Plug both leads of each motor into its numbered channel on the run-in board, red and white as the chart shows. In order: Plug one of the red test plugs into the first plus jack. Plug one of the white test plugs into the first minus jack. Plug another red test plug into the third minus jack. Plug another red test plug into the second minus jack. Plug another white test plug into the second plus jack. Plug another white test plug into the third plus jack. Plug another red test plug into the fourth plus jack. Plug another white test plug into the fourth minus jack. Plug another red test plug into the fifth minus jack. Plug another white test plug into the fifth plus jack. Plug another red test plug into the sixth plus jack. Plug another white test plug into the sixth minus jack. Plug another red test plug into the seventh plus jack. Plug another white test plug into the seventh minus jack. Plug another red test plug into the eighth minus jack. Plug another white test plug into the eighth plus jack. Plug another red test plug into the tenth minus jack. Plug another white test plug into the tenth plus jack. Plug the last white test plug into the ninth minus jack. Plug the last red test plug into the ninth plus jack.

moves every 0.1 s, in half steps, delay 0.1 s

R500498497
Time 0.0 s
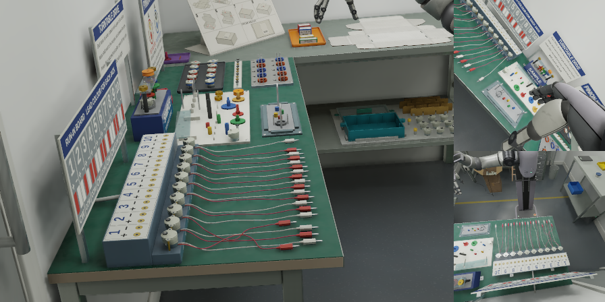C524 R567600674500600500400500500081t513490603i518589604m503590605r489590602e645603661

R500494497
R500480497e500482500
R500464497e500466500
R500456497e500456500
R500462497e501462498
hold
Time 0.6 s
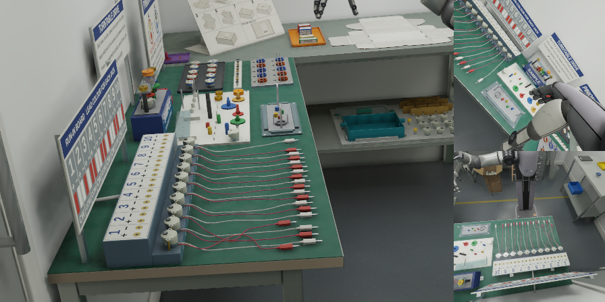C524 R567596674500600500400500500081t513490603i518589604m503590605r489590602e645600661

hold
hold
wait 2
Rm500497500
Ri498500500m500480498r500487501
Ri496500500m501457483r500463494
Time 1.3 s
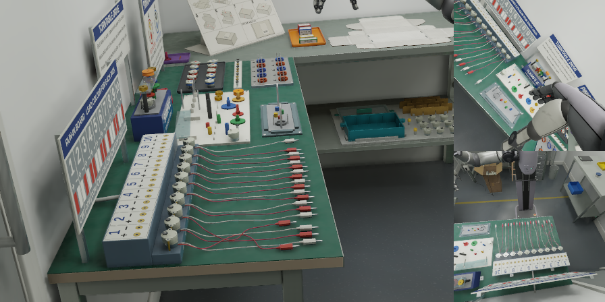C524 R567593674500600500400500500081t513490603i518589604m503589605r489590602e645597661

Ri495500500m502453463r502447471
Rm501469463r502458456
Rm501488476r502481462
Rr501496481
Rm500499495r500499494
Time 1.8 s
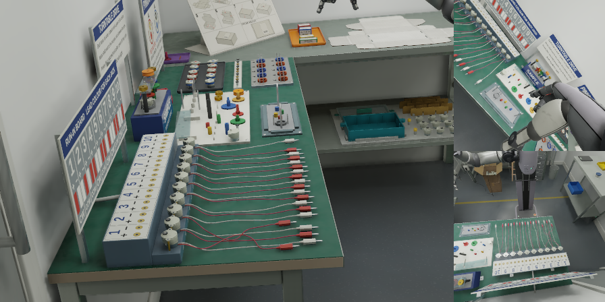C524 R567593674500600500400500500061t513490603i513587604m505538568r491534564e645597661

Rr500500496
R498498496m500500497
R492496494503500500500
R482492487506500500500
R467486480510498501500
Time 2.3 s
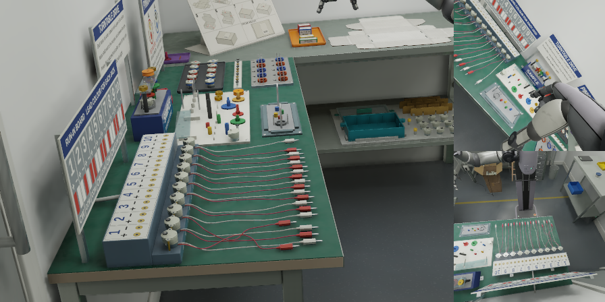C524 R567593674500600500400500500060t513489603i513587604m505537562r491534556e645596661

R454480471514498502500
R440476463520496501500
R428474452524496502500
R420472440529494503500
R410474430530494504500
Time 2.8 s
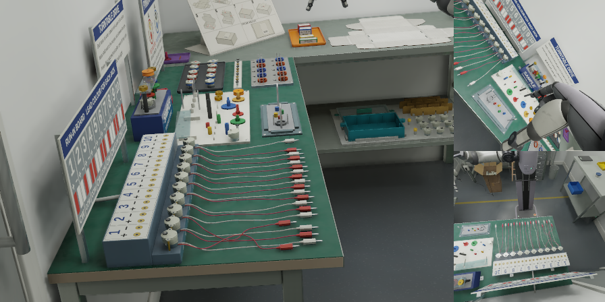C524 R558590670500600510400500498060t513489603i513587604m505537562r491534555e641590662

R405476417535492506500
R401480406536488507500
R400486395539484509500e441408480
R404494388542482509500e439400470
R409504384543480510500e440394460
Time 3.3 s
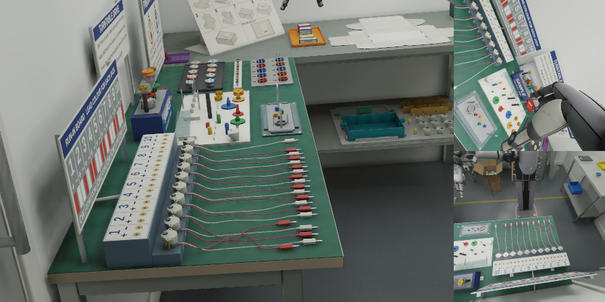C524 R539585655495595532400498492060t513489603i513587604m505537562r491534555e630574661

R417516381545476509500e439392449
R426530380545472509500e439390436
R436542383545468506500e441392424
R449554392543466505500e444394411
R463564401541464501500e449398399
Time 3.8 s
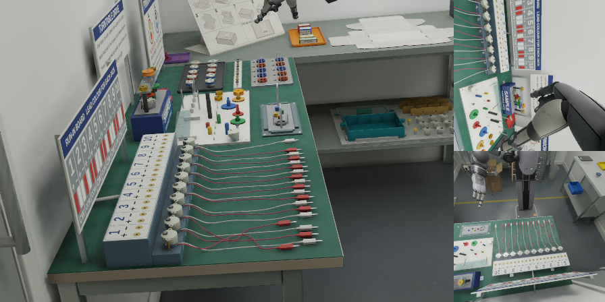C524 R522588633483580557403497475060t513489603i513587604m505537562r491534555e618553650

R477574410535460496500e455404389
R491582414526454491500e461410378
R508590413513448485500e471418373
R526590413495446478500e481430377
R546586414482448469500e490444384
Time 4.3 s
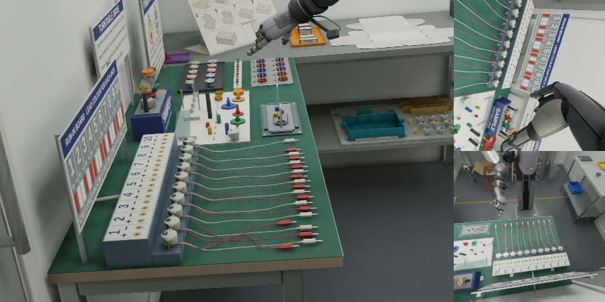C524 R516602615467567567414508450060t513489603i513587604m505537562r491534555e608534629

R562574417471452463500e498454397
R574562421464458459500e502464405
R583548426459464458500
R589536434461470457500
R594524441461474457500e509480421
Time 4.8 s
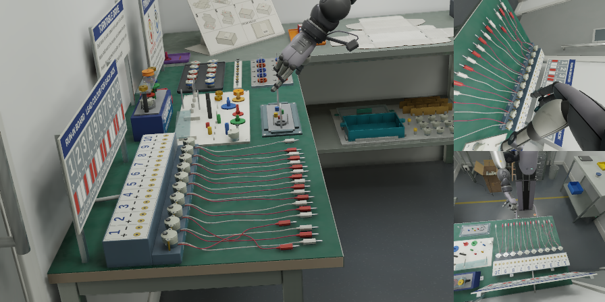C524 R527617599466584543437513423060t513489603i513587604m505537562r491534555e607525609

R595510449462478455500e509484421
R593500455464484456500e509488427
R589490460467486459500e510490432
R584484466467490462500e509494440
R577478471471492466500e509496445
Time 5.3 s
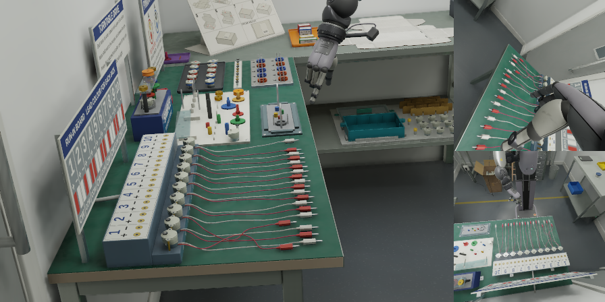C524 R546621588488598516452509413060t513489603i513587604m505537562r491534555e609522594

R569474474475494468500e508498450
R562474476478496471500e509500455
R552474481479498475500e507500461
R543476484484498479500e506502468
R534480487487498484500e505502475
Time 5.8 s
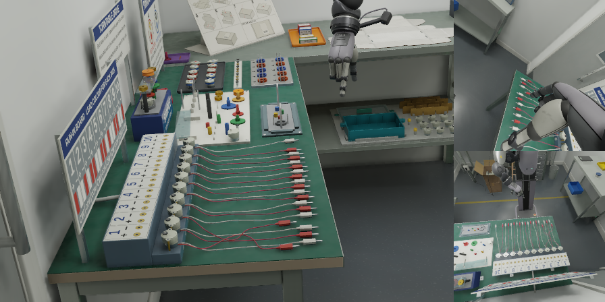C524 R560616583509600499457503410060t513489603i513587604m505537562r491534555e611521585

R525484489490498487500e504502483
R516490493e502500488
Re500500494
R504496498498500499500
hold
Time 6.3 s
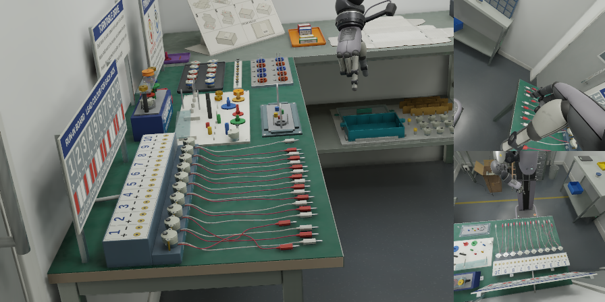C524 R565613581517598492458500409060t513489603i513587604m505537562r491534555e612521581

hold
hold
hold
hold
hold
R501498496
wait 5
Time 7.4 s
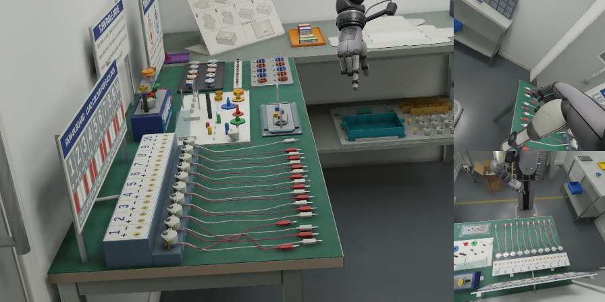C524 R565613580517598492458500409060t513489603i513587604m505537562r491534555e612521581

B507502506
B518505517
B532509530
B543513541
B552516550
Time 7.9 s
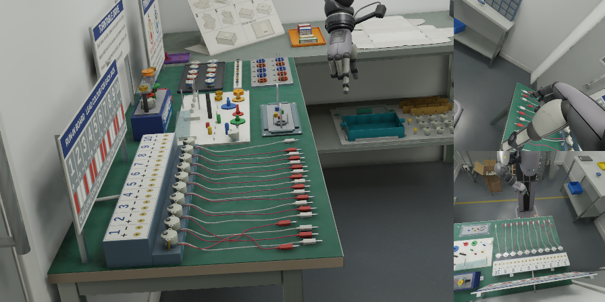C524 R556613573517598493463500407060t513489603i513587604m505537562r491534555e605521577

B559519556
B562520559
B562520560
R500500497 B559519558
B555517553
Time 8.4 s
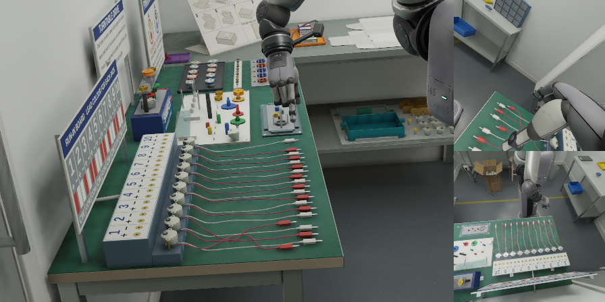C524 R522613539519598497483500401060t513489603i513587604m505537562r491534555e571521555

B547515544
B536511534
B523507523
B510503511
hold
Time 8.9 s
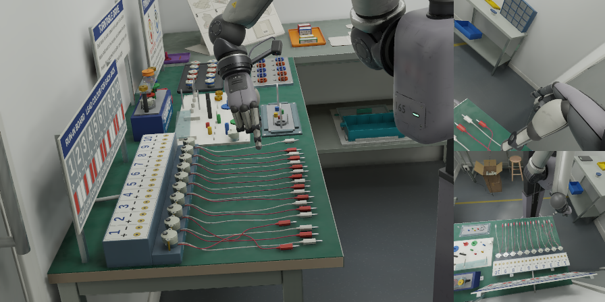C524 R505614514519598500496500400060t513489603i513587604m505537562r491534555e550521534

hold
hold
hold
hold
hold
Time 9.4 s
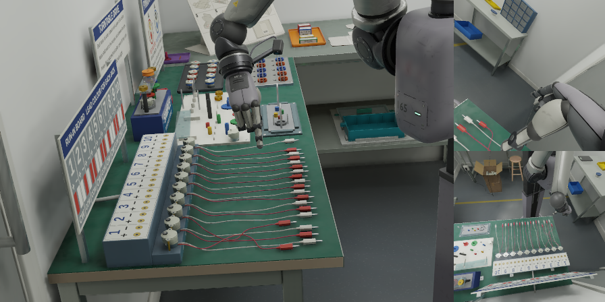C524 R506613515519598499496500400060t513489603i513587604m505537562r491534555e550521534

hold
R498510496t500503501i500497501
R496526492t500511501i500488501
R492550488500498500500t500511501i500488501
R489574488t500512500i500489499
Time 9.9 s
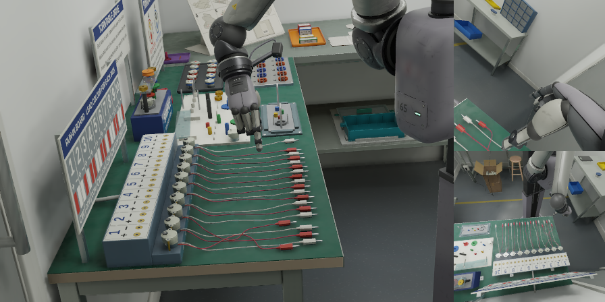C524 R506615514519598499496500400050t513496605i513579606m505537562r491534555e548522534

R486600488500496500500t500511500i500491500
R486622488t500512500i500489500
R489640488500496500500t500513500i500488500
R493652486502494501500t500511500i500488500e389588501
R502650488t500509500i500488500
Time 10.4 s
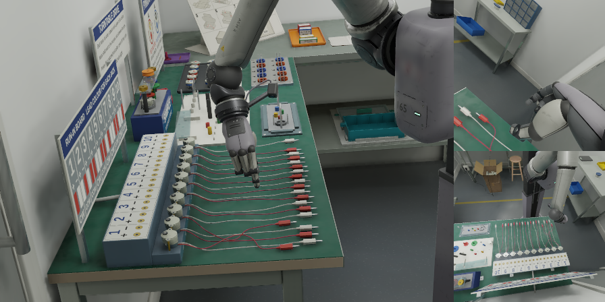C524 R503637512520598500499500400024t513513605i513563606m505537562r491534555e533530532

R513640490502496501500t500509500i500494500
R524616494499496502500t500501500
R531594494t501514496i503484495m500500499r500500499
R532566496t500503500i500498500m500500501r500499500
R531544497502498501500t500511497i501490497m500500499r500500499
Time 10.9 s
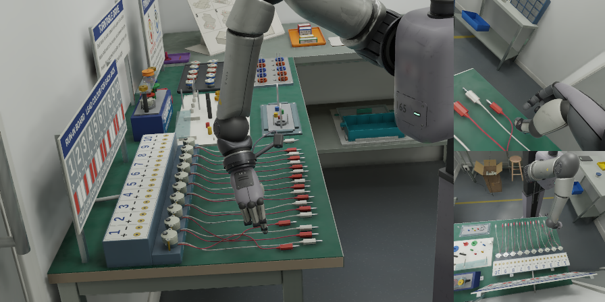C524 R506661511519598500502500400004t513525603i514548604m505537562r491534555e516547533

R523524498t502521492i503482491m500500498r500500498
Rt499498501i499505501m501500500r500500501
Rm500500501r500500501
hold
Rt500496501
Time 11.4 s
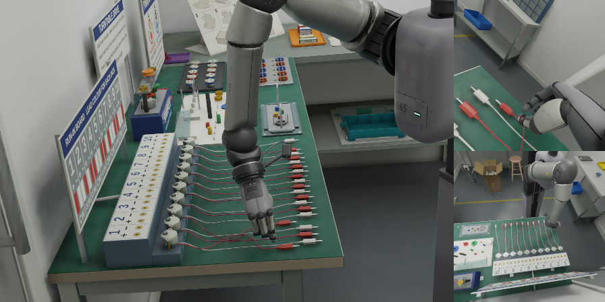C524 R509666510519598501502500400003t512528604i513550605m505537562r491534555e514551533

hold
R504500498
R516502500
R529508503
R533518504500498500500
R529526503
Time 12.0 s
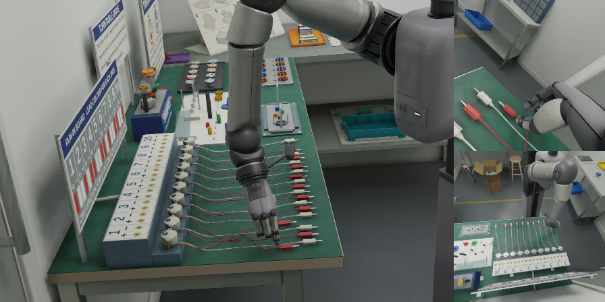C524 R511666511519598501503500400006t513526604i513553605m505537562r491534555e513552533

R517528501
R510524501
R504518498
Rt500504500i500497500
R501506498t500505500i500496500
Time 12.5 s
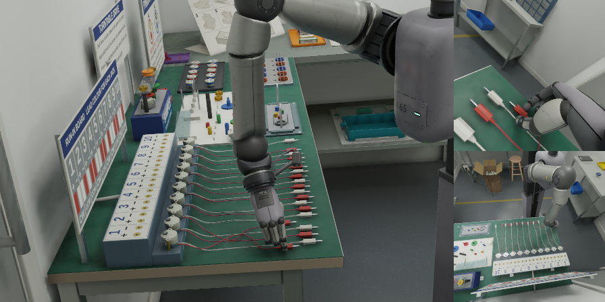C524 R514671511519598501503500400006t513526604i513553605m505537562r491534555e511555533

Ri500496500
Rt500505500i501495500
Rt500503499i500497499
Rt501510497i502491497m500500499r500500499
Rt501516494i502485494m500500497r500500497
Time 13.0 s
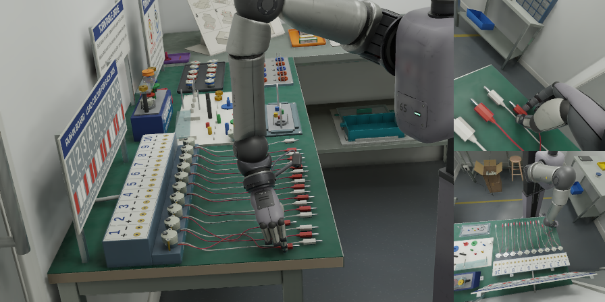C524 R514672511519598501503500400002t513528605i513549606m505537562r491534555e511556533

Rt502518494i503484494
Rm500500497
R501496498m500500497r500500498
R501492498r500500498
R496478499497500503500m500500497r500500498
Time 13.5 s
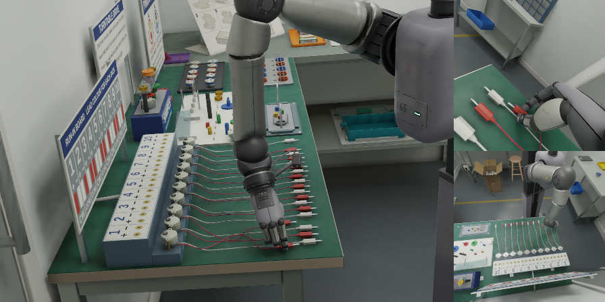C524 R514671511519598501503500400000t513530605i515548606m505537558r491534552e511556533

R488462498499500507500t501512496i500489496r500500498
R480450499497500519500t501508498i499493498m500500498r500501498
R472444500498500530500m500500498r500501498
R459438499497498541500i501492497
R449434499496498551500r500501499
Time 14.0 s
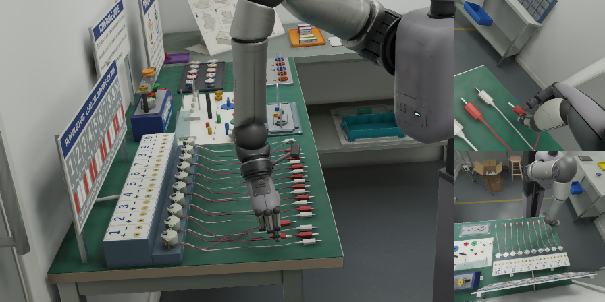C524 R510664511509600500503499400001t512530605i513549606m505537555r491535549e514549534

R439434498495498559500
R432434497495500561500
R423438498496500564500
R419442497496500564500
R416448497494498566500
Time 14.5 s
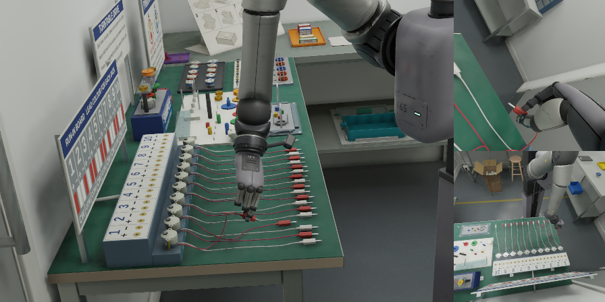C524 R496651511470595496505498400001t512530605i514549606m505537554r491536548e522538536

R413452498494498566500
R412456496494498566500
R409460497496500567500
R409464497496500567500
R406470497494500566500t501510497i501491497
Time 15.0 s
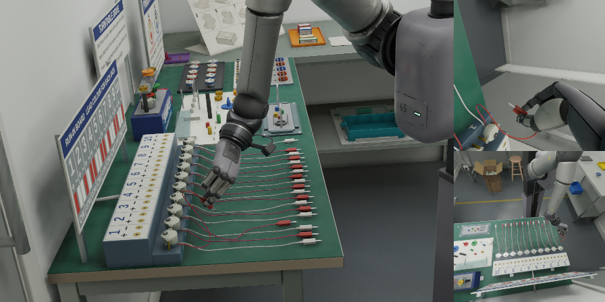C524 R478642510433574493507496400001t512530605i514549606m505537554r491536548e525538530

R403474497494498566500t502512496i502489496m500501499
R403480497496498564500t501510497i501491497r500501499
R408486498495500561500
R414492496495500556500
R424500497495500546500t501508497i501492497
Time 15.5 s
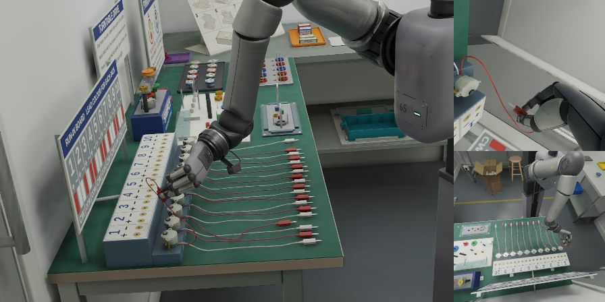C524 R458637509409539490509496401001t512530605i513549606m505538553r491536547e519547527

R434508497498500537500t502510497i502491497
R448514500t501508497i501492497
R462518499r500499501
R477514499
Rm500499501
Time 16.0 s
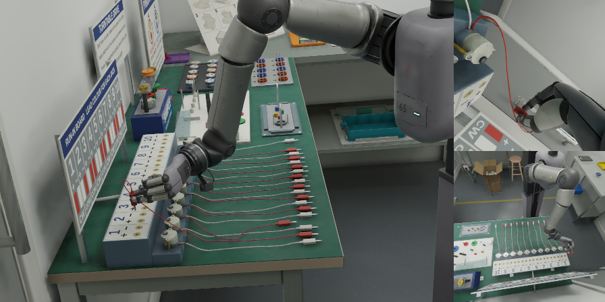C524 R446638509403520490510497401001t512530604i513549605m505538553r491536548e513559527

hold
R501500498
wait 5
R503498500
hold
hold
R503512500
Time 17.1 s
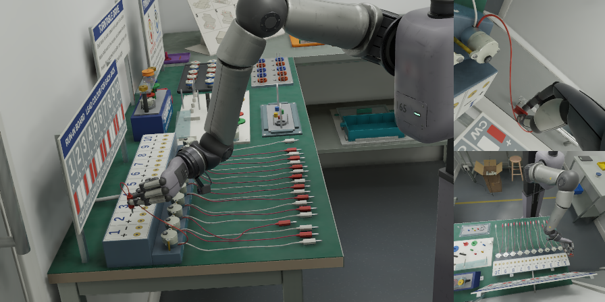C524 R445639509403520490510497401001t512530604i513549605m505537554r491536548e512560527

R504528498
R504544498
R504550498
R503546500
R504536501
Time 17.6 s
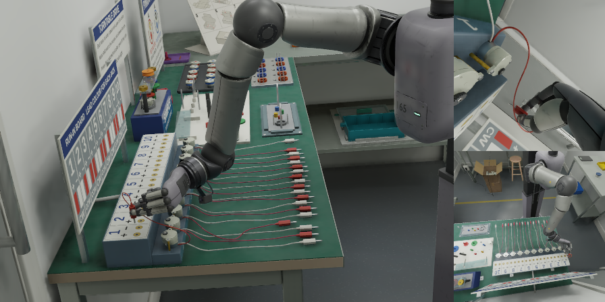C524 R445646509403520490510497401001t512530604i513549605m505537554r491536548e510565527

R503522500
hold
hold
hold
hold
R503502500
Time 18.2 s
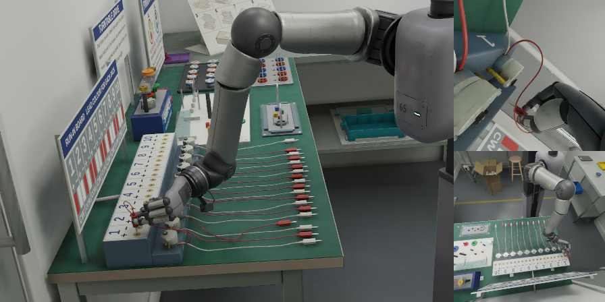C524 R445650509403520490510497401001t512530604i513549605m505537554r491536548e509570527

R501504498
R501508498
R500508500
R500510503
R502512504
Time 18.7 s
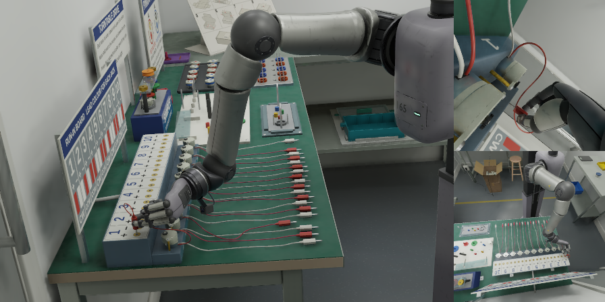C524 R445651509403520490510497401001t512530604i513549605m505537554r491536548e508571527

R502510504
hold
Rt502509498i502490497
Rt502510497i502489496m500500499
Rt502512497i502487496r500501499
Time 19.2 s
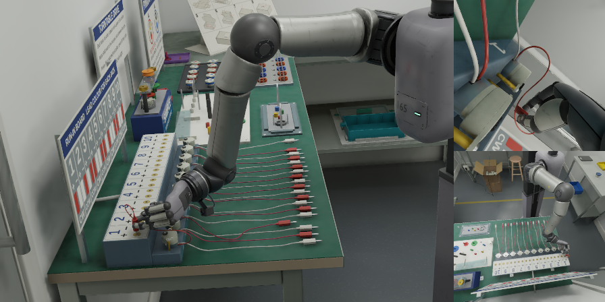C524 R445652510403520490510496401000t511530604i513549606m505537554r491536548e508572527

Rt503513496i503485495m500501499
R502502501t503517494i503481493
R500506503t504525488i505473486
R500512506501500496500t504526487i502471484
R501516508502500488500t505525488i500470483
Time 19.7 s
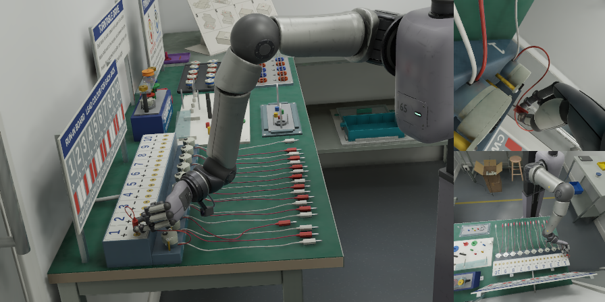C524 R445653509403520489510496401000t511533604i517549606m505538553r491536547e508572527

R501514508503500481500i503471484
R499510507m500500499
R500506506502500488500t508525488
hold
hold
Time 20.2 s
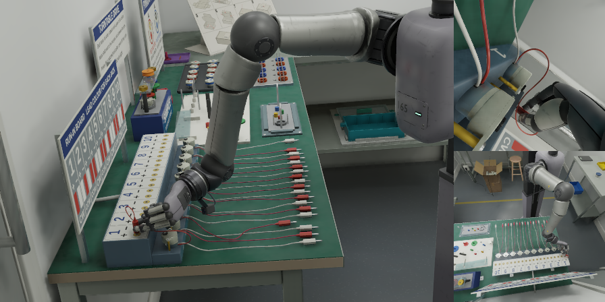C524 R445654510404527489510496401000t510533604i513550606m505538553r491536547e508572528

R500508503
hold
R500506503t506519492i504477490
R502500501t502507498i501492498
R500490500503502497500t500499500i500501500
R494476498506500492500t500498500i500502500
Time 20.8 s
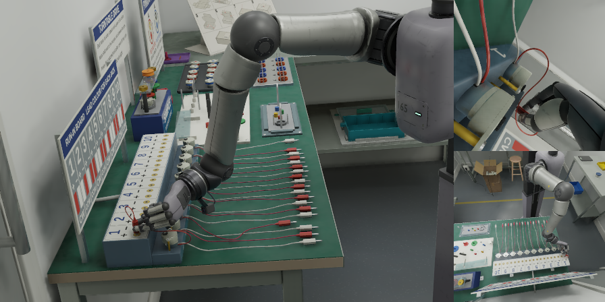C524 R445654510405528489510496401000t510532604i513550606m505538552r491536547e508571528

R490462497509500489500t500497500i500502499
R490462497508500491500t500496500i500503499
R496476499505500494500t502494500m500499504r500499503
Ri500502500r500498505
Rt502505500i500494500m500499509r500498508
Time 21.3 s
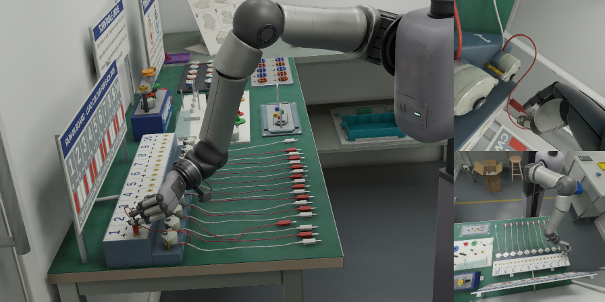C524 R444649510406533491510500400006t510527604i513554606m505538553r491536548e510565527

R501498498t501505500i500494500
Ri501493499
Rt501504500i501493500m500500502
Rt500504500
Ri500494499
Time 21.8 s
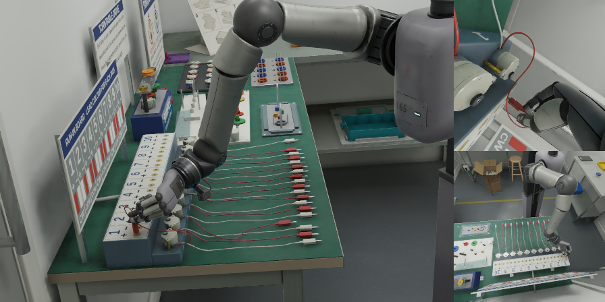C524 R444649510406534491510500401000t512531604i514548606m505537562r491534555e510565527

Rt500504500i500496499
R503500500t500501500i500496499
R503502500t501506498i502491497m500500499r500500499
R502506501t501509496i502487495m500500497r500500497
R500512500
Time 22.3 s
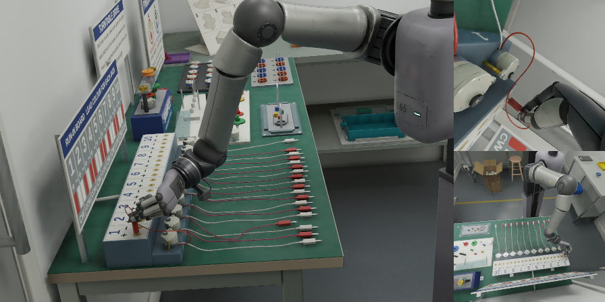C524 R444649510406534490510500401000t512533605i514544606m505536562r491534555e510565527

R499518502t501511496i502487495m500500497
R496524502t502512496i503486494m500500497r500500498
R496528505t503513495i503484493r500500498
R496534505t504514494i504482492m500500497r500500498
R499534504t504516493i504481491r500500498
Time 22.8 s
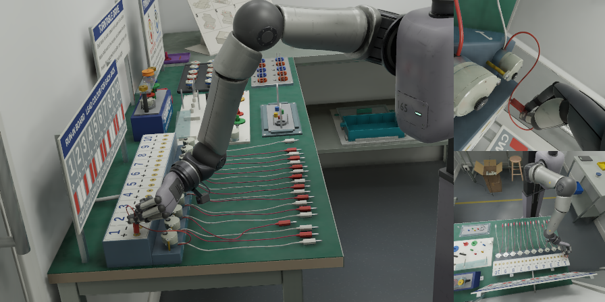C524 R443650510406533490510499401000t511536603i514542605m505537557r491534552e509567527

Rt504516493i504480490m500500497r500500498
Rr500501498
Rr500501498
R504522508m500501499r500501498
Rm500501499
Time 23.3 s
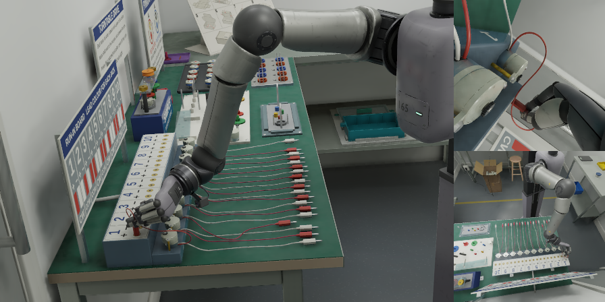C524 R442652509406532490510499401000t509538602i514542605m505537554r491535548e509569527

R504520508r500501499
R503512505t505508497i502487494m500500502r500500501
R506502502t504496501i500500499m500499506r500499504
R507496501t504488502i498510500m500499507r500498508
R510494501504500495500t503486502i496513500m500500505
R513480497502500491500t502490501i497512499m500500504
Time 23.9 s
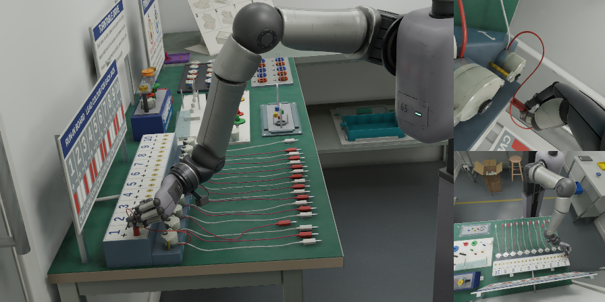C524 R442652510406533491510499400000t511535603i515545605m505536558r491534551e509568527

R517466499503500484500m500500502
R527458499503500474500i499502500m500500502
R539460504503500466500i500498501
R559466505504500464500t501505499i501498500
R576474506503502466500t500501500i500498500
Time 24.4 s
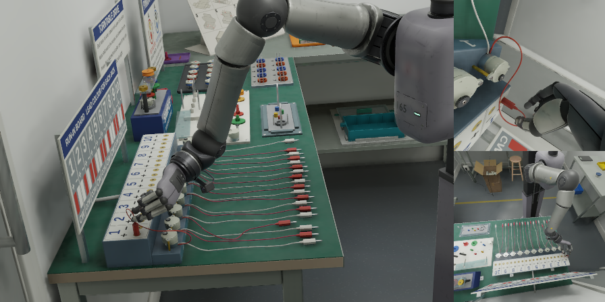C524 R446647510411545491510500401009t513525604i512556605m505537562r491534555e513559527

R594484506502502460500t501505499i501495499e536432510
R609494508501504452500t501510497i502489497m500500497r500500498
R619502508502504442500t500501500i500498500m499500500r501500500
R626512509503506437500t499495501i499503501m500500501r500500501
R626520509503506434500
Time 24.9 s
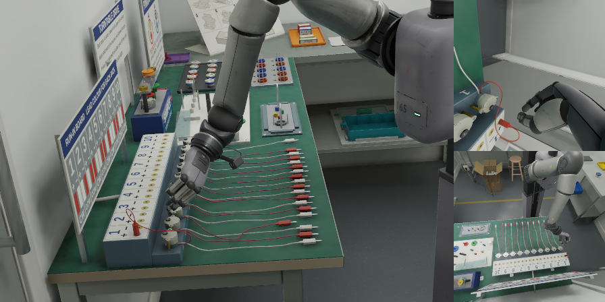C524 R464645511427568493508499400000t514533602i514547603m505537561r492534554e520545528

R626526509504506433500
R623532509503506432500
R623536509503506432500i500501500
R621542508503506432500
R619546508504506433500
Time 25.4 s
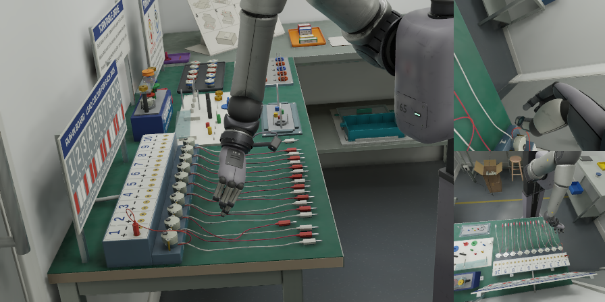C524 R489651513464593497503498400007t512525604i513552605m505537563r491534556e522539534

R613548506504504436500
R603548505503504440500
R588544504503504447500
R574538502502504457500
R557532501502504470500
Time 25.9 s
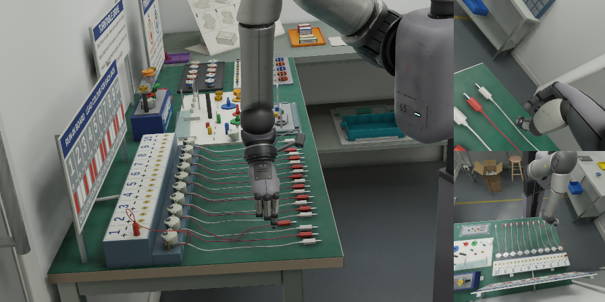C524 R512660515505600499499499400007t512525604i513553605m505537563r491534556e517544536

R544526500500502482500
R528516500
hold
R507502498
hold
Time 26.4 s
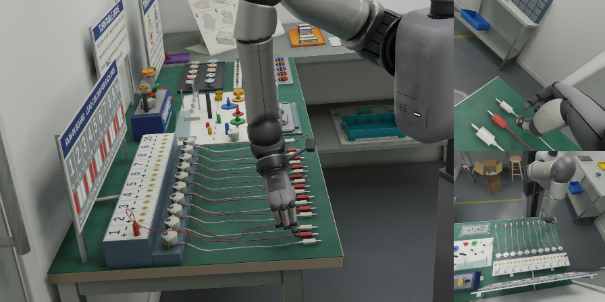C524 R520665515519598499498500400007t512525604i513553605m505537563r491534556e514549536

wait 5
R500500500
hold
hold
hold
R517504496500498500500
R531510494500494500500
R535520493500492500500
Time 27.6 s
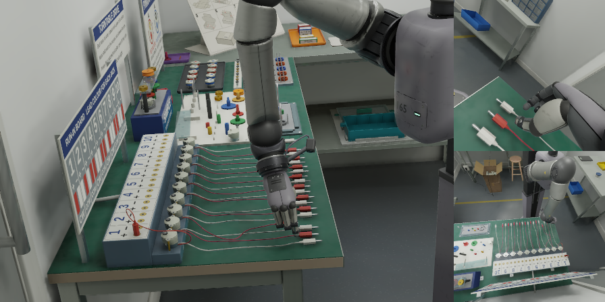C524 R521666515519598499498500400007t512525604i513553605m505537563r491534556e514550536

R529530493502492501500
R519530495
R510526498
R506516500
R503510500t500503500i500497500
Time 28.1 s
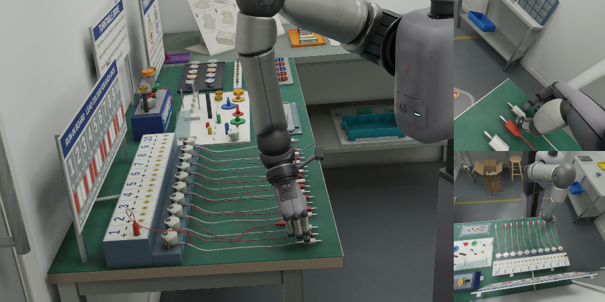C524 R525670514519598501502500400007t512525604i513553605m505537563r491534556e512554534

Rt500504500i500496500
R500502500
Rt500504500i500496500
Rt500504500i501496500
Rt500502499i500498499
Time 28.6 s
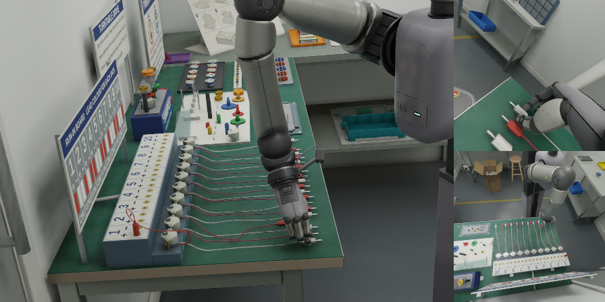C524 R526672514519598501502500400003t513528604i513550605m505537563r491534556e511556534

Rt500508497i501492497m500500498r500500498
Rt501514495i502487495m500500497
Rt501515495i502486495r500500497
R501496498t501515495m500500497
R500490497m500500497r500500498
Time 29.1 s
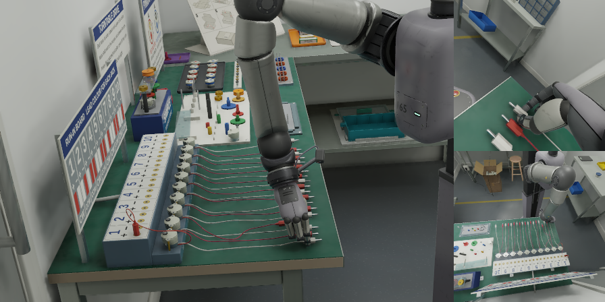C524 R526672514519598501502500400001t513529604i513547605m506537560r491534554e511556534

R493476499499500502500t501513496i502489496r500500498
R484460500498500506500t501507498i501493497m500500497r500500498
R473448501499498517500t501506499i501494498r500500498
R463440500498498530500t501506498m500500497r500500498
R448436500498498543500r500501498
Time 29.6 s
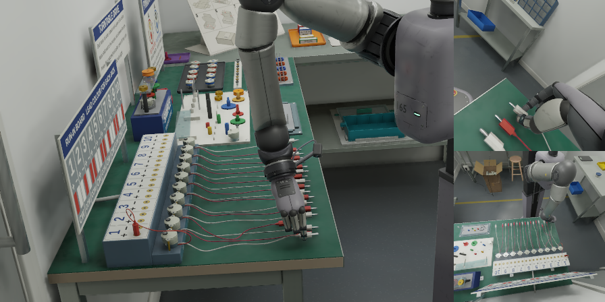C524 R523667514516599500503499400001t512529604i513548605m506537556r491534551e513551535

R435432500496500551500
R421434501495500559500
R411436501495498561500
R404442503496498564500
R398446503496498564500
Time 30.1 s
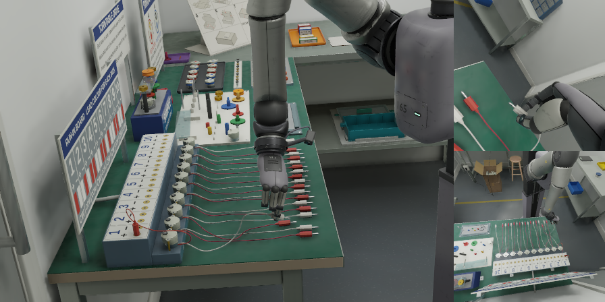C524 R509655515483598497504498400001t512529604i513548605m506537555r491535549e522539535

R395452503494500566500
R392458504494500566500
R391464502494500566500
R389470501496498567500
R387476501496498567500r500501499
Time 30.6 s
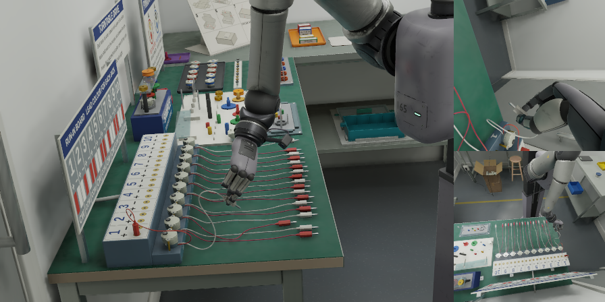C524 R488645515443582494506496400001t512529604i513548605m506537554r491535549e525537532

R385484503496498567500t502509498i502491497m500501499
R385492503494498566500t501507498i501493497
R385502503494500566500t501509498i501492497r500500499
R392512504495500561500t501510497i501490497m500500499
R401522503496500557500t502512496i502489496
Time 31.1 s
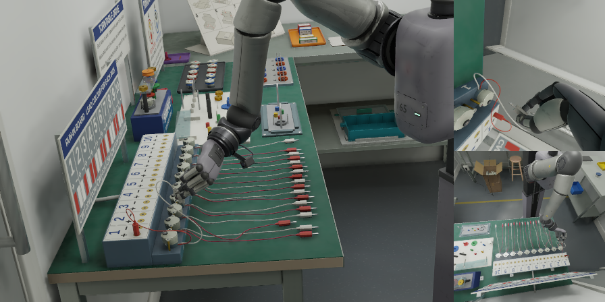C524 R464641515414550490509496400002t513529604i513548605m506538554r491536548e517548530

R418532501497500547500t502513495i502487495
R435540500497500534500t502514495i503486494
R455542501498500522500
R472538500t501512496i502488495
R484526500t501507498i500493498
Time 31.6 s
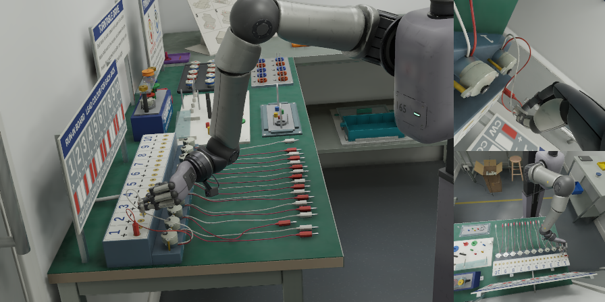C524 R447646516403522489510497401001t513530604i515548605m506538553r491536547e508565531

Rt500506498i499494498
hold
Rm500500501
Rt501507498r500500501
hold
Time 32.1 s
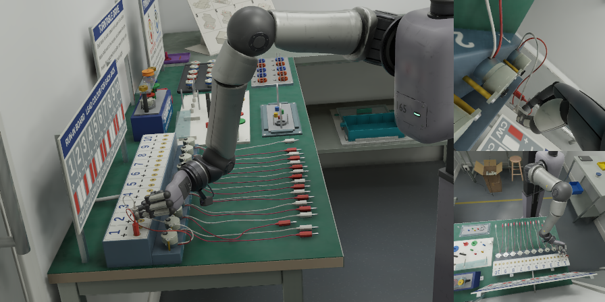C524 R445650516403520489510496401001t512529604i513549605m506538553r491536547e507570532

hold
hold
hold
R504496498
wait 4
R501502498
R501506498
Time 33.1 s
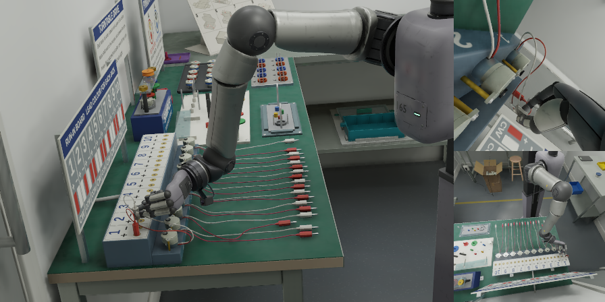C524 R445650516403520489510496401001t512529604i513549605m506538554r491536548e507570532

R501510498
R503510500
R502512501
R503512503
R502510501
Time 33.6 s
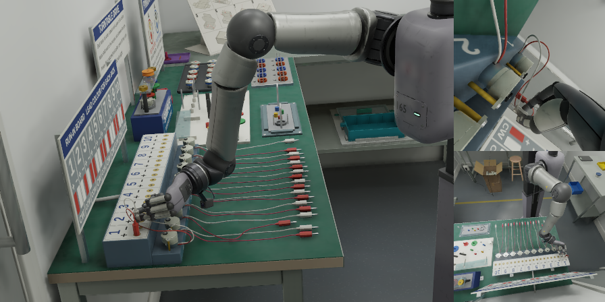C524 R445651516403520489510496401001t512529604i513549605m506538554r491536548e507571532

hold
Rt501508498i501492497
Rt502509498i502490497r500500499
Rt502511497i502488496m500500499
Rt502512496i502487495
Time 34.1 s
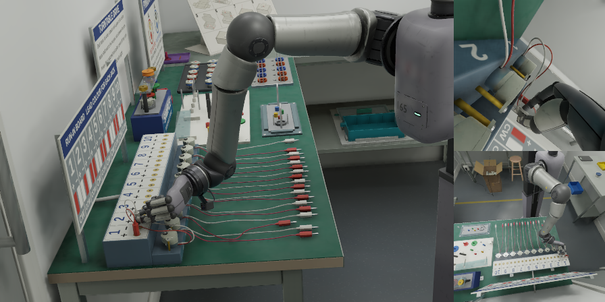C524 R445652516403520489510496401001t512530604i513549605m506538554r491536548e506573532

Rt502517494i503482493
R502506501501500498500t504525489i505474487
R502510504501500496500t504526488i505473486
R500514506502500488500t505527487i506472485
R500514506503500481500
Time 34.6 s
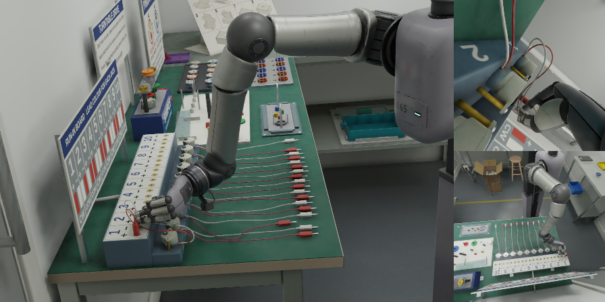C524 R445653516403520489510496401000t511531604i513548606m506538553r491536547e506573532

R500510506503500481500
hold
hold
hold
hold
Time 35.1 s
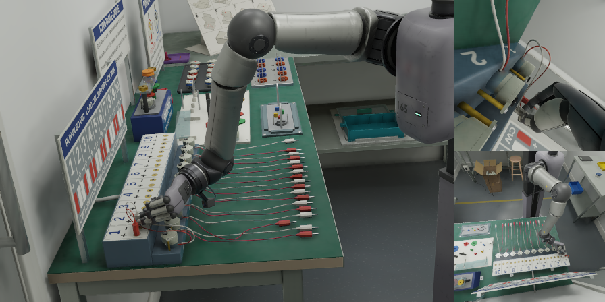C524 R445654517405528489510496401000t511532604i513549606m506538553r491536547e506571532

R502500501
R501492498t504519492i504479490m500500502r500500501
R496476499506500492500t502504498i501493497m500500504r500499504
R489464501509500489500t501494500i500504499m500498507r500500506
R489464501t500493501i499505500m499499507r500500506
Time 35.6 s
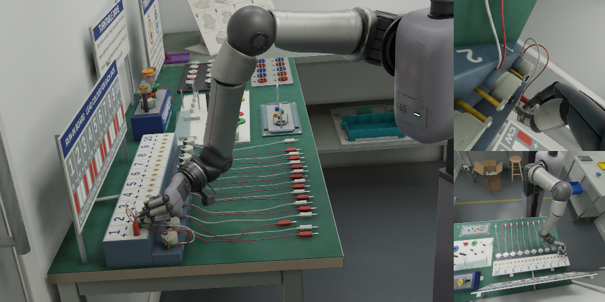C524 R445653517405531490510497401000t513531604i513550605m506538555r491535549e507570532

R493474499505500494500t499493501i499505500r500499504
Rt499496500r500498503
Rt500505500i500496500m500500502r500499502
R501498498t500507500
Rt500506500
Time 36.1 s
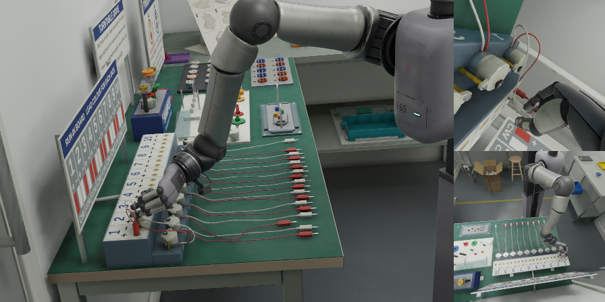C524 R443649517407534490510500401006t512526605i513553605m505536562r491534555e509564531

Rt500505500i501495500
Rt500505500i501495500
Rt500505500i501495500
Rt500505500i500494500
R503500500t501505498i501494498m500500499r500500499
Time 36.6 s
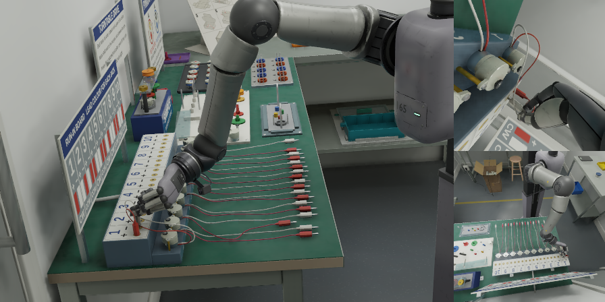C524 R443649517407534490510500401000t512534605i514546606m505536563r491534556e509564531

R503502500t501511496i502488496m500500497r500500497
R503506500t501512496i502488496
R500512500t501513496m500500497
R499518502t501515495i502488495m500500497r500500498
R496524502t502517494i502486494r500500498
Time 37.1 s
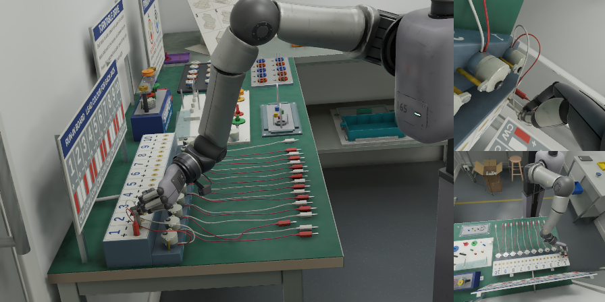C524 R443650516406534490510500401000t512534605i514543605m505536559r491534553e508565531

R495530503t503518493i503484493m500500497r500500498
R495534503t504518492i503481491r500500498
R498530506t503518492i501480490m500500497r500500498
Rt505518492i504479490r500501498
Ri504479490m500500498r500501498
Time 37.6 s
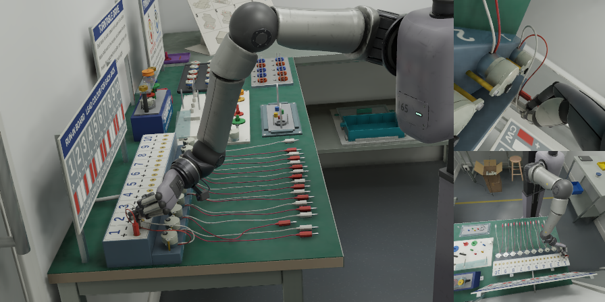C524 R442652516406533490510499401000t509540603i514543606m505537555r491534550e507568532

Rm500501498r500501498
R502522504
Rr500501499
R502520504r500501499
R503512503t506509496i503485494m500500502r500500501
R506502500t505496500i501499498m500498504r500499504
R507496498t504486501i499509499m500499506r500498508
R508488499t504485501i499511499m500500505
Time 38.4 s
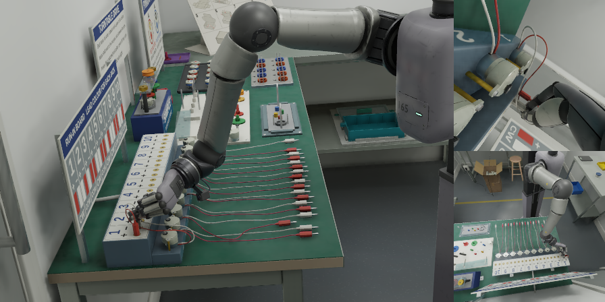C524 R442652516406533490510499401000t509538603i514544606m505537555r491535549e507568531

R513478497502500491500t502489501i498512500m500500502
R517466499502500486500i499507500m500500502
R527460499503500474500i500501500m500500502
R539460504504500467500t500501500i500498500m500500503
R555466509504500464500t501506499i501497500m500500502
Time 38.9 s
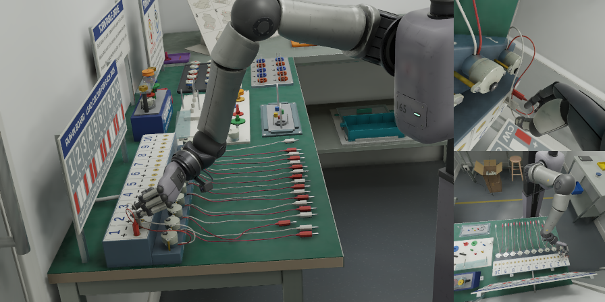C524 R445648516409540491510500401009t512525604i513556605m505536560r491534555e510561531

R568474515504502464500t500501500i500499500
R583484523503502459500t500504499i500497499
R592494528504502451500t501510497i501490497m500500498r500500498
R599504531504502443500t500501500i500499500m500501500r500500501
R604512535506502437500t501506498i501495499m500500499r500500499
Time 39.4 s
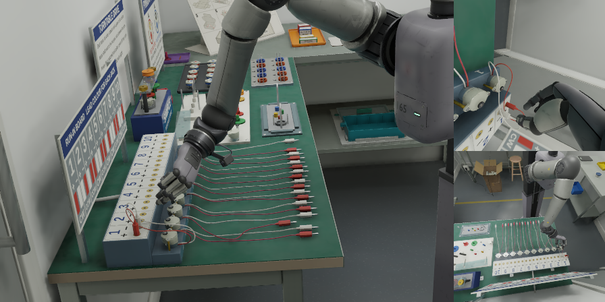C524 R458645519423563493509500400001t513530603i513551604m505536562r491534555e516548531

R605520536506502434500t499492502i499505502m500500501r500500501
R605526536507502433500
R604532532507502433500m500500501
R602538531505502431500
R601542530504502433500
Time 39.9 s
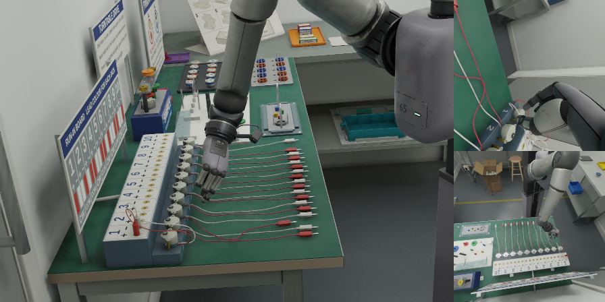C524 R479649526456590496508499400006t512526604i513553605m505537562r491534555e519542535

R599546528504502433500
R594548524506502437500
R585548520505502441500
R575542513506502450500
R563538509505500457500
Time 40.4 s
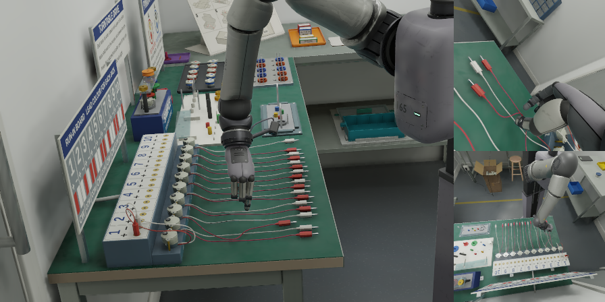C524 R499659532498600499506499400007t512525604i513553605m505537562r491534555e515547535

R551530504503500469500
R541524501
R527514499
hold
hold
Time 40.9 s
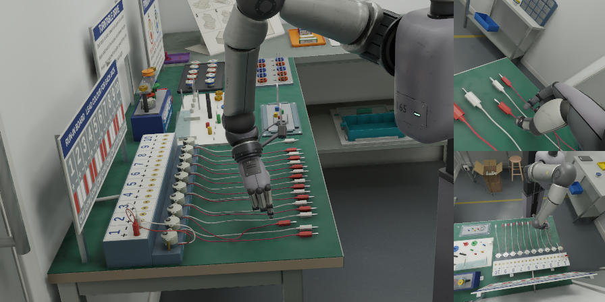C524 R509665533518598501506500400007t512525604i513553605m505537562r491534555e512554534

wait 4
R500500500
hold
hold
R501500498
hold
hold
R516504500
R530510502
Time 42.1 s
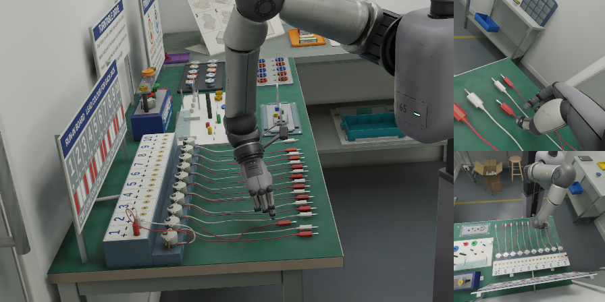C524 R510665533519598501506500400007t512525604i513553605m505537562r491534555e512554534

R534520503500498500500
R527528502
R516528500
R508524499
R504518498
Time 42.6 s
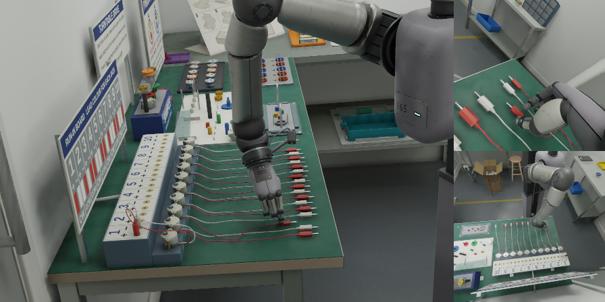C524 R514669534519598501507500400007t512525604i513553605m505537562r491534555e510557534

Rt500505500i500497500
R501506498i500496500
Rt500505500
Rt500506500i500495500
R501502498t500503500i500499500
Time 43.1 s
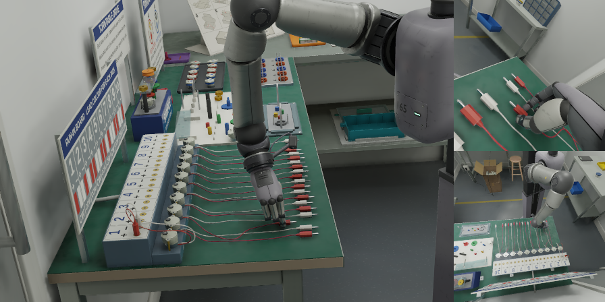C524 R515672534519598501507500400003t512528605i513550605m505537562r491534555e509559535

Rt501507498i501494498m500500499
Rt501513495i502489495m500500497r500500498
Rt502517493i503485494
Rm500500497r500500497
R501498498t502517494m500500497
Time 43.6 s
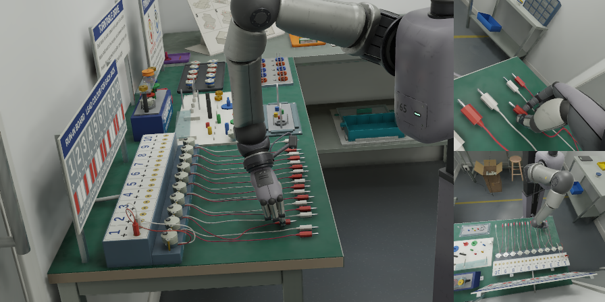C524 R515672534518598501507500400000t513529605i514548605m505537560r491534554e509559535

R500492497r500500498
R494476498500500503500m500500497r500500498
R487462500499500507500t502510496i501489496r500500498
R477450502499500517500t502506498i500493498m500500498r500500498
R471442504497500529500m500500498r500501498
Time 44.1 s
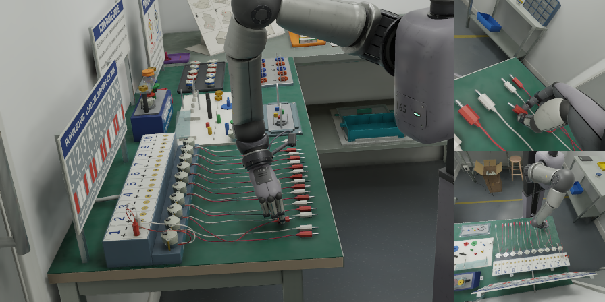C524 R514669534517598501507500400000t512531604i515549605m505537556r491534551e510557534

R458438504497500541500m500501498
R448434506496500551500
R437434507494500557500
R429436510493500562500
R420440511493500565500
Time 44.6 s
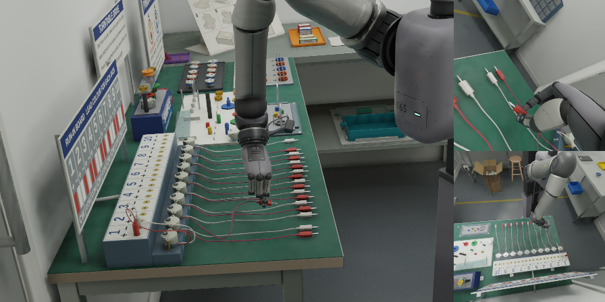C524 R504658535491600499507499400001t513530604i514549606m505538554r491535549e516545537

R417446511493500565500
R412452512494500566500
R409456512494500566500
R406462512494500566500
R405468514494500566500
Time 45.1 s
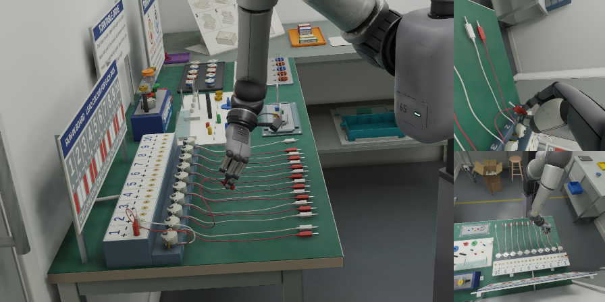C524 R487647537450587494508497400001t513530604i514549606m505538554r491535549e519539543

R403476513494502566500
R402482514494502566500
R400492513493500565500r500501499
R400500513494500563500
R406512512494500560500
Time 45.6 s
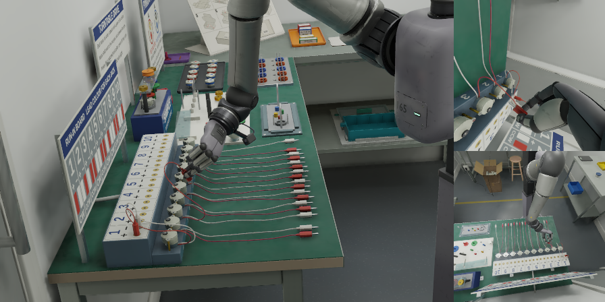C524 R466641539418557491509497400001t513530604i514549606m505538554r491535549e514545550

R414522512495502556500t502508498i501491497
R430532509495502546500t502510497i501489496
R444538508496502536500t502512496i501488495m500500499r500500499
R462540505499500523500t501510497i501490496
R475538502500500513500t501507498i501494498
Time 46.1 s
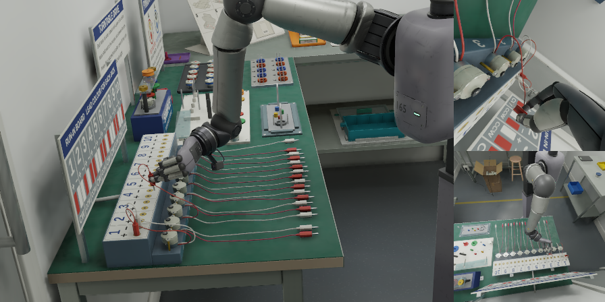C524 R449645542404525490510496401001t513530604i513548605m505538554r491536548e505561555

R487526500
R496514499t500508498m500500501r500500501
hold
hold
hold
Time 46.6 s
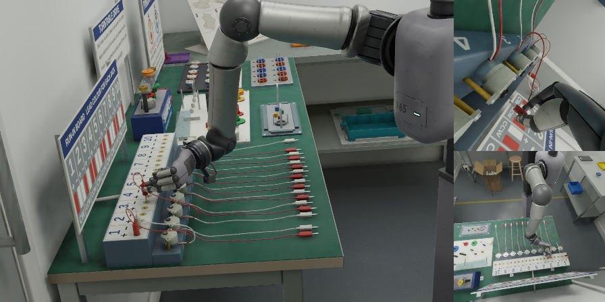C524 R446650542403520490510496401001t513530605i513549605m506538553r491536548e503569556

R501500498
R502502501
R502504501
R502508501
R503510500
R503512500
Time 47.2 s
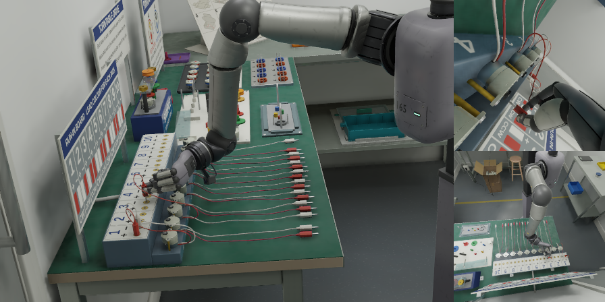C524 R446651542403520490510497401001t513530605i513549605m506538554r491536548e503570556

hold
R503506500
Rt501508497i501492497
Rt502510497i502490497
Rt502511496i502488496m500500499r500500499
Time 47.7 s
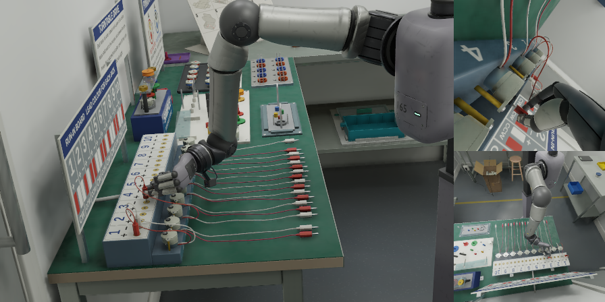C524 R446652542402520490510496401001t512530604i513550605m506538554r491536548e503571557

Rt502512496i502487496
Rt503516494i503483493
R502506501501500498500t504525488i505475487
R500510503501500496500t504527487i505473486
R500514506502500488500i505473486
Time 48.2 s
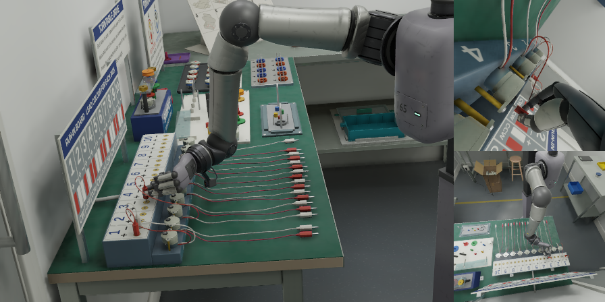C524 R446652542402520490510496401000t512531604i514549605m506538553r491536547e503571557

R499514507503500481500
R499510504503500481500t505526487
hold
R500508503
hold
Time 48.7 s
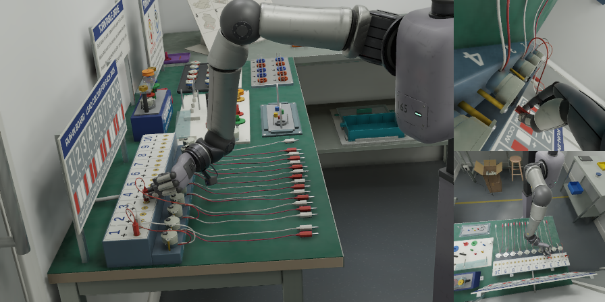C524 R446654543404527489510496401000t511533604i513550606m506538553r491536547e503570556

hold
R502500501t504519491i504478490
R501492498t501507498i501492498
R494478498505500494500t500499500i500501500
R488464498509500489500t500498500i500502500
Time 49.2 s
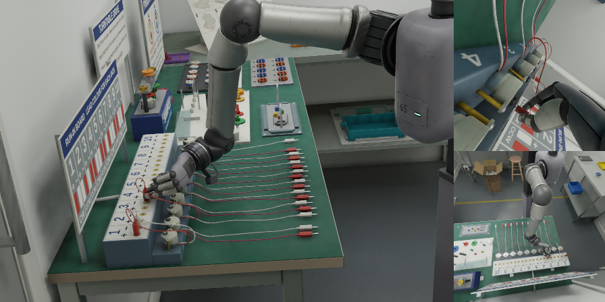C524 R446654543405529489510496401000t511532604i513551606m506538553r491536547e503570556

R488464498t500497500i500503500
Rt499496500i499503500
R498488499503500497500t500496500m500500501r500500501
Rt502503500i501493499m500499510r500498509
Ri501491499
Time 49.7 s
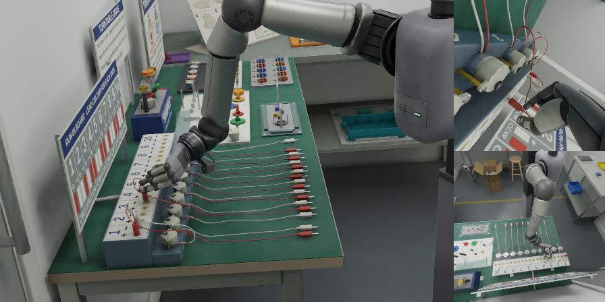C524 R444649543406534491510500400006t511528604i512555606m506538553r491536548e505564554

Rt502504500
Rt501503501i501494500r500500502
Rt500502501i501495500
Rt500503500i501494499
Ri500496499
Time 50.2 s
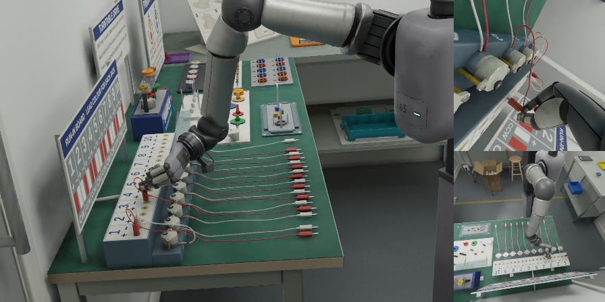C524 R444649543407534490510500401000t513533605i514545606m506537563r492534556e505563554

R501500498t500508498i501490497m500500499r500500499
R501502498t501512496i502487495m500500497r500500497
R501508498t501512495i502486494
R502512501t502512495i503486494m500500497
R499518502t502514495i503485494m500500497r500500498
R496524502t503514494i503485493r500500498
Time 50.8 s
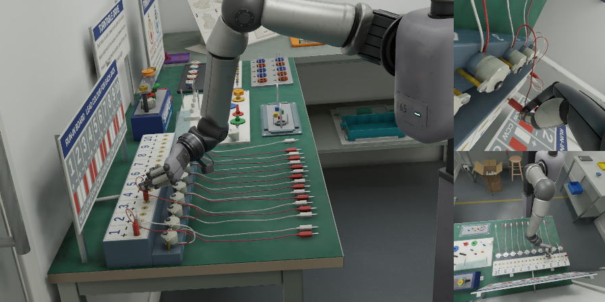C524 R444650542406534490510499401000t512536604i514541605m506537560r492534553e504564554

R497530503t503516494i503483492m500500497r500500498
R499534504t504517492i504480490r500500498
R499532504t505516493m500500497r500500498
Rr500501498
Rm500500498r500501498
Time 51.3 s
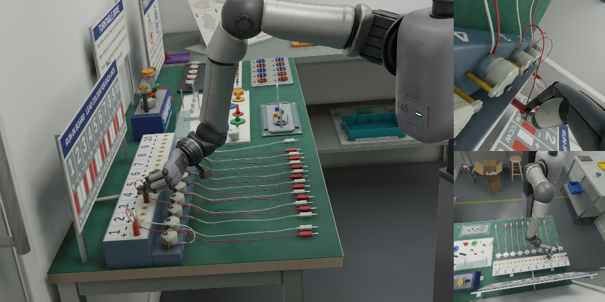C524 R443652542406533490510499401000t509539603i514542605m506537556r492534550e503567554

R502522507m500501498r500501498
hold
Rr500501499
Ri504480490
R503512505t506508496i503487494m500499502r500500501
R506502502t505496501i500501499m500500505r500499504
R507494501t505487502i499510500m500498507r500500506
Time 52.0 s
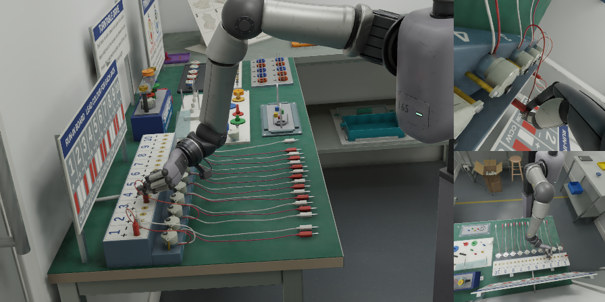C524 R443652542406533490510499401000t508538602i514543605m506537554r492536548e503568554

R508488499503498497500t505487502i499512500m500499507r500499507
R511478496502498491500i499511500
R517466496503498484500i499507500r500499503
R527460499503500474500t500498500i500501500
R538460501504500467500t500501500i500500501
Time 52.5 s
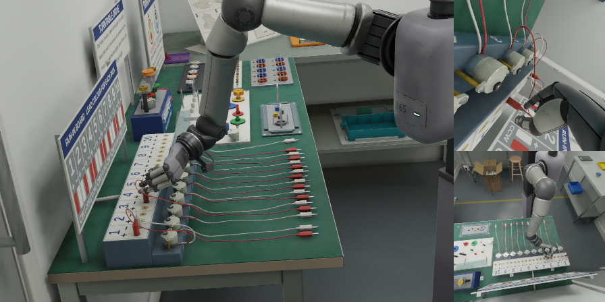C524 R445649542408539490511500401008t513525604i513556605m506536562r492534556e505563553

R556466495504502464500t500507499i501495499r500500499
R574474484503502466500t499500500i500498500r500499500
R591484472502504460500
R605492463503504453500
R614502457504504443500
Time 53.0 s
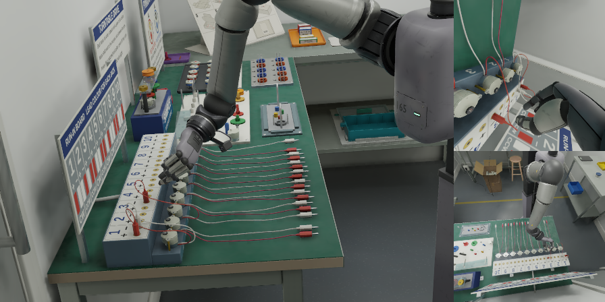C524 R457645540420560492509499400006t512526604i513553605m506536562r492533556e511550549

R618510456503504437500r500501500
R621520455504506433500
R621526455504506433500
R620532454504506433500
R618538456503506432500
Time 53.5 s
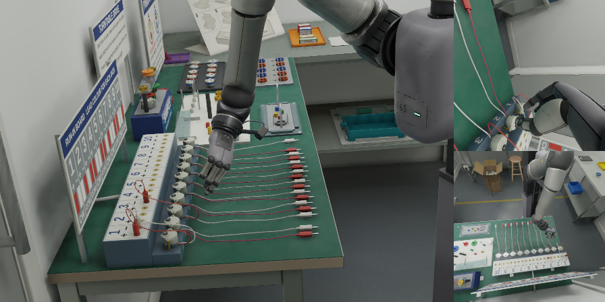C524 R481649531452588496505498400007t512525604i513554605m506536562r492534556e518541541

R618542458503506432500
R616546462503506432500
R609548466503504437500
R601548470503504440500
R587544477504504449500
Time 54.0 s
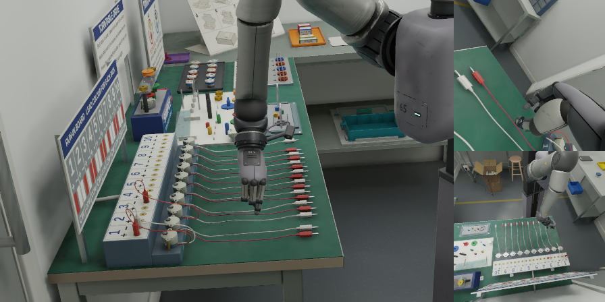C524 R504658524494600499501499400007t512525604i513554605m506536562r492534556e519542535

R574540484502504457500
R559532489502502470500
R545526493500502482500
R529516496
hold
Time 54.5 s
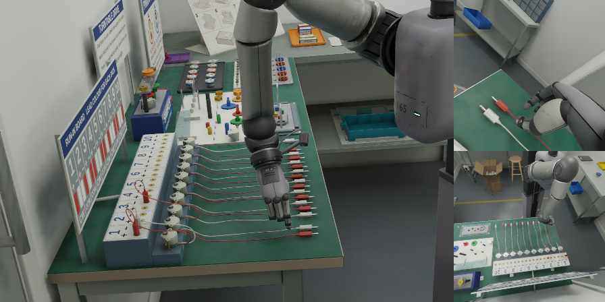C524 R518665521518598500499500400007t512525604i513554605m506536562r492534556e515550533

hold
hold
hold
R517504499
R530508499
R537520497
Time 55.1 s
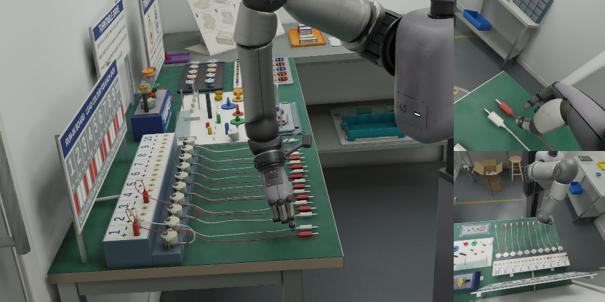C524 R519666521519598499498500400007t512525604i513554605m506536562r492534556e514551533

R531528497
R520530498
R511526499500502500500
R504518501
Rt500504500i500496500
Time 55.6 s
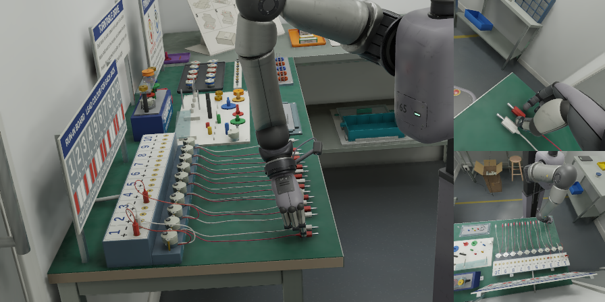C524 R525670521519598499498500400007t512525604i513554605m506536562r492534556e512556532

R502504501t500504500i500495500
Rt500504500i500495500
Rt500505500i501494500
Rt500502500i500499500
Rt501506498i501493497r500500499
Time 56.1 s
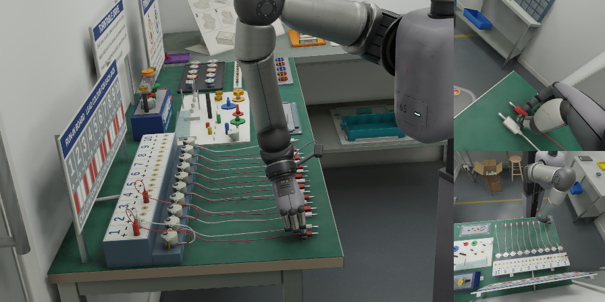C524 R525672521519598499497500400002t512528605i513549606m506536562r492534556e511557533

R501502498t501512496i502488495m500500498r500500497
Rt502516494i503484493m500500497
Ri503486494
R501498498t502516494m500500497r500500498
R500490497m500500497r500500498
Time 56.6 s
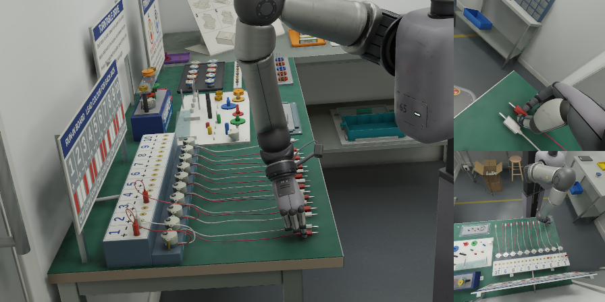C524 R525672521519598499497500400000t512529604i514547605m506536559r492534553e511557533

R493476499500500503500i501486494r500500498
R484460500499500507500t502510497i499490497m500500497r500500498
R473448501499498517500t503506498i499494498r500500498
R463440503498498530500i499493498m500500498r500500498
R449436504498498543500m500501499r500501498
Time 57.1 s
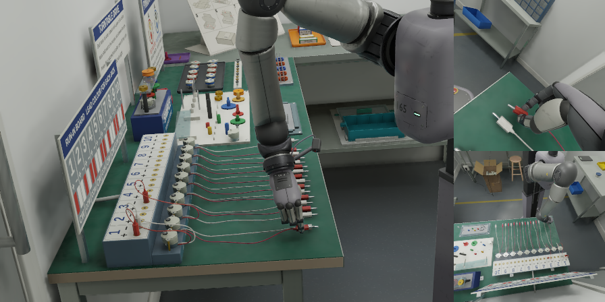C524 R522667521516599499498499400000t512530604i514548606m506537555r492534550e513552533

R435432506497498553500
R421432507498496558500
R413436508497496563500
R406440510496496564500
R402446511496498564500
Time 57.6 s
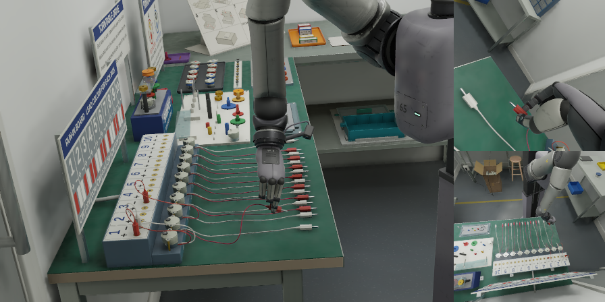C524 R509654522483598497500497400001t513529604i513548606m506537554r492535548e522540534

R396452512497498566500
R394458511497498566500
R392464511496498567500
R392470511496496567500
R389478514497496566500
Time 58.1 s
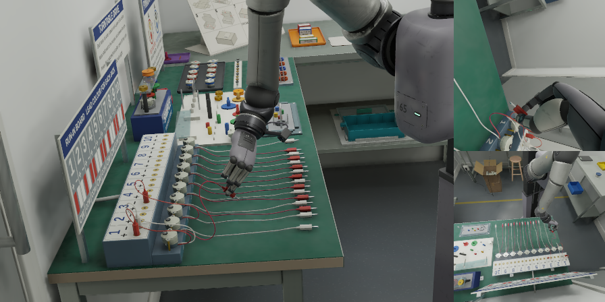C524 R487645525443582494504495400001t514529604i513548606m506537554r492535548e523538534

R388484513497498566500t500507498i501492497r500501500
R385492513497498566500
R388500513497498566500
R393512512497498563500t501509498i502490497m500500499r500500499
R404522511496498557500t501511497i502489496
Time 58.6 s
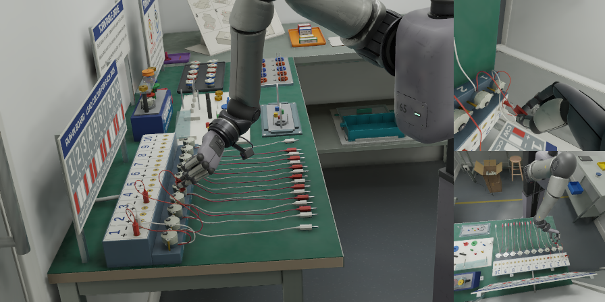C524 R464641527414550491508495400001t513529604i513548605m506537554r492536548e514548537

R420534508497498547500t501512496i502488495
R435540506497498534500t501514495i502486494
R455542504t502515495i503485494
R472538500499500510500t501513495i502487495m500500499
R484526500t501508497i501491497
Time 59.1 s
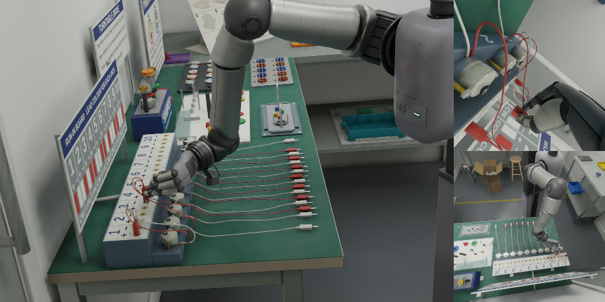C524 R447646529403522489511496401000t513529604i514548605m506537553r492536547e506566540

Rt501507498i500493498
Rt501507498i501493498m500500501
Rr500500501
hold
hold
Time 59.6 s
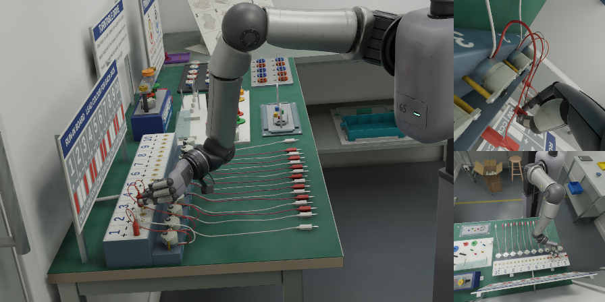C524 R445650529403520489511496401001t512529604i514548606m506537553r492536547e504570541

R504498498
hold
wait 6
R503502497
R504504498
R504508498
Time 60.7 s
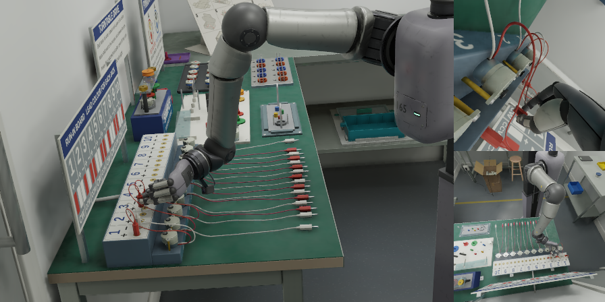C524 R445650529403520489511496401001t512529604i513548606m506537554r492536548e504570541

R504508498
R503510500
R502512501
hold
hold
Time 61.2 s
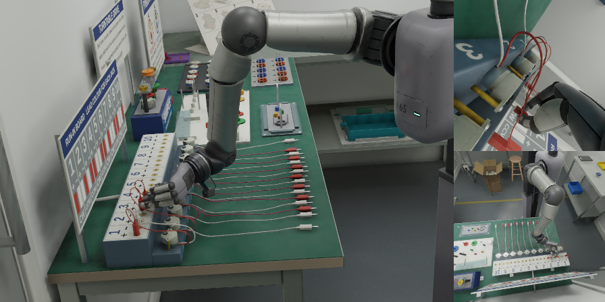C524 R446652529403520489511496401001t512529604i513548606m506537554r492536548e504572541

R502502501t501508498i501491497
Rt502510497i502490496
Rt502511497i502488496r500500499
Rt502513496i502487495m500500499
Rt502517494i503483493
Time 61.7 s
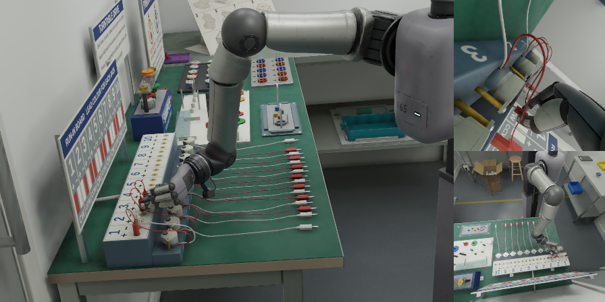C524 R446652529403520489511496401001t512530604i513548606m506537554r492536548e504572541

R502506501t504525489i505474487
R500510503501500496500t504527487i506473485
R500514506502500488500i506472485
R500512506503500481500
R500510506
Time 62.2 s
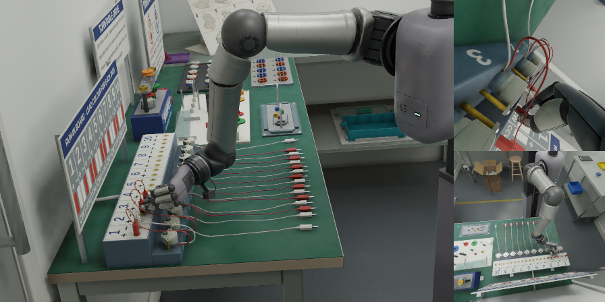C524 R446654529403523489511496401000t511531604i513548606m506537553r492536547e504573541

hold
hold
hold
hold
hold
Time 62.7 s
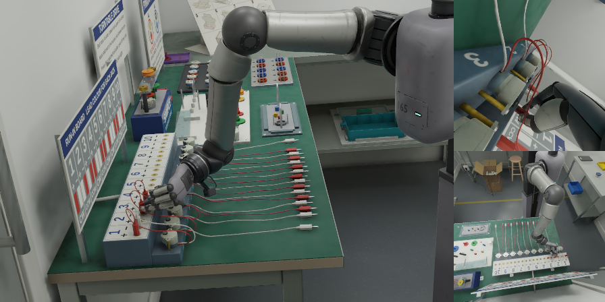C524 R446654529405528489511496401000t511532604i513549606m506537553r492536547e504572541

R503498500t505525488i506472485
R503488500503500497500t504516493i504481491m500500502r500499502
R496474499506500492500t502502499i501496498m500499503r500499504
R489462501509500489500t501494501i500505500m499500506r500499504
R489460501508500491500t500493501i500505500m499499505r500499505
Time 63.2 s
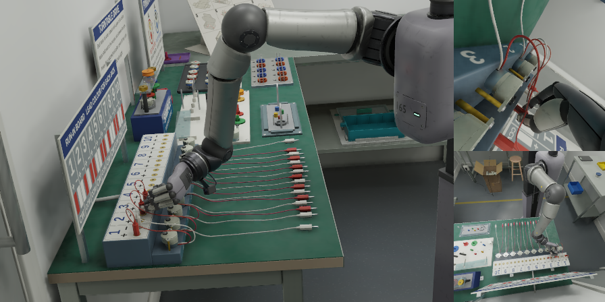C524 R445653529405531489511497401000t514531604i513550606m506537555r492535550e504570541

R494472500t499493501i500505500r500499505
Rt499496500i499502500m500500502
Rt500506500i500495500m500500503
Rt500507500m500500503
Ri501494500
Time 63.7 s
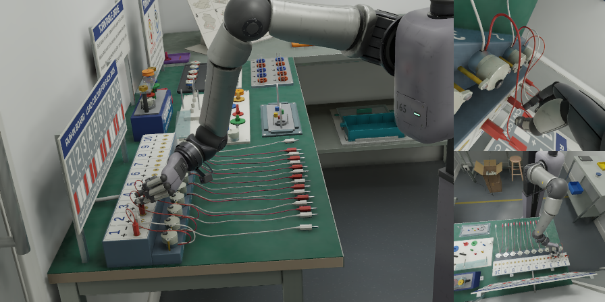C524 R444649530407534490510500401005t513527605i513552606m505536561r492534555e506565539

Rt500506500i501494500
Rt500505500i501494500
Rt500505500i501494499
Rt500506500i500498499
R501500498t500506499
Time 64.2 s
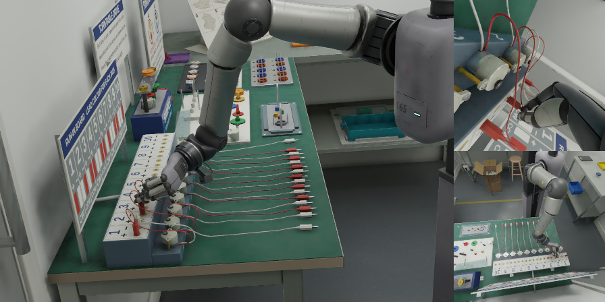C524 R444649530406534490511500401000t513534605i514545606m505536562r492534555e506565539

R503502500i500496499
R503506500t501508497i502490497m500500499r500500499
R501512498t501508496i502488496m500500497r500500497
R497518500t501509496i502487495
R496524502t502510496i502486495m500500497
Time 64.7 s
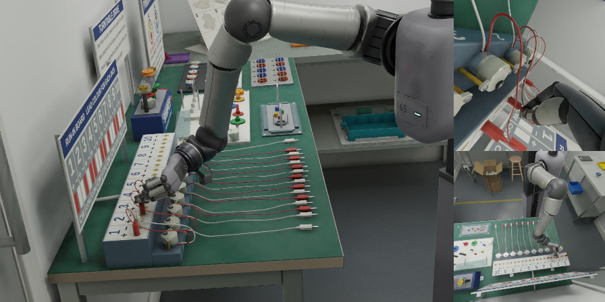C524 R444650529406533490511499401000t511539604i514544606m505536561r492534554e506565539

R496528502t503512495i503485494m500500497r500500498
R497530503t505513494i503483492r500500498
R499528504t506516493i504480491m500500497r500500498
Rt507517493i504479490r500500498
Rm500500497r500500498
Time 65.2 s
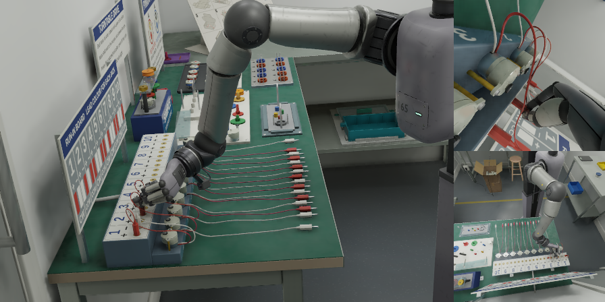C524 R442652529406532489511499401000t507541602i514543606m505537557r492534551e505569540

Rt508516493r500501498
Rr500501498
Rm500500498
R503520505
R505512504t507508497i502486494m501500500r500500501
R506502500t506495500i500500498m500499504r500499505
R508496499t505485502i497509500m500498505r500500506
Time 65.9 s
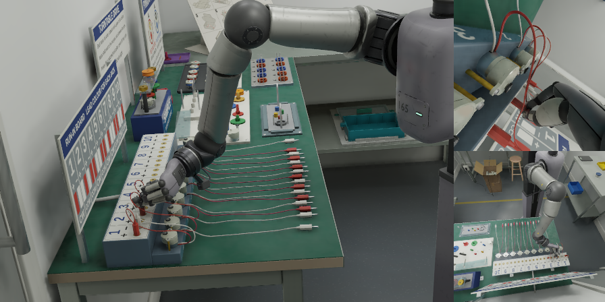C524 R442651529406532489511498401000t508541603i518543606m505537555r492535548e505569540

R512494502504500495500t504483502i494513500m500499507r500500506
R514478499502500491500i496512500m500500505r500500504
R517464499503500484500t501494501i498506500m500500502
R527460499503500474500t500499500i500501500m500501501
R538460501506500465500t500503500
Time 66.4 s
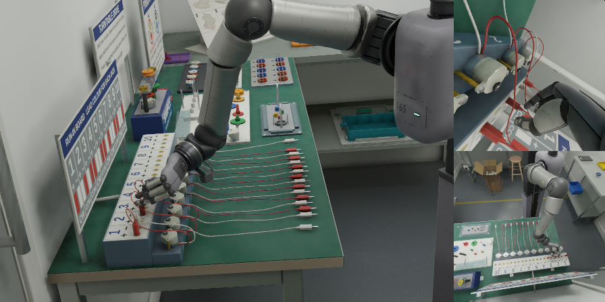C524 R444649529408539490511500401009t513524605i512556605m505536562r492534555e506564539

R558468502504500464500t500501500i500498500
R575474501503502466500i500498500
R593484498502504460500
R606492495501504452500
R616502496504504443500
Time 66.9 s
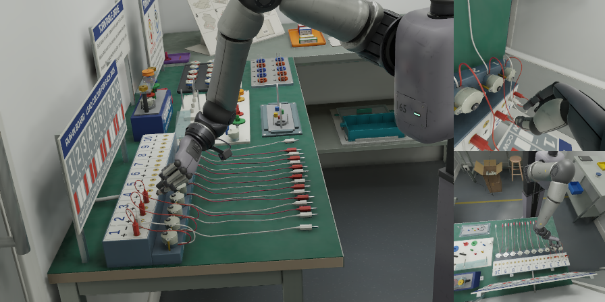C524 R457645529420560492510499400007t513525605i513553605m505537562r492534556e513551536

R622512495503506437500
R624520495504506433500
R624526495504506433500
R623532496503506432500
R622538495503506432500
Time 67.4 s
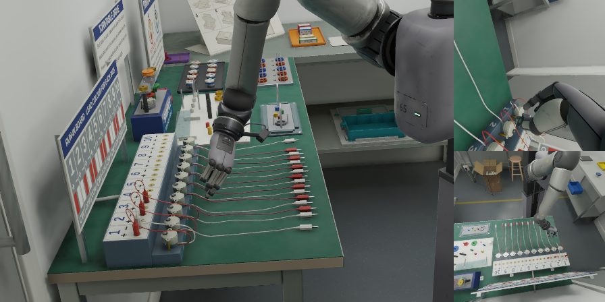C524 R482649529452588496505498400007t513525605i513553605m505537562r492534556e520542534

R619542495503506432500
R616546496504506433500
R610548496504506436500
R600548496503504440500
R586544497501504449500
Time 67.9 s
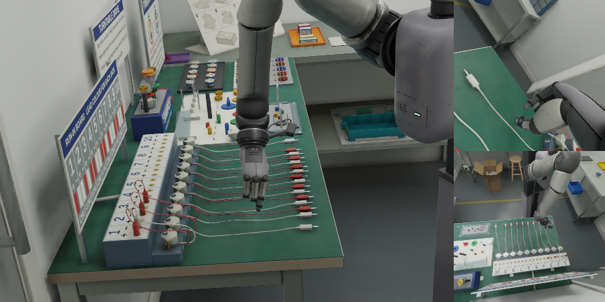C524 R506658528494600499500499400007t513525605i513553605m505537562r492534556e519544532

R571538497502504457500
R557532498502502470500
R544524498501502483500
R530516499
hold
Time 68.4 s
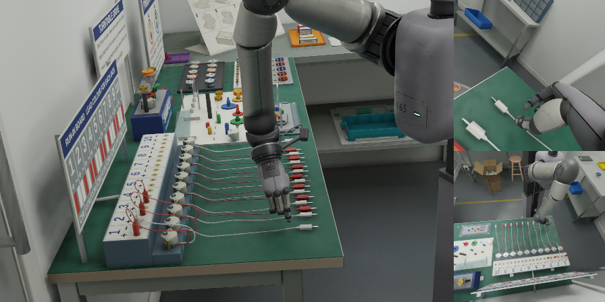C524 R519665528518598500498500400007t513525605i513553605m505537562r492534556e514551531

hold
hold
hold
R517504499500502500500
R530508502
R537520502500504500500
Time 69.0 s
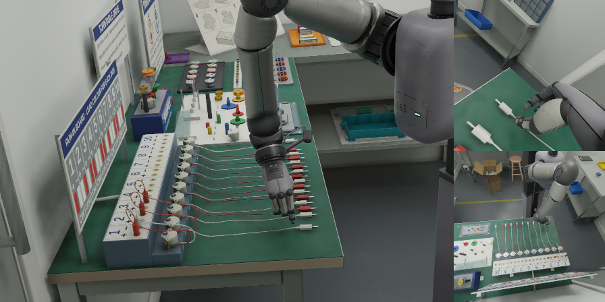C524 R520666528518598499498500400007t513525605i513553605m505537562r492534556e514553531

R531528503500504500500
R520530501
R510526501
R504518498
R501512498t500505500i501496500
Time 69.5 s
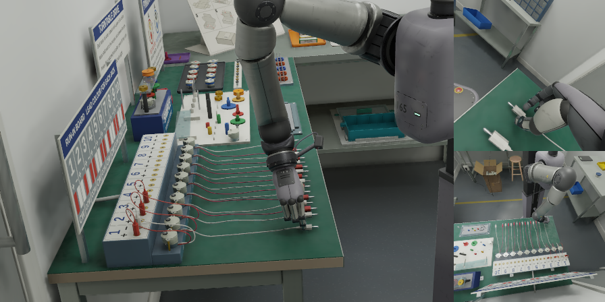C524 R525670528519598499496500400007t513525605i513553605m505537562r492534556e511557532

Rt500506500i501495500
Rt500506500
Rt500507499i500495500
Rt500504499i500499500
Rt500510497i501493498m500500499r500500499
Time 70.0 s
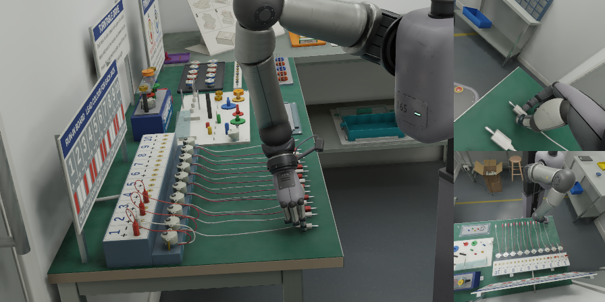C524 R525671528518598499495500400003t513528606i513549606m505537562r492534556e510558533

Rt501515495i502488495m500500497r500500497
Rt501518493i502485493
Rm500500497
R503498497t501518493i503485494m500500497r500500498
R501492498r500500498
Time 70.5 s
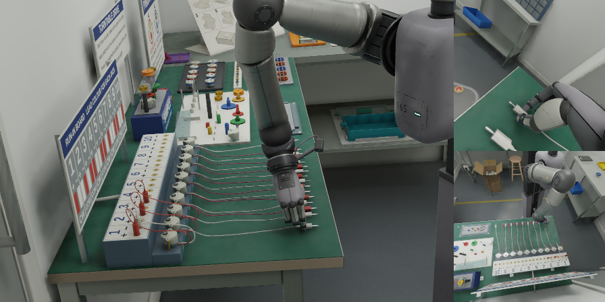C524 R525672528518598499495500400000t513530605i513548605m506537559r492534553e510559532

R494476498499500502500m500500497r500500498
R484460500500500506500t502512497i501488496r500500498
R473446498499500517500t502507498i499492497m500500497r500500498
R461440496500500528500t503507498r500500498
R449436496498498543500t503508498m500501498r500501498
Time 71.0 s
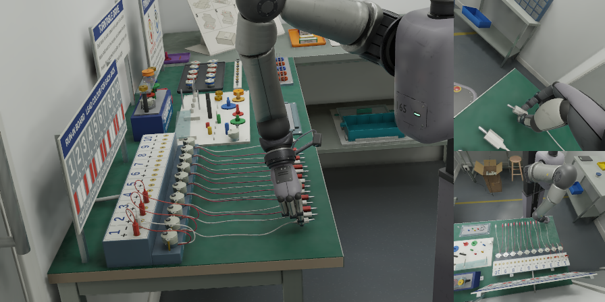C524 R523667528516599499496500400000t511530605i514549606m506537555r492534550e513554532

R434432494497496553500
R420432493498496558500
R413436492497496563500
R406442491497496566500
R400446492497496566500
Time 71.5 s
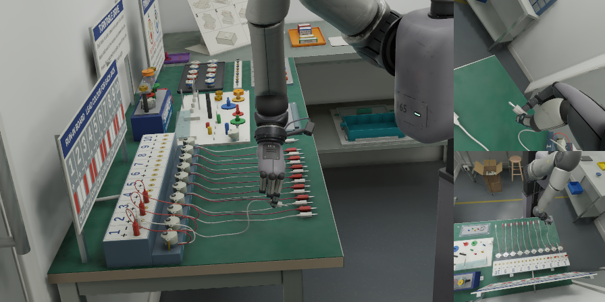C524 R509654527483598497498497400001t513529605i513548605m506538554r492535548e521541532

R396452491497496566500
R393458491497496566500
R393464491497496566500
R390470491497496566500
R388476490497496566500
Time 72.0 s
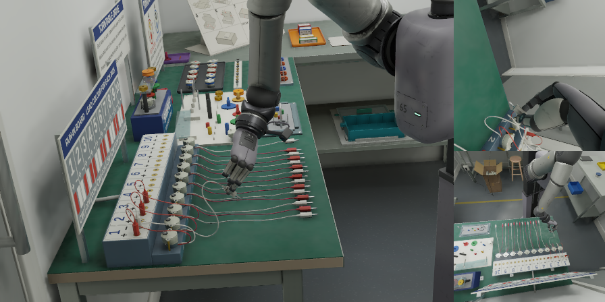C524 R488645525443582494503495400001t513529605i513548605m506538554r492535548e523539532

R386484490497498566500t501510497r500501500
R386492490496498567500t502512496i502490497
R386502490497496566500t502513496i502489496r500501499
R394512492497496563500t501515495i502487495
R404522493499496557500t501516494i502485494m500500499
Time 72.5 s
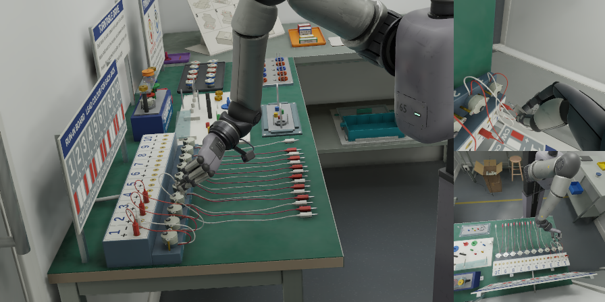C524 R464641524414550491507495400001t513530605i514549606m506538554r492536548e516549532

R419532494498498546500t502517494i503484493
R434540494499500536500
R454542495
R471538497
R486526498499500504500t501513496i500489496
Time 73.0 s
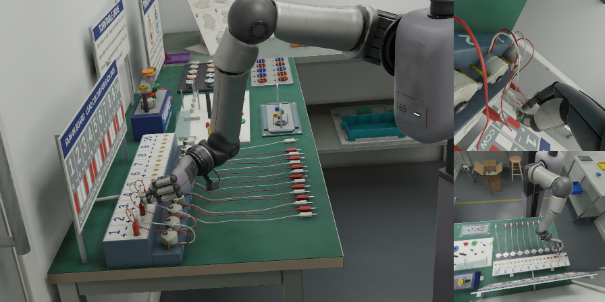C524 R448646522403522489510496401000t512530605i515548605m506538553r492536547e507566534

Rt501509497i500493498
Ri500493498m500500501
R501500498r500500501
hold
hold
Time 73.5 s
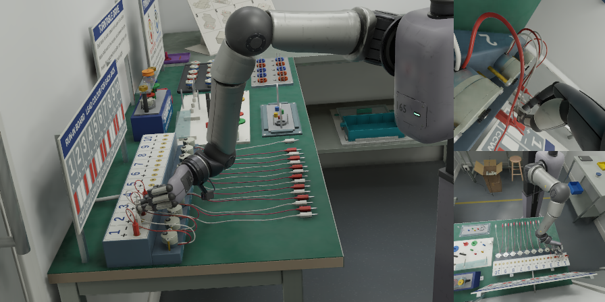C524 R445650522403520489510496401001t512531605i513549606m506538553r492536547e506570534

R501486498
R504476498
R514470499
R527470499501500498500
R541474498502500488500
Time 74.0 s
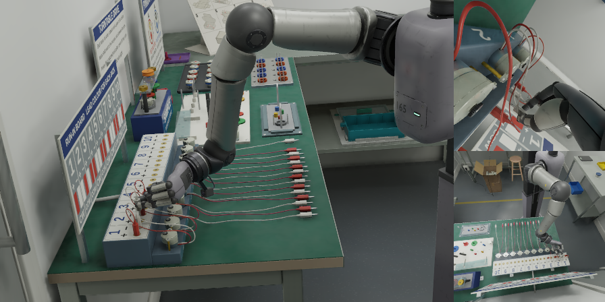C524 R446647522403520489510496401001t512531605i513549606m506538554r492536548e507568534

R552478497502500478500
R565482497503502466500
R576488496502502457500
R583492497501504452500
R586498497501504449500
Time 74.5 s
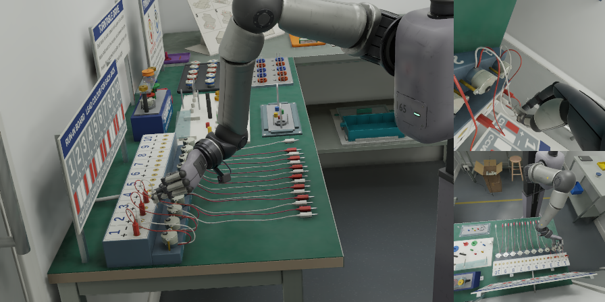C524 R456644522407534490509496401001t512531605i513549606m506538554r492536548e511558532

R588502495503504447500
R586506494503502447500
R585510495503502447500
R585512495503502447500
R583516497503504447500
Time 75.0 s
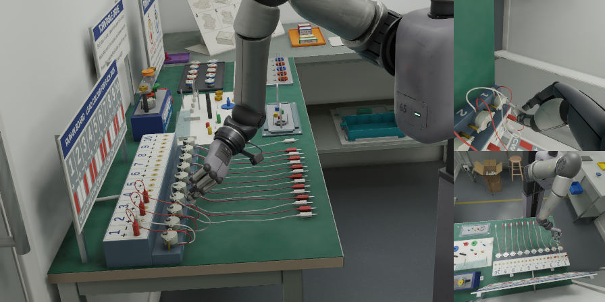C524 R473646521424564492505494400001t512531605i513549606m506538554r492536548e518547530

R583516494503504447500
R582520496503504447500
R582522496503502447500
R579524496503502447500
R579526496503502447500
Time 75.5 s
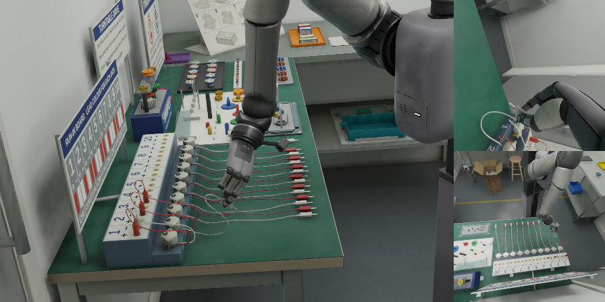C524 R490650521451587495501495400001t512531605i513549606m506538554r492536548e522541531

R576528496503504447500
R576532496503504447500
R575536495503504447500
R575538495503502447500
R572542495503502447500
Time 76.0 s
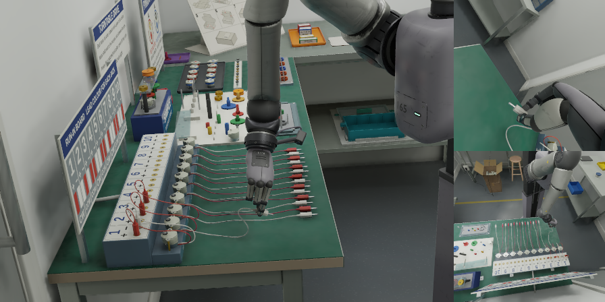C524 R506657520484599497497496400001t512531605i513549606m506538554r492536548e520542533

R568544497503502447500
R562546497503502453500
R552546497502502460500
R542544496
R531538497
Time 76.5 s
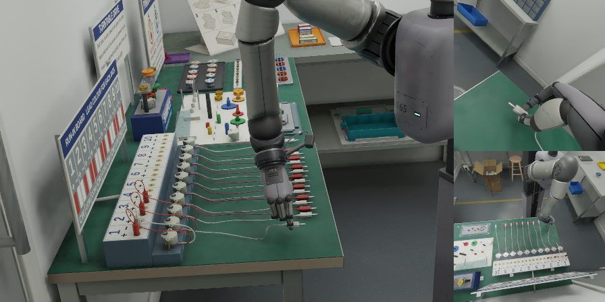C524 R519665520517598499495499400001t512531605i513549606m506538554r492536548e514550533

R521526500
R511514499501500498500t501506498i501493498
Rt500502499i500498499
Rt500499500i500501500
R501500498500500500500t500498500i500502500
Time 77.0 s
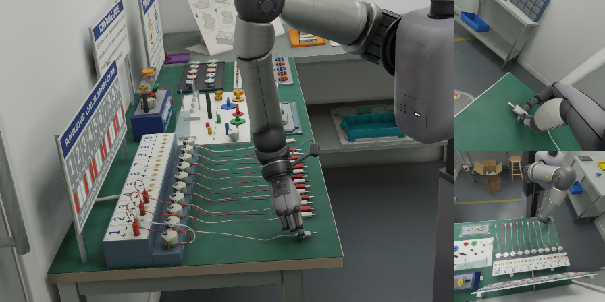C524 R523671520523597499495500400001t512530605i513550606m506538554r492536548e511556533

Rt500497500i500503500
Rt500496500i499504500
Rt500496500m500500502r500499503
Rt501497500m500498504r500499504
Rm500499503r500499505
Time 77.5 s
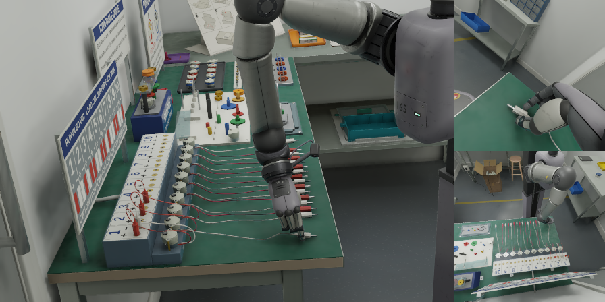C524 R523671520523597499495500400008t512526605i513554606m506538554r492536548e511556533

Rm500498504r500499504
R501496498i500499499m500499503r500499504
R501486498m500499503
R503478500
R503478500m500500502
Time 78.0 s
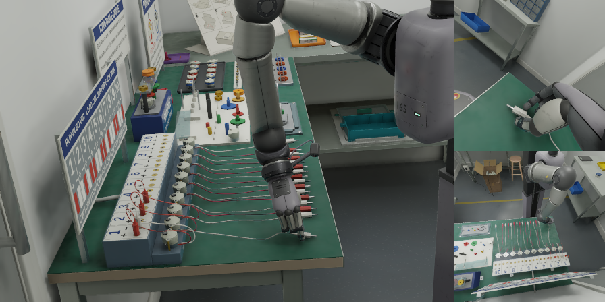C524 R523670520523597499495500400008t513524605i513554605m506535559r492534555e511556533

hold
hold
Rm499501501
hold
hold
R490486499500498503500t500503500i500498500m500501501
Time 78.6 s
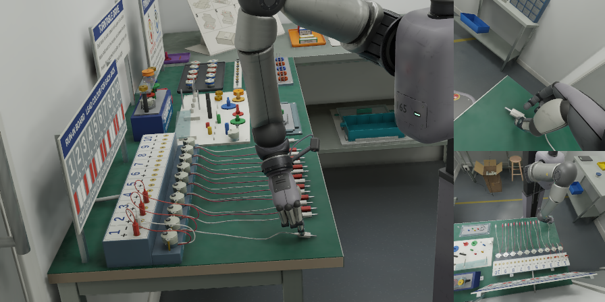C524 R524668520523597499495500400008t513524605i513554605m505536562r492534556e513553533

R477476499500496506500t501508498i501493498m500501499r500500499
R470480498501494508500t500503499i500498499m500501501r500499500
R470492498501494508500t500499500i500501500
R480500499m500500501
hold
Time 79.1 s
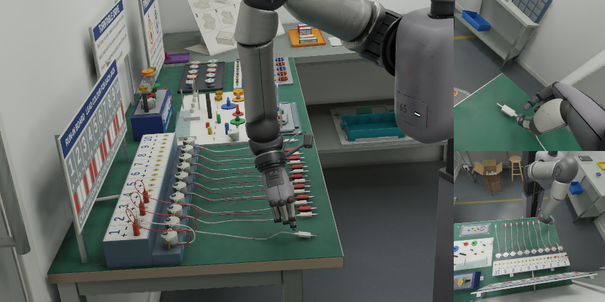C524 R519665520520598500498500400004t513528604i513552604m505537562r492533555e514550533

Ri500501501r500501500
hold
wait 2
R511500499499498507500
R521502500498498514500
R533506499499496523500
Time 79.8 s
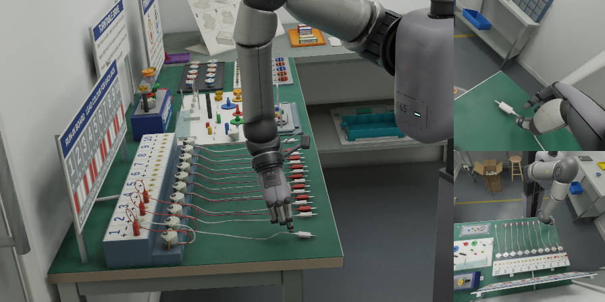C524 R518665520518598500499500400007t513526604i513554606m505537562r492534556e514550533

R538510501500494531500
R533516501501494530500
R524520502501496527500
R513520500501496517500
R506518500
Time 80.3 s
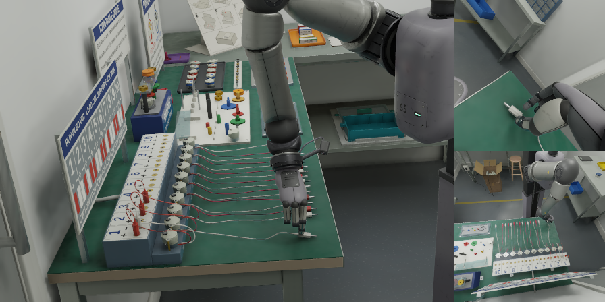C524 R524668520501600500502500400007t513526604i513554606m505537562r492534556e514552531

R503514500
R501510498t500504500i500495500
Ri500494500
Rt500505500i501494500
Rt500504500i501495500
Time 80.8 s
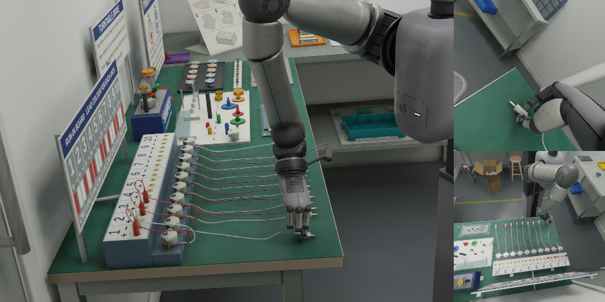C524 R524671520497600500503500400003t513528604i513551606m505537562r492534556e513555529

Rt500505499i501493498
R502500501t501510496i502488495m500500497r500500497
Rt502515494i503484493
R500496500t502516494
R498490499t502517494i502485494m500500497r500500498
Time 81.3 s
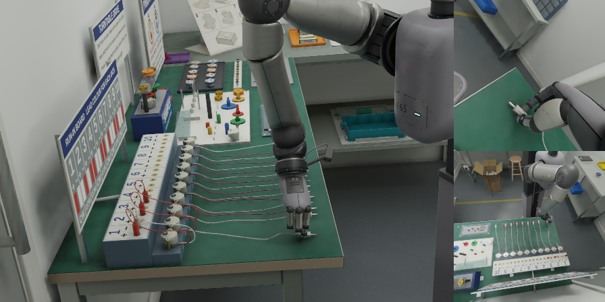C524 R524671520497600500503500400001t513529604i514547605m505537560r492534553e513555529

R493472499499500504500r500500498
R482456500499500510500i500484493m500500497r500500498
R466440500498500522500
R450432500497500534500t505515494m500500498r500500498
R429426500495498546500
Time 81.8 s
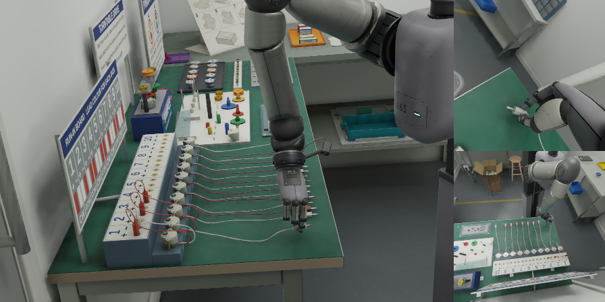C524 R521666520493600499503500400000t511531604i518547606m505537557r492534551e516550530

R409422502496498557500t507515495m500500498r500500498
R392424504496498564500
R382430503495498569500
R374438504493498570500t507516494i498483493m500501498r500501499
R368446504493498570500
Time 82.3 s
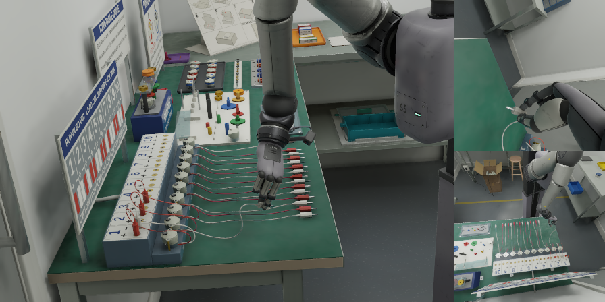C524 R503651521458591496504498400000t512530604i518547606m505537554r492534548e524539530

R364456503493498570500
R361466506495498571500t500510496i496491496r500501499
R360478505495498571500
R378486505495498561500t499499502i494501501m500499510r500498508
R419494503497498541500
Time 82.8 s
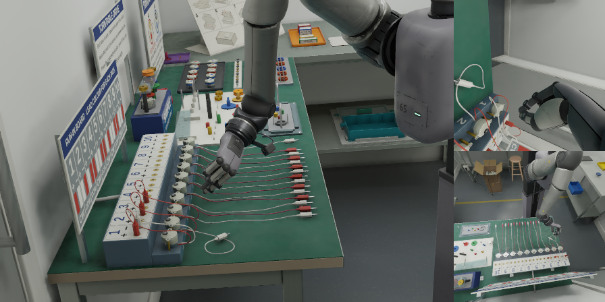C524 R475642521422562492507496400000t511537602i516542604m505538553r492536547e520543531

R460496501t502501501r500499507
Rt503504499i501495498
Rt503505499i501494498m500500498r500501499
Rr500500498
Rm500500497r500500497
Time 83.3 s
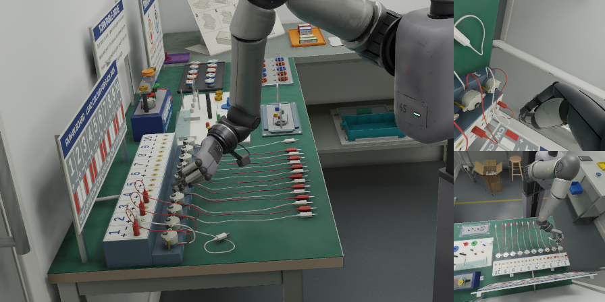C524 R464641522412546490509496400000t511534604i514542605m505537562r492534555e516549532

Rm500500497
Rr500500498
Rt502504498i501496498r500501498
R504498498501498498500t502503499i501497499r500501499
R510500498504496495500t502498499i500503500m500500502r500500501
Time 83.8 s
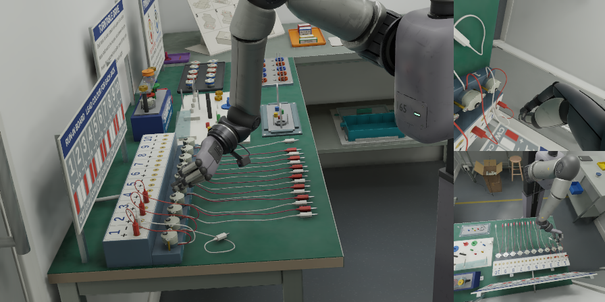C524 R464641522412546490509496400000t511534605i514542605m505537558r492534551e516549532

R517504496506492490500t502492500i499509501m500500504r500499504
R518510494509488484500t501490500i498511500m500500504r500499504
R518516494513482475500t501492500m500500503
R515522494517478467500
R515528494521472460500
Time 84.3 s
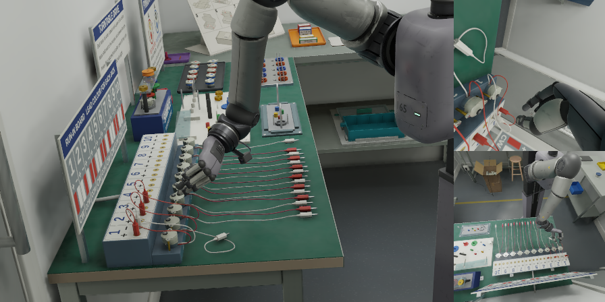C524 R467642521416553487515499401006t512526604i513552605m505537562r492534555e517548530

R515532494523468457500
R515536494526466454500
R514538496527466452500
R514538496528466451500t500501500
R514538496528466451500
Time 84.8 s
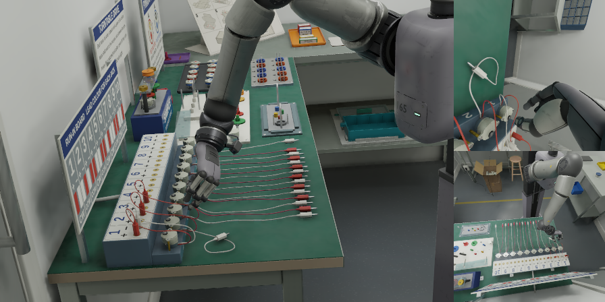C524 R470649520438577482536506407008t513525604i513554605m505537563r492534555e517549528

R515538494528466451500
R517540496528464451500
R518538494527466452500
R518536494526468454500
R517532496522472458500
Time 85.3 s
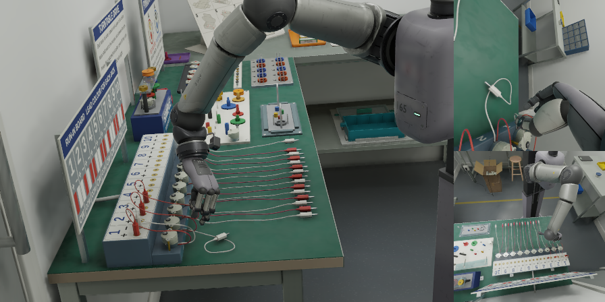C524 R474658519471595487559507420007t513525604i513554605m505537563r492534555e515558523

R518526497520476464500
R517520499515480473500
R515516497511486481500
R515510497
R510506498502496494500
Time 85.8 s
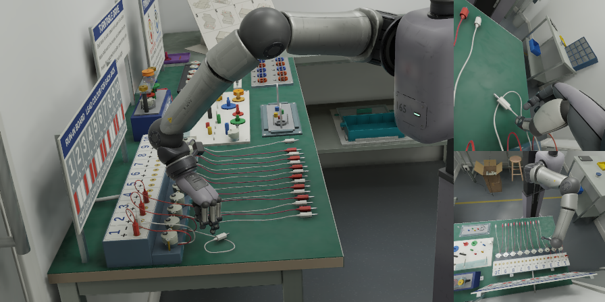C524 R478663519495600497572501431007t513525604i513554605m505537563r492534555e512569520

R507502498501498498500
hold
hold
hold
R511502512503500497500
R519508521505502494500
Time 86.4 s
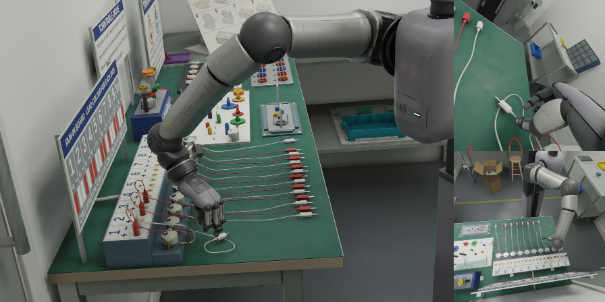C524 R479665519498600498573500432007t513525604i513554605m505537563r492534555e512570520

R522520524508502494500
R517528520508502494500
R511530512
R505524504
R502518501501500498500
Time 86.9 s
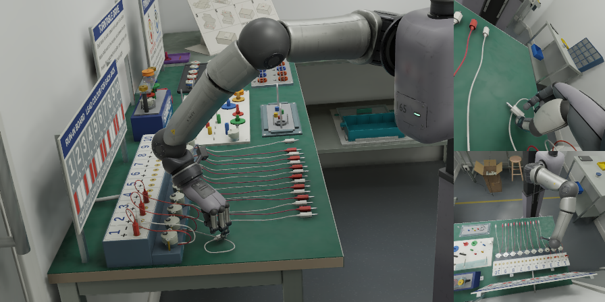C524 R482669522502600502573500431007t513525604i513554605m505537563r492534555e512573520

R501510498t500502500i500497500
Rt500503500i500496500
hold
R503500500t500503500i501496500
Rt500503500i501495500
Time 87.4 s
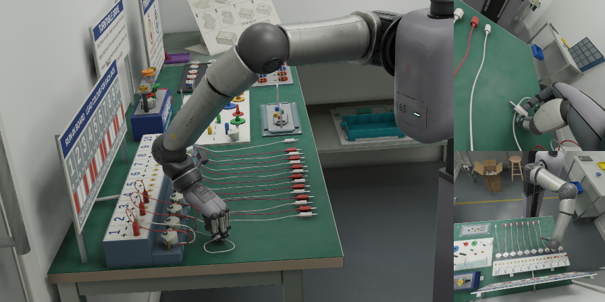C524 R482671522503600502573500431003t513528604i513550605m505537563r492534555e511575520

Rt500499500i500499499
Rt501505499i501494498m500500499
Rt501511496i502489495m500500497r500500498
Rt501515495i502486495
R501494498m500500497r500500497
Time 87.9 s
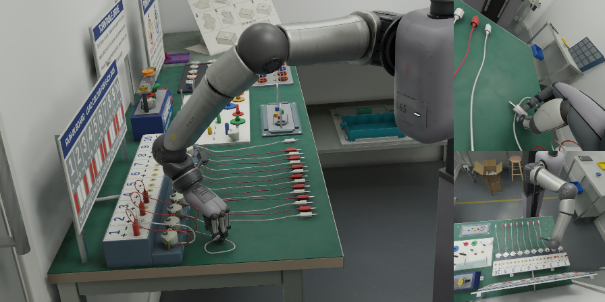C524 R482671523503600502573500431001t513529604i514548605m505537561r492534554e511575520

R501488498t501514495i502486495m500500497
R497476500499502504500t502514495r500500498
R493466499497504510500m500500497r500500498
R489456501490510521500r500500498
R486452501486514530500
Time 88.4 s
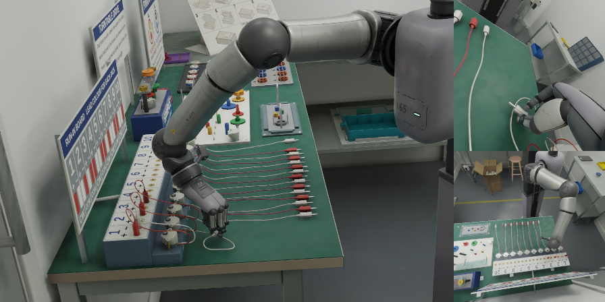C524 R481668523500600501572501431000t512529604i513548605m505537557r492534551e512573520

R482446503479518540500m500500498r500500498
R477440502476522548500
R472436502473524551500
R467436501471526554500m500500498r500501499
R463438503472528555500
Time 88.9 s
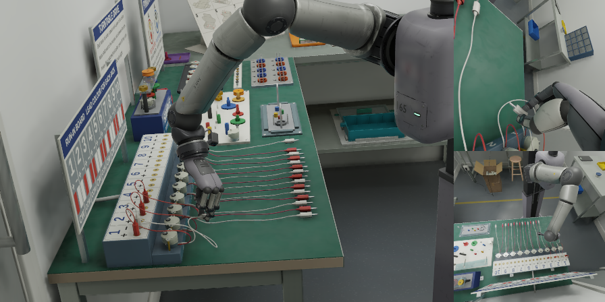C524 R475657523471595489560509421000t512529604i513548605m505537555r492534549e515559522

R459442502471528556500
R455446501471528556500m500501499r500501499
R450450500471528556500
R446456499471528556500
R442464498471528556500
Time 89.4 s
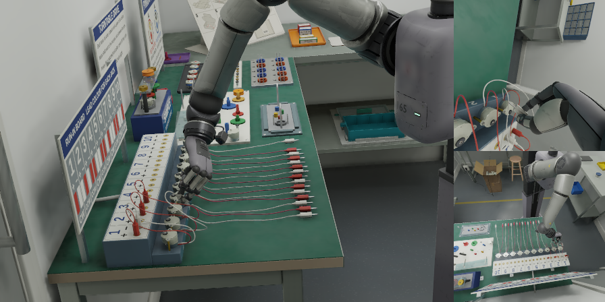C524 R466646522436574480541511409001t512529604i513548605m505538553r492535547e517548531

R436476498472526558500
R433488499472528558500
R434506497474526556500
R442522498475526552500
R456534500477522546500
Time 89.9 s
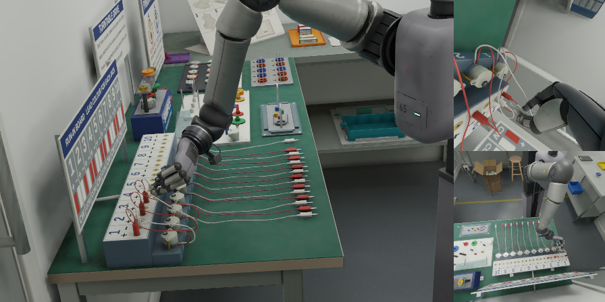C524 R452642522411541483521504402001t512529604i513548605m505538553r492536547e512551538

R469538500482518537500
R479538500488512527500i503485494r499501499
R487536500
R493528499
R498516499499502502500
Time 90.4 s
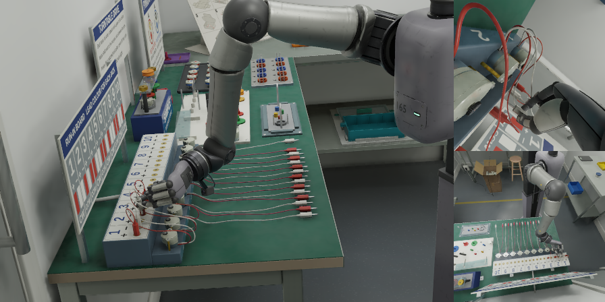C524 R446648522403520489511497401001t512529604i515547605m505538553r491536547e505566541

hold
hold
hold
R501498496
R501498493
R501498490
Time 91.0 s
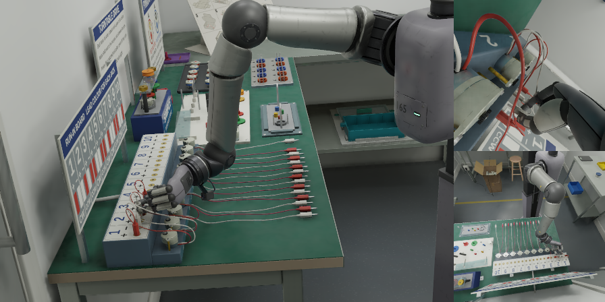C524 R445650522403520489510496401001t512529604i516547605m505538553r491537546e505569541

R501500493
R501504496
R501506498
R503508500
R502508501
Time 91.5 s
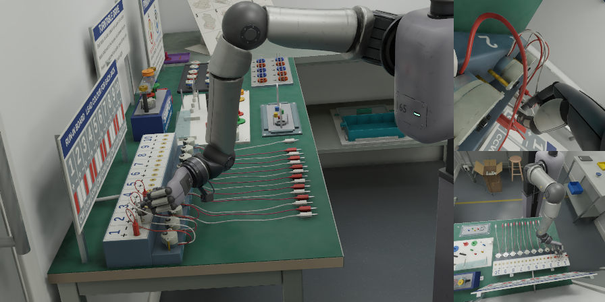C524 R445651521403520489510496401001t512529604i516547605m505538553r491537546e505569541

R503508503
R503508505
R502508507
R501506508
hold
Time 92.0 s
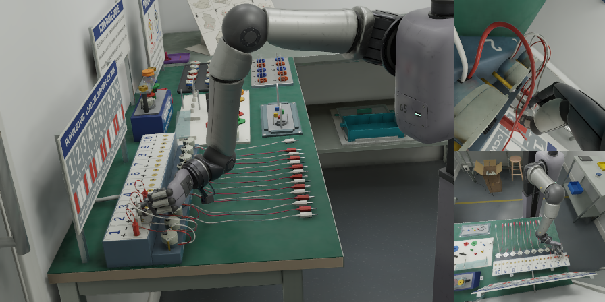C524 R445652522403520489510496401000t510530603i516548606m505538553r491537546e504570541

hold
hold
hold
R503498503
R502492501
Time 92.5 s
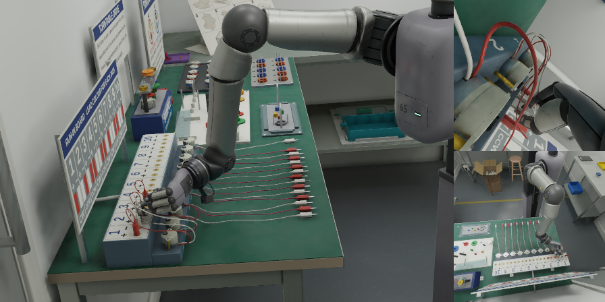C524 R445652522403520489511496401000t510530603i516548606m505538553r491537546e504571541

R502488501
R500484500
hold
hold
hold
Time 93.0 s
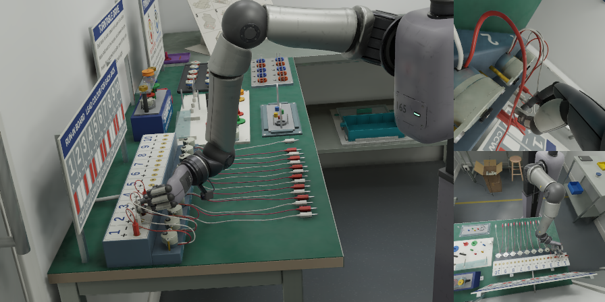C524 R445650523403520489510496401000t511530603i516547606m505538553r491537546e505569541

R503496500
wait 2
R501498496494500500500
R501500493492500501500
R501500490490500499500
R501500490490500499500
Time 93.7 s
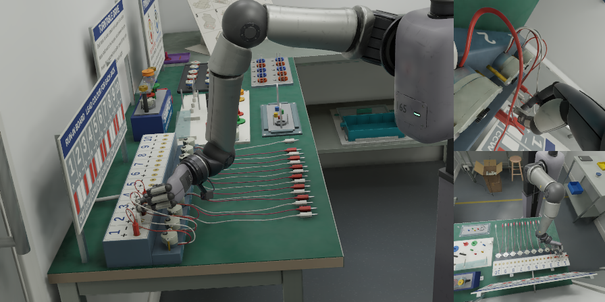C524 R445649522403520489510495401000t511530603i516547606m505538553r491537546e504569542

hold
hold
hold
hold
R503502500
R503504500
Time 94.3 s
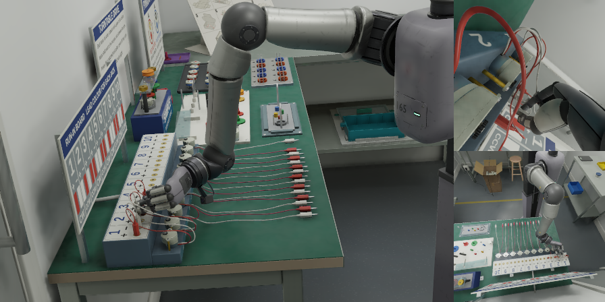C524 R445650521403520488510490401000t511530603i516547606m505538553r491537546e504570542

R502508501
R501508498
R502510501
R502508501
R502508504
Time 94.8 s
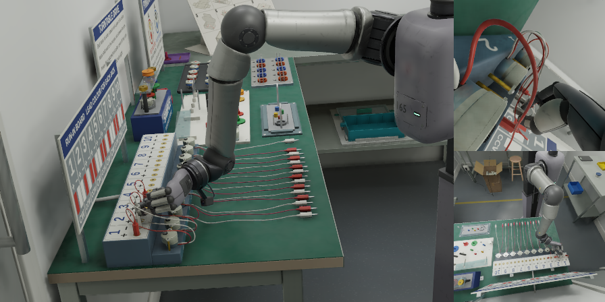C524 R445651521403520488510490401000t511530603i516547606m505538553r491537546e504571542

R503506505
hold
R504504508
hold
hold
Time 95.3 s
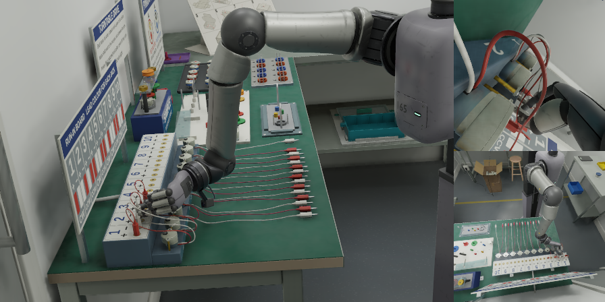C524 R445652522403519488510490401000t511530603i516548606m505538553r491537546e503573543

hold
R502502501
hold
hold
R502506504500500497500t504521492i502477489r500500501
R500512506502500494500t504525489i503474486
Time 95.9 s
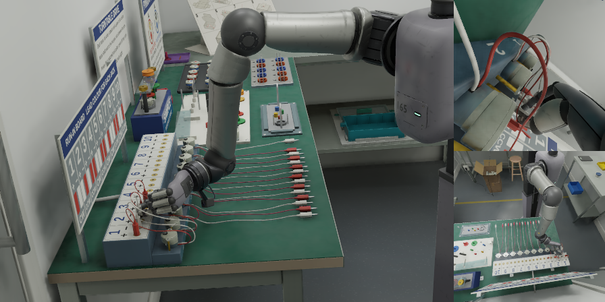C524 R445652523403519488510490401000t511530604i515548606m505538553r491537546e503573543

R500514506503500487500t505525488i504473485
R500516506503500481500t505525488i505472485
R499510504501500483500
Rr500500499
R502508504
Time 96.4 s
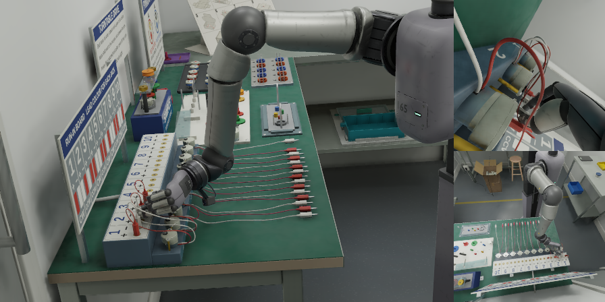C524 R445654523404527488510489401000t510532603i513549606m505538553r491537547e503572543

hold
hold
R502500501t506522490i505474486m500499501r500499501
R501490498505500497500t505511496i503485493m500499504r501499504
R496476499514500493500t503498500i500500498m500499507r501499505
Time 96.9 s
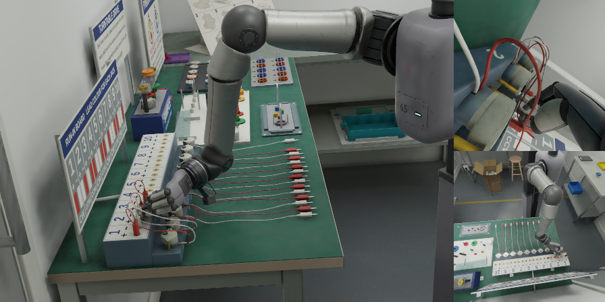C524 R445654523405528488510489401000t510532603i513549606m505538553r491536547e504571543

R491464498522498490500t502493501i499505499m500499508r501497506
R491464498521498491500t501492501i499505500r500498506
R494474500t499492501i499504500
Rt500496501i500502501
R500496500503500500500t499503500i500497500m500500501
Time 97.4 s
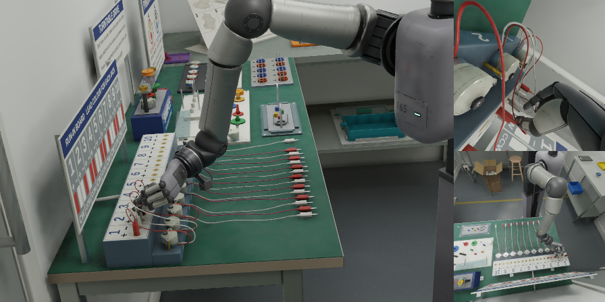C524 R444649523407534490510499401008t514525604i513554605m505536562r492533555e506564540

Rt499504500
Rt499505500i501494500
Rt499504500i501495500
R501498498t499503500i500495500
Rt499504500i500495500
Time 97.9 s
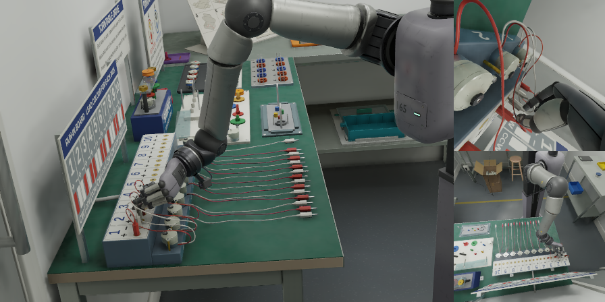C524 R444649523407534490510500401000t513530604i514549606m506536562r492533556e506563540

Rt500504500i501495500
Rt500504500i501494499
Rt500504500i500499499
Rt500502500i500498499
R503502500t501507497i502490497m500500499r500501499
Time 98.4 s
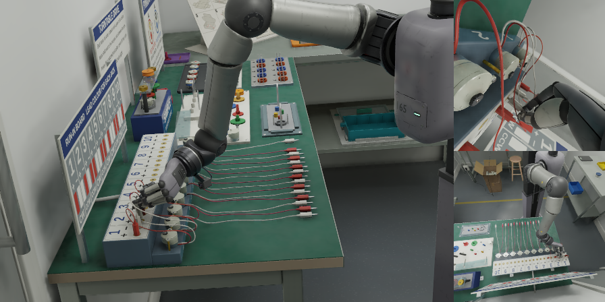C524 R443649523407534490510500401000t512534605i514545606m506536562r492533556e506563540

R503506500t502514494i503483494m500500497r500500498
R501512498t502518491i504479490r500500497
R497518500t502518492i503479490m500500497
R496524502m500500497r500500498
R496528505r500500498
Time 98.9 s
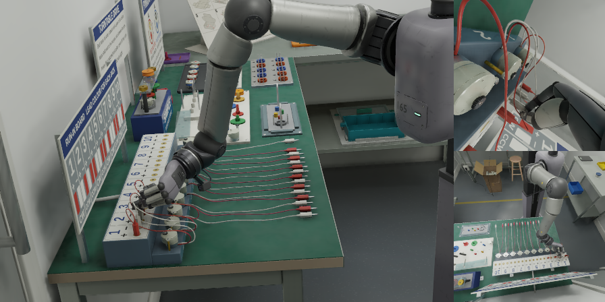C524 R443650523406534490511500401000t510538602i515541605m506536559r492534553e506564540

R499534504i503482491m500500497r500500498
R500534506r500500498
Rm500500497r500500498
Rr500500498
Rm500500498r500501498
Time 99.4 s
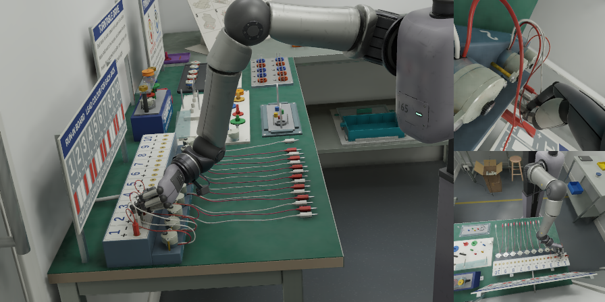C524 R442652522406532490511499401000t507539602i514541605m506536555r492534550e505567540

Rm500501498
Rr500501499
R504520508
R505512504t507507497i502489494m500500502r500500501
R506502502t506495501i500502499m500499506r500499505
R509496502t505486502i498511500m500499507
R511490499503500497500t505485503i498513501m500500505r500499505
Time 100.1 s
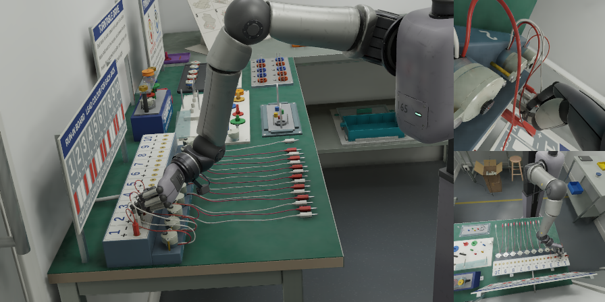C524 R442652523406534490510499401000t508538602i515543605m506537556r492534551e505567540

R513476497502500491500t503489502i498511500m500500502r500500504
R517464499503500484500t501493501i499506500m500500502
R526460501503500474500i500501500
R539462504503500466500t500501500m500500502
R558466509504500464500t501507499i501495499r500500499
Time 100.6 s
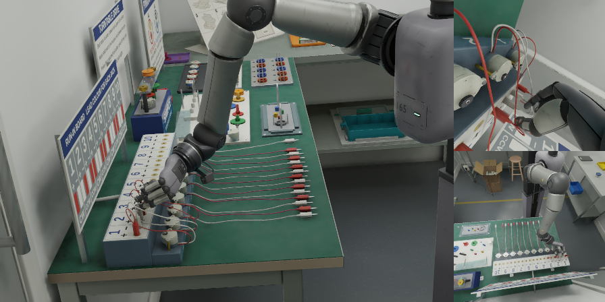C524 R445648523410543491510500401009t513524604i513555605m506536561r492534556e508560539

R575474516503502466500t500501500i500498500r499500500
R596484523502502460500t501506498i501494498r500500499
R607492528501504452500t499497501i499501501r500500501
R618502531502506442500
R624510533503506437500
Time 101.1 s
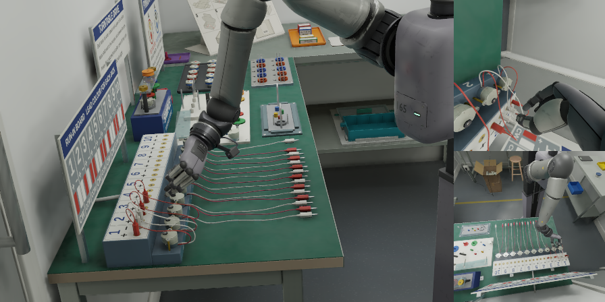C524 R462645527425566493509499400004t513528604i513552605m506536562r492534555e514547540

R627520536503506434500
R627526536504506433500
R625532535503506432500
R624536533503506432500
R622542532503506432500
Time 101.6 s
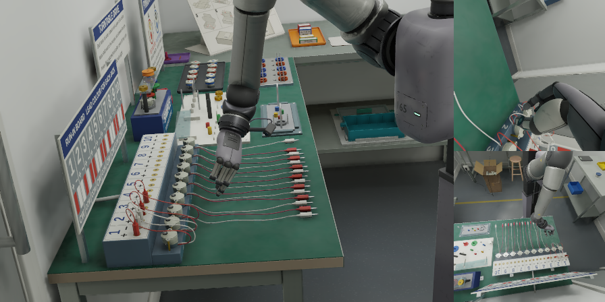C524 R487650534460592496504498400007t512525605i513554606m506537562r492534556e519540542

R620546531504506433500
R614548526504506436500
R605548521503506440500
R589544515503504447500
R575540511502504457500
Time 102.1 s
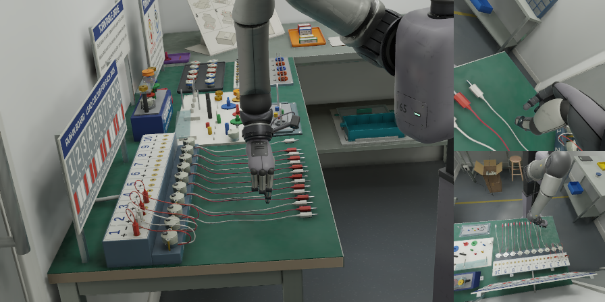C524 R510659539502600499499499400007t512525605i513554606m506537562r492534556e515545543

R557532506502502470500
R546526502
R531516500
R518508500501500496500
hold
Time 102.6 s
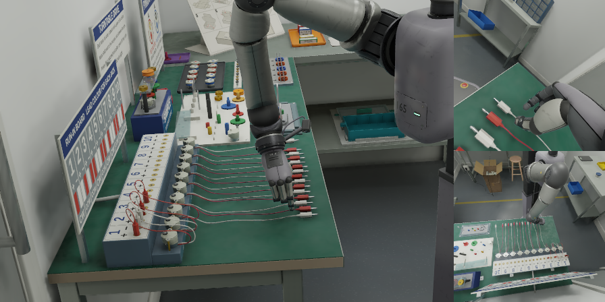C524 R521665540518598499498500400007t512525605i513554606m506537562r492534556e510552543

hold
hold
hold
R517504496
R531508494
R536520494
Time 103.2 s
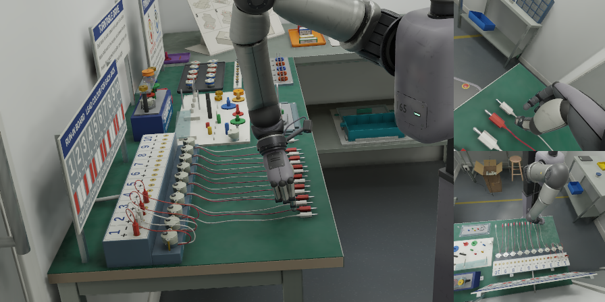C524 R522666540519598500498500400007t512525605i513554606m506537562r492534556e510553542

R532528496
R521530497
R510526498
R504518498
R502510501t500506500i501494500
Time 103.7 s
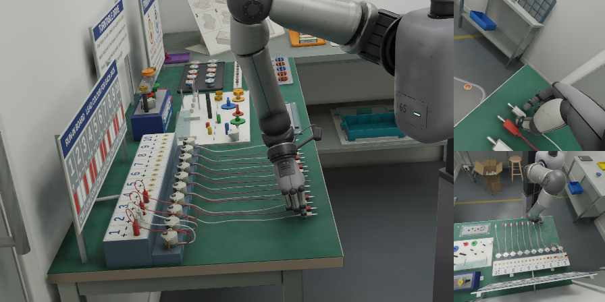C524 R527671540519598500498500400007t512525605i513554606m506537562r492534556e508558544

Rt500507500i501493500
Ri501493500
R501502498i500495499
Rt501508497i501492497r500500499
Rt502514494i503486494m500500497r500500497
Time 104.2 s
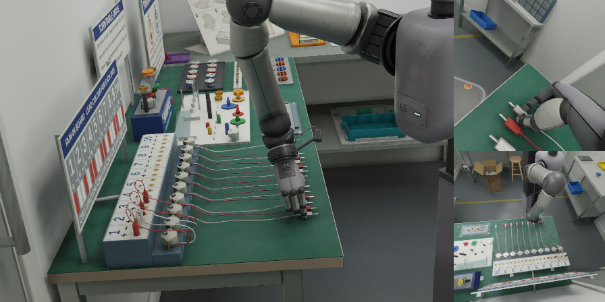C524 R527671540519598500498500400002t512529606i513549606m506537562r492534556e507559544

Rt502519493i503483493
R501498498t502519493i503485494
R501490498t502518494m500500497r500500498
R494476498500500503500r500500498
R484460497499500507500t502512496i499488495m500500497r500500498
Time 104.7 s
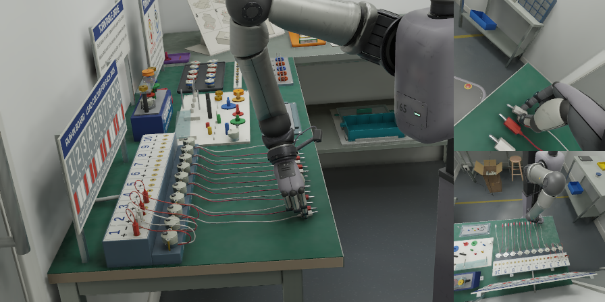C524 R527671540519598500498500400000t511531605i517548606m506537558r492534552e507559544

R471448497499500517500t503507498i497492497m500500497r500500498
R461440496498498530500t504507498i498492497r500500498
R447434495497498541500t504508498r500500498
R433432496497498553500m500501499r500501498
R419432494495496559500
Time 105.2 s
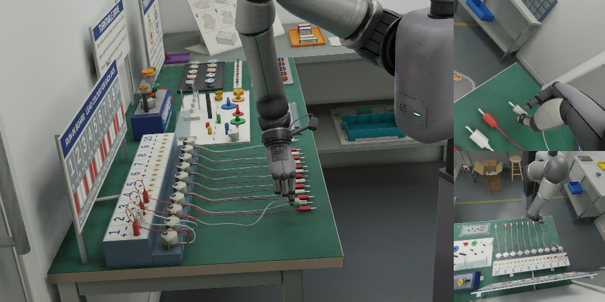C524 R519661540503600499499499400001t513529605i513548606m506537555r492534549e513548544

R410436495497496563500
R403440494496496564500
R399446493497498566500
R394452492497498566500
R391458492497498566500
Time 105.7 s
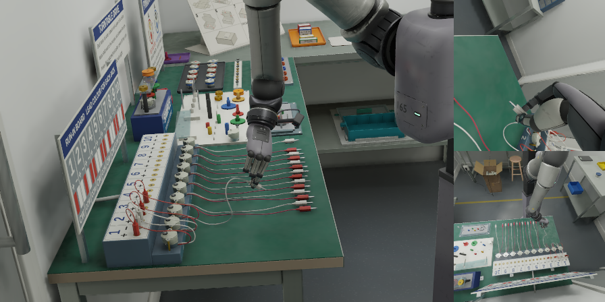C524 R500649539462592496502496400001t513529605i513548606m506538554r492535548e520538546

R390464491496498567500
R387470491496496567500
R387478491496496567500t500510497r500501500
R386484490497496566500t501511496i502490496m500500499r500501499
R384492492497498566500t501513496i502488496
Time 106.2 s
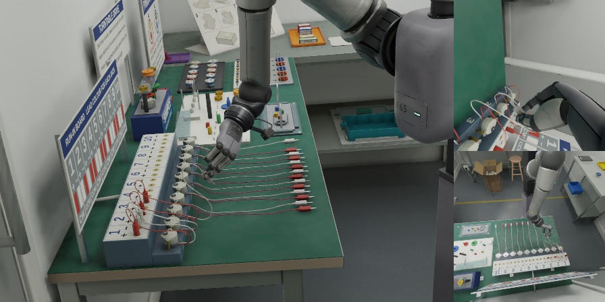C524 R477642537426567492506495400001t513529605i513548606m506538554r492535548e518540549

R384500492496498564500t501514495i502487495
R391512492495498561500t502515494i503485494
R401522493496498557500t502517494i503483493
R417532496497498547500
R433540496499500536500t502516494
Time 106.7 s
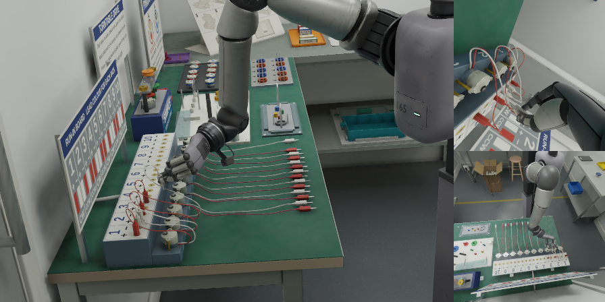C524 R454642536406532489510496401000t513530605i514548606m506538553r492536547e509554552

R453542497
R471538497499500510500
R486526498t502514495i503486495m500500499r500501499
Rt501509497i502490497
Rt501508498i501492497
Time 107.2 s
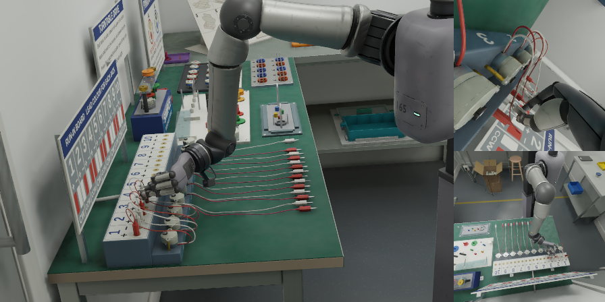C524 R446649535403520489510496401000t513530605i515548606m506538553r492536547e504567553

Rm500500501r500499501
hold
hold
R501502498
R500504497
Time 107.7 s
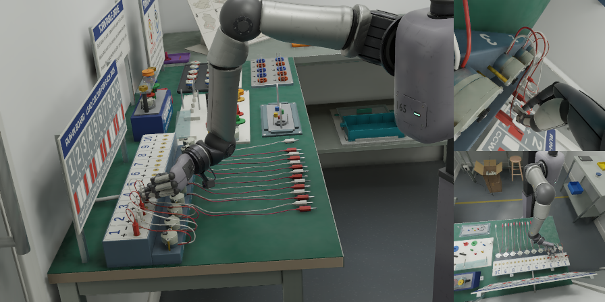C524 R446650535403520489510496401001t513530605i514549606m506538553r492536548e503568553

R500506497
R501508498
R502510501
R503512503
R503508503
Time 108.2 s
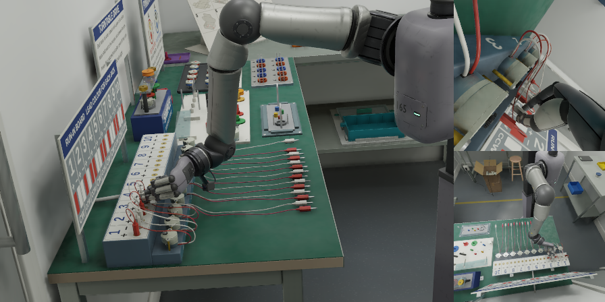C524 R445651535403520489510496401001t513530605i514549606m506538553r492536548e503569553

hold
hold
Rt502510497i501490497
Rt503511496i502488496
Rt502513495i502487495r500501499
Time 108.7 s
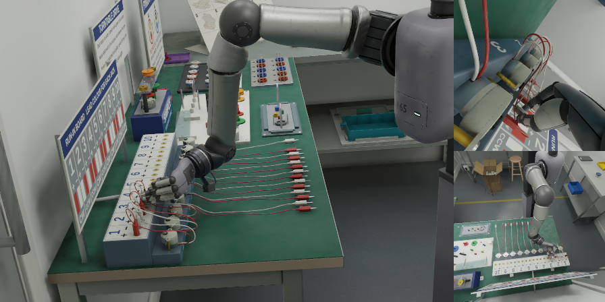C524 R446652536403520489510496401001t512530605i513549606m506538553r492536548e503571553

R501502498t503517494i503483493
R502506501t504525489i505475488
R500510503501500496500t505527487i506472486
R500512506502500488500i506472485m500500499
R499512504503500481500t504527487
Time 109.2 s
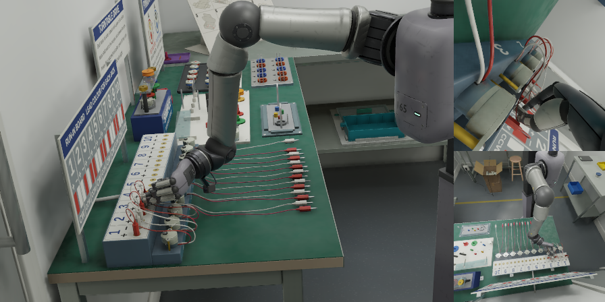C524 R446653536403521489510496401000t513531604i513549606m506538553r492537547e503571553

hold
hold
hold
hold
hold
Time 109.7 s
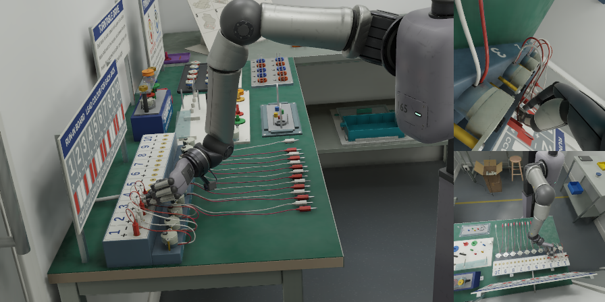C524 R446654536405528489510496401000t512532604i513549606m506538553r492537547e503570553

hold
R502498501t504524489i505474487m500500501r500499501
R501492498503500497500t503512495i503485494m499500503r500498504e503486505
R494476498506500492500t501498499i500500498m499499507r500498507
R487464500509500489500t500493500i499505499m500499508
R487464500508500491500t500493500r500500505
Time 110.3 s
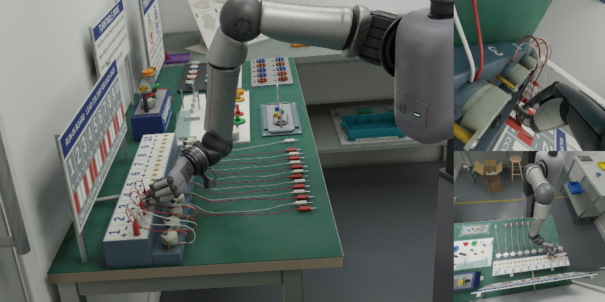C524 R445653536405531489510497401001t514531604i514550605m505537557r492534552e503568553

Rt499492501i499504500m500499503r500500503
R500488500t500496501m500500502
Rt499503501i500497501
Rt499504500
R501496498t499505500i501495500
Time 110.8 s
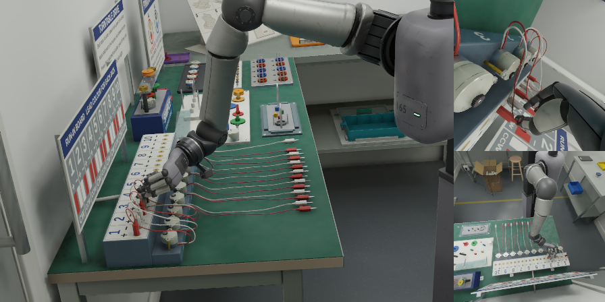C524 R444650536407534490510500401006t514527605i513554606m506536562r492534556e505563552

Rt499505500i501493500
Rt499504500i501493500
Rt500504500i501493500
Rt500505500i501492498
R503500500t500505500i500497499
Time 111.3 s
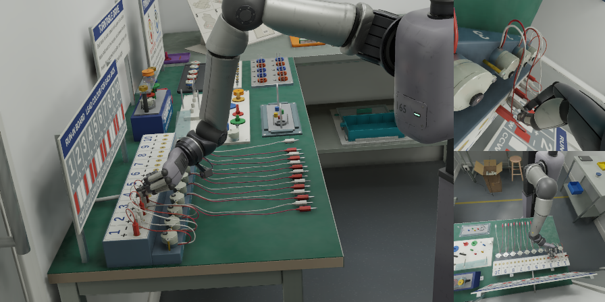C524 R444649536406534490510500401000t513533605i514545606m506536563r492534556e505563552

R503502500t500505500
R502508501t500506499
R502512501t500506498i501493498m500500499
R500516500t501511495i502487495m500500497r500500498
R496520499t503515493i504481492
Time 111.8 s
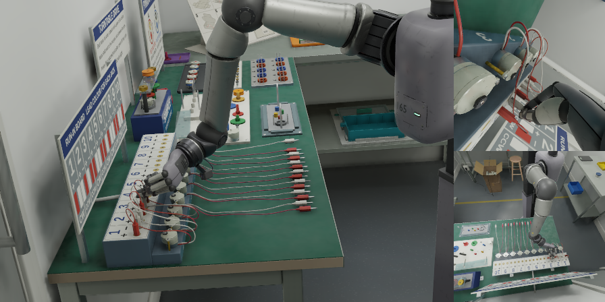C524 R444650536406534490510500401000t511537605i514546606m506537562r492534556e505564552

R494526500t503517492i504479491m500500497r500500497
R496530502t504518492i504478490m500500497
R499526504r500500498
Rm500500497r500500498
Rr500500498
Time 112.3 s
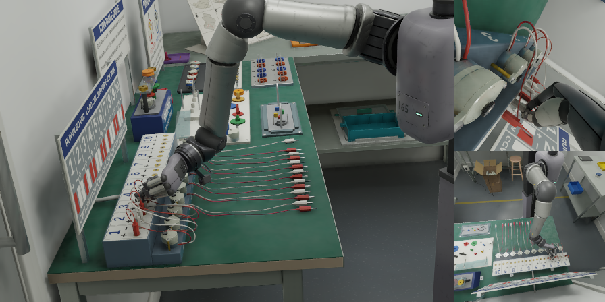C524 R443652535406532490511499401000t508539603i514544606m506537558r492534552e504567552

Rm500500497r500500498
hold
Rm500500498r500500498
hold
R502512504t506510496i503485494m500500501r500501500
R504502501t505496500i501499498m500498503r500500504
R506496500t504487501i499509499m500500506r500500506
R508488499503500497500t504485501i499510499m500501506
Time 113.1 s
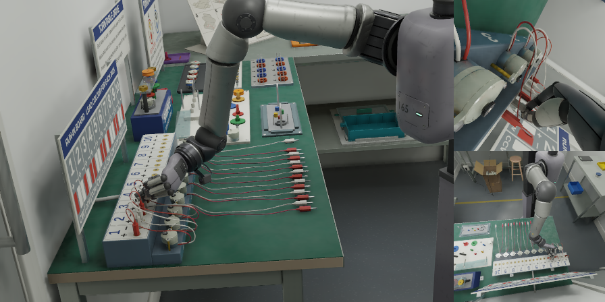C524 R443652536406533490510499401000t509538603i514544606m506536555r492535550e504566552

R513478497502500491500t502489501i499510499m500501504r500499503
R517464499503500484500i499506500
R526460501503500474500t500496501i500502501m500500501
R537460502504500464500t500499500i500499501m500500501
R557466506504500464500t500506499i500498500
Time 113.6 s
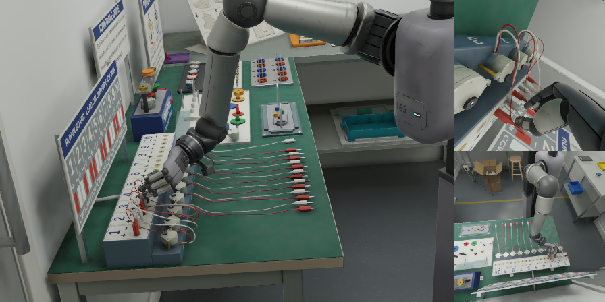C524 R445648536409541491510500401009t513525604i513556605m506537561r492533555e506560551

R576474509503502466500t500501500i500498500
R595484514502504460500
R608492518501504452500
R618502521504506443500t500499500
R624510520503506437500
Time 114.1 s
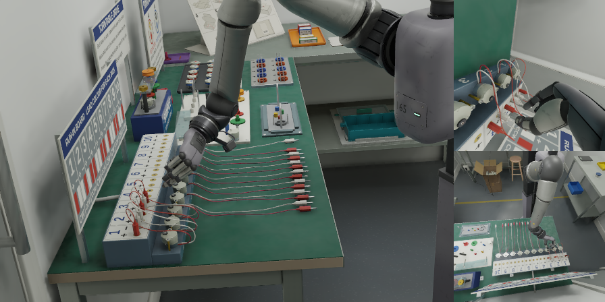C524 R460645538423563493509499400007t513526604i513554605m506537562r492533555e513547550

R627518523503506434500
R627526523503506432500
R625532522503506432500
R624538520503506432500
R622542519504506433500
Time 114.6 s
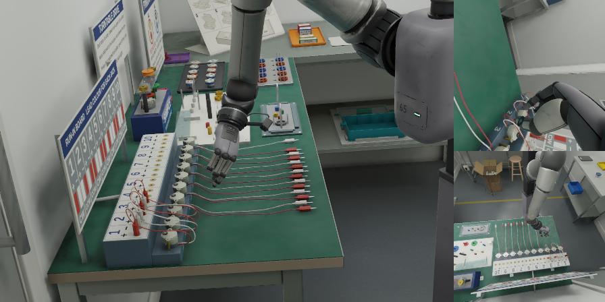C524 R485649542456590496504498400007t513526604i513554605m506537562r492533555e518540548

R621546518504506433500
R613548514504504436500
R605548512503504440500
R589544509503504447500
R574538505502504457500
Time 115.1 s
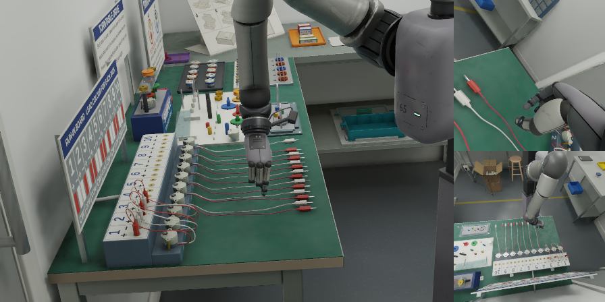C524 R509659546498600499500499400007t513526604i513554605m506537562r492533555e514546546

R558532502502502470500
R547524500501502483500
R530516499
hold
hold
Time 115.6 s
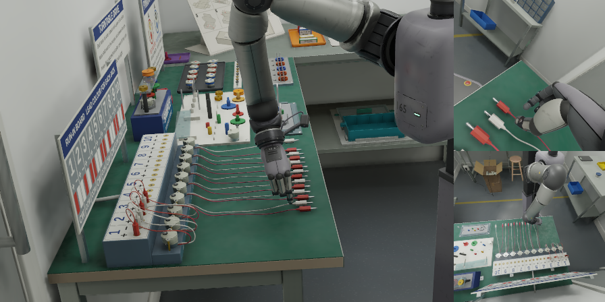C524 R521665547518598500498500400007t513526604i513554605m506537562r492533555e509553545

hold
hold
R517504499
R531510497
R538520495
R531528494
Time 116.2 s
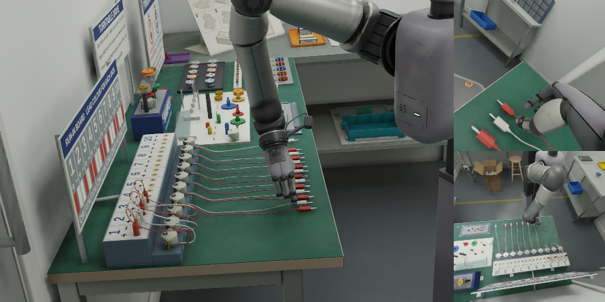C524 R523666547519598500498500400007t513526604i513554605m506537562r492533555e509554546

R521530497
R510524498
R506518500
R502510501t500504500i500496500
R502506501i501495500
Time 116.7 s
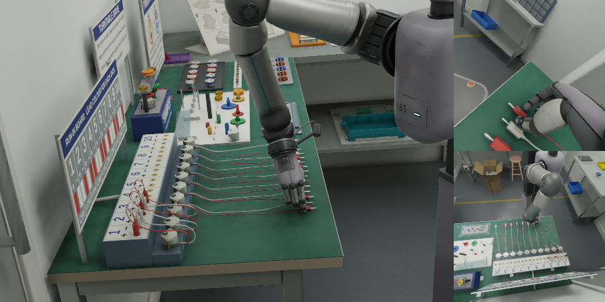C524 R527671546519598500498500400007t513526604i513554605m506537562r492533555e506559548

Rt500504500i501495500
Rt500504500i501494500
Rt500501500
Rt500505498i501493497
Rt501511496i502488495m500500497r500500498
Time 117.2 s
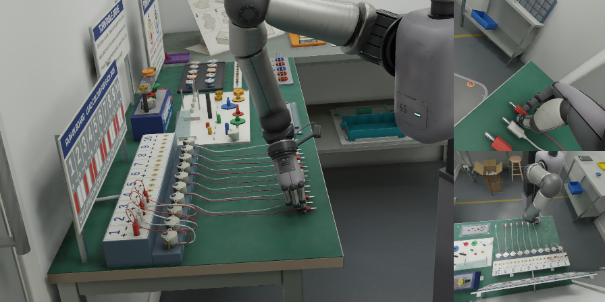C524 R527671546519598499498500400002t513529605i513550607m506537562r492533555e506560548

Rt502516494i503484493
Rr500500497
R501496498m500500497
R500490497r500500498
R493476499t502513496i500488495m500500497r500500498
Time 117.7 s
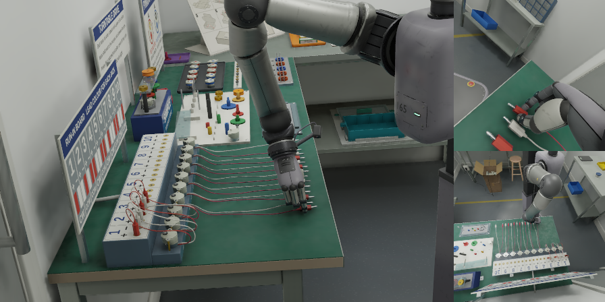C524 R527672547519598500498500400000t513530604i516548605m506537559r492533552e506560548

R484460500499500504500t502508498i499492497m500500497r500500498
R472448500499500517500t502506498i499494498r500500498
R462440499498500530500m500500498r500501498
R446434499498498543500t502507498m500501499
R433432502497498553500
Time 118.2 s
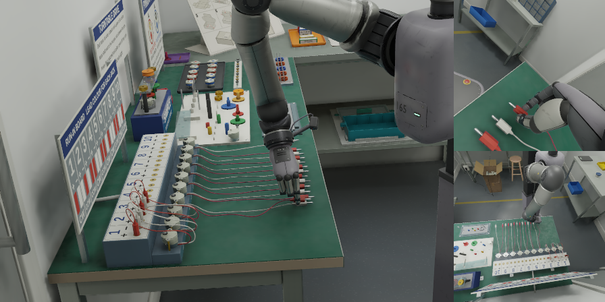C524 R523665547512599499498499400001t513529604i514549605m506537555r492534550e510552547

R419432500495498559500
R409436502497498563500t501507498r500501499
R402440501496496564500
R399446502497496566500
R395452501497496566500
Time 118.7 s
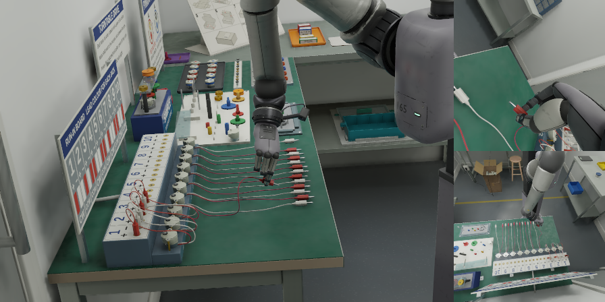C524 R507652547474597497500497400001t514529604i514549606m506538554r492535548e518540550

R392458501497498566500
R389464501497498566500
R388470503497498566500
R387478501496496567500t501508498e474532543
R385484503496496567500t501507498e466546547
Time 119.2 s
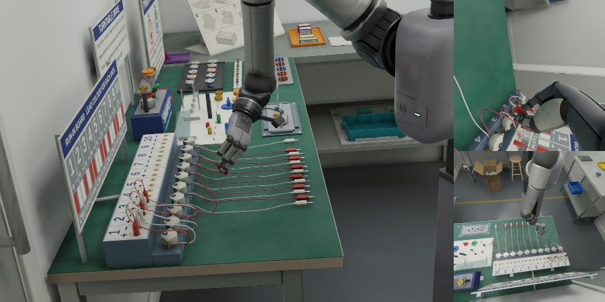C524 R484644548436577494504495400001t514529604i514549606m506538554r492535548e519539556

R384492502496498567500t501509497i501492497m500500499
R384500504497498566500t500510497i501490497r500501499
R391512502498498561500t501512496i502489496
R401522503498498556500t501513495i502487495
R418532501498498546500t502514495i503485494
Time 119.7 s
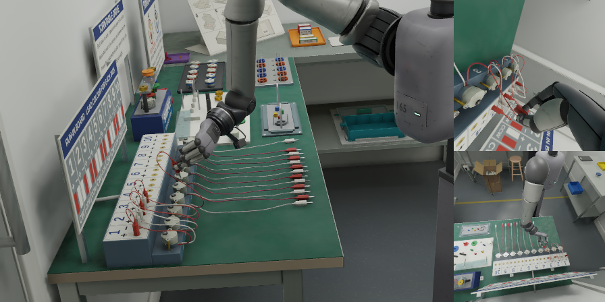C524 R460641548410542490509496400001t513530604i513549606m506538553r492536547e511550564

R433540502497500534500t502515495
R453542500498500522500
R470538498t501515494i501484493m500500499
R486526498t501510497i500488496
Rt501506498i500492497
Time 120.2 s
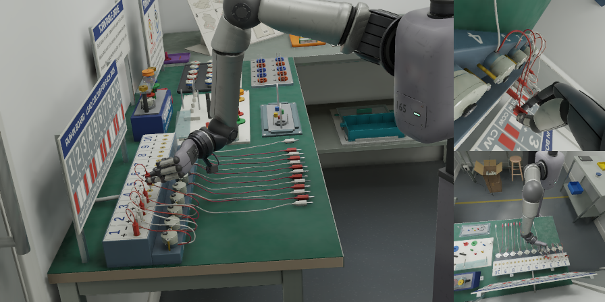C524 R447648549403521489510496401000t513531604i515548606m506538553r492536547e505566567

Rm500500501
R501500498t501507498r500500501
hold
hold
R500502497
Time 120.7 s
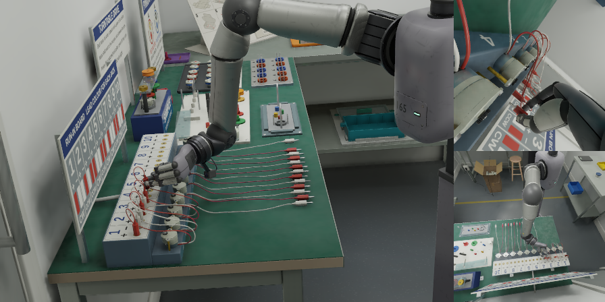C524 R446650548403520489510496401001t513529604i514548605m506538553r492536548e504568567

R500504497
R500506497
R500508500
R502512501
R503512503
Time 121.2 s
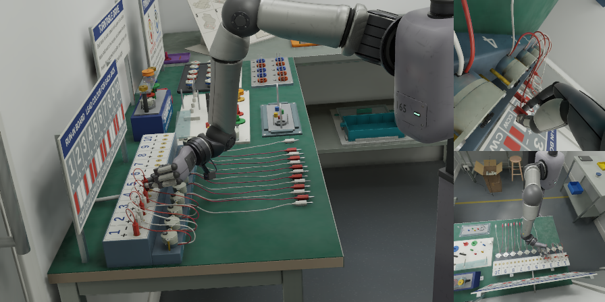C524 R446651548403520489510496401001t513529604i514548605m506538553r492536548e504569567

R503510503
hold
Rt501509497i501491497
Rt501510497i501490497
Rt502512496i502488496r500500499
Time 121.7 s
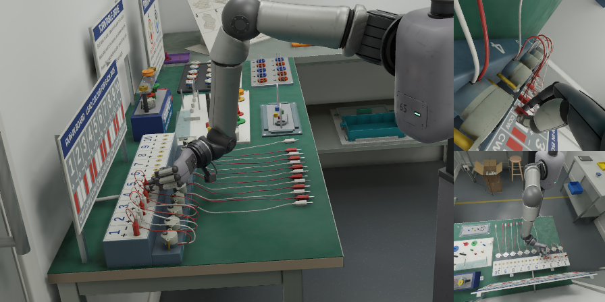C524 R446652549403520489510496401001t512529604i513549605m506538553r492536548e504571567

Rt502513496i502486495m500500499
Rt502517494i503482493
R502506501501500498500t504525489i505474487
R500510503502500494500t504526487i506472485
R500514506503500487500t505526487
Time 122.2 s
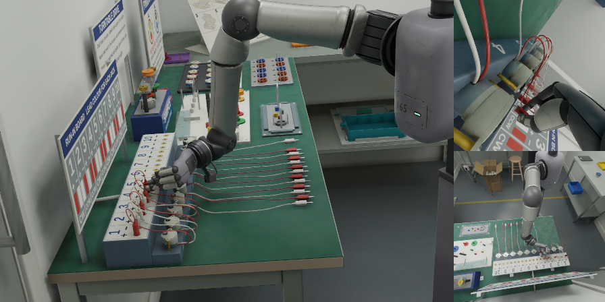C524 R446653549403520489510496401000t511531604i513549606m506538553r492536547e504571567

R500514506503500481500
R499510504503500484500
hold
hold
hold
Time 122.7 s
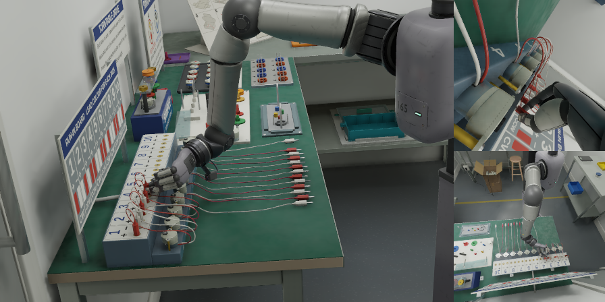C524 R446654549404527489510496401000t511532604i513549606m506538553r492536547e504570566

R502508504
hold
R502506504t505525488
R502500501t504518492i504478490m500500502r500499502
R500492500503500497500t502504498i501493497m500499503r500499504
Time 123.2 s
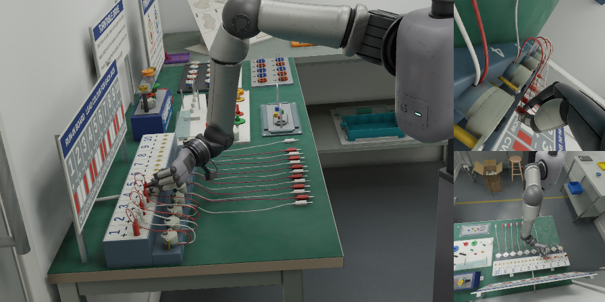C524 R446654549405528489510496401000t511532604i513549606m506538553r492536547e504570566

R494478498506500492500t502494500i500503499m499499508r500498508
R490464499509500489500t501492501i499504499m499499505
R490464499509500489500t500492501i499504500
Rt500496501i500503500m500500502
Ri500501500
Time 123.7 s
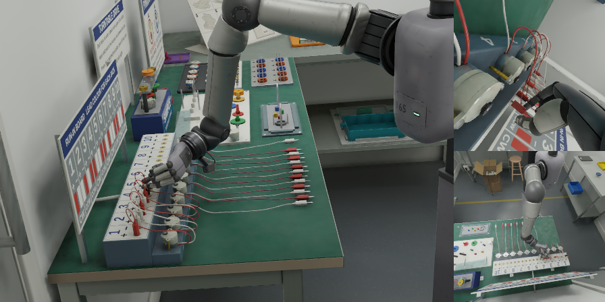C524 R444650549406533490510499401007t513525604i513553605m505537559r492534555e505564564

Rt500505500i500496500m500500503
Rt500506500i500496500
Rt500506500i500496500
Rt500505500i501495500
Rt500505500
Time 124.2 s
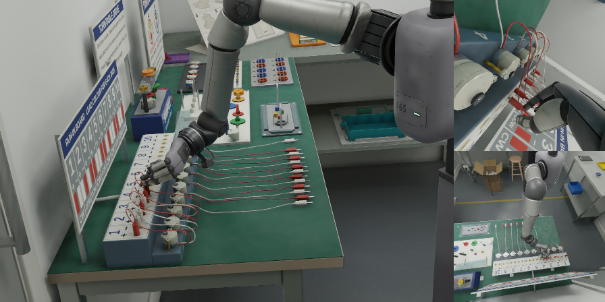C524 R444649549407534491510500401002t513529605i513551605m505536562r492534555e505563563

Rt500505500i501495500
Rt500505500i500495500
Rt500504500i500495500
Rt500504498i500496498
R501500498t501513495i502487495m500500498r500500498
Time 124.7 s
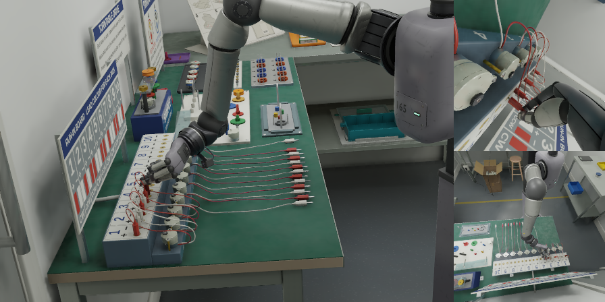C524 R444649549407534491510500401000t513535605i513546606m505537562r492534555e505563563

R501502498t501514495i502486495m500500497
R501506498r500500498
R503512500t501513496i502487495m500500497r500500498
R500518500t503514494i503485493m500500497r500500498
R496524502t504517493i503483492r500500498
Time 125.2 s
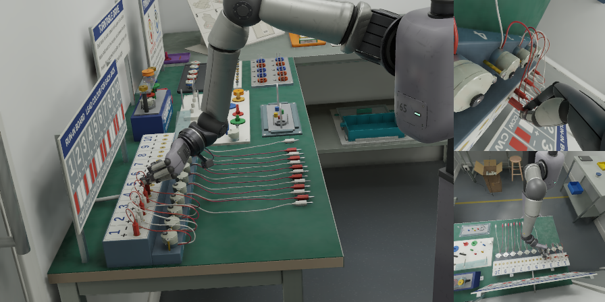C524 R444650549406534490510500401000t510538604i514543605m505537559r492534553e505563563

R495530503t506518492i504482491m500500497r500500498
R496534505t507518492i504481490r500500498
R499532504m500500498r500500498
Rt508517493i504481491m500500498r500500498
Rm500500498r500501498
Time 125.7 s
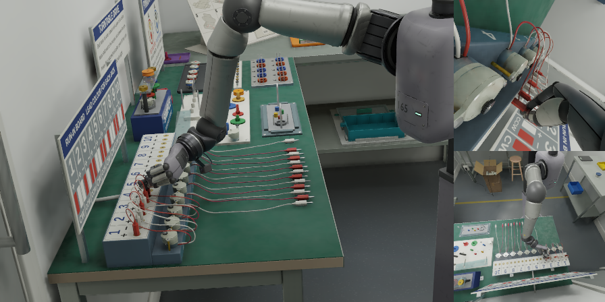C524 R443652549406533490511499401000t506541602i514541605m505537556r492534550e504567564

Rm500500498
Rm500500498r500501499
hold
R502522507i504481491m500500498r500501499
R503512505t508508497i502488494m500499500r500500501
R506502502t508494501i500501499m500500502r500499504
R507498501t507484502i499511500m500499504r500498507
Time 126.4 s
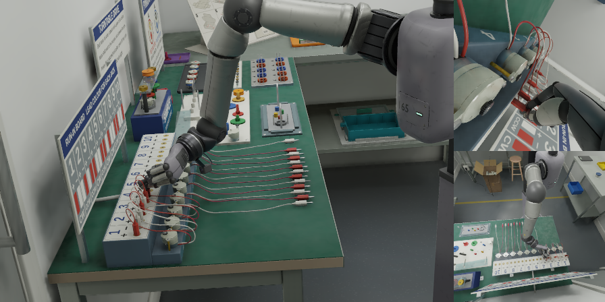C524 R443651548406533490510499401000t507542602i517541605m505538555r492536548e504567564

R512494502t504482502i495514501m500500505r500499507
R514480499502500491500t505485502i497514501m500500505e509472502
R517464499502500486500t501494501i497508500m500500502r500500502
R528460498503500474500t500499500i499502500m500500502
R538460501503500466500t500501500i500498500
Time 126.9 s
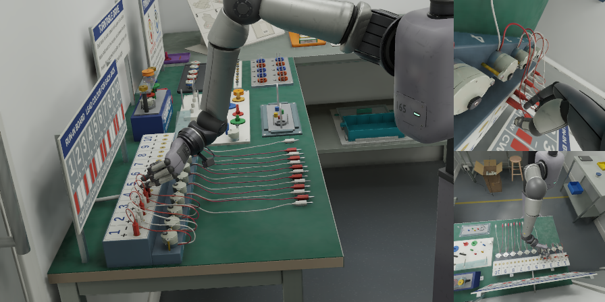C524 R445649549408539491510500401011t513524605i512557605m505538561r492534555e506562563

R557468504504500464500
R574474505503502466500t500501500i500497500m500499501
R593484508502502460500
R606492508501504452500i500499500
R616502508502504442500
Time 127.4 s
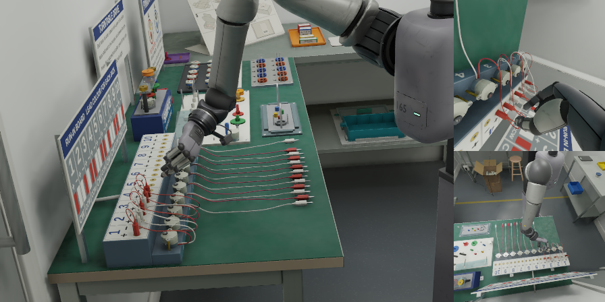C524 R458645550420560492509499400007t513525605i513553606m505537562r492534556e511549560

R621512508503506437500
R624520508504506433500
R624526508504506433500
R621532508504506433500
R621538508504506433500
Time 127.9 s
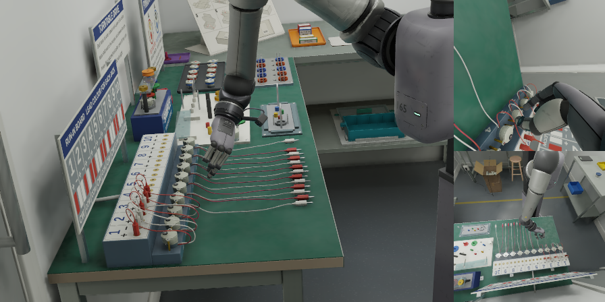C524 R482649551452588496505498400007t513525605i513553606m505537562r492534556e516542555

R620542507503506432500
R617546507503506432500
R610548506503506434500
R601548504503504440500
R587544502504504449500
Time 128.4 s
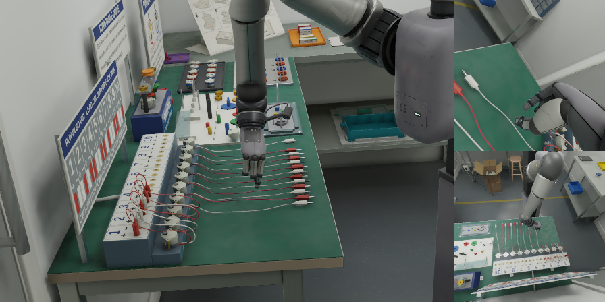C524 R506658553494600499500499400007t513525605i513553606m505537562r492534556e513546550

R572538501502502457500
R557532501502502470500
R544524500
R530516499
R517508499500500497500
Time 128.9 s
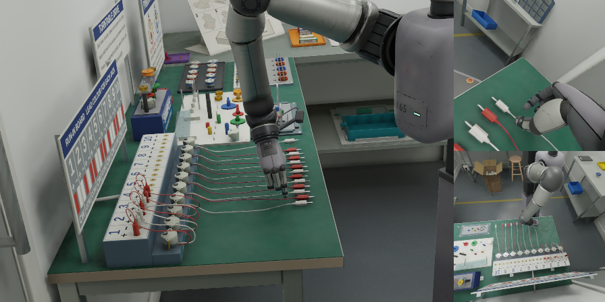C524 R519665554518598500499500400007t513525605i513553606m505537562r492534556e508555548

R507502498
hold
hold
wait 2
R515504497
R529510496
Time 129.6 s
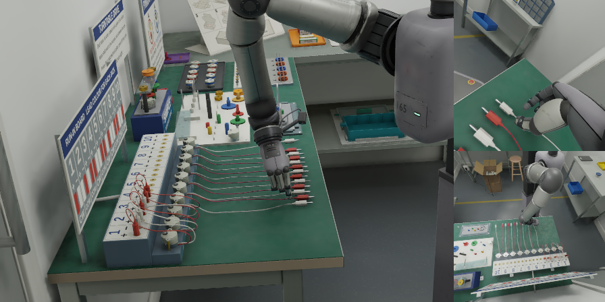C524 R520665553519598499499500400007t513525605i513553606m505537562r492534556e508556548

R535520496
R532528496
R519528495
R511526499
R503518500
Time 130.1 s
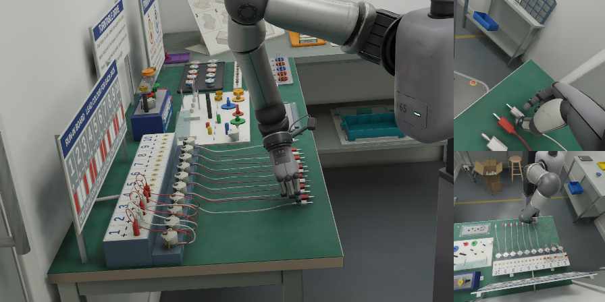C524 R525670553519598499499500400007t513525605i513553606m505537562r492534556e506559550

R502512501t500505500i501495500
hold
R503502500t500506500i501494500
Rt500506500i500494500
Rt500503499i500498499
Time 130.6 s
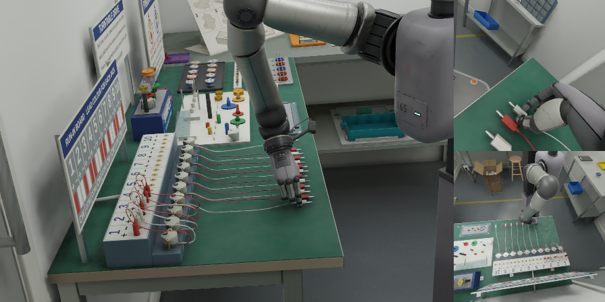C524 R526671553519598500499500400003t513528605i514549606m505537562r492534556e506561551

Rt501509497i501492497m500500499r500500499
Rt501515494i502487494m500500497r500500497
Rt502519493i503485494
Rt502518494m500500497
R501498496m500500497r500500498
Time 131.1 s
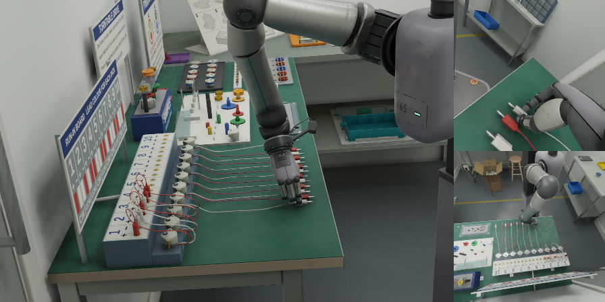C524 R526672553519598500499500400000t512529605i515547605m505537560r492534553e506561551

R500492497r500500498
R493476496499502502500m500500497r500500498
R484460500500500506500t503511496i499489495r500500498
R473446501499500517500t504507498i499493497m500500498r500500498e526442501
R463440500500498528500i499492497m500500498r500500498e533432507
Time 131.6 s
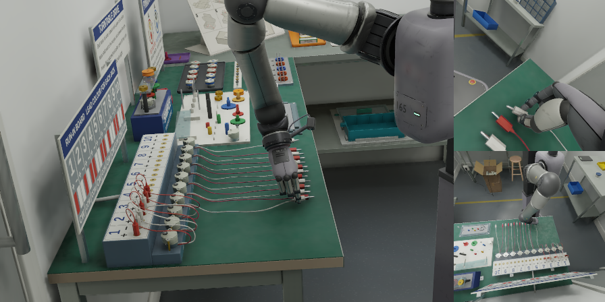C524 R524668553517598499498500400000t511530604i515548606m505537556r492534550e506559550

R448436500497498541500i500492498m500501498r500501498e538424514
R433432502496498551500
R421432501497498560500
R413436500497498563500
R405442501497498566500
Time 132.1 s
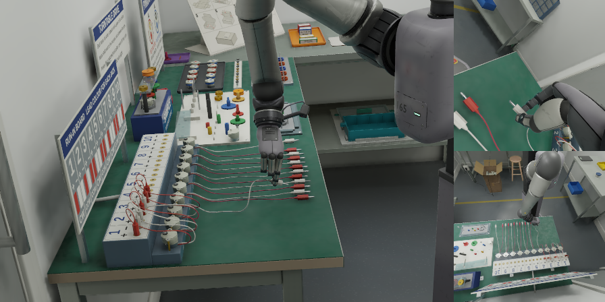C524 R511656554487599498500498400001t514529605i513548606m505538554r492535548e514545552

R402446501496498564500
R397452502496498564500
R395458503497498566500t500508498r500501500
R391464502496496567500
R391470502496496567500
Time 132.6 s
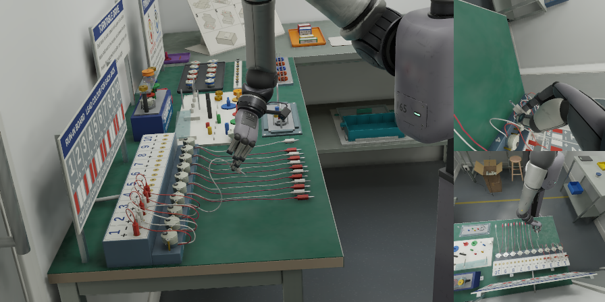C524 R490646554447584495503496400001t514529605i513548606m505538554r492535548e519538558

R388476503496498567500
R387484501497498566500t500509497i502491496
R385492503497498566500
R387500501497498566500t500510497i502490496
R392512501495498561500t501512496i502488496r500500499
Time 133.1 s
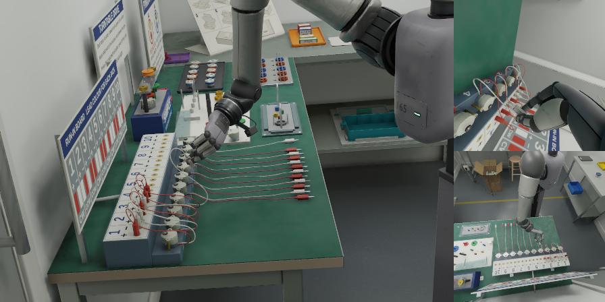C524 R467641554416553491508495400001t513529605i514548605m505538554r492536548e515544567

R402522501496498557500t501514495i502487495m500500499
R418532501498498546500t502515495i502485494
R433538502497500534500t502516494i502484493
R455542501499500520500
R470538501t502517494
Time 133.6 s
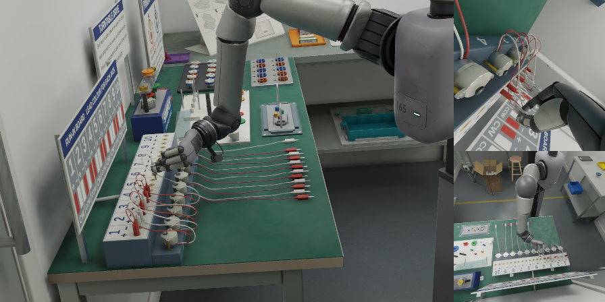C524 R449645555403523489510496401000t513530605i514548605m505538553r492536547e508561573

R486528501t501512496i502489496
Rt501508498i501493498
hold
Rm500500501r500500501
hold
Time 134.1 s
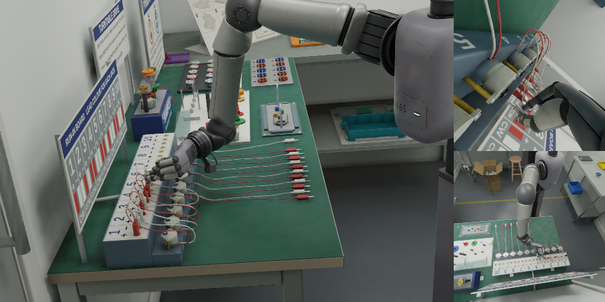C524 R446650555403520489510496401001t512529605i514549606m505538553r492536547e506568574

hold
R501500496
R501502496
R501504496
R503506497
R503510500
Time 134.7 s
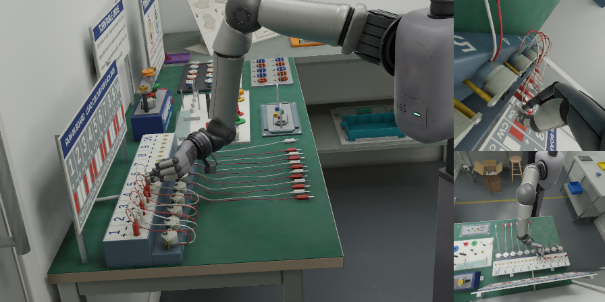C524 R446650555403521489510496401001t512530605i514549606m505538554r492536548e506569574

R502512501
hold
R502506501
Rt501509497i501490497
Rt502511496i502489496
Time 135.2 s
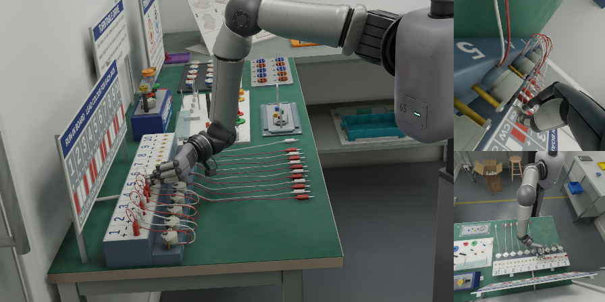C524 R446652555403520489510496401001t512530605i513549606m505538554r492536548e505571574

Rt502513496i502487495r500500499
Rt503514495i503485494m500500499
Rt503518493i503481492
R500506503t504526488i505474487
R500510506501500496500t505527487i504472485
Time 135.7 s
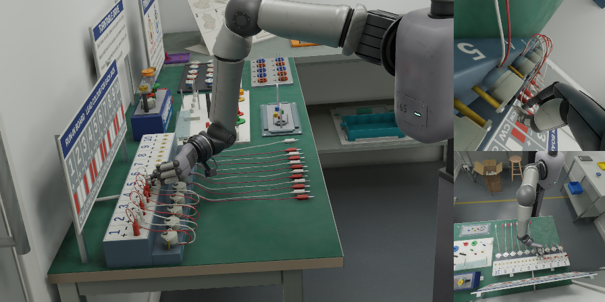C524 R446652555403520489510496401000t511531604i517549606m505538553r492536547e505571574

R501516508502500488500i502471484
R501516508503500481500t506526487
R500514506504502483500
hold
hold
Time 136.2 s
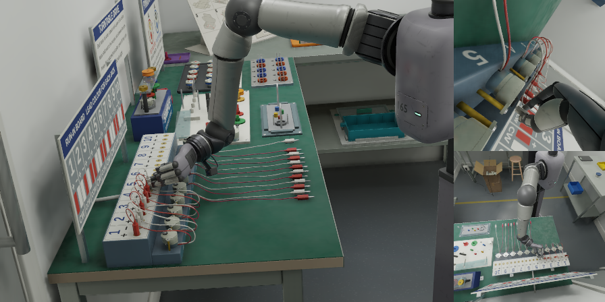C524 R446654555404527489510496401000t510532604i513549606m505538553r492536547e505571573

hold
hold
R502500501i506471485e504494508
R500490497503500497500t505518492i504478490m500500502r500500502e505486504
R494478498506500492500t504504498i501493496m500499503r500498505
R489466501509498489500t503494501i500503499m500499508r500498506
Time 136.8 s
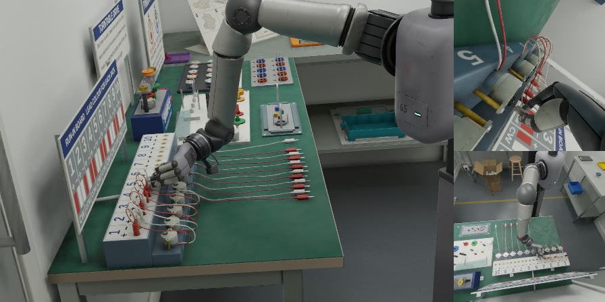C524 R446653555405529490510496401000t511532604i513549606m505538553r492536548e506569573

R489466501t501493501i499505500m500499505r500499505
R494474500505500494500t500493500i499505500r500500504
Rm500500502r500500503
Rt500506500i500496500m500500503
Rt500505500
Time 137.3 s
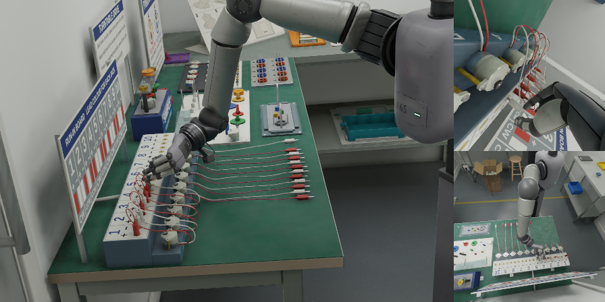C524 R444649556407534490510500401009t513524604i513554605m505536560r492534555e507563571

hold
Rt500505500i501494500
Ri501495500
Rt500504500i501494500
Rt500505500i501494499
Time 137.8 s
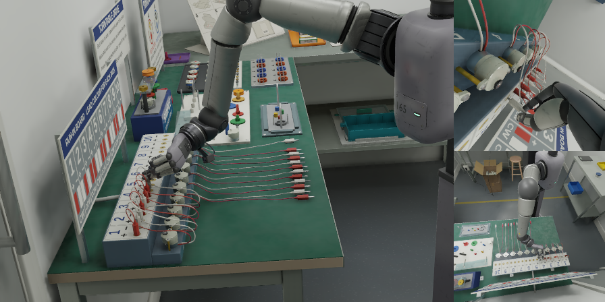C524 R444649556407534491510500401000t513532605i514547606m505536562r492534556e507563571

R501500498i500496499
R501502498t500506498i501493497r500500499
R501506498t501512495i502487495m500500497r500500497
R500512500t501513495i502486495
R499516502t502513495i503486495
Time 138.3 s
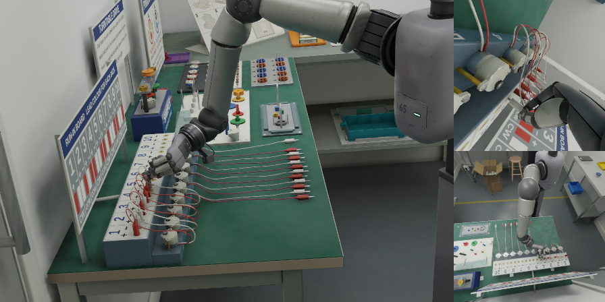C524 R444650555407534490510500401000t512535604i514543605m505536561r492534554e507563571

R496522502t502514495i503484494m500500497r500500498
R496528502t503515494i504483492r500500498
R496534505501500498500t504518492i504481491m500500497r500500498
R498534506t504520491i504480490m500500497r500500498
Rt504519492i504481490r500500498
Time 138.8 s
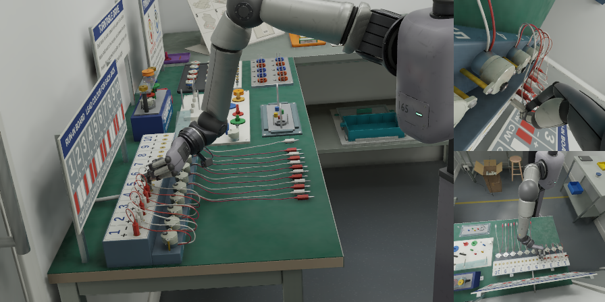C524 R443651555406533490510499401000t510537603i514541605m505536557r492534551e506566571

Ri504480490m500500498r500500498
Rm500501498r500501498
hold
hold
R505510504t507514494i504482491
R506500502t506503498i502493496m500499504r500499503
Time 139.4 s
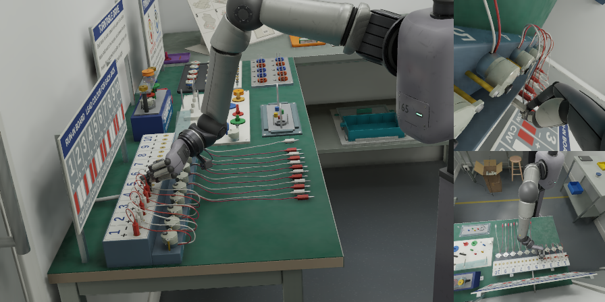C524 R443652555406533490510499401000t508539603i514542605m505537553r492535548e506568571

R508494499t505490501i499506500m500500506r500499505
R510488498503500497500t505486501i499511500m500499508
R513478497502500491500t504488502i498512501m500500505r500500505
R518468497503500484500i498511500m500500502
R527460499503500474500i499504500m500500502
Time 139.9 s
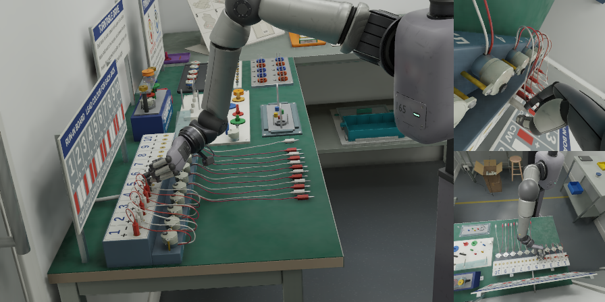C524 R444650555407536490510500401006t513527604i513553605m505537561r492534554e506564571

R538460501504500467500i500499500m500500501
R557466504504500464500
R576474506503502466500
R594484506502504460500
R609492508501504452500
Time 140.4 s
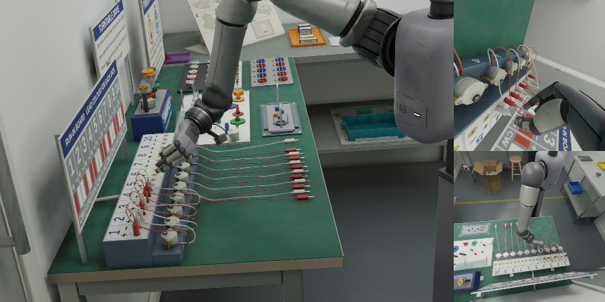C524 R454645556417555492510500400008t513525605i513554605m505536562r492534555e511552567

R617502507502504442500
R624512508503506437500
R626520509503506434500
R626526509504506433500e507484470
R624532508503506432500
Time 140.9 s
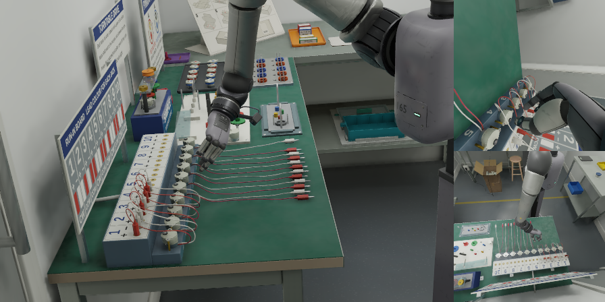C524 R478647558444583495506498400008t513525605i513553605m505536562r492534555e516542561

R624536508503506432500
R623542506503506432500
R620546507504504433500
R611548505504504436500
R603548505503504440500
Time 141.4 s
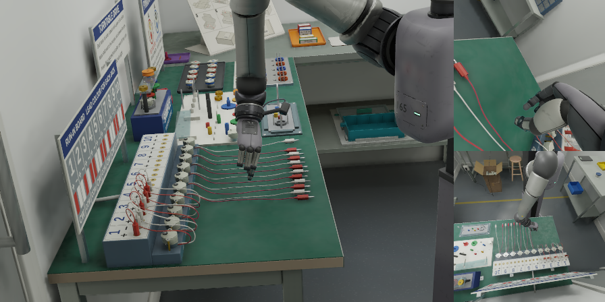C524 R503656559486599498501498400008t513525605i513553605m505536562r492534555e514544555

R588544504503504447500
R574538502502504457500
R558532499502502470500
R545526499501502483500
R530516499
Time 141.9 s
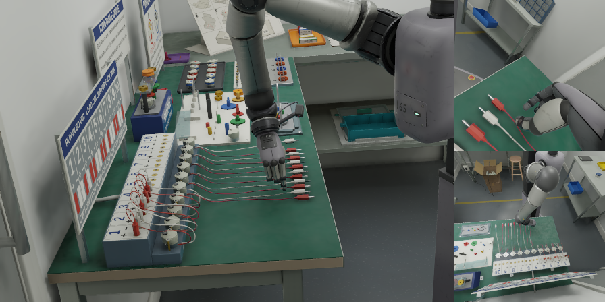C524 R519664560517599500499500400008t513525605i513553605m505536562r492534555e508554552

hold
hold
hold
hold
R515504497
R531510497500502500500
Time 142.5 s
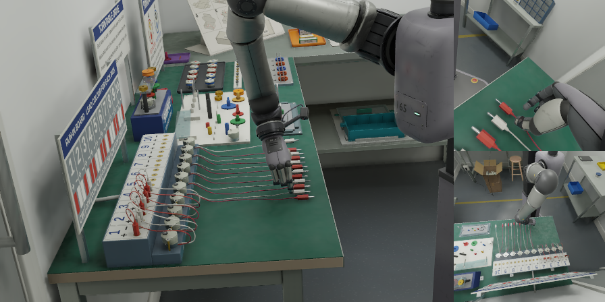C524 R522665560519598500498500400008t513525605i513553605m505536562r492534555e507556553

R537520497
R532528496500504500500
R521530497
R511524496
R503518500
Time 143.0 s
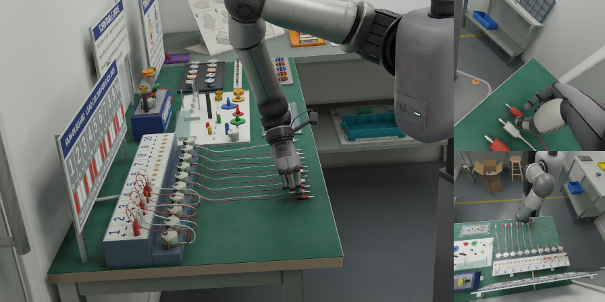C524 R527669560519598499496500400008t513525605i513553605m505536562r492534555e506560556

R502510501t500505500i501495500
R502506501t500506500
Rt500506500i501494500
Rt500506500i501494500
Rt500505499i500496499
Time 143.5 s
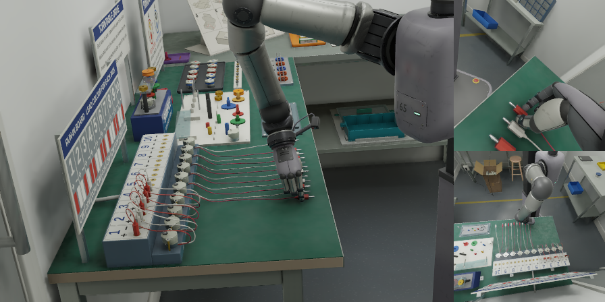C524 R527672560519598499496500400003t513528605i514550606m505537562r492534555e505562557

Rt501511496i501491496m500500499r500500499
Rt502516493i502486493m500500497r500500497
Rt502518493i503485494
Rm500500497
R500496497m500500497r500500498
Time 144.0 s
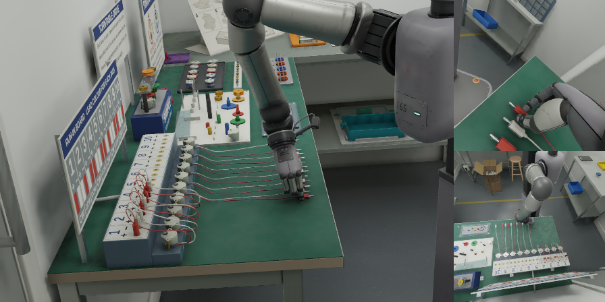C524 R527672560519598499496500400000t513529605i514547605m505537560r492534553e505562557

R500490497i501485494r500500498
R491476498499500502500m500500497r500500498
R483460499500500506500t502511497i500489496r500500498
R472448500499500517500t502507498i501493497m500500497r500500498
R462440502500498528500
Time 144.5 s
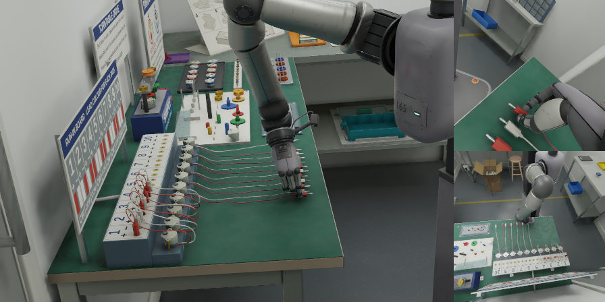C524 R526669560518598499496500400000t512530604i513548606m505537556r492534550e506559556

R446434505498498543500m500501498r500501498
R434432507497496553500t502508498e546424520
R420432508497496560500e546428529
R411436509497496563500
R403440510497498563500
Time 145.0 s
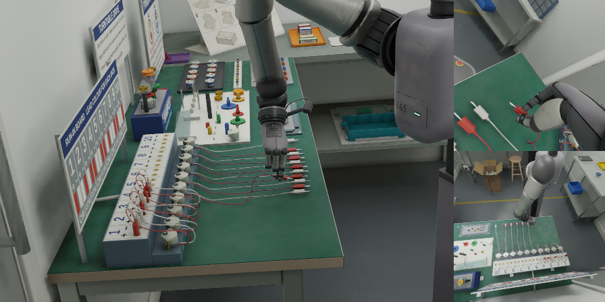C524 R515657561491600498498498400001t513529605i513548605m506538554r492535548e513546557

R397446510496498564500
R394452511497496566500
R393458512497496566500
R390464512497496566500
R389470511497498566500
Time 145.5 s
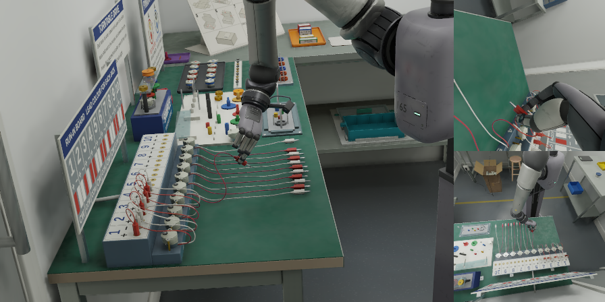C524 R494646563450587495502495400001t513529605i513548605m506538554r492535548e519539564

R386478511497498566500
R385484513497498566500t501509497i501492498
R385492513497496566500t501511496i502490497r499501500
R385500513497496566500t501512496i502489496
R392512511497496563500t501513496i502486495r500501499
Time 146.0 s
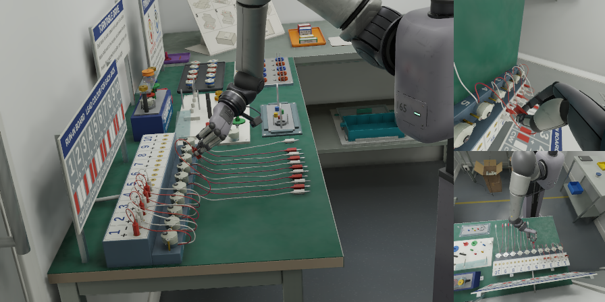C524 R470641565419557492506495400001t513530605i513549606m506538554r492535548e517545575

R400522510496498557500t501514495i502485494m500500499e475596558
R415532507497500547500t502516494i503484493e477600549
R432538506499500536500e480592536
R454540505
R471538504t501516494
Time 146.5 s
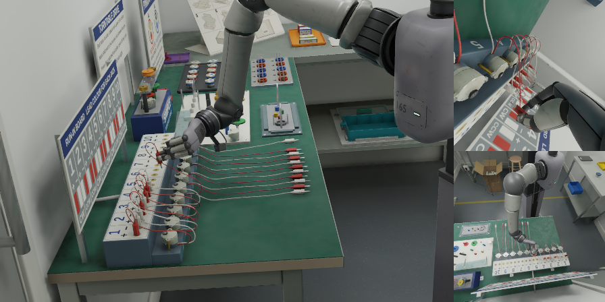C524 R450645567404525489510496401000t513530605i514548605m506538553r492536547e512562585

R486526501t501514495i502487495
Rt501509497i501491497
Rt501508498i501493498
Rm500500501r500500501
R501500498
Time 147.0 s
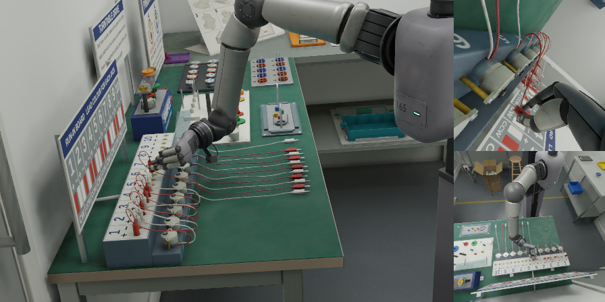C524 R446649568403520489510496401001t512530605i514549606m506538553r492536547e511570586

hold
hold
R501502498
R500506497
R500508497
R501510498
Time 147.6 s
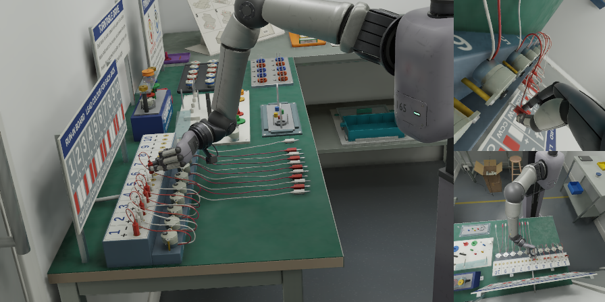C524 R446650568403521489510496401001t512530605i514549606m506538554r492536548e511570586

R502510501
R503512503
R502508504
hold
R502504501t502510497i501490497
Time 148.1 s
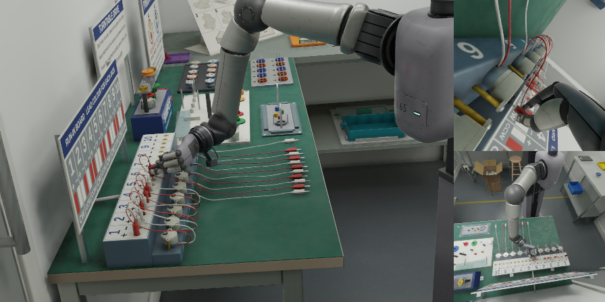C524 R446652568403520489510496401001t512530605i514549606m506538554r492536548e510572586

Rt501511496i501488496
Rt502513496i502486495r500500499
Rt502514495i502484494m500500499
Rt503518493i503480492
R502506501t505526488i506472486
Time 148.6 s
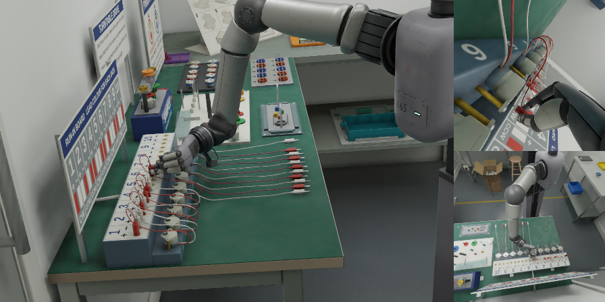C524 R446652568403520489510496401000t511531604i513549606m506538553r492536547e510573586

R502512504501500496500t505527487i506472485
R501516508502500488500i503471484
R499516507503500481500t505526487
R499514504504500483500
hold
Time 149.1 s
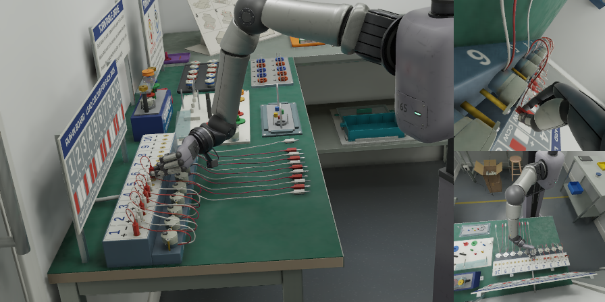C524 R446654569404524489510496401000t511533604i513550606m506538553r492536547e510573586

R502508504
hold
hold
hold
R502500501t506523489i506472486m500500501r500500501
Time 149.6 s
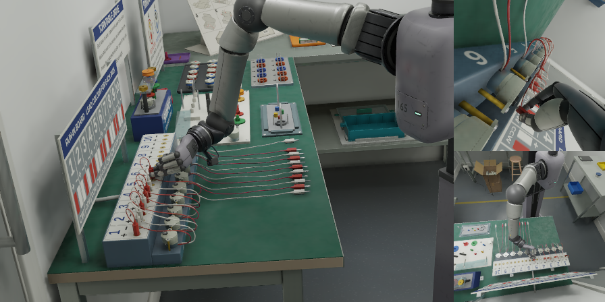C524 R446654569405528489510496401000t510533604i513550606m506538553r492536547e510572585

R500492497t504511495i503484493m500500503r500499504
R494478498506500492500t503497500i500498498m500499507r500498506
R490464499509500489500t502492500i500504499m500499508r500499506
R490464499509500489500t501492501r500499505
Rt500493501i499504500m500500504
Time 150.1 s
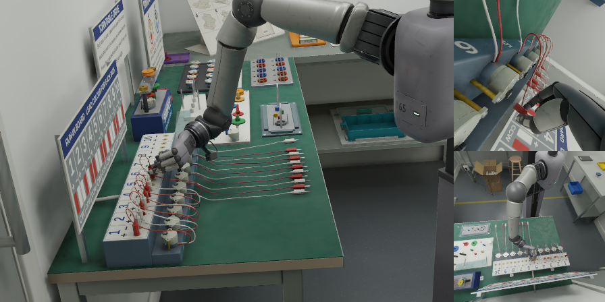C524 R445651569406532490510499401004t513528604i513552605m506536560r492535553e510568584

Rt500497500i500502500
Rt500505500i500497500
hold
Ri500496500
Rt500505500i500496500
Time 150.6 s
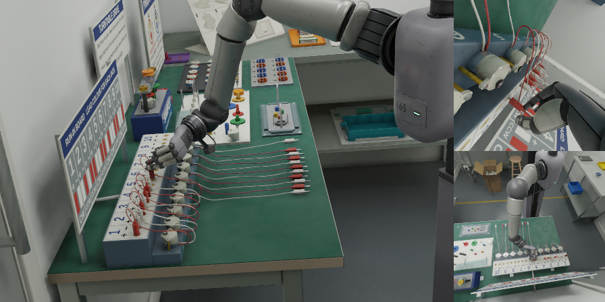C524 R444649569407534491510500401004t513528605i513552605m506537562r492534555e510565582

Rt500504500i501496500
Rt500505500i501496500
Rt500505500i501496500
Rt500505500i500496500
Ri500495500
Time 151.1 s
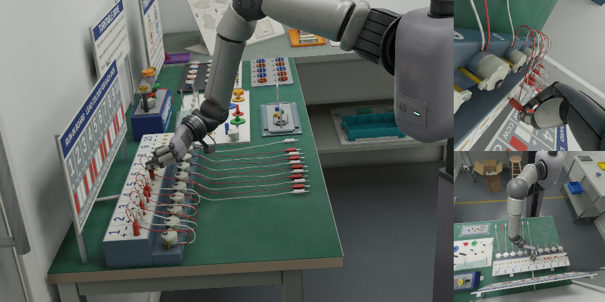C524 R444649569407534490510500401000t513534605i514547606m506537563r492534555e510565582

R501500498t501506498i501494498m500500499
R501502498t501512496i502489496m500500497r500500497
R501506498i502488496
R501512498t501512496m500500497
R498518499t501513495i502487495m500500497r500500498
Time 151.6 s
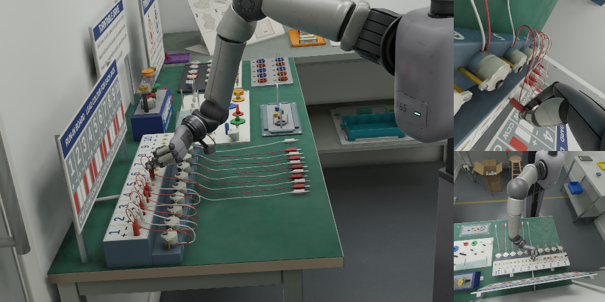C524 R444650569406534490510500401000t512537604i514545606m506537560r492534553e510565582

R496522499t503515494i503484493r500500498
R495528503t503517493i503482492m500500497r500500498
R496534505t504518493i504481492r500500498
Rt504518492i504480491m500500497r500500498
R502524504t505518492i504480490r500500498
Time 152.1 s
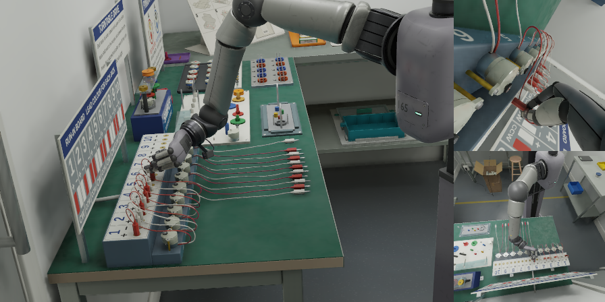C524 R443652568406533490510499401000t509540603i514544606m506537556r492534550e509568582

R502522504m500500498r500501498
Rm500500498
hold
Rm500501498r500501499
Rt507517493
R504512501t506510496i502487494m500500501r500500501
R506502500t505495500i500500499m500498504r500499504
R507494498t505486501i499509500m500498507r500497506
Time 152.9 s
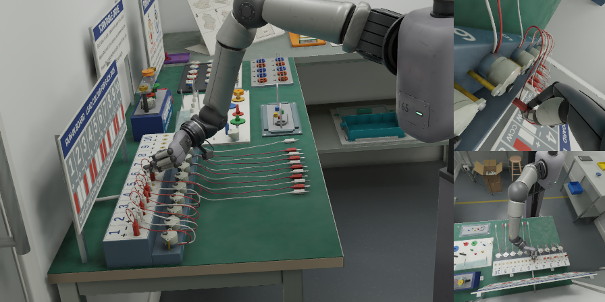C524 R443652568406533490510499401000t507540603i514544605m506538553r492536547e509569582

R510488498503500497500t505485501i499510500m500499504r500498506
R512478495502500491500i499510500r500500505
R517466496502500486500m500500502e514452493
R527460499503500474500i499502500
R538460501503500466500t500501500m500500503
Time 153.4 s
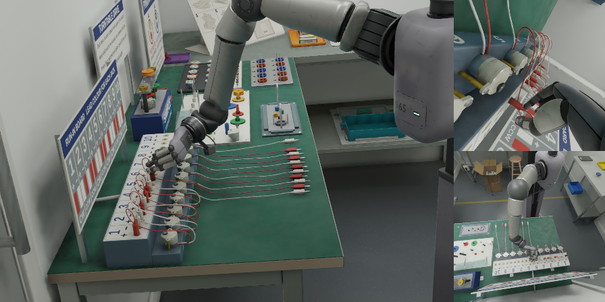C524 R445650568408537491510500401008t513525604i513555605m506536559r492534555e510564581

R557466501504500464500t501506499i501495499
R574474499503502466500t500501500i500498500
R592484499502502460500t500505499i501494499
R605492497501504452500t500497501i500501501
R616502496504504443500
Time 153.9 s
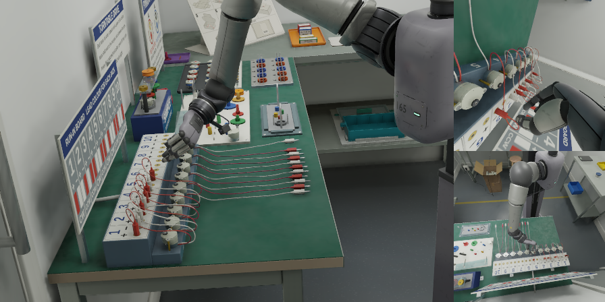C524 R456645568419557492510499400004t513528604i513552605m506536562r492534555e514551576

R620510494503506437500t500497501
R623520494504506433500
R622526495504506433500
R623532496503506432500
R622538495503506432500
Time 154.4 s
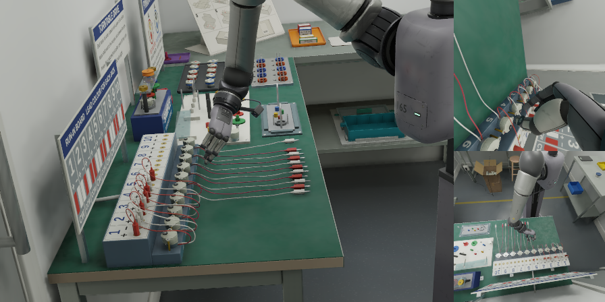C524 R480648568448585495506498400007t513526605i513553606m506536562r492534555e516543566

R619542495503506432500e479524466
R617546494504504433500
R609546495504504436500
R600546496503504440500
R585544495501504449500
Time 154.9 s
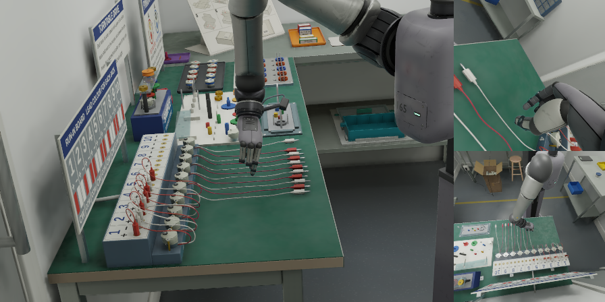C524 R504657567490600499501499400007t513526605i513553606m506536562r492534555e512547559

R571538497502504457500
R557532498502502470500
R544524498501502483500
R530516499
R517508499
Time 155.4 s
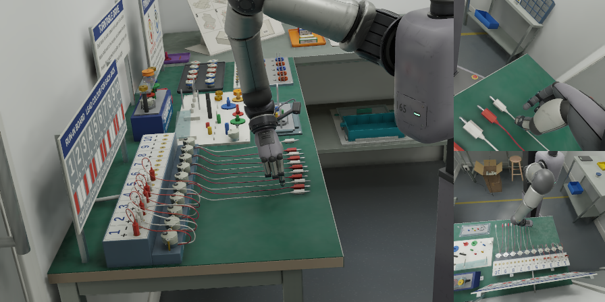C524 R518664567518598500499500400007t513526605i513553606m506536562r492534555e507556557

hold
hold
hold
R517504499
R531508497
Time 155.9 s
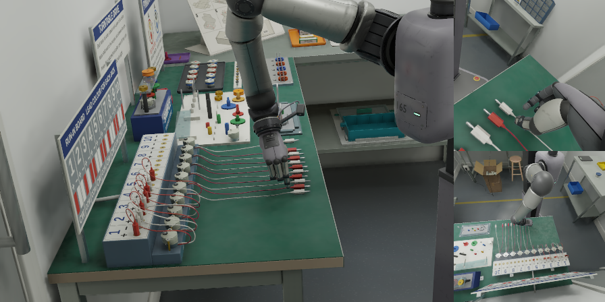C524 R520666566519598500498500400007t513526605i513553606m506536562r492534555e507557557

R537520497
R531528497
R521530497501500498500
R510526498
R503518500
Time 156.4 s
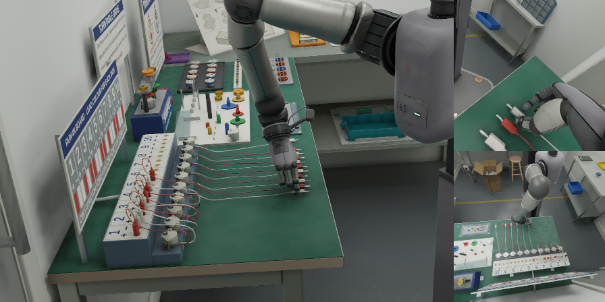C524 R526670566519598500498500400007t513526605i513553606m506536562r492534555e506560560

R502510501500500500500t500505500i500495500
Rt500506500i501494500
Rt500506500i501493500
Rt500506500i501493500
R501502498t500506498i501493498
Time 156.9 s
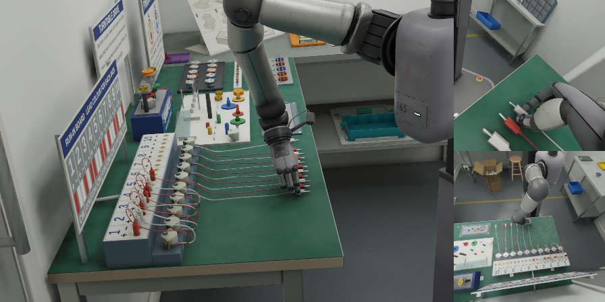C524 R526671566519598500498500400002t513529605i514550607m506536562r492534555e505563561

Rt501512495i502487494m500500498r500500498
R501502498t502517493i503483492m500500497
R501498498r500500497
R498492499m500500497
R491476498500500503500t502517494m500500497r500500498
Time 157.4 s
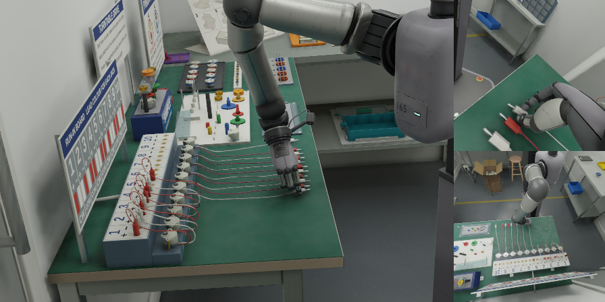C524 R526672567519598500498500400000t512530605i516548606m506536559r492534553e505563561

R483460499499500507500t503513496i499489496r500500498
R473446498499500517500t504509498i498493498m500500497r500500498
R463440498497498529500r500500498
R449436496497498541500m500500498r500500498e538424511
R434432494496498551500t502508498i501490497m500501498
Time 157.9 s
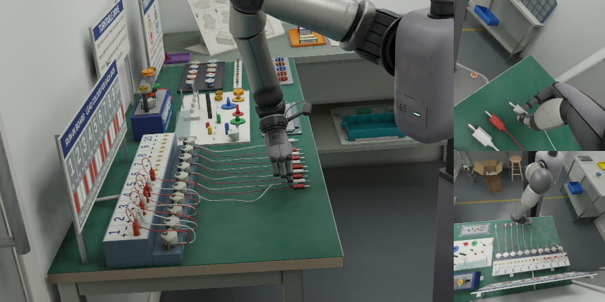C524 R521663566509600499499499400000t514531605i514550606m506537555r492534550e508555559

R421432494498498558500
R413436492497498563500r500501499
R406442491497498566500
R400446492497498566500
R396452493497496566500
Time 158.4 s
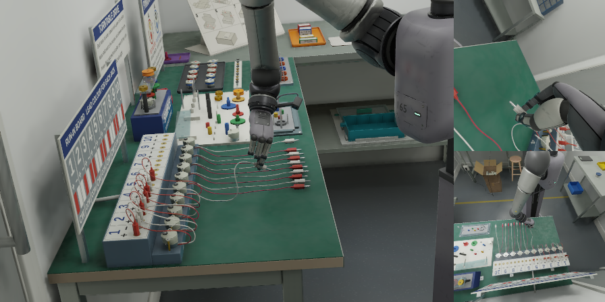C524 R504651565470595497501497400001t514530605i514549606m506538554r492535548e516542563

R394458492497496566500
R391464492494496566500
R390470491494498566500
R387476491494498566500
R387484491497498566500t500511496i501490496
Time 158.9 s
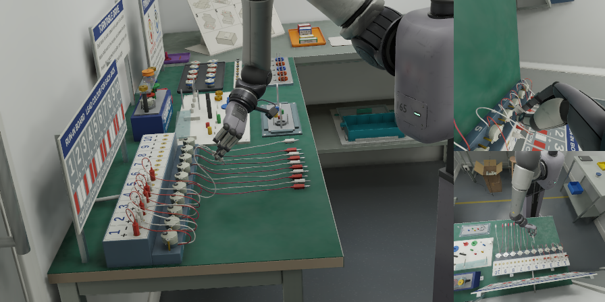C524 R481643564433574493505495400001t514530605i514549606m506538554r492535548e520540570

R386492490497498566500t500512496i501488496r499501499e481558560
R386500490497498566500t501514495i502487495
R393512491497498563500t502515494i503485494m500500499
R403522494496498557500t502516494i503483493
R419532494498498546500t502516494
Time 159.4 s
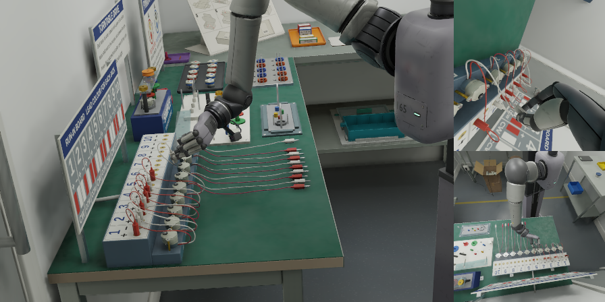C524 R458642562408539490509496401000t514531605i514549606m506538553r491536547e516551581

R434538497497500534500i502483493
R453542497
R470538498498500512500
R486526498t500514495i502485494
R496514499t500510497i502489496r500500499
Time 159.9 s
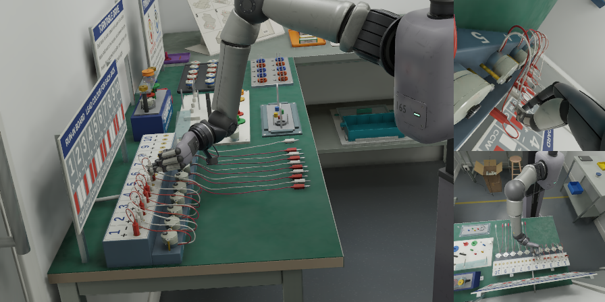C524 R447649561403520489510496401000t514531605i514549606m506538553r491536547e511567585

Rt500508497i502491497
Rm500500501r501500500
hold
hold
R500502500
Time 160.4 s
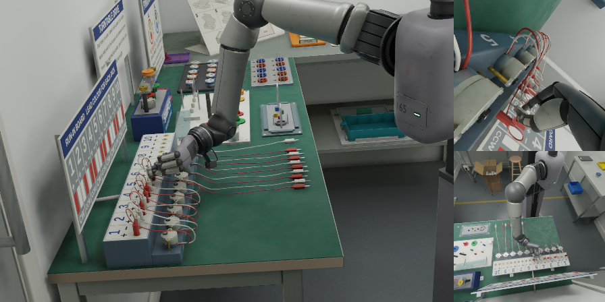C524 R446650562403520489510496401001t513530605i514549606m506538554r492536547e510570585

R500504500
R500508500
R500508500
R500510500
R502512501
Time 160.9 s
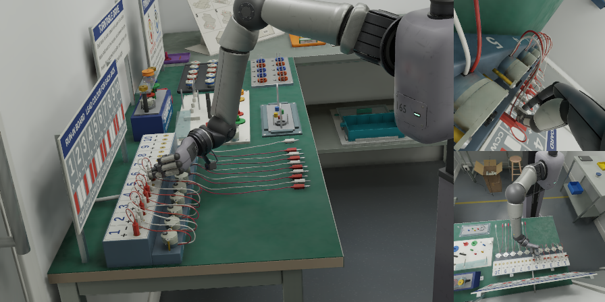C524 R446651562403520489510496401001t513530605i514549606m506538554r492536547e510571585

hold
R503506500
Rt501510497i501489496
Rt501512497i501487496
Rt502513496i502486495m500500499
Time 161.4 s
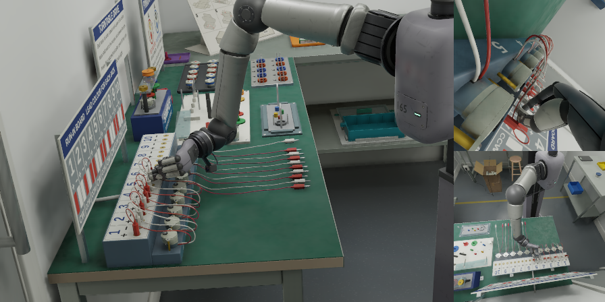C524 R446652562403520489511496401000t512530604i513549606m506538554r492536547e510572585

Rt502515495i503484494
Rt503519492i504479491
R500506503503500497500t504527487i505472485
R500512506502500494500t505528486i506471484
R500514506503500487500
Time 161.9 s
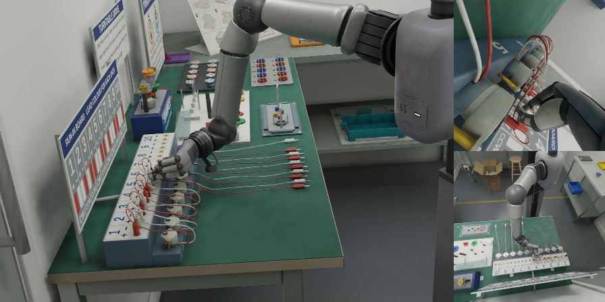C524 R446653562403520489511496401000t511532604i513549606m506538553r492536547e510572585

R500516506503502481500
R500514506503502481500
hold
hold
hold
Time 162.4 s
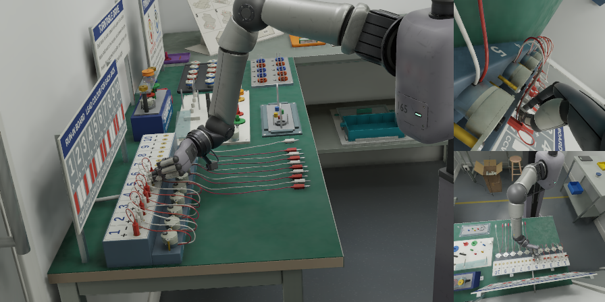C524 R446654562405528489510496401000t511533604i513550606m506538553r492536547e509571584

hold
R502502501t505526487r499500500
R498492499503500497500t504519492i504477490m500500502r500499502
R494478498506500492500t503504498i502492496m500500504r500499504
R488466498509498489500t502493500i500503499m500498507r500497506
R491466498t500492500i499504499m499499507r500498506
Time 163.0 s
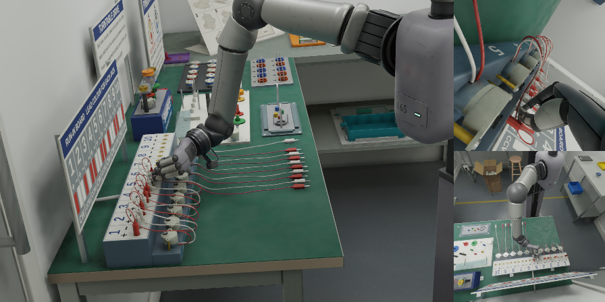C524 R446653562405530490510496401000t512532604i514550606m506537554r492535549e509569583

R494474498507500495500t498491501m499499504
R500488500t498494501r500500503
Rt499502501i500496500m500500502
Rt499505500
Rt499505500i500495500
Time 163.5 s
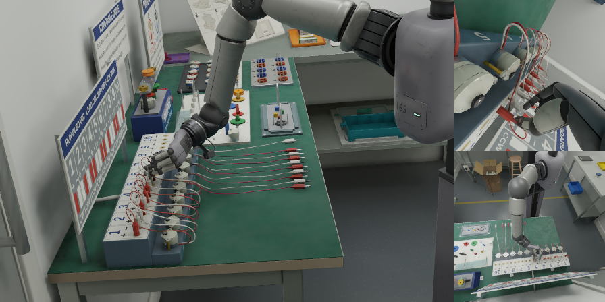C524 R444650562407534491510500400007t514525605i513553605m505536561r492533555e510564581

Rt499505500i501495500
Rt499504500i500495500
Rt500505500i501495500
Rt500505500i501494500
R501500498t500505500i500499500
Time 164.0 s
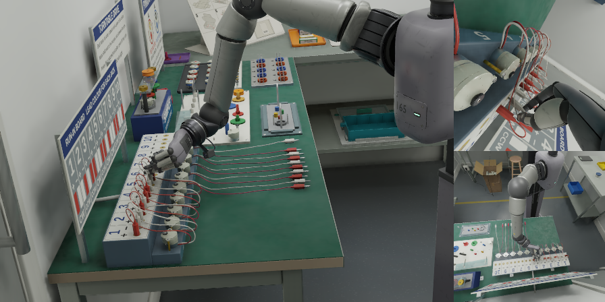C524 R444649562406534491510500400000t513533605i513546606m505536562r492534556e510564581

R501502498t500504498i501494498r500500499
R501506498t501513495i502486495m500500498r500500498
R500512500t502520492i504480491m500500497r500500497
R499518502t502523491i504479490
R496524502i504479490m500500497r500500498
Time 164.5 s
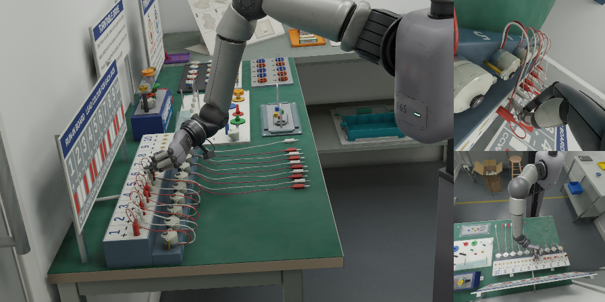C524 R444650562406534491510500400000t512534605i514542605m505536561r492534554e510564581

R496530505m500500497r500500498
R496534505r500500498
R498534506m500500497r500500498
R499532507
Rt508518492m500500497r500500498
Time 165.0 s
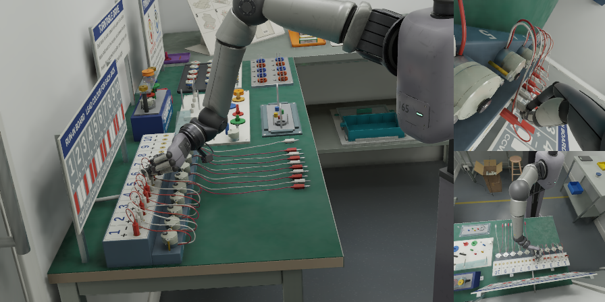C524 R443652561406533490510499401000t507539603i514541605m505536557r492534551e509568581

hold
hold
R505512507t508515494i503483492e504500508
R507502504t507503498i501494497m500500502r500500502
R509496502t506490501i499508500m500500506r500500505
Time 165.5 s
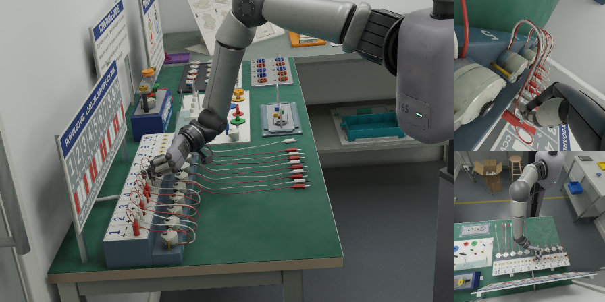C524 R443652561406533490510499401000t507539603i514541605m505537555r492534549e509568581

R510490501501500496500t506486501i499512500r500500506
R514480499502498491500t505487502i498513500m500500505
R518468497503498484500t502492501i499511500m500500502
R527460499503500474500t501495500i500504500m500500502
R537460502503500466500t500499500i500499500
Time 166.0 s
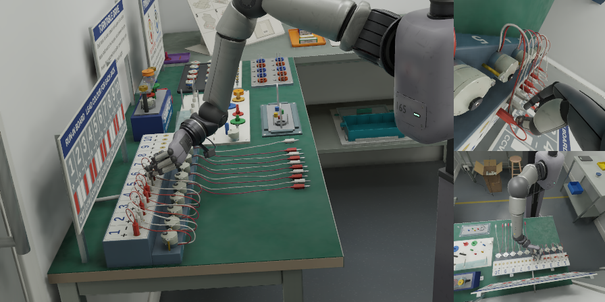C524 R445649562408539490511500401008t513526605i513556605m505536561r492534555e510563581

R556466508504502464500
R573474512503502466500
R592484515502504460500
R606492516501504452500
R617502520504506443500e523448470
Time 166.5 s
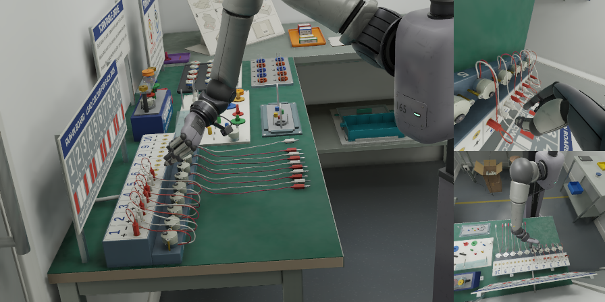C524 R458645564420560492509499400008t513525604i513554605m505536562r492534555e515550576

R621510521503506437500
R624520523503506434500
R624526523503506432500
R624532520503506432500
R622536519503506432500
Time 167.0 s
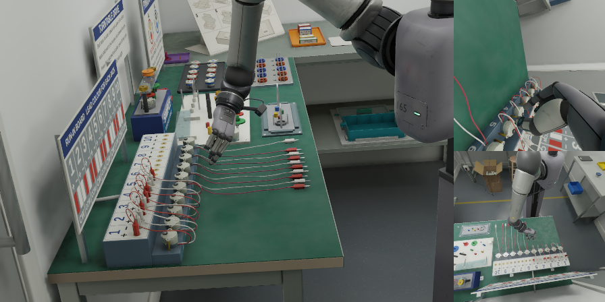C524 R482649568452588496505498400008t513525604i513554605m505536562r492534555e517542570

R621542518504504433500
R618546518504504433500
R612548516504504436500
R602548512503506440500
R587544508503504447500
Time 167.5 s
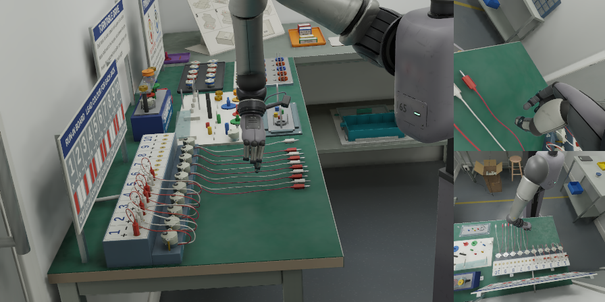C524 R506658572494600499501499400008t513525604i513554605m505536562r492534555e512548563

R573538506502504457500
R557532504502502470500
R544524500501502483500
R528516500
R517508499
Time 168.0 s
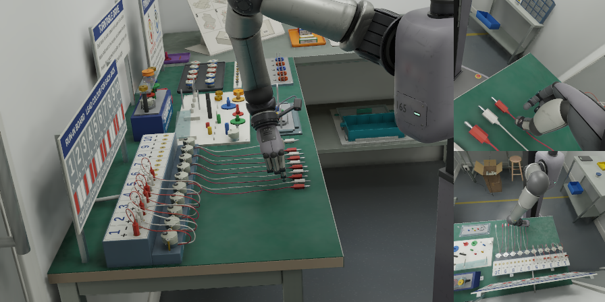C524 R520665573518598500498500400008t513525604i513554605m505536562r492534555e507557562

hold
hold
hold
R517504499e503500513
R531508497500502500500
R537520497
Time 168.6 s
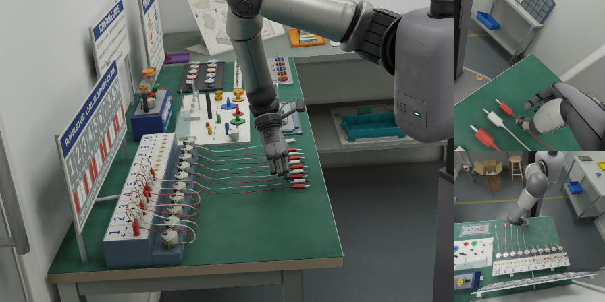C524 R521666573519598500498500400008t512525604i513554605m505536562r492534555e507558563

R529528496500504500500
R518530497
R510524498
R504516501
R502510501t500504500i500497500
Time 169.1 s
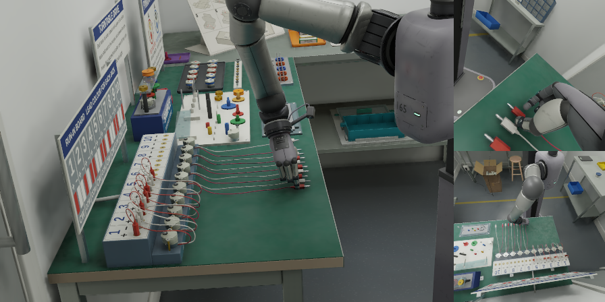C524 R526670573519598499496500400008t513525604i513554605m505536562r492534555e506561567

R502506501t500505500
Rt500505500i500496500
Rt500505500i500496500
Rt500506500
Rt500503499i500501500
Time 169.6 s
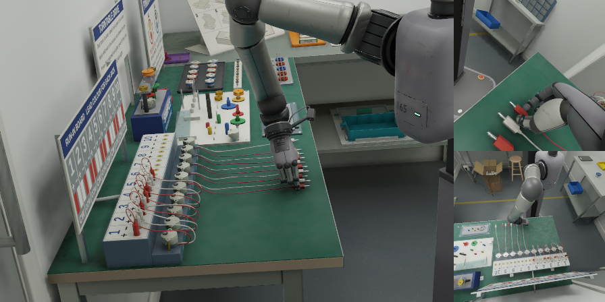C524 R526672573519598500496500400003t512528605i513550605m505537562r492534555e506563567

Rt501508497i501495498m500500499
R501502498498500499500t501513495i502489496m500500497r500500498
Rt502517494i503485494
R503496497t501515494m500500497r500500497
R500490497m500500497
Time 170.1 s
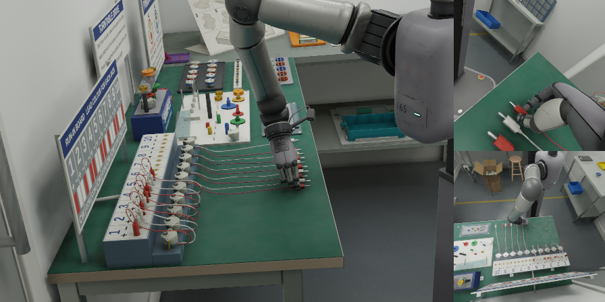C524 R526672573519598499496500400000t513530604i514549605m505537560r492534554e506563567

R493476496500500503500t501512496i501488496r500500498
R483460499500500506500t502507498i500493498m500500497r500500498
R472448500499500517500t502505499i499494498r500500498
R462440499498498530500i500494498m500500497r500500498
R448436500498498543500t502506498r500501498
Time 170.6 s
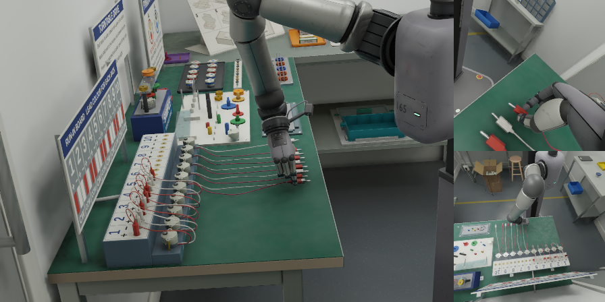C524 R524667573516599499496500400000t512530604i514549605m505537556r492534551e507558565

R433432502497496553500m500501498
R421432501498496558500
R411436501497496563500e549436528
R403442500496498564500
R401446500496498564500
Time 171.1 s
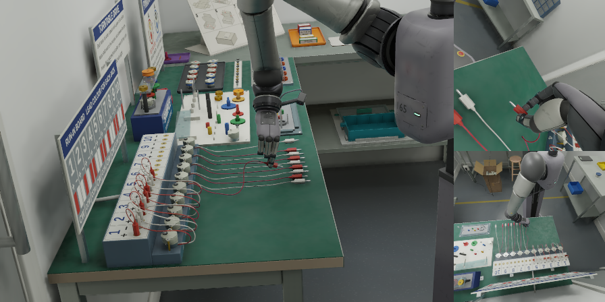C524 R510655573483598498499497400001t513530604i513549605m505538554r492535549e515545567

R397452502497498566500
R394458502497496566500
R392464501497496566500
R389470501497496566500
R388476503497498566500
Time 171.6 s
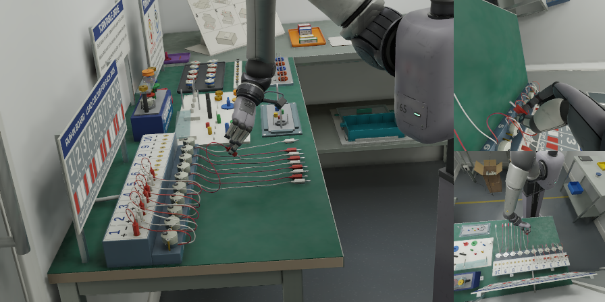C524 R489645574443582494503495400001t513530604i513549605m505538554r492535549e522540575

R387484501496498567500
R387492501496498567500t500508498i501492498r500501499
R387500501497498566500t500510497i501491497e489578575
R392512501498498561500t501511496i502489496m500500499
R401522500498498556500t501513496i502488495r500501499
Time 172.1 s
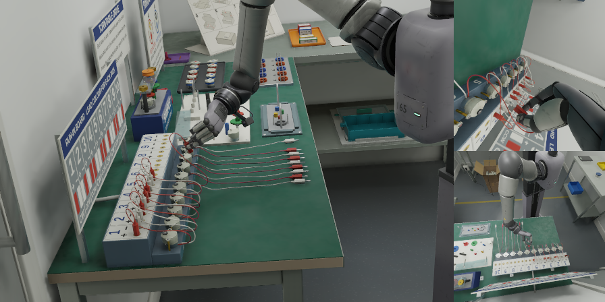C524 R465641574414550491508495400001t513530604i513549605m505538554r492535548e521549588

R416532500498498546500t502514495i503487494
R432540503499498536500t502515495i503486494
R453542503
R472538502
R486526501t502512496i500489496
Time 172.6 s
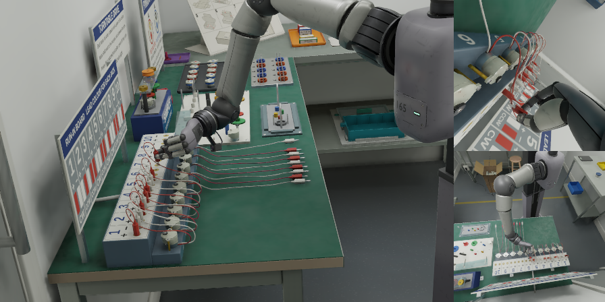C524 R448646574403522489511496401000t512530604i516548605m505538553r492536547e518568597

Rt502508498i498493498
Rt502506498i498495498
hold
Rt502506498m500500501
Rr500499501
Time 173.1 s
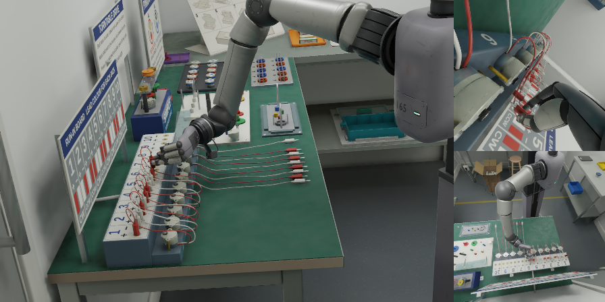C524 R446650575403520489511496401001t513530604i513550605m505538553r492536547e517572597

R501500498
R501502498
R500504500
R500506500
R500508500
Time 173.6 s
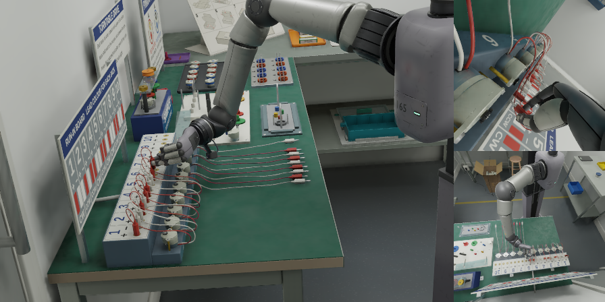C524 R446650575403520489511497401001t514530604i513550605m505538554r492535548e517572597

R501510498
R503512500
R503510500
hold
Ri501493498
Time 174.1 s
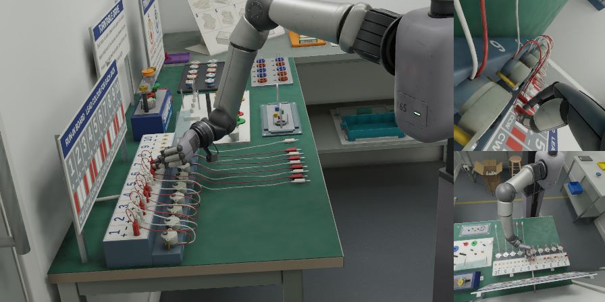C524 R446652575403520489511496401001t513530604i513550605m505538554r492535548e516574597

Rt502508497i502491497r500501499
Rt502510497i502489497m500500499
Rt502511497i502488496
Rt503515495i503484494
R502506501t504524489i504476488
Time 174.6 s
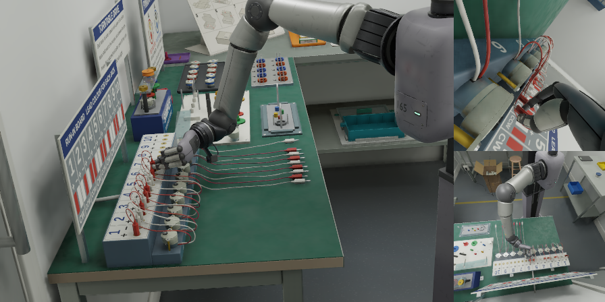C524 R446652575403520489511496401000t512530604i514549605m505538553r492536547e516575597

R500512503501502496500t504525488i504474486
R500516506502502488500t504525488i503473485
R498514506503502481500
Rt505525488
R500508503502500488500
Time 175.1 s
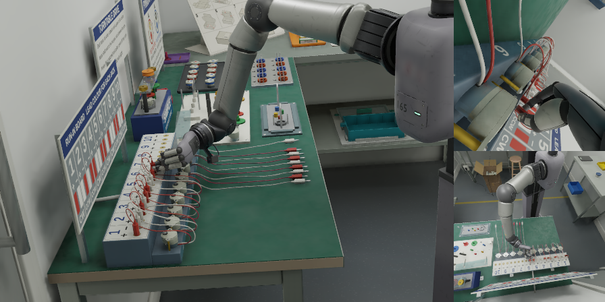C524 R446654575403524489510496401000t512532604i513549605m505538553r492536547e516575596

hold
R502508504501500496500
Rt507525488i506474486
hold
Rt505519492i504480491
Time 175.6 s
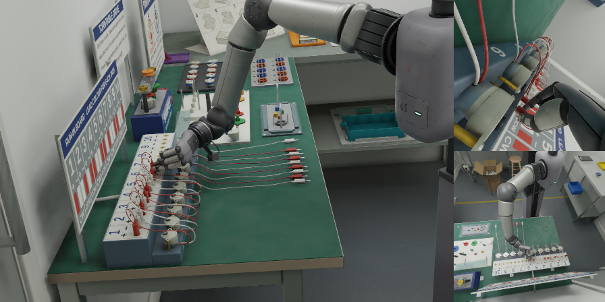C524 R446654575405528489510496401000t511532604i513549605m505538553r492536547e515574595

R500500500t501507498i501493498
R500492497503500497500t500499500i500501500
R494478495506500492500t500498500i500502500
R490464497509500489500t500496500i500502500
R490464497508498491500i500502500
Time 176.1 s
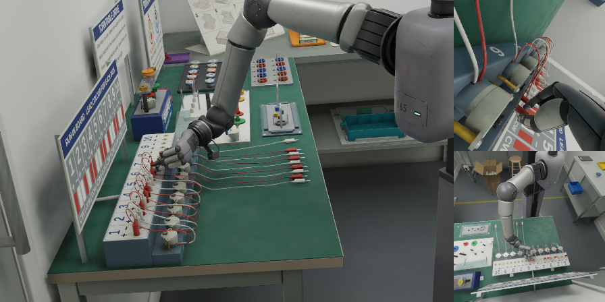C524 R446654575405530490510497401002t512531604i513552606m505538553r492536547e515572595

Rt500497500
R498488499503500497500t501497500i500501500m500499504r500499503
R500496500t501504501i500495500m500499510r500497508
Ri500494500
Rt501505500i501494500
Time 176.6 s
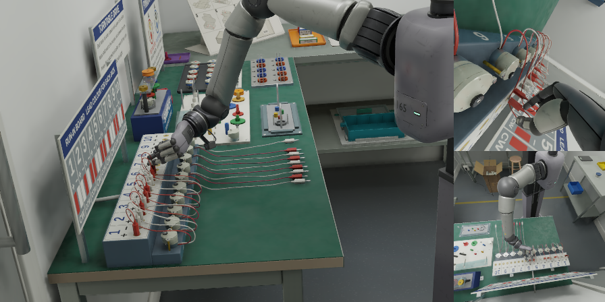C524 R445649575407534490510500401006t512527604i513553606m506536557r492535550e515566592

Rt501506500i501493500r500500502
Rt500506500i501494500
R501500498t500504500
R501502498t500505498i501493498m500500499e504506508
R501506498t501513495i502485495m500500497r500500498
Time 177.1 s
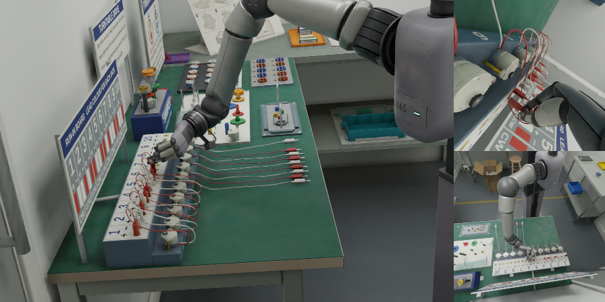C524 R445649575407534490510500401000t512534605i514546606m505537563r492534555e515566592

R500512500
R497518500t502514495i503485494m500500497r500500497
R496524502t503515494i503484493m500500497
R496528502t504517493i504483492r500500498
R496532505t504517492i504482491m500500497r500500498
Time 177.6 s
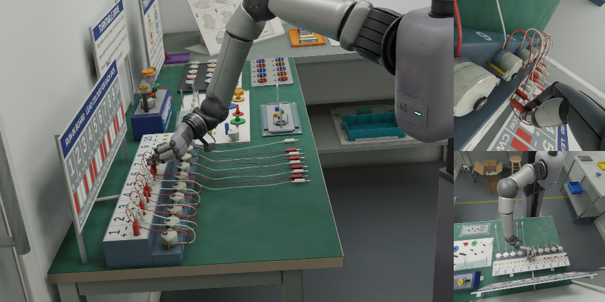C524 R444651575406534490510500401000t510537604i514542605m505537559r492534553e515568593

R498530506t505518492i504480490r500500498
R502524507t505518492m500500497r500500498
Rr500500498
Rm500500498r500501498
Rm500501498
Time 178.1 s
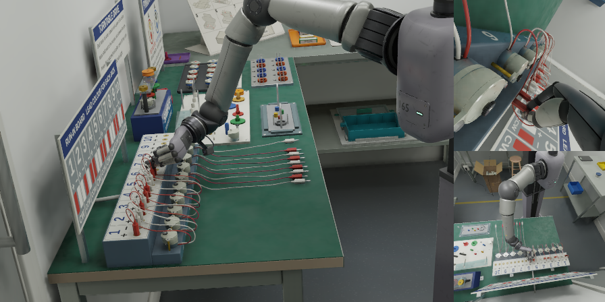C524 R443652575406533490510499401000t508540603i514542605m506537555r492534549e514571593

Rt507516493r500501499
R503520505i504480490r500501499
R503512503t507509496i503487494m500500502r500500501
R506502500t506496500i500501499m500500505r500499505
R508496499t505487502i499510500m500499508r500498506
R510488498503500497500t505486502i498512500r500499505
R514478496502500491500i498512500m500500502r500500504
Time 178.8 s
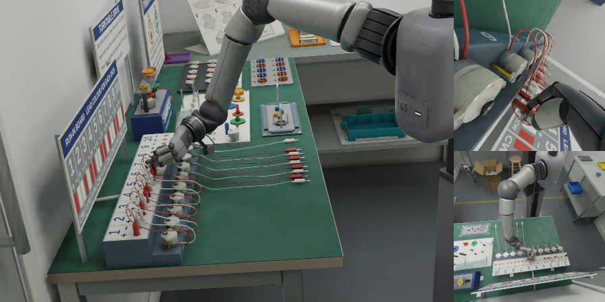C524 R443652575406534490510499400000t509535603i514544605m506537558r492534552e515570593

R517464496502500486500t501495500i499507500m500500502
R527460499503500474500i500502500
R537460502504500467500i500498501
R556466505504500464500
R574474508503502466500i500498500
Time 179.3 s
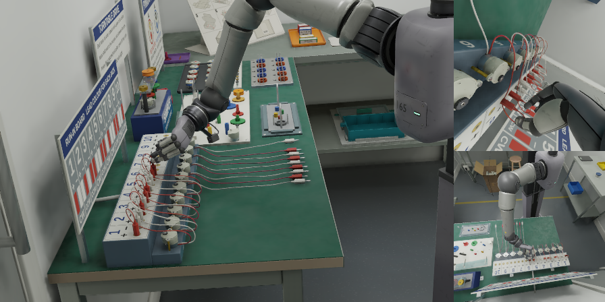C524 R447647575411545491510500401009t513525604i513555605m506537562r492534556e516560590

R593484508502504460500e523434472
R609492508501504452500e520438464
R617502507502504442500e515446455
R624510508503506437500
R624520508504506433500
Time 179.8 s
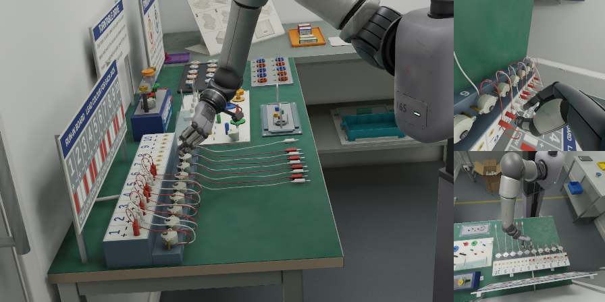C524 R465645576428569493508499400007t513525604i513553605m506537562r492534556e520547583

R626526509504506433500
R624532508503506432500
R624538508503506432500
R621542508503506432500
R620546507504504433500
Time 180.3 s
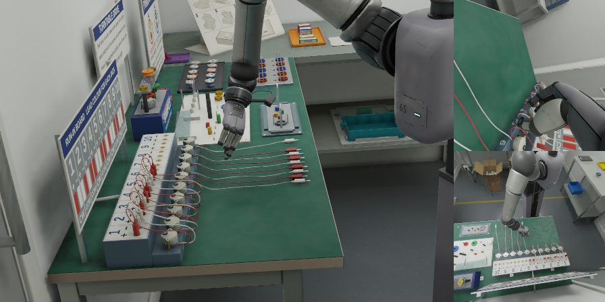C524 R491651578464593497503498400008t513525604i513553605m506537562r492534556e518544573

R611548505504504436500e464546480
R602546502503504440500e465552486
R587544502501504449500
R574538502502504457500
R557532501502504470500
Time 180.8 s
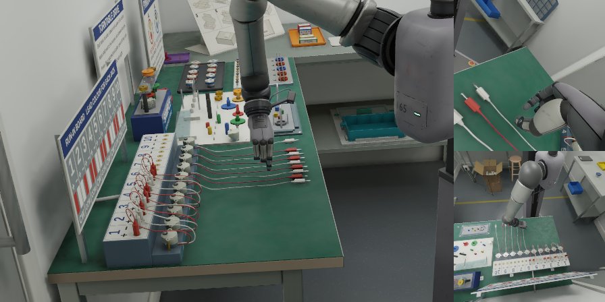C524 R513661579505600499500499400008t513525604i513553605m506537562r492534556e511552569

R545524499
R530516499
R517508499500500497500
hold
hold
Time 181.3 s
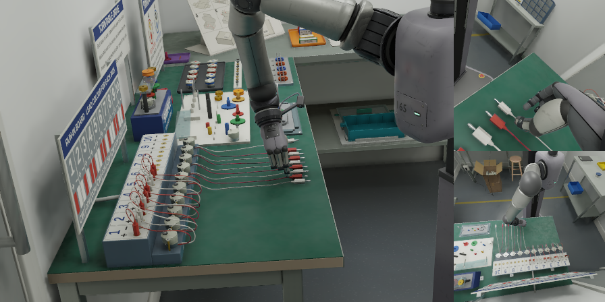C524 R522665580518598499498500400008t513525604i513553605m506537562r492534556e508558569

hold
R517504499
R531510497500502500500
R537520497
R531528497500504500500
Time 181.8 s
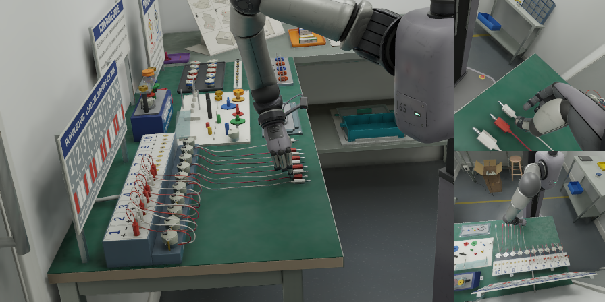C524 R524666579519598499498500400008t513525604i513553605m506537562r492534556e508559570

R520530498
R510524498
R504516501
R502510501t500503500i501496500
Rt500504500
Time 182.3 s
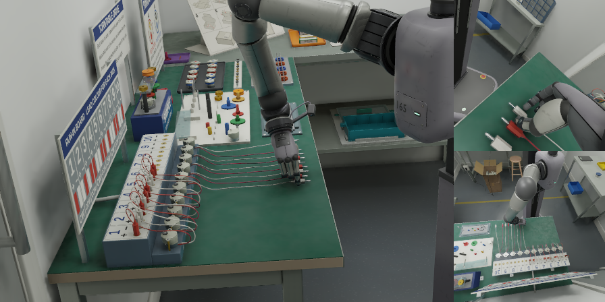C524 R528671579519598499496500400007t513525604i513553605m506537562r492534556e508562573

Ri501495500
Rt500504500i500495500
Rt500504500i500495500
Rt500503499i500497499
R501502498t500509497i501492496m500500498r500500498
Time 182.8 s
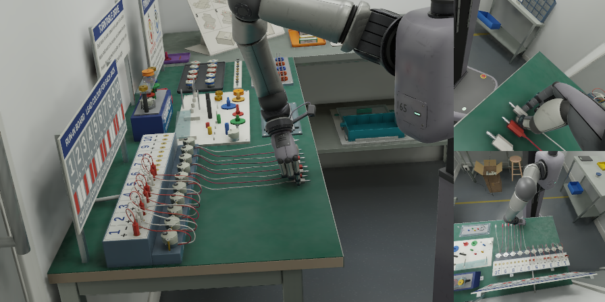C524 R528672580519598499496500400003t513527605i513548606m506537562r492534556e507563574

Rt501515495i502487494m500500497
Rt501516494i502486494r500500497
R500496497m500500497
R500490497r500500498
R491476498500500503500m500500497r500500498
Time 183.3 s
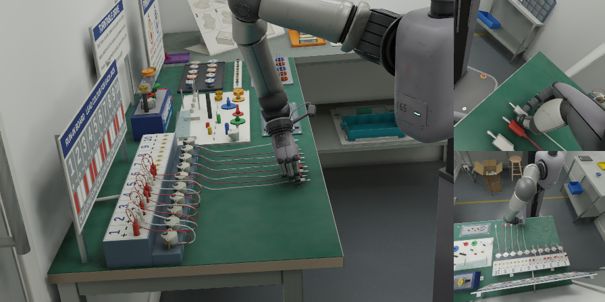C524 R528672580519598499496500400000t513529604i513547605m506537559r492534553e507563574

R483460499500500506500t501510497i502490497r500500498
R472448500500500516500t501506498i501494498m500500497r500500498
R462440499500498528500r500500498
R448434500498498543500m500500498r500501498
R435432500497496553500e547424513
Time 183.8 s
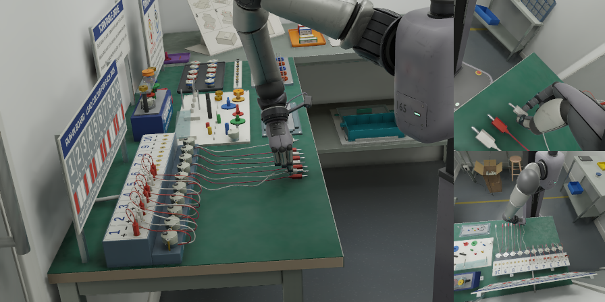C524 R522664580510600499497499400001t512529604i513548605m506537555r492534550e509556571

R419432500497496560500e550428521
R409436499497496563500e551438527
R402442501496496564500r500501499
R399446502497498566500
R395452501497498566500
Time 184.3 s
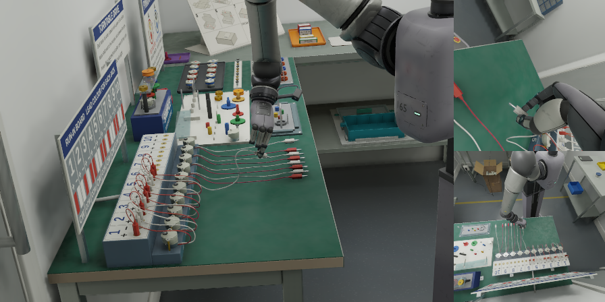C524 R505651580470595496500496400001t512529604i513548605m506537554r492535548e518543574

R392458501497498566500
R389464501497496566500
R388470500497496566500
R387476501497496566500e514534567
R385482500496496567500t501508498i501492497
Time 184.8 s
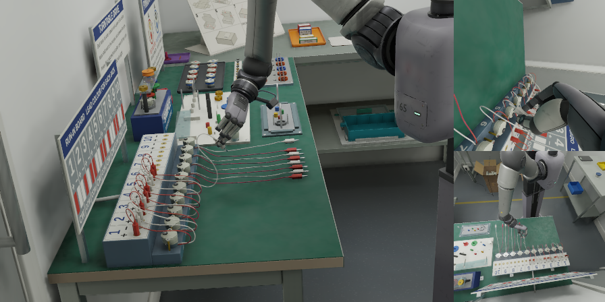C524 R482643580433574493504495400001t512529604i513548605m506537554r492536548e524541583

R384492502496498567500t502509498i502491497m500501499r500500499
R384500502497498566500t502511497i502489496
R391512500498498561500t502513496i502488495
R401522500498498556500t501514495i502486494m500500499
R416532500498498546500t501515495r500501500
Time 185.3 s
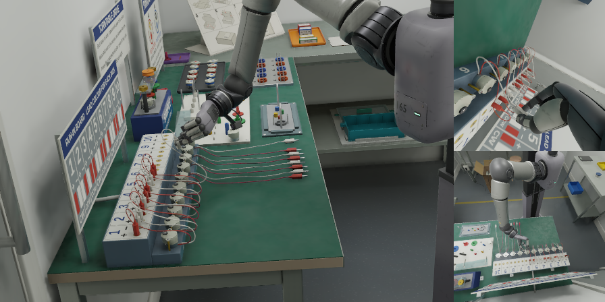C524 R459642580408538490509496401001t513529604i513547605m506538553r492536547e524554596

R433540502497500534500e498610546
R453542503t502515495
R471538504499500510500
R485526503
R494514500502500501500t501510497i502490497
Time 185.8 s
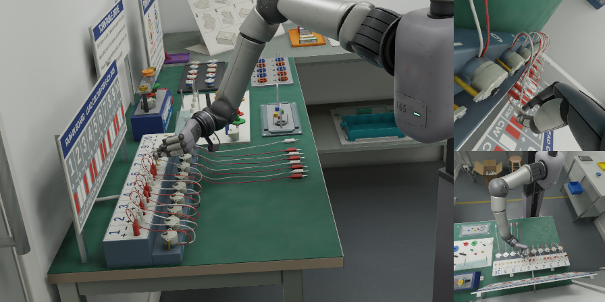C524 R447648581403520489510496401001t512529604i513547605m506538553r492537547e523572604

Rt501506498i501494498
Ri501493498m500500501
Rr500499500
Rt501507498r500499501
hold
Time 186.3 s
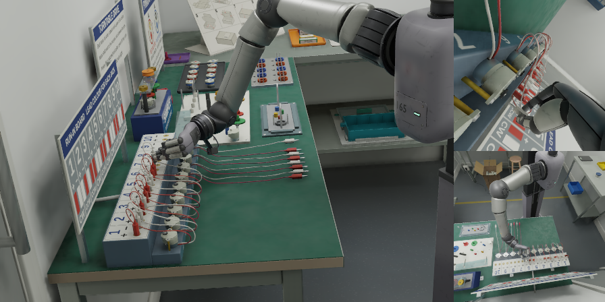C524 R447650581403520489510497401002t512529604i513548605m506538553r492536547e523575604

hold
R501498496
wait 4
R501500498
R501504498
R501506498
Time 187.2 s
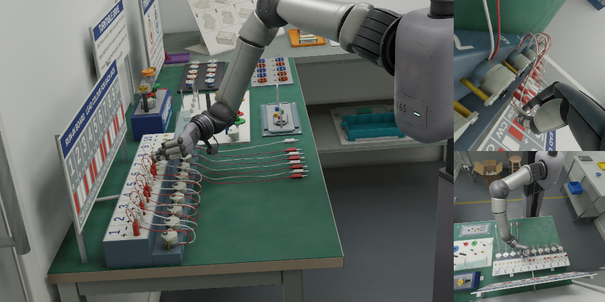C524 R447650581403520489510497401002t512529604i513548605m506538554r492536548e523575604

R501508498
R500512500
R502512501
R502510501
hold
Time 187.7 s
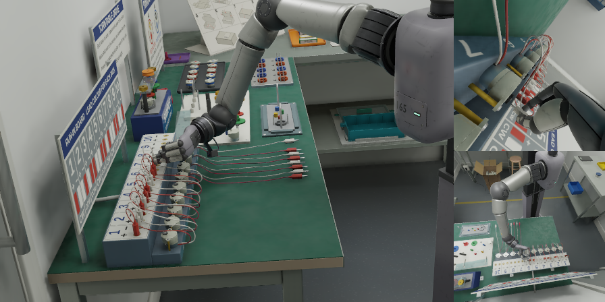C524 R446652581403520489510497401002t512529604i513548605m506538554r492536548e522577604

hold
Rt501508498i501492497
Rt502510497i502490496r500500499
Rt502511497i502489496
Rt502515495i503485494
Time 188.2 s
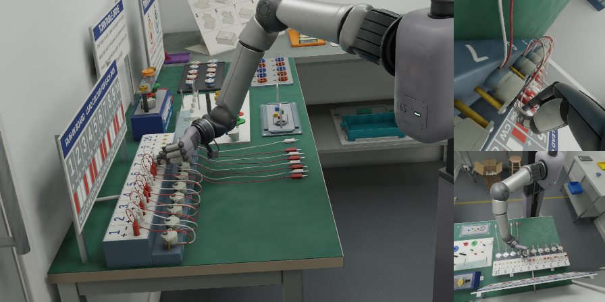C524 R447653581403520489510497401001t512529604i513548605m506538554r492536548e522577604

R500504500t503522490i504478489
R500510503501500496500t504526488i505473486
R499514504502500488500m500500499
R499514504503500481500r500501500
R499510504501500483500t504526488
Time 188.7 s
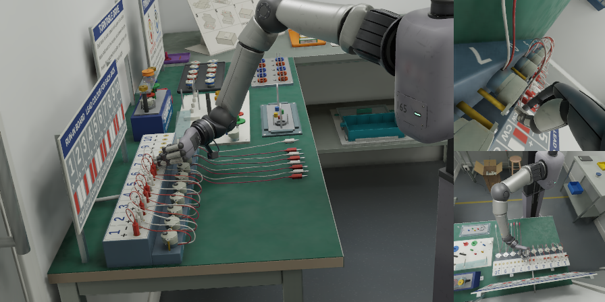C524 R446653581403522489510496401000t512531604i513548605m506538554r492536547e522578604

Ri506472485
hold
hold
hold
R500498500
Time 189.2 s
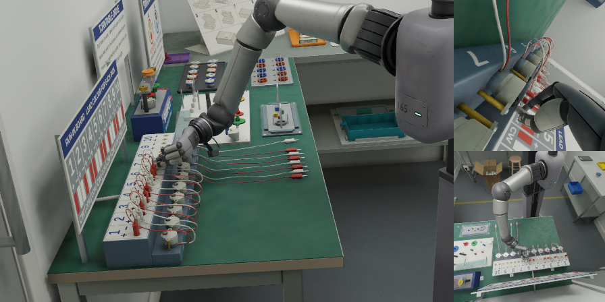C524 R446654581405528489510496401000t511532604i513549606m506538553r492536547e521576602

R500490497503500497500t504518492i504478490m500500502r500499502
R494476498506500492500t502504498i501493497m500499503r500499504
R488462498509500489500t501494501i500504500m499499508r500497506
R488462498509500492500t500493501i499505500m499499505r500498506
Rt499493501i499505500
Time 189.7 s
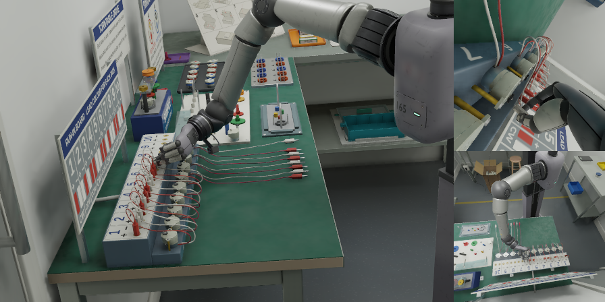C524 R446652582406532490510498401001t514530604i513550606m506537556r492535551e521573601

R500488500t499496500m500500502r500500503
R500496500501500498500t500506500i501494500m500500503
Rt500506500i501494500
R501498498t500506500i501493500
Rt500505500i500493500
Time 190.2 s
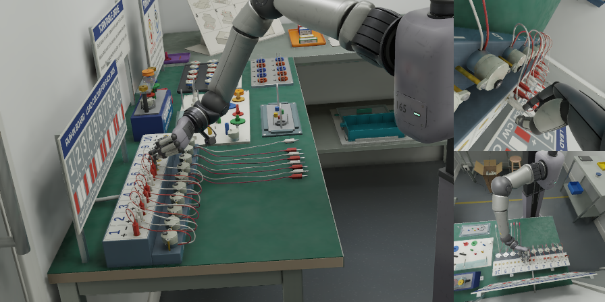C524 R445649582407534490510500401003t513528605i513550606m505537562r492534556e520569600

Rt500505500i500494500
Rt500505500
Rt500505500i500499500
R500500500i500498500
R500502500t501509497i502489496m500500499r500500499
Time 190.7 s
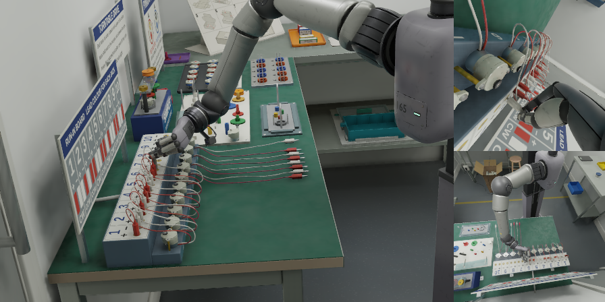C524 R445649581407534490510500401000t512533605i514544606m505537562r492534556e520569600

R500508500t502516493i504481492m500500497r500500497
R501512498t503520490i505477489
R500518500m500500497e499522507
R497524503t505517492m500500497r500500498
R496530505i504480490r500500498
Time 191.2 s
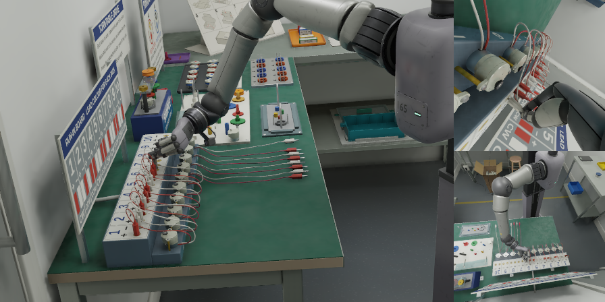C524 R444650581406534490510500401000t509539603i514541605m505537559r492534553e520570600

R496534505m500500497r500500498
R498532506r500500498
Rt508514494m500500498r500500498
Rm500500498r500500498
hold
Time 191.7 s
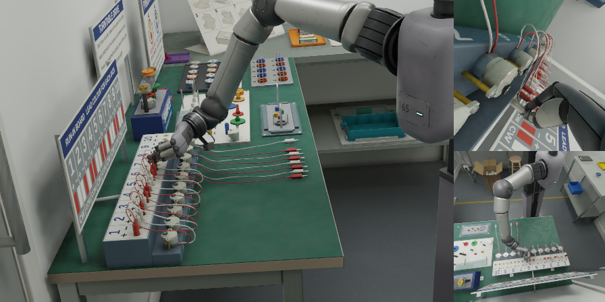C524 R444652581406532490511499401000t506541601i514540605m505537556r492534550e519573600

Rm500500498r500501498
hold
Ri504481490
R502512507t508506498i502488494m500500501r500500501
R503502505t508493501i500503499m500500502r500499505
R506496502t507484503i498512501m500500505r500498506
R507490501t507482504i498514501m500500505r500499505
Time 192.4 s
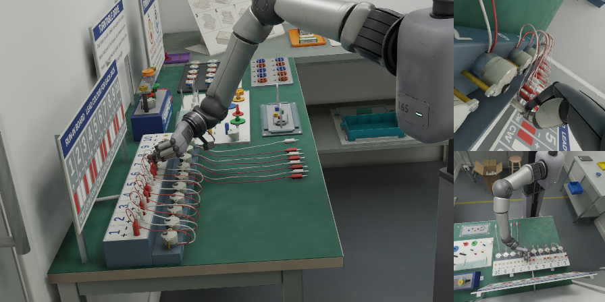C524 R444652581406533490510500401000t507540601i515541604m505537555r492534550e520573600

R513480497502500491500t506484503i497514501r500500504
R517466496503500484500t502494501i499508500m500500502
R527460496502500473500t500499500i500502500m500500502
R538460501503500466500t499502500i500498500e506426471
R557466506504502464500e513424472
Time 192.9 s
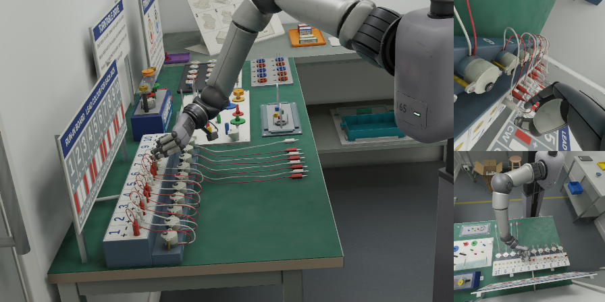C524 R447648581410543491510500401010t513524605i513556605m505537561r492533555e520565599

R574472508503502466500m500500501
R593482508502504460500
R606492508501504452500
R616502508504506443500m500499501
R621512508503506437500
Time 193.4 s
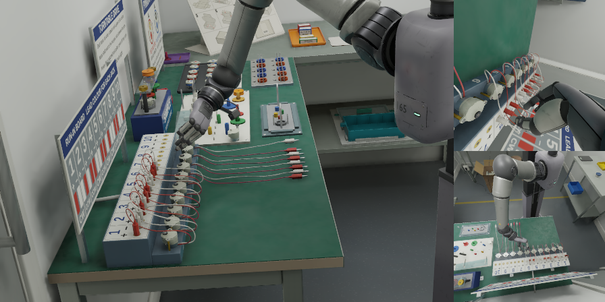C524 R463645582425566493508499400007t512525605i513554605m505537562r492534556e523551592

R624520508503506434500e488468446
R624528508503506432500e483484449
R621532508503506432500e476498454
R621538508503506432500e469512456
R619542508503506432500e464524462
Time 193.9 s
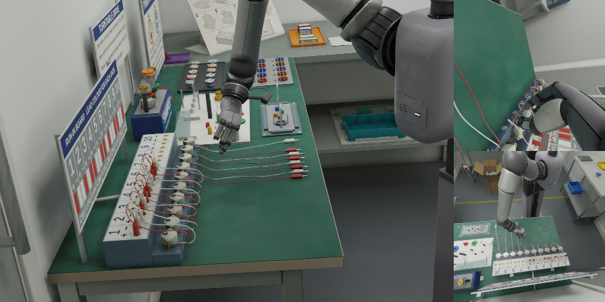C524 R488650584460592496504498400007t512525605i513554605m505536562r492534556e521544582

R617546507503506432500e459538468
R608548505503504434500e459546474
R600546503503504440500
R585542501503504450500
R572538501502504457500
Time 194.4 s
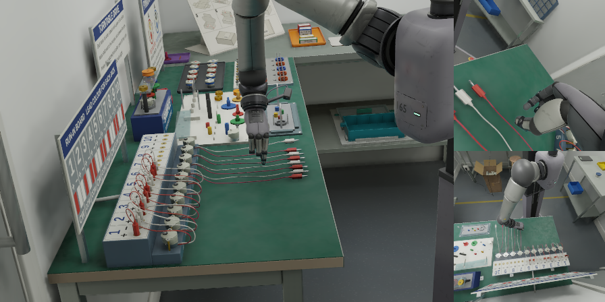C524 R510660586502600499499499400007t512525605i513554605m505536562r492534556e514551575

R557532501502502470500
R544526500
R528516498
R517508499500500497500
R507502498
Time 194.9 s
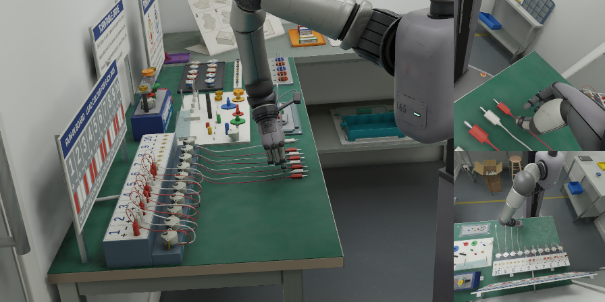C524 R521665586519598499498500400007t512525605i513554605m505536562r492534556e510558575

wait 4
R500500500
hold
hold
hold
R517504499
R530508499
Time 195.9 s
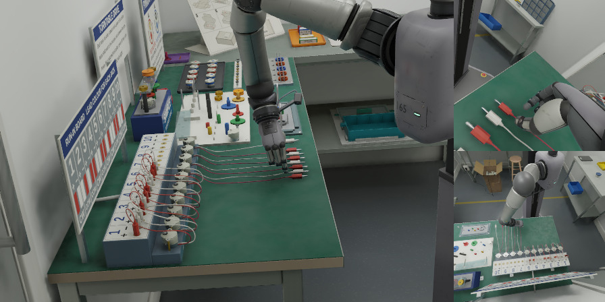C524 R521666586519598499498500400007t512525605i513554605m505536562r492534556e510559575

R535520498
R531528497
R520530498
R510524498
R503516500
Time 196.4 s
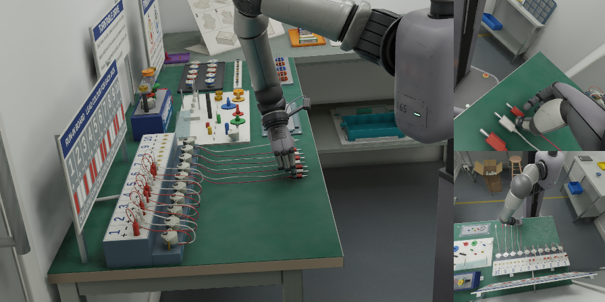C524 R526670586519598499498499400007t512525605i513554605m505536562r492534556e510561578

R503510500t500505500i500496500
Rt500505500
Rt500505500i501495500
R501502498t500506500i500495500
Rt501507499i501495500
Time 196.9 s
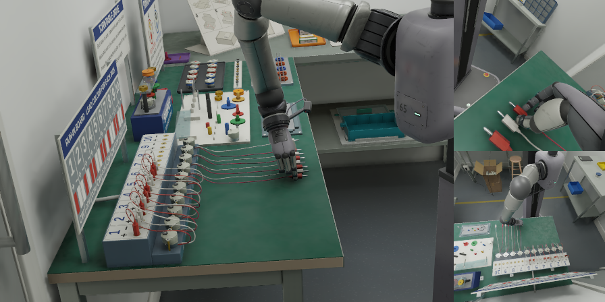C524 R526672586519598499498500400003t512528605i513550606m505536562r492534556e509563579

Rt501506498i501496499
Rt502512496i502491496m500500498r500500498
Rt502517493i503485493m500500497
Rr500500497
R500498497t502518493i502485494m500500497
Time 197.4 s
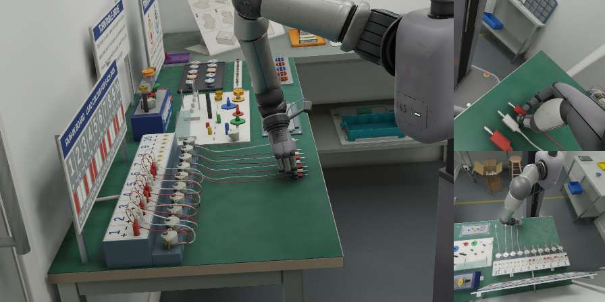C524 R526672587519598500498500400000t512530605i515548605m505536560r492534554e509563579

R498492496t502517494m500500497r500500498
R491476498500500503500r500500498
R483460499500500506500t503512496i500489496m500500497r500500498e509464489
R473448498499500517500t503507498i499493497r500500498
R462440499497498529500t504507498m500500497r500500498
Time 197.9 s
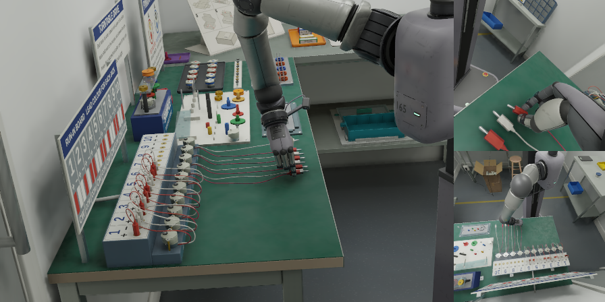C524 R525668586517599500498500400000t511531604i515549606m505536556r492534551e510561578

R448436500497498541500m500501498r500501498
R435432500497498553500i501492498
R421432501498498558500
R413434500497498563500
R405440501496498564500t500508498r499501499
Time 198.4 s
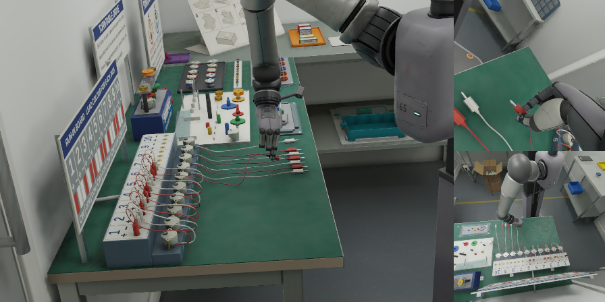C524 R512656586487599498500498400001t514530605i513549606m505537554r492535549e516548578

R401446500496496564500e549466538
R397454502497496566500
R395458501497498566500
R392464501496498567500
R389470501496498567500e516522550
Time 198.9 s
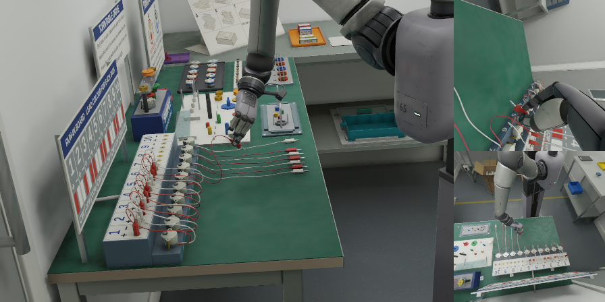C524 R491646587447584495503496400001t513530605i513549606m505537554r491535548e525541585

R388476503497498566500e501538545
R387482501497498566500t500509497i502490496
R385492500497498566500t500511497i502488496m500500499
R385500500496498564500t500512496i502487495
R392512501495498561500t501514495i502486495r500501499
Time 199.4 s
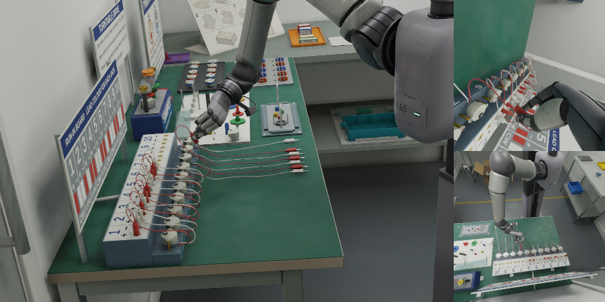C524 R468641587416553491507495400001t513530605i513549605m505537553r491535548e527548594

R402522501496498557500t502516494i503485494
R419532500498498546500i503484493
R433538502499500536500
R453540503
R471538504t502517494i502485494
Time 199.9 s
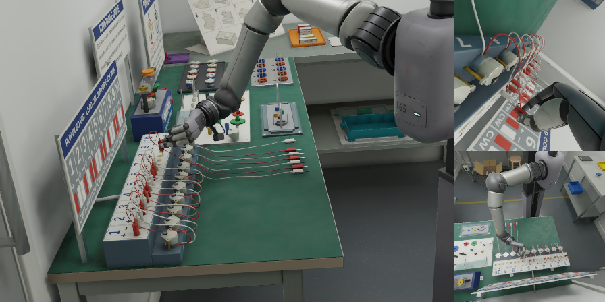C524 R450645587403523489511496401000t512530605i514548605m505537553r491536547e526568606

R485526503e505544512
Rt502512496i502489496
Rt501508498i501493498
Rr500500501
Rm500500501
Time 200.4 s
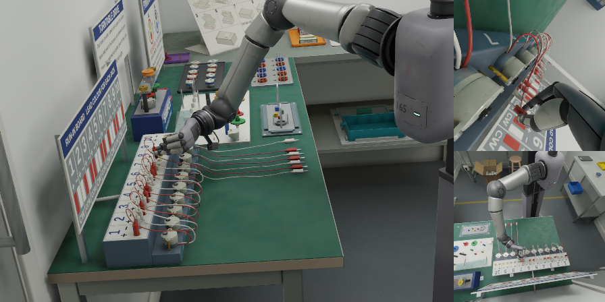C524 R447650588403520489510496401001t512530605i513549606m505537553r491536547e527577608

Rt501509497
hold
hold
R503498497
hold
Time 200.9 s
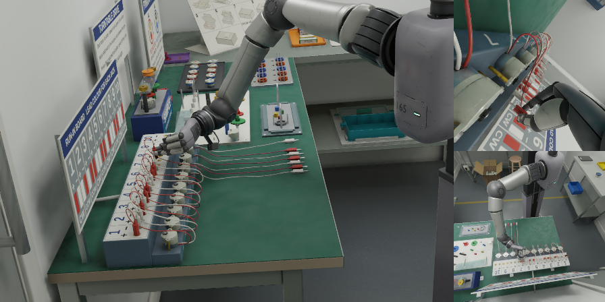C524 R447650588403520489510496401000t512530605i513549606m505537554r491536548e527578608

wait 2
R501500498
R503502500
R503506500
R503508500
R502510501
R502512501
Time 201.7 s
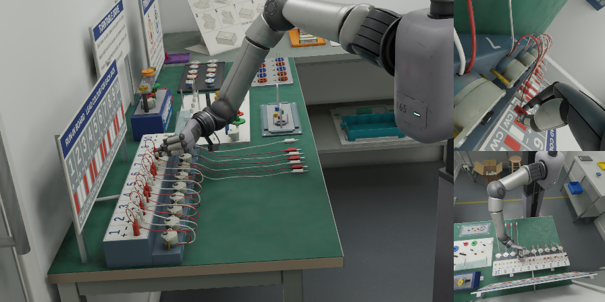C524 R447651588403520489510496401000t512530605i513549606m505537554r491536548e527578608

hold
hold
Rt502509497i502490497r500499500
Rt502511497i502488496
Rt502512496i502487495m500500499
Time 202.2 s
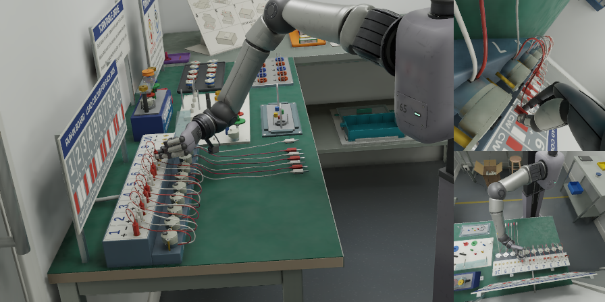C524 R447652588403520489510496401000t511531604i513550606m505537554r491536548e527580608

Rt502514495i502485494r500500499
R502502501t503518493i503481492
R502506501501500498500t504526488i505474487
R502512504501500496500t505528486i504472485
R501516508503500487500
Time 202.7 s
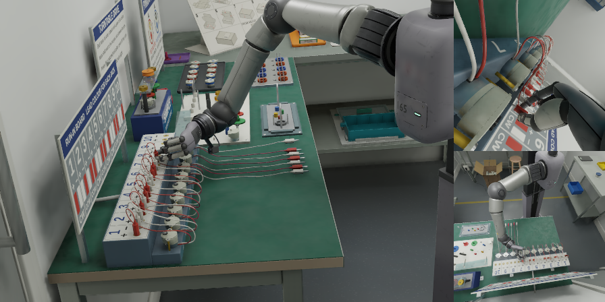C524 R447652588403520489510496401000t512532604i520549606m505537553r491536547e527580608

R498514509503500481500t506526487
R499512507m500501500
R499510504502502488500
hold
R500506503
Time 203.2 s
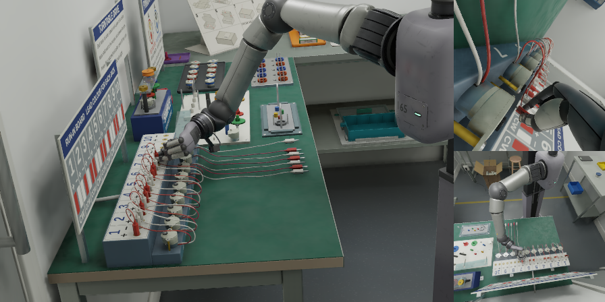C524 R447654588404527489510496401000t509533604i513550606m505538553r491536547e525579607

hold
hold
R502498501t506524489i505474487r500500501
R501490498503500497500t505512495i503485494m500499504r501499504
R493476496506500492500t504497500i501499499m500499507
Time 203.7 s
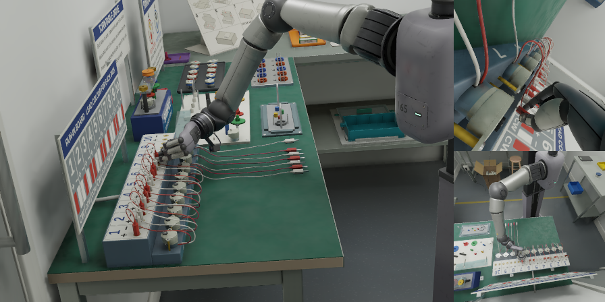C524 R447654589405528489510495401000t509533604i513550606m505538553r491536547e525579607

R488464495509498489500t503492500i499503499m500499508r501498506
R488464495509498492500t502492500i499504499r500499506
R493474496507500495500t500493501i498504500m500499503
Rt500497500i499502500m500500502
R500496500t500504500i500497500
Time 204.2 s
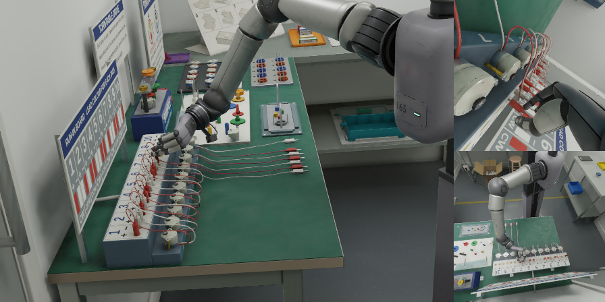C524 R445649588406533490510499401008t513525604i513554605m505537561r492534555e524572605

Rt500506500i501496500
Ri501496500
Rt500504500i501496500
Rt500504500i500496500
Rt500504500i500496500
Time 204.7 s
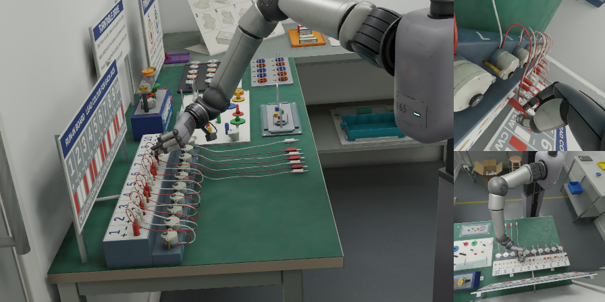C524 R445649588406534491510500400002t513529605i514550605m505537563r492534556e524571604

Rt500504500i500496500
Rt500505500i501496500
Ri501495500
R501500498t500504499i501496499
R501502498t501510496i502489496m500500497r500500498
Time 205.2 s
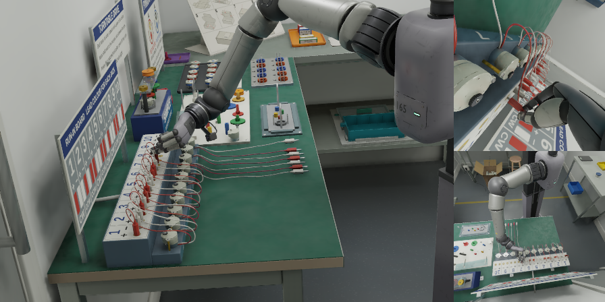C524 R445649588406534491510500400000t513534605i514546606m505537563r492534556e524571604

R501508498t501511496i502489496
R500512500t501511496i501489496r500500497
R498518499t501512496i501488495m500500497
R496524502t502513495i502486494r500500498e499526504
R496528502t503514494i503485493m500500497r500500498e499528504
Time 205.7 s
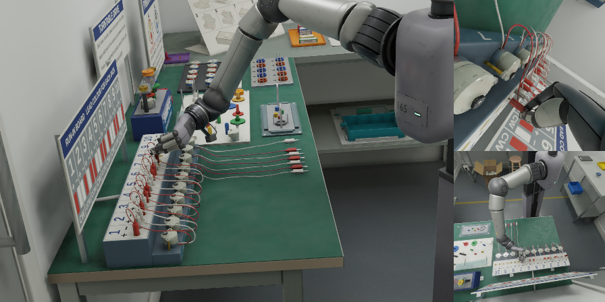C524 R445650588406533490510500401000t512537604i514543605m505537559r492534553e524573604

R496532505t503515494i503484493m500500497r500500498e497530503
R499530504t505516493i504482492r500500498e496526502
R500526506t505516493i504481491m500500498r500500498
Rm500500498r500500498
Rr500501498
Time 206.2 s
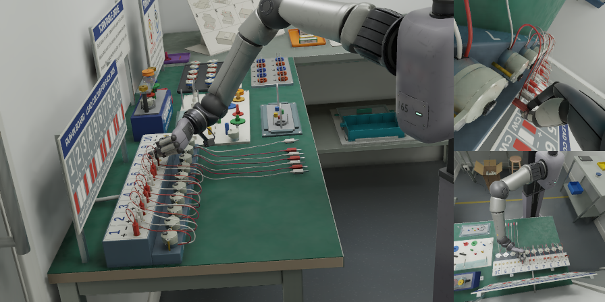C524 R443652588406532490510499401000t508540603i514543605m505537555r492534550e523576605

Rm500501498
Rt507516493r500501499
R503518505r500501499
R506510502t506509496i502488494m500500501r500500501
R507500501t505495500i500501498m500497504r500499505
R508494499t505486502i499510500m500498507
R510488498503500497500t505486502i499512501m500499505r500499505
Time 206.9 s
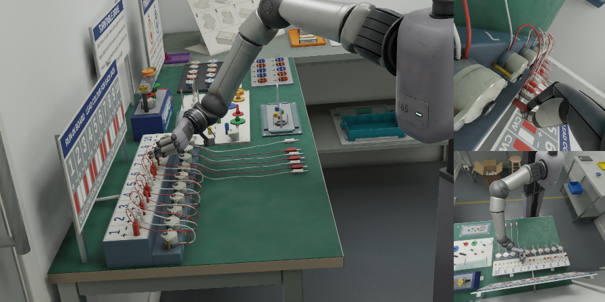C524 R444652588406533490510499401000t508539603i514543605m505537554r492535549e523576605

R514478493502498491500i498512501m500500504r500500504
R517464496503498484500r500500503
R525460498502500473500i499501500m500500502
R537460502504500464500i500498500e502420470
R557466506504502464500m500501501
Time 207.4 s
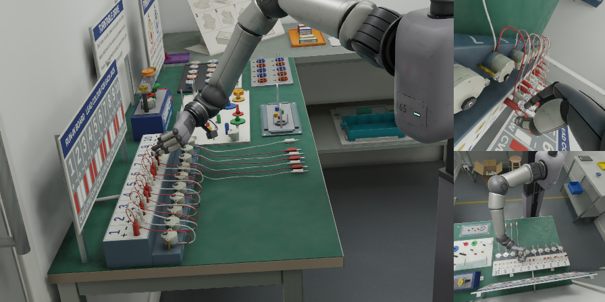C524 R446648587409540490511500401008t513525605i512556605m506536561r492534555e524568603

R576472509504502464500i500498500m500501501
R594484509502504460500t500501500
R607492506501504452500i500499500
R617502507504506443500
R621510508503506437500
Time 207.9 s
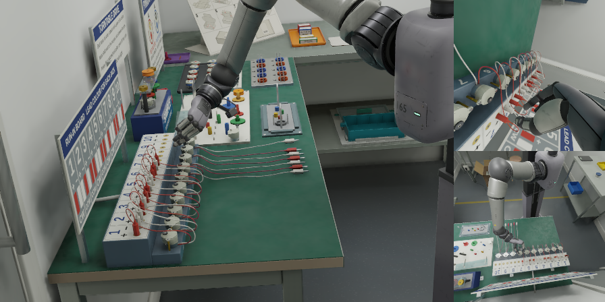C524 R461645589423563492509499400007t513525605i513554606m506537562r492534556e525553596

R626520509503506434500e485466446
R626526509503506432500e480482452
R624532508503506432500
R624538508503506432500
R623542506504504433500
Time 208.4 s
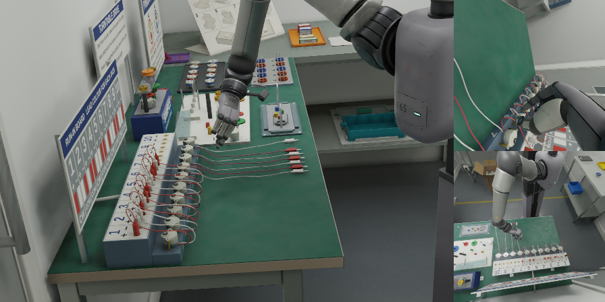C524 R486649591456590496504498400007t513526605i513553606m506537562r492534556e523545586

R620546507504504433500
R611548505504504436500
R601548504503506440500
R587544502501504449500e470550493
R572538501502504457500
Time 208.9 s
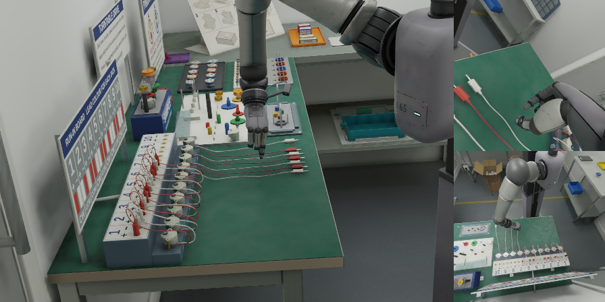C524 R510659592498600499500499400007t513526605i513553606m506537562r492534556e515552580

R558532499502502470500
R545524499
R530516499501500490500
hold
hold
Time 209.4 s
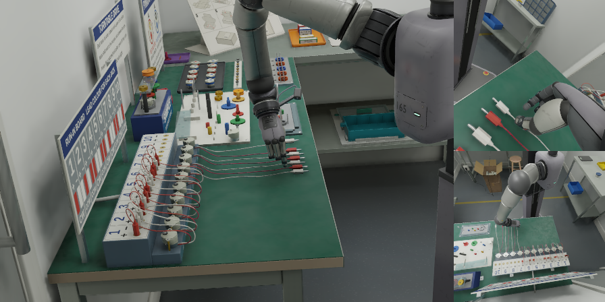C524 R522665593518598500498500400007t513526605i513553606m506537562r492534556e511559580

R501500498500500500500
hold
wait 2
R517502499500502500500
R531508497500504500500
R537520497500506500500
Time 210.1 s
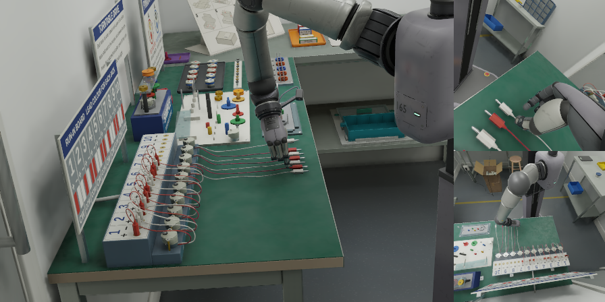C524 R523666593519598499498500400007t513526605i513553606m506537562r492534556e511559580

R531528497500508500500
R520530498
R510524498
R504518501
Rt500504500i501495500
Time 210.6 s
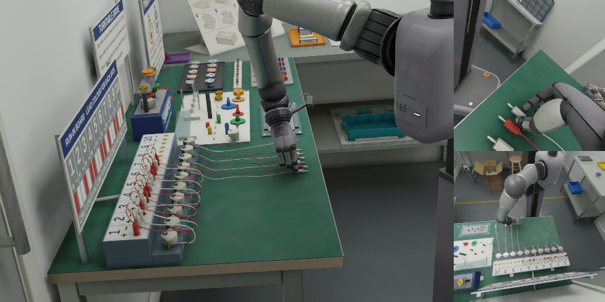C524 R528671592519598498494500400007t513526605i513553606m506537562r492534556e512562584

Rt500505500i501494500
R500502500t500505500i501494500
Rt500506500i501495500
Rt500506498i501494498r500500499
Rt501512496i502488495m500500498r500500497
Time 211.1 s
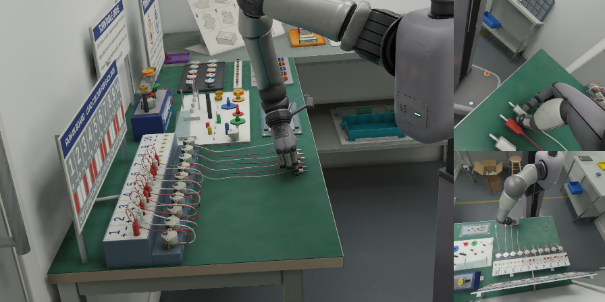C524 R528671593519598499494500400002t513529605i514549606m506537562r492534556e512563585

Rt501516493i502484492m500500497
R503498497i502485493
R500490497t501517494i503485494m500500497r500500498
R493476496500500503500r500500498
R483460499499500507500t502513496i502489497m500500497r500500498e507464488
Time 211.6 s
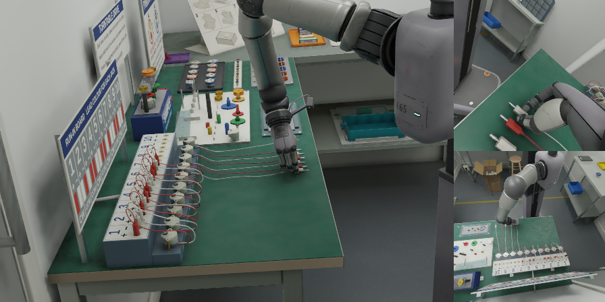C524 R528671593519598499494500400000t512529604i514548605m506537558r492534552e512563585

R470448498500498518500t501508498i500492498r500500498e516450490
R462440499498498530500t502507498m500500497r500500498
R448434500498498543500r500501498
R432432500499498551500
R419432500498496558500
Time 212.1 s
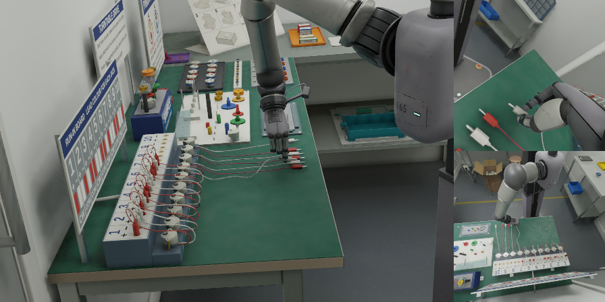C524 R520661593503600498495498400001t512529605i513548606m506537555r492535549e515554583

R411436501498496561500
R403440500497496566500e551456527
R399446502497496566500e549468536
R395452501497496566500e545480543
R394458502497496566500e527498536
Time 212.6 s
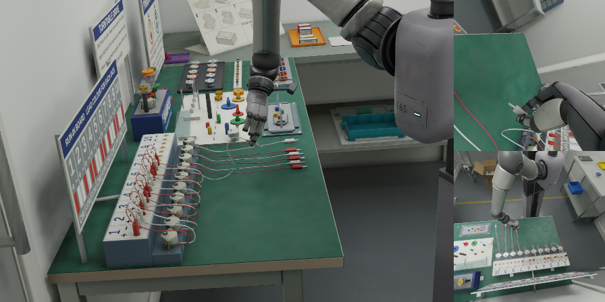C524 R501649593462592496499496400001t513529605i513548606m506537555r492535549e524543585

R389464501497496566500e513512532
R388470500497496566500
R385476500499496567500t502509497i502490496m500501499r500501499
R385482500499496567500
R384490502497496566500t502510497i502489496
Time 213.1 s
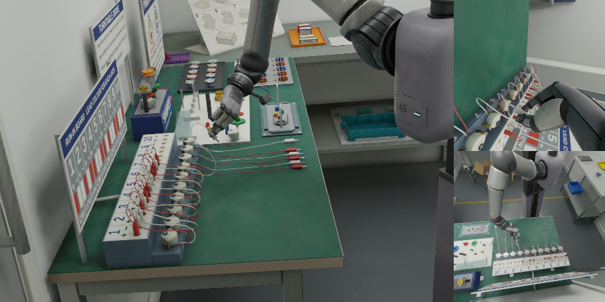C524 R478642593426567493505494400001t513529605i514548606m506537554r492536548e528545593

R384500502497496566500t502512496i502488496m500500499r500500499
R391512500497498563500t502514495i502487495
R401522500498498556500t502515495i502485494e507618566
R416532500498498546500t502517494i501484493e514620558
R433540502499500533500
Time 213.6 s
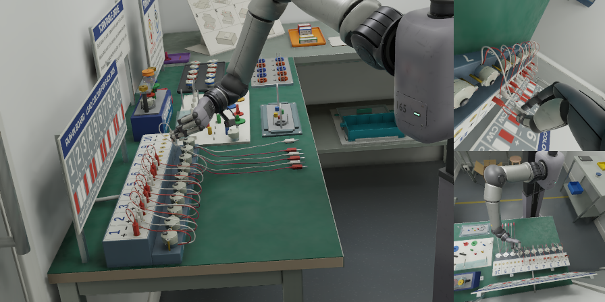C524 R455642593406532489510495401000t513530604i515548606m506538553r492536547e528561605

R453542503500500521500
R471538504t501516494i503484493
R483526504
Rt501514495i502486494
R500504500500502500500t501509497i502491497
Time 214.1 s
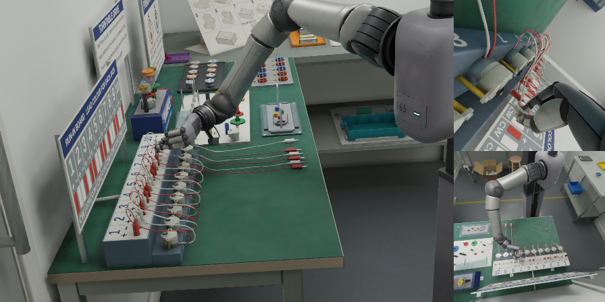C524 R447649594403520489511497401000t512530604i513548605m506538553r492536547e531580612

R501500498t501508498i501492498
hold
Rm500500501r500500501
hold
R501502498
R503504497
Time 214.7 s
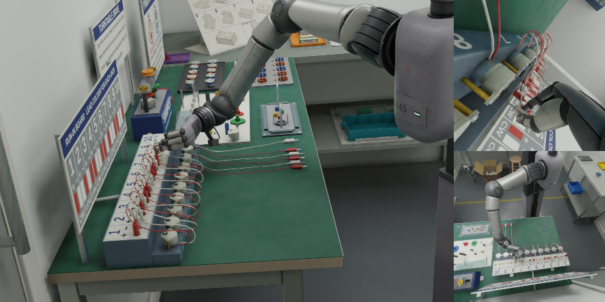C524 R447650594403520490510496401001t512529605i513548606m506538554r492536548e531581612

R503506497
R503508497
R502512501
R500512503
R500510503
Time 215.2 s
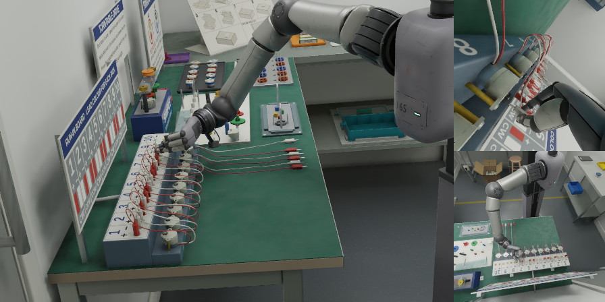C524 R447651594403520490510496401001t512529605i513548606m506538554r492536548e531582612

hold
Rt502510497i502489496
Rt502511497i502488496
Rt502513496i502486495m500500499r500500499
Rt502514495i503485494
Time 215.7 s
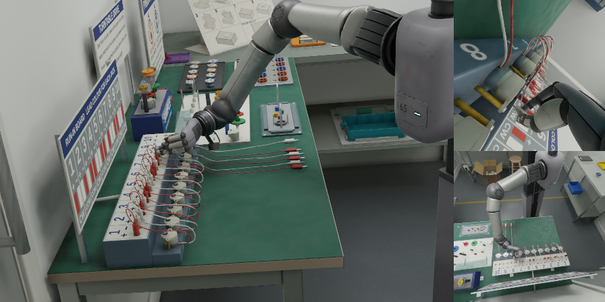C524 R447652594403520489510496401001t512530605i513548606m506538554r492536548e531584612

Rt503518493i504480492
R502506501501500498500t504526488i506472486
R500512503501500496500t504528486i506471484
R502514504502500488500e498504496
R500516506503500481500
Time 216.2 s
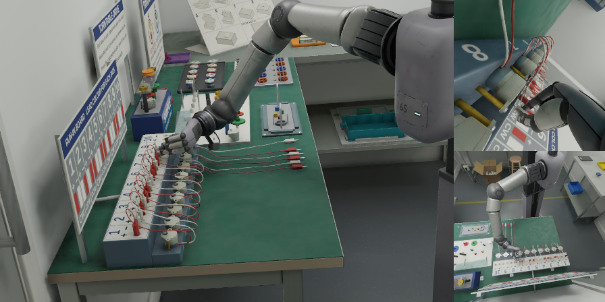C524 R447653594403520489510496401000t511531604i513548606m506538553r492536547e530584612

R499510504503500481500i506470484
hold
hold
hold
hold
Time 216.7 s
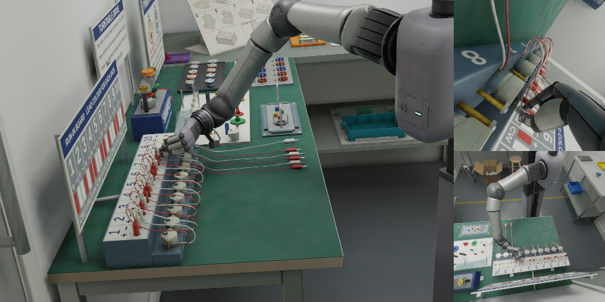C524 R447654595405528489510496401000t510533604i513549606m506538553r492536547e530583611

R502500501t506526488
R501492498t505519492i505477489m500500502r500500502
R494476498506500492500t503504498i501492496m500499506r500499504
R490464499509500489500t502494501i500503499m500499505r500499504
R490464499t501492500i500505499m499499507r500498506
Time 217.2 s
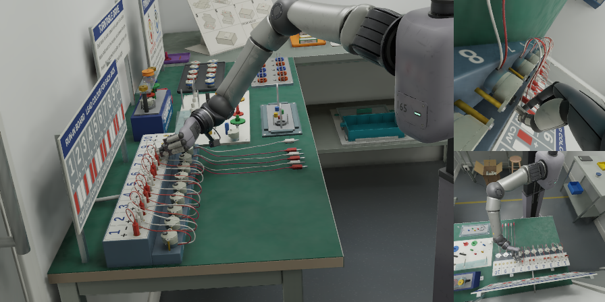C524 R447653595405530489510496401000t512532604i513550606m506537555r492535549e530581611

R493472499505500494500t500493500r500499505
hold
R500496500501500498500t500504500i500497500
Rt500505500
Ri500496500
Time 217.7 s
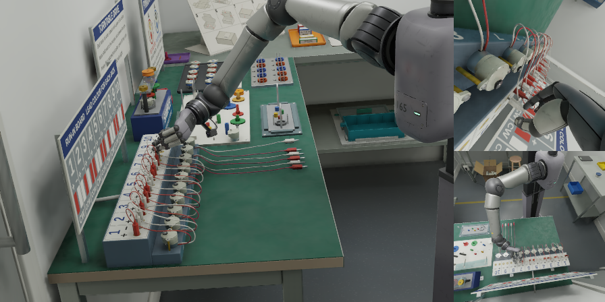C524 R445649595407534490510500401008t513524604i513554605m505536562r492534555e529575610

Rt500504500i500496500
Ri500496500
Rt500503500i501496500
Rt500503500i501495500
Rt500504500i501495500
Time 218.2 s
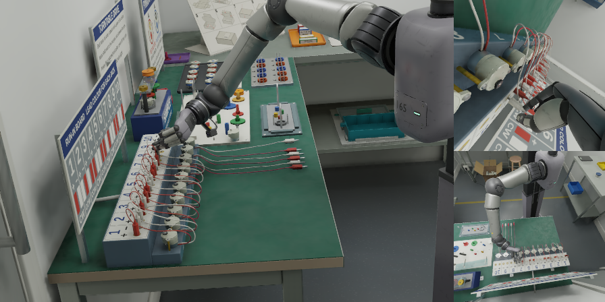C524 R445649595407534490510500401000t513531604i513548605m505536562r492534555e529575610

hold
Rt500504500i500500499
Rt500502499i501494498
Rt500508497i501489496m500500499r500500499
Rt501510496i502486495m501500497r500500497
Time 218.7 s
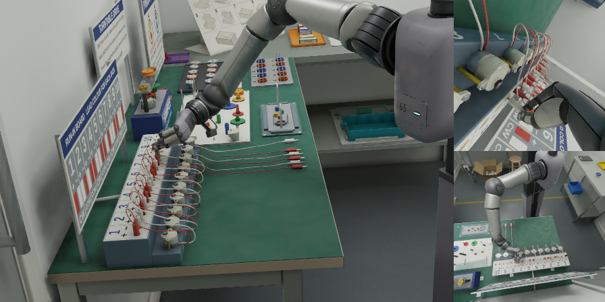C524 R445649595407534490510500401000t513534605i514545606m505536562r492534555e529575610

R501500498t501511496i502487495
R501502498i502488495m500500497
R503506500i502488495m500500497r500500498
R503512500t501511496i502488495r500500498
R500518500t502513495i503486494m500500497r500500498
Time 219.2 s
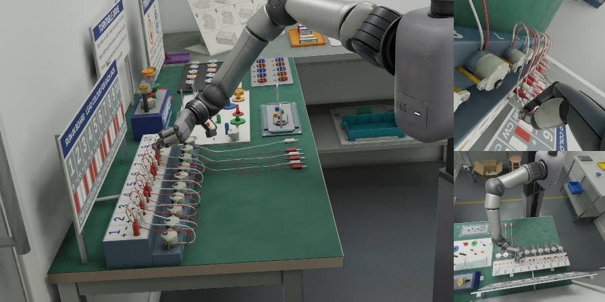C524 R445649595406534490510500401000t512536604i514541605m505536558r492534552e529576610

R497526500t503514494i501484492r500500498
R496534505t504516493i501483491m500500497r500500498
R496536505t506516493i504482491r500500498e497532500
Rm500501498r500501498
hold
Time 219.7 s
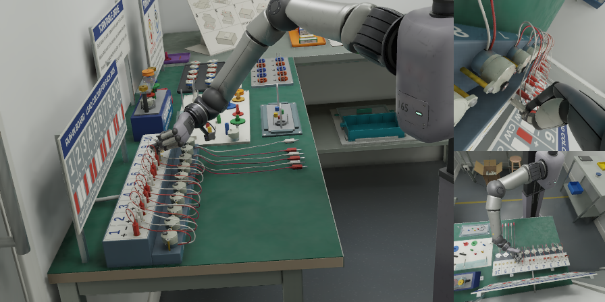C524 R444651594406533490511499401000t507539602i514540604m505536554r492534549e528579609

hold
R504522508r500501499
hold
hold
R506512505
R507502504t507506497i502489495m500500502r500500502
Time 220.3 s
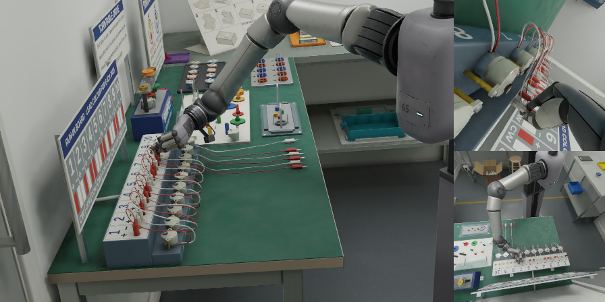C524 R444652594406533490511499401000t507540602i514540605m505537553r492536547e528581610

R509496502t506494501i500503499m500500505r500499504
R511490499503500497500t506486503i498512501m500501506r500499506
R515480497502500491500t506485503i498514501m500500505e509466502
R520468498503500484500t504489502i498514500m500500504r500499505e502448494
R527458499503500474500i499507500m500500502e494424479
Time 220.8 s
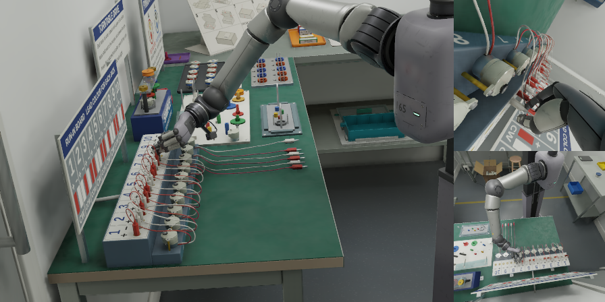C524 R445651594407536490510500401005t513527604i513551605m505538559r492535553e530578611

R537458502504500467500t500499500i500501500e492412469
R556466505504500464500m500500501e497410466
R576474506503502466500i500497500e503414466
R594484509502504460500e493414450
R609492510501504452500m500499501
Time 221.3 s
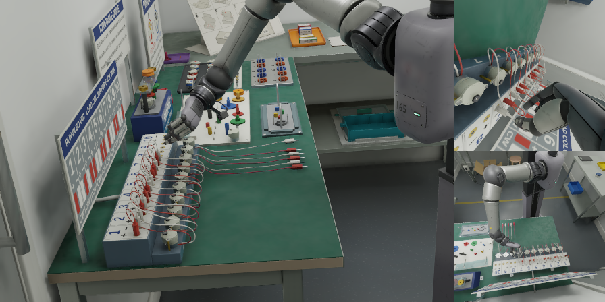C524 R455645595417555491510500401008t513525604i513554605m505537561r492534555e529562606

R617500510504506443500
R621510508503506437500
R624520508504506433500
R627526507503506432500
R625532506503504432500e469494456
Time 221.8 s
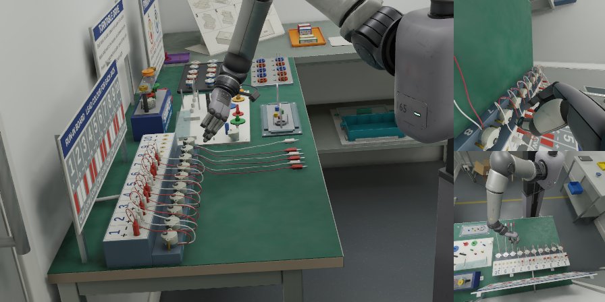C524 R478647597444583495506498400007t513525604i513553605m505537562r492534555e526548594

R624538508503504432500e468508463
R621542505503504432500e465522470
R620546507504506433500e461534475
R611548505503506434500e460542479
R602546502503506440500
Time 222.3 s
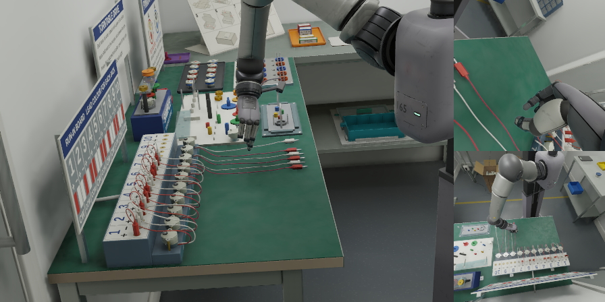C524 R503656598486599498501498400007t513525604i513553605m505537562r492534555e520549587

R587544502503504447500
R574538502502502457500
R557532501502502470500
R545524499
R528516498
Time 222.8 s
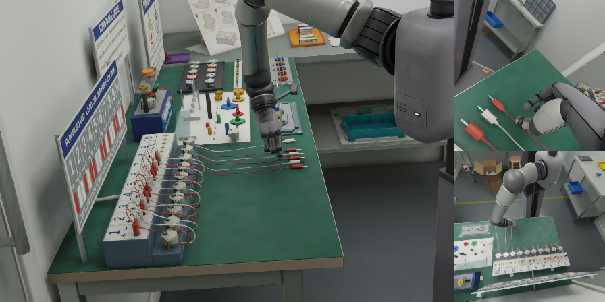C524 R520664599517599499498500400007t513525604i513553605m505537562r492534555e514558584

R517508499500500497500
hold
hold
hold
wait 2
R515502497
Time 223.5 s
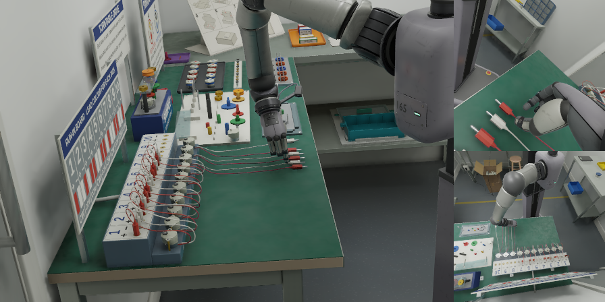C524 R523666599519598499498500400007t513525604i513553605m505537562r492534555e513560585

R529508496500502500500
R535520496
R531528497500504500500
R521530497
R510524498
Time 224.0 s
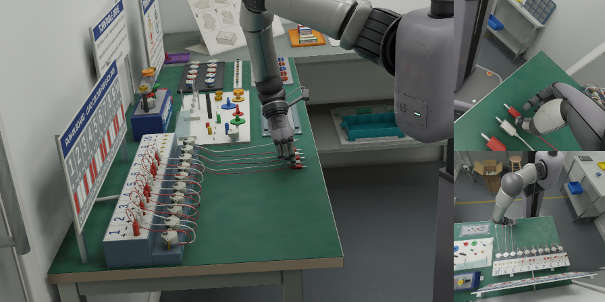C524 R527669599519598499497499400007t513525604i513553605m505537562r492534555e514561587

R504516498e504512514
R502510501t500504500i500497500e504506511
Ri501496500e504504508
Rt500504500
Rt500504500i501496500
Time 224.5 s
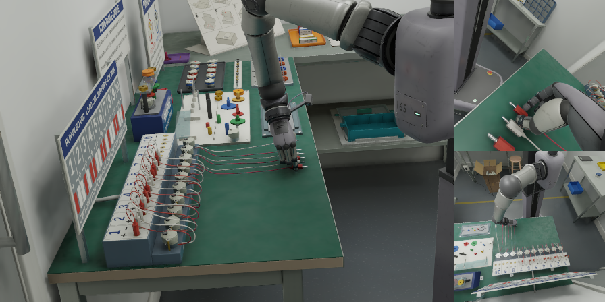C524 R528672599519598499496499400003t513528604i513550605m505537562r492534555e514564590

Rt500501500i499500500
Rt500505498i500495498m500500499r500500499
Rt501511496i502489496m500500497r500500497
Rt502515494i503485494
Rt501514495i502487495m500500497
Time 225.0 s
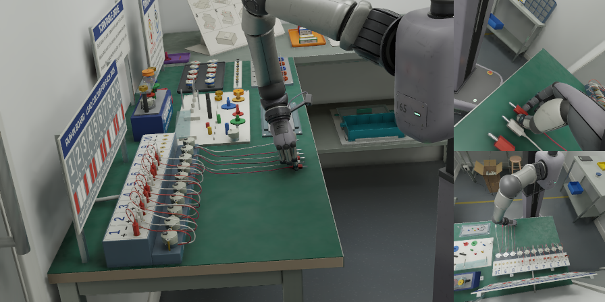C524 R528672599519598499496500400001t513529604i514548605m505537561r492534554e514564590

R500496497t501512496i501489496m500500497r500500498
R498490499t500507498i500493498r500500498
R491474498500500503500t501505499i501495499m500500497r500500498
R483460499500500506500r500500498
R472448500500500516500i501494498m500500497r500500498
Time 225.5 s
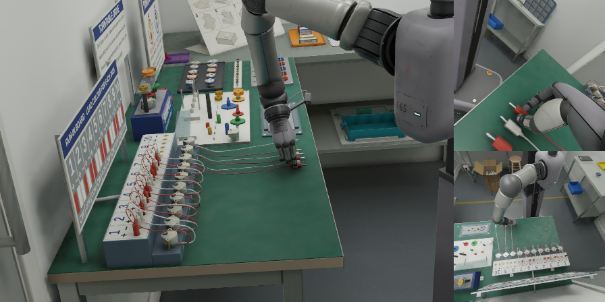C524 R527670599518598499496499400001t513529604i513549605m506537557r492534551e514563589

R462440502500498528500r500501498
R446434505498498543500
R434432507497496553500e542434509
R420432508497498560500e548438517
R411436509497496563500e552448522
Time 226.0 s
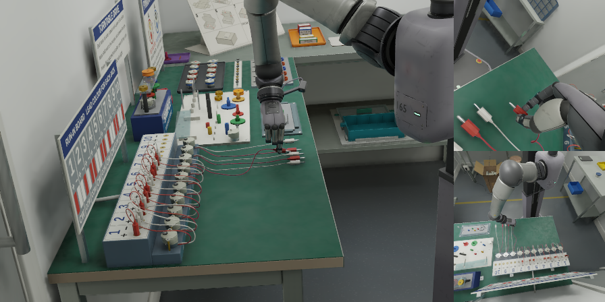C524 R517658600495600498498498400001t513529604i513548605m506537554r492535549e518553587

R403442510496498564500
R397446510497496566500
R394452511497498566500e531490529
R393458512497496566500e519504527
R392464511497498566500e513518532
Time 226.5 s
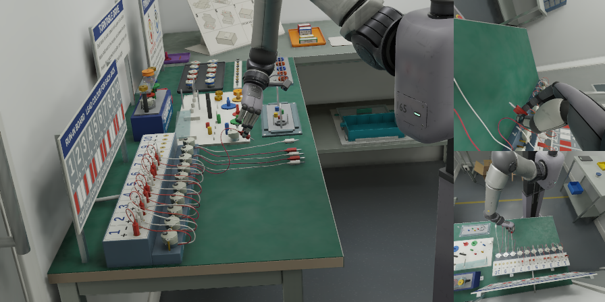C524 R497647602454589495502496400001t513529604i513548605m506537554r492535549e527545591

R389470511497496566500e501530530
R386476511497498566500t500508497i501493497m500501499r500501499e502540538
R385482513497498566500t500507498i501494498
R383492512496498567500t500509497i501493497
R383500512497496566500t501510497i502491497
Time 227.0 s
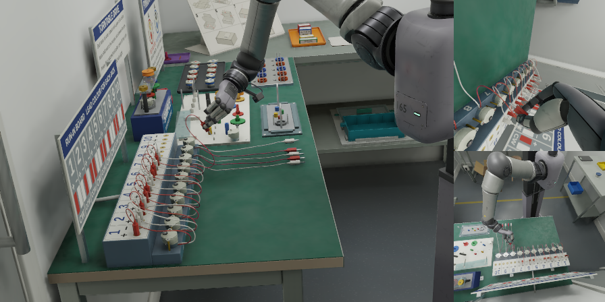C524 R473641604421561492506495400001t513529604i513549605m506538553r492536548e528551598

R390512510497496563500t501511496i502489496
R400522507498498556500t502513496i502488496
R417532506498498546500t502514495i502486495m500500499r499501499
R434540504497500534500e533630551
R455540507500502521500
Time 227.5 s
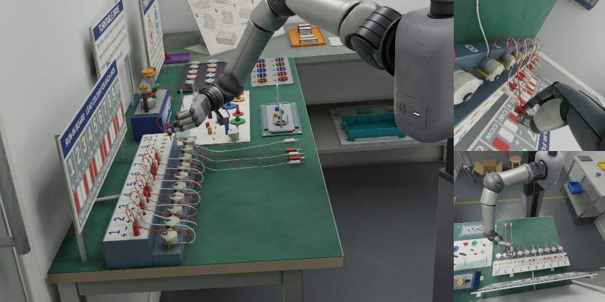C524 R452644606404527488511496401000t513530604i514548605m506538553r491536547e530570609

R473536511t502515495i502485494
R487524510
Rt501512496i501488495
R499504502t501507498i501493498
Rm500500501
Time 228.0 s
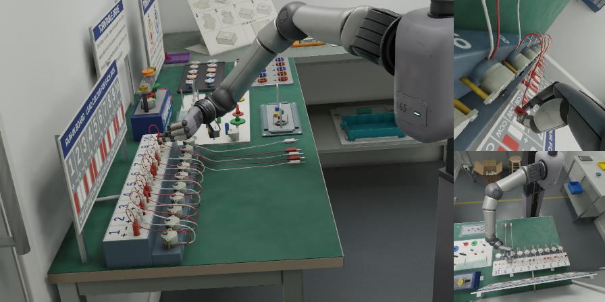C524 R447650607403520489510497401000t512530604i513548605m506538552r491537547e534586614

Rt501507498i501493498r501499501
hold
hold
R501500498
R501502498
R501506498
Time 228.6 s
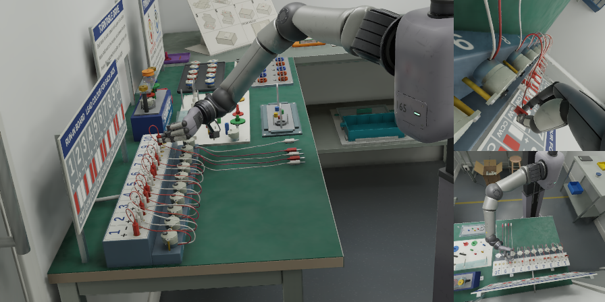C524 R447650607403520489510497401001t512530604i513549605m506538553r492536548e534586614

R503508497
R501510498
R502510501
R502508501
R502506501
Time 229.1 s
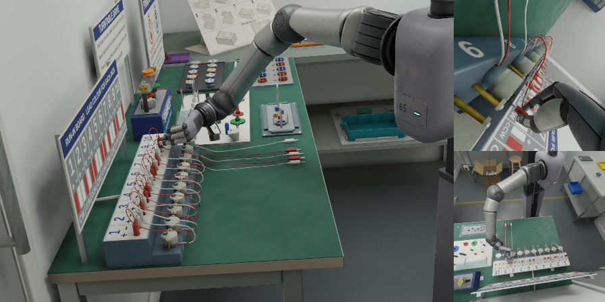C524 R447652607403520489510497401001t512530604i513549605m506538553r492536548e532587613

Rm500500501
R501502498500500500500t501509498i502490497
Rt501511497i502489496m499500500
Rt502512496i502487495m500500499
Rt502515495i502484494
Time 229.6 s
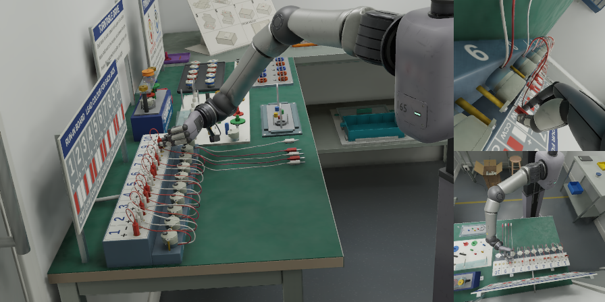C524 R447653608403520489510496401000t512531604i513549606m505538554r492536548e531588612

R500502500t503523490i504477489
R500508503500500497500t504527487i506473486
R500512503501500490500r500500499
R500514506503500481500i506472485
R500512506503500481500
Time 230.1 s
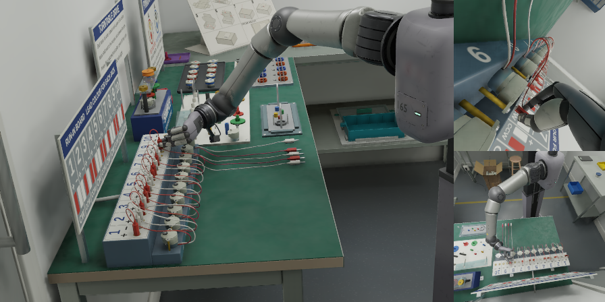C524 R447654608403522489510496401000t511532604i513549606m506538553r492536547e530588611

hold
hold
R500508503
hold
R502508501503502497500
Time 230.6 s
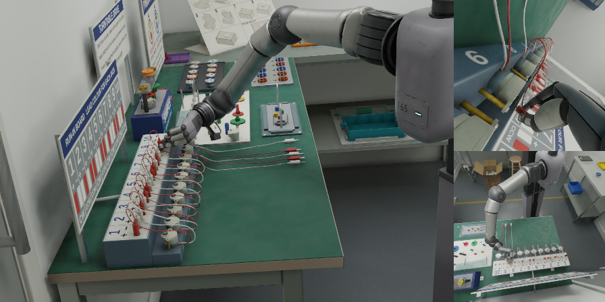C524 R447654608405528489510496401000t511532604i513549606m506538553r492536547e529587611

hold
hold
hold
R502498501
R500490497503500497500t505521490i505476488m500500501r500500501
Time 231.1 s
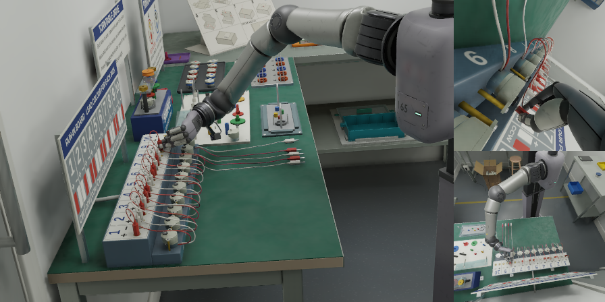C524 R447654608405528489510496401000t511532604i513549606m506538553r492536547e529587611

R494476498506498492500t503508496i502488495m500499504r500499504
R490464497509498489500t501496500i500501499m500499507r500499506e504462501
R490464497508500491500t500493501i500505500m500499504r500499506
R494470498t498492501r500499505
Rm499500502
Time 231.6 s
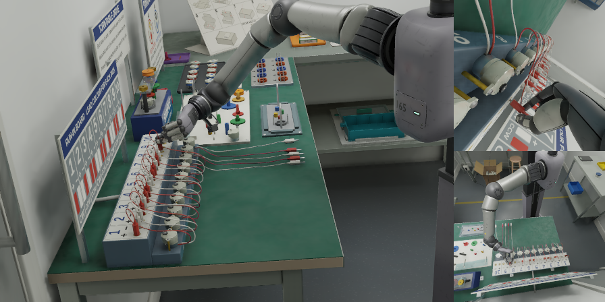C524 R445650608406533490510499401004t513527604i513552605m506536559r492534553e531582612

R500494500501500498500t499505500i500496500m499500504
hold
Ri500494500
Rt500506500i500495500
Rt500505500i500495500
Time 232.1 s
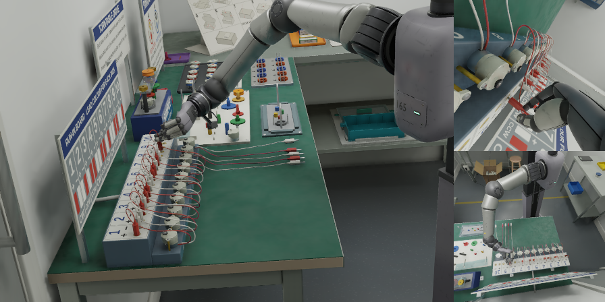C524 R445649608407534490510500401000t512530605i513549606m505536562r492534555e531580612

Rt501505500i501494500
Rt501503499i501496499
R501500498t501509497i502490497m500500499r500500499
R501502498t501512495i502487495m500500497r500500497
R501508498t501510497i502490497
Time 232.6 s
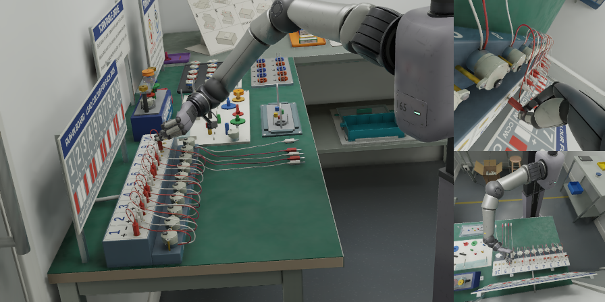C524 R445649608407534490510500401000t513535604i514544606m505536562r492534555e531580612

R501512498m500500497
R500518500t502510496i502489495m501500497r500500498
R497522500t503513495i502485494r500500498
R496528502t503515494i502484493m500500497r500500498
R496532502t504516494i503484493r500500498
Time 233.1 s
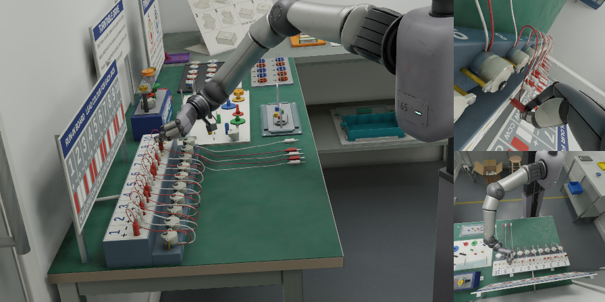C524 R445651608406533490510499401000t510537603i514542605m506537557r492534551e530582611

R500530503t505517493i504481491m500500497r500500498e490524494
R500524503t505517492i504480490
Rm500500498r500501498
Rm500501498
hold
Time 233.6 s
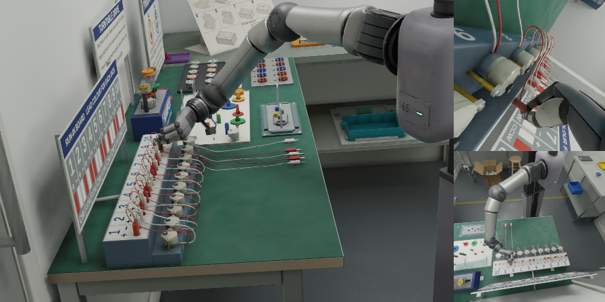C524 R444652607406533490510499401000t508540603i514543605m505537554r492535548e528585610

R503520505r499501499
Rt507516493
Rr500501499
R503518505r500501500
R505508504t506509496i502487494m500500502r500500502
R506500500t505495500i500500498m500500504r500499504
R508496499t505486502i499510500m500500507r500497506
R513494500t503484502i495514501m500500505r500498506
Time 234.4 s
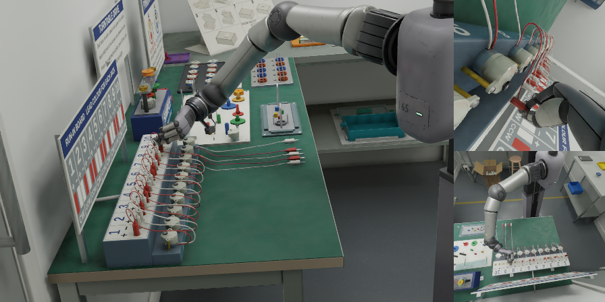C524 R444651607406533490510499401000t510540602i519541605m505537554r491536548e529584610

R515480494502498491500i497514501m500500505r500500505e522474514
R518466491503498484500t501495501i497508500m500499504r500500503e519460511
R526460493503500474500i498501500e505432497
R538460501504500464500i500497500e494414482
R557466504504502464500t500507498i501495499m500500499e490402471
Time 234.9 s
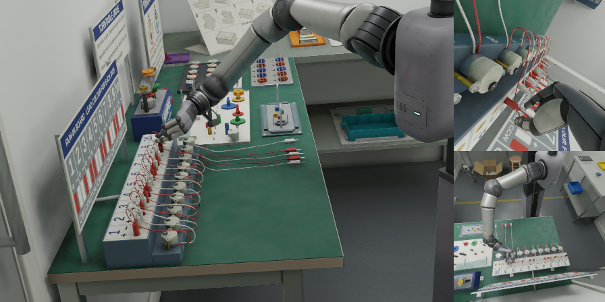C524 R446648607409540490511500401010t513525605i512557605m505537562r491534555e532578613

R577472505504502464500t499501500i500498500m499500500e487400460
R595482502502504460500
R608492499503506453500t500497501
R618502497504506443500
R623510496503506437500
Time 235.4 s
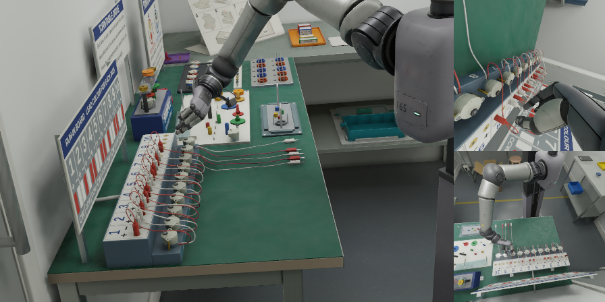C524 R461645607423563492509499400006t512526605i513554605m505536562r491534555e530559605

R624520495503506434500
R624528495503506432500e476474454
R623534494503506432500e472488458
R622538495503506432500e468502463
R619542495503506432500e463514466
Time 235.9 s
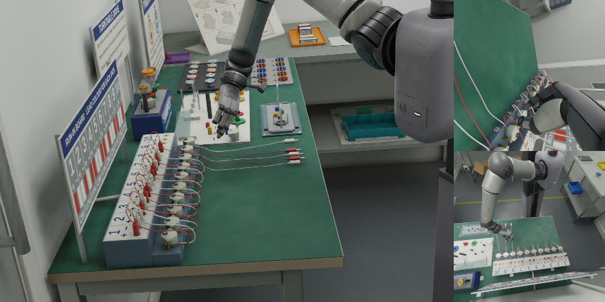C524 R486649607456590496504498400007t513525605i513554605m505536562r491534555e526550596

R616546496503506432500e461526472
R609546495503504434500e461536481
R600546496503504440500
R586544494501504449500
R572538495502504457500
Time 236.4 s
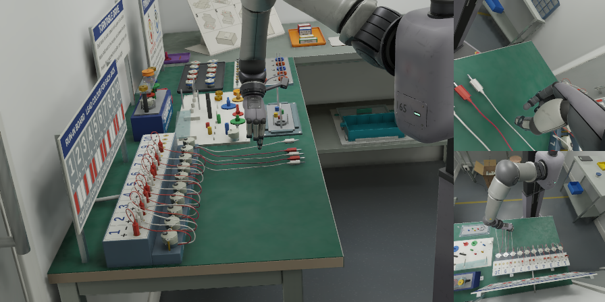C524 R509659606498600499500499400007t513525605i513554605m505536562r491534555e519554590

R556532495502502470500
R544524498
R528516498501500490500
hold
hold
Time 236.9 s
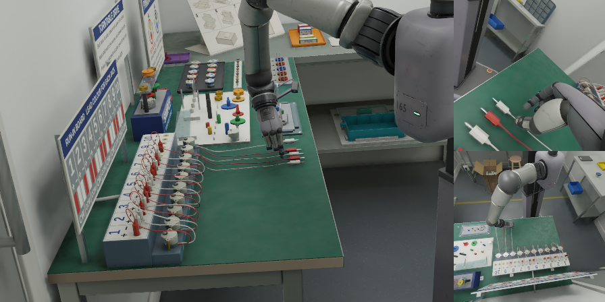C524 R521665605518598499498500400007t513525605i513554605m505536562r491534555e516561590

R503500500500500500500
hold
hold
R515502497
R529508496
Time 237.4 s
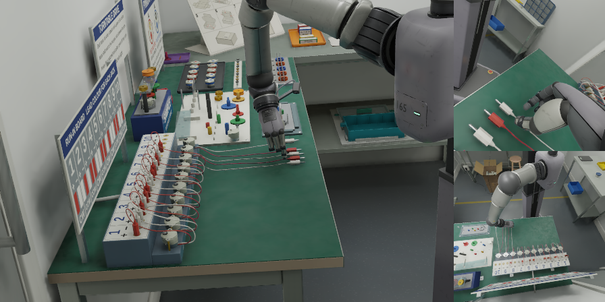C524 R522666606519598499498500400007t513525605i513554605m505536562r491534555e516561590

R535520496500502500500
R531528497
R520530498
R510524498
R504516498
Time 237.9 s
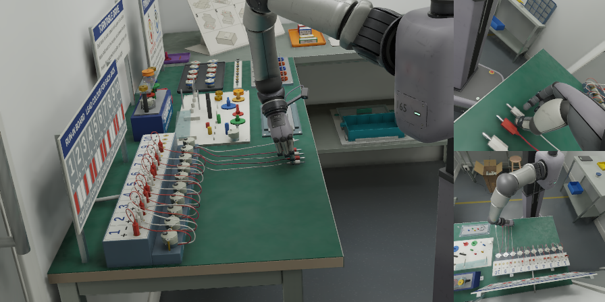C524 R527670605519598499497500400007t513525605i513554605m505536562r491534555e516563592

R501510498t500506500i501495500m501500500
Rt500507500
Ri501494500
Rt500508499i500494500
Rt500507498i500496499
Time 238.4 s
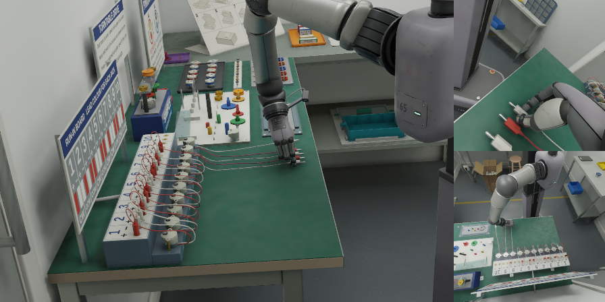C524 R527671605519598499497500400002t513529606i513550606m506536562r491534555e516565593

Rt501512496i502490496m500500498r500500498
Rt502517493i503485493m500500497
R501502498t502518493i503484493r500500497
Rt501519493m500500497
R501498498m500500497r500500498
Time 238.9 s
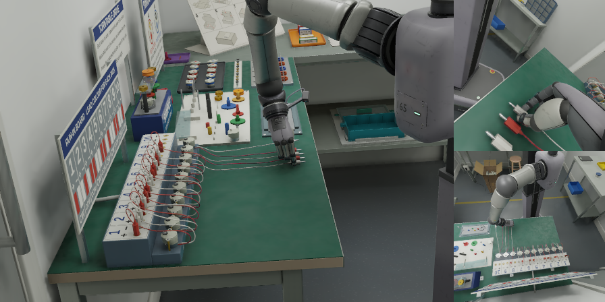C524 R527672606519598499497500400000t513530605i514548605m506536560r491534553e516565593

R500492497t502518493r500500498
R491476498500500503500m500500497r500500498e504482495
R483460499499500507500t503515495i501486495r500500498e506466490
R471446497499498517500t502510497i500491497m500500497r500501498e513452488
R461440496498498530500t502509498i500492498r500501498
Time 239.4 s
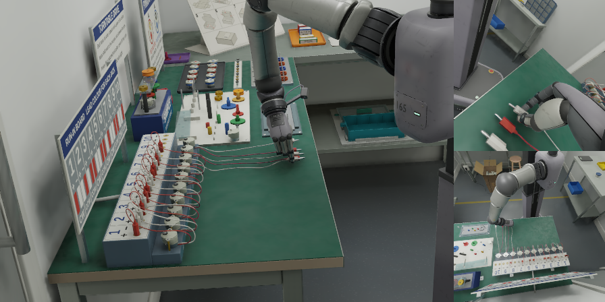C524 R526668606517598499497500400000t512531605i513549606m506537556r491534550e517563593

R447434495498498543500m500501498
R433432496497498553500r500501499
R421432494498498558500t502509497i502491497m500501500
R411436493497498563500
R404440493496498564500e547458519
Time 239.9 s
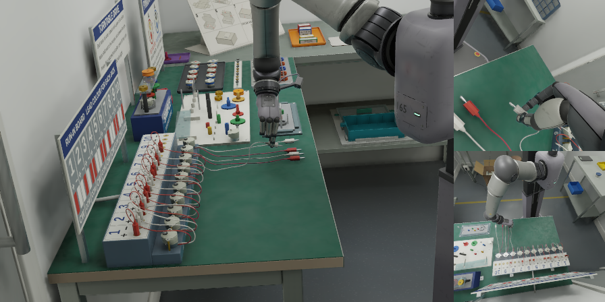C524 R513656605487599498499498400000t513531605i513550606m506538554r491535548e522551591

R400446492496496564500e537472518
R396452491496496564500e523488516
R393458491497496566500e504502508
R390464491497498566500e503512515
R389470493496498567500i501490496e499524520
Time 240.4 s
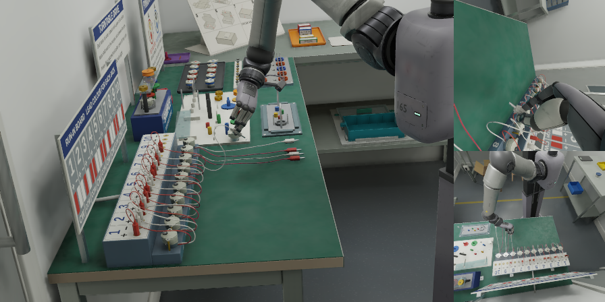C524 R492646603447584494503495400000t513531605i514549606m506538554r491535548e528546593

R387476491496498567500t502511497i501488496e497536529
R386482493496498567500t502513496i502487495m500500499r500501499
R384490492497498566500t502515495i502486495
R386500490497498566500t502516494i502485494
R391512490498498561500t502518493i502483493
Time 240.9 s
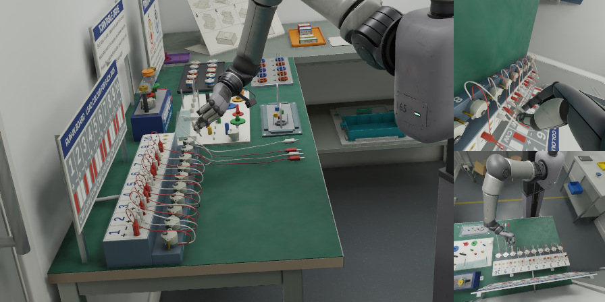C524 R468641602416553491507495400000t513531605i514549606m506538553r491536547e528552599

R401522490498498556500
R416532492498498546500
R433540496497500534500e524618549
R453540500
R471538504499502510500
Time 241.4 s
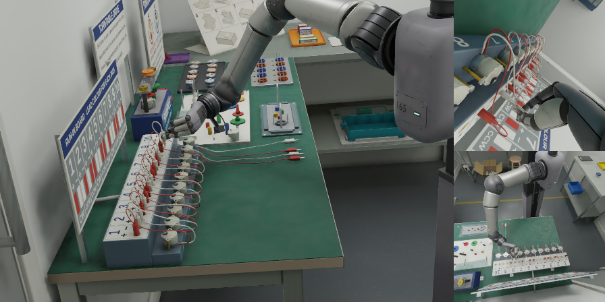C524 R450645600403523488511496401000t513531605i513549606m506538553r491536547e529572609

hold
R495514503t501515494i502486494
Rt501511497i502490497
Rt500509497i501492497
Rt501509497
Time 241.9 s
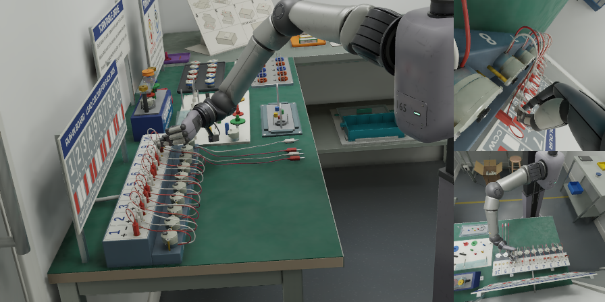C524 R447650601403520489510496401000t512531605i513549606m506538553r491536547e532583613

R503498497m500500501r500500501
hold
hold
hold
R503502500
R502506501502500501500
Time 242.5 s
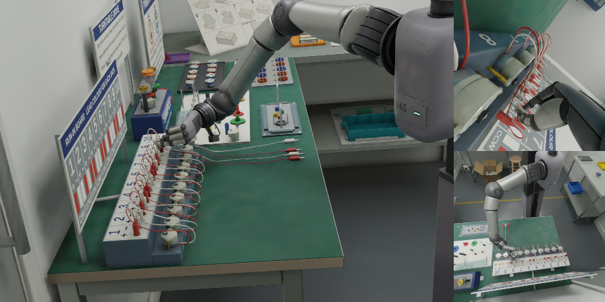C524 R447650601403520489510496401000t512531605i513550606m506538554r491536548e532583613

R502508501
R500508500
R502510501
R502512501e497514495
Re498512499
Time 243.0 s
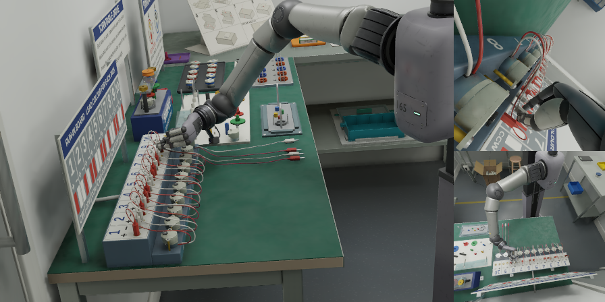C524 R447651601403520489510497401000t512531605i513550606m506538554r491536548e531584612

hold
Rt501510497i501490497
Rt502511496i502488496
R501502498t502513496i502487496m500500499r500500499
Rt502514495i502485495
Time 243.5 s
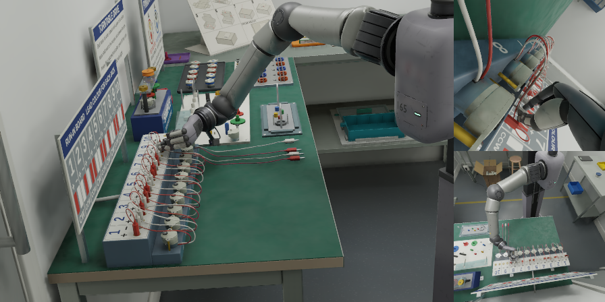C524 R447652601403520489510496401000t512531605i513550606m506538554r491536548e531586612

Rt502516494i503484494
Rt503517494i503482493
Rt503520492i504479491
R500504503500500497500t505527487i506472486
R500510503500500494500t505528486i506471485
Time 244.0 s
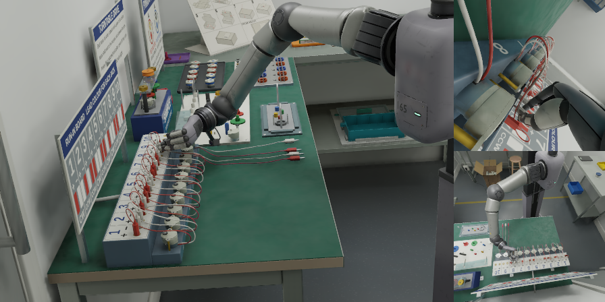C524 R447653601403520489510496401000t511532604i513550606m506538553r491536547e531586612

R500514506502500488500
R500514506503500481500
R499510504
R502508504503500487500
hold
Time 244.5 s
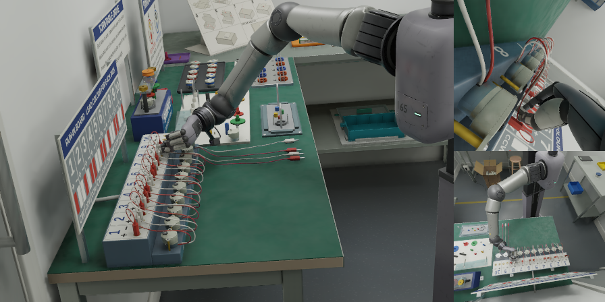C524 R447654602404526489510496401000t511533604i513550606m506538553r491536547e530585611

hold
hold
hold
R500500500i506471485
R500490497t504519492i504478490m500500502r500499502
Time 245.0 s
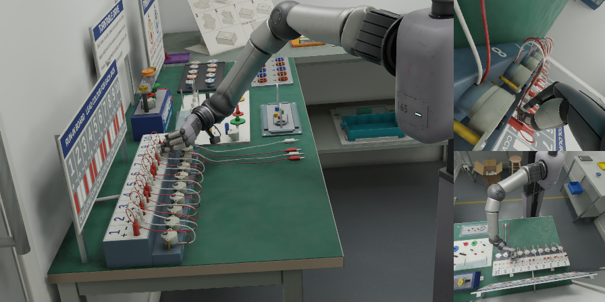C524 R447654602405528489510496401000t511534604i513551606m506538553r491536547e529585611

R494476495505500494500t503504498i502492497m500497504r500499504
R491464495509500489500t501493500i500502499m499499508r500497506e503456500
R490464497t500491500i499503499r500498506e504460498
Rt498491500i498504499r500499504
R498488499503500497500m500500502r500500503
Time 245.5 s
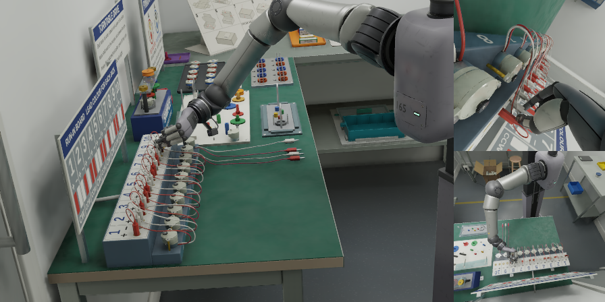C524 R445650601406533490510499401005t513527604i513553605m505536560r491533554e530579611

R500494500501500498500t499504500i500497500m500500502
Rt499504501i500497501
R501496498
Rt499504500i501495500
Rt500506500i501494500
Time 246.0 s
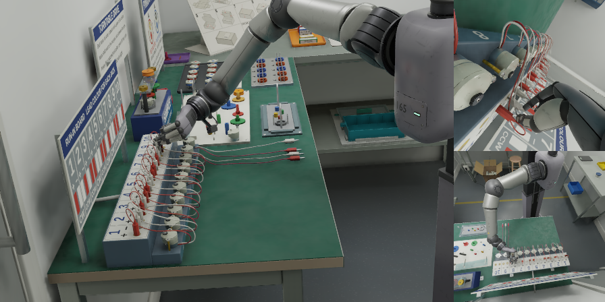C524 R445649601406534490510500401003t513529605i513552606m505536563r491534556e530578611

Ri501494500
Rt500505500i501494500
Rt500506500i501493499
Rt500506498i501493498m500500499r500500499
R501500498t501513495i502486495m500500497r500500498
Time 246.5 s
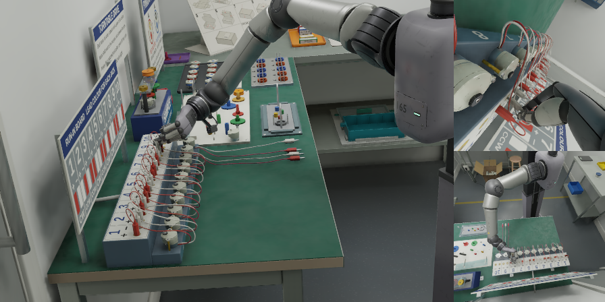C524 R445649601406534490510500401000t513534606i514546606m505536563r491534556e530578611

R501502498t501515494i502485494r500500497
R501508498m500500497
R500514500t502518494i503485494m500500497r500500498
R499520502t503521493i503483493r500500498
R496526505t505522492i504482491m500500497r500500498
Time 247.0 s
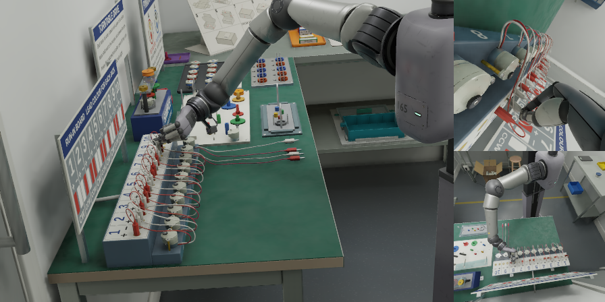C524 R445649601406533490510499401000t509536605i514541605m505537558r491534552e530579611

R496532505t506524491i504480490r500500498
R495536506m500500498r500500498
R499534507m500500498r500501498
Rm500500498r500501498
Ri504481490m500500498r500501498
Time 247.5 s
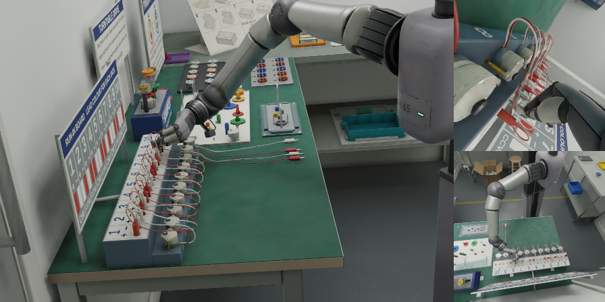C524 R444651600406532489511499401000t506543603i515539604m505539556r491534549e529582610

R501532511
hold
hold
Rt509517493r500501499
hold
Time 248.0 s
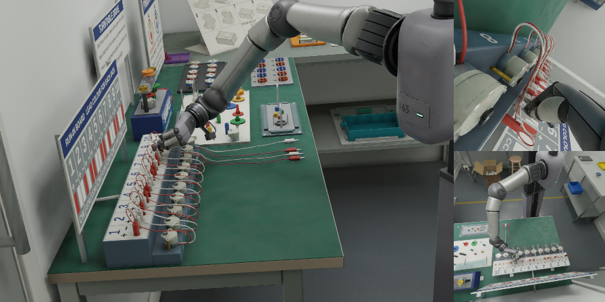C524 R444653599406533489511499401000t505546602i515540604m505542555r491535548e528583610

R500520516m501498500r500501499
R497528519
R497530519
R498530522
R495522522m500498500
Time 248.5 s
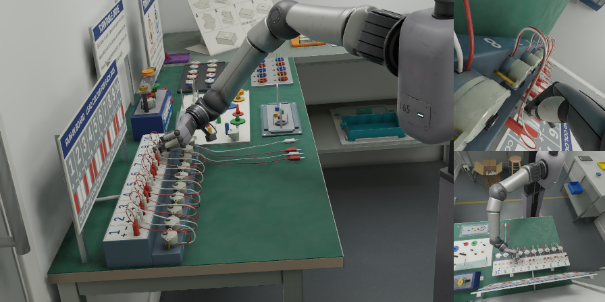C524 R444655599406533489511499401000t506548601i515539604m505542556r491536547e528584609

hold
hold
Rm500498500
Rm500499500
R497498519t508508497i503483492m500498501r500500501
R500480513t507494502i501496498r500499504
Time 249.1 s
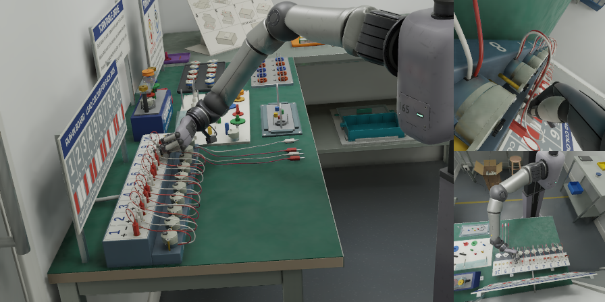C524 R444655599406533489511499401000t506549601i515540605m505543556r491536547e527585609

R502470510t506480504i499509501m500496503
R504466508t506475504i498513500m500494506r500498506
R505466504501500496500i498514500r500499506
R509466505502500488500t506472506i498512501
R517464504502500476500t506476506i498508501
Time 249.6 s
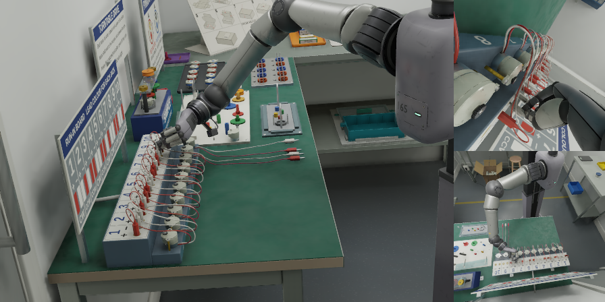C524 R446651600407535490510500401000t509543599i514550604m505537562r491534554e531580612

R529462509504500467500t503476506
R532466514504502467500t501475505i499500500
Rt500476504
Rt498477503
Rt498488501
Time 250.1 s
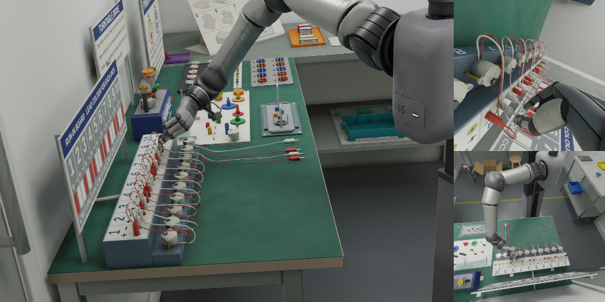C524 R449646601414551491510500401013t515519605i513554605m505537562r491534555e528567607

R504496498t498506500
Rt498512499
hold
R501498498
R496504499499500507500t500503500
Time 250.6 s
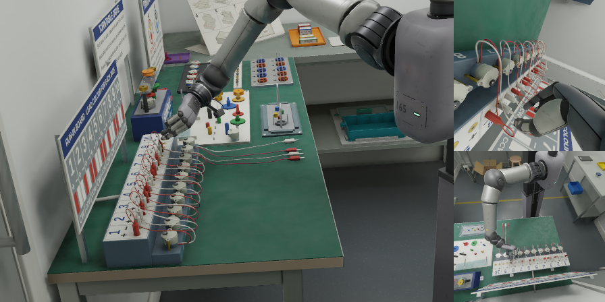C524 R450645601415552491510500400010t512523605i513554605m505537562r491534555e528565607

R486512498499500517500
R478522498497500526500t500501500e517562530
R473526498497500531500e520582535
R477522502497500529500e522574529
Re516550519
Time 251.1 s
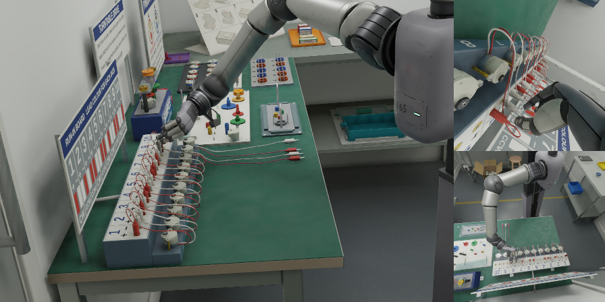C524 R447648601409540490510499401008t513525605i513554605m505537562r491534555e530573610

hold
Rt500501500i500501500
Rt500505500i500497500
hold
Rt500505500
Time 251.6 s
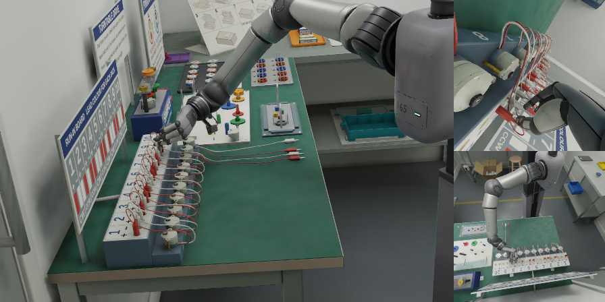C524 R445649601407534490510500401004t512528604i513553605m505537562r491534555e532579612

Rt500504500i500496500
Rt500504500
Rt500504500i500496500
Rt500505500i500496500
Rt500505500i500496500
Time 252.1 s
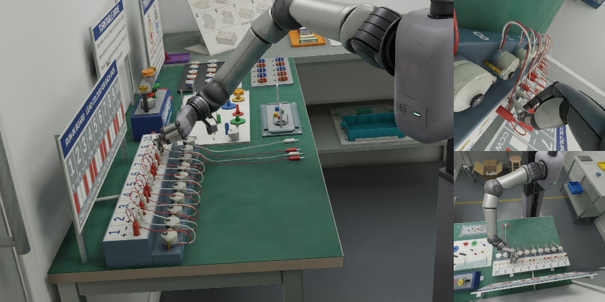C524 R445649601407534490510500401000t512534605i513548605m505537562r491534555e532579612

Rt500505500i500496500
R501500498t501506500i501495500
R501504498t501505499i501494499
R501510498t501505498
R500516497t501512496i502488496m500500498r500500498
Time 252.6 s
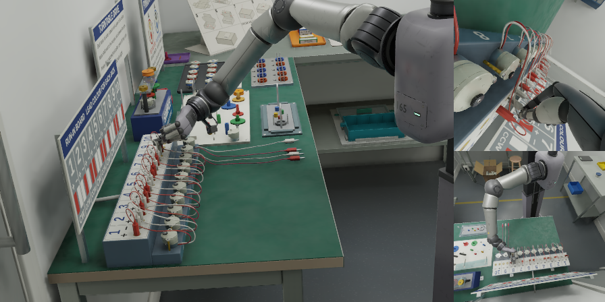C524 R445649601406534490510499401000t512537605i514545606m505537562r491534555e532579612

R496520499t503517494i503484494m500500497
R494526500t503520493i503482492r500500497
R496532505t505521492i504480491m500500497
R499534504t505523491i504479490r500500498e491524498
Rt506523490i505477489m500500497r500500498
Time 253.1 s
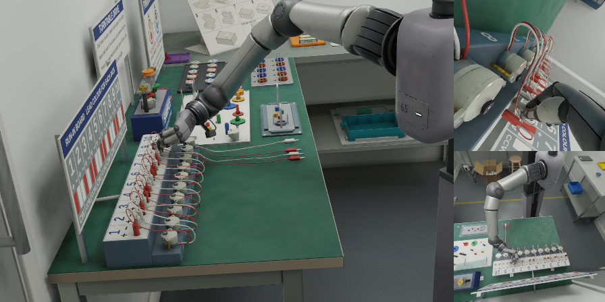C524 R444652601406533490511499401000t509538605i514544606m505537559r491534552e531583612

R502524504r500500498
Rr500500498
Rm500500497r500500498
Rr500501498
Rr500501498
R503516503t507518493i504481492m500500499r500500499
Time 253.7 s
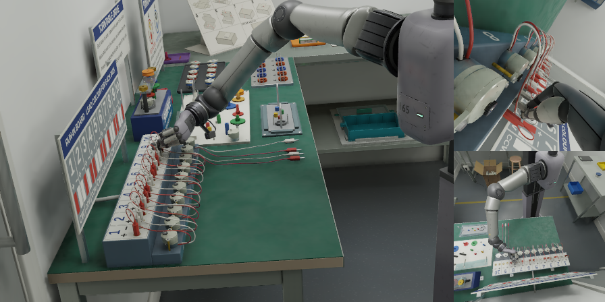C524 R444652601406533489511498401000t508539604i514544606m505538556r491534549e530585612

R506504500t505504498i501493497m500500501r500499503
R507496498t505490500i500505499m500498504r500498506
R508490496t504486500i499509499m500499504
R509482492502500494500t503487500i499511499r500500505
R514470493502500488500t501492500i499509500m500500502
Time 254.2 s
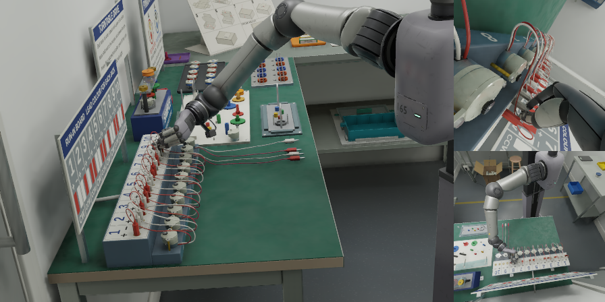C524 R444652601407534490510499401000t512533604i513548605m505537559r491533553e533583613

R523460498504500477500t500494500i499504500r500501501e490424484
R534460503506500468500t500498500i500500501
R535466506504500470500m500500501
R525478505t500501500m500500501
R513488503502500488500
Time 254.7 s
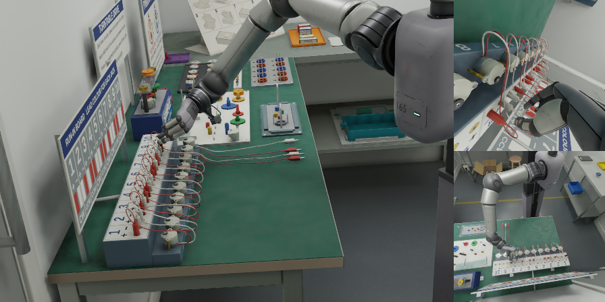C524 R449646601412547491511500401010t513524604i513555606m505537561r491534555e531570610

Rm500500501
hold
R501498498500500500500
Ri500499500
R509496502
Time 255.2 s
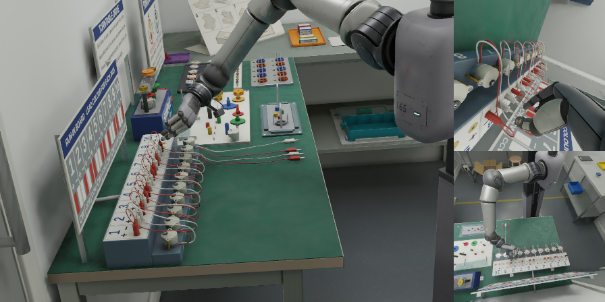C524 R450645601415552491510500401008t513525604i513554606m505537562r491534555e531567609

R523494506500502497500
R541492513501502490500e497466485
R557490519501502480500e491454474
R575492526501502467500e489448467
R589496533502504454500e488448464
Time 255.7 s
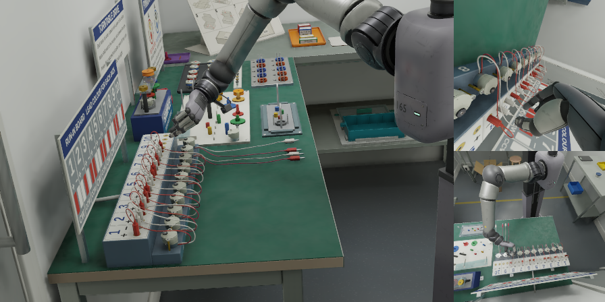C524 R457645603418557492510499400008t513525604i513554606m505537562r491534555e530562607

R603504539503506447500e488454464
R612510544503506440500e484466466
R616518548503506437500e480482470
R619524548503506434500e477496475
R618530547503506434500e474510481
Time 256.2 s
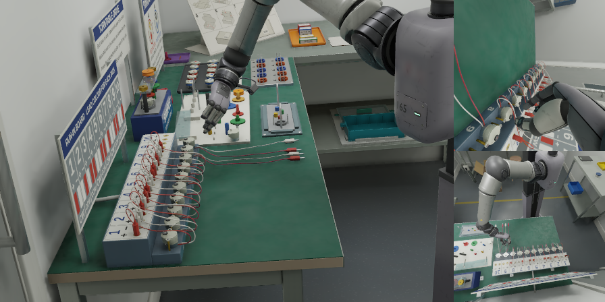C524 R478647612443582495506498400008t513525604i513554606m505537562r491534555e528554600

R616534545504506433500e473522488
R616538542503506434500
R616542540503506434500
R613546537502506436500
R604548532503504440500
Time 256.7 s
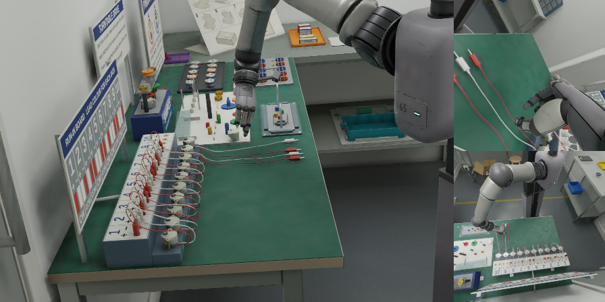C524 R502655621484599498501498400008t513525604i513554606m505537562r491534555e523557598

R592544525503504447500
R578540516502504454500
R562534510501504467500
R549528504502502478500e503526513
R533518501
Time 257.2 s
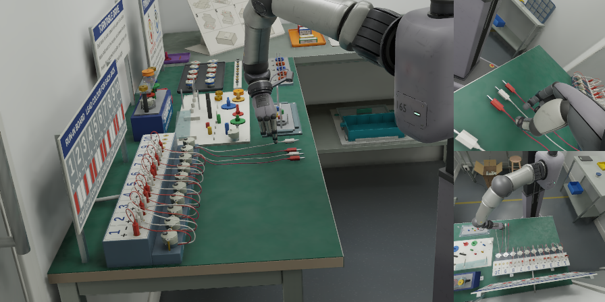C524 R519664625516599499497499400008t513525604i513554606m505537562r491534555e520567599

R520510498
hold
hold
hold
R503500500
R516504500
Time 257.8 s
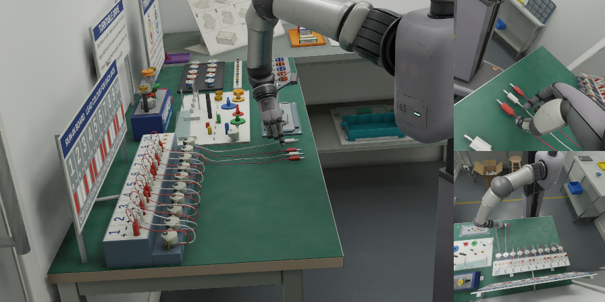C524 R522666625519598500497500400008t513525604i513554606m505537562r491534555e520569600

R528508500500498500500
R533518499
R527528499
R517528499
R508524499
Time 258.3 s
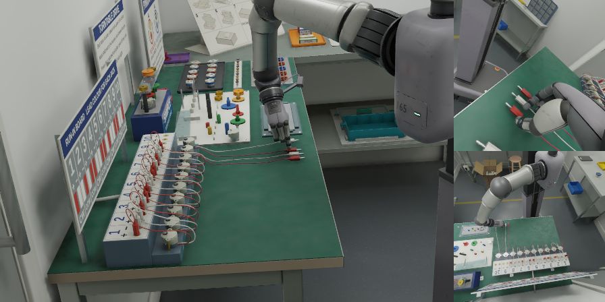C524 R527669625519598500498500400008t513525604i513554606m505537562r491534555e521570601

R503516497
R501510496t500503500i500495500
Rt500504500i500494500
Rt500504500i500493500
Rt500504500i501492499
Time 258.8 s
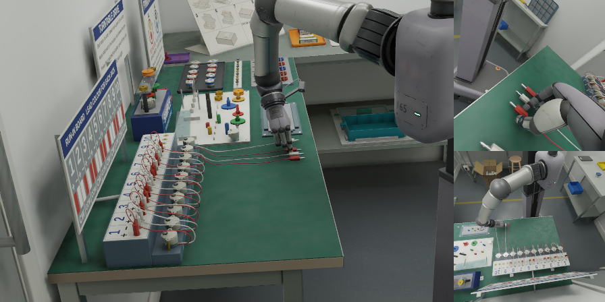C524 R527672625519598500498500400004t513527604i513551606m505537562r491534555e522572603

Rt500502500i501493499
Rt500505498i501491497m500500499
Rt501511496i502486495m500500497r500500498
Rt501516494i503483492
Rt502516494i503484493m500500497r500500497
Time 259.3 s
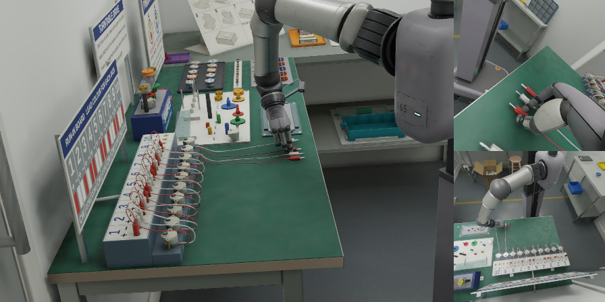C524 R527672625519598499498500400001t513529604i513547606m505537561r491534554e522572603

R501498498t502516494i503483493m500500497
R500490500r500500498
R493476499500500503500t502515495m500500497r500500498
R483460499502502507500t502510497i499488495r500500498
R472446500504504517500t504506499i497492497m500500498r500500498
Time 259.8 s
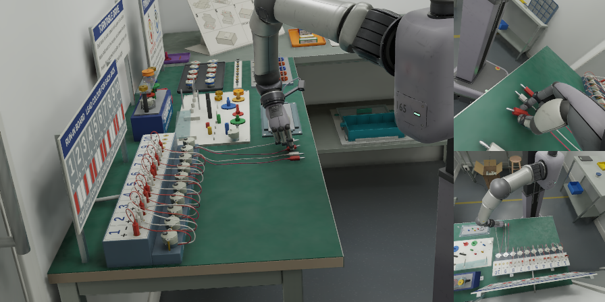C524 R527670625518598500498500400000t511530604i518546606m505537556r491534551e522572602

R460440501507508529500m500500498r500501498
R446434502509510542500t505508498i499492497e513430482
R432432503512514552500i500493498e521424484
R421432504515516557500e529426490
R412434505515516560500
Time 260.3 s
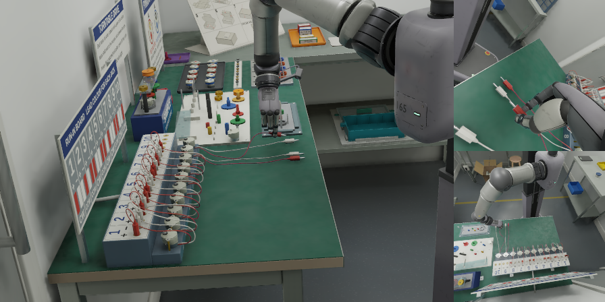C524 R516658626495600505492504400002t515528605i513547606m505537554r491535549e522561598

R405440507515516563500t500508498r500501499
R401446509515516563500
R398452506514516564500i501491497e529468503
R395458506514518564500e519480503
R393464506516518565500e504496501
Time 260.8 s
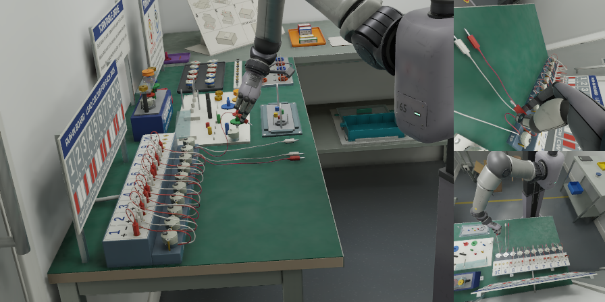C524 R496647628457589517478508403001t514529605i513548606m505537554r491536548e528550597

R390470507517518564500e500506506
R389476508517518564500t500510497i502490497e494520510
R389482508515516563500t500511496i502488496m500501499e498530522
R387492507517516564500t500513496i502487495r500500499
R387500507515516563500t500514495i502485494
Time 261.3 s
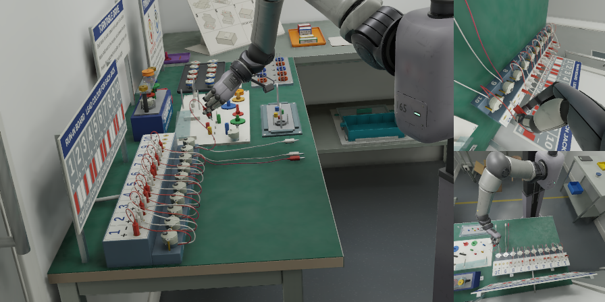C524 R473641630427561531464505407001t514529604i513547606m505538554r491536548e528551598

R391512505514516561500t501515494i503484493
R400520504513516556500t501516494i503483493
R415532505511514546500m500500499
R431538505509510536500
R451540503
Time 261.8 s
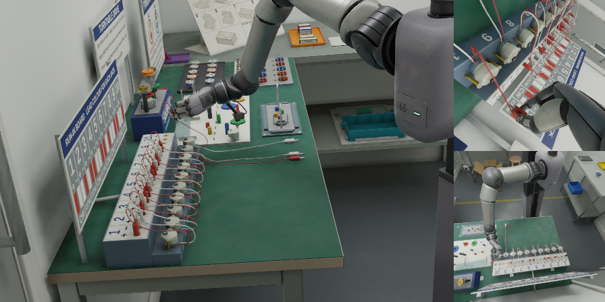C524 R453644632414527543455498411000t512529604i517547606m505538553r491536547e531565608

R469538503
R483526501502502504500t506515495
R494514500t506511497i498488495
Rt506507498i497492497
Rm500500501
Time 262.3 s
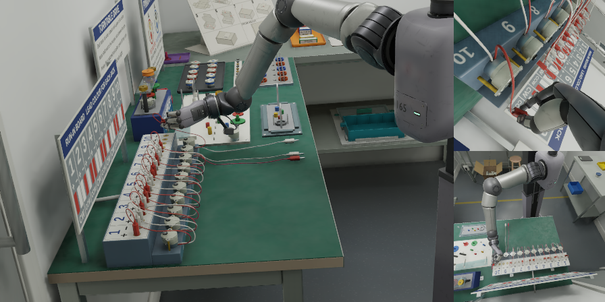C524 R447649632413520546453496412001t512529604i516547606m505538552r491536547e534578614

Rt501508498i500491497r500500501
hold
hold
R501500498
R502502501503500500500
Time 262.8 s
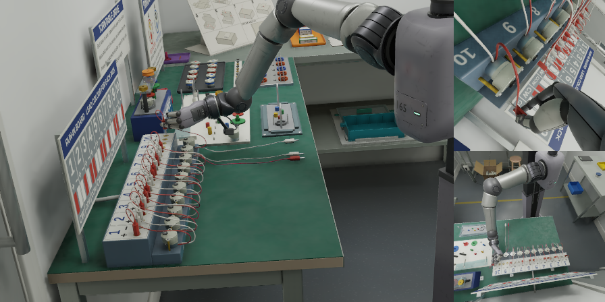C524 R447650632413520546453496412002t513528605i514547606m505538553r491536548e534578614

R503502503504500498500
R503502503
R502502501
R501506498
R501508498
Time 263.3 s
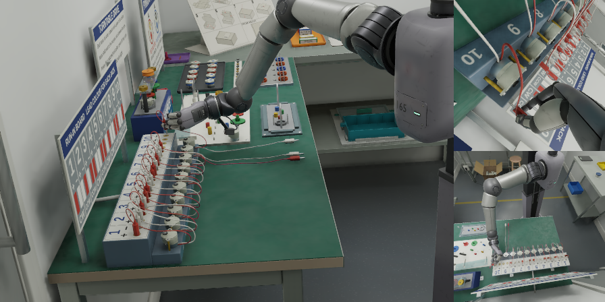C524 R448651633414520546453498412002t513528605i514547606m505538553r491536548e534579614

R501508498
R500508497
R500508494t501509497i501489496
R501508493t502511497i502487496
Rt502512496i502486495r500500499
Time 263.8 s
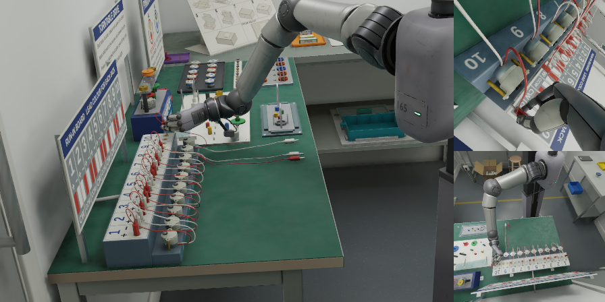C524 R447652633413520546453498412002t511529604i513547606m505538553r491536548e535581615

R503506497t504514496i503484494
Rt504515495i503482493
Rt504517494i503481492m500500499
hold
hold
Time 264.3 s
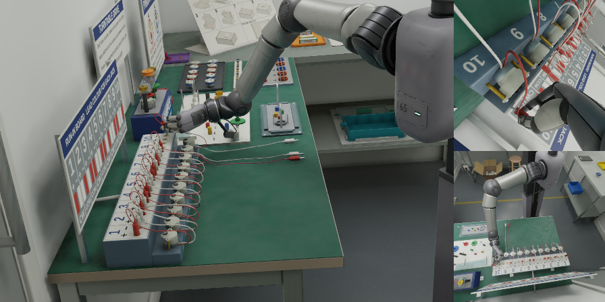C524 R447652632413520546453498412000t509530604i513547606m505538553r491536547e535581615

R503500500
R501494498
R501488498
R501484498
R500482497t504514495i502483493
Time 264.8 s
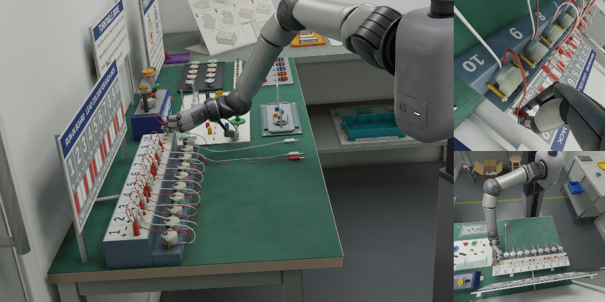C524 R447652632414520546453498412000t509530604i514547606m505538552r491536547e535580614

Rt504509498i502488496
Rt504508498i499490496m500500501
R501496498i494493497r500500501
Ri498491497
hold
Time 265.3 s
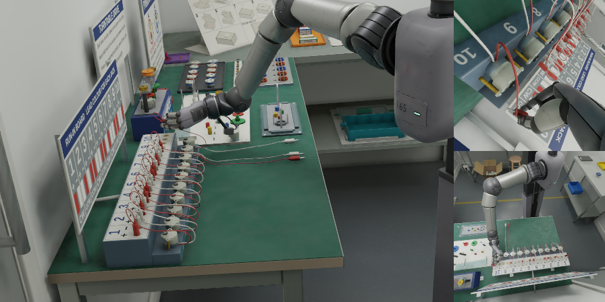C524 R447650632414520546453498412001t509529604i514547606m505538553r491536547e534578614

hold
R500498497496500502500
R497500495493500505500
R495500493491500505500
R495500493493500505500
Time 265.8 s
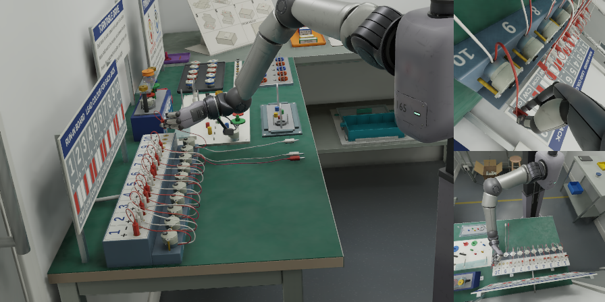C524 R447650632413520546453496412001t511528605i514547607m505538553r491536548e534578614

R497500495495500503500
hold
hold
hold
hold
R501500498504500498500
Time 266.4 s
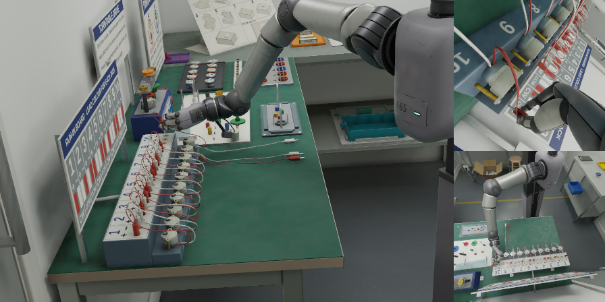C524 R446650631413520545453492412001t511528605i514547607m505538553r491536548e535581615

R501502498505500497500
R501506498
R501508498504500498500
R503508500
R503508500
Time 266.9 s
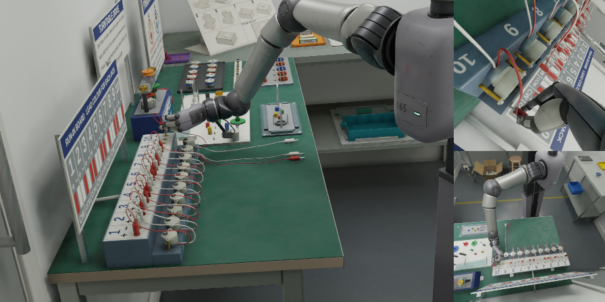C524 R446651631413520545453495412001t511528605i514547607m505538553r491536548e535581615

R506508500
R507506501
R509504502
R509504502t503511497i501487495
Rt503513496i502485494
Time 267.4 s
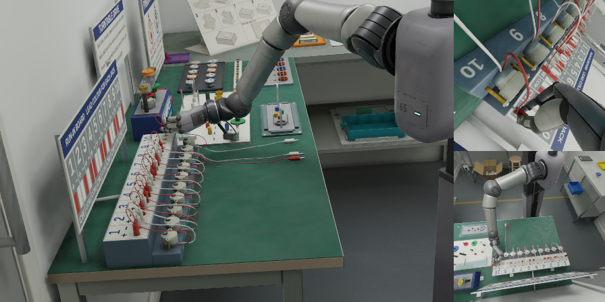C524 R447653632413520545453495412001t511529605i514547607m505538553r491536548e536583615

R504502501t503515496i502484494r500500499
Rt503516495i503482493
Rt504517494i503481492m500500499
Rt504518494i504480492
hold
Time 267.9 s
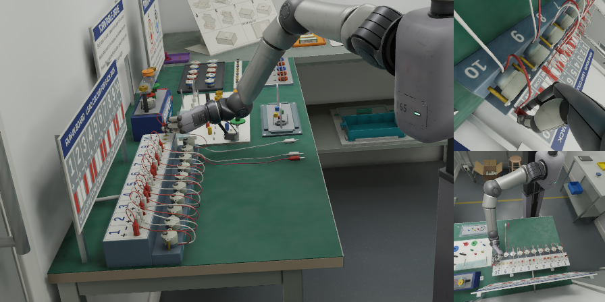C524 R447653632413520545453495412001t511529605i513547606m505538553r491536547e536583615

Rt504521492i505477490
R503506503500500497500t505528487i506469484
R503510503497500495500t505529486i506468483
R505514504495500488500i507468483
R505516504491500482500
hold
R505510504e503498500
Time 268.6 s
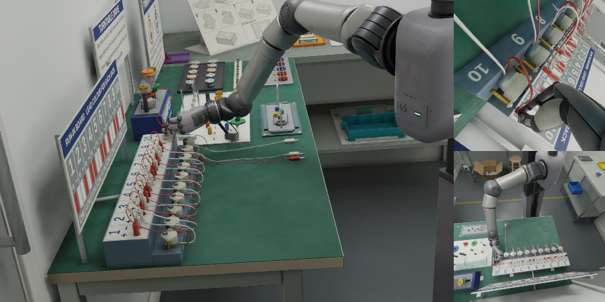C524 R448654632414524545453495412000t510531604i513548607m505538552r491536547e536583615

Re506502502
hold
R505508504
hold
R503506503
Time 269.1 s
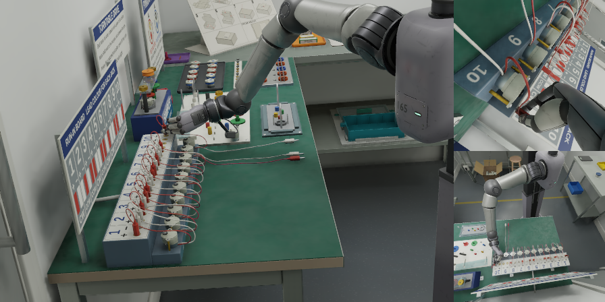C524 R448654632415528544453495412000t509531604i513548607m505538552r491536547e536582615

R503500500t506520491i505475488m500500502r500499502
R501490498500502494500t504505498i501492496m500499505r500498505
R496476505502500488500t504495500i500504498m500498507r500499505
R492462509503500484500t503493500i500506498m500499507r500499505
R491462508503500487500t502494501i500506499r500500505
hold
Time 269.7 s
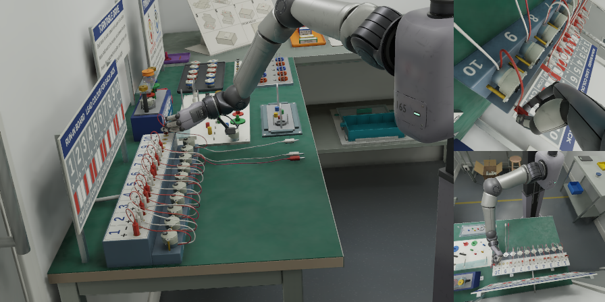C524 R447652633416532544453497412004t513528604i513551605m505536559r491534552e533577613

Rt500499500i500501500m500500502r500500502
Rt500506500i500498501
hold
Ri500496500
Rt499505500i500494500
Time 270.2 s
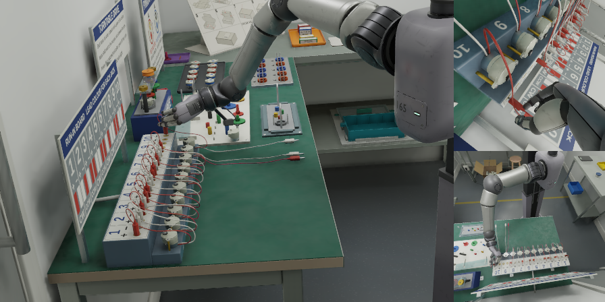C524 R446649634417534545452500412005t513528605i513554606m505536562r492534556e531573611

R501498498t499505500i500494500
Rt499505500i500495500
Rt500505500i501494500
Rt501503499i501496499
Rt501510496i502489496m500500498r500500498
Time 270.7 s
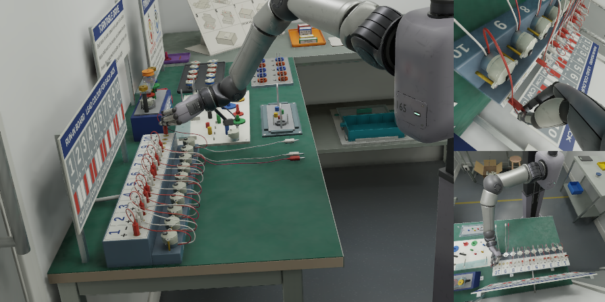C524 R446649634417534545452500412000t512534605i513546606m505536563r492534556e531573611

R501500498t502516494i503484494m500500497
R501502498t501510497i502490497r500500497
R501506498m500500497
R501512498t501509497i502490496m500500497r500500498
R499518502t502512495i502486494r500500498
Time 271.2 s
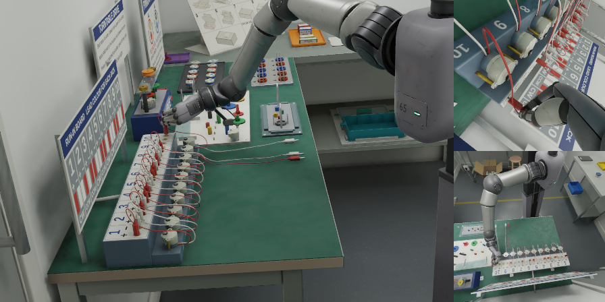C524 R446649634417534545453499412000t513537604i515544606m505536559r492534553e531573611

R497524503t502514494i502485493m500500497r500500498
R496532505t503516494i503484493r500500498
R500536506t504517493i503483492m500500497r500500498
R502534507t506517492i504481491r500501498
Rt506517492m500500498r500501498
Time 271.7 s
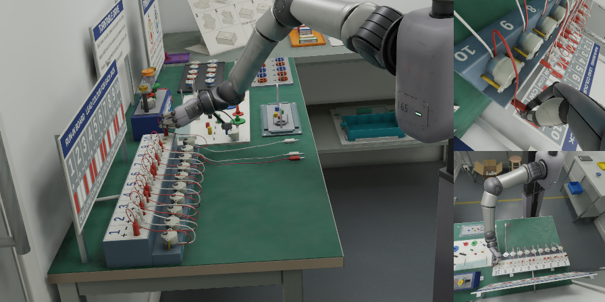C524 R445652634417533544453499412000t509539603i514543605m505537555r492534550e533578613

R506524505501500496500m500501498r500501498
hold
Rr500501499
hold
R506522502
R506512500t507509496i503487494m500500502r500500501
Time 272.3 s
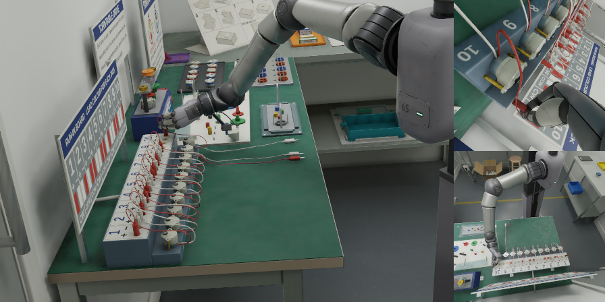C524 R445652634416533544453498412000t507540603i514543605m505538553r492536547e533580613

R505502497t506495500i500501498m500497504r500498505
R507494495t506486502i499510500m500499508r500499506
R509488492501500496500t505486502i498512500m500500507r500500505
R511476491498500493500i499511500m500501505r500499504
R513462488493500486500i499505500r500499503
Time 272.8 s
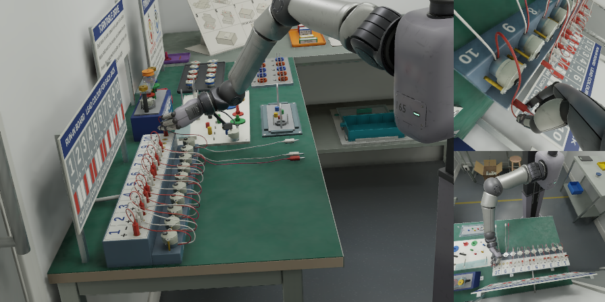C524 R446652634417535544453500412004t512528604i513552605m505537561r492535553e532577612

R523458485488500477500i500501501
R534460484485500469500i500498501e484422463
R552466491486498467500i500498500e491426464
R568472500489496470500e496438471
R583482510490490465500t500501500e496450471
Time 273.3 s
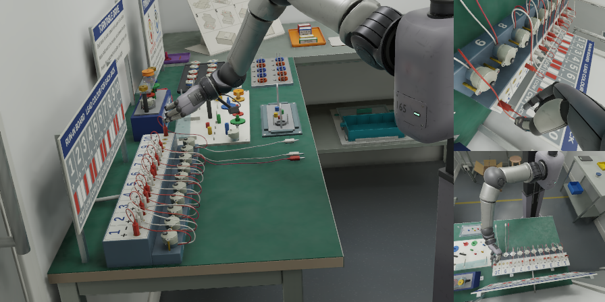C524 R452646631424551540454500411008t513525605i513554606m505537562r492534555e529563606

R595490514491486458500
R602500518489482451500
R608506518488480446500
R611514520488478443500
R611520520488478440500
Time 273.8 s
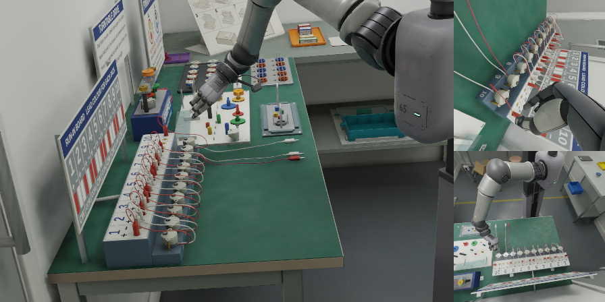C524 R471646634439574528464506407007t513526605i513553605m505537562r492534555e527555600

R611526520488476440500
R610530519486478439500
R608534518485478440500e488548514
R606536516486478442500e493554520
R605540515486478442500e496560523
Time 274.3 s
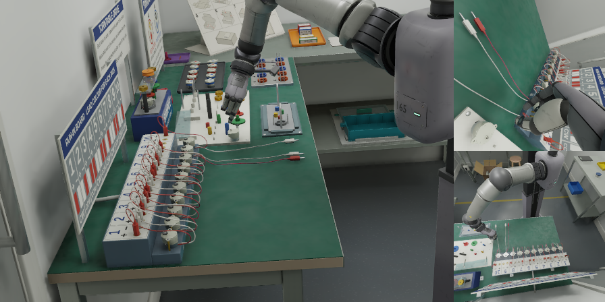C524 R493652637470594513482508402007t513526605i513553605m505537562r492534555e523561599

R603542514486478442500e499566523
R595542512488478446500e502566523
R586542510490480450500e506564524
R573538506492484457500
R561532505493486465500
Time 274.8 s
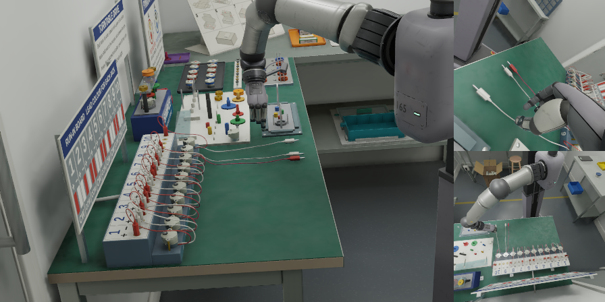C524 R513661640505600503499503400007t513526605i513553605m505537562r492534555e522573603

R548526501495490475500
R540520499
R525514498
R514506496500500497500
R505502497
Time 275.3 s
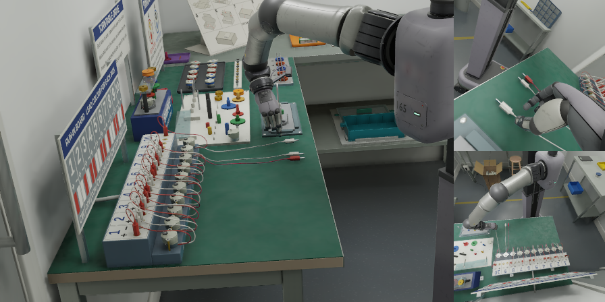C524 R522665640519598501504500400007t513526605i513553605m505537562r492534555e523579606

hold
hold
hold
R516502500
R530508499
R533520499
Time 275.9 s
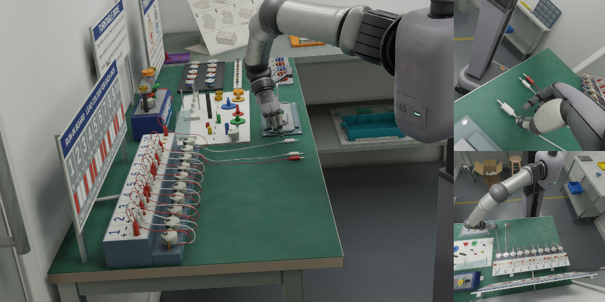C524 R523666640519598501504500400007t513526605i513553605m505537562r492534555e524580606

R528528498500498500500
R517530499
R508524499
R504516498
R500510497t500505500i500496500
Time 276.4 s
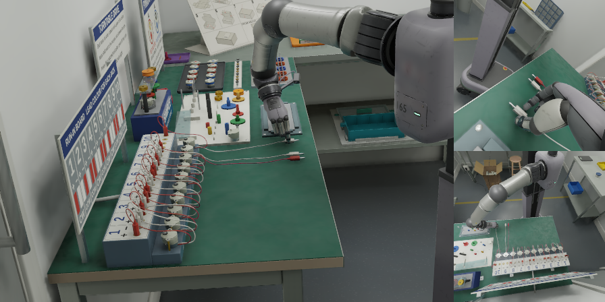C524 R527671640519598501505500400007t513526605i513553605m505537562r492534555e525582607

hold
Rt500506500i501495500
Rt500507499i501495500
Rt500508499i501495500
Rt500507498i500497499
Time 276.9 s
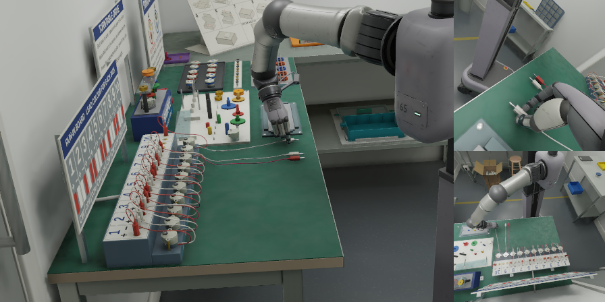C524 R527671640519598501505500400003t513528606i514549606m505537562r492534555e525582608

Rt500512496i501491496m500500498r500500498
R501504496t501518493i502486494m500500497
R501502496t502519493i503485494r500500497
R501498496m500500497
R500492494r500500498
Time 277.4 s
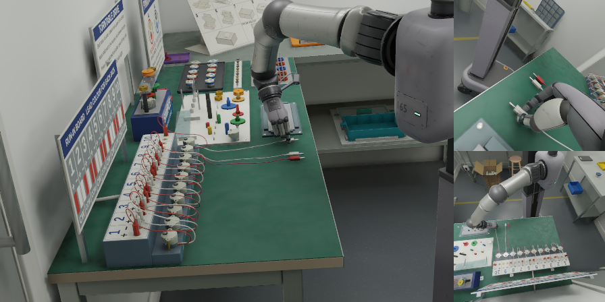C524 R527672640519598501505500400000t513530605i514548605m505537559r492534553e525582608

R492478494500502503500m500500497r500500498
R483460496499502507500t502515495i501487495r500500498
R471446494501504517500t502509497i500491496m500500497r500500498
R460438492504506529500t502508498i499492497r500500498
R447434489506510542500m500500498r500501498
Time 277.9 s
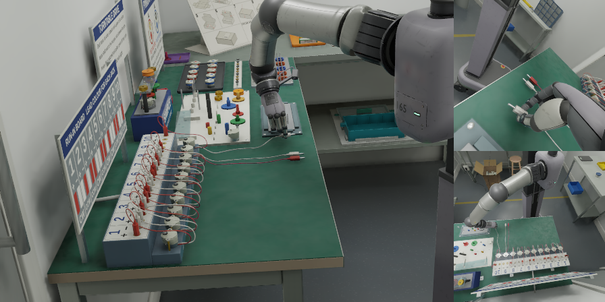C524 R524666640514599501504500400000t512530605i515549605m505537555r492534550e524579606

R433430486507512553500e498422477
R422430484508514559500i501492498e504422480
R413434482508514562500e510426482
R407440480508514565500e514432483
R402446477508514565500e516442487
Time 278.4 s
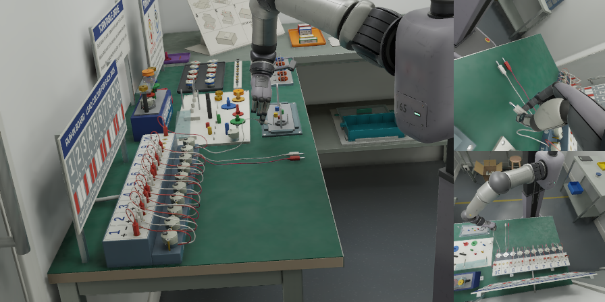C524 R509653637479598506494505400000t513530605i513549606m505537554r492535548e523565601

R398452475508514565500e521448491
R396458475508514565500
R394464474508514565500
R391470474510514566500
R391476474510516566500
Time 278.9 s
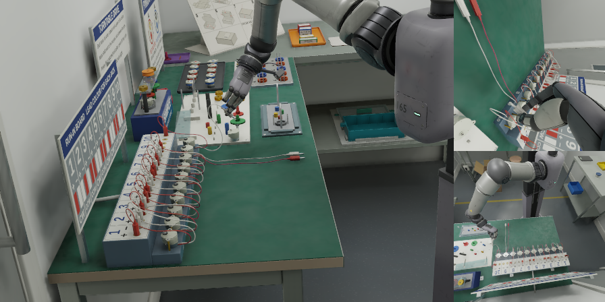C524 R487645633441579515483506402000t513530605i513549606m505537554r492535548e526555599

R387482473508516565500
R387490473508516565500t501510497i502490496m500501500r500501499e511526527
R387498473510514563500t501511496i502488495m500501499e506548534
R393510475509514560500t501513496i502487495
R402522477508512556500t501515495i502486495
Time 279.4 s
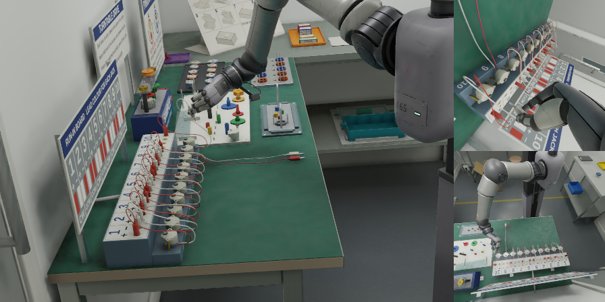C524 R464641629415546526471501404001t513530605i513548605m505538554r492536548e529557603

R417532480505510546500t502516494i503485494
R433538486504508535500t502517494i503484493
R452540491503506521500r500500499
R470538496t502518493
R484526497
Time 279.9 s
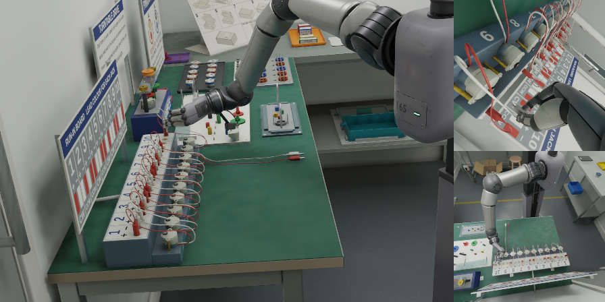C524 R449647626408521533466496406000t513530605i514548605m505538553r492536547e532573612

Rt501515494i502487495
R498504499t501510497i502491497m500500499
Rt500509498i501492498
Rm500500501r500500501
Rt501509497
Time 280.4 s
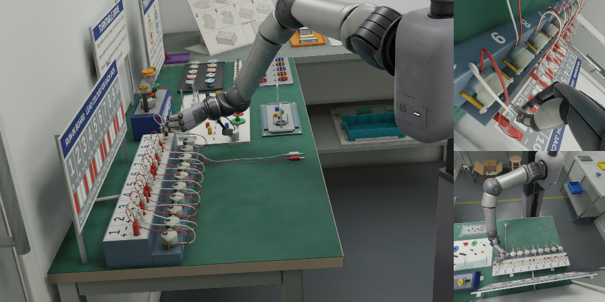C524 R447650626408520533465496406001t512530605i513549606m505538552r492536547e534579614

Rt501510497
R501502498
R501504498
R502508501
R502508501
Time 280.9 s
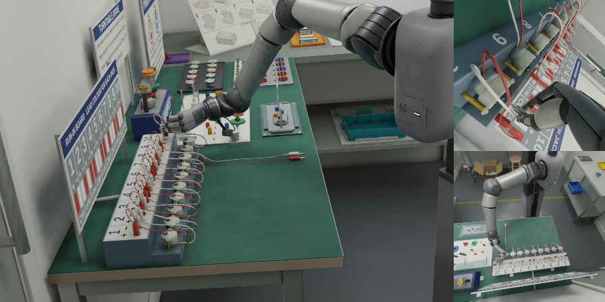C524 R447650626408520533465496406000t512531605i513550606m505538554r492536548e534579614

R502512501
R503512500
hold
R503504500
Rt502510497i502489497
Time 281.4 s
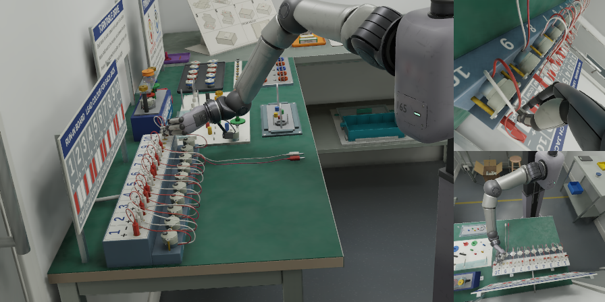C524 R448652626408520533465496406000t511531605i513550606m505538554r492536548e535582615

Rt502512496i502487496
Rt502513496i502486495m500500499
Rt503515495i503484494
Rt503519493i504480492
R502506501t505527487i506472486
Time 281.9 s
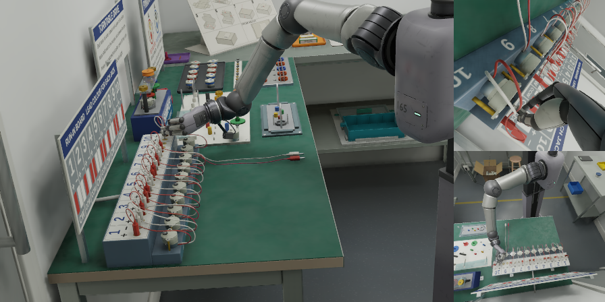C524 R448652626408520533465496406000t511532605i513550606m506538553r492536548e536582615

R503512503498500496500t505529485i506470484
R503514505496500489500r500500499
R503516505494500482500
R503514505496500483500
hold
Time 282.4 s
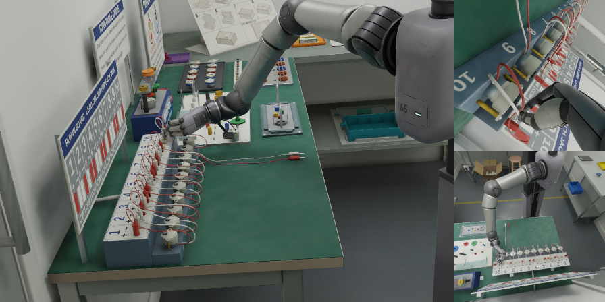C524 R448654627409525532466496406000t511533604i513550606m506538553r492536547e536583615

R503510503
hold
R503510503501502496500
hold
hold
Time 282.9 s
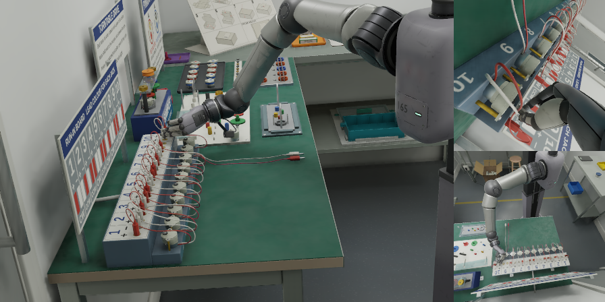C524 R448654627409528532465496406000t510534604i513550606m506538553r492536547e535582615

hold
R503500500t506527486
R501490498501500496500t505519491i505477489m500500501r500500502
R494476500502500491500t503504498i501491496m500500504r500498505
R490464502503498487500t502493500i500502499m500498507r500497506
R490464502505498488500t501492500i500504499m500499507r500498506
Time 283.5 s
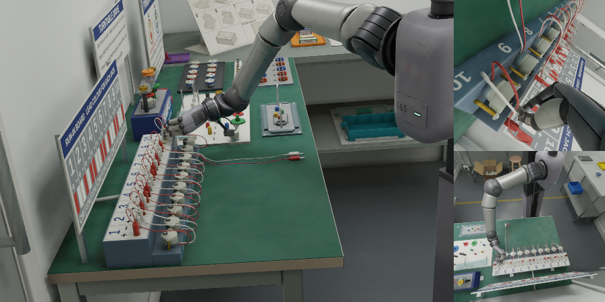C524 R448653627410530532465496406000t512532604i513550606m506538554r492535549e534579613

Rt499492500r500500505
R500488500501500496500i500503500m500500503
R500496500t500504500i500497500
Rt500505500
Ri500496500
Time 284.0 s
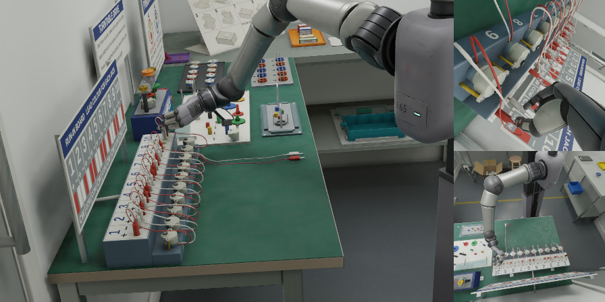C524 R446649627412534532466500406008t513525604i513554605m506536562r492534556e531574611

Rt500504500i500496500
Rt500504500i500496500
Ri501496500
Rt500504500i501496500
Rt500504500i501496500
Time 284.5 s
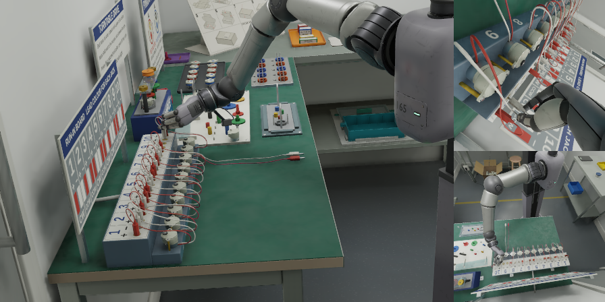C524 R446649627412534532466500406000t513532604i513548605m506536562r492534556e530574611

Rt500504500i500495500
R501500498t500502499i500497499
R501502498t500508497i501491497m500500498r500500498
R501506498t501510497i502489496m500500497
R501512498r500500497
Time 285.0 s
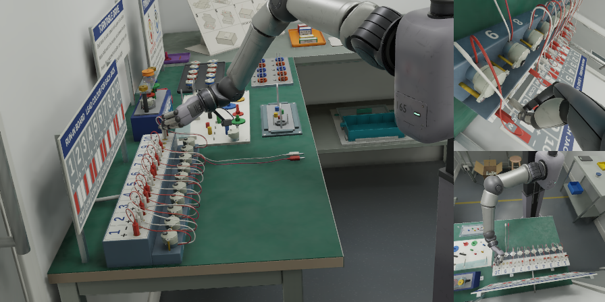C524 R446649627412534532466500406000t513535604i514544605m506536562r492534555e531574611

R500518500t502510497i502489496m500500497e509524511
R497524503t502512495i502487495m500500497r500500498e512532513
R496530505t503513495i503486494r500500498e517540517
R498536506t503514494i503484493m500500497r500500498
R502536507t504515493i504482491r500500498
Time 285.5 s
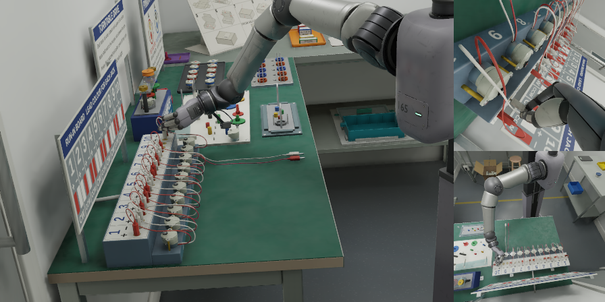C524 R445651627411533532466499406000t511538603i514543605m506537557r492534552e532577612

R502528507t504516493i504481491m500500497r500500498
Rr500500498
Rt505515493m500501498r500501498
Rr500501498
hold
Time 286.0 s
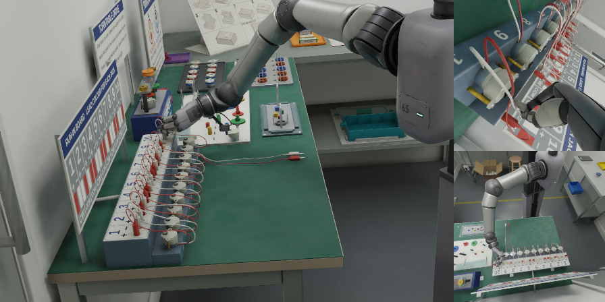C524 R445652627411533532466498406000t508540602i514543605m506537553r492535548e533581613

R505522504r500501499
R506512500t506508496i503487494m500500502r500500501
R505502497t505495500i500500498m500499506r500499505
R507494495t505486502i499509500m500500507r500499506
R508488494t505486502i499511500r500500506
R512474492499500492500i499510500m500500502r500500504
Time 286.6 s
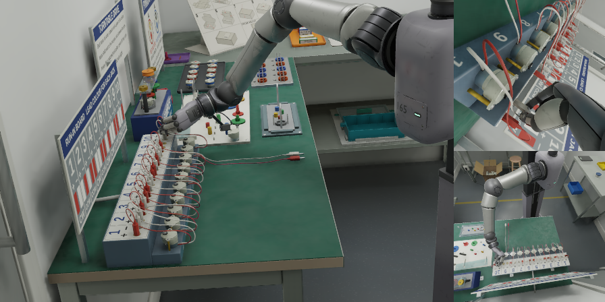C524 R445653627412535532466499406000t511532603i513549605m506537559r492534552e532578613

R515462492496500486500i499505500m500500502
R525458489492500475500t500496501i500501501
R536460488489500467500t499500500i500498500m500500502
R554464488490500465500t500506499i501496499
R574472489490498465500t500501500i500499500
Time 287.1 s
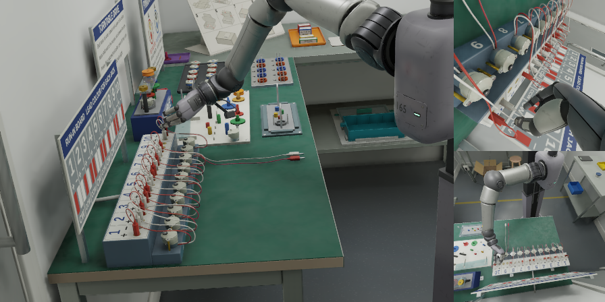C524 R449647625417547530466500406008t513525604i513554605m506537562r492534555e529567607

R594482490491494461500
R607492491490490453500
R617502491489488444500e485456459
R622512488487486437500e481470460
R625520488487484434500
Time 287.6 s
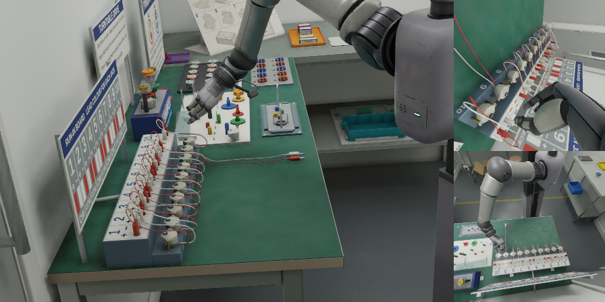C524 R469645623433571522471503404007t513526605i513554606m506537562r492534555e526554599

R625528488488484433500
R624534489487484432500
R621538489487484432500
R620542488487484432500
R618546490487484434500
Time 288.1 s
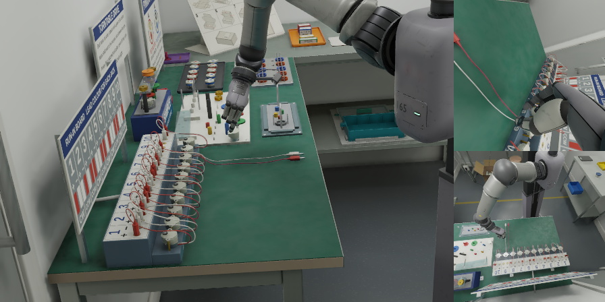C524 R494652621469595510483505401007t513525605i513554606m506537562r492534555e521553592

R611548489487486437500e476552501
R604548491489488441500e481556507
R589544494491488448500
R573538494492490457500
R558532496494492469500
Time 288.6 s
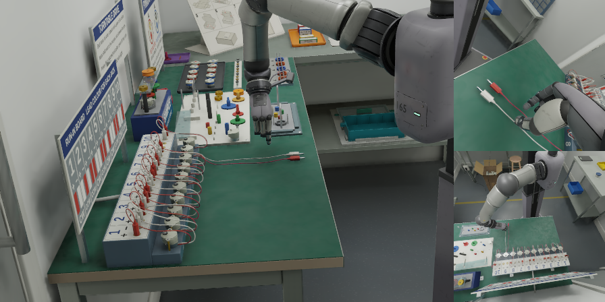C524 R515661619508600501494501400007t513525605i513554606m506537562r492534555e516563592

R544524498497496482500
R528516498
hold
hold
hold
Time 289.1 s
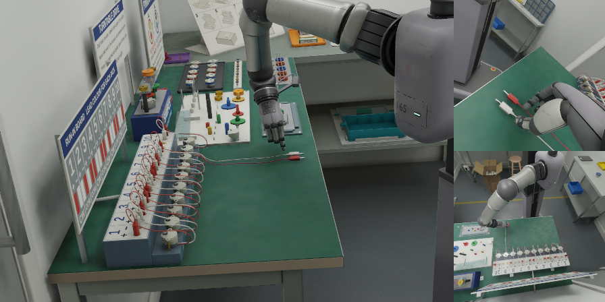C524 R522666619519598499497500400007t513525605i513554606m506537562r492534555e515569593

hold
R517502499
R531508500
R537520500500498500500
R531528500
R518530500
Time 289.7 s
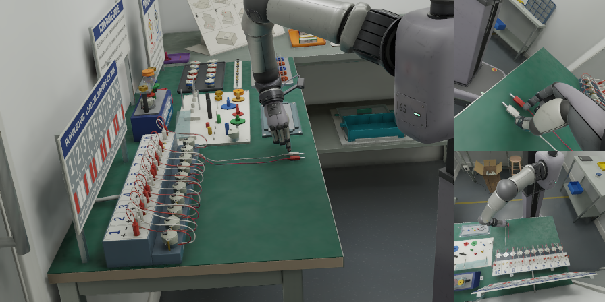C524 R526668619519598499497500400007t513525605i513554606m506537562r492534555e516569594

R508524499
R504516498
R501510496t500504500i501495500
Rt500505500i501494500
Ri501494500
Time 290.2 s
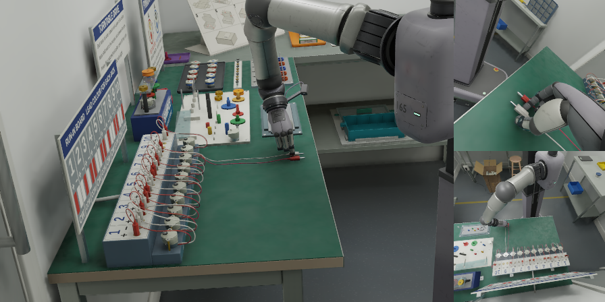C524 R528672619519598499498500400006t513526605i513552606m506537562r492534555e516572596

Rt499506500i500493500
Rt500502499i500497499
Rt500508498i501492497m500500499r500500499
Rt501514495i503486494m500500497r500500497
Rt501518493i503485492
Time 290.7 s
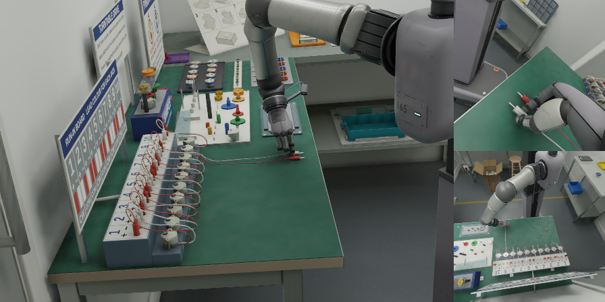C524 R528672619519598500498500400002t513528605i514547606m506537562r492534555e516572596

Ri502486493m500500497
R500498497t501520493i502483493m500500497r500500498
R500492497r500500498
R493476496500500503500m500500497r500500498
R484460497500500506500t502516495i501483493r500500498e501470490
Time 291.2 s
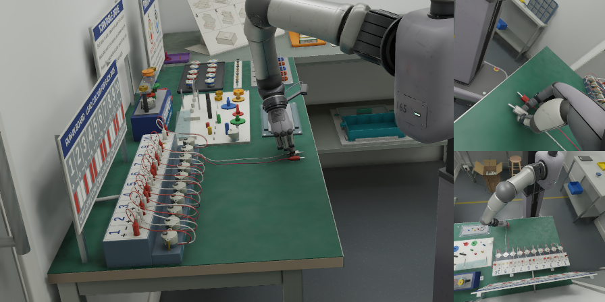C524 R528671619519598500497500400000t512530604i515548606m506537557r492534551e516572596

R471446497501502517500t503510498i500487496m500500498r500500498
R462440499502504528500t504508498i501489496m500500498r500500498
R448434500504504542500r500501498
R432432500505506554500t503510497
R419432500505506559500t502511497
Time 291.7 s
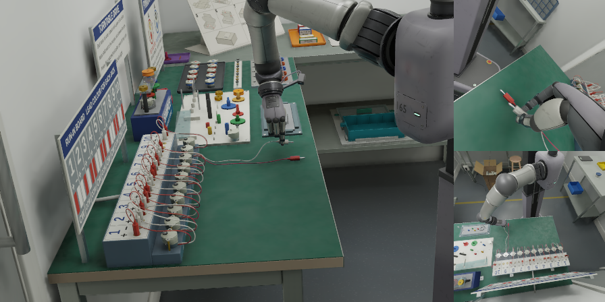C524 R520661619503600501496501400001t513529605i513547606m506537554r492535548e517564593

R410434498505506562500
R405440498506506565500
R399446499506508565500
R396452499507508566500e539466519
R393458499507508566500e538476527
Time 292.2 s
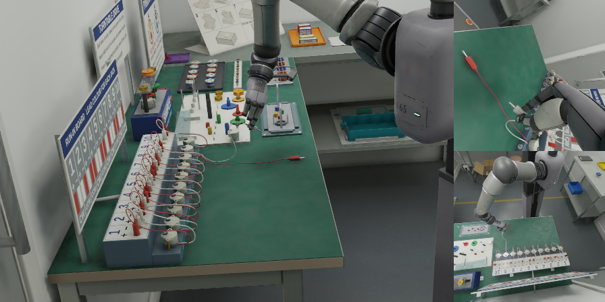C524 R501649619462592505491501400001t513529605i513548606m506537554r492535548e522552592

R391464500507508566500e537488534
R391468500506506565500e530504536
R388476500506506565500e513522532
R386482499506506565500t501513496i502487496r500501500e506536534
R383492499506508565500t501512496i502489496m500500499e506552542
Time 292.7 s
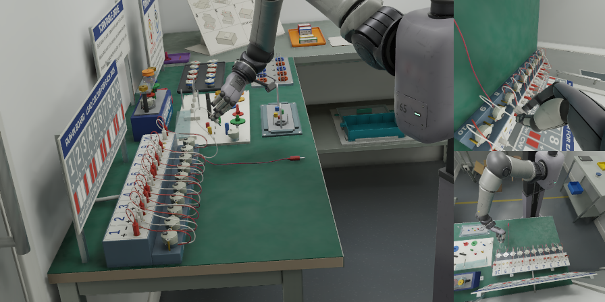C524 R478642619427567511486500401001t513529605i513548606m506537554r492535548e528550598

R383500499506508565500t501513496i502487496e513568553
R391510500505508562500t502515495i503485495r500500499
R400520497505506556500t502516495i503484494
R416532497505506546500t503517494i503482493m500501499
R432540497504504535500t503519493i502481491
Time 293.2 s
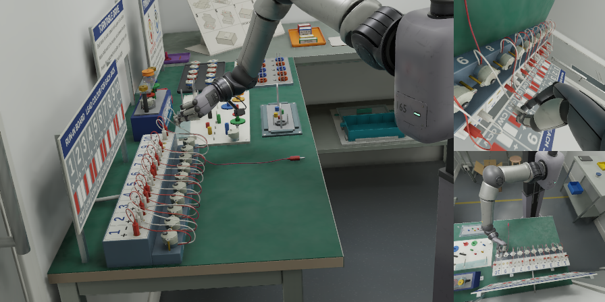C524 R456642619407532516482497402000t512530605i516547607m506537553r492536547e530563607

R453542500503504521500t502519493i501481492
R470538501
R486526501
Rt502514495i501485494
Rt502510497i499489496
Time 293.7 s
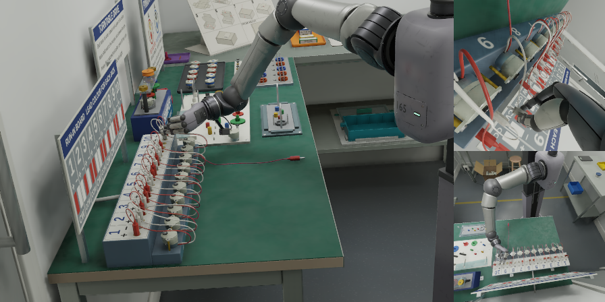C524 R447649620404520518481496402000t510530605i516547607m506538552r492536547e534580614

Rm500499501
Rr500500501
R501498498
hold
R501500493499500502500
R501504490496500502500
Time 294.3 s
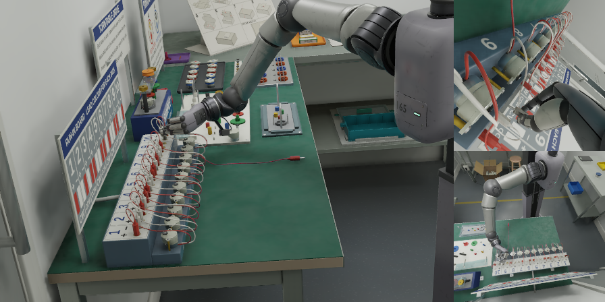C524 R447650620404520518481496402001t511529605i513547606m506537553r492536548e535581614

R501506490
R501506493
R501504496
R503506497
R501508498
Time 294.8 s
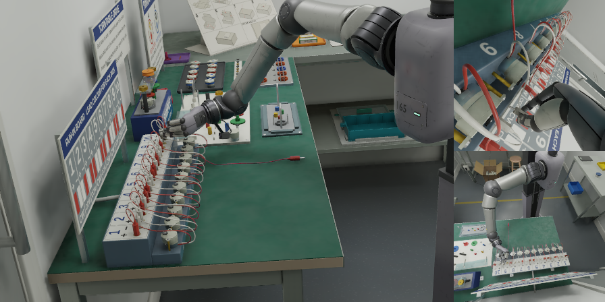C524 R447651619404520518480494402001t511529605i513547606m506537553r492536548e536583615

R502508501
R503508503
R502506504
R503504505
Rt503511497i502488496
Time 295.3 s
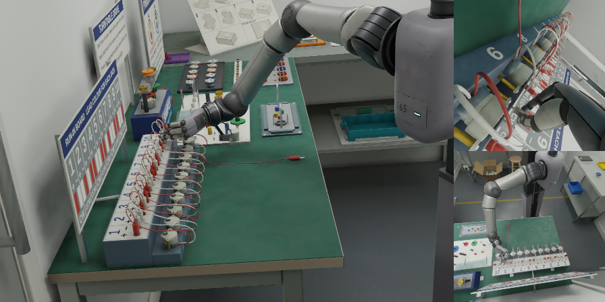C524 R447653619404520518481494402001t510529605i513548606m506537553r492536548e537586616

Rt503513496i502486495
Rt503515495i503485494
Rt503516495i503483494r500500499
Rt503517494i503482493
Rt503519493i503480492m500501499
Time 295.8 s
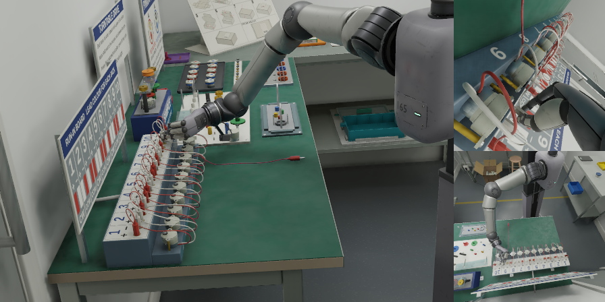C524 R447653620404520518481494402000t511530605i514548606m506537553r492536548e538586616

hold
hold
R502504501501500498500t502515495i502482493
R503508503500500494500t502516494i503481492
R503512505497500487500i500481492
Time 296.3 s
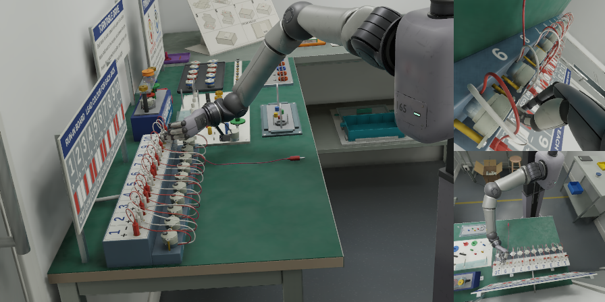C524 R447653620404520518481494402000t512531605i516549607m506538552r492536547e538587616

R504514508497500482500t502518493i497478491
R500510506499500483500t505521491i503475488
Rt505523490i503472487
Rt506526488i506469484
Rt507528486i507467482
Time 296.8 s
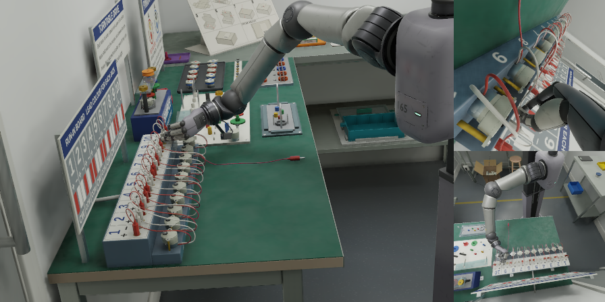C524 R448655620405528517480494402000t509532604i513549607m506538552r492536547e537586616

hold
hold
R503498500t506525488i506470485m500499501r500500501
R501490498t505513495i503483493m500500502r500499504
R494474500505500491500t504498500i501499498m500497506
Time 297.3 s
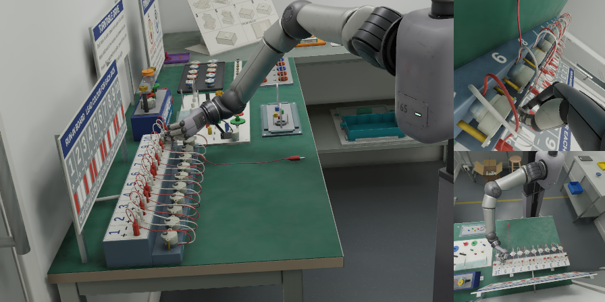C524 R448655620406529517480494402000t509533604i513549607m506538553r492536547e537586616

R489460501509500486500t503492500i500504498m499499508r500498506
R487458503t502492500i499505498r500499506
Rt500493500i499504499
R499486502503500497500t500496500m500500502
Rt500504500i500498500
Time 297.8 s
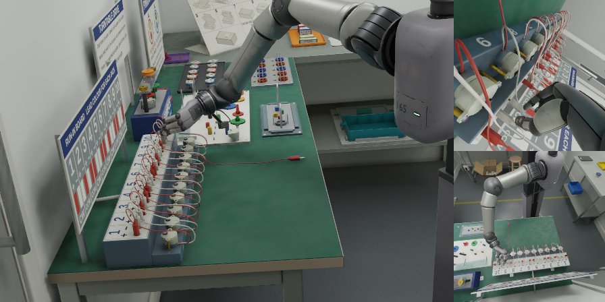C524 R446650621408534518480499402008t513525604i513554605m505537561r492534555e532576612

Ri500497501m500500501
hold
Rt499504500i500496500
Rt500504500i501494500
Ri501494500
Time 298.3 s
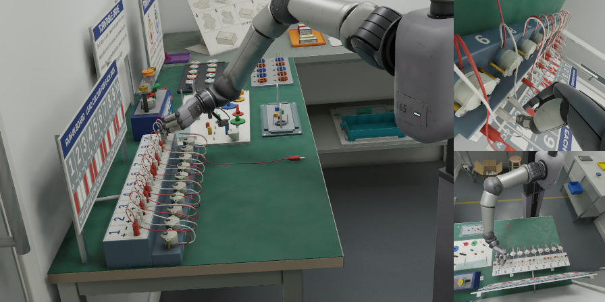C524 R446649621408534518480500402003t513529604i513551606m505537562r492534556e531575611

Rt500504500i501495500
Rt500504500i501494499
Rt500504500i500498499
R501500498t500504500i500499500
R501502498
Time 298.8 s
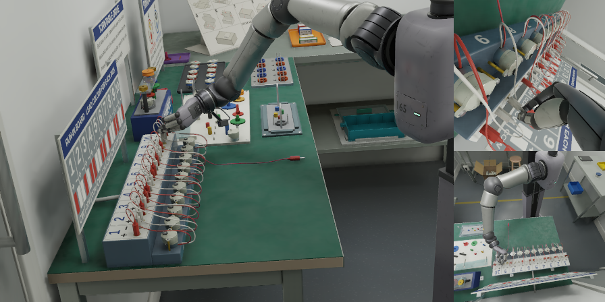C524 R446649621408534518480500402000t513534604i514545606m505537562r492534556e531575611

R501506498t500505498i501493498m500500499r500500499
R501512498t501509497i502488496m500500497r500500497
R498516499i502488496
R497522500t502511496i502488495m500500497e514534514
R494530500t503512495i503486494m500500497r500500498
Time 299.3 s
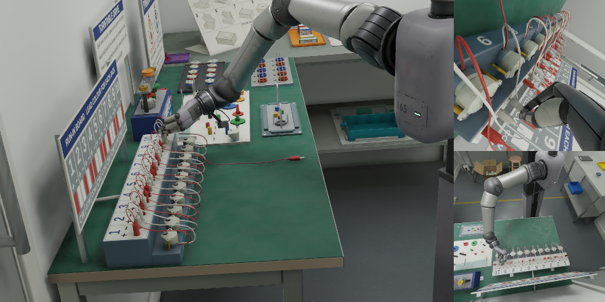C524 R446650621408534518481500402000t511537604i514543605m505537560r492534553e532577612

R497534503t503514494i503485493r500500498
R500528506t503515494i503484493m500500497r500500498
R505524507t505516493i504482492r500500498
Ri504481491m500500498r500500498
Rm500500498r500500498
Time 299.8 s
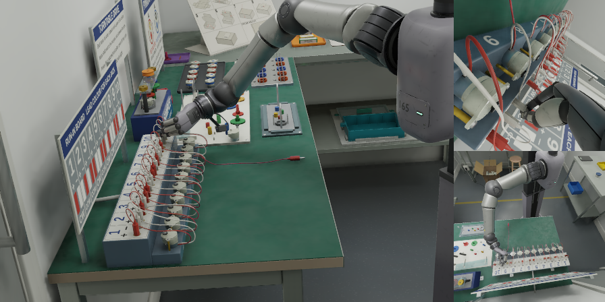C524 R444652621407532518481499402000t509539603i514543605m505537556r492534551e534583614

Rt506516493m500500498r500501498
Ri504480490
R506522505m500501499
R507512501t506509496i502487494m500500501r500500501
R507500498t505496500i500501499m500500504r500499504
R508496496t505486502i499510500m500501506r500499507
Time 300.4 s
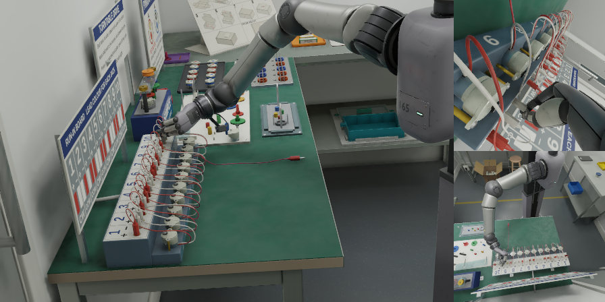C524 R444652621407532518481499402000t508539603i515542605m505537554r492535548e534583614

R513494497502500494500t503485502i495514501m500501506r500499505
R512476495499500492500i497512500m500500505r500500504
R516460493497500485500i497506500
R526458491495500475500i499501500
R538460492494500466500t500501500i500498500
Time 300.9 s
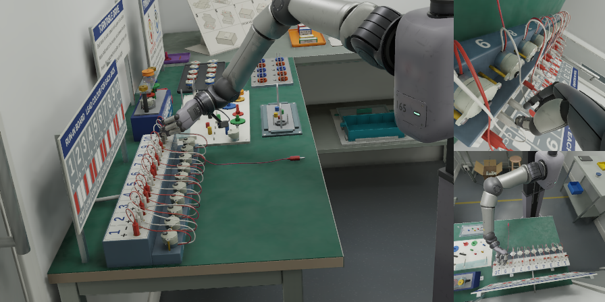C524 R446650620409538518481500402009t512525605i513556605m505537562r492534555e531575611

R556466492496500465500t500501500
R575474492496498465500i500498500
R593482492495498459500
R607492491493496452500e494436458
R617502488494494442500e489446454
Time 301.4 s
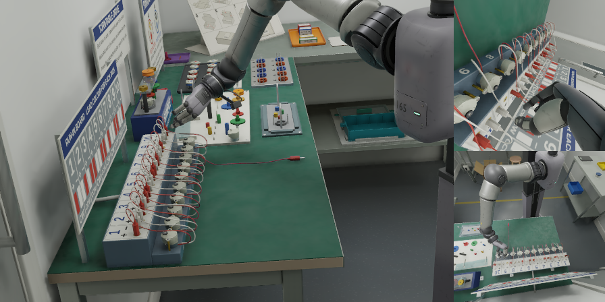C524 R457645618420558515482500402008t513525605i513554605m505537562r492534556e528559604

R621510487493492437500
R625518485493492434500
R625526485491492433500
R624534486491492433500
R622538488493492431500
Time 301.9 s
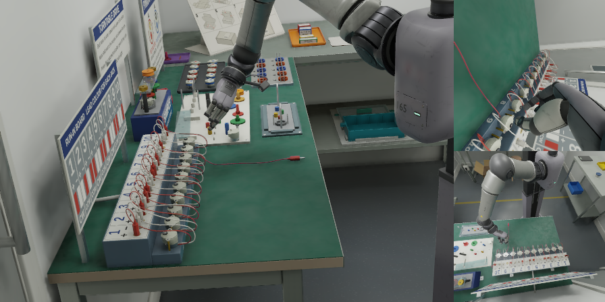C524 R481648616448585509487502401008t513525605i513553605m505537562r492534556e525551594

R621542487493492431500
R618546487494492432500e468538486
R612548487493492437500
R601548491492492441500
R587544492494494448500
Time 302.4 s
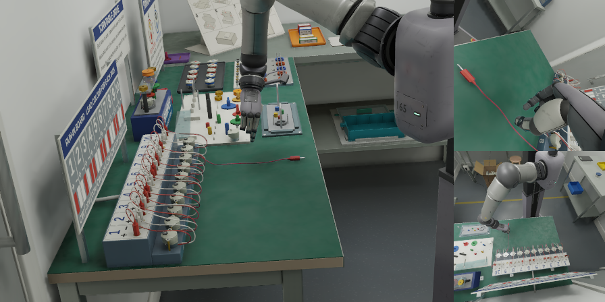C524 R506657613490599503493502400008t513525605i513553605m505537562r492534556e518556590

R570538494495494456500
R556532495499496470500
R544524495499498483500
R529516496
hold
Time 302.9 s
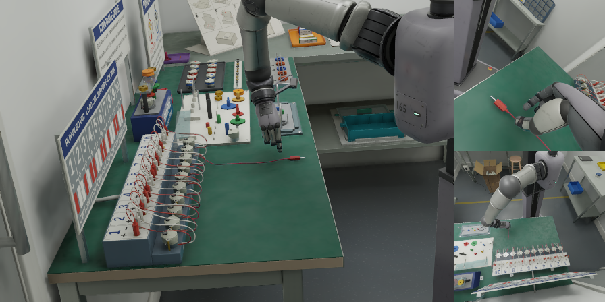C524 R520664612518598500497500400008t513525605i513553605m505537562r492534556e514565590

hold
hold
hold
R517502499
R530508499
R535520498
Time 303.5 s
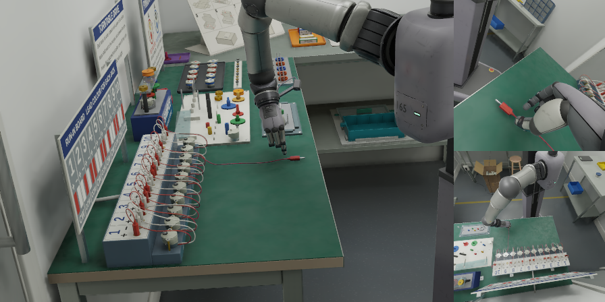C524 R523666612519598499497500400008t513525605i513553605m505537562r492534556e514565591

R530528499
R518530497
R510524498
R504516498
R501510498t500505500i500496500
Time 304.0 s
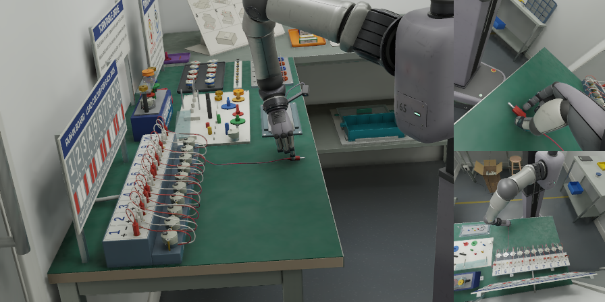C524 R528670612519598499496500400008t513525605i513553605m505537562r492534556e515568593

R501506498t500506500i501495500
Ri501494500
Rt500507500i501494500
Rt500504499i500498499
R500502497498500499500t501510497i501493497m500500499r500500499
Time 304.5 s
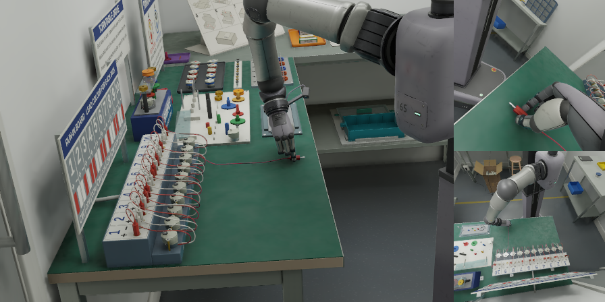C524 R528671612518598500497500400003t512527606i513549606m505537562r492534556e515569594

Rt502516494i502488495m500500497r500500497
Rt502519493i503485494
Rm500500497
R501498496i502484494m500500497r500500498
R500492497r500500498
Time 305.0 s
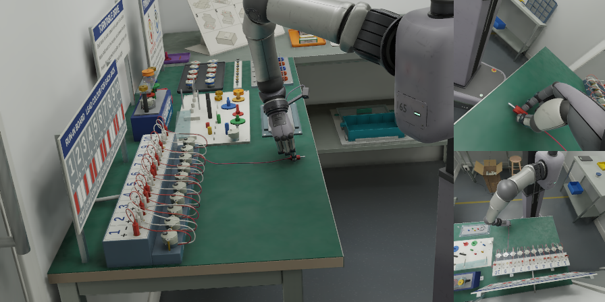C524 R528672612519598499497500400000t513530605i516548605m505537559r492534553e515569594

R491476498500500503500i501484493m500500497r500500498e502480494
R483460499500500506500t503514495i503486494r500500498e503468490
R472446500500500518500t503509497i502491497m500500498r500500498
R462440499500500528500t502508498i501493498m500500498r500500498
R446436499498498543500r500501498
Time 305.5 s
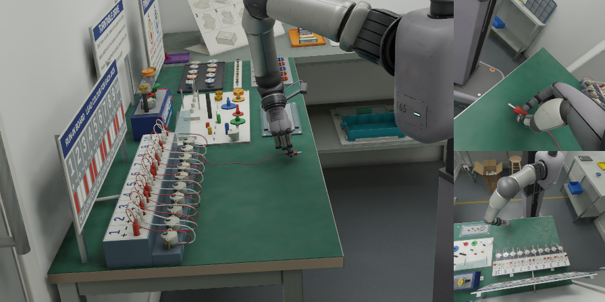C524 R526667612516599499497500400000t512530605i515548606m505537555r492534550e516565592

R433432499499498551500i500492497
R419432500499498560500
R411434501500500562500
R405440501498500564500
R401446500497500566500e540466523
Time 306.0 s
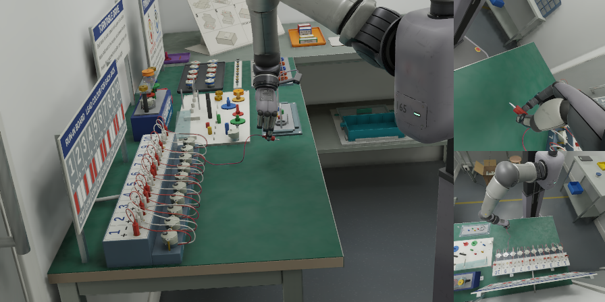C524 R511655612483599499498498400001t512529605i513548606m505537554r492535548e520554591

R397452502499500567500e541478532
R392458501499500567500e540488536
R391464502500500565500e532504537
R388470500500500565500e514520530
R388476500500500565500t502509497i502491497r500501500e509532533
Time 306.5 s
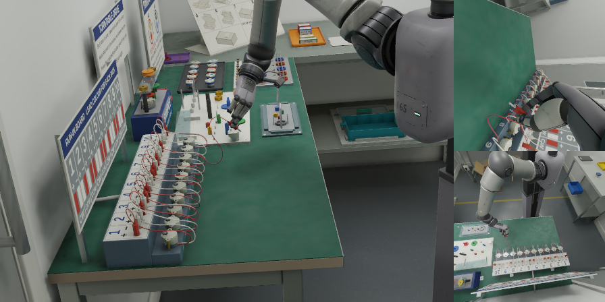C524 R490645613442582497499496400001t512529605i513548606m505537554r492535548e528549596

R385482500499500567500
R385490500499500567500t502511496i502490496
R385500500500500565500t502512496i502488496m500500499r500500499
R391512500498500561500t502514496i502487495
R400522497499498557500t502515495i502485494
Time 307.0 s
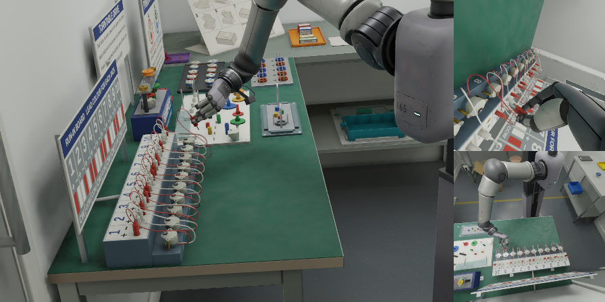C524 R466641613413549496502496400000t513530605i514548605m505537554r492536548e530558604

R416532497498500546500t502516494i501483493
R433538499500500534500t502516494e538626551
R455540504500502521500e554622545
R471536507t501517494e562614539
R486526507e549582526
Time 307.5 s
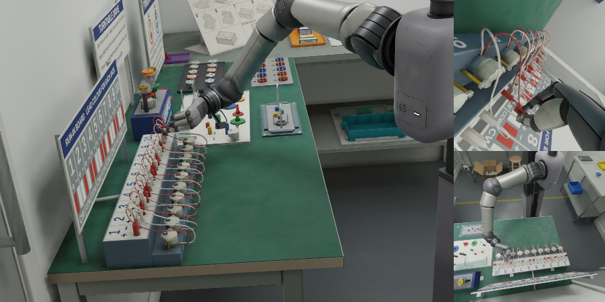C524 R449646612403522495504496400000t513530605i513548606m505537553r492536547e535581614

Rt501512496i502488496m500501499
Rt501508497i501492497
R500500497m500500501
Rr500500501
hold
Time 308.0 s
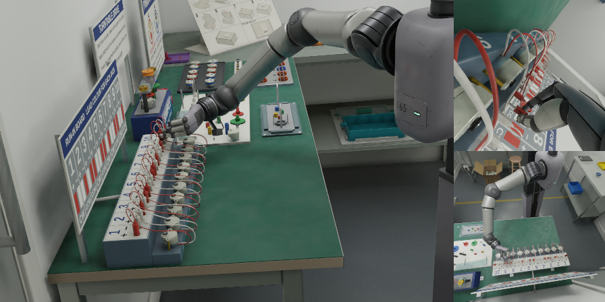C524 R447650613402520496503496400001t512530605i513549606m505538552r492536547e541591618

hold
R503502497
R503506497
R503508497
R501508498e513526503
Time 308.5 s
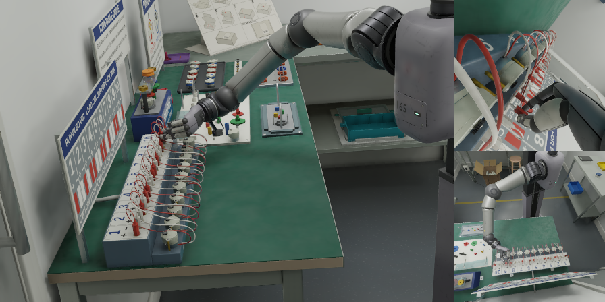C524 R447650613402520496503496400001t512530604i513549605m505537554r492536548e541592618

R503510500e516530503
R503512503
R502508501
hold
R501504498t502510497i502490497
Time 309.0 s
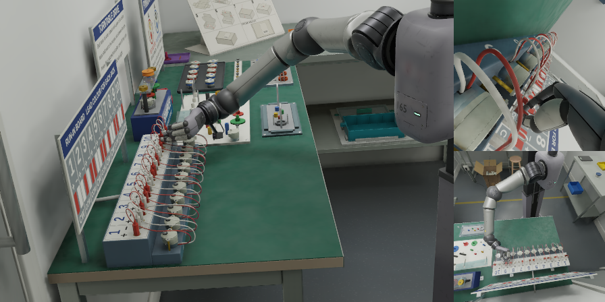C524 R447652614402520496503496400001t512530604i513549606m505537554r492536548e544597618

Rt502511497i502489496
Rt502513497i502487496m500500499r500500499
Rt502514496i502485495
Rt503518493i503481492
R502506501501500498500t505526487i506473486
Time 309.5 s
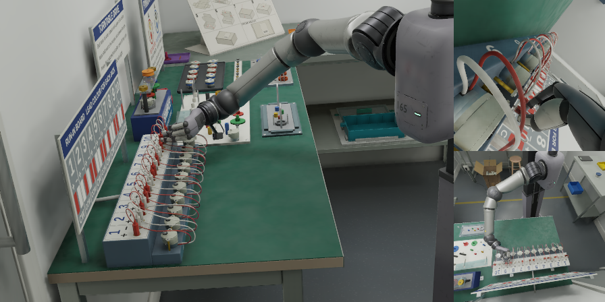C524 R448653614402520496503496400000t511531605i513549606m505537553r492536547e544598618

R500510503501500496500t505528486i505470484
R500516506500500487500
R499514507501500480500
R500514506
hold
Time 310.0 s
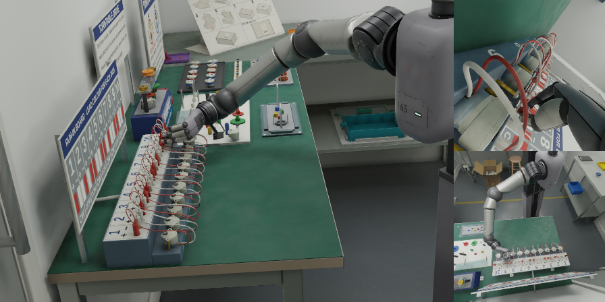C524 R447654614403525495503496400000t509533604i513550606m505537553r492536547e544598618

R502508501502502494500
hold
hold
hold
hold
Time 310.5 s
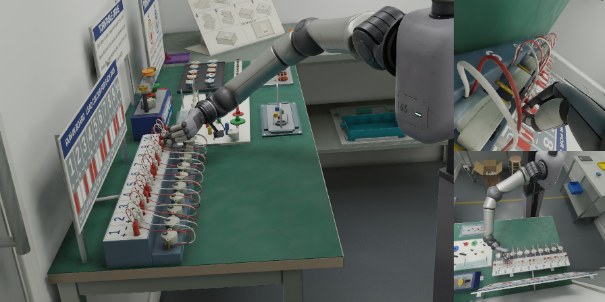C524 R447654614404528496503496400000t509533604i513550606m505537553r492536547e543597618

R502500501i506470484
R500490500503500497500t505518492i504477489m500500502r500500502
R496476499506500492500t504504498i502492496m500499503r500499504
R488464498507498488500t503493501i500502499m500499507r500499504
R490464497509498489500t501492500i499504499m500500505r500499505
R493472496505500494500t499492500i498504499m500500503r500499505
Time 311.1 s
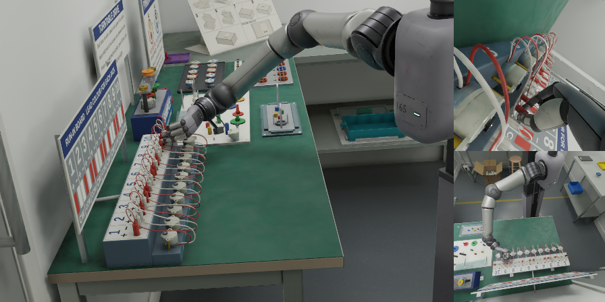C524 R447652615405531497503498400000t514531604i514551606m505536556r492535550e540590617

Rm500500502
Rt500504500i500497500m500500503
Rt499504501i500497501
hold
Rt499504500i501496500
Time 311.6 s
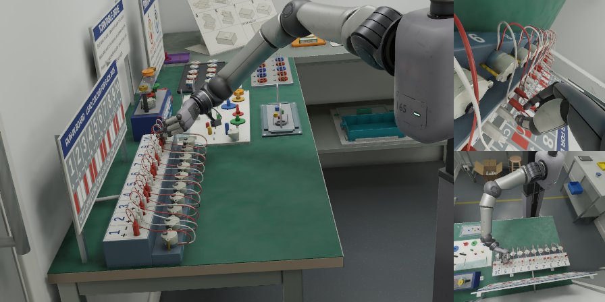C524 R446649615406534497503500400004t514528604i513552605m505536561r492534555e537585616

Rt500505500i501494500
Rt500505500i501494500
Rt500505500i501495500
Ri500496500
Rt500506498i501493498
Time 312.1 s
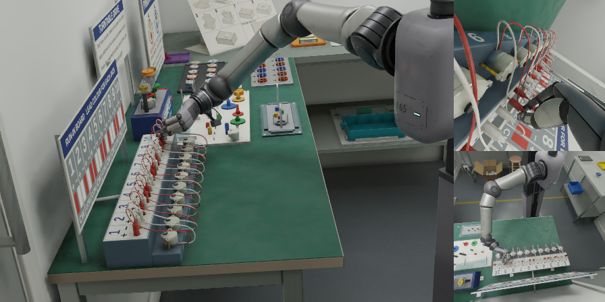C524 R446649615406534497503500400000t513534605i514546606m505537562r492534555e537585616

R503500497t501512495i502487495m500500497r500500497
R503502497t501511496i502488496
R501508496
R501512498m500500497r500500498
R499516502t501512496i502487495r500500498
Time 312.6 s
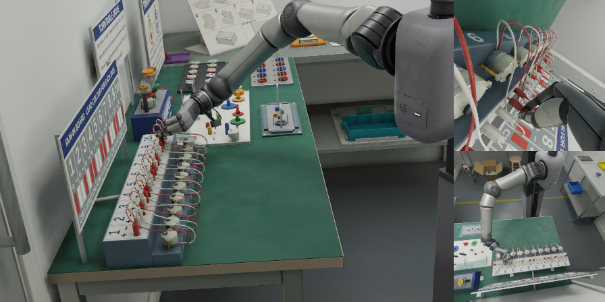C524 R446649614406534497503500400000t512536604i514544606m505537559r492534552e537585616

R497522503t502514495i502485494m500500497r500500498
R496530505t503516494i503483493m500500497r500500498
R496538505t503517493i502481491r500500498e517568499
R499538502t504519492i502480490m500500498r500500498
Rm500501498r500501498
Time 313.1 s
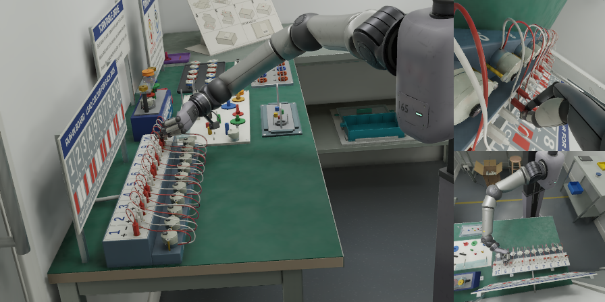C524 R445651614405533497503499400000t510538604i514542605m505537555r492534550e542595618

R502528501
Rt506517492
Rm500500499r499501499
hold
hold
R504512501t506509496i502487494m500500502r500500502
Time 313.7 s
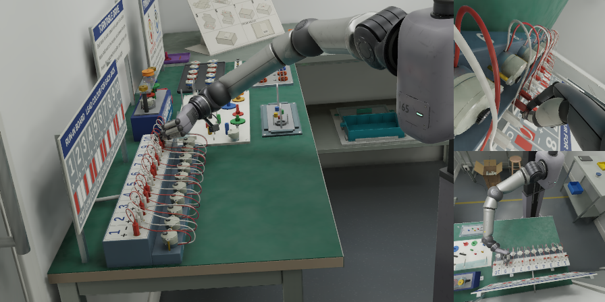C524 R444652614406533497503499400000t508540603i514543605m505538553r491536547e542597617

R506500500t505496500i500500498m500500504r501498505
R508496499t504486502i497510500m500500507r501497506
R513496497502500494500t503484502i494514501m500500505r500498506
R516482493501498490500i496513501m500500505r500500504
R518468491501498483500i497509499m500500502e437394463
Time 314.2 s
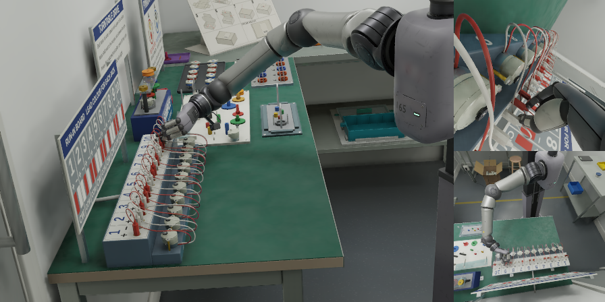C524 R445652614406535497503499400003t512529604i513552605m505538559r492533554e541591617

R525460495502500473500i499502500e439386454
R534458500503500466500t500496500i500502500m500499501e449388449
R544454500503502466500t500489500i500509500e468396455
R553446503501502467500t500481500i500517500e485402459
R564438502503500466500t500475500i500524500m500500501
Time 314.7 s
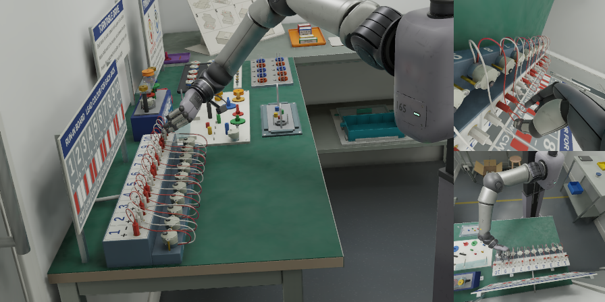C524 R451645613414552497504500400018t513518605i512561605m506537562r492534555e530570610

R572430501501500462500t500474498i501524498
R578428500502500457500t500482498e487402429
R581430497502500457500e486414426
R576440496502500460500e488430433
R566452496501500464500e497448448
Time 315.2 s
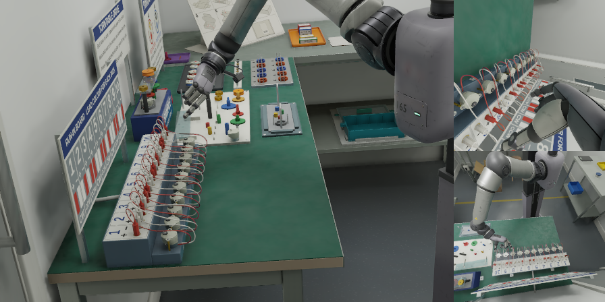C524 R466633614430572498503500400060t513490603i513588604m506537562r492534555e529551599

R555466497500500472500
R541478498500500482500
R528488498
hold
hold
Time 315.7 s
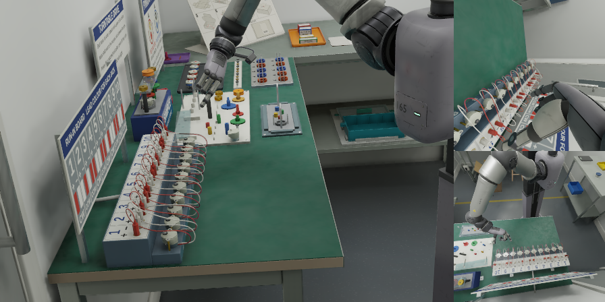C524 R475628613442581498503500400061t513489603i513588603m506537562r492534555e528543591

hold
hold
hold
hold
hold
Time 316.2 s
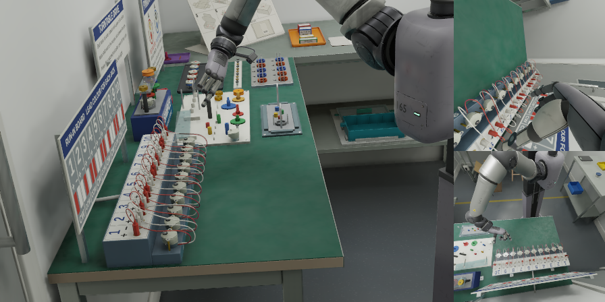C524 R476628613442582498503500400061t513489603i513588603m506537562r492534555e529542591

hold
hold
hold
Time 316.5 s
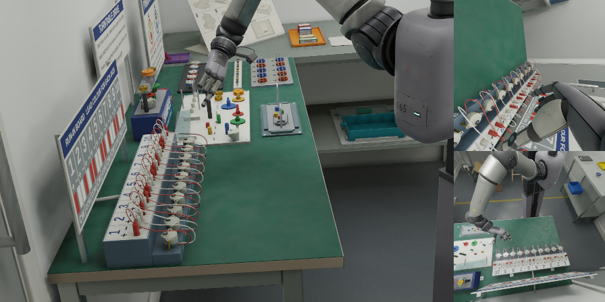C524 R476628613442582498503500400061t513489603i513588603m506537562r492534555e529542591

hold
hold
hold
hold
hold
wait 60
done
